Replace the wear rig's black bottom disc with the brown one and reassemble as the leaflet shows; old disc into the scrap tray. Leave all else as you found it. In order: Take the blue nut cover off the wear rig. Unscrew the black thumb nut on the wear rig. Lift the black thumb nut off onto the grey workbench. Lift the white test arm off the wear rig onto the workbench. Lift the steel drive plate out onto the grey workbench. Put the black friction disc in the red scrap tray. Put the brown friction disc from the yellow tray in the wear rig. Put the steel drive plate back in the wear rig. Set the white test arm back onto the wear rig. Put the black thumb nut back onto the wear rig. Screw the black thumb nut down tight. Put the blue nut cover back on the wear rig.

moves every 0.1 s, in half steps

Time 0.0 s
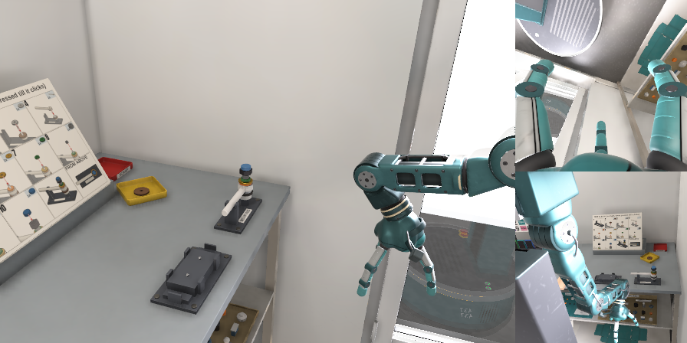C526 R578654452500600500412500547148t500416653i573542653m427542653e611569424

hold
R493498502499494504500t500506500i495497500m505497500
R485494505499486510500t500512500i490494500m510494500
R474488509498474517500t500511500i490494500m510494500
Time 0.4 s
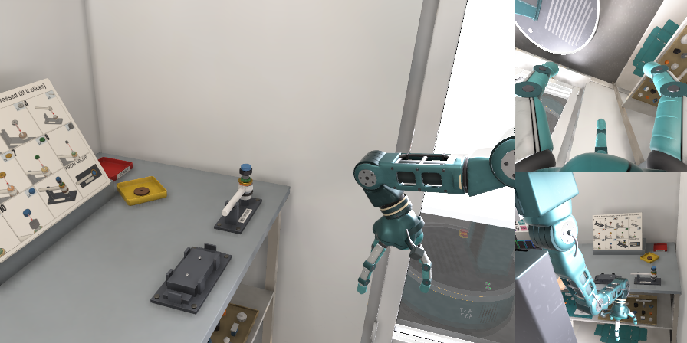C526 R575653453495600499408496540133t500425653i565537653m435537653e611570424

R464482511496464523500t500509500i491495500m509495500
R460476516496456526500t500506500i491495500m509495500
R460470516498450527500t500505500i491495500m509495500
R466466515502448525500t500505500i491495500m509495500
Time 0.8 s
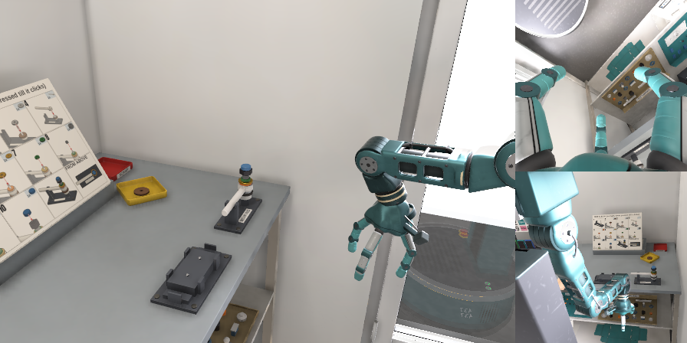C526 R566647456477597492403477506111t500433653i554531653m446531653e613570423

R473466513502446523500t500507500i491495500m509495500
R478464513504444520500t500508500i490494500m510494500
R483462514507444516500t500508500i490494500m510494500
R488460514508444512500t500508500i490494500m510494500
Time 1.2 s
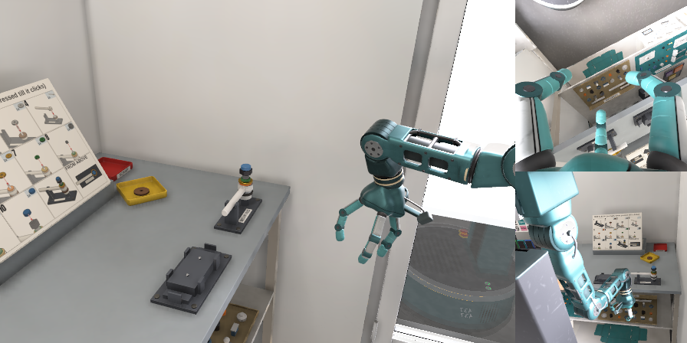C526 R562638459469594483413465465087t500443653i543525653m457525653e615570421

R495460515511442509500t500508500i490494500m510494500
R503460515513442506500t500508500i489494500m511494500
R507460519514444502500t500510500i489494500m511494500
R513458522517444499500t500512500i489493500m511493500
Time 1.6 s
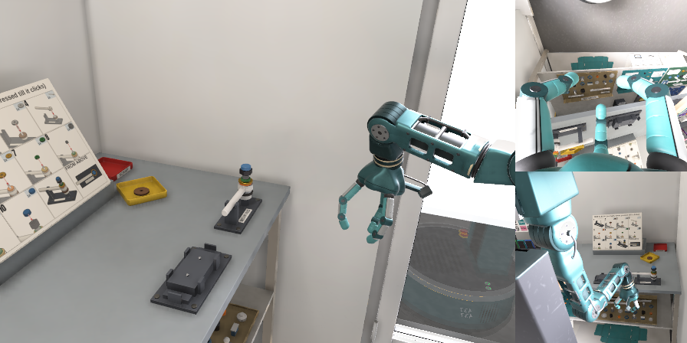C526 R562629463474594480438468428060t500455653i530517653m470517653e617571420

R516458524518444497500t500512500i495497500m505497500
R522456527519446493500t500513499i495497499m505497499
R526454531522446490500t500513499
R530454533523450485500t500510497i484491494m516491494
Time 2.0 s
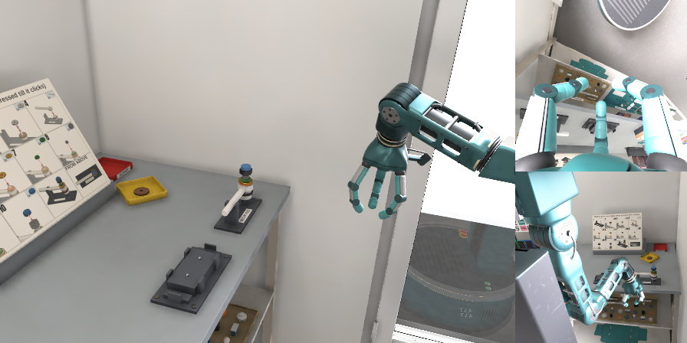C526 R568619469487598487472484405039t500471652i523514652m477514652e619571418

R530456533524454484500t500501500i498499500m502499500
R525462529520462486500t500501500i499499500m501499500
R522470524516474487500t500515495i487492493m513492493
R514482515509484492500t500501501i504502501m496502501
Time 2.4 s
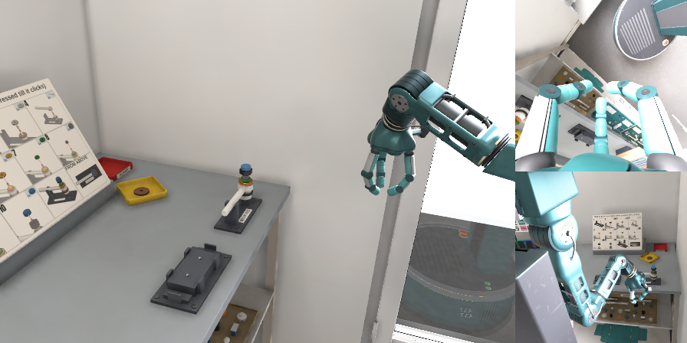C526 R574611476500600499496499400016t500481649i512507648m488507648e621571417

R505492507t500497502
hold
hold
hold
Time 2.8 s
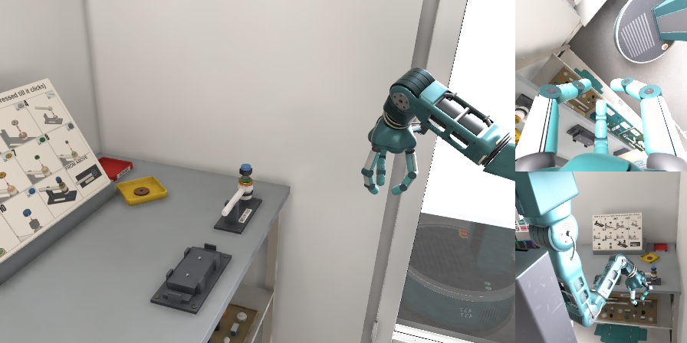C526 R574611476500600500498500400035t500474652i522513652m478513652e621571417

B500500497
B500500491
B500500488
B501500492
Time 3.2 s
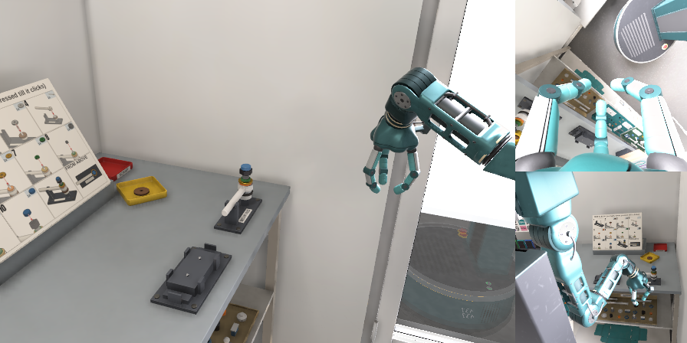C526 R576611478500600499495499400036t500474653i523513652m477513652e621571417

B506500498
B515500500
B526500500
R493504502 B537500500
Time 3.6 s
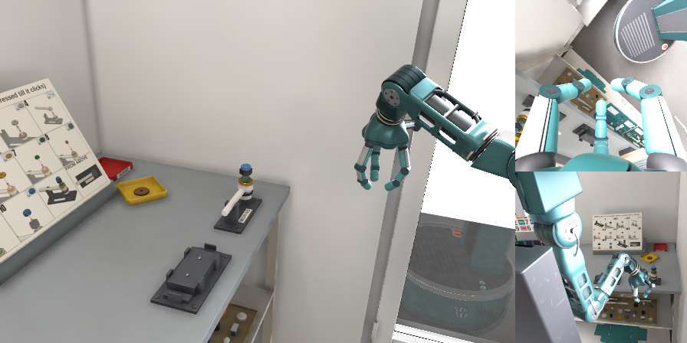C526 R569611481500600500495500400036t500474653i523513652m477513652e616571420

B546500500
B553500500
B558500500
B563500500
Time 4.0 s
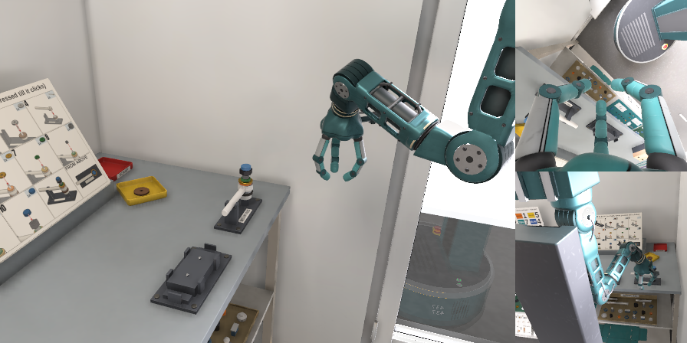C526 R548611494500600499495499400036t500474653i523513652m477513652e596571431

B565500500
B565500500
B564500500
B560500500
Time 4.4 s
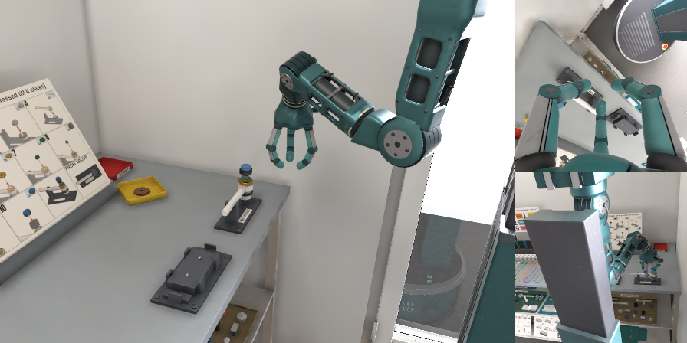C526 R522611508500600499495499400036t500474653i523513652m477513652e571571445

B554500499
B547500499
B539500500
B530500500
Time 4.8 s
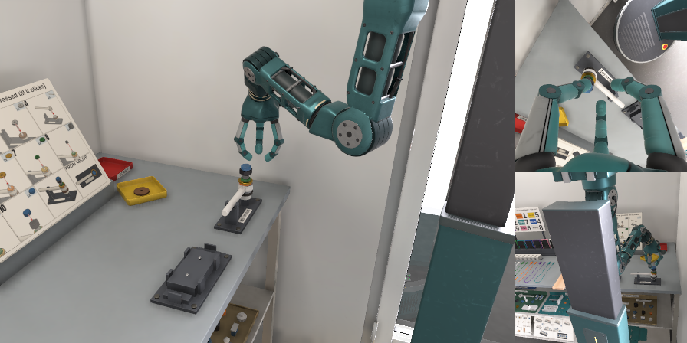C526 R505611518500600499495499400036t500474653i523513652m477513652e552571456

B519500500
B508500500
B501500496
B499500491
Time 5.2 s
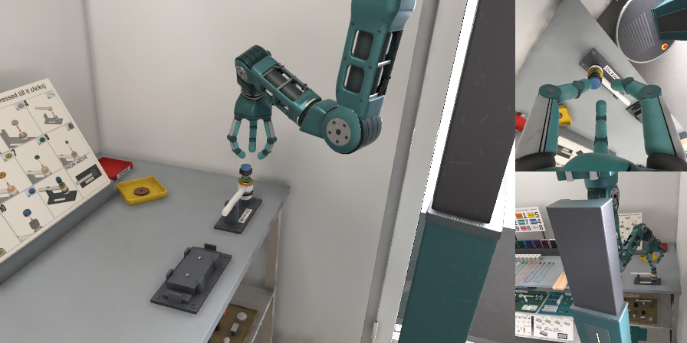C526 R503611520500600499494499400036t500474653i523513652m477513652e548571459

B499500490
hold
hold
hold
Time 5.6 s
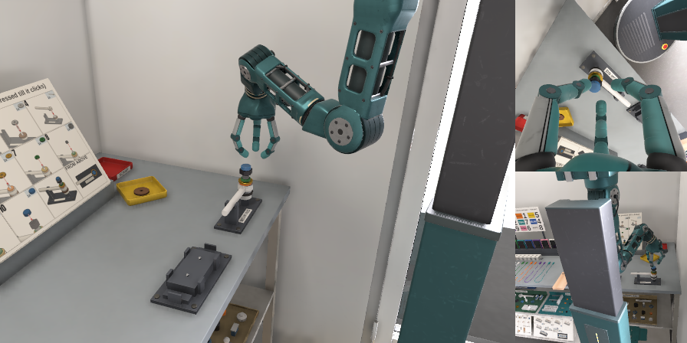C526 R504611520500600499493499400036t500474653i523513652m477513652e549571459

hold
hold
hold
hold
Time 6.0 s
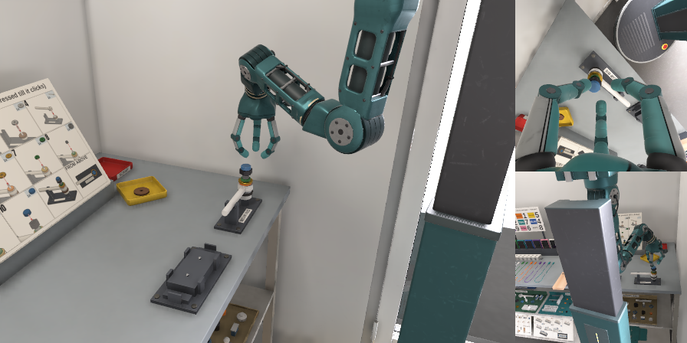C526 R505611520500600499493499400036t500474653i523513652m477513652e549571459

hold
R490508503500486500500t500502500i499499500m501499500
R481514505500474500500t500505498i495497498m505497498
R478518506500468500500t500501500i499499500m501499500
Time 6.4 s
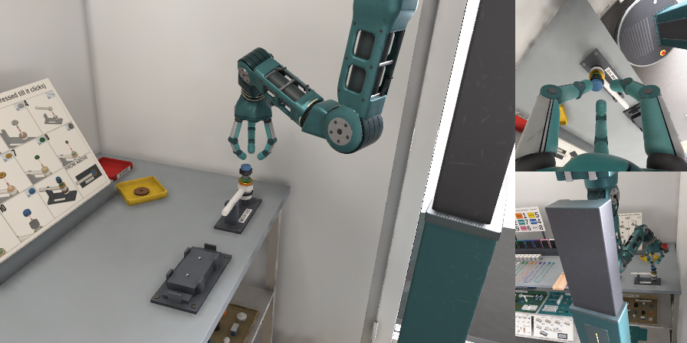C526 R502613521500600499506499400030t500477652i520512651m480512651e548571459

R478520506502470501500t500505498i494497498m506497498
R486528505502480501500t500498501i502501501m498501501
R493534502t500498501i502501501
R497532500500498500500
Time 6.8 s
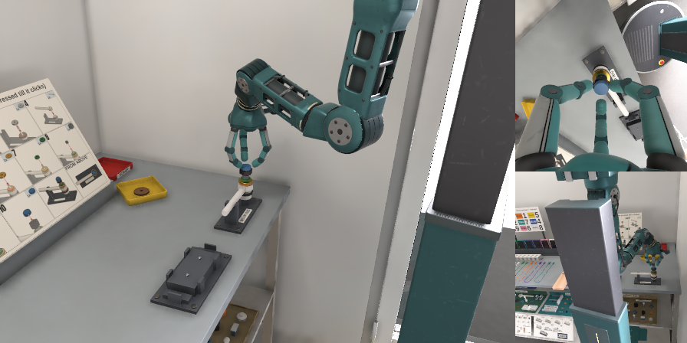C526 R499620522500600500518500402032t500476652i521512652m479512652e549571459

R500524500
R501512498
hold
hold
hold
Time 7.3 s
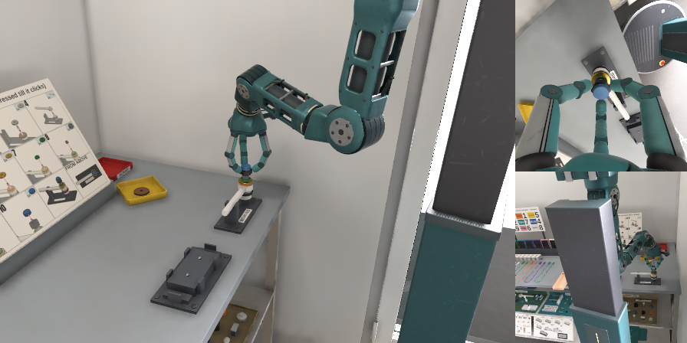C526 R499622522500600500518500402033t500475653i521512652m478512652e549571459

Rt500505500i496498500m503498500
hold
Rt500505500i496498500m504498500
Rt500505500i496498500m504498500
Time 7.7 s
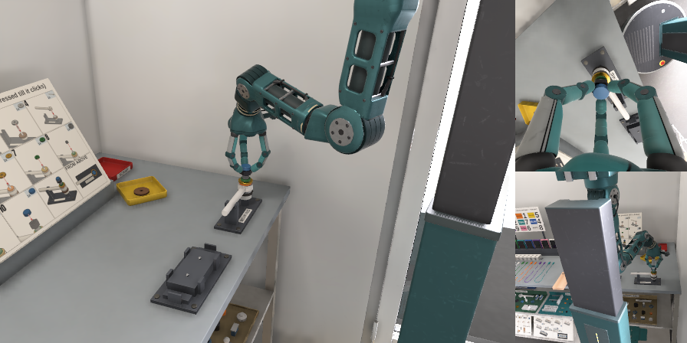C526 R499622522500600500518500402025t500480653i518510652m482511652e549571459

Rt500500499i496498500m504498500
Rt500502499i499500500m500500501
Rt500516492i482490489m518490490
Rt500530482i466480473m534480473
Rt500538472i458476458m542476457
Rt500537473i459476460m541476459
Rt500537474m541476460
Ri460477461
Rt500536474
R498496499
R498494499
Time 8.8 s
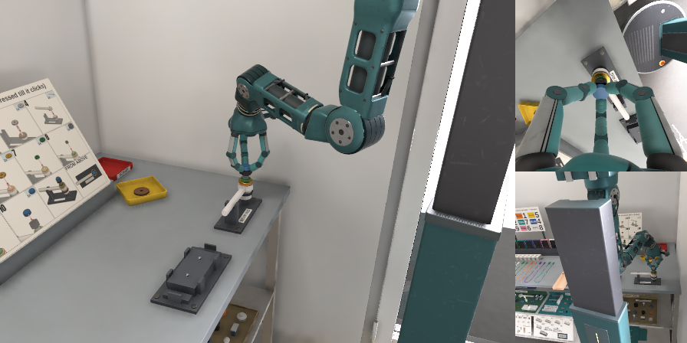C526 R499622522500600500518500402018t500483651i514508651m484509651e549571458

R497492500
R498490499
hold
R500496500
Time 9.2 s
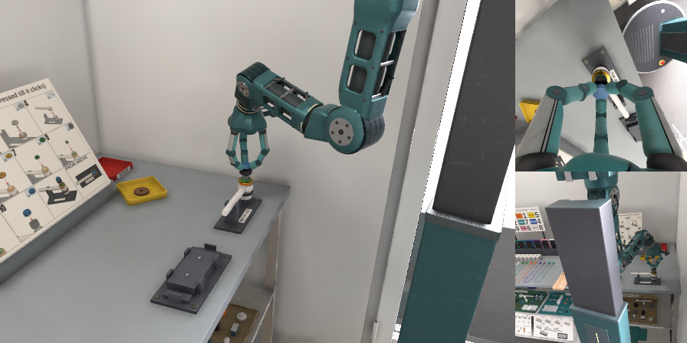C526 R499621522500600500518500402018t500483651i514508651m484509651e549571459

R500496503
R500496503
R500494500
R497486498
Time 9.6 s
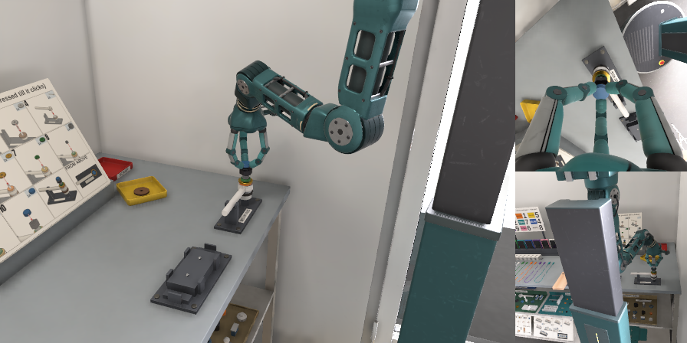C526 R499620522500600500518500402018t500483651i514508651m484509651e549571459

R492476497
R473476492500496500500
R444482484500490500500
R419492477500484500500
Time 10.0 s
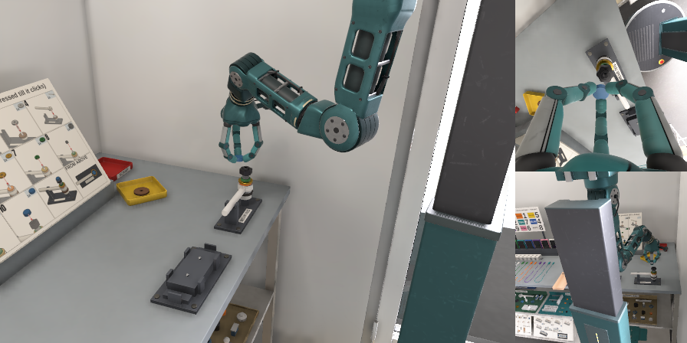C526 R493615520500600500522500402018t500483651i514508651m484509651e545571461

R407502473500480500500
R402512472499480502500
R404522471499480502500t500536475m541475459
R408536472500480503500
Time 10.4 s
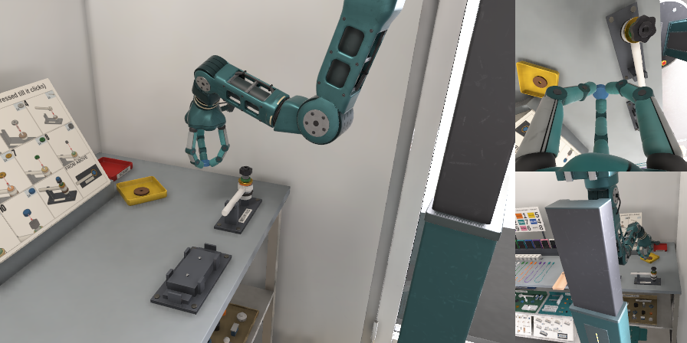C526 R471618514501600500536500407018t500483651i514508651m484509651e534569465

R416550475500484503500
R429566480499490502500
R444580484
R461588488
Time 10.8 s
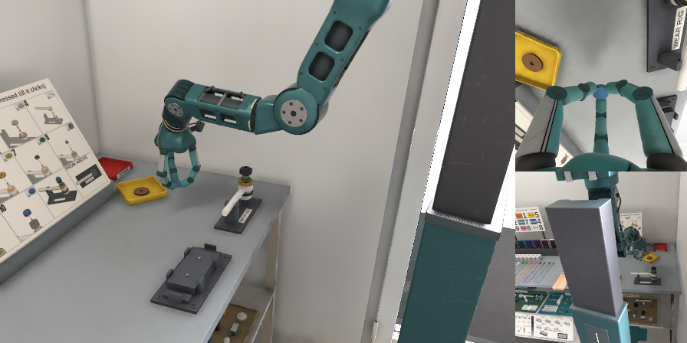C526 R455632509501600500544499410018t500483651i514508651m484509651e523565468

R479590494
R491576498
R500552500
R503528500
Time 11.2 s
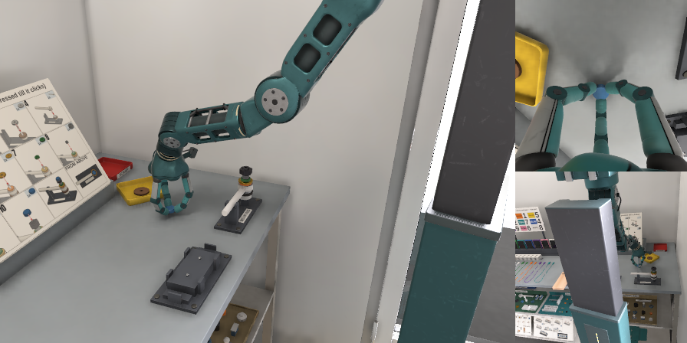C526 R452648508500600500544500410018t500483651i514508651m484509651e515561470

Ri460477462m541475459
Rm541475459
R502500501m541475459
Rm541475459
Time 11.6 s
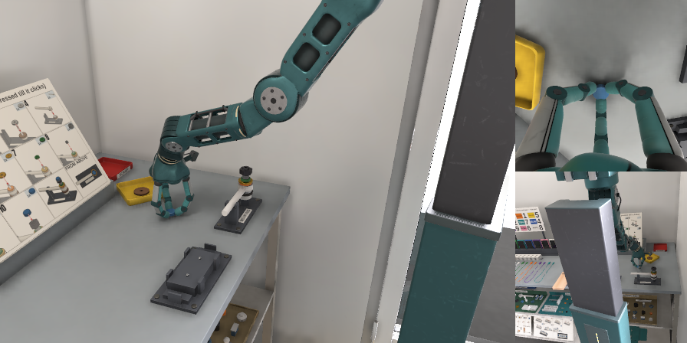C526 R452649508500600500544500410018t500483651i514508651m484509651e514561470

Rt500520489i477486484m524485483
Rt500501500i499500500m501500500
Rt500499500i501500500m499500500
Rt500499500i501500500m499500500
Rt500499499i501500499m499500499
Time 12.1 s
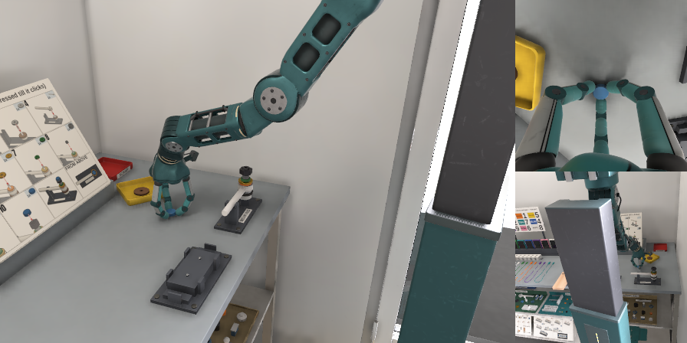C526 R452649509500600500544500410024t500480652i517510652m482510652e514561470

Rt500498499i501501499m499501499
Rt500498499i502501499
Rm499501500
Rt500499501i502501501
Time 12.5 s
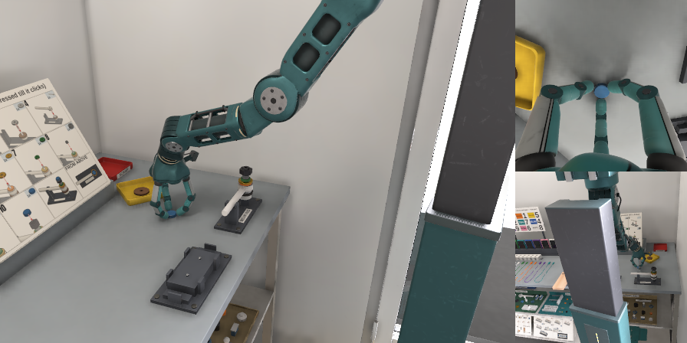C526 R452649509500600500544500410028t500477652i519511651m481511651e514561470

Rt500498501i502501501m498501501
Ri502501501
Ri502501501
hold
R500488500t500494501i506504501m494503501
R500468500t500488500i511506500m490506500
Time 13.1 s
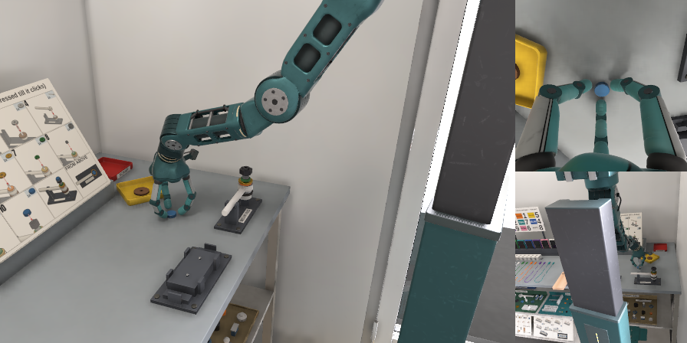C526 R452647509500600500544500410038t500473653i523514653m477514652e515561470

R504444501t500484500i514508500m486508500
R510420500t500483500i516509500m484509500
R524410501t500483500i516509500m484509500
R542414502t500482500i516509500m484509500
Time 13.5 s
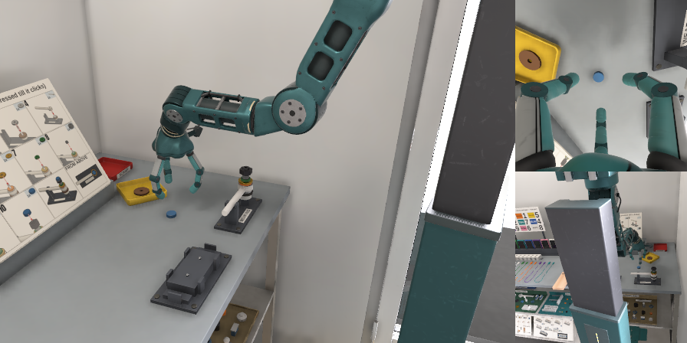C526 R456630509499600500544500410080t500451653i542524653m458524653e523565467

R552432502500506500500t500482500i516509500m484509500
R554452502501518498500t500482500i516509500m484509500
R556466503500528497500t500483500i516509500m484509500
R558476504498532499500t500483500i516509500m484509500
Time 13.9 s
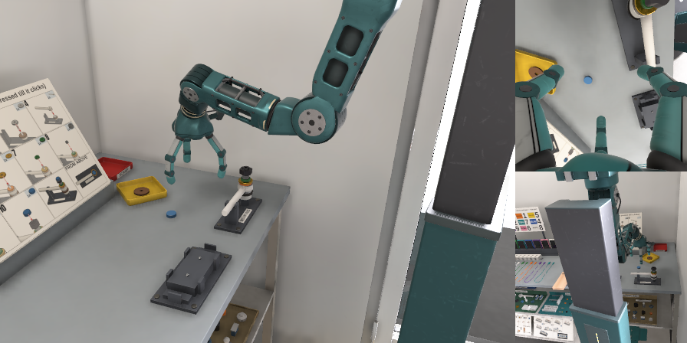C526 R468619509499600500530501405127t500427653i562536653m438536653e533569464

R560482504498534499500i514508499m486508499
R563486503500536497500t500491499
R564492502501536498500
R564496502500534500500t500497500
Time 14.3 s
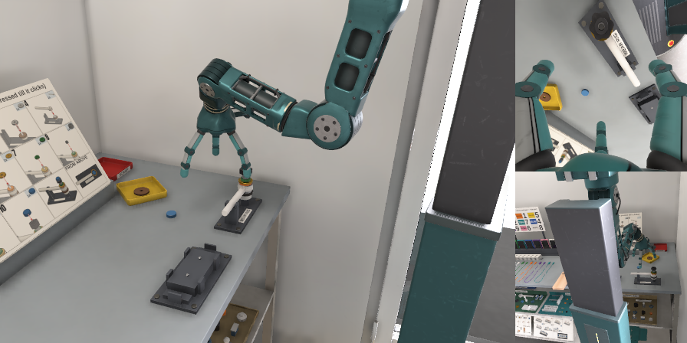C526 R483617509499600501503501400148t500416652i573542652m427542652e540570461

R563498503498534499500
R563502503500534497500
R559508503501528498500
R547516501500516500500
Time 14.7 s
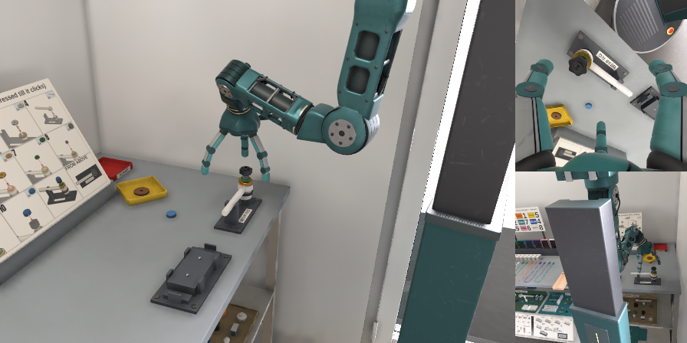C526 R496618510499600501481500402148t500415653i573542652m427542652e547571458

R532526502500508500500
R513536500
R502532501
hold
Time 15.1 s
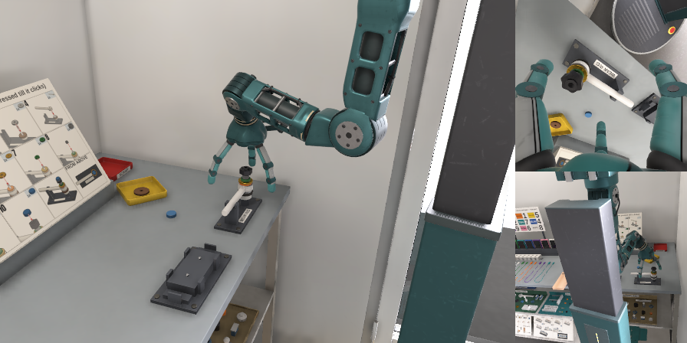C526 R499624510499600500479500402148t500415653i573542652m427542652e550572456

hold
hold
hold
R511500476
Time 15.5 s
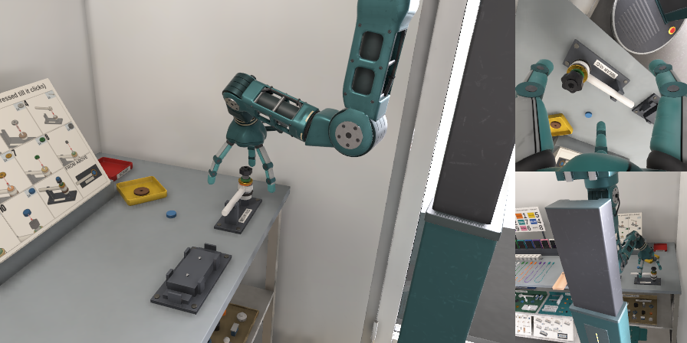C526 R499624510499600501478500402148t500415653i573542652m427542652e550572456

R520500455
R524500446
R519500449
R498502473
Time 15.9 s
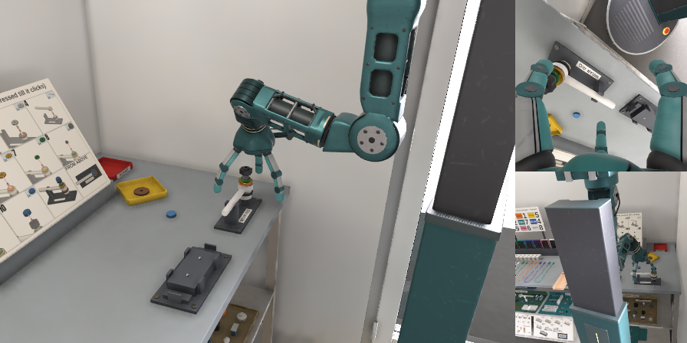C526 R503624499499600501479501402148t500415653i573542652m427542652e558571452

R478506503498500499500
R475504529
R480500542
R470498535
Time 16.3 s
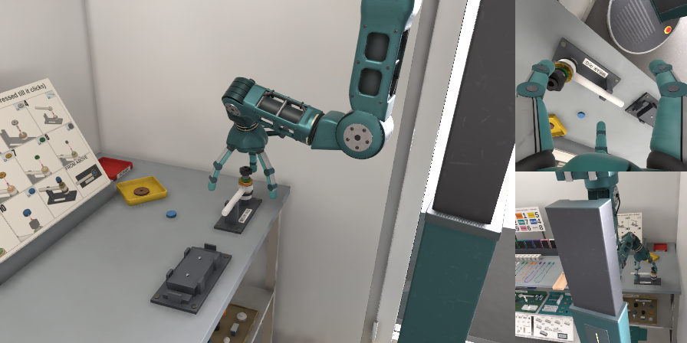C526 R499625505500600500478500403148t500416653i573542652m427542652e553572454

R455498518
R452500496
R460500474t500503501
R479500458
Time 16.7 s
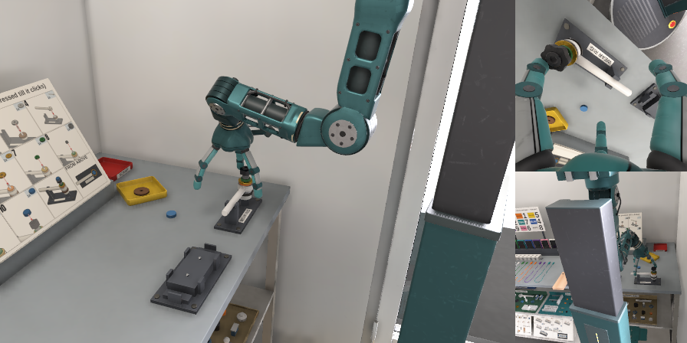C526 R490624503500600501478501402148t500411651i573542652m427542652e546571458

R504500452t500506502
R531500460t500507502
R550500478t500506502
R553502503
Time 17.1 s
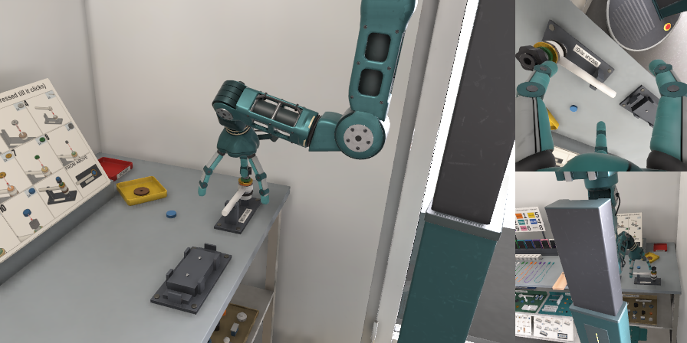C526 R495624496500600501480501402148t500422654i573542652m427542652e552572455

R539500528
R520500543t500494498
R493502548t500491497
R468500538t500490497
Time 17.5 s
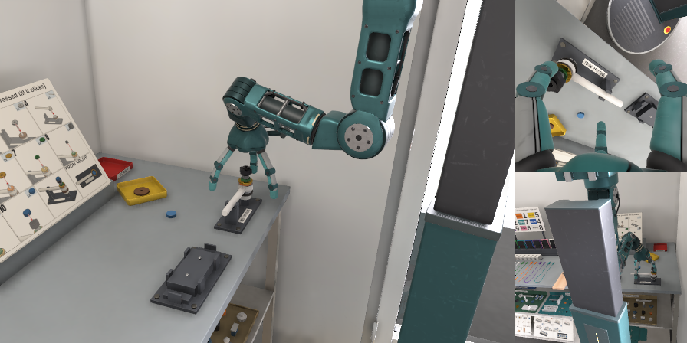C526 R499625504500600500477500403148t500418653i573542652m427542652e553572454

R450498522t500491497
R451498495
R462498471
R486498459t500503501
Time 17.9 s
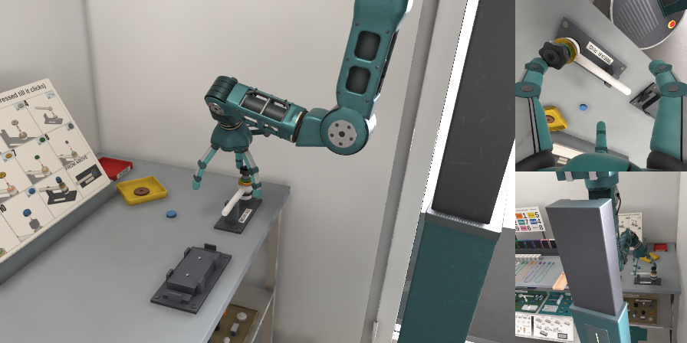C526 R489624503500600501479501402148t500409650i573542652m427542652e546571458

R509500456t500506502
R533500465t500507503
R550502481t500506503
R556504506t500502501
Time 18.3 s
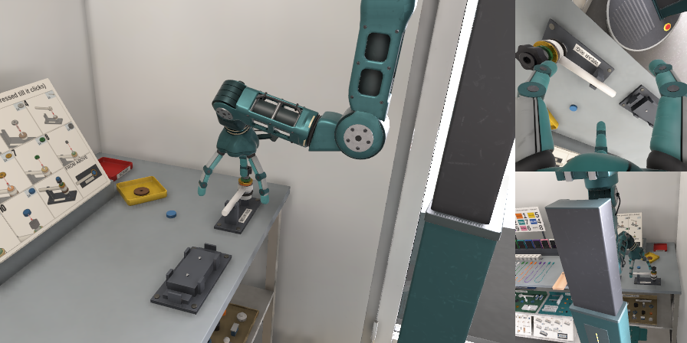C526 R495624496500600501480501402148t500421654i573542652m427542652e552572455

R542500530
R518498545t500495498
R492500549t500492497
R465500539t500491497
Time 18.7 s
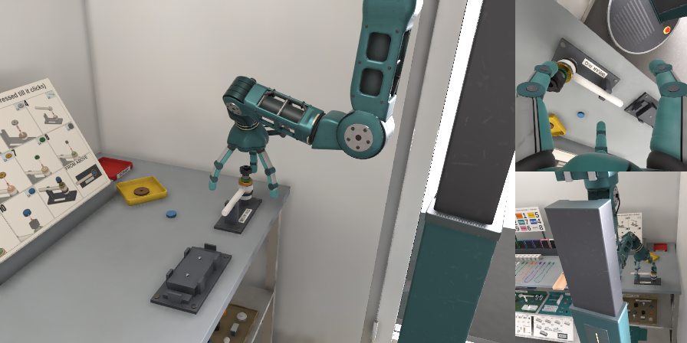C526 R499624504500600500478500403148t500418653i573542652m427542652e553572455

R448498521t500492497
R451498492t500497499
R463498469t500501501
R489498459t500502501
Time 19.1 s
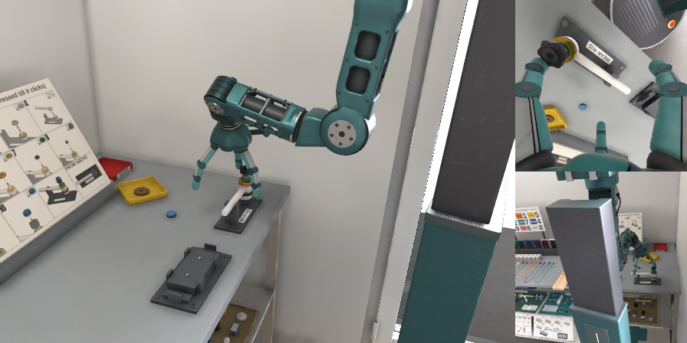C526 R489624502500600501479501402148t500409650i573542652m427542652e546571458

R513498457t500504502
R535500469t500506502
R552502485t500506502
R557504509t500502501
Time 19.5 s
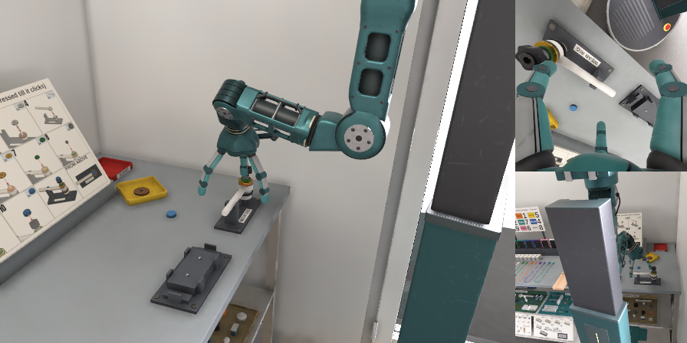C526 R496624496500600501480501402148t500420654i573542652m427542652e553572455

R541500532
R516500548t500494498
R489500550t500491497
R463498537t500491497
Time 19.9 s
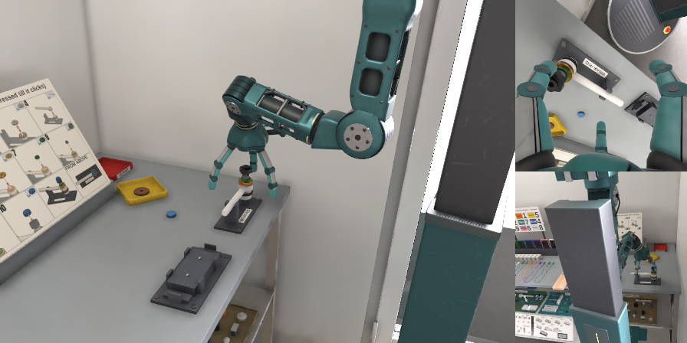C526 R499624505500600500478500403148t500416653i573542652m427542652e552572455

R448498518t500493497
R453500489
R467498467
R491498460t500503501
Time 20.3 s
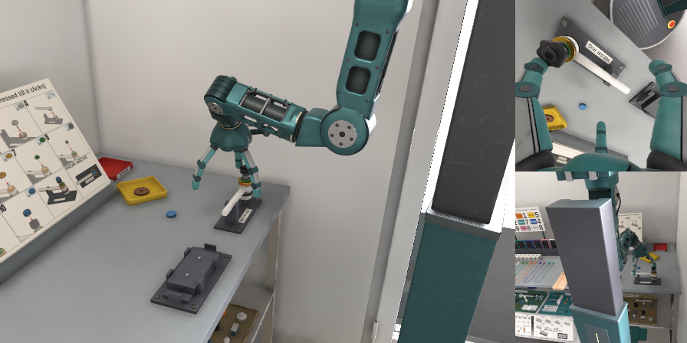C526 R489624502500600501479501402148t500409650i573542652m427542652e546571458

R515498458t500506503
R536500470t500507503
R554502486t500506502
R554502512t500501500
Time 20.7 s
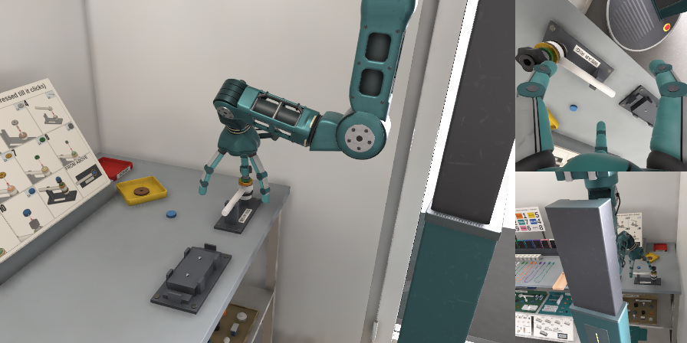C526 R496624496500600501480501402148t500421654i573542652m427542652e553572454

R537500534t500497499
R512500547t500493498
R491500551t500491498
R485502552t500491497
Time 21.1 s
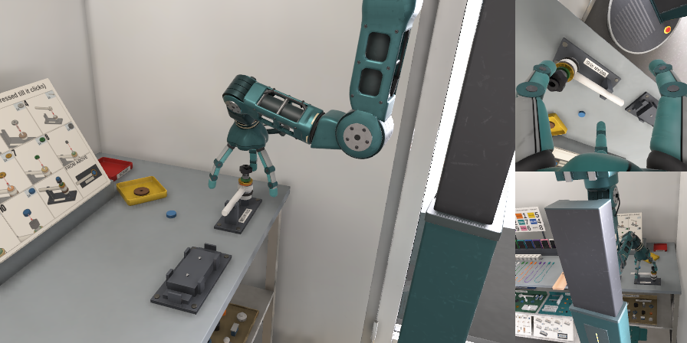C526 R499624505500600500478500402148t500416653i573542652m427542652e552572455

R493504545t500494498
R500502526t500498499
Rt500501500
Rt500503501
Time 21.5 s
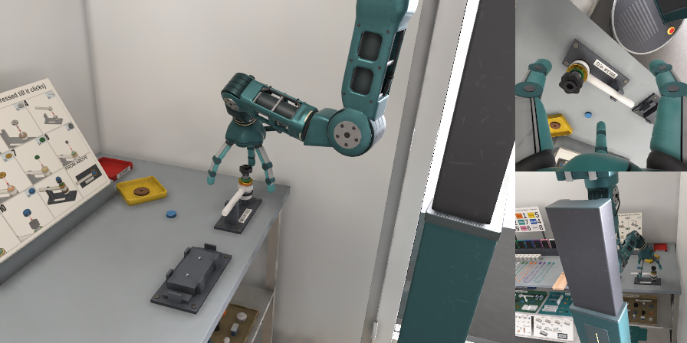C526 R498624510500600500479500402148t500414652i573542652m427542652e550572457

hold
R498500499
R489498489
R478496476
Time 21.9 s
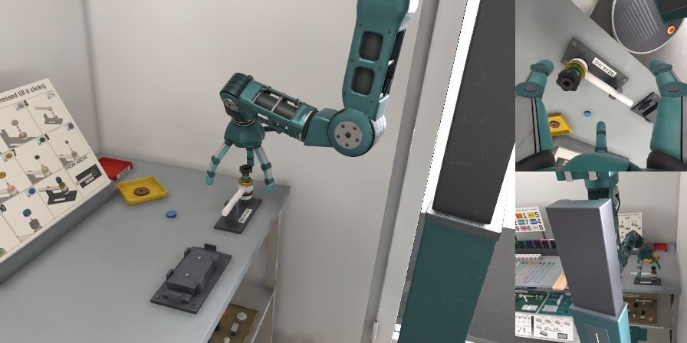C526 R497624508500600500479500402148t500416652i573542652m427542652e550572457

R467496474
R460500477
R469500468
R486500456
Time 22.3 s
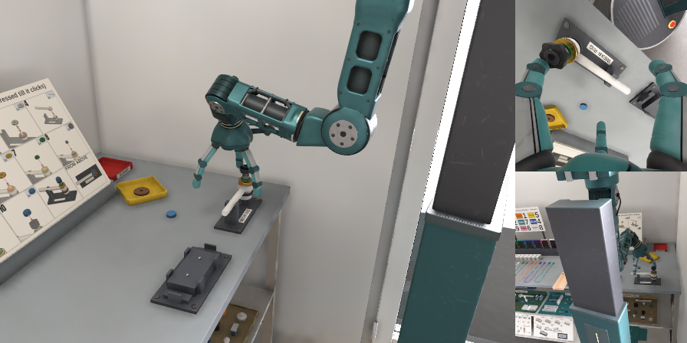C526 R490623502500600501479501402148t500411651i573542652m427542652e546571458

R513500454t500506502
R535500464
R554502486t500505502
R554502512
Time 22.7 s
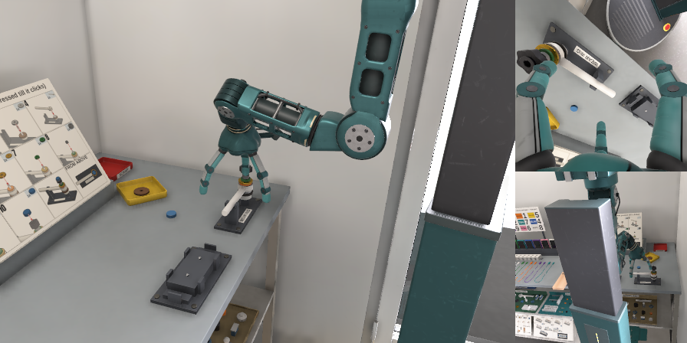C526 R496623497500600501480501402148t500421654i573542652m427542652e553572454

R533500536t500498500
R509500547t500496499
R480502542
R464502530t500497498
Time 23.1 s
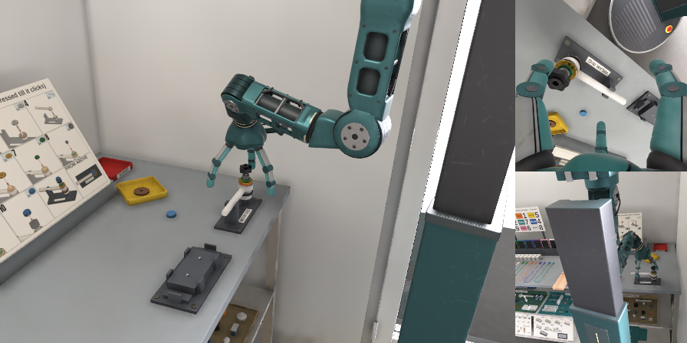C526 R497624506500600500478500402148t500415652i573542652m427542652e552572455

R486502527
R518504526
R521502516
Rt500500501
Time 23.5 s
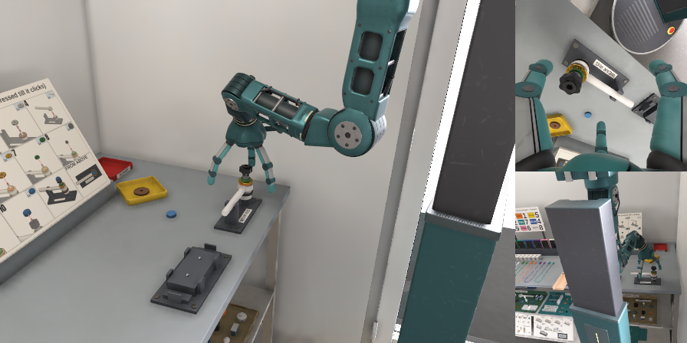C526 R499624510500600500479500402148t500415652i573542652m427542652e550572457

hold
hold
Rt500501500
hold
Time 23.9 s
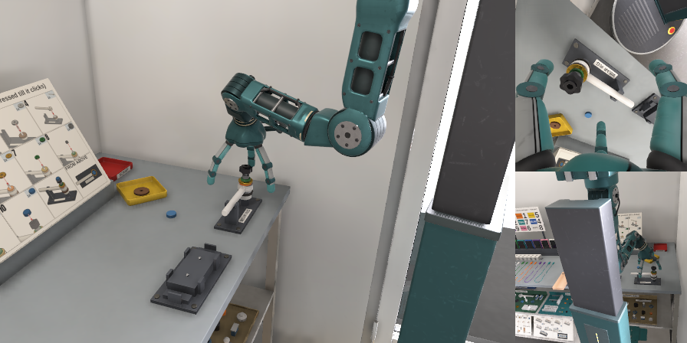C526 R498624510500600500479500402148t500416653i573542652m427542652e550572457

R503500502500498500500t500506500i494497501m506497501
R502500507500496500500t500511500i489494500m511494500
R500500513500494500500t500511500i489494500m511494500
R499498517500490500500t500509500i491495500m509495500
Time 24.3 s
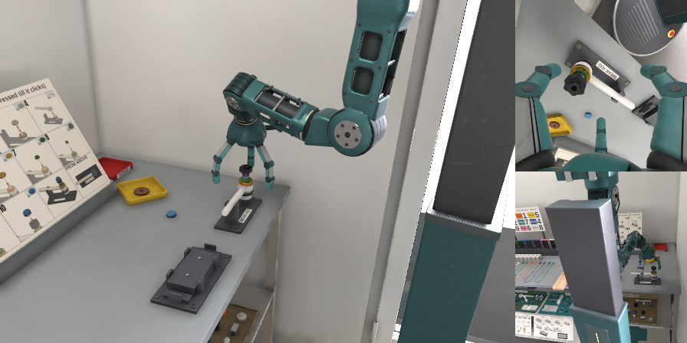C526 R499624512500600500482500402127t500427653i562536653m438536653e550572457

R500498520500488500500t500506500i490494500m510494500
R500498523500488500500t500505500i490494500m510494500
R502500524502488501500t500505500i490494500m510494500
R503500522502488501500t500507500i490494500m510494500
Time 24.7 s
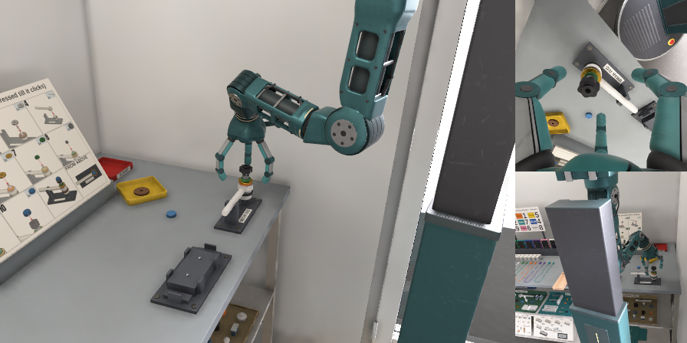C526 R499624517499600500492500400104t500435653i550529653m450529653e549571458

R501500521500488500500t500508500i490494500m510494500
R500500520500488500500t500509500i490494500m510494500
R499500517500490500500t500509500i490494500m510494500
R500498513500492500500t500509500i490494500m510494500
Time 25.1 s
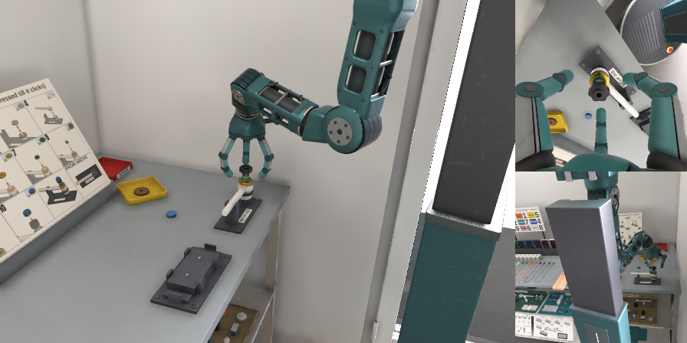C526 R499624521500600500500500400078t500446653i538522653m462522653e548571459

R501498508t500508500i489494500m511494500
Rt500511500i489494500m511494500
Rt500512500i495497500m505497500
R500500500t500513500i495497500m504497500
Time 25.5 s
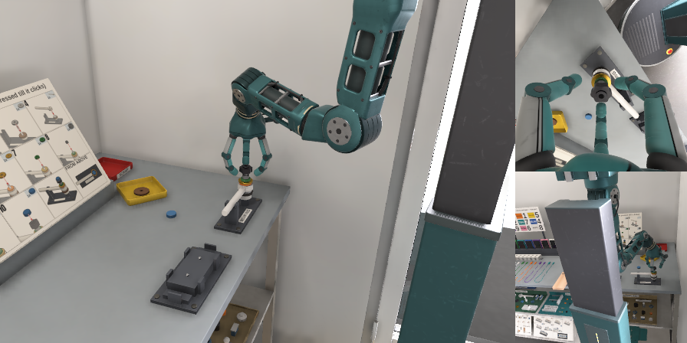C526 R499624522500600500501500400053t500460653i528516653m472516653e548571459

Rt500513500
Rt500510497i486492495m514492495
Rt500502500i499500500m501499500
Rt500504500i498499501m503498501
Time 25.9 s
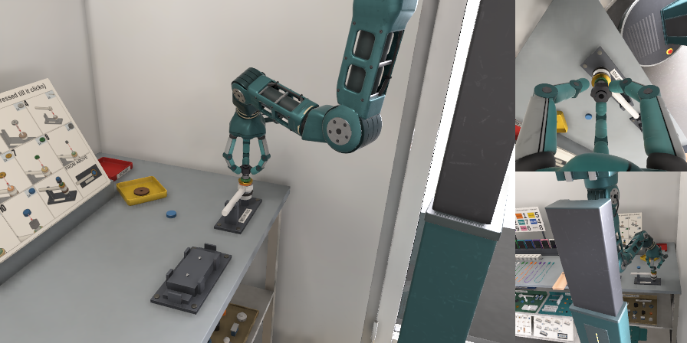C526 R499624522500600500501500400036t500470652i521512651m479512651e548571459

Ri499500502m501500502
Rt500505500
Rt500505500i495497500m505497500
Rt500505500i495497500m505497500
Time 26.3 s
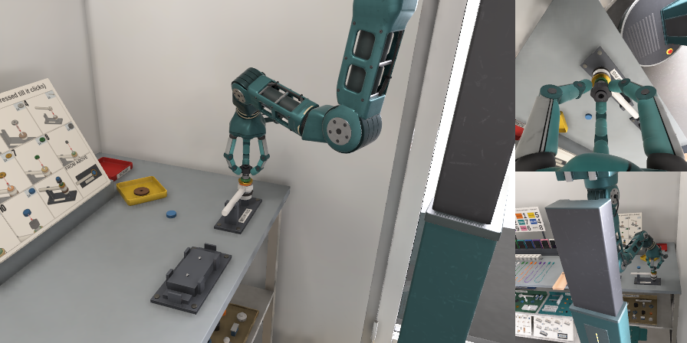C526 R499624522500600500501500400028t500476652i519511653m482511653e548571459

Rt500505500i495497500m505497500
Rt500505500i500500499m500500499
Rt500502499i495497498m505497498
Rt500506497i489494495m511493495
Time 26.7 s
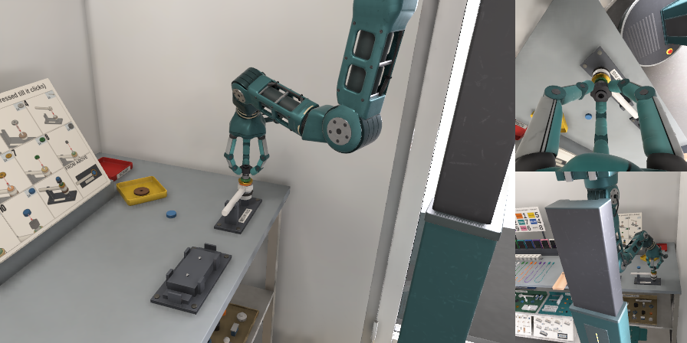C526 R499624522500600500501500400025t500479653i518510653m482510653e548571459

Rt500510495i483490491m518490491
Rt500512495i481489490m519489490
Rt500512495
Ri482490490m518490490
R500496500
R499486502
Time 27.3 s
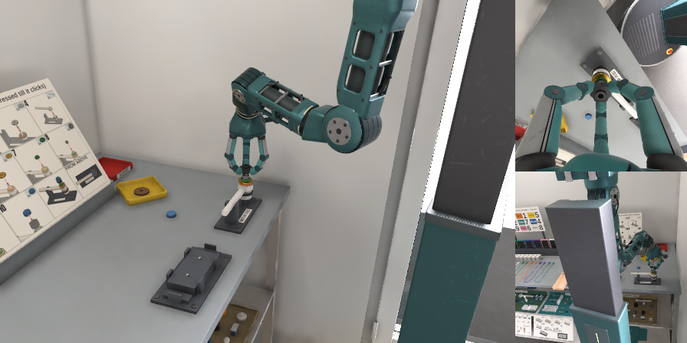C526 R499623522500600500501500400023t500480652i517510653m483510653e548571459

R499474502
R485470503500498500500
R460474509500494500500
R435488515500488500500
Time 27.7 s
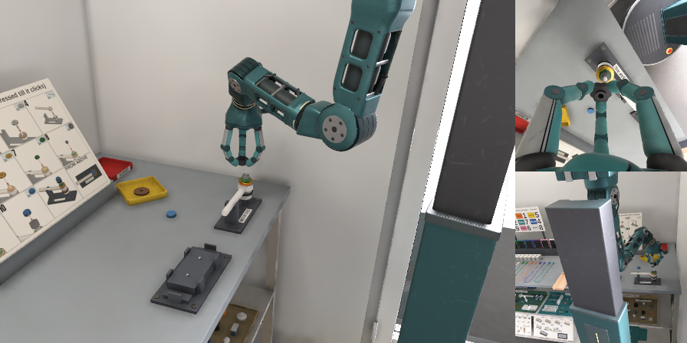C526 R495618523499600500503500400023t500480652i517510653m483510653e545571462

R413502521500482500500
R407522522500482500500
R413544521500482500500
R431564517500486500500
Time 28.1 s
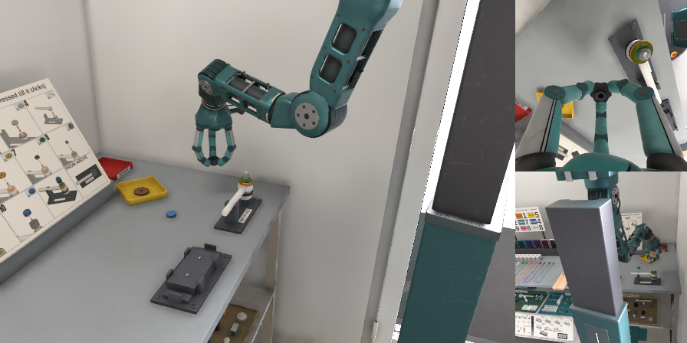C526 R476623528500600500517500401023t500480652i517510653m483510653e531567471

R450582512
R468592508
R484592505
R493576502
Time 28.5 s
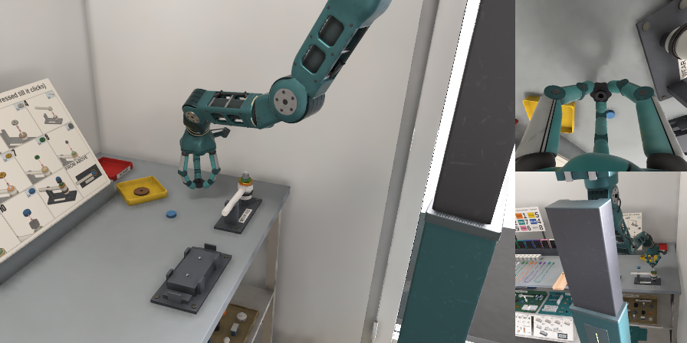C526 R468642530501600500519500402023t500480652i517510653m483510653e522562477

R498552499
R501528498
hold
R503502500
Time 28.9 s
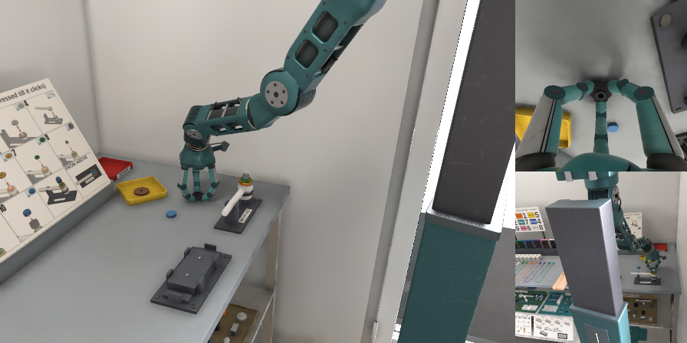C526 R467649530500600500519500402023t500480652i517510653m483510653e519560479

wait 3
Rt500509496i486493493m514493493
Rt500503499i495498498m505497498
Rt500499500i501500500m499500500
Rt500499500
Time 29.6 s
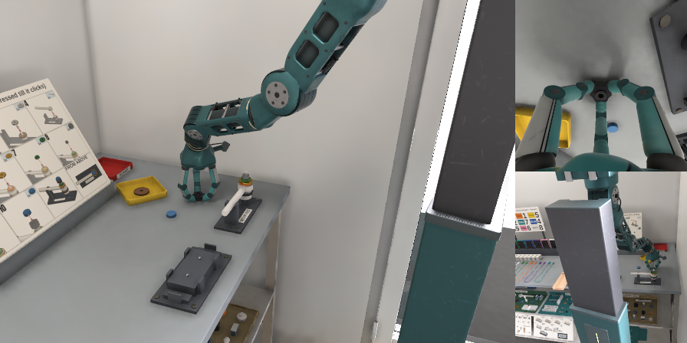C526 R468649530500600500519500402025t500479652i518510653m482510653e519560479

Rt500498500i501501500m499501500
Rt500498500i502501500m498501500
Rt500494500i506503500m494504500
Rt500494500i507504499m493504499
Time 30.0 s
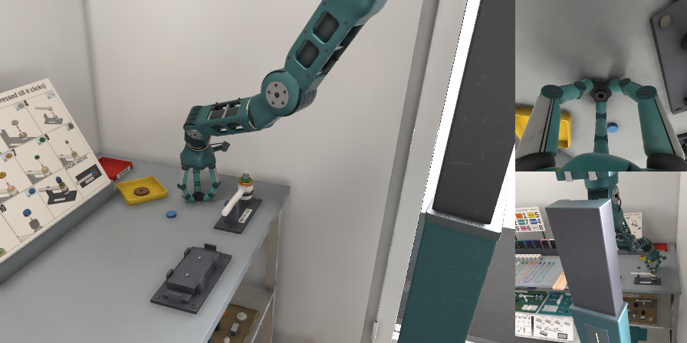C526 R468649530500600500519500402032t500475652i521512653m479512653e519561479

Ri505503499
hold
Rm499500500
hold
hold
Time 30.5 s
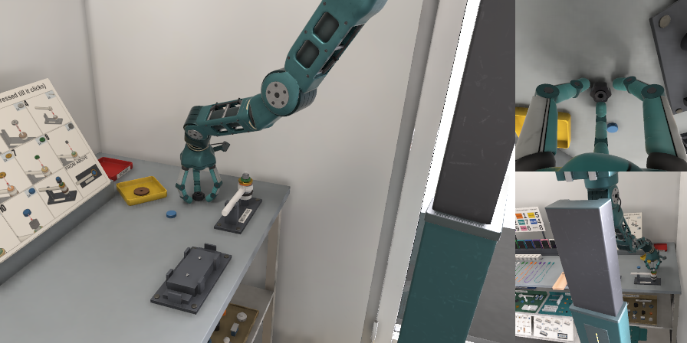C526 R468649530500600500519500402042t500471652i526515652m474515652e519561479

R499476502t500496500i503502500m497502500
R500450500
R507426498
R518410493
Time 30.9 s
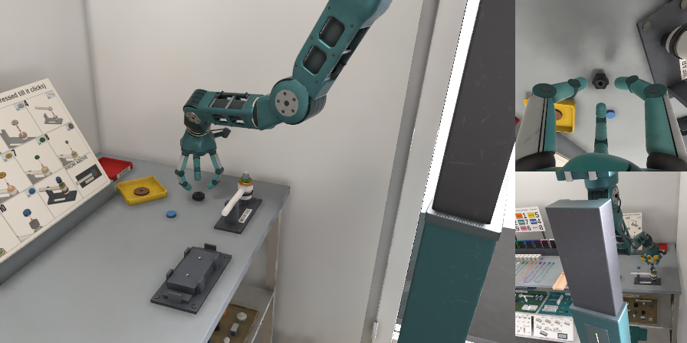C526 R468636530499600501519501402049t500467652i528516652m472516652e523563475

R532418492500506500500
R543436490500512500500
R549456490498522499500
R553472488498532499500
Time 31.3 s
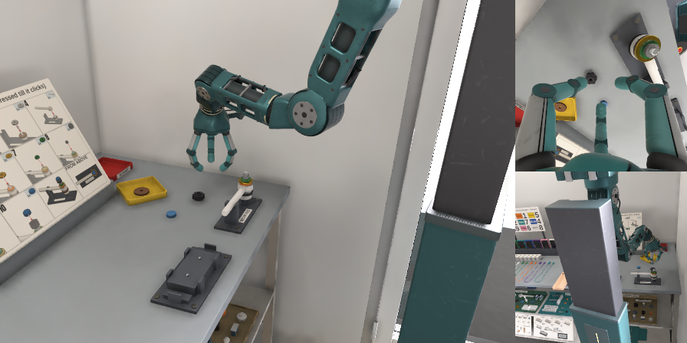C526 R478623527499600501507501400049t500467652i529516652m471517652e532567470

R557484486498536499500
R559490485498536499500
R561496487498536499500
R561502487501534498500
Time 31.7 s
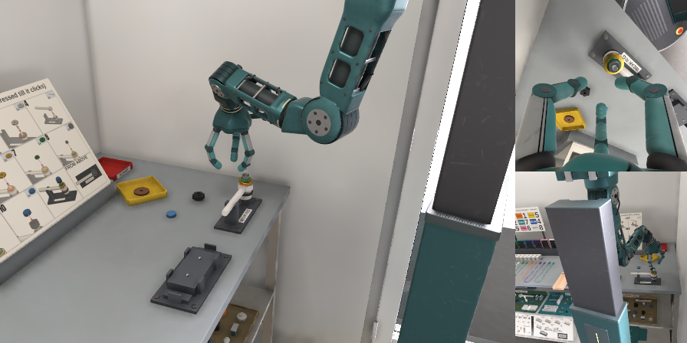C526 R491622524499600500479500402049t500467652i529516652m471517652e539570466

R554512486501526498500
R544522489498518499500
R525538494498510499500
R508552499
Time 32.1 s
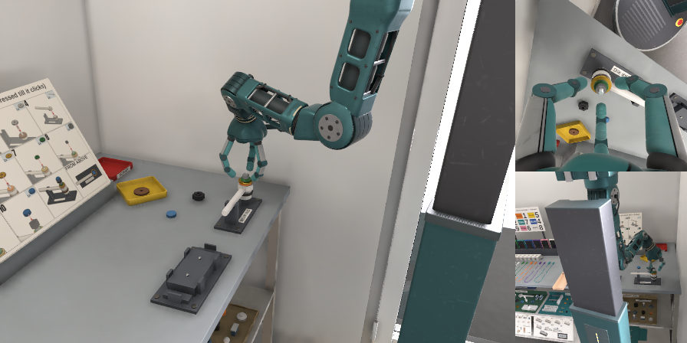C526 R499628522500600500468500405049t500467652i529516652m471517652e544571462

R500550500
R500540500
R500522500
hold
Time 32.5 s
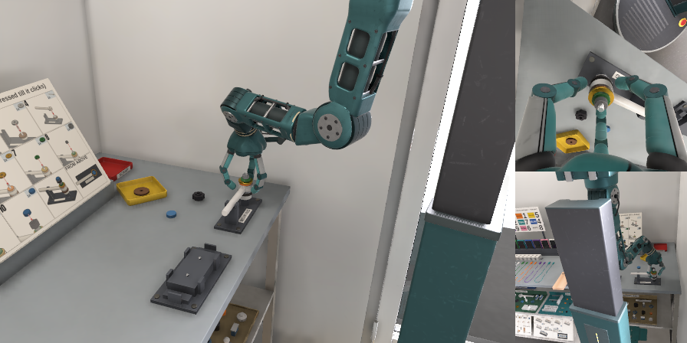C526 R499635522500600500468500405049t500467652i529516652m471517652e544571462

hold
Rt500503500i498499500m502499500
Rt500505500i496498500m504498500
Rt500505500m504498500
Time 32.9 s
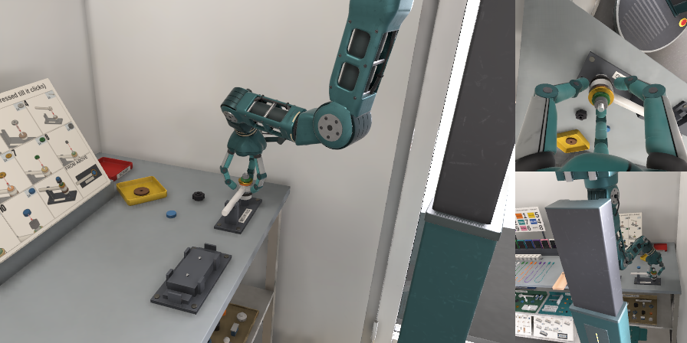C526 R499635522500600500468500405043t500471652i526515652m474515652e544571462

Rt500505500i496498500m504498500
Rt500505500i496498500m504498500
Rt500505500i496498500m504498500
Rt500499500i496498500m501500500
Rt500505498i495497498m506496497
Rt500514494i485491492m517490492
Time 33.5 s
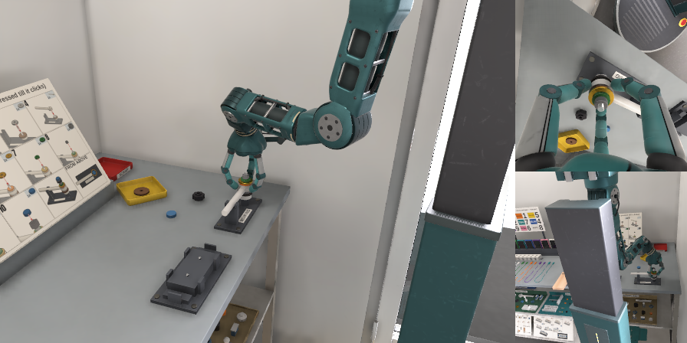C526 R499635522500600500468500405035t500474652i522513652m477513652e544571462

Rt500522490i476486486m525485486
Rt500522490i475485485m526485485
Rm526485485
hold
R498496499t500520490
R498490499
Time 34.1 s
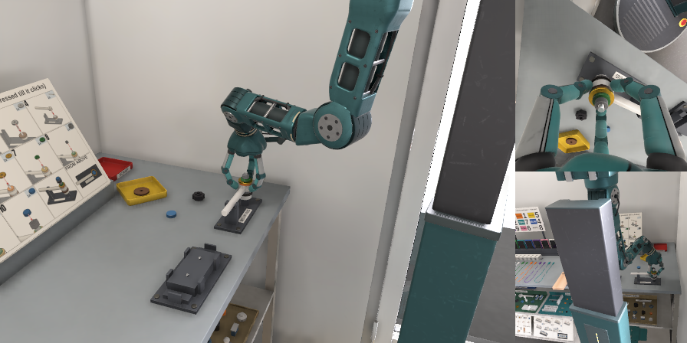C526 R499635522500600500468500405033t500476652i521512652m478513652e544571462

R498474499
R498460499
R498450499
R498446499
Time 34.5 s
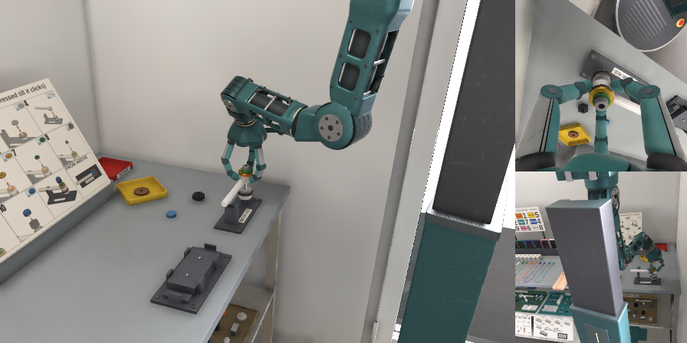C526 R499627522500600500468500405033t500476652i521512652m478513652e544571462

R497448498
R491456493
R471468472
R450480454
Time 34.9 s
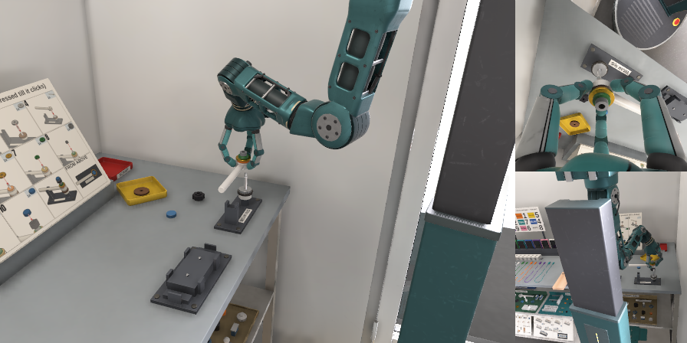C526 R496618519500600501468500405033t500477652i521512652m478513652e542571463

R434494439
R426504432
R423512430
R424522428
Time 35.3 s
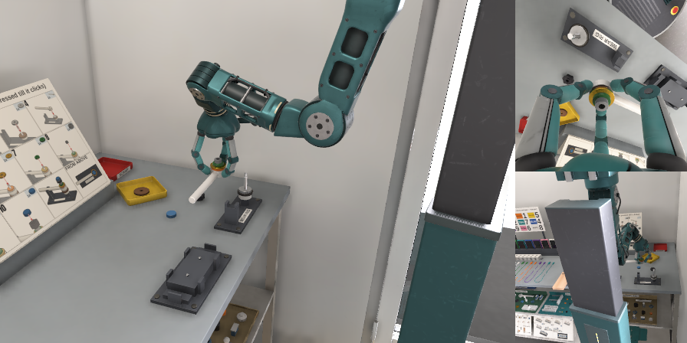C526 R480618505500600501468501405033t500477652i521512652m478513652e535569462

R429534432
R434546439
R442564447499498502500
R453578459
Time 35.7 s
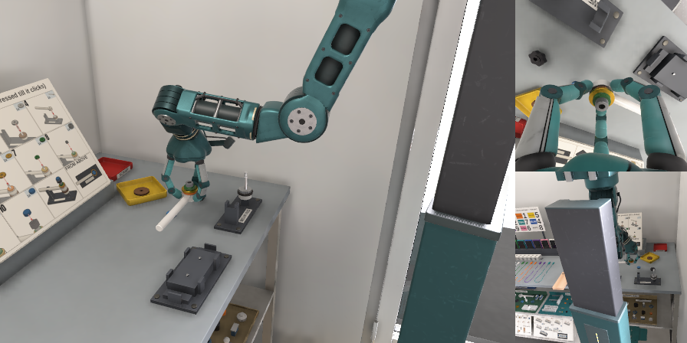C526 R465629491500600501468501405033t500477652i521512652m478513652e524566460

R471586472
R484586485
R494564495
R500538500
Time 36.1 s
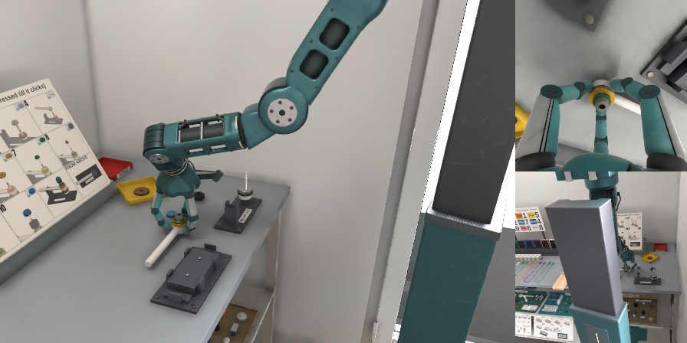C526 R461647487500600501469501405033t500477652i521512652m478513652e515562460

R503516500
R503504500
hold
Rt500519491i475487486
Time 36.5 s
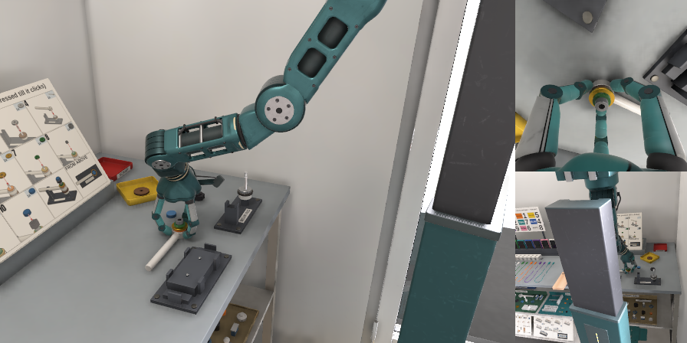C526 R461649487500600501469500405033t500477652i522512652m478513652e514562461

Rt500515493i480490490m521488489
Rt500505498i493496497m507496497
Rt500499500i501500500m499500500
Rt500499500
Rt500499500i501501500m499501500
Rt500499500i502501500m499501500
R500500500t500495500i504502500m496502500
Rt500494500i504503500m496502500
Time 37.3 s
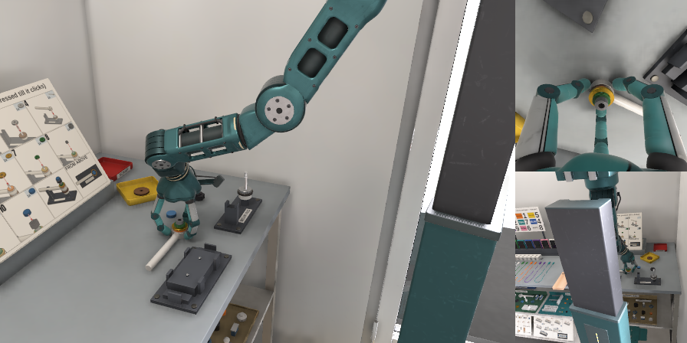C526 R461649487500600501469500405043t500471652i526515652m474515652e514562461

hold
hold
hold
hold
R500476500
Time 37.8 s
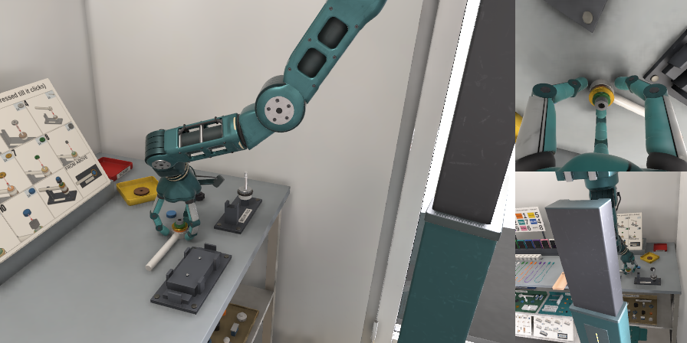C526 R461648487500600501469500405049t500468652i528516652m471517653e514562461

R500448500
R506424505
R514412511
R532420530500498500500
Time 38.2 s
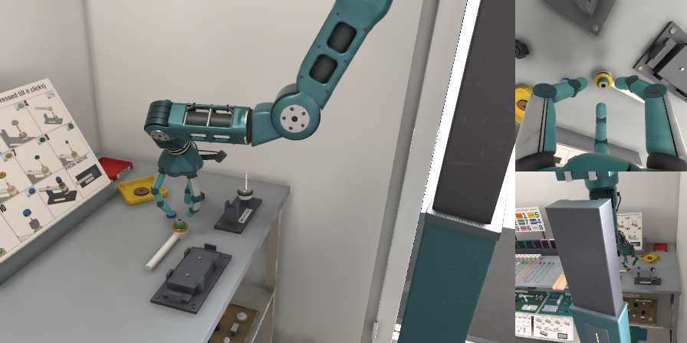C526 R463631489499600501469500405049t500468652i528516652m471517653e521565460

R552436548498492499500
R566454561500480497500
R573470566501468498500
R576484569500464500500
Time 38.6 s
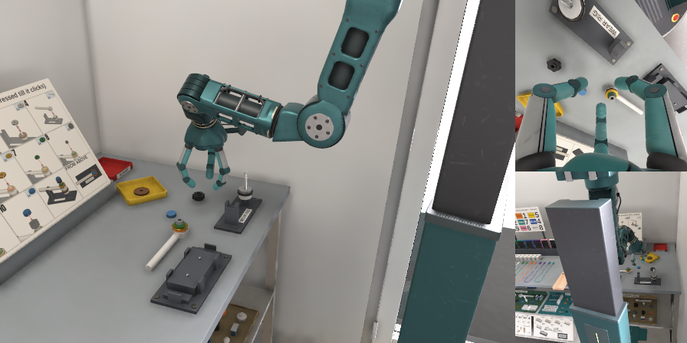C526 R477622502499600500486500401049t500468652i528516652m471517653e535569461

R576492569500464500500
R574498568503464500500
R573502566503464500500
R563512559501472498500
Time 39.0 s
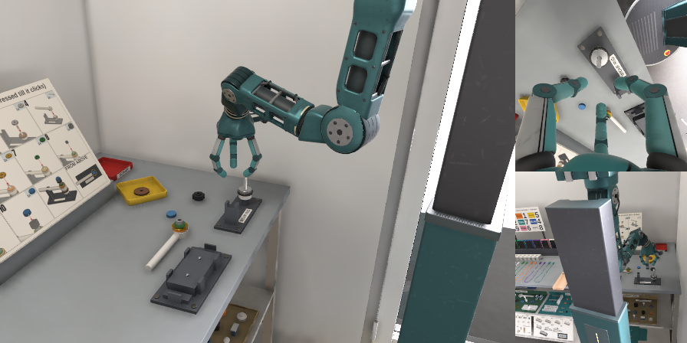C526 R494622517499600500513500401049t500468652i528516652m471517653e547571459

R550526546501484498500
R529542525502492501500
R511556509
R502554501501500498500
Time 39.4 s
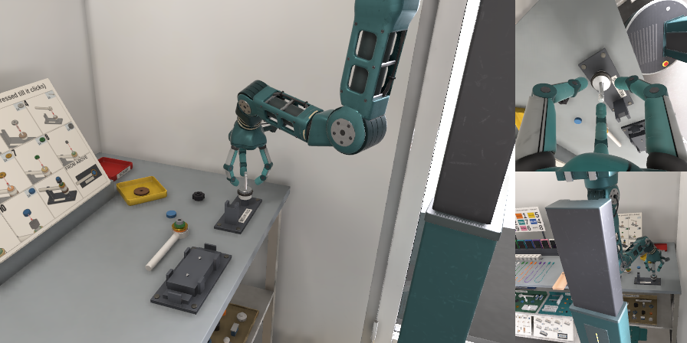C526 R499632522499600500519500402049t500468652i528516652m471517653e550571458

R498542499
R498524499
hold
hold
hold
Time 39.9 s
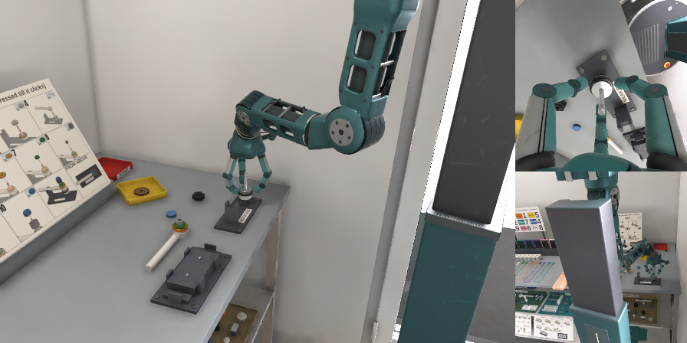C526 R499637522500600500518500402049t500468652i528516652m471517653e549571458

Rt500504500i496498500m504497500
hold
Rt500504500m504497500
Rt500504500i496498500m504497500
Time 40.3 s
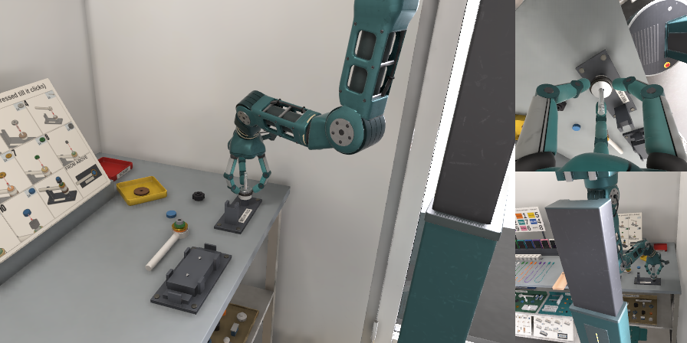C526 R499637522500600500518500402040t500472652i525514652m476514653e549571458

Rt500504500m504497500
Rt500504500i496498500m504497500
Rt500504500i496498500m505497500
Rt500504500m505497500
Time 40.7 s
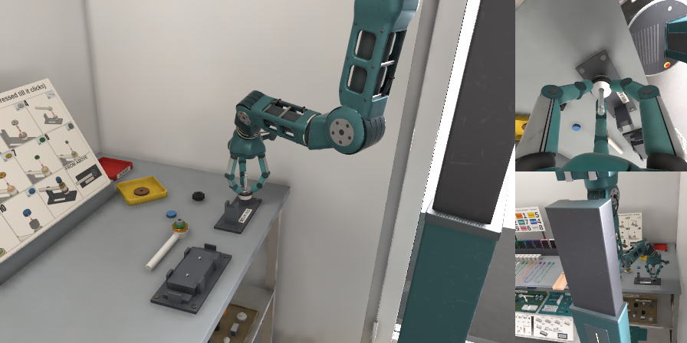C526 R499637522500600500518500402029t500477652i520512652m481511653e549571458

Rt500504500i496498500m505497500
Rt500499500i499500500m502499499
Rt500504498i493496497m508496496
hold
Rt500505498
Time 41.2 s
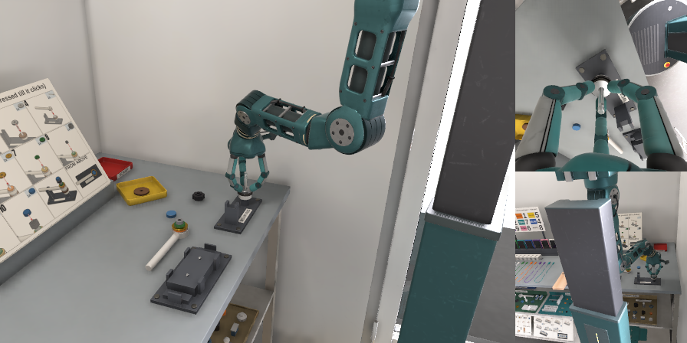C526 R499636522500600500518500402021t500481651i517510651m485509651e549571458

Rt500504499i494497498m506496497
R502500501t500503499i493496497m507496497
R502498501t500503499i492495496m509495496
R502486501t500504499i491495496
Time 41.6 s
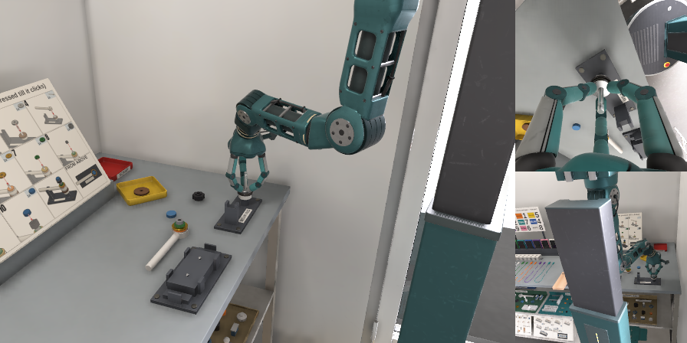C526 R499636522500600500518500402019t500483650i516510651m484509652e549571458

R500468500t500505498i490494495m511494494
R500454500m512493494
R500446500t500506497i489494495
R499446502
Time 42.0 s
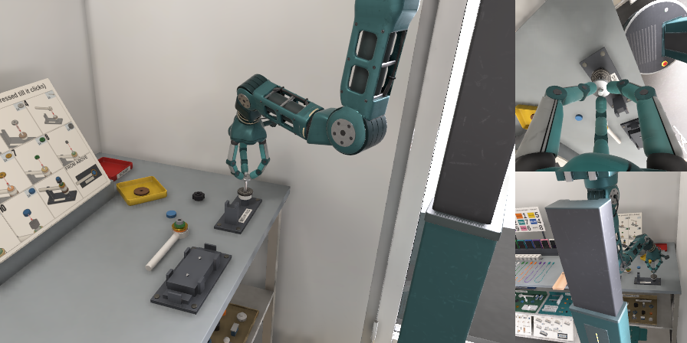C526 R499626522500600500518501402019t500483651i516509651m484509652e550571458

R499446502
R490454497t500507496i488493493m514492492
R473468486t500506497i490494494m512493493
R447484474
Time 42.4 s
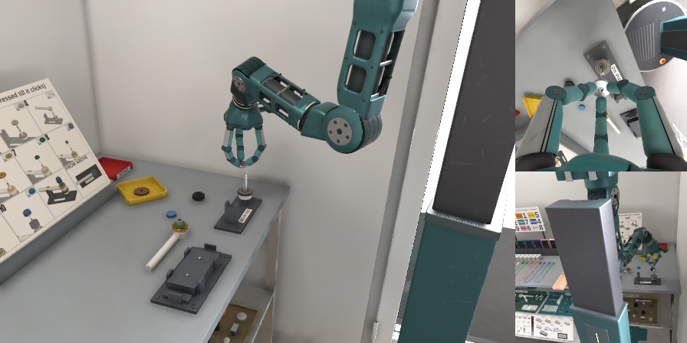C526 R495617520500600500518500402019t500483651i516509651m485509652e548571459

R423498463
R413518455
R416540458
R431564464t500507497i489493494m513492493
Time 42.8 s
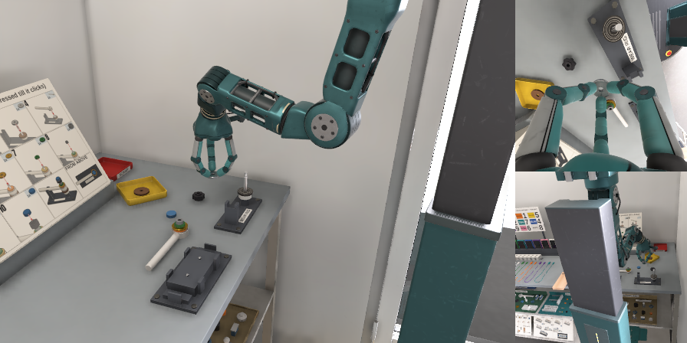C526 R477623511500600501518500402019t500483651i516509651m485509652e539570462

R451582475t500508496i487492493m515491492
R469592484t500510495i485491491m517490490
R483592492t500511495i484491491
R492578497
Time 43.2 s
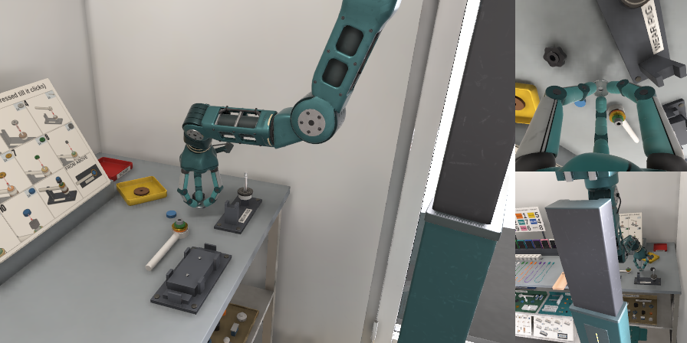C526 R471643508501600500518500402019t500483651i516509651m485509652e532568464

R498552499
R502528501
hold
Rt500506497i490494495m512493494
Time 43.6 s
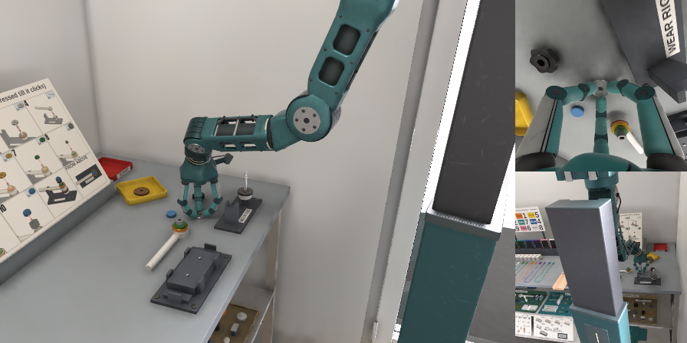C526 R470648508500600500518500402019t500483651i516509651m485509652e530568465

hold
R500500500
Rt500505497i491495495m510494494
Rt500498499i498499498m502499497
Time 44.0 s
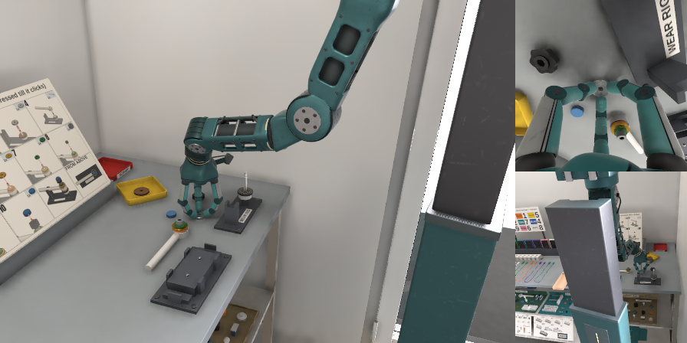C526 R470648508500600500518500402019t500483651i516509651m485509652e530568465

Rt500491501i506504501m493504500
Rt500489502i509505501m489506501
Rt500491502i509505502
hold
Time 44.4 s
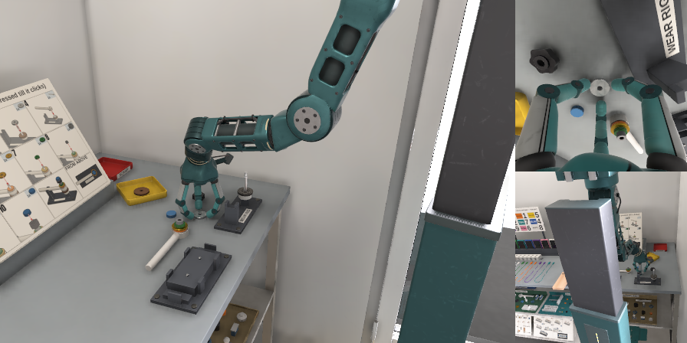C526 R470648508500600500518500402040t500472652i524514652m476514652e530568465

hold
hold
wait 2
R500478500t500497500i503502500m497502500
R503454500
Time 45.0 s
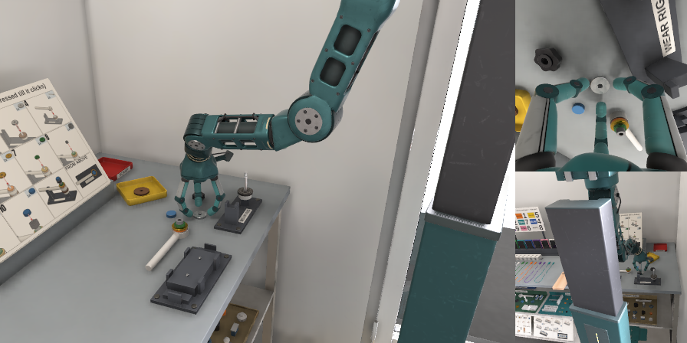C526 R470645508500600501518501402045t500469653i527515653m473516652e531568464

R510430503t500497500
R518414509
R535414517
R550426526
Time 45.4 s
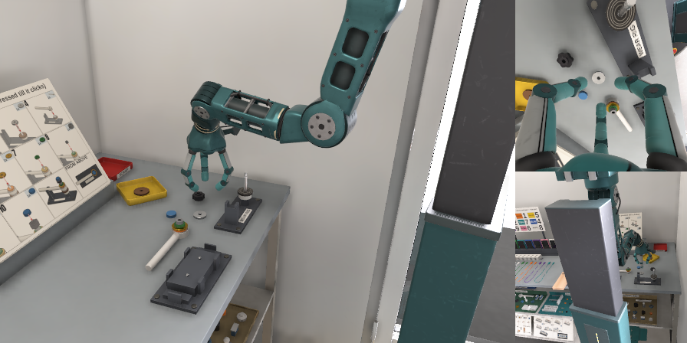C526 R476627510499600501518501402049t500467653i528516653m472516652e537570462

R569450536
R582474541
R585496543
R576512539
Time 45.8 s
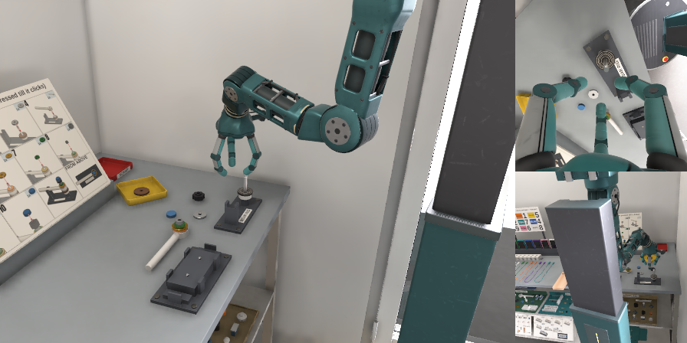C526 R494623519499600500518500402049t500467653i528516653m472516652e546571460

R550526526
R525538514
R509552505
R503562500
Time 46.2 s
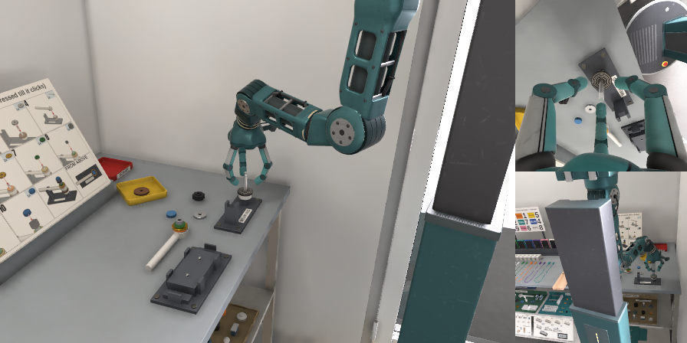C526 R499632522500600500518500402049t500467653i528516653m472516652e549571458

R500556500
R500540500
R500520500
R500506500
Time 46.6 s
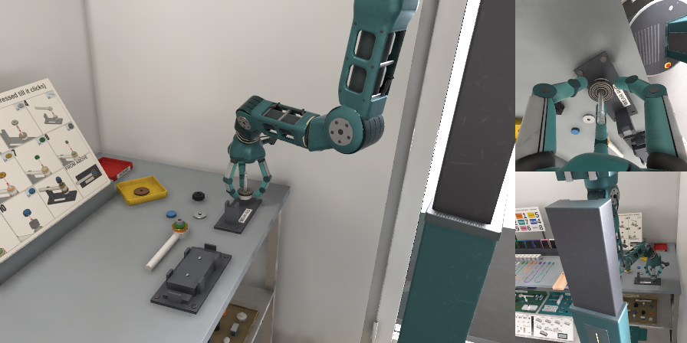C526 R499640522500600500518500402049t500467653i528516653m472516652e549571459

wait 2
Rt500505500i496497500m504498500
hold
Rt500505500i496497500m504498500
Rt500505500i495497500m504498500
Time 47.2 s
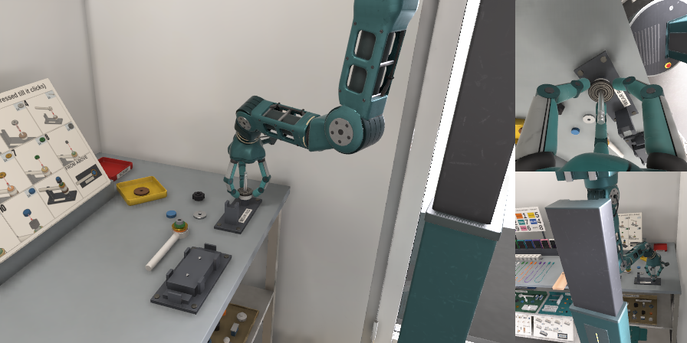C526 R499640522500600500518500402041t500472653i525514653m475515652e549571459

Rt500503500i498499500m504497500
Rt500505498i493496497m507496497
Rt500511495i486492493m514492493
Rt500516493i480488490m519489490
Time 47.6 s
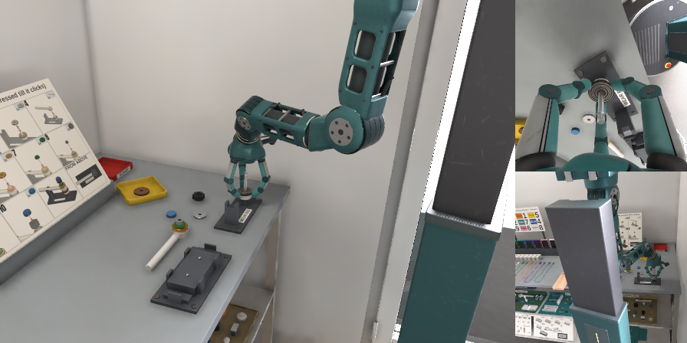C526 R499640522500600500518500402036t500474652i523513652m477513652e549571459

hold
hold
R500498500i482489491
R500496500
R500484500
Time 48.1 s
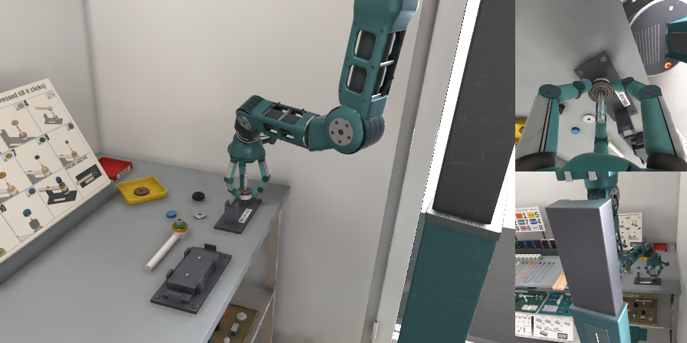C526 R499639522500600500518500402036t500474652i523513652m477513652e549571459

R500464500
R500448500
R500438500
R500434500
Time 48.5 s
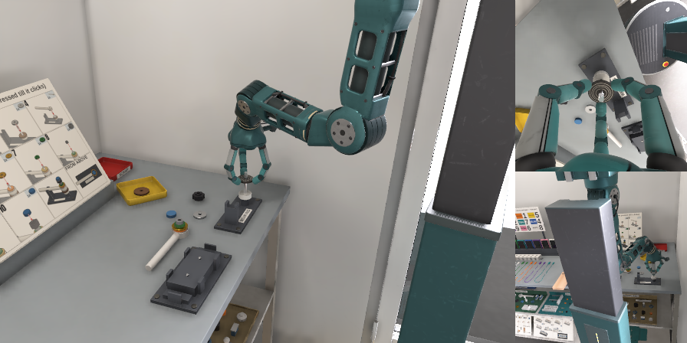C526 R499629522500600501518501402036t500474652i523513652m477513652e550571458

R499434502
R485440509502498501500
R466450521503494502500
R445462536506490505500
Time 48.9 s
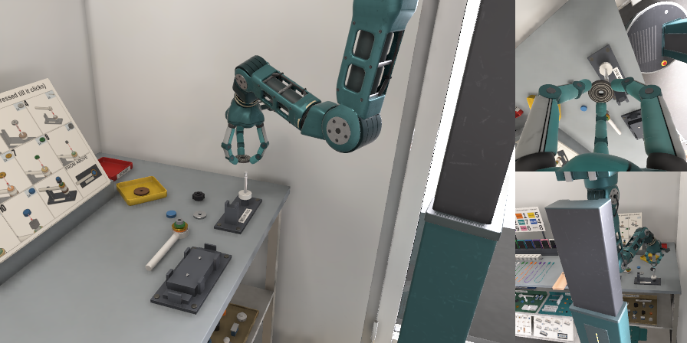C526 R496615524498600502520502402036t500474652i523513652m477513652e547571461

R425472551509486507500
R413476557511484509500
R411474555513484510500
R413470554513484510500
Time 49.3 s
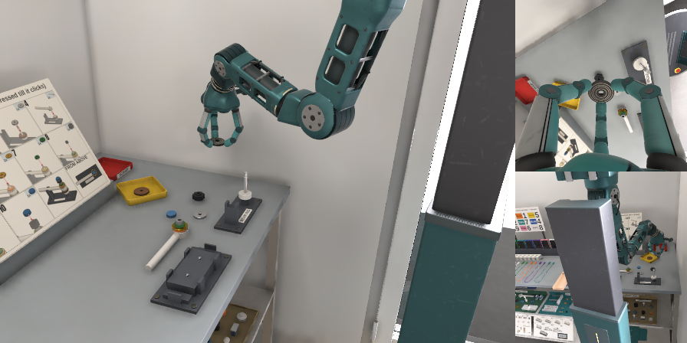C526 R478610536492599509531511406036t500474652i523513652m477513652e535568471

R412466551513484510500
R412462548514484511500
R413458547514484511500
R413454544514486511500
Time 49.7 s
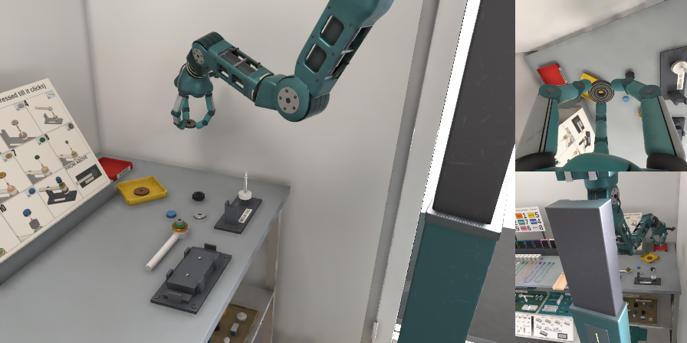C526 R458601548484597518541523412036t500474652i523513652m477513652e524562480

R414450539514486511500
R416448536511486511500
R416444533511486511500
R417438532514486511500
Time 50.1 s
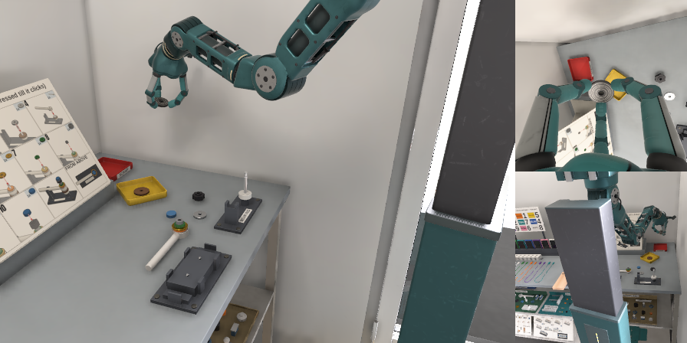C526 R439590556474594524548534419036t500474652i523513652m477513652e513554487

R420434529514486511500
R422432526513486513500
R423430521513488513500
R425426518513488513500
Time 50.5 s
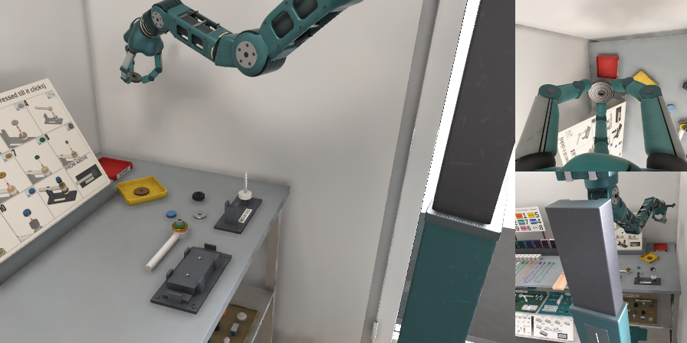C526 R421575562464588530552546428036t500474652i523513652m477513652e503543493

R427424516513488513500
R431422514514488511500
R431420510514488511500
R440426509511490511500
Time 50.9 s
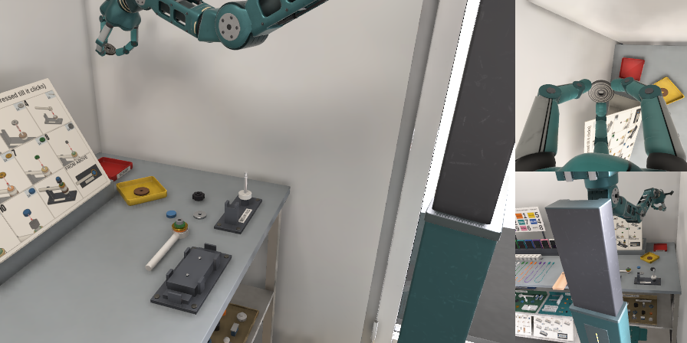C526 R404557566454581535554557439036t500474652i523513652m477513652e494531497

R454442507508492509500
R471464505505494506500
R488484503
hold
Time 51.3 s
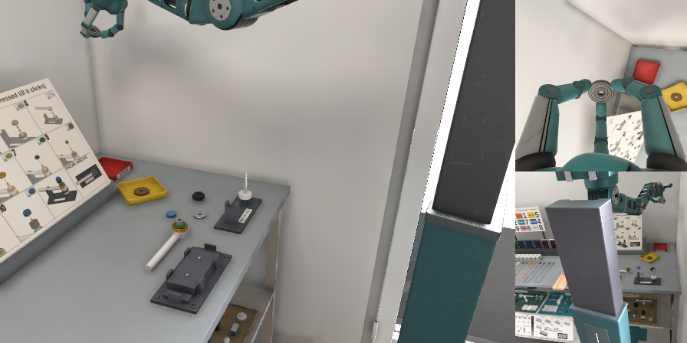C526 R397549567449578536554562444036t500474652i523513652m477513652e490523499

hold
hold
R501502498
R500506500e500508497
R500514500e498514499
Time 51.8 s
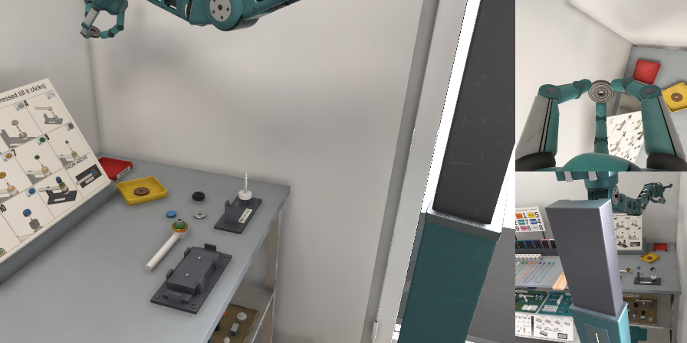C526 R397549567448578536554562444036t500474652i523513652m477513652e490524499

R500520500e498522499
R500526500e498528499
R500534500e498534499
R500540500e500538500
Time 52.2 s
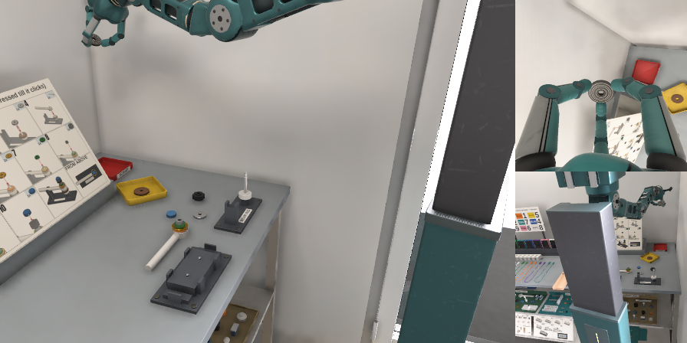C526 R397555567448578536554562444036t500474652i523513652m477513652e490530499

R500546500e501542498
R500552500e501544498
R500548500e501544498
R500544500e500542500
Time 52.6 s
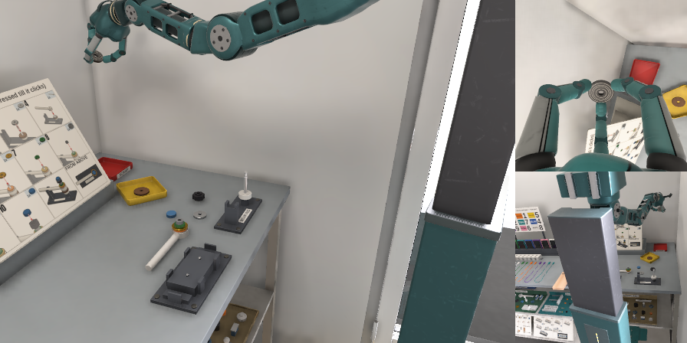C526 R397566567448578536554562444036t500474652i523513652m477513652e490540498

R500540500e500540500
R500538500e500540500
R500540500e500542500
R500540500e500542500
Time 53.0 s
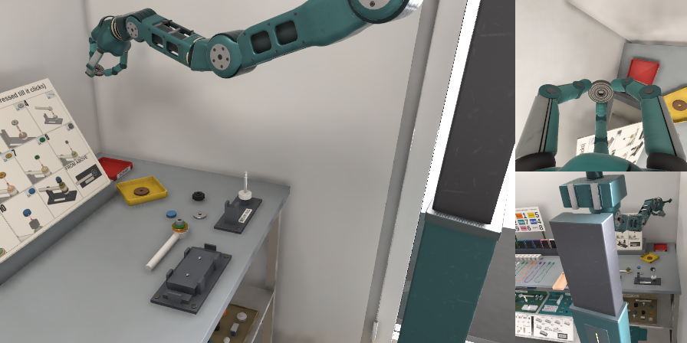C526 R397575567448578536554562444036t500474652i523513652m477513652e490549499

R500542500e500542500
R500544500e500542500
R500542500e500542500
R500540500i482489491m517490493e500542500
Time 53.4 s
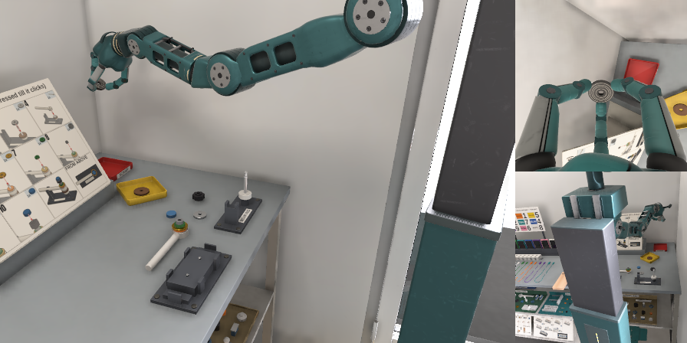C526 R397585567448578536554562444036t500474652i523513652m477513652e490558499

R500538500e500542500
R500542500e500544500
R500544500e501544498
R500542500e500544500
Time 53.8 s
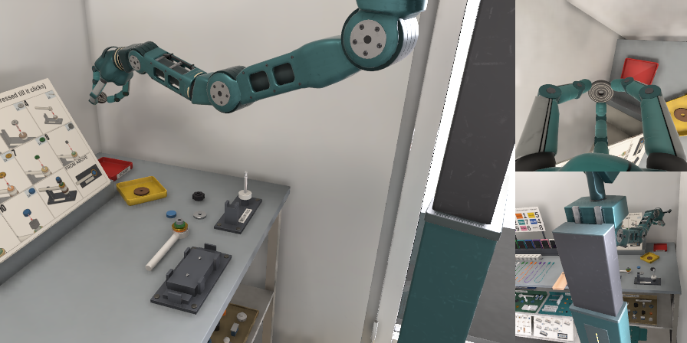C526 R397594567448578536554562444036t500474652i523513652m477513652e490568499

R500542500e500544500
R500544500e500544500
R500546500e501544498
R500544500e501544498
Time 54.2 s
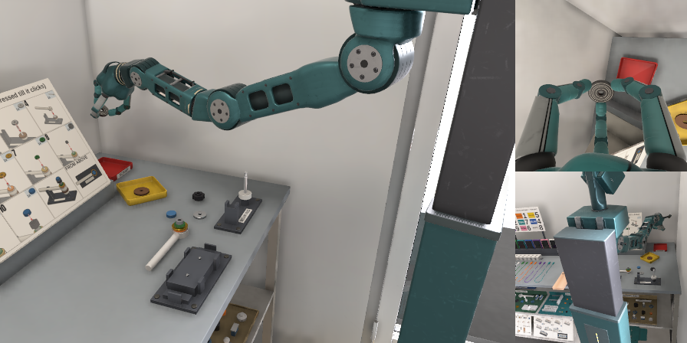C526 R397604567448577536554562444036t500474652i523513652m477513652e490577499

R501544498e501544498
R500540500e501540498
R500540500e500540500
R500540500e500542500
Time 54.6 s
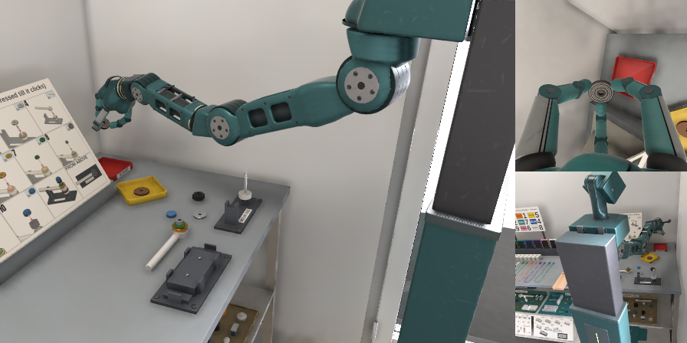C526 R397613567448578536554562444036t500474652i523513652m477513652e490587498

R500542500e500544500
R500542500e500544500
R500542500e500544500
R500542500e500544500
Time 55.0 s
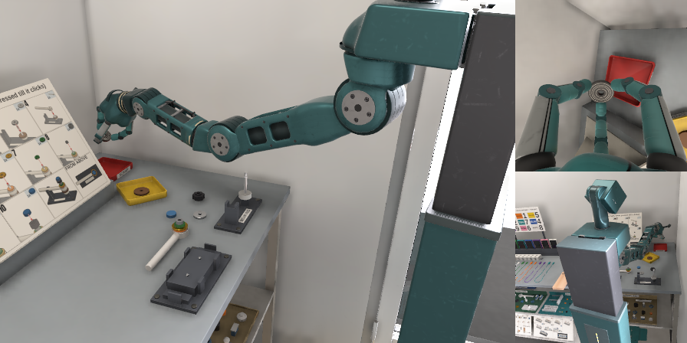C526 R397623567448578536554562444036t500474652i523513652m477513652e490596499

R500544500e500544500
R500544500e500544500
R500542500e500544500
R500538500e500542500
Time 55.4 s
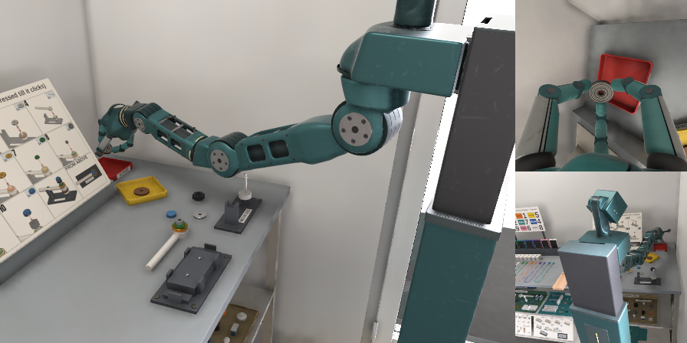C526 R397633567448578536554562444036t500474652i523513652m477513652e490606499

R500530500e498540499
R500524500e500530500
R500516500e501518498
R500510500e501510498
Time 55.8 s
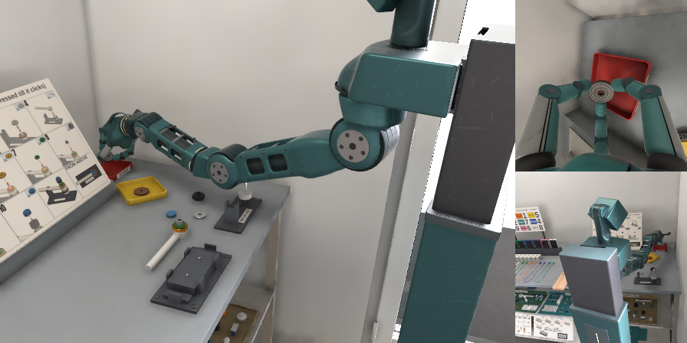C526 R397638567448578536554562444036t500474652i523513652m477513652e490613499

Ri482489491m518490491
hold
hold
R497504508504502505500
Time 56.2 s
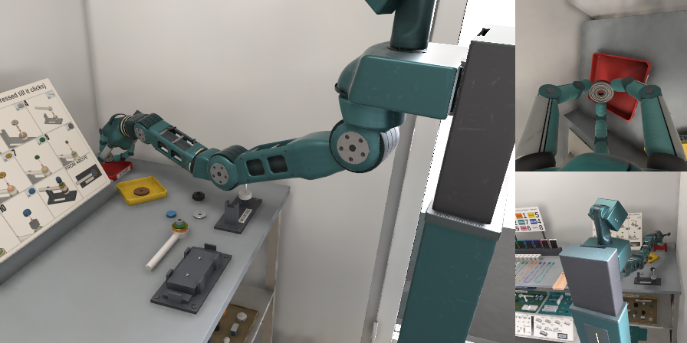C526 R397639567448577536554563444036t500474652i523513652m477513652e490613499

R491510511507502508500
R493520509505500506500
R496524505
R500524500
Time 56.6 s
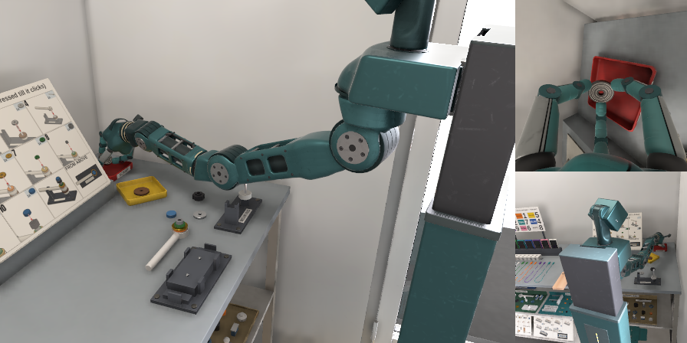C526 R396642569445574539551567445036t500474652i523513652m477513652e490613499

R501518498
R501512498
R500504500
hold
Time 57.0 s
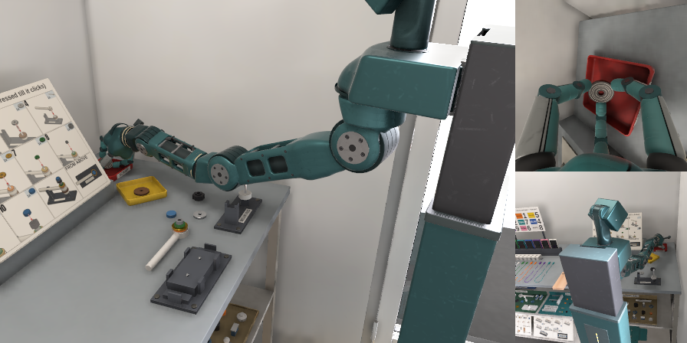C526 R396645569445574539551567445036t500474652i523513652m477513652e490614499

hold
Rt500507497i491494496m509495496
Rt500501500i499500500m501500500
Rt500499500i501500500m499500500
Rt500499500i501501500m499501500
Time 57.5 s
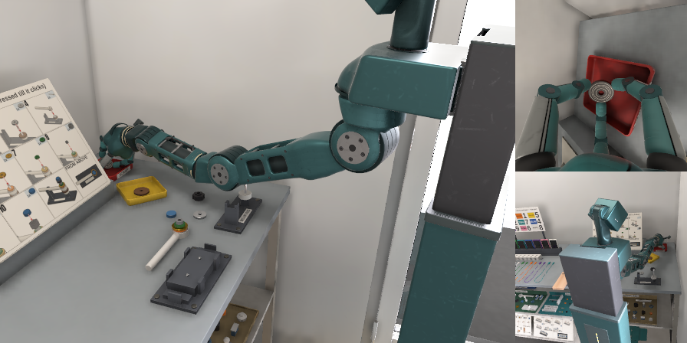C526 R396645569445574539551567445040t500472653i524514653m475514652e490614499

Rt500498500i501501500m499501500
Rt500498500i502501500m498501500
Rt500497500i503502500m497502500
Rt500497500m498501500
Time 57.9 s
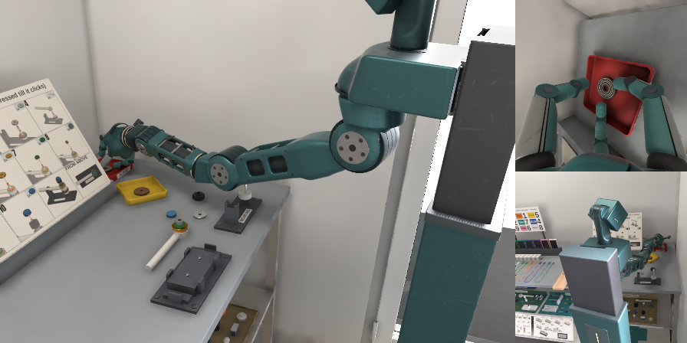C526 R396645569445574539551567445045t500469653i527515653m473516652e490614499

hold
hold
Rt500499500m499500500
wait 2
R500496500e500492500
R500482500e500478500
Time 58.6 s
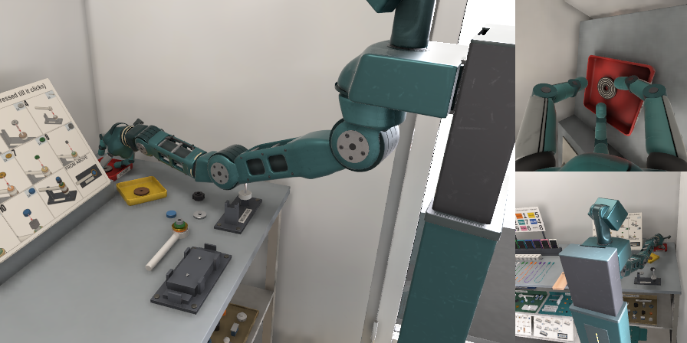C526 R396644569445574539551567445048t500467653i528516653m472516653e490613499

R500466500e500464500
R500458500e500458500
R500460500e500460500
R500474500e500472500
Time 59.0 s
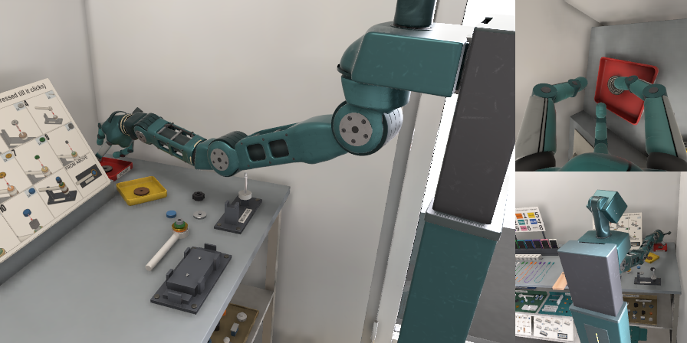C526 R396635569445574539551567446048t500467653i528516653m472516653e490605499

hold
R500500500
hold
hold
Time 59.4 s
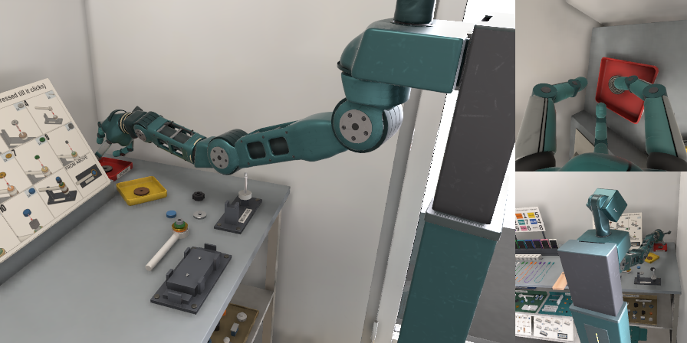C526 R396635569445574539551567445048t500467653i528516653m472516653e490603499

R505486496
R511474489498500499500
R523478477492504491500
R534486466487510485500
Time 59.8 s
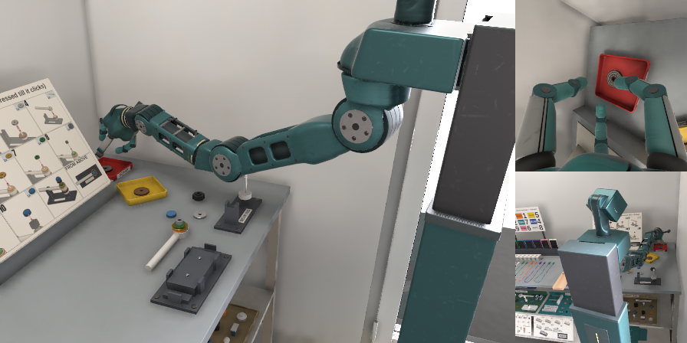C526 R400631566449578537552562442048t500467653i528516653m472516653e491607497

R539492459482512481500
R537496458477512477500
R538498461476514476500
R538498461477514477500
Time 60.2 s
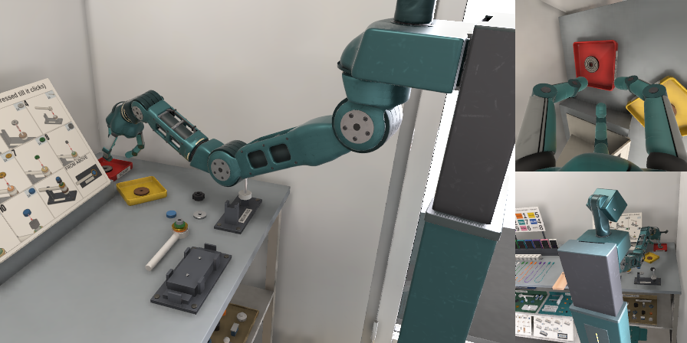C526 R409630556466590528554543428048t500467653i528516653m472516653e491609494

R538498461477514477500
R538498461476514476500
R538500461477514474500
R539504462477514474500
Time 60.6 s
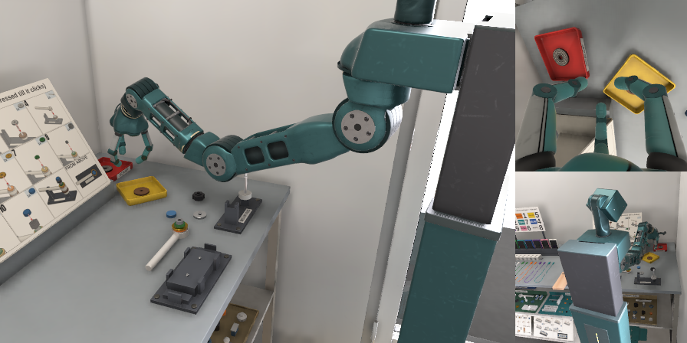C526 R418631547485598514551520417048t500467653i528516653m472516653e488605493

R537506463477514477500
R537512463479514478500
R538522461485510483500
R537532465492504491500
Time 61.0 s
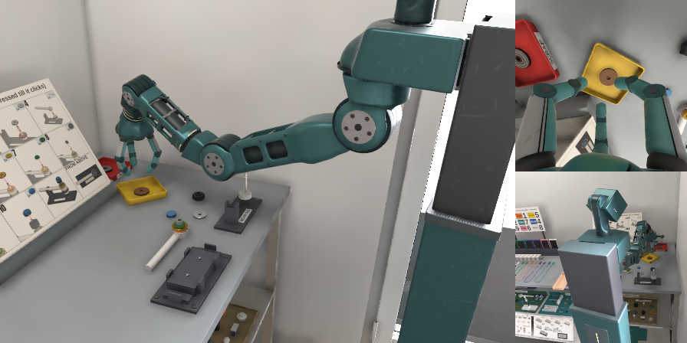C526 R426635538498600501546502411048t500467653i528516653m472516653e487604492

R526540477
R511540489498500499500
R504526495
R501510498
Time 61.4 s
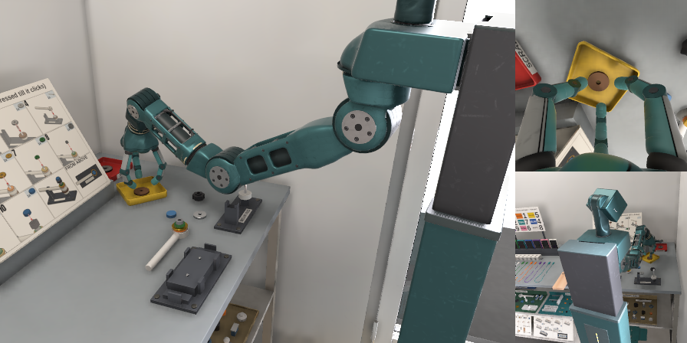C526 R429641536499600500545501411048t500467653i528516653m472516653e490611490

hold
hold
R496502505498490499500
R492506507500480497500
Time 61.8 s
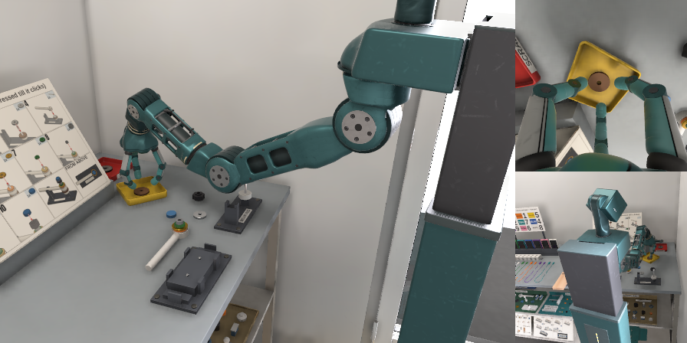C526 R428642536500600500550500413048t500467653i528516653m472516653e490611491

R494514505501486498500
R498524503
R500528500
R500524500
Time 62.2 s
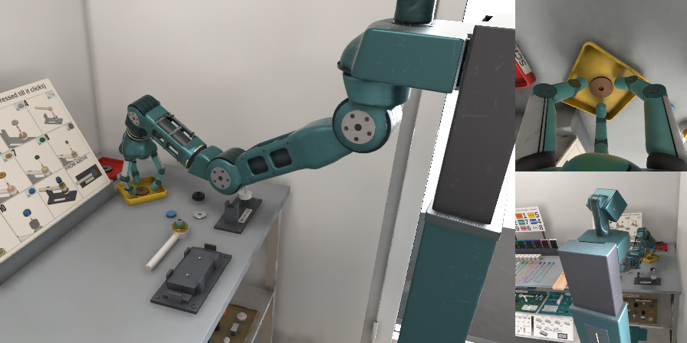C526 R428647537500600500553500415048t500467653i528516653m472516653e490612491

R500514500
R500504500
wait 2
Rt500505500i495497500m504497500
hold
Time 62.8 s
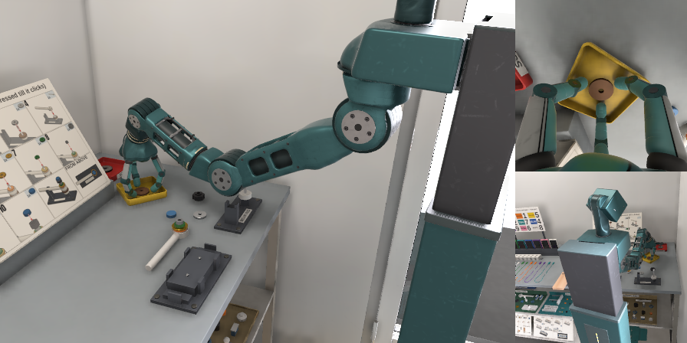C526 R428648537500600500553500415046t500468653i527516653m473516653e491612490

Rt500505500m504497500
Rt500505500i495497500m504497500
Rt500505500i495497500m504497500
Rt500501500i499499500m501499500
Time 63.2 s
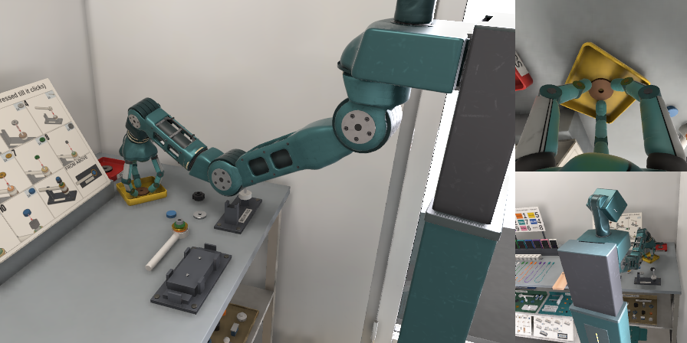C526 R428648537500600500553500415036t500474653i522513653m477513653e491612490

Rt500505497i493496496m508496496
hold
Rt500506498i492495497m508495497
Rt500504499
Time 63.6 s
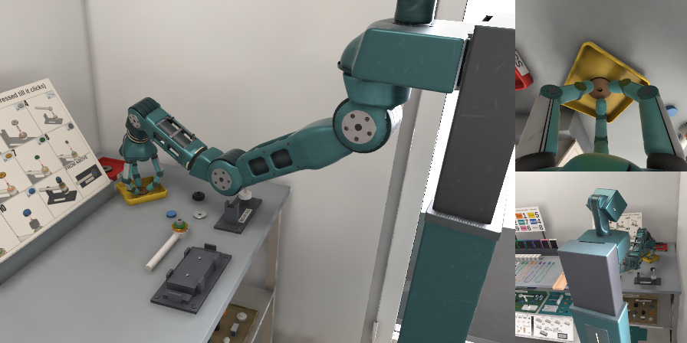C526 R428648537500600500553500415027t500478651i519511651m481511651e491612490

R500500500t500505499i493496498m507496498
R500498500t500506498i492495497m508496497
R500494500t500507498i491495496m509495496
R500486500t500508497i490494495m510494495
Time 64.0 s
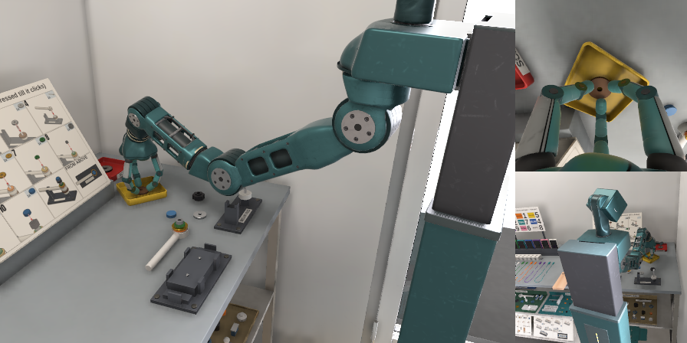C526 R428647537500600500553500415027t500478652i518511652m481511651e491612490

R500486500i489494495m511494495
R500492500t500509496i488493494m512493494
Rt500510496i487492493m513492494
Rt500511495i486492492m514492493
Rt500512495i485491492m515491492
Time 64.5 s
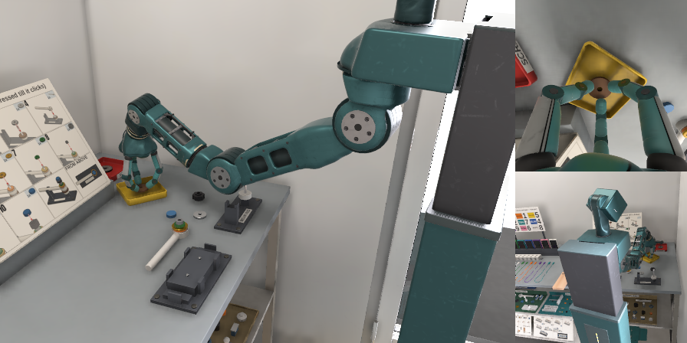C526 R428645537500600500553500415026t500478652i518511652m481511652e490611491

R500498500t500513494i484491491m516491491
R500494500e502492501
R500486500e502484501
R500478500e502478501
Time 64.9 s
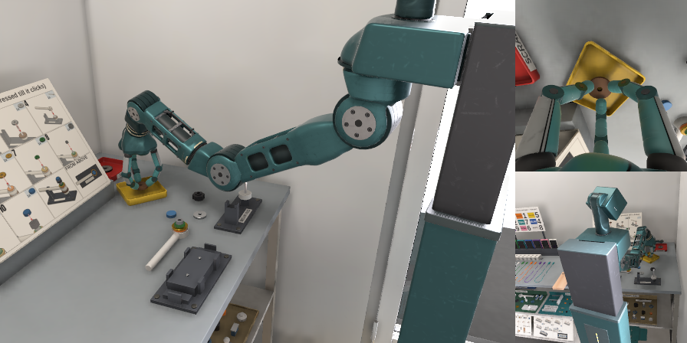C526 R428643537500600500553500415026t500478652i518511652m481511652e490610491

R501470498e502470501
R500462500e502462501
R500456500e500458503
R500450500e499456502
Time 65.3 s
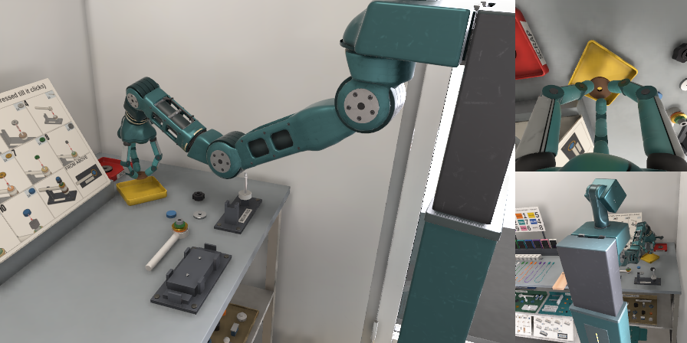C526 R428634537500600500553500415026t500478652i518511652m481511652e490602491

R500450500e499456502
R500454500e499458502
R500458500e500460503
R500464500e502462501
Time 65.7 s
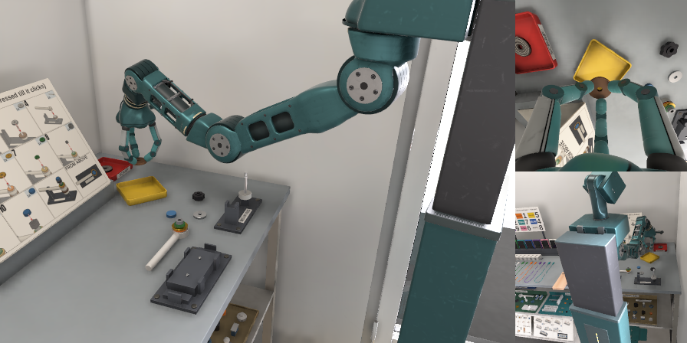C526 R428624537500600500553500415026t500478652i518511652m481511652e490592491

R500464500e502462501
R500464500e502462501
R500460500e502460501
R500456500e502458501
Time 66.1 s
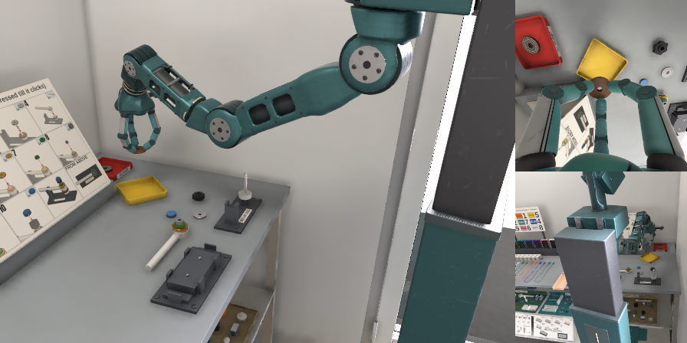C526 R428615537500600500553500415026t500478652i518511652m481511652e490584491

R500458500e502458501
R500458500e502458501
R500456500e502458501
R500458500e502460501
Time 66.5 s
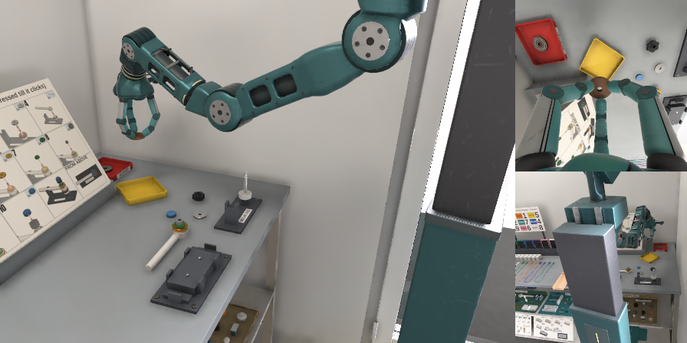C526 R428606537500600500553500415026t500478652i518511652m481511652e490574491

R500462500e502462501
R500462500e502462501
R500462500e502462501
R500462500e502462501
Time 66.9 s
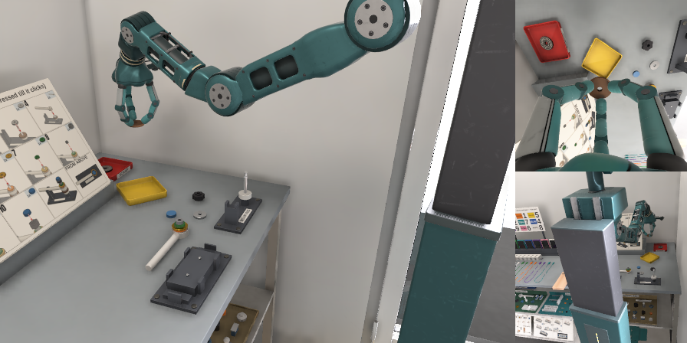C526 R428597537500600500553500415026t500478652i518511652m481511652e490566491

R501464498e502462501
R501462498e502460501
R500454500e499456502
R500458500e500458503
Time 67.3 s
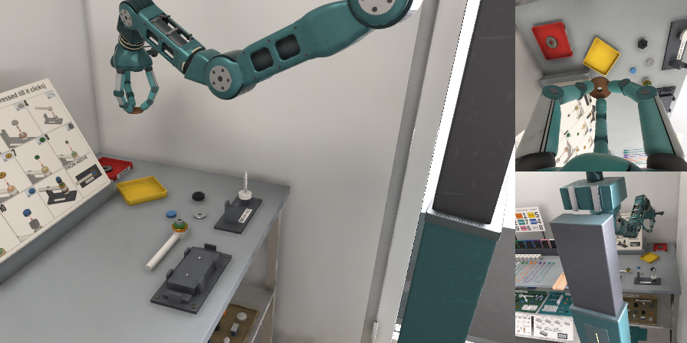C526 R428588537500600500553500415026t500478652i518511652m481511652e490556491

R500458500e502458501
R500458500e502458501
R500458500e502458501
R500458500e502458501
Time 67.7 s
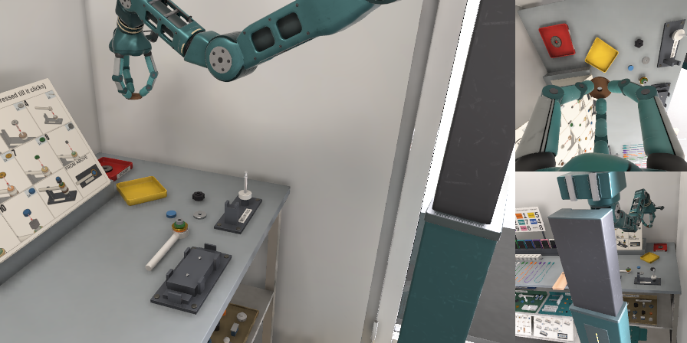C526 R428579537500600500553500415026t500478652i518511652m481511652e490547491

R500458500e502458501
R500458500e502458501
R500460500e502458501
R500464500e502460501
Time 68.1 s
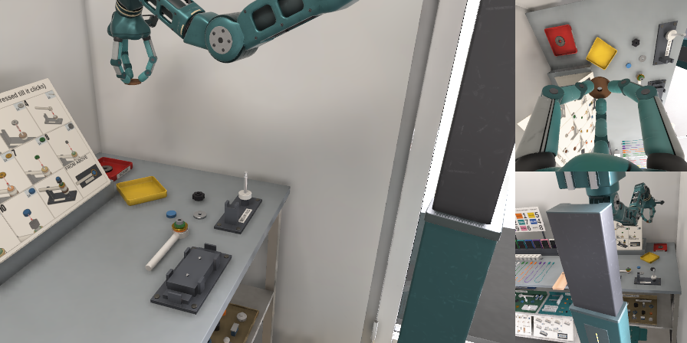C526 R428570537500600500553500415026t500478652i518511652m481511652e490538491

R500470500e503464500
R500476500e503472500
R500484500e502482501
R500492500
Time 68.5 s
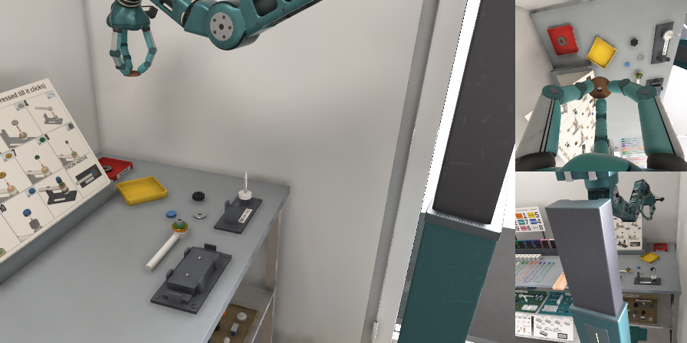C526 R428565537500600500553500415026t500478652i518511652m481511652e490531491

hold
hold
hold
R517516501500502500500
R536538503500506500500
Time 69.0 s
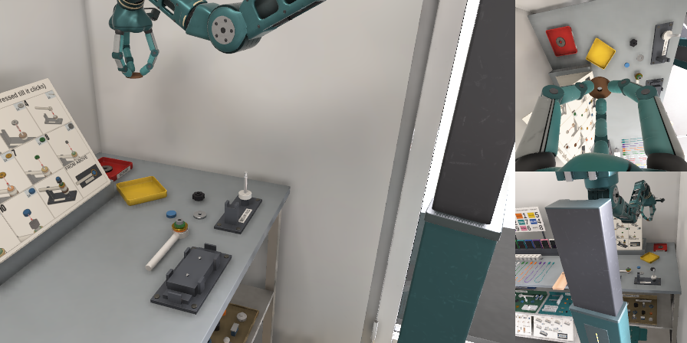C526 R430568537500600500552500415026t500478652i518511652m481511652e491533490

R555560504500510500500
R568572504499512502500
R576576503498514499500
R578574500498514499500
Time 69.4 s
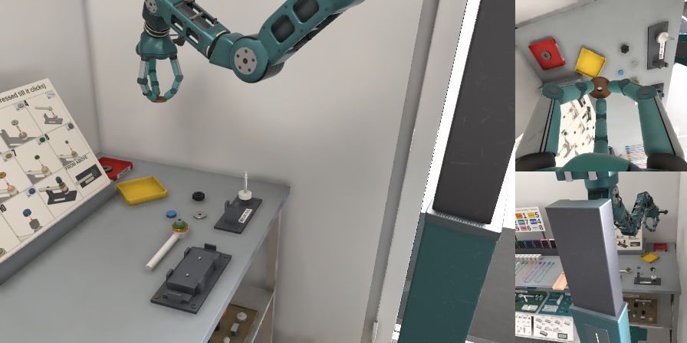C526 R445584537500600500544500410026t500478652i518511652m481511652e503547488

R582572495500512500500
R583570491500512500500
R587564486501512498500
R590558481501512498500
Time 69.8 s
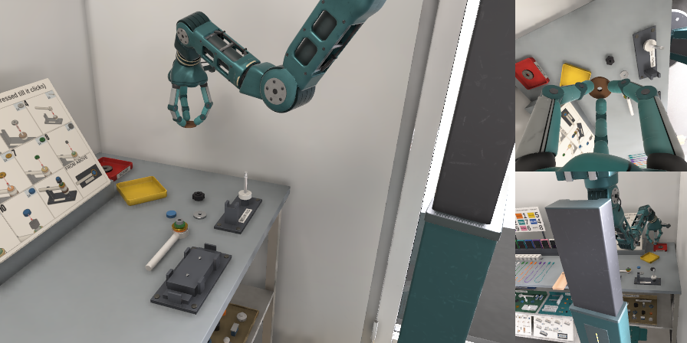C526 R464599535500600500535500406026t500478652i518511652m481511652e518559481

R591554477500514500500
R592550473498514499500
R593544468498514499500
R592540463500514500500
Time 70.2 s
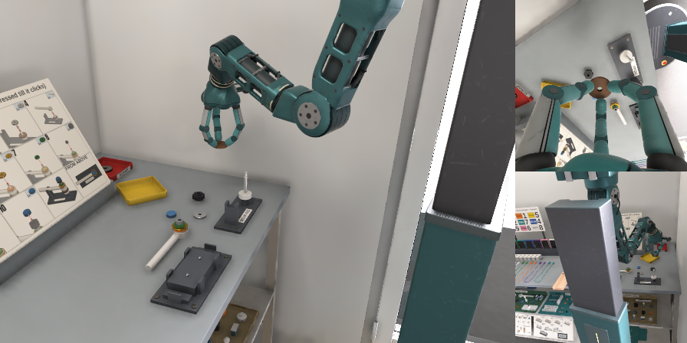C526 R485609528499600500525500403026t500478652i518511652m481511652e535568471

R589540463501512498500
R577542466501512498500
R550544478
R523542490498502499500
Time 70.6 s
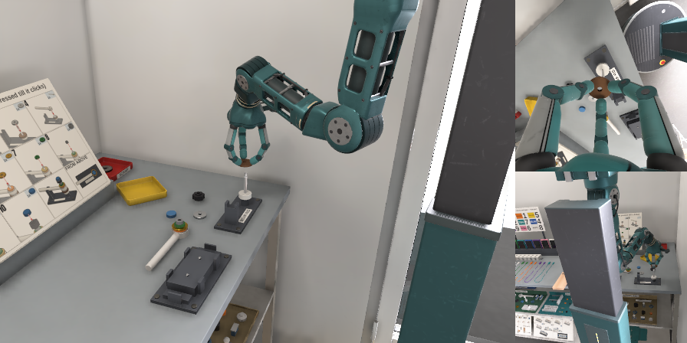C526 R499618522500600500518500402026t500478652i518511652m481511652e548571459

R507528498
hold
hold
hold
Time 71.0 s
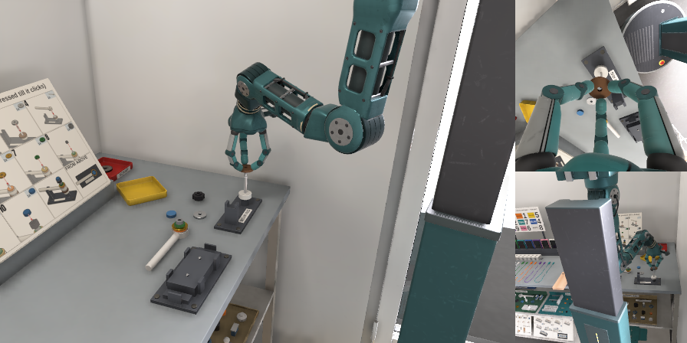C526 R499621522500600500518500402026t500478652i518511652m481511652e549571459

hold
hold
R498502499
R500506497
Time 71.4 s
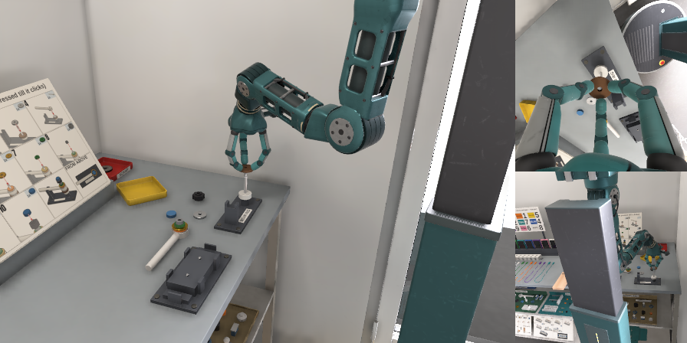C526 R499621522500600500518500402026t500478652i518511652m481511652e549571459

R502508497502500501500
R501510498
R500510500
R500510500
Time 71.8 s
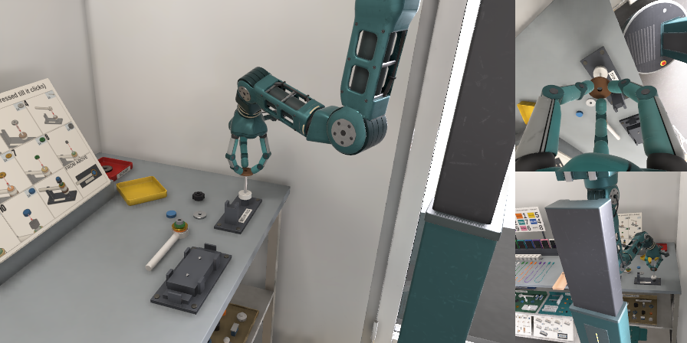C526 R499623521500600501518501402026t500478652i518511652m481511652e550571458

hold
R500502500
hold
hold
R500518500
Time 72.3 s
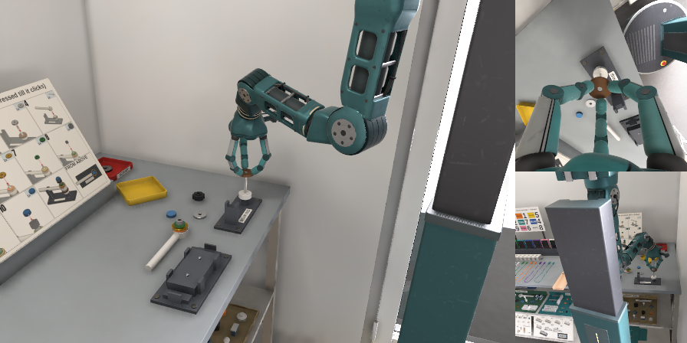C526 R499624521500600500518501402026t500478652i518511652m481511652e550571458

R500538500
R500548500
R500548500
R500540500
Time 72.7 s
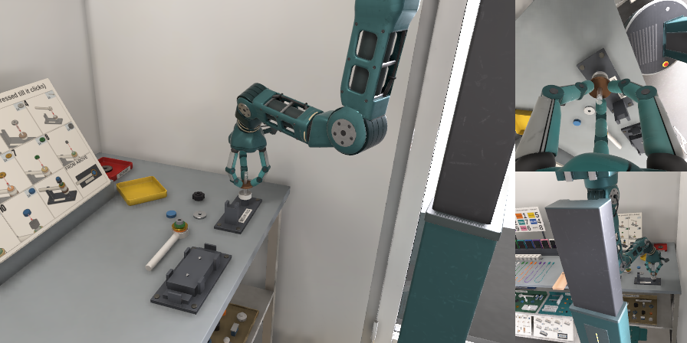C526 R499633521500600500518500402026t500478652i518511652m481511652e550571458

R500530500
R500516500
hold
hold
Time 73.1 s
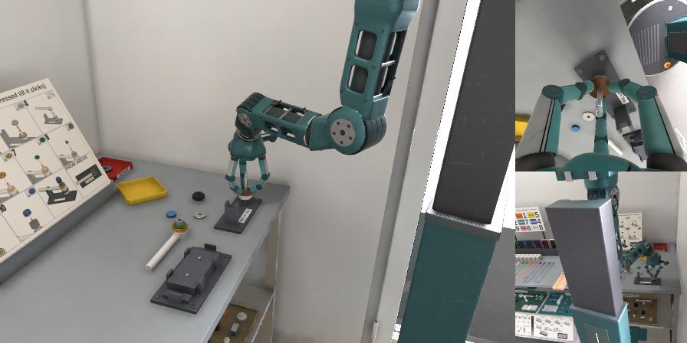C526 R499638521500600500518501402026t500478652i518511652m481511651e549571458

Ri483490491
Rt500507496i489494494m511494494
Rt500497500i501501499m499500499
Rt500490501i509505501m491505501
Rt500488501i511506501m490506501
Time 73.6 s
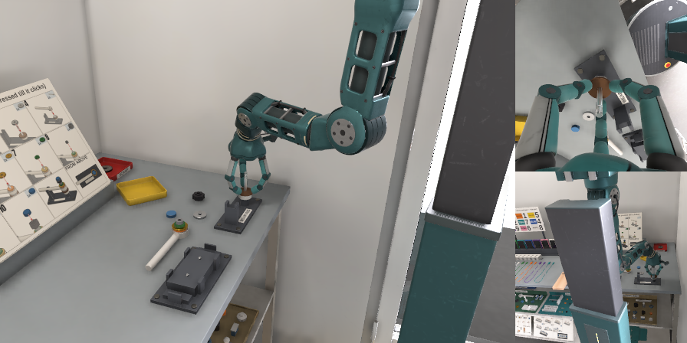C526 R499638521500600500518501402037t500472652i522513652m477513652e550571458

Rt500492501
hold
Ri501501500m499501500
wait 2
R500478500
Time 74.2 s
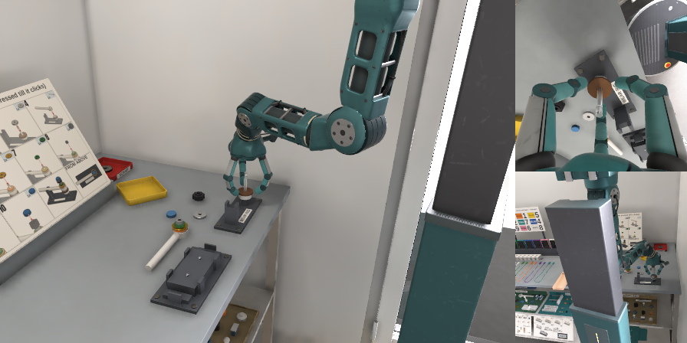C526 R499638521500600501518501402050t500467652i529517652m471517652e550571458

R500454500
R498444499
R494442498
R476454489
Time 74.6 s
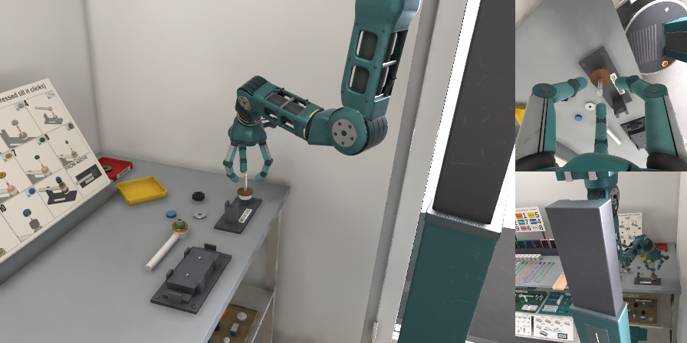C526 R499626521499600501518501402050t500467652i529517652m471517652e550571458

R453470479
R430484469
R415498459
R415520459
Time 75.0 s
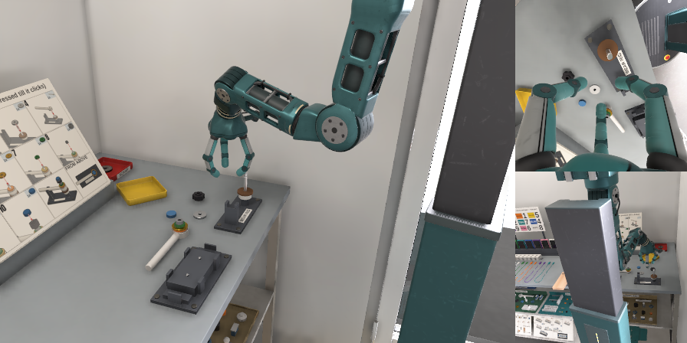C526 R485622515500600501518501402050t500467652i529517652m471517652e543571461

R424540464
R441562472
R461578482
R482572491
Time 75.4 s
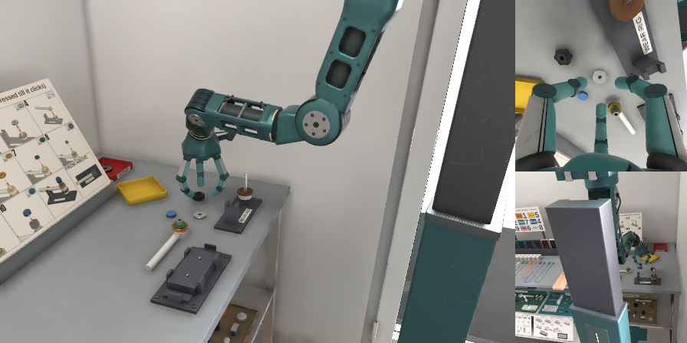C526 R471635508500600501518501402050t500467652i529517652m471517652e534569463

R495554496
R501530498
R500508500
hold
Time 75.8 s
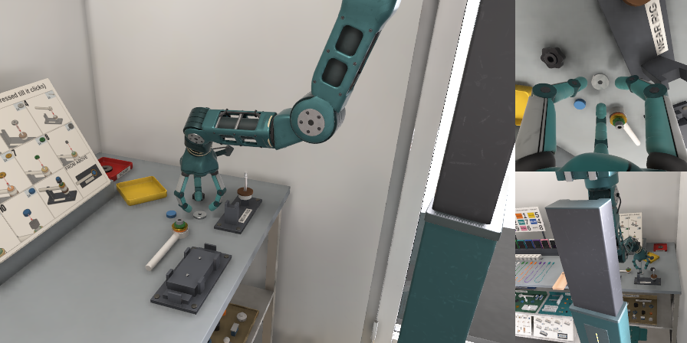C526 R471643508500600500518501402050t500467652i529517652m471517652e532568464

hold
R500514503t500503500i498499500m502499500
R502528504498500499500t500502499
R502530504t500507498i491495497m509495497
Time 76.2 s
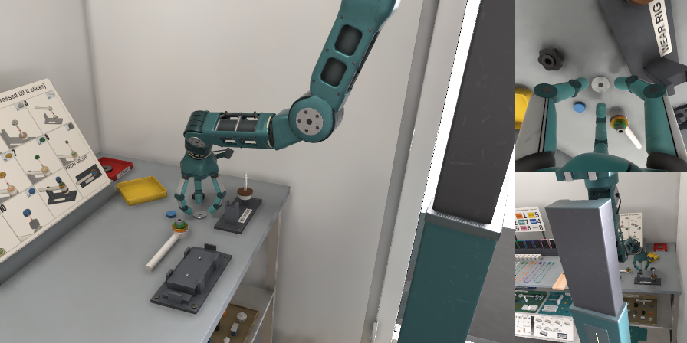C526 R471646508500600500518500402047t500469652i528516652m472516652e531568465

R502524501t500501500i499500500m501500500
R500514500t500505499i494497498m506497498
R498504499t500499501i502501501m498501501
Rt500503499i495497499m505497499
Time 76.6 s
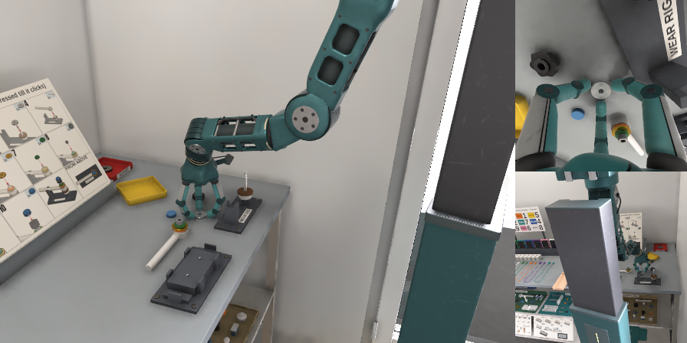C526 R471649509500600500518500402036t500473651i523513651m477513651e530568465

Rt500498501i503502502m497502502
Rt500501501i500500501m499500501
Rt500502501i498499501m502499501
Rt500504500
Rt500505500i496498500m504498500
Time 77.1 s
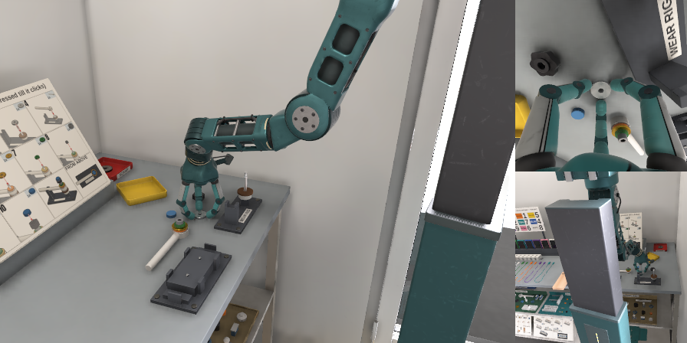C526 R471649508500600500518500402033t500475652i521512652m479512652e530568465

Rt500505500i496498500m504498500
Rt500504500i496498500m504498500
Rt500499500i496498500m499500500
Rt500505498i494496497m506496497
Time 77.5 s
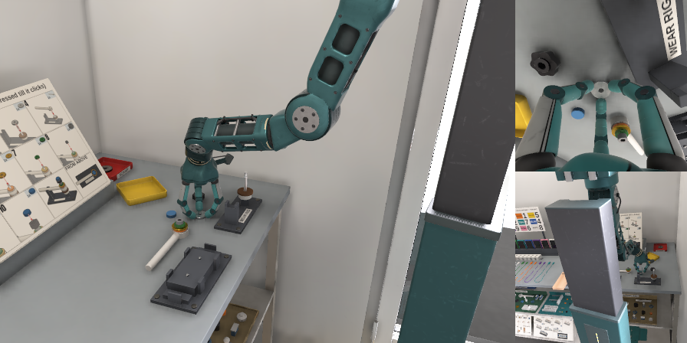C526 R471649508500600500518500402028t500478653i518511653m480511653e530568465

Rt500506497i493496496m507496496
Rt500507498m507496497
Ri495497498m505497498
R500500500i494497498m506496498
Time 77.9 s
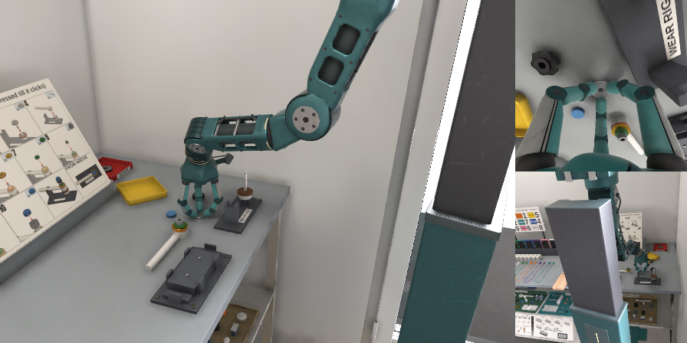C526 R471649508500600500518500402019t500484651i516509651m483510651e530568465

R500494500t500503499i493496497m507496497
R500474500t500504498i492495496m508495496
R502450501t500505497i491495495m509495495
R509422505t500506497i490494495m510494495
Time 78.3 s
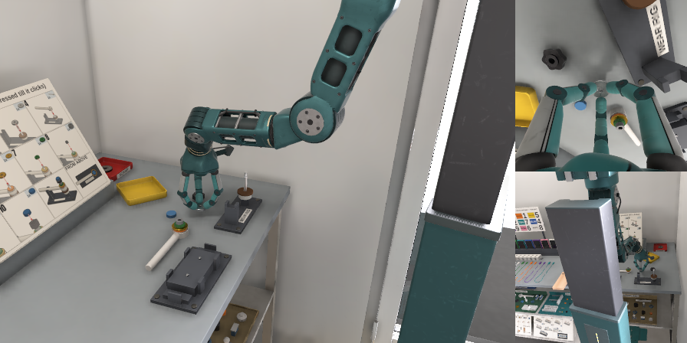C526 R471641509500600500518500402019t500483651i515509651m484509651e532568464

R518404509t500507497i489494494m511494494
R533404516t500508496i488493493m512493493
R550412524t500509496i487492493m513492493
R568434533t500510495i486492492m514492492
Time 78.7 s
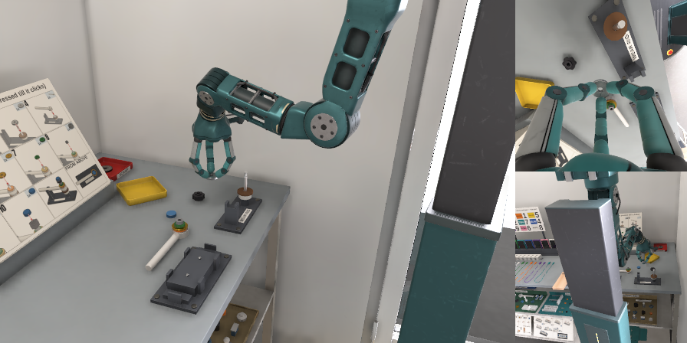C526 R480620513499600500518500402019t500483651i515509651m484509651e539570462

R582458541i485491491m515491492
R587482542t500511495i484491491m516491491
R580500537
R554518524
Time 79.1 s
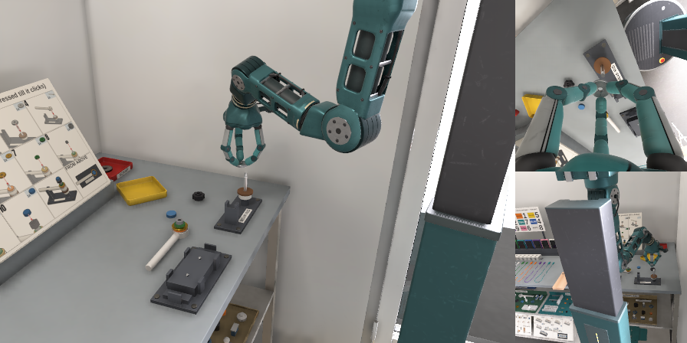C526 R498618521500600500518500402019t500483651i515509651m484509651e547571460

R524526511
R506518505
hold
hold
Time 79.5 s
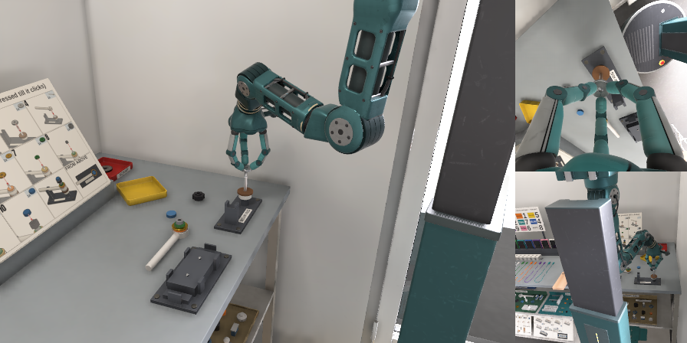C526 R499621522500600500518500402019t500483651i515509651m484509651e549571459

hold
hold
R500504497
R500508497
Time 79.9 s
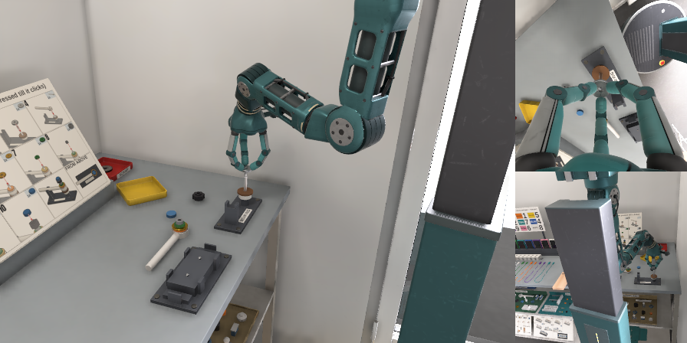C526 R499621522500600500518500402019t500483651i515509651m484509651e549571458

R500510497502502501500
R500510500
R500512500500500500500
R500510500
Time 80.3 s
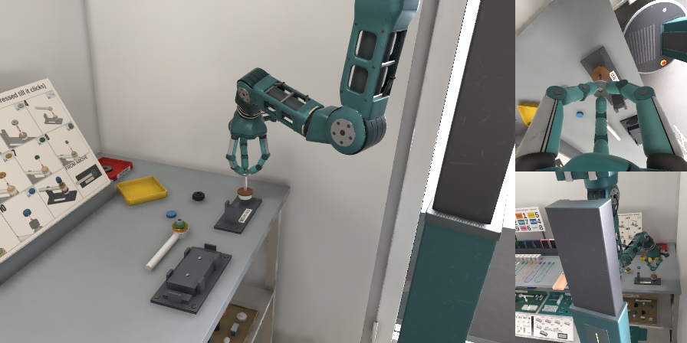C526 R499624521500600500518500402019t500483651i515509651m484509651e550571458

hold
hold
hold
R500516500
R500532500
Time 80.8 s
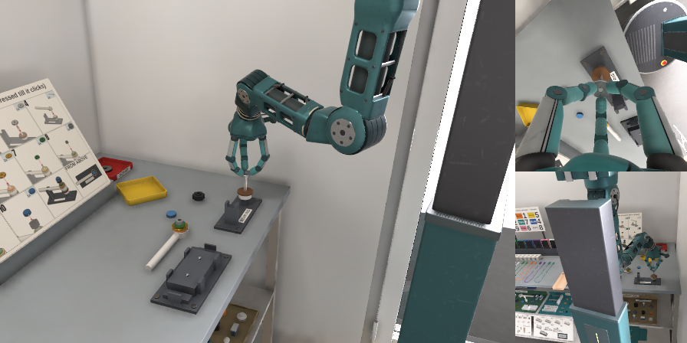C526 R499626521500600500518500402019t500483651i515509651m484509651e550571458

R500542500
R500542500
R500536500
R500526500
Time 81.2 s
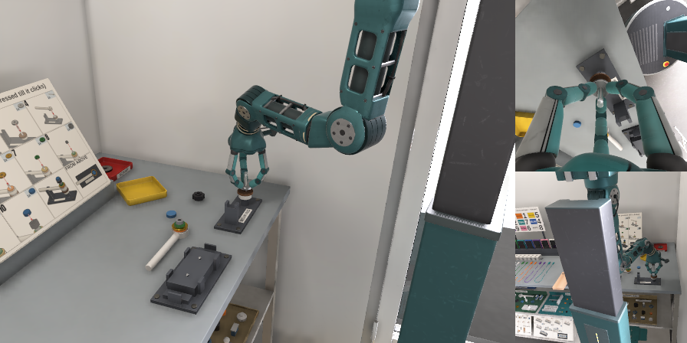C526 R499635521500600500518500402018t500483651i515509651m484509651e549571458

R500514500
hold
hold
hold
Rt500506496i489494494m511494494
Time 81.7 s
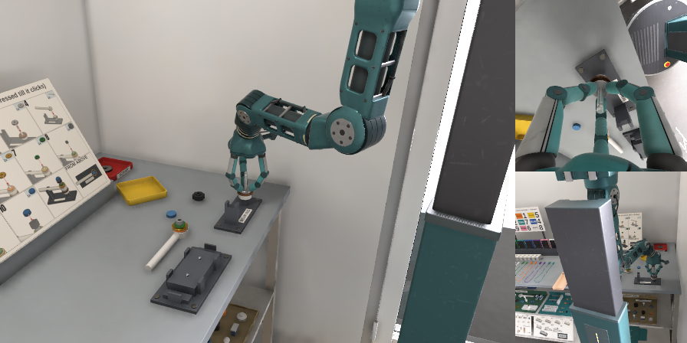C526 R499636521500600500518500402018t500483651i515509651m484509651e549571458

Rt500496500i500500499m500500499
Rt500489501i509505501m492505501
Rt500487502i511506502m490506502
hold
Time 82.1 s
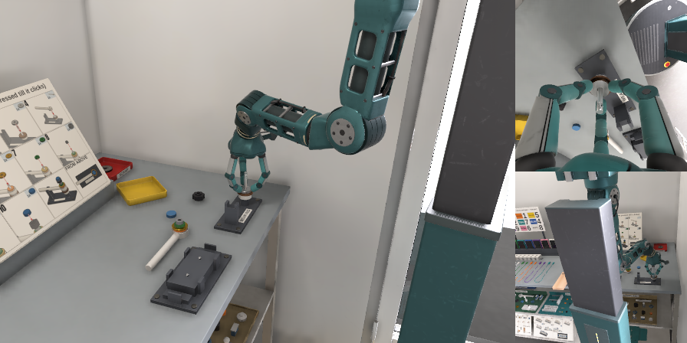C526 R499636521500600500518500402033t500474652i521512652m479512652e549571458

Rt500497501
hold
hold
hold
R500476500t500497500i503502500m497502500
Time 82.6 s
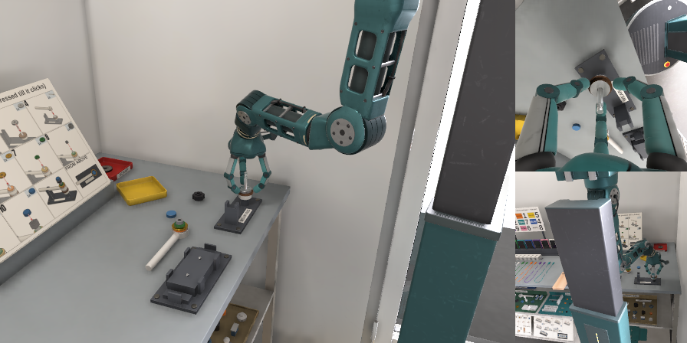C526 R499636521500600500518500402042t500471653i526515653m475515653e549571458

R500454500
R498446499
R492448494
R473458476500506500500t500499500
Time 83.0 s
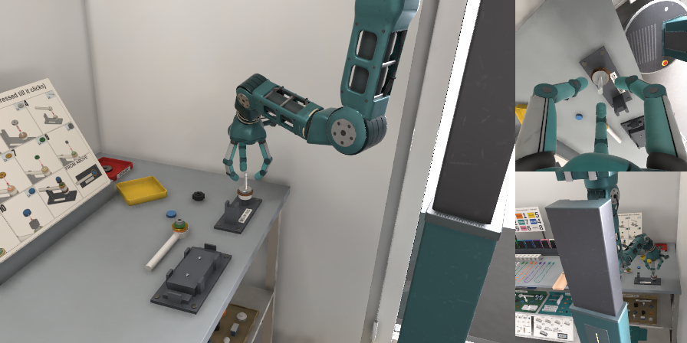C526 R498625521499600501518501402048t500468653i528516653m472516653e550571458

R453472456500512500500
R436486443498520499500
R426496432498528499500
R421502429500530500500
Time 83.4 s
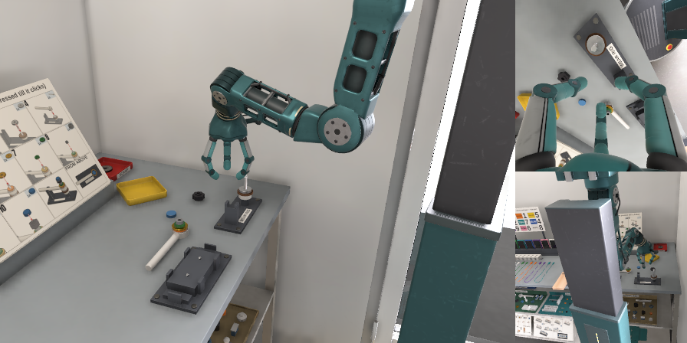C526 R485621509500600501503501400049t500467653i528516653m472516653e544571460

R423504430500530500500
R424510431497530500500
R426520432497530500500
R434536441499520502500
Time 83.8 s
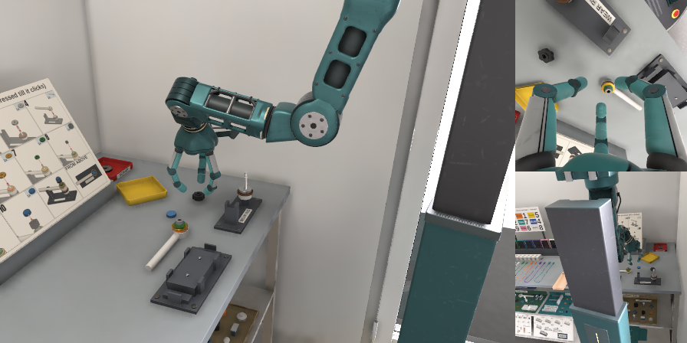C526 R469624494500600501480501402049t500467653i528516653m472516653e529568460

R448548452499508502500
R469552471
R487546487
R498528496
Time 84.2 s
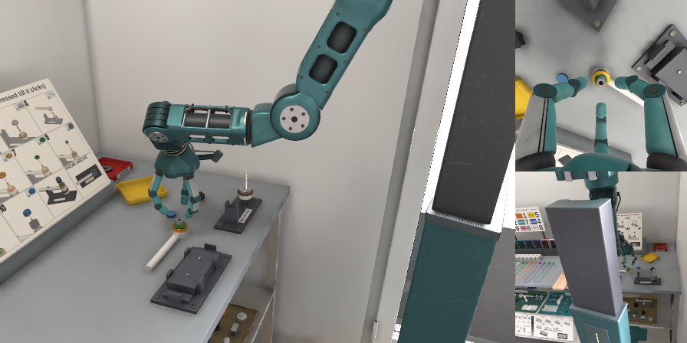C526 R461635487500600501476501403049t500467653i529516653m472516653e521565459

hold
R500500500500500500500
hold
hold
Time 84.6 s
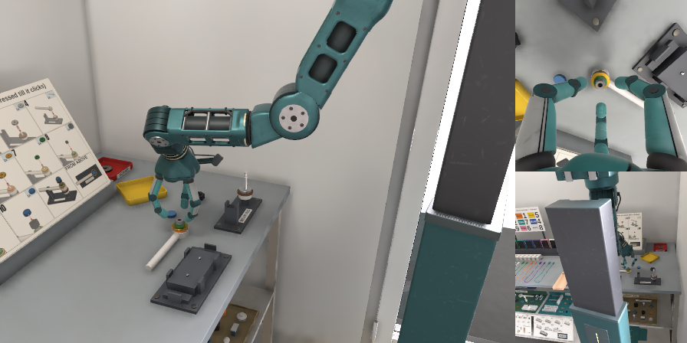C526 R461636486500600500476500403049t500467653i529516653m472516653e520565459

R500514503500504500500
R500528503500506500500
R500540503500504500500
R499546502
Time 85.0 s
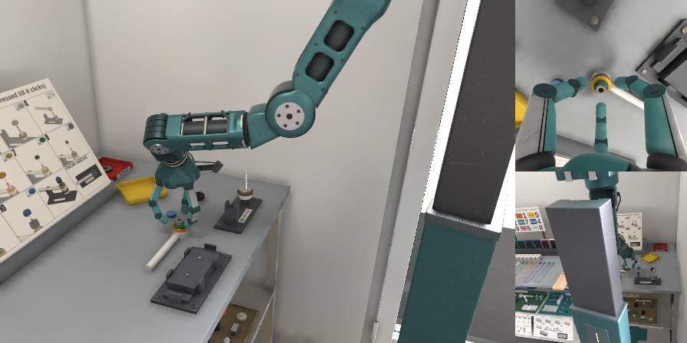C526 R461642487500600500473501404049t500467653i529516653m472516653e518564460

R500542500
R500532500
R501518498
hold
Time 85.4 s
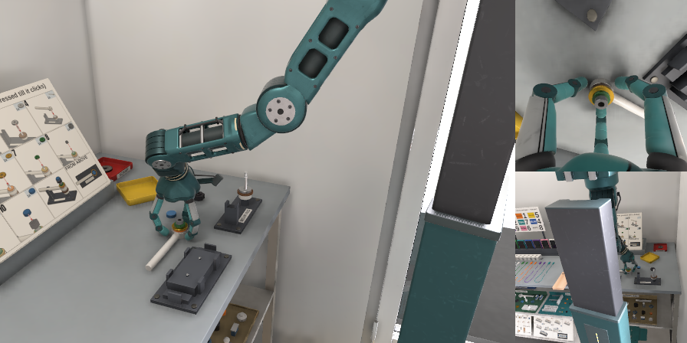C526 R461649487500600501473501404049t500467653i529516653m472516653e515562460

hold
hold
Rt500506500i495497500m505497500
hold
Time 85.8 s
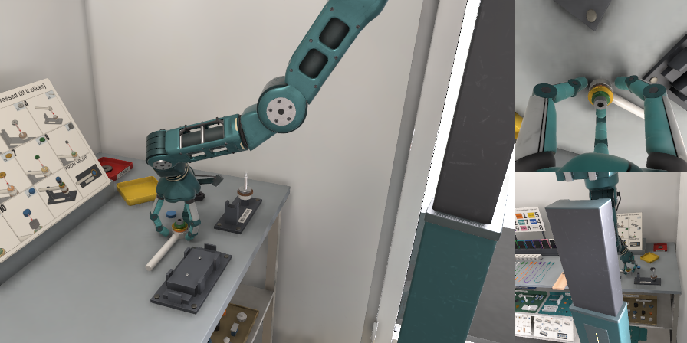C526 R461649487500600501473501404047t500468653i528516653m473516653e515562460

Rt500506500i495497500m505497500
Rt500506500i494497500m505497500
Rt500501500i495497500m505497500
Rt500502499i497499499m502499499
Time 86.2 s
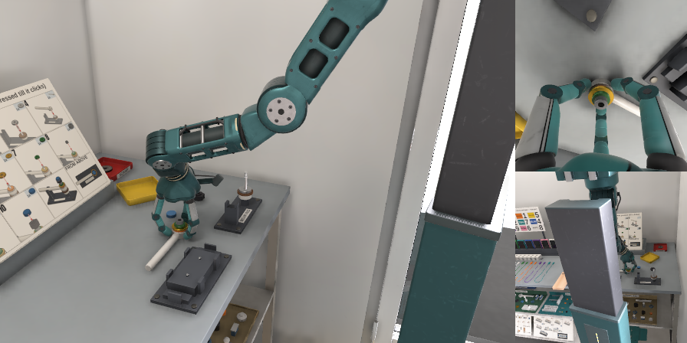C526 R461649487500600501473501404036t500473653i523513654m477513654e515562460

Rt500510496i488493494m512493494
Rt500519492i478488488m522487488
R499500502t500523489i473484483m527484483
hold
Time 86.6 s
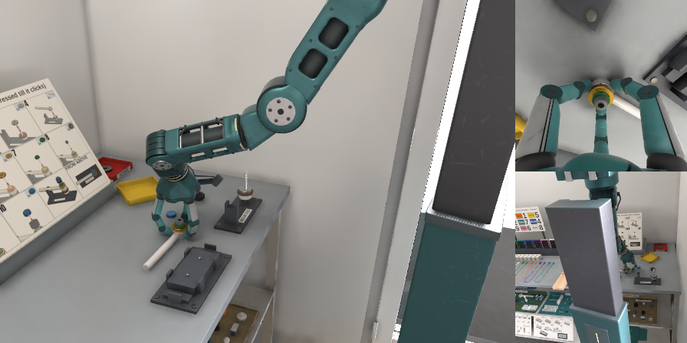C526 R461649487500600501473501404032t500476652i521512652m479512652e515562460

Rm526485484
hold
R500498500
R500496500
R500484500
R502466501
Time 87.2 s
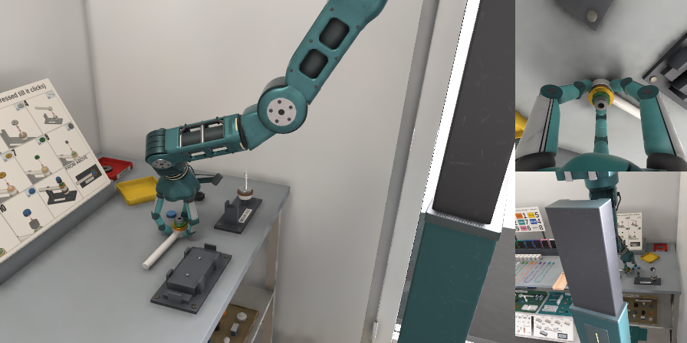C526 R461647487500600501473501404032t500476652i521512652m479512652e515563460

R506444505
R514422511
R526414522
R539420535
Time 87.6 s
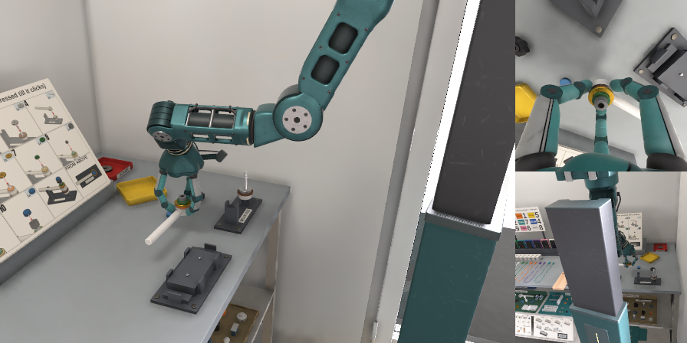C526 R464632490500600501473501404032t500476652i521512652m479512652e524566460

R552432548
R560446557
R565462563
R568474566500502500500
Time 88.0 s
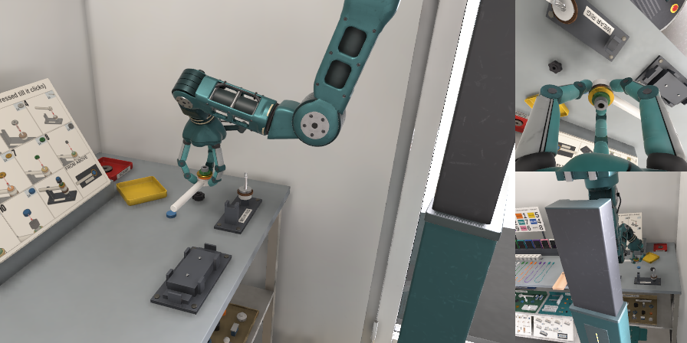C526 R477620501500600500473500404032t500476652i521512652m479512652e534569462

R571482565
R571488565
R568498563
R561506558
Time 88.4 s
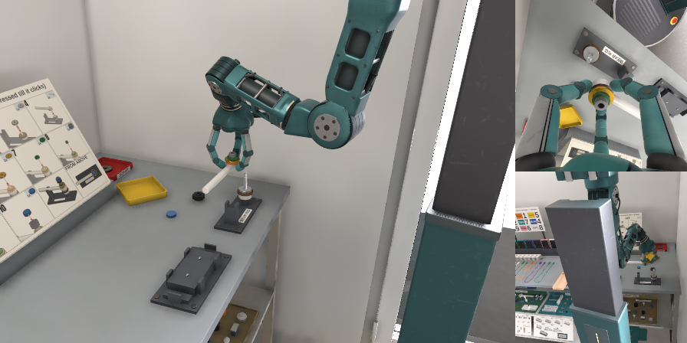C526 R492617516499600500473500404032t500476652i521512652m479512652e542570462

R547514544
R524522524
R509520507
R502510501
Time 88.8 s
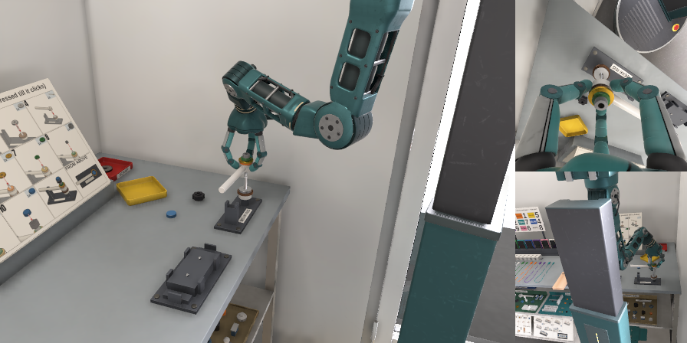C526 R499621522499600500473500404032t500476652i521512652m479512652e544571462

hold
hold
hold
R500500500500498500500
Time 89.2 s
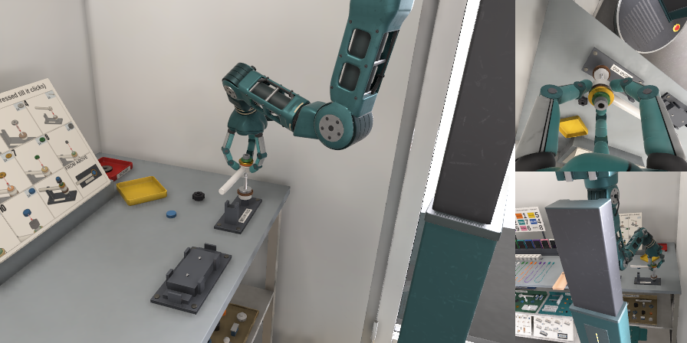C526 R499621522500600500473500404032t500476652i521512652m479512652e544571462

R498504499500492500500
R500508497500490500500
R501510498
R502510501
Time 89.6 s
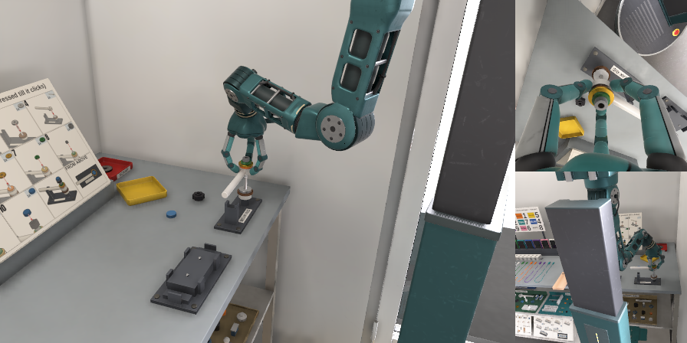C526 R499623522500600500478500403032t500476652i521512652m479512652e545571461

R502510501
R500506500
hold
hold
hold
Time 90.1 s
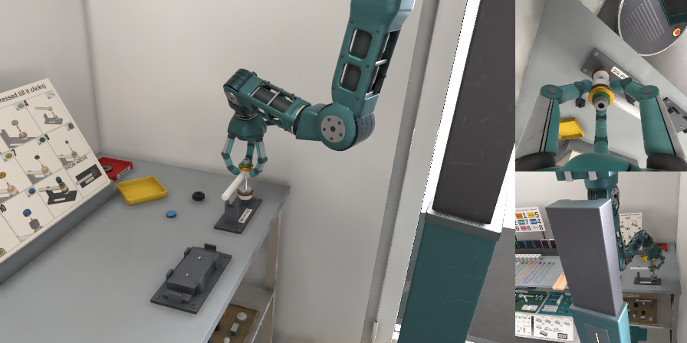C526 R499625522500600500477500403032t500476652i521512652m479512652e545571461

R500508500
R500518500
R500522500
R500522500
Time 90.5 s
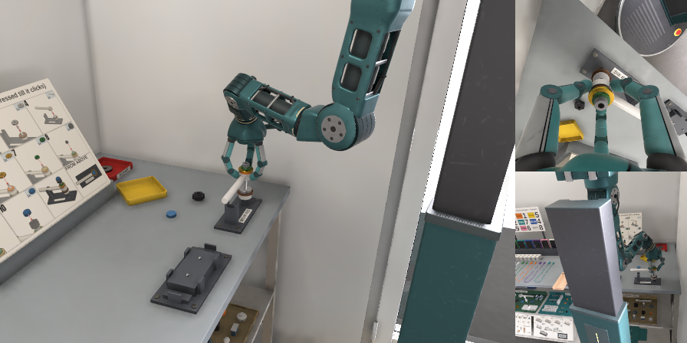C526 R499628522500600500477500403032t500476652i521512652m479512652e545571461

R500524500
R500524500
R500524500
R500522500
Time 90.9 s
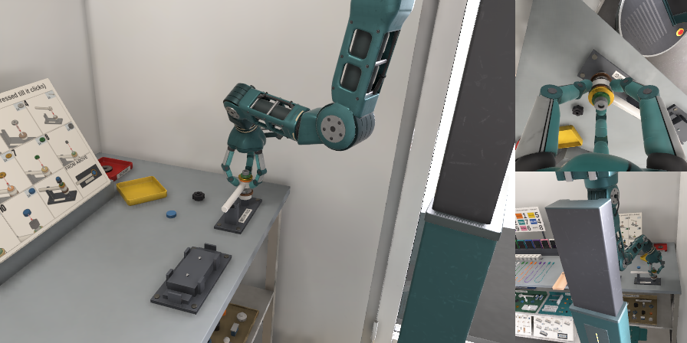C526 R499633522500600500477500403032t500476652i521512652m479512652e545571461

R500514500
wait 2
Rt500516493i480488489m520488489
Rt500506498i493496497m507496497
Rt500499500i501500500m499500500
Rt500499500
Rt500499500i501501500m499501500
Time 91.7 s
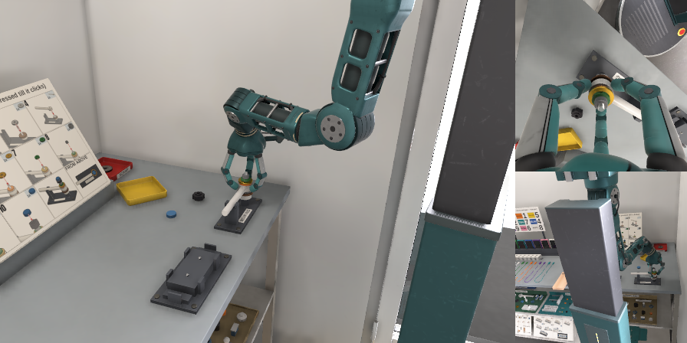C526 R499635522500600500477500403037t500473653i523513653m477513652e545571461

Rt500498500i501501500m499501500
Rt500495500i505503500m496503500
Rt500494500m495503500
Rt500496500m496502500
hold
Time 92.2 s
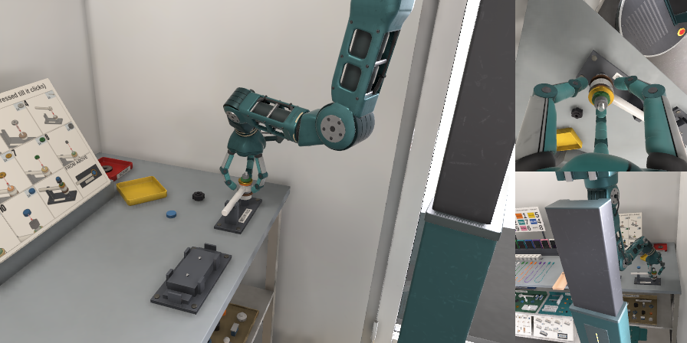C526 R499635522500600500477500403048t500467653i528516653m472516653e545571462

hold
hold
R500480500
R500458500
R500450500
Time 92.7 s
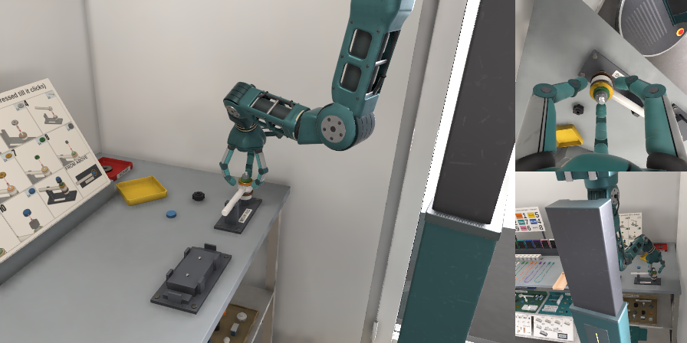C526 R499631522499600501477500403049t500467653i528516653m472516653e545571461

R496450499
R479460504498494499500
R459474511498486499500
R442488516500478500500
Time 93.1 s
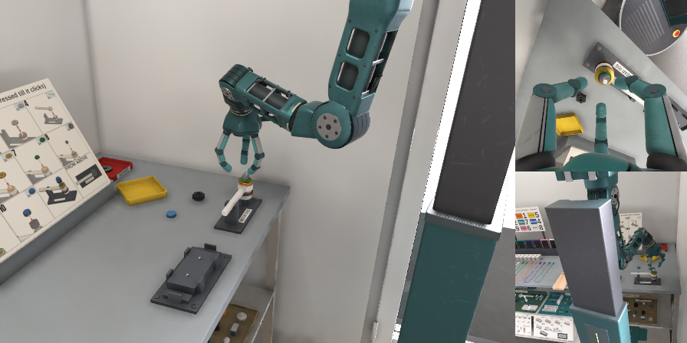C526 R495622523500600500482500402049t500467653i528516653m472516653e542570464

R432498516500470500500
R431504517500468500500
R431510517500468500500
R435520515500468500500
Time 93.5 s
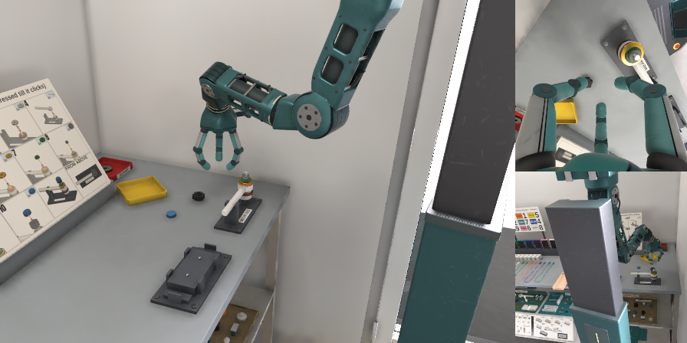C526 R479623527501600500506500400049t500467653i528516653m472516653e533568470

R442534513502472501500
R453554512500484503500
R463570509
R478566506
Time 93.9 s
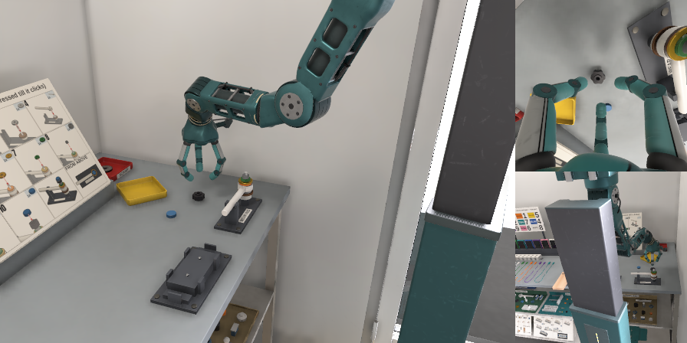C526 R468634530501600500519499402049t500467653i528516653m472516653e524564475

R493550502502500501500
R500528500
hold
hold
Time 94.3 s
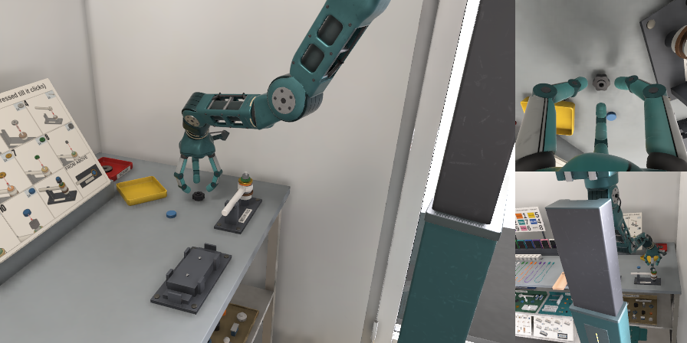C526 R467641530500600500520500402049t500467653i528516653m472516653e522563476

R503516500t500503500i497498500m503499500
R504534501t500504499i495497499m504497499
R502536501t500511497i487492495m513492495
R500532500t500502499i497498499m503498499
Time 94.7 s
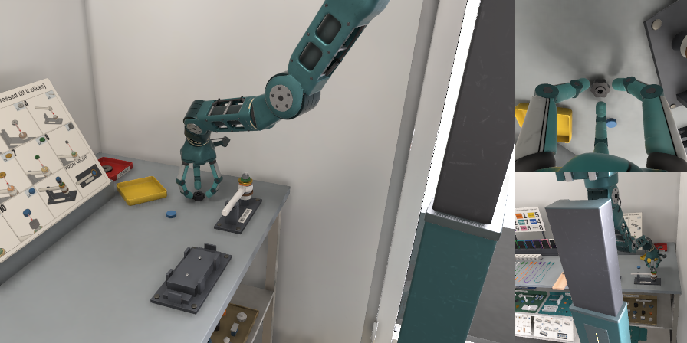C526 R468647530500600500519500402036t500473651i522513651m477513651e520561478

R500518500t500498501i503502501m498501501
hold
hold
Rt500502501i499499501m501499501
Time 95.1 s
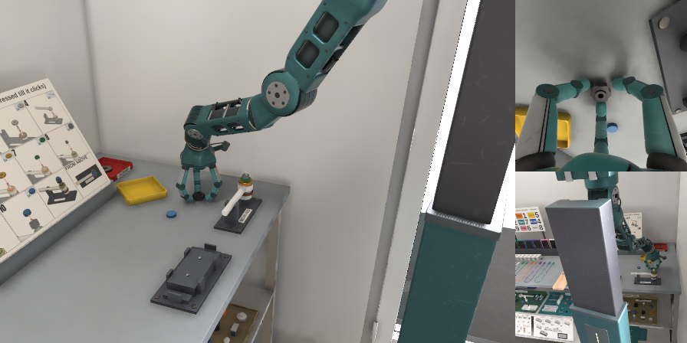C526 R468649530500600500519500402040t500471652i525514652m476514652e519561479

Rt500505500i497498500m503498500
Rt500505500i496498500m504498500
Rt500506500i496498500m504498500
Rt500505500i496498500m504498500
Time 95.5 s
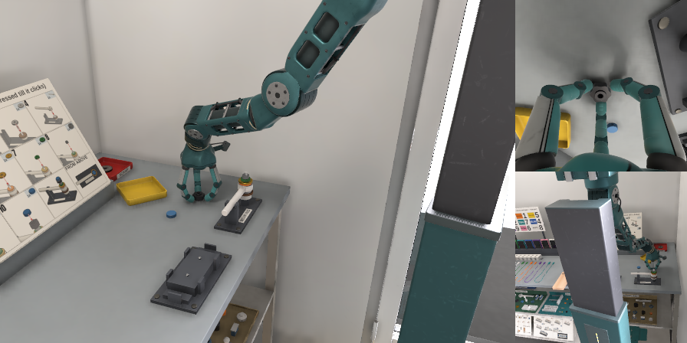C526 R468649530500600500519500402031t500477653i521512652m479512652e519561479

Rt500505500i496498500m504498500
Rt500505500i496498500m504498500
Rt500500499i498499500m499500500
Rt500505497i494497497m506496497
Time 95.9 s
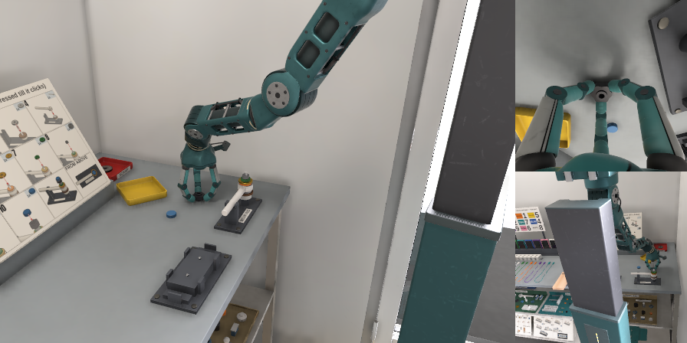C526 R468649530500600500519500402026t500480653i519511653m481511653e519561479

Rt500510495i488493493m513493493
Ri489494494
hold
Rm511493495
R500498500
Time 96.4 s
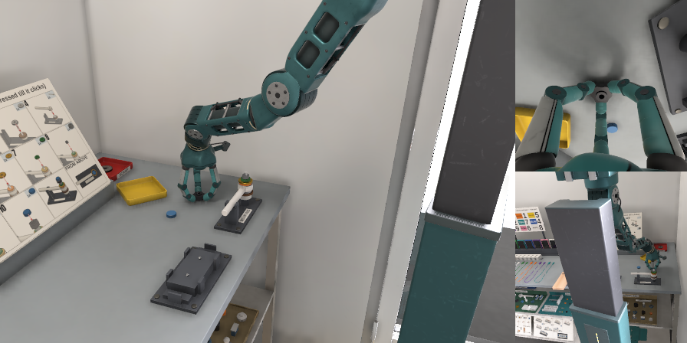C526 R468649530500600500519500402023t500481652i517510652m482510652e519561479

R500492500
R500472500
R503448500
R510422497
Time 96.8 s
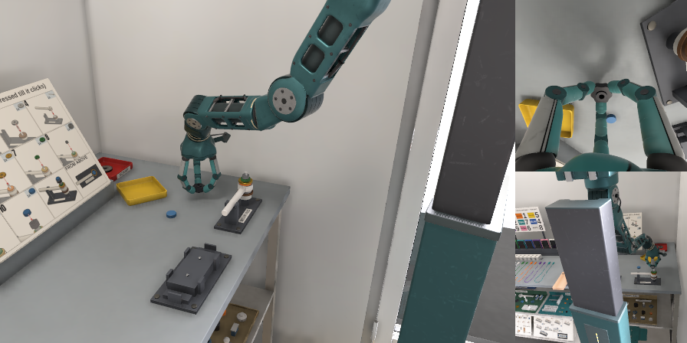C526 R468640530500600500519500402023t500481652i517510652m482510652e522563476

R522406494t500510496i488493494m513492494
R539406489500494500500t500512495i487492493m514491493
R557416486498488499500t500513494i485491492m516490491
R578436482498480499500
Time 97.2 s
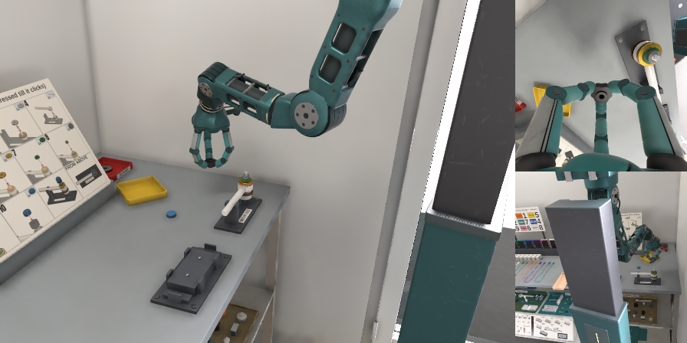C526 R478621527499600501526501403023t500481652i517510652m482510652e533568470

R593460478498474499500
R595484475498472499500m516491492
R586502478500476500500
R557518486500486500500
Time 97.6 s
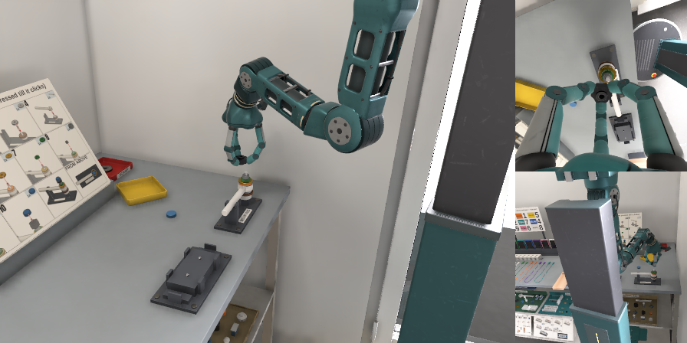C526 R497618522499600500543501410023t500481652i517510652m482510652e548571459

R526528495t500510496i487493494m513492494
R508520499t500508496i490494495m511493495
Rm511493495
hold
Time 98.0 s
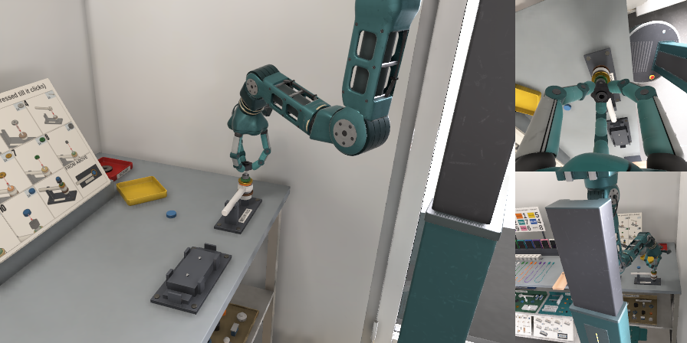C526 R499621522499600500544500410023t500481652i517510652m482510652e551572457

R500500500t500509497
hold
R500504500
R499508502
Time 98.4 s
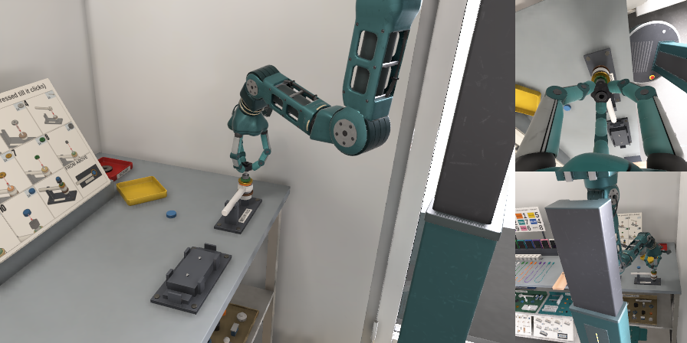C526 R499622522499600500544500410023t500481652i517510652m482510652e551572457

R499510502
R499510502
R500508500
R500506500500504500500
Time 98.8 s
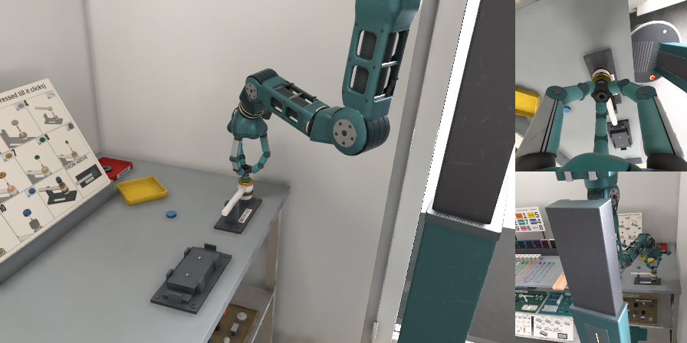C526 R499624522499600500543500410023t500481652i517510652m482510652e551572457

R500504500500526500500
R500502500500550500500t500509496i489494495m512492494
R500502500498562499500t500511495i487493494m514491493
R500504500498564499500t500512494i486492493m515490492
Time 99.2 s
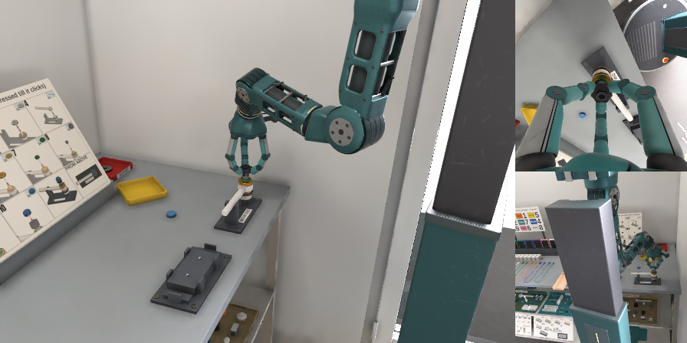C526 R499624522499600500508500400023t500481652i517510652m482510652e549571459

R500502500500564500500t500513494i485492492m516490491
R500502500500564500500t500512494
R500502500500564497500
R498502499500558497500
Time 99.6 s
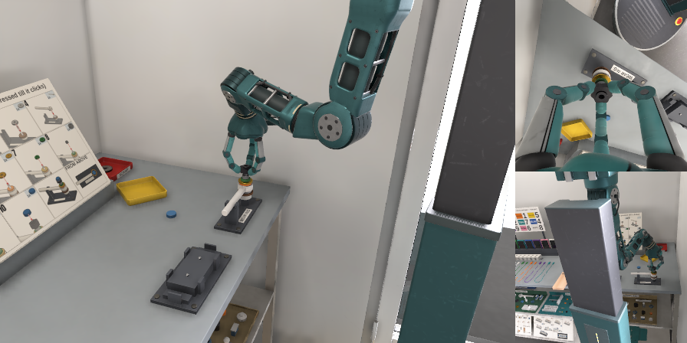C526 R499624522500600501461500408023t500481652i517510651m482510652e544571463

R500502500500536500500
R500502500500512500500
hold
hold
Rt500509497i488494495m512492495
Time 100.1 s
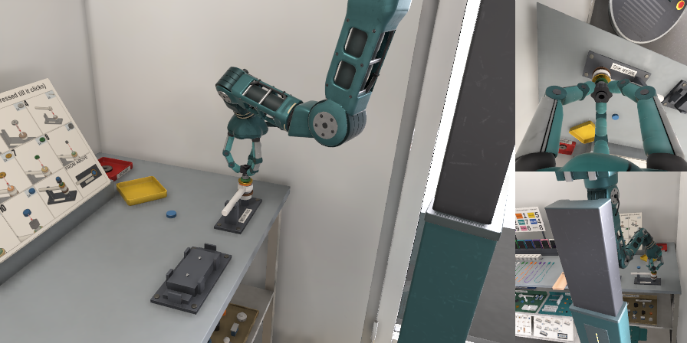C526 R499624522500600501451501413023t500481652i517510651m482510652e541570464

Rt500491504i504503503m496501503
Rt500467507i527516507m473515507
Rt500444503i542524505m458524505
Rt500454499i540523500m453527498
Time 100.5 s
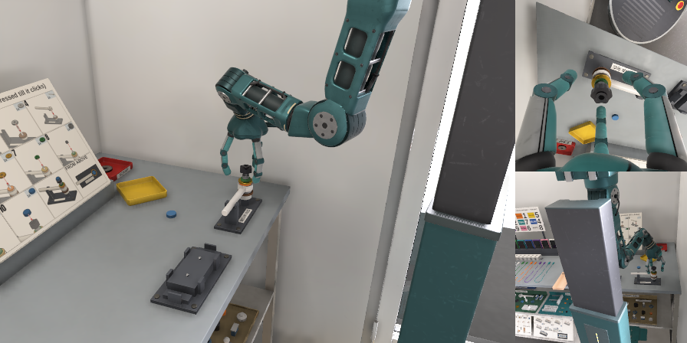C526 R499624522500600501451501413099t500438659i548528659m451528659e541570464

Rt500470494i532519494m469518494
Rt500485495i519511494m483510494
Rt500492497
hold
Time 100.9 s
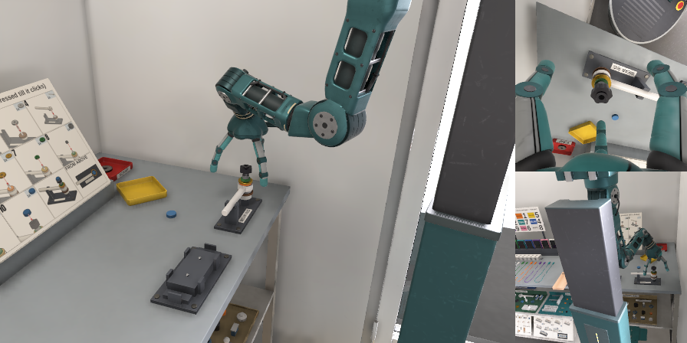C526 R499624522500600501452501413148t500417653i572542653m428542653e541570464

Rt500498499
R500500497500498500500
R499500489500492500500
R499500479500486500500
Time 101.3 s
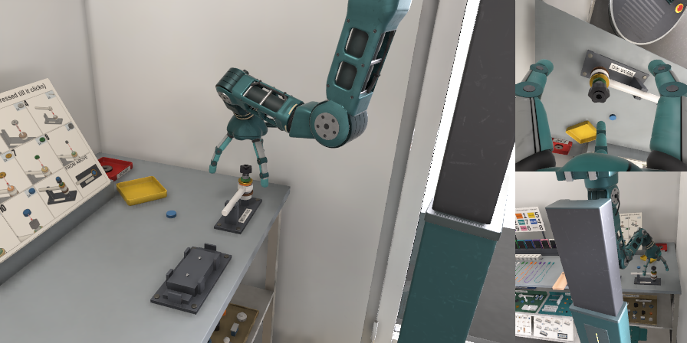C526 R499624520500600501455501411148t500415652i573542652m427542653e542570463

R499498472500482500500
R499498469500480500500t500501500
R499500469500478500500
R499500472498478499500
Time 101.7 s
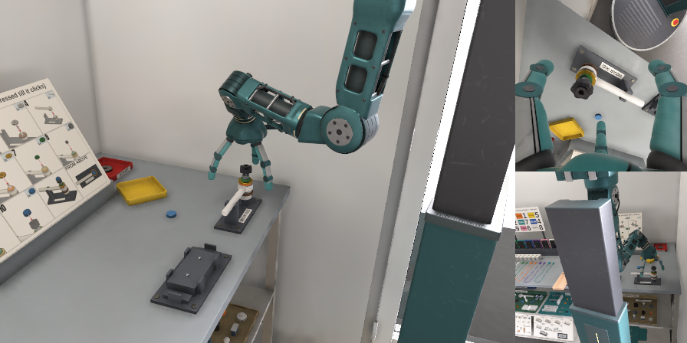C526 R499624513500600501470501405148t500416652i573542652m427542653e547571459

R500500474498480499500
R499500479499486502500
R500500487499492502500
hold
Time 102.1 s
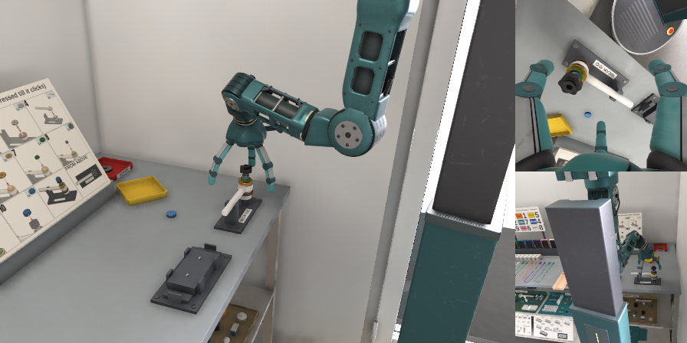C526 R499624510500600500479500402148t500416652i573542652m427542653e550572457

hold
R522502469
R539500439
R517498452
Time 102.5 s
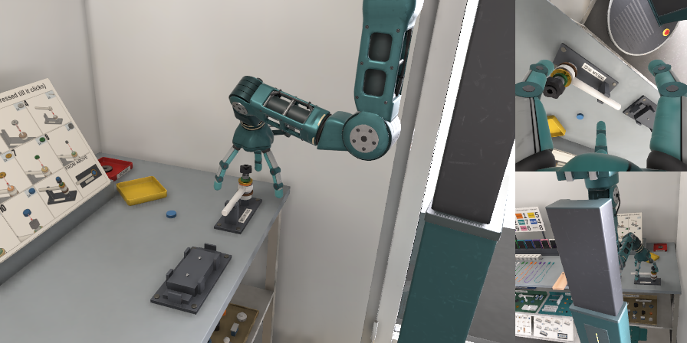C526 R503624502500600500479500402148t500416652i573542652m427542653e556572453

R483496479
R469498481
R466500471
R462502478
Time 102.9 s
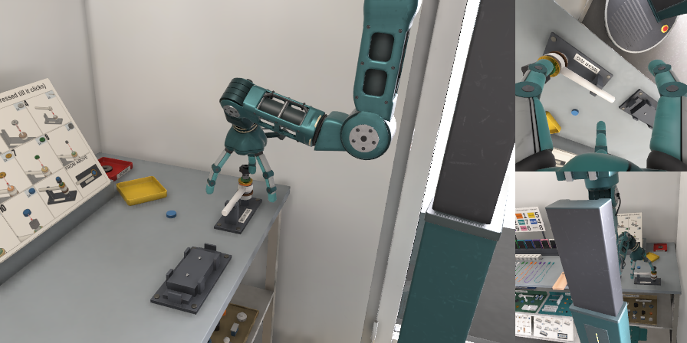C526 R498624497501600500477500403148t500415652i573542652m427542653e554572454

R452500493t500501501
R451498518
R465500539
R489502547t500494499
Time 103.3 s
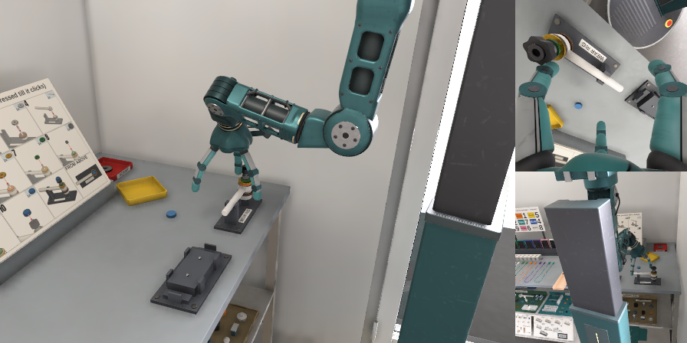C526 R489624500500600500478500402147t500422655i573542652m427542653e547571457

R514502547t500491497
R538500532t500492497
R553500511t500493497
R548500484
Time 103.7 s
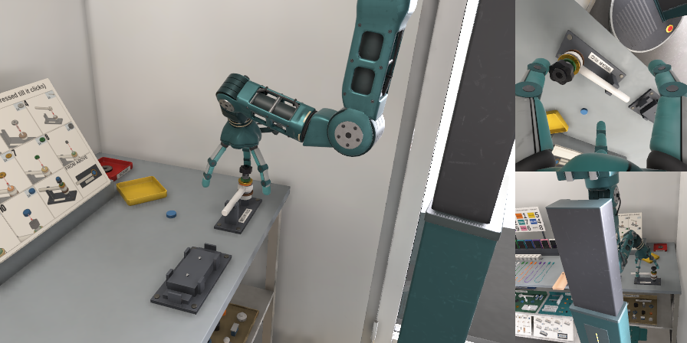C526 R497624505500600500479500402148t500411651i573542652m427542653e549572456

R533500465
R507500458t500502501
R483502459t500504502
R464502475t500506502
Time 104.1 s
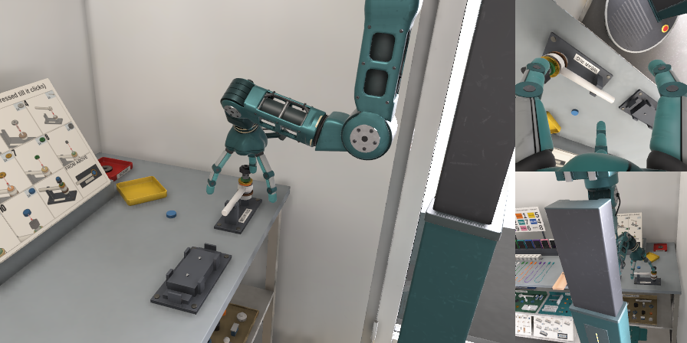C526 R498624497501600500478500403148t500411651i573542652m427542653e555572454

R452500493t500506502
R447498517t500506502
R461502538
R486502547t500497499
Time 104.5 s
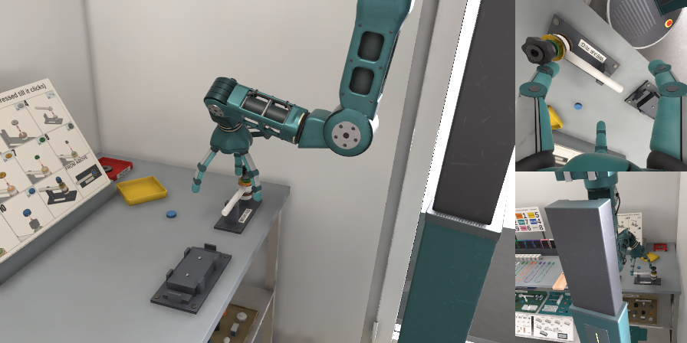C526 R490624500500600500478500402147t500423655i573542652m427542653e547571457

R512500547t500493498
R537500534t500491497
R550500514t500491497
R553500488t500494497
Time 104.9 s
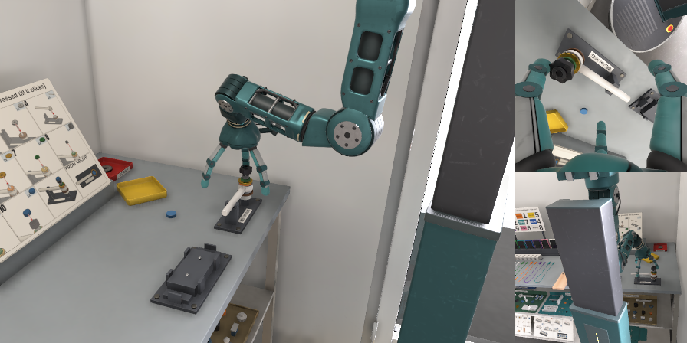C526 R496624506500600500480499402148t500412651i573542652m427542653e549571457

R537500465
R512500456t500502501
R486500459t500504502
R465502473t500505502
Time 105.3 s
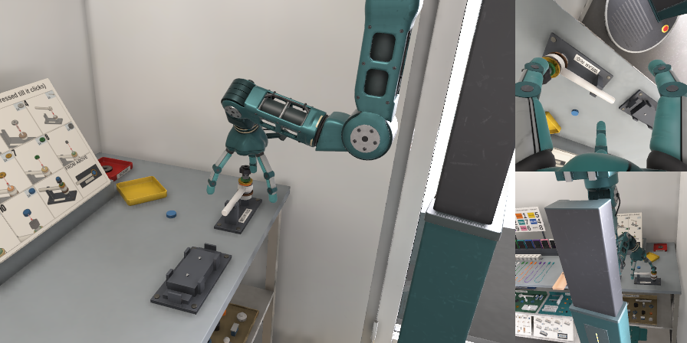C526 R498624497500600500478500403148t500411650i573542652m427542653e555572454

R453502492t500507503
R448498515t500506502
R457500535
R484502546t500497499
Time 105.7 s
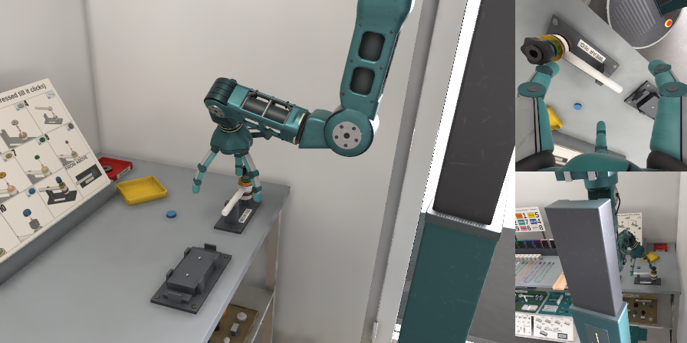C526 R490624500500600500478500402147t500423654i573542652m427542653e547571457

R510500549t500493498
R536500535t500492498
R551500516t500491497
R553500491t500494498
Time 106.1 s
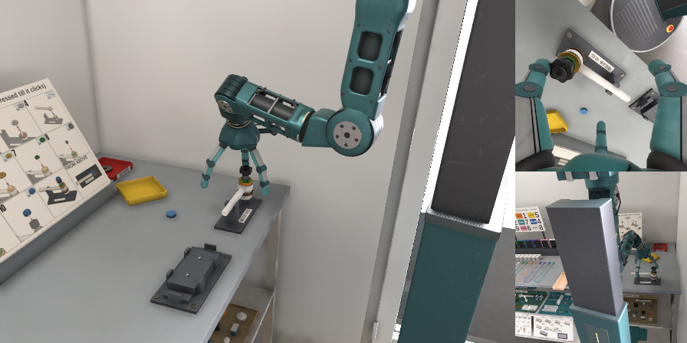C526 R496624506500600500480499402148t500412651i573542652m427542653e549571457

R539500469
R514500455t500502501
R489502456t500505502
R466502471
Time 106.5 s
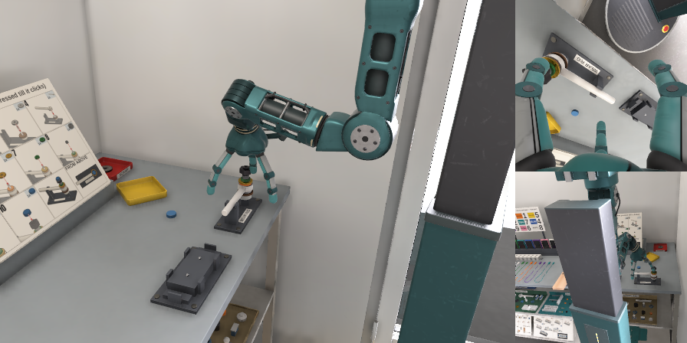C526 R498624497500600500478500402148t500411651i573542652m427542653e555572454

R453500489t500506502
R448498515t500505502
R459502537
R484502546
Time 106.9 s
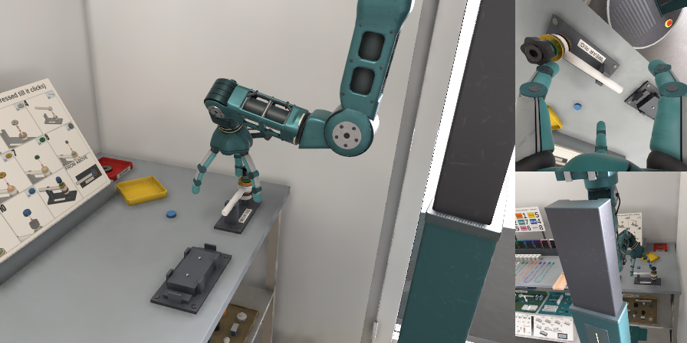C526 R490625500500600500478500402147t500422655i573542652m427542653e547571457

R509500547t500493498
R533500536t500492497
R548498522t500491497
R548498522t500493497
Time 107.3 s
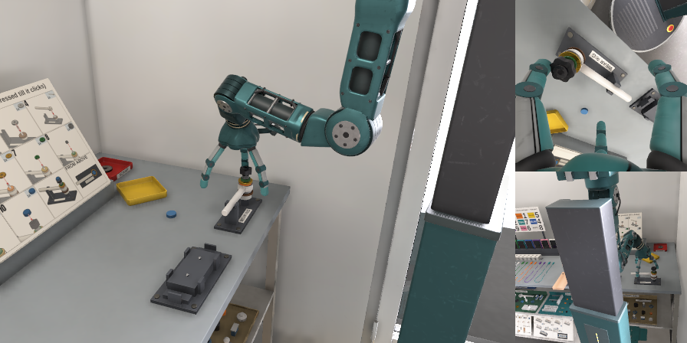C526 R496624507500600499480499402148t500413652i573542652m427542653e549571457

R532496525
R514496518t500501500
R501500508t500503501
hold
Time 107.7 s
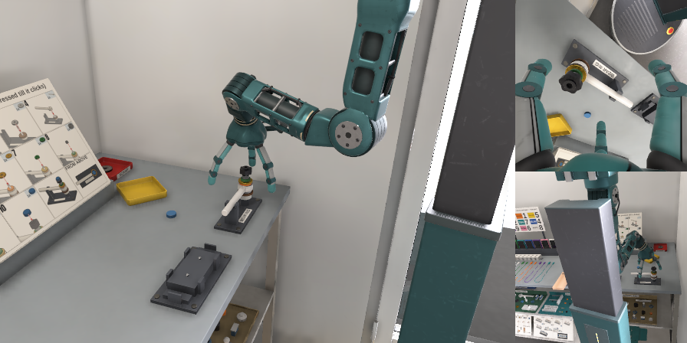C526 R498624510500600500479500402148t500414652i573542652m427542653e550572457

Rt500502501
R502500497
R501500483
R499502469
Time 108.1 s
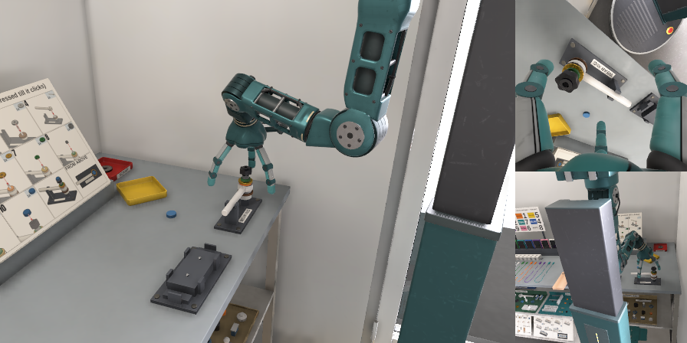C526 R498624507500600500479500402148t500416652i573542652m427542653e550572456

R505502461
R510502457
R500502457
R485500461t500504502
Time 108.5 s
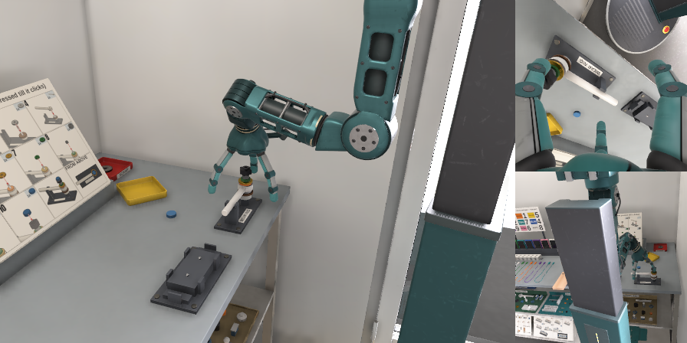C526 R499625499500600500478500402148t500412651i573542652m427542653e555572454

R465500473t500505502
R453500492t500505502
R449500514
R461502533
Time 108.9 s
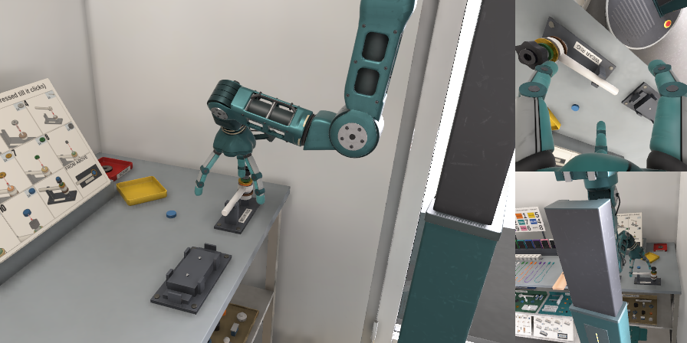C526 R491625498500600500478500402148t500421654i573542652m427542653e549571456

R484500543t500496498
R508500542t500497498
R528498532t500494498
R543498523t500493498
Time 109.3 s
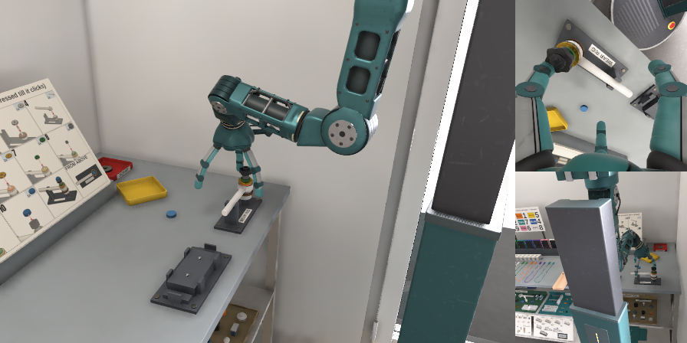C526 R492625506499600500480499402148t500417653i573542652m427542653e547571458

R546498523t500494498
R536496525t500498499
R518496516t500501500
hold
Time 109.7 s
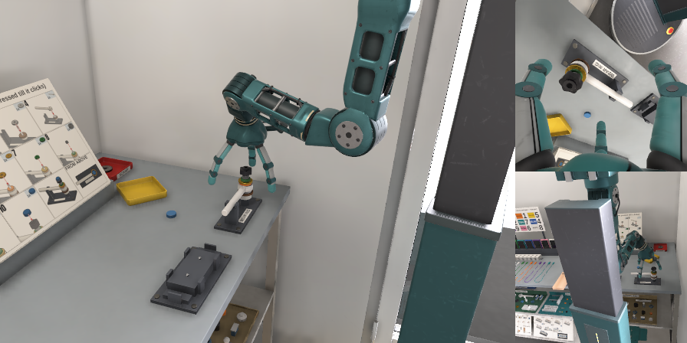C526 R499624510500600500479499402148t500414652i573542652m427542653e550572457

R499500502t500502501
hold
Rt500504500i497498500m502499500
R501500506500490500500t500509500i493496500m507496500
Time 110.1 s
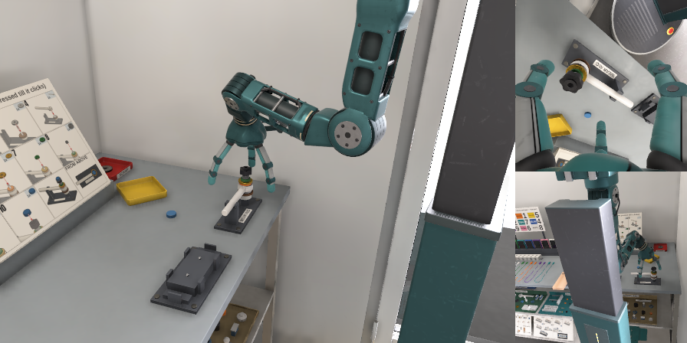C526 R498624510500600500480500402147t500418652i571541653m429541653e550572457

R500502513500480500500t500512500i490494500m510494500
R501502516500474500500t500510500i490494500m510494500
R501502516500474500500t500507500i490494500m509495500
R501502516502474501500t500505500i490494500m509495500
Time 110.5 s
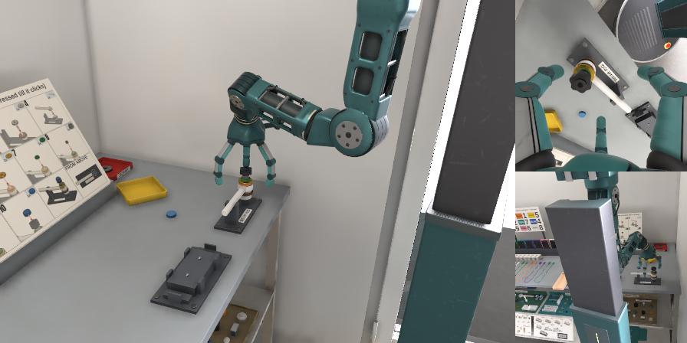C526 R499624513500600500499500400119t500431653i558533653m441534653e551572456

R502500514502474501500t500505500i490494500m510494500
R502500514500476500500t500506500i490494500m510495500
R501500516500476500500t500507500i490494500m510494500
R501502516500474500500t500508500i490494500m510494500
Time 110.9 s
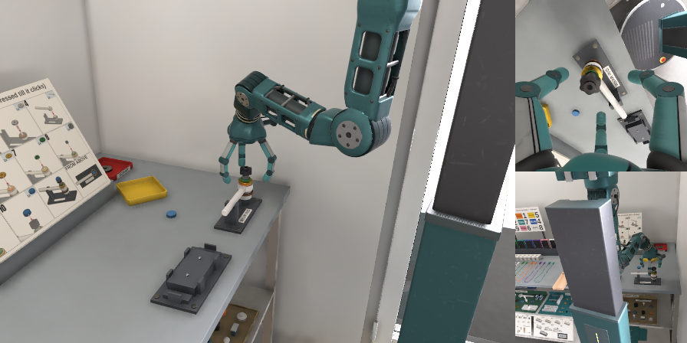C526 R499625517500600500518500402095t500439653i545526653m453527653e551572456

R501502516500474500500t500509500i490494500m510494500
R501502516502474501500t500509500i490494500m510494500
R501500516502476501500t500509500i490494500m510494500
R502500514500476500500t500509500i489494500m511494500
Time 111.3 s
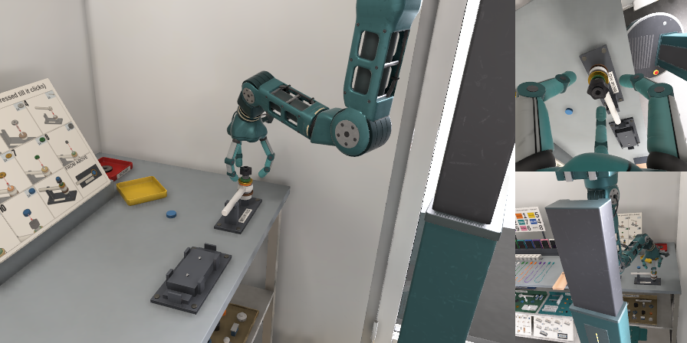C526 R499625520500600500537500407069t500450653i533519653m465520653e551572456

R502500514500476500500t500512500i489494500m511494500
R501502508500486500500t500512500i489494500m511494500
Rt500512500i489494500m511493500
Rt500512500i490494500m511494500
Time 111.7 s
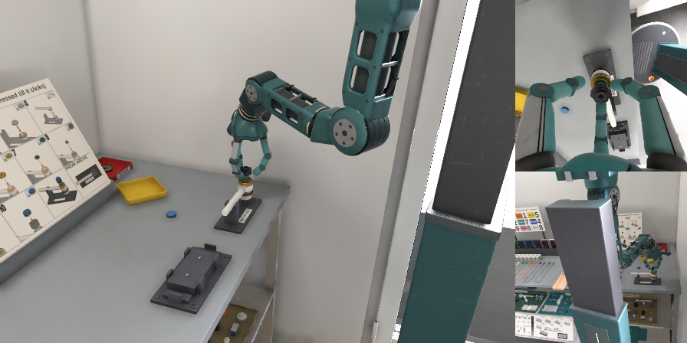C526 R499625522500600500545500411039t500465653i520512653m479512653e551572457

Rt500512500i495497500m506497500
Rt500513500i496498500m504497500
Rt500504499i494496497m506496497
Rt500511494i480488488m520488488
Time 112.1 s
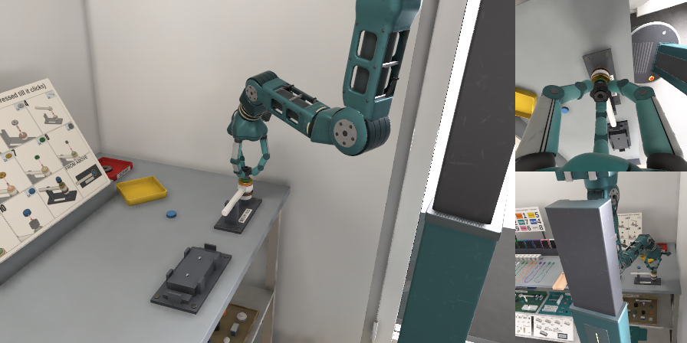C526 R499625522500600500545500411025t500477652i517510653m482510653e551572457

Rt500516490i472484480m528484480
R499498502500504500500t500523486i465480472m535480472
R499496502502522501500t500527483i460477464m540477464
R499496502502542501500t500528483i459476463m541476463
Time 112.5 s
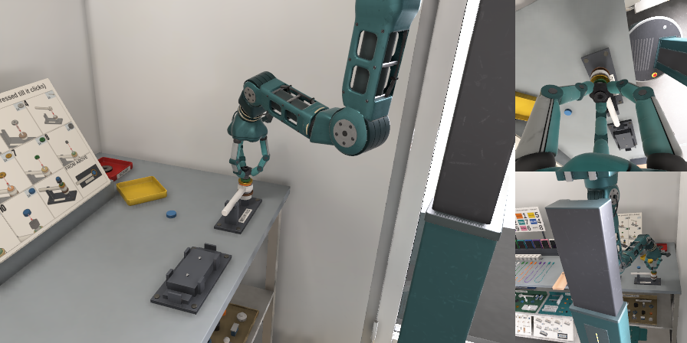C526 R499626521500600500535500406021t500479650i516509652m484509652e551572457

R499496502500552500500i459477462m541476462
R499496502500556500500
R499496502501556498500
R500496503501554498500
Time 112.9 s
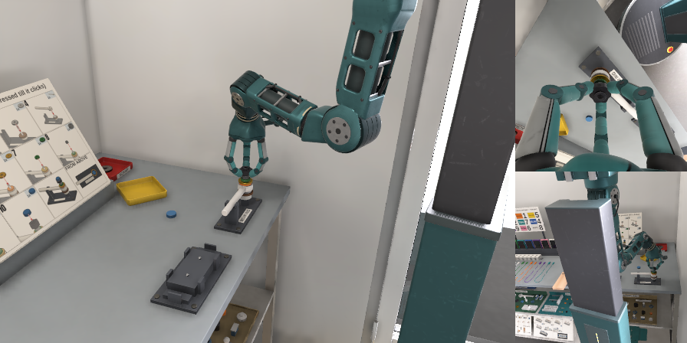C526 R499626521500600500493500400021t500480650i516509652m484509652e548571460

R500496503500554500500
R500496503500554500500
R500496503500554500500
R502496501501554498500
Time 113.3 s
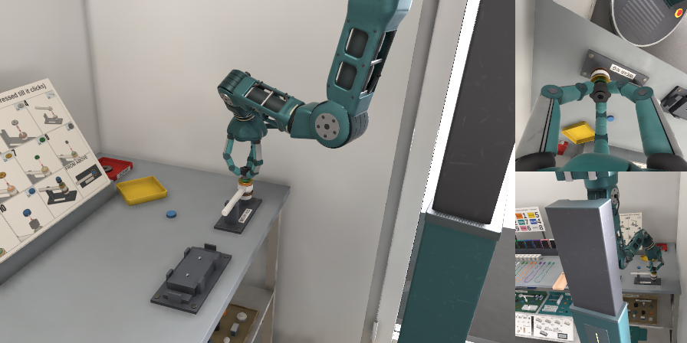C526 R499626521500600500454500411021t500480650i516509652m484509652e543570463

R502496501501554498500
R502496501500554500500
R502496501500556500500
R502496501498556499500
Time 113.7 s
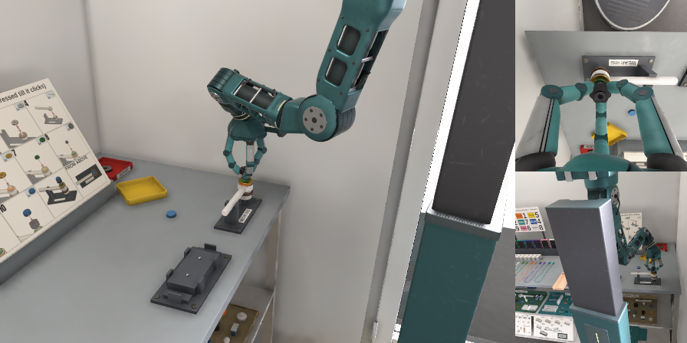C526 R499626521500600500422500438021t500479650i516509652m484509652e537569468

R502496501498554499500
R502496501500550500500
R503496502500532500500
hold
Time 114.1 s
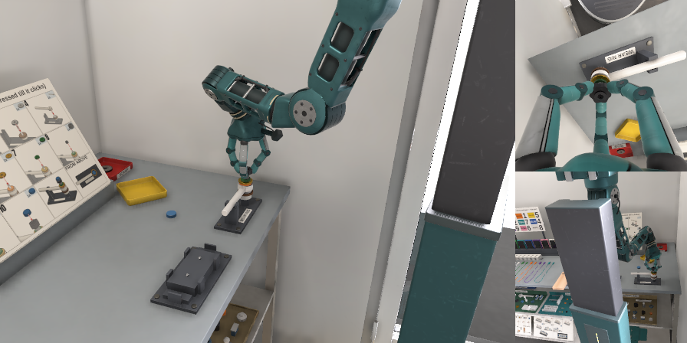C526 R499626522500600500407500463021t500480650i516509652m484509652e533567472

hold
R502500501
hold
hold
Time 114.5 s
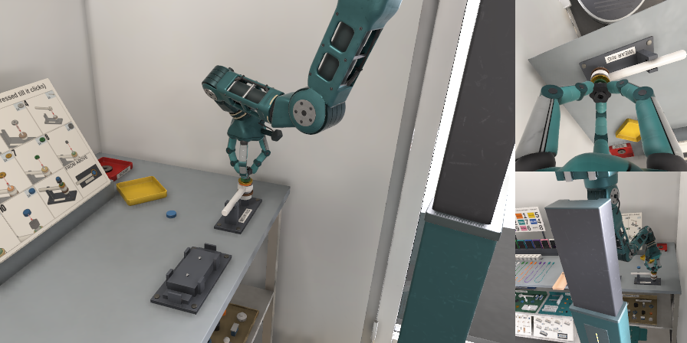C526 R499626522500600500407500463021t500479650i516509652m484509652e533567472

hold
Rt500523486i463479469m537479469
Rt500510495i482490490m518490490
Rt500499500i500500501m500500501
Rt500499500i501500500m499500500
Rt500499500i501500500m499501500
R501502498t500498500i501500499m499501499
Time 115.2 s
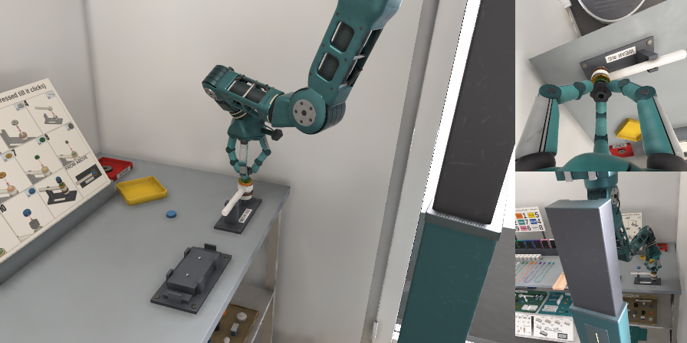C526 R499625522500600501407500463027t500477650i519511653m482510653e533567472

Rt500496500i503502499m497502499
Rt500493501i507504499m492505499
Rt500495502i507504500m493504500
Ri504503501
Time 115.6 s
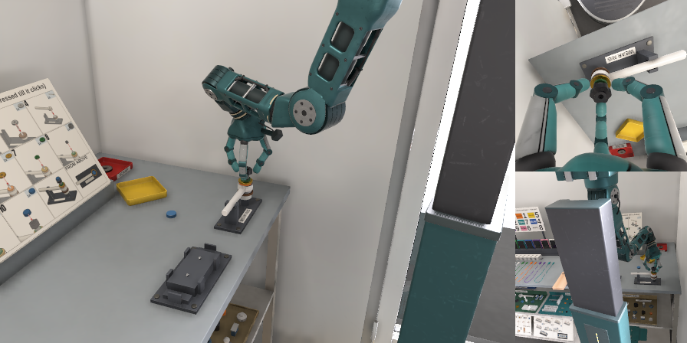C526 R499626522500600500407500463041t500471652i525514652m475514652e533567472

Rt500500501m499501501
hold
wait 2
R502498501500484500500
R502496501500470500500
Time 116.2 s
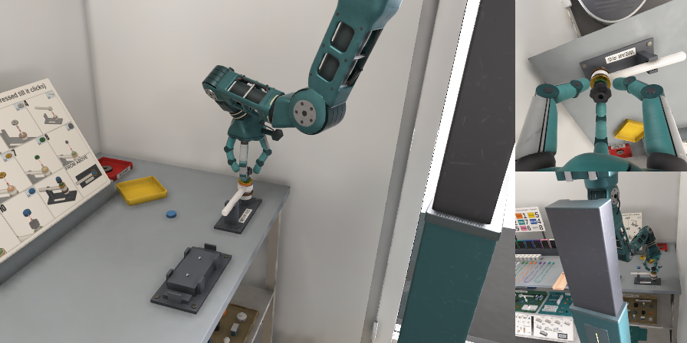C526 R499625522500600500409500459042t500471652i526515653m475515653e533567471

R502496501500464500500
R500498500500464500500
R500500500500464500500
R500500500500464500500
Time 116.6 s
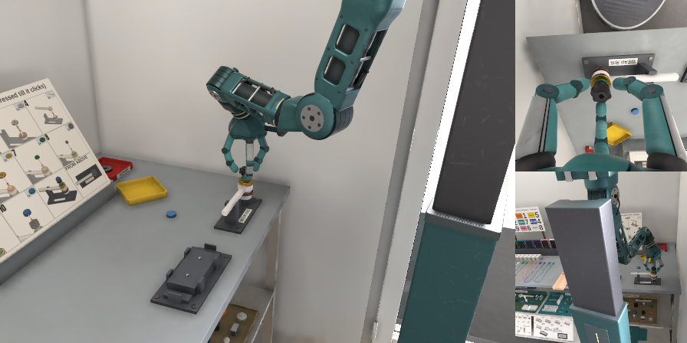C526 R499625522500600500424500435042t500471652i526515653m475515653e536569468

R500500500500464500500
R500500500502464501500
R500500500502464501500
R501500498500464500500
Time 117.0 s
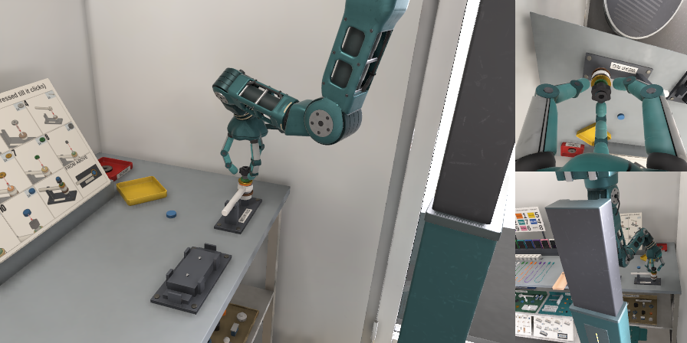C526 R499625522500600500445500417042t500471652i526515653m475515653e540570465

R500500500500466500500
R500500500500466500500
R500500500502464501500
R500500500502464501500
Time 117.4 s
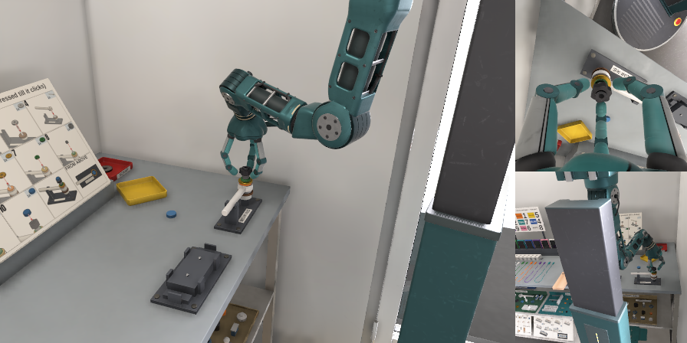C526 R499625522500600500469500405042t500471652i526515653m475515653e544571462

R500500500500464500500
R501500498500464500500
R500500500500464500500
R500500500500464500500
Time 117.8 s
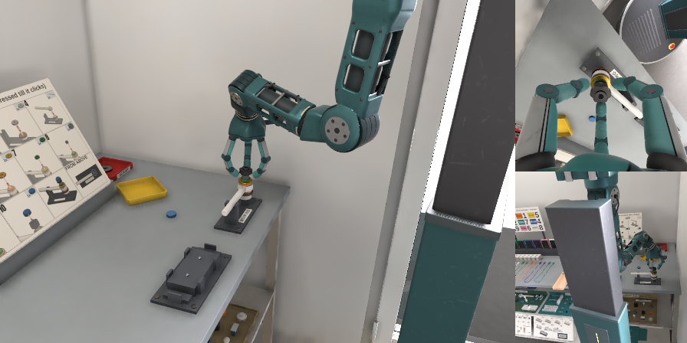C526 R499625522501600500497500400042t500471652i526515653m475515653e547571460

R500500500500466500500
R500500500502466501500
R500500500500464503500
R500500500499464502500
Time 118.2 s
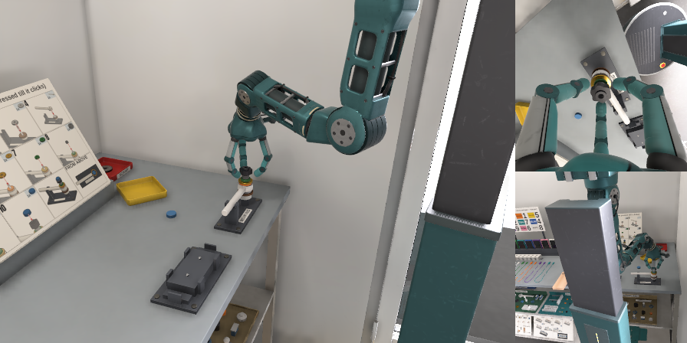C526 R499625522500600500524500403042t500471652i526515653m475515653e550571458

R500500500500464500500
R500500500500468500500
R500500500500480500500
hold
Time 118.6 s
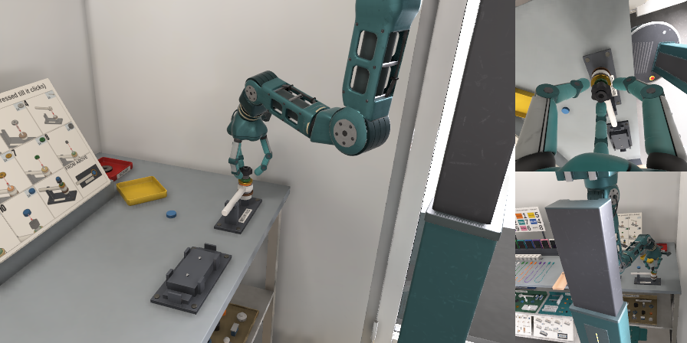C526 R499625522500600500545500411042t500471652i526515653m475515653e551572457

hold
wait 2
Rt500505500i495497500m505497500
Rt500511500i490494500m510494500
Rt500504499i493496498m507496498
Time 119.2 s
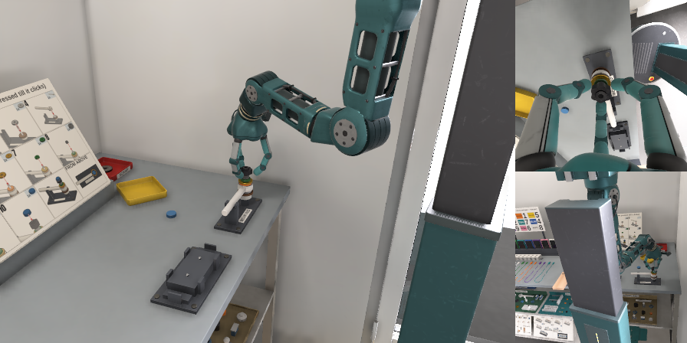C526 R499625522500600500545500411032t500476652i521512653m479512653e551572457

Rt500516493i479488489m521488489
Rt500528484i466481474m534480474
Rt500528484i466481475m534480474
Rt500526485i469482477m532481476
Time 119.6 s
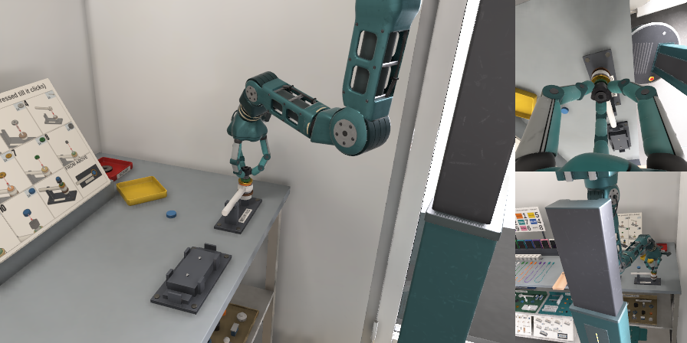C526 R499625522500600500545500411025t500479651i518510651m482510651e551572457

Rt500528483i466480473m535480473
Rt500531480i463478468m538478468
Rt500532479i461477466m539477466
hold
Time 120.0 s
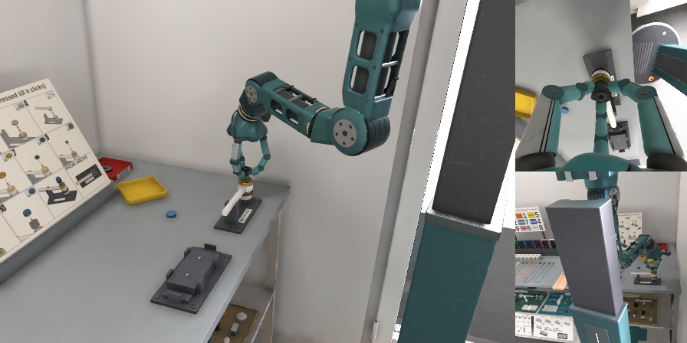C526 R499626522500600500546500411024t500480651i517510651m482510651e551572457

hold
hold
R501494498
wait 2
R501494498500524500500
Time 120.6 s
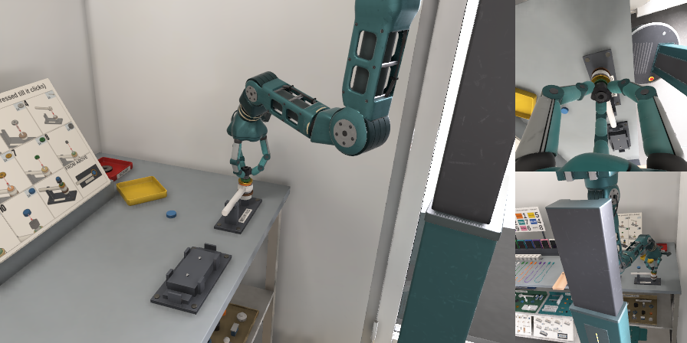C526 R499625522500600500546500411024t500480651i517510651m482510651e551572457

R501494498500546500500
R501494498500554500500
R501494498500556500500
R501494498500556500500
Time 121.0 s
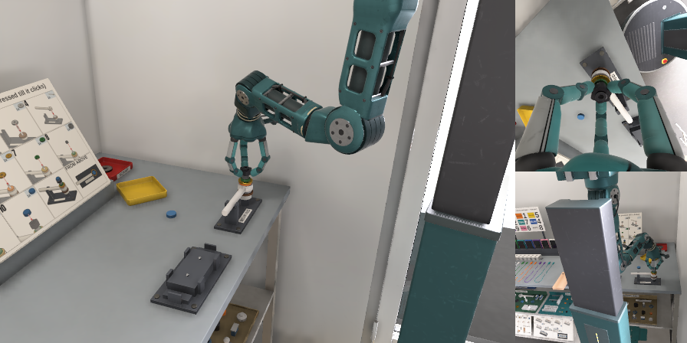C526 R499625522500600500510500400024t500480651i517510651m482510651e549571459

R501494498500556500500
R501494498501556498500
R501494498501556498500
R501494498500556500500
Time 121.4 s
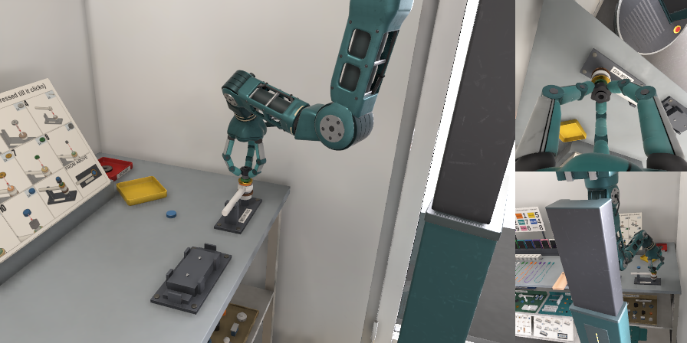C526 R499625522500600500469500405024t500480651i517510651m482510651e544571462

R501494498500556500500
R501494498500556500500
R501494498500554500500
R501494498500542500500
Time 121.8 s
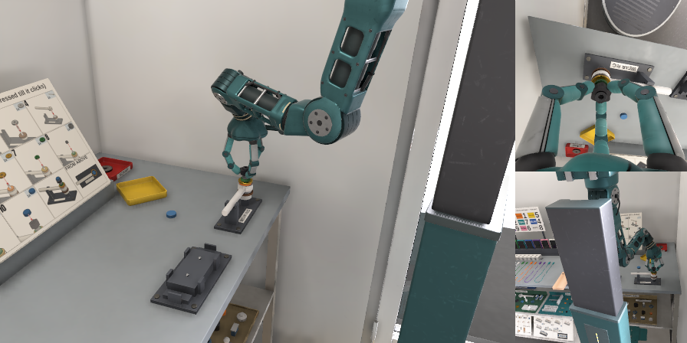C526 R499625522500600500434500425024t500479651i517510651m482510651e539570466

R501494498500528500500
R501498498500498500500
Ri462477467m539476465
R501498498
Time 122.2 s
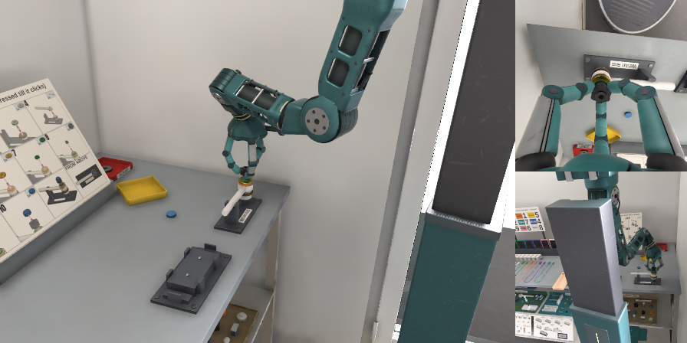C526 R499626522500600501431500427024t500479651i517510651m482510651e538569467

R501498498500504500500
Ri462477467m539476466
Rt500529484i464478473m539476465
Rt500522488i471482479m531481477
Rt500504500i488493496m512492495
Rt500468507i525514507m476513507
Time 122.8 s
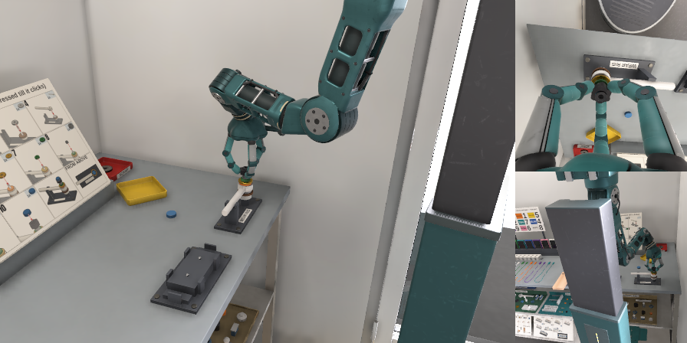C526 R499625522500600500431500428026t500478651i518510652m482511652e538569467

Rt500442503i542524505m458524505
Ri544525502m450529500
Rt500469495i532518496m464521494
Rt500490497i520512494
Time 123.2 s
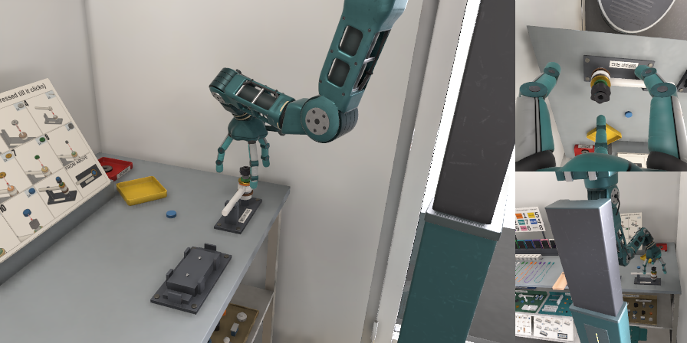C526 R499625522500600501430500428133t500422655i561535657m435538655e538569467

Rt500495498
Rt500497499
Rt500497499
hold
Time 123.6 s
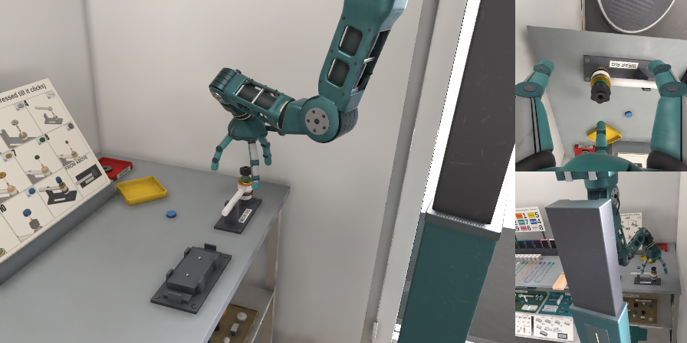C526 R499625521500600501430500429148t500416653i572542652m428542652e538569467

Rt500503500i498499500m502499500
R500484500t500511500i493496500m507496500
R500464500t500512500i489494500m511494500
R492460497t500510500i490494500m510494500
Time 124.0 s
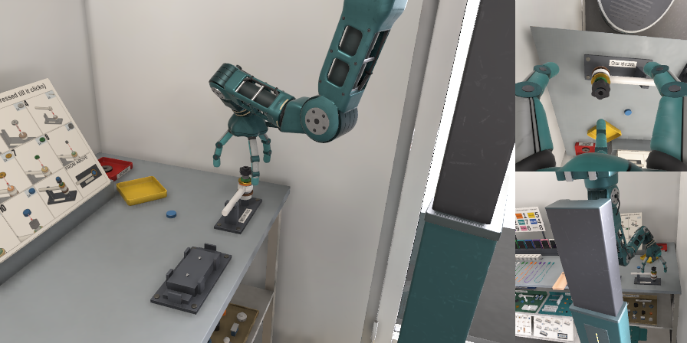C526 R499621522500600501430500429134t500425653i565538653m435538653e538569467

R482468494t500507500i490494500m510494500
R475480493500488500500t500505500i490494500m510494500
R472490494500474500500t500505500i490494500m510494500
R473496492500468500500t500506500i490494500m510494500
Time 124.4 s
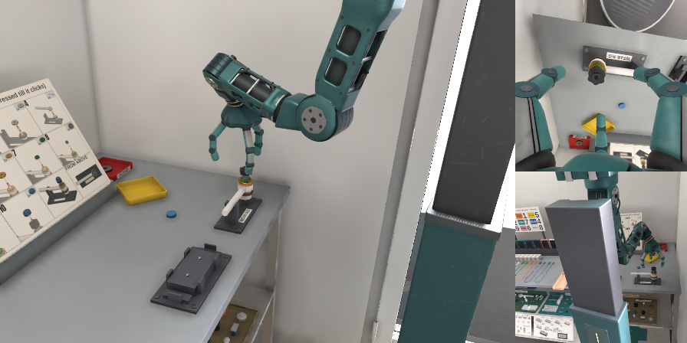C526 R494617520500600501437501422109t500434653i553530653m447530653e536569467

R473498492500466500500t500507500i490494500m510494500
R473498492500464500500t500508500i490494500m510494500
R473498492500464500500t500509500i490494497m510494497
R473500492500464500500t500509500i490494492m510494492
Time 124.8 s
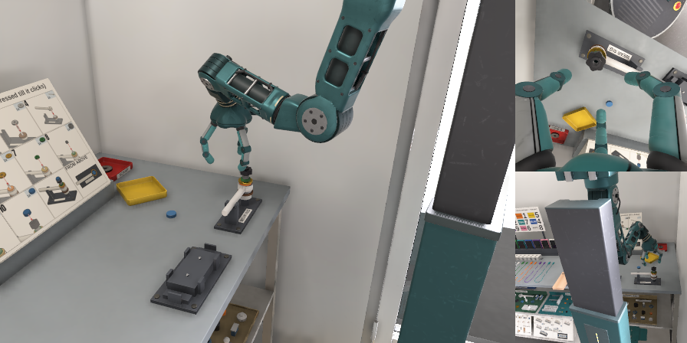C526 R488616518500600501460501408083t500443653i540523652m460523652e536569466

R473502492500464500500t500509500i490494488m510494488
R472502491499466502500t500510499i489494487m511494487
R472500491499466502500t500512493i491495492m509495492
R473500492500464500500t500512488i497498496m503498496
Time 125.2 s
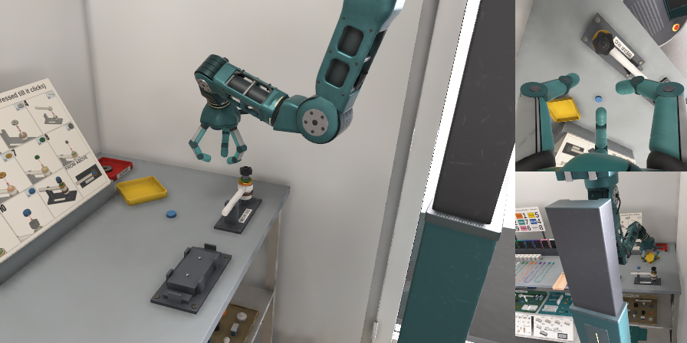C526 R482616517500600500487500401053t500457651i527515638m473515638e535569465

R473502492500464500500t500512486i498499499m502499499
R473504492500466500500t500511490i498499499m502499499
R472504494502466501500t500508499i493496497m507496497
R472504494500464503500t500494506i499499500m501499500
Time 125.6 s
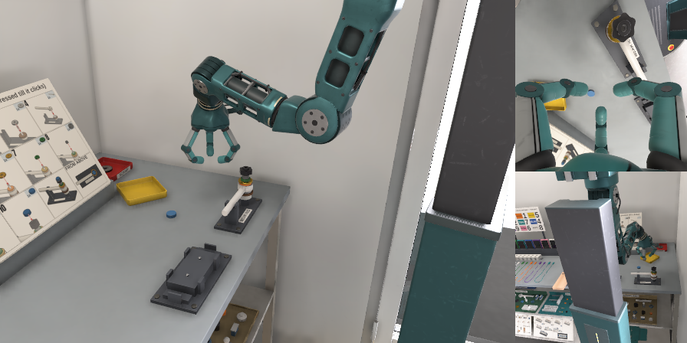C526 R476617515500600501514501401038t500471638i523513636m477513636e535569465

R473504492499464502500t500496501
R473506492500466500500t500501496
R473506492500466500500t500505495
R476508492500464500500
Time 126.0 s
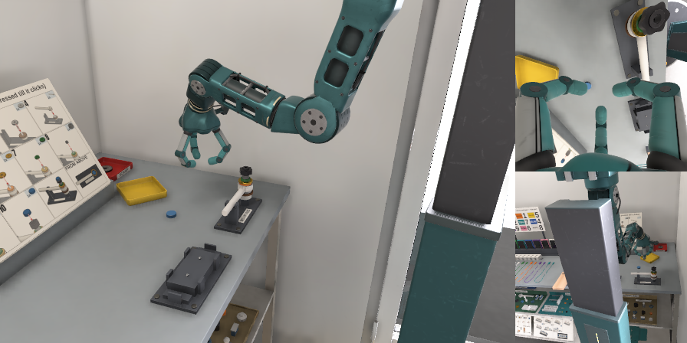C526 R470618513500600500540500408039t500470637i523514636m477514636e534569465

R475510493499464502500t500503499
R475510493499464502500
R475510493500466500500t500501500
R475512493502466501500
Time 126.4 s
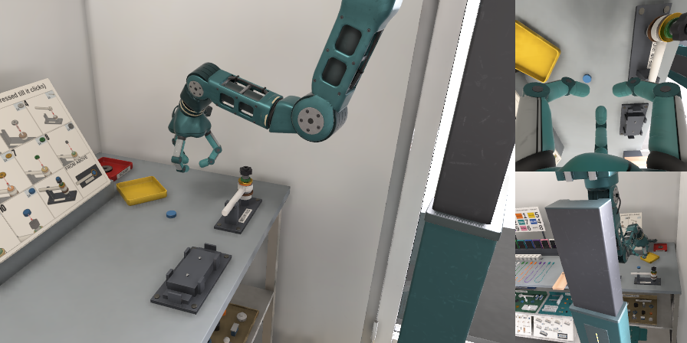C526 R465621512501600500564500423038t500473636i524514636m476514637e533568466

R476516492500466503500
R472524491499476502500
R465536490
R461558488
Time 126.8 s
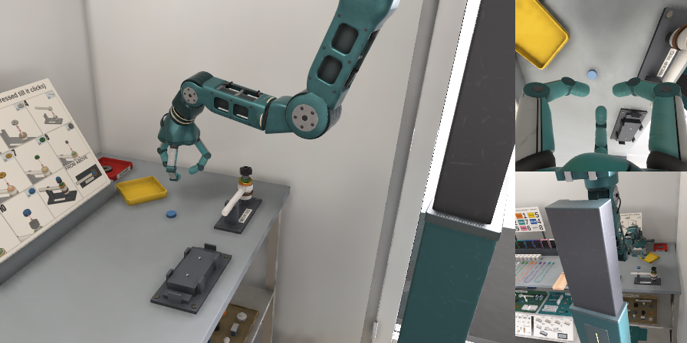C526 R458626510500600500576500435038t500473637i524514636m476514637e529567467

R463580489
R475578493
R490562497
R498536499
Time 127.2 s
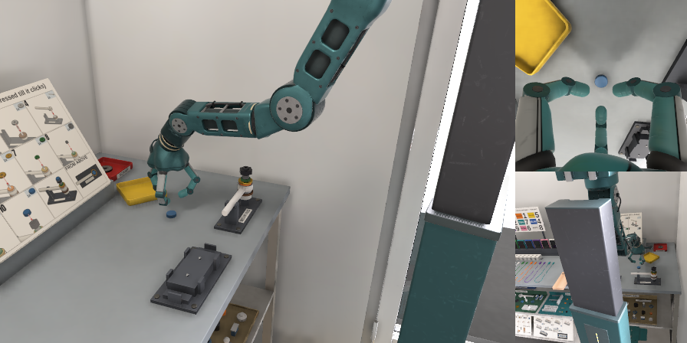C526 R452642508500600500576500435038t500473637i524514636m476514637e522564469

hold
hold
R500500500
hold
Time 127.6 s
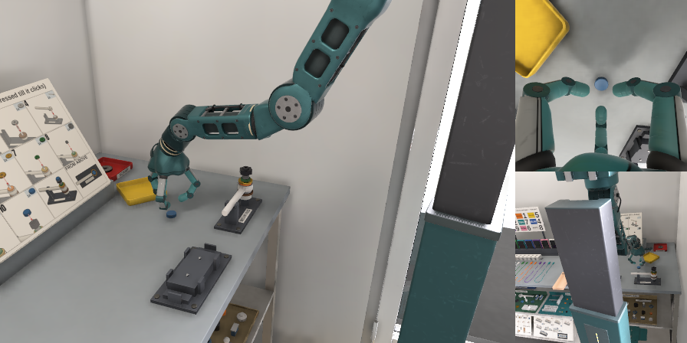C526 R452644508500600500576500435038t500473637i524514636m476514637e522564469

R500502500
R500516500500498500500
R503532500
R503538500
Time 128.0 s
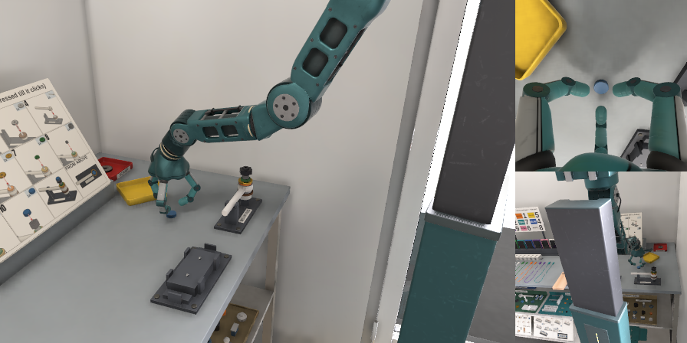C526 R453648508500600500576500436038t500473637i524514636m476514637e520563470

R500536500
R500522500
R500506500
hold
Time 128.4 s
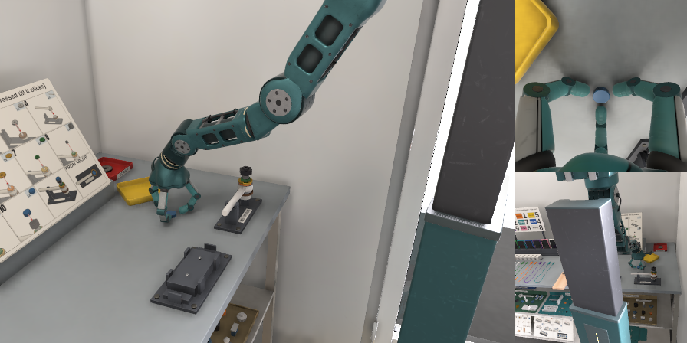C526 R452652508500600500576500436038t500473637i524514636m476514637e518562472

hold
hold
hold
R499502502
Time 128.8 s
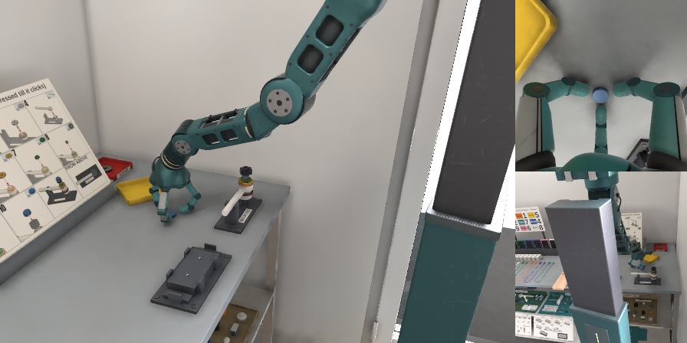C526 R453652508500600500576500436038t500473637i524514636m476514637e518562472

R499504502
R499504502
hold
hold
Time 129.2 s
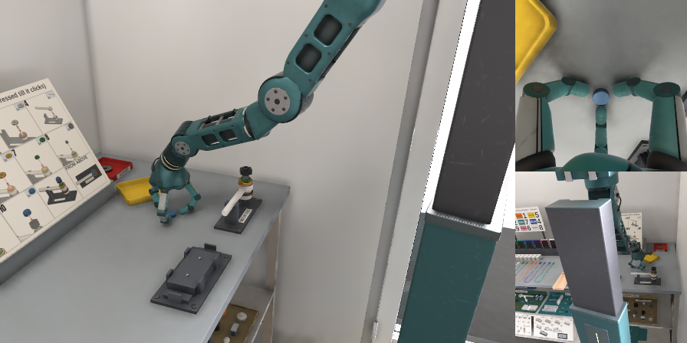C526 R452653508500600500576500436038t500473637i524514636m476514637e517561472

Rt500502500i499499500m502499500
Rt500505500i496497500m504497500
hold
Rt500504500i496497500m504497500
Rt500503500i496497500m504497500
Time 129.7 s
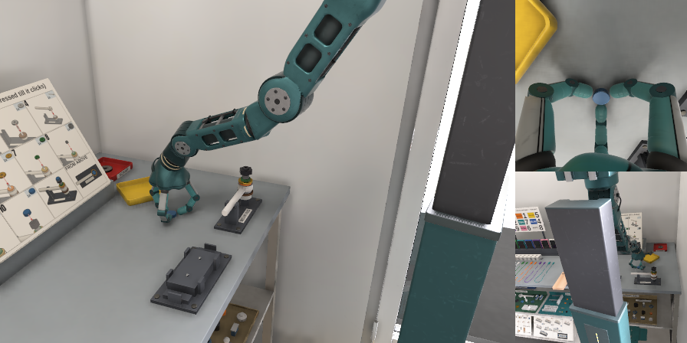C526 R452653508500600500576500436028t500478637i520511637m481511637e517561472

Rt500503500i496497500m504497500
Rt500503500i496497500m504497500
Rt500501499i497498498m503498498
Rt500509493i486492489m514492489
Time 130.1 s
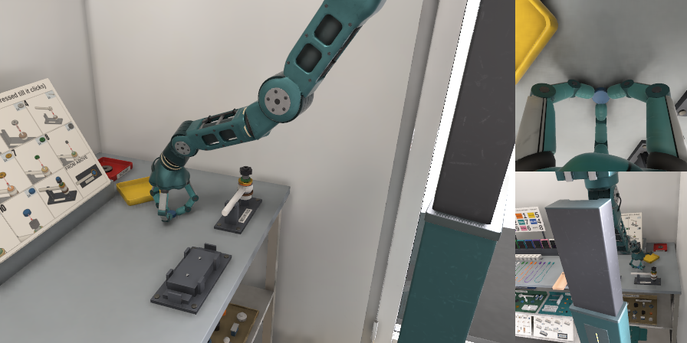C526 R452653508500600500576500436022t500480637i517510637m484509637e517561472

Rt500517487i477487479m523487479
Rt500520484i474485474m526485474
Rt500520485
Ri474485475
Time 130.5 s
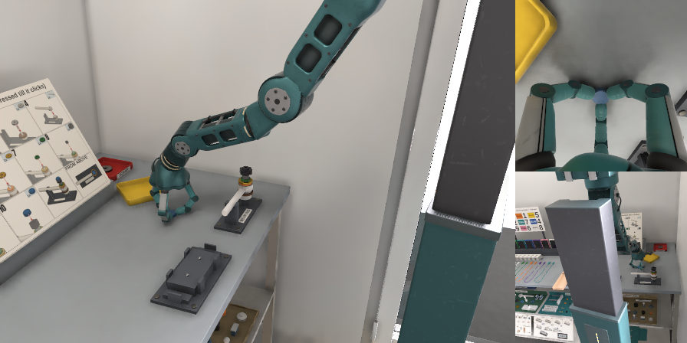C526 R452653508500600500576500436020t500481636i516509636m484509636e517561472

R500496500
R500492500
R502476501
R503454500
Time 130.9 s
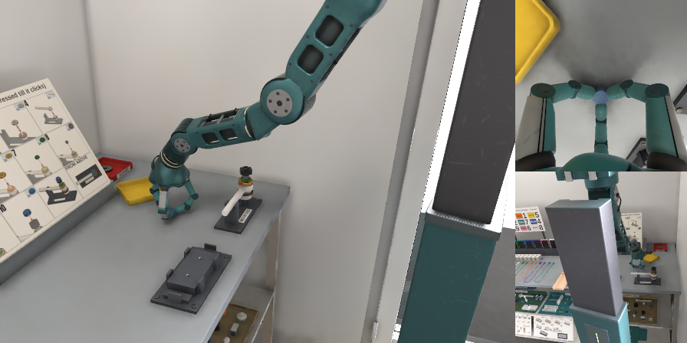C526 R452651508500600500576500436020t500481636i516509636m484509636e519563471

R510428503
R521408506
R537406511
R549416515
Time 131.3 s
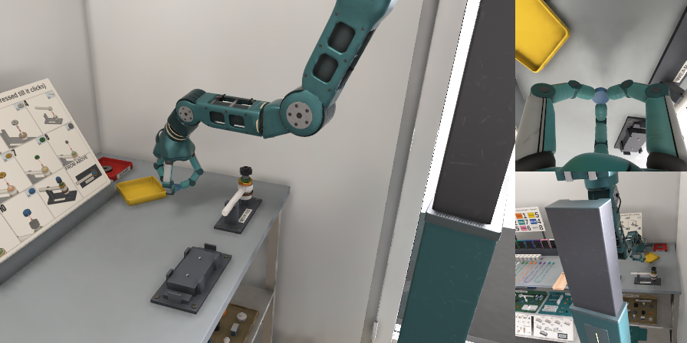C526 R457632510499600500576501436020t500481636i516509636m484509636e529567467

R555436517500512497500
R558454517500528497500
R559466518498536499500
R561474519498538499500
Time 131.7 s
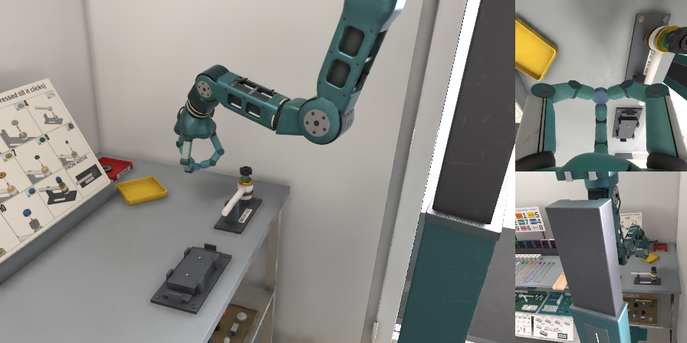C526 R470621513499600500564500424020t500481636i516509636m484509636e537569465

R565482520501538498500
R567488521501536498500
R568492520500536497500
R568496520500538497500
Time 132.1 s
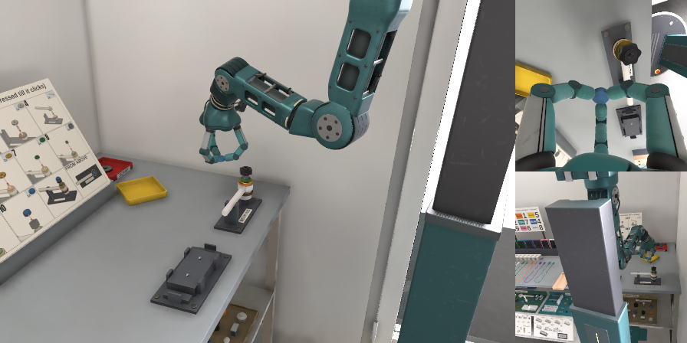C526 R484617517500600500540500409020t500481636i516509636m484509636e543571462

R565502520500536500500
R564508519500532500500
R547516514501520498500
R528524509
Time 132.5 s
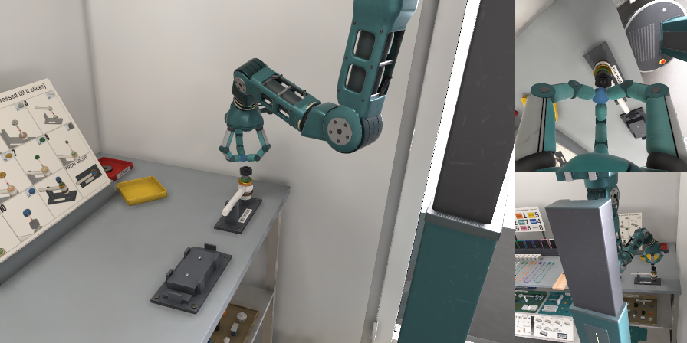C526 R498619521499600500518500402020t500481636i516509636m484509636e548571459

R512520504
hold
hold
hold
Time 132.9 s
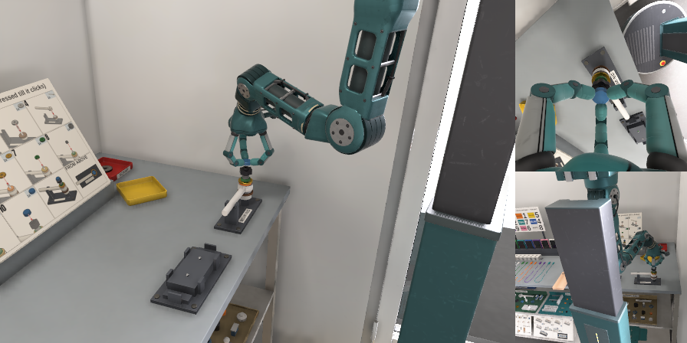C526 R499622522500600500518500402020t500481636i516509636m484509636e549571458

R498506499
R500510497
R501512498
R500512500
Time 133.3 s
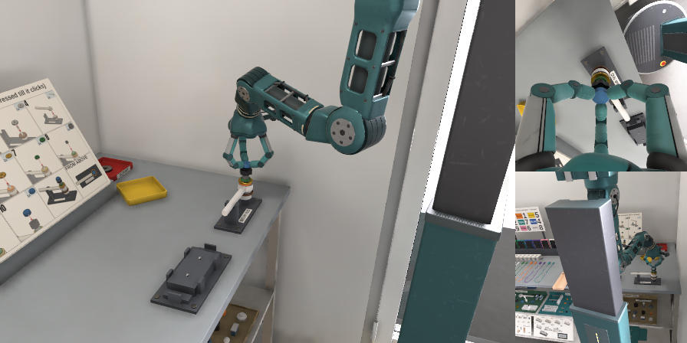C526 R499623522500600500519500402020t500481636i516509636m484509636e549571458

R500512500
R500510500
R500510500
R500514500
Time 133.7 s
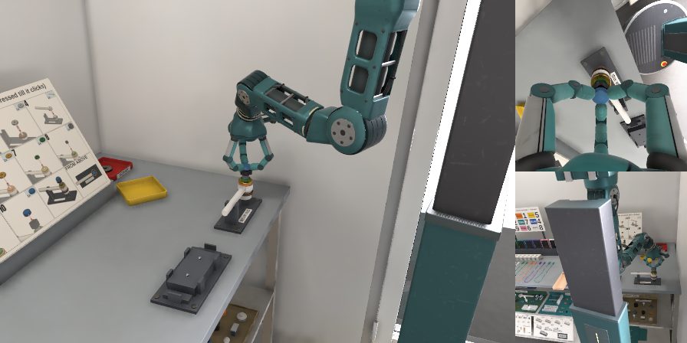C526 R499625522500600501518501402020t500481636i516509636m484509636e549571458

R500518500498502499500
R500522500
hold
hold
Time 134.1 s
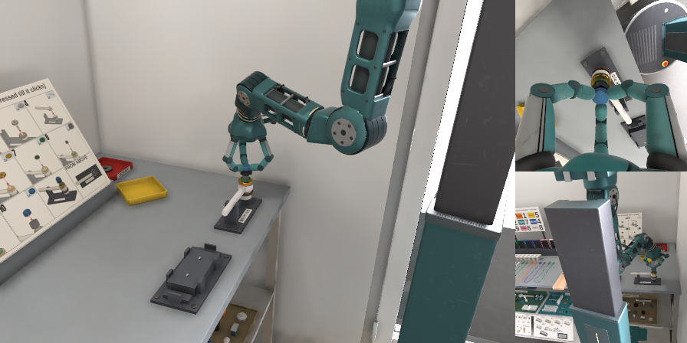C526 R499625522500600501518502402021t500481635i516509635m484509635e549571458

R500514500
R500506500
R500500500
R500496500
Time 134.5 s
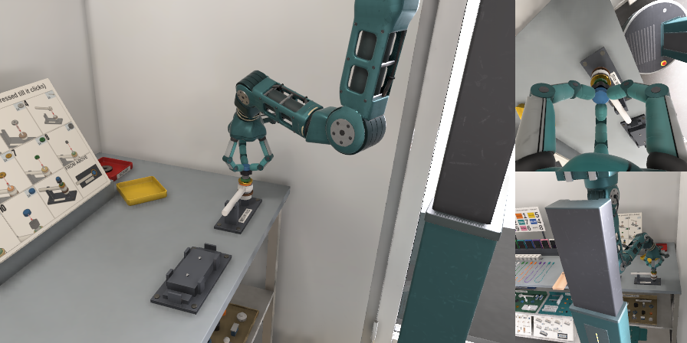C526 R499625522500600500518500402020t500481636i516509636m484509636e549572458

R500494500
hold
hold
R501500498
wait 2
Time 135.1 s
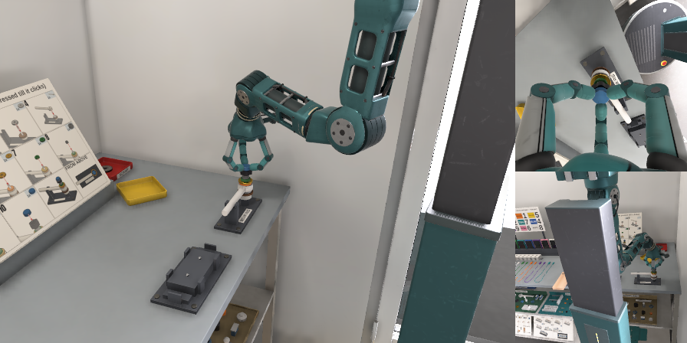C526 R499625522500600500518500402020t500481636i516509636m484509636e549571458

hold
R500500500
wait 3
Rt500514490i480488483m520488483
Rt500504497i493496496m507496496
Rt500499500i500500501m499500500
Rt500498500i501501500
Rt500498500i502501500m498501500
Rt500498500i502501500m498501500
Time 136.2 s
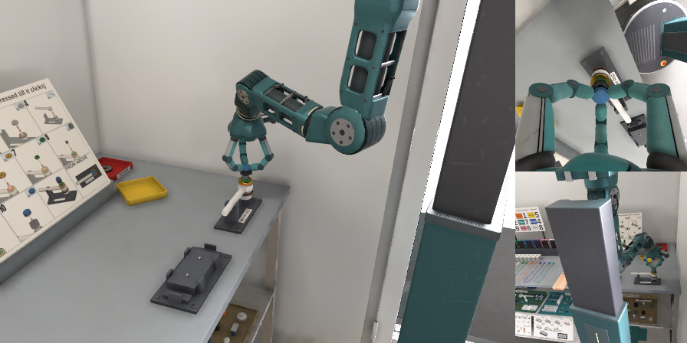C526 R499625522500600500518500402024t500479636i517510637m483510637e549571458

Rt500494500i506503500m494503500
Rt500489501i510506500m490506500
Rt500492501
Rt500496500i505503500m495503500
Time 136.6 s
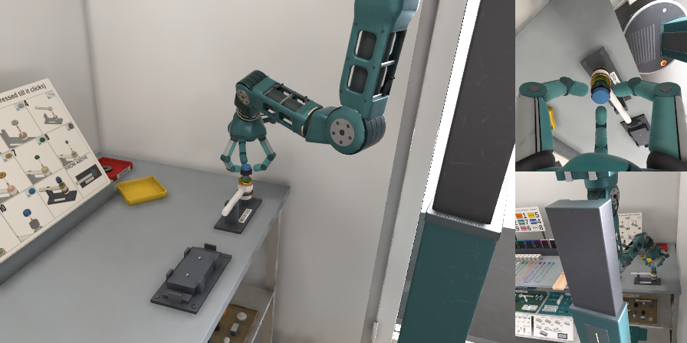C526 R499625522500600500518500402043t500469637i526515637m475515637e549571458

hold
hold
R500478500t500497503i503502504m496502504
R501456498t500493509i508505511m492505511
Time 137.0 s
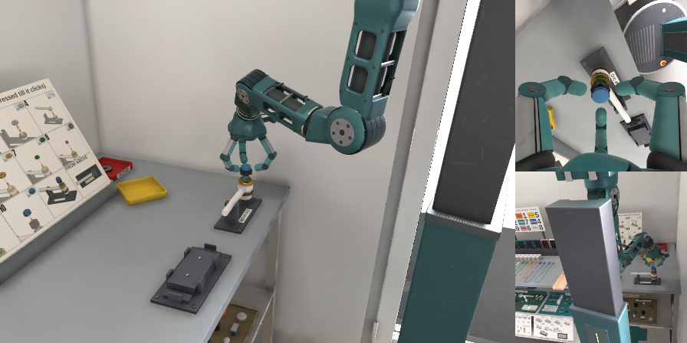C526 R499623522500600500518500402047t500468637i528516638m472516638e549571458

R509440489t500488515i510506513m490506513
R518432476t500483512i514508511m486508511
R527430468t500486506i511506505m489506505
R531432463i507504502m493504502
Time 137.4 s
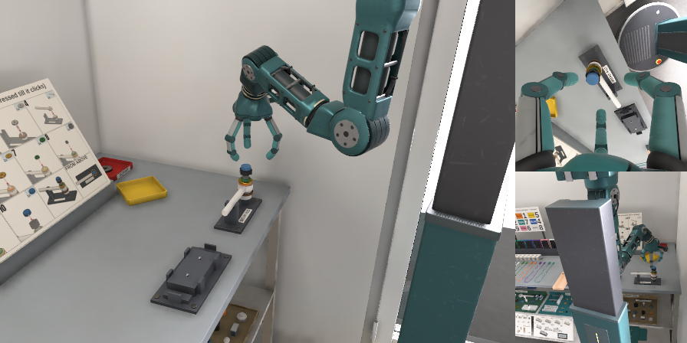C526 R503609517500600501518501402083t500450653i543525652m457525652e551572456

R526444467
R517460478
R509480489
hold
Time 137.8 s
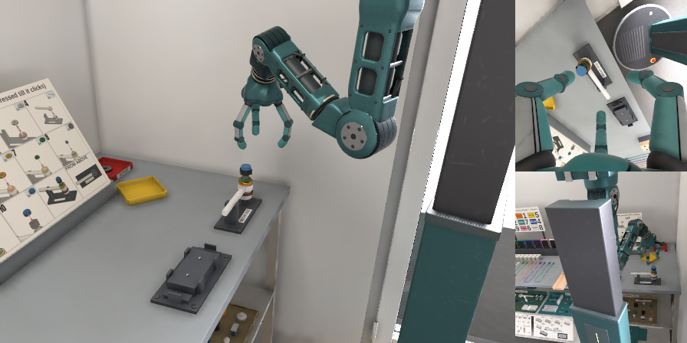C526 R507599512500600501518501402089t500447652i546526653m454526652e553572454

R500500500
hold
hold
hold
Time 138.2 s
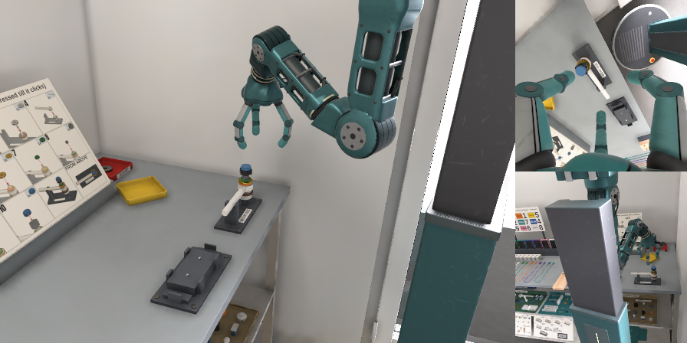C526 R507599512500600500518500402089t500447652i546526653m454526652e553572454

hold
hold
hold
hold
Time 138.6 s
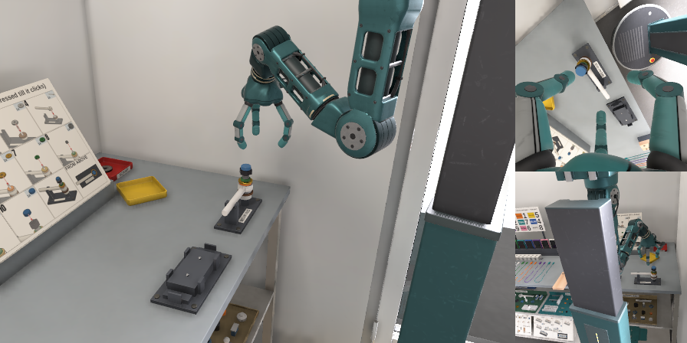C526 R507599512500600500518500402089t500447652i546526653m454526652e553572454

done
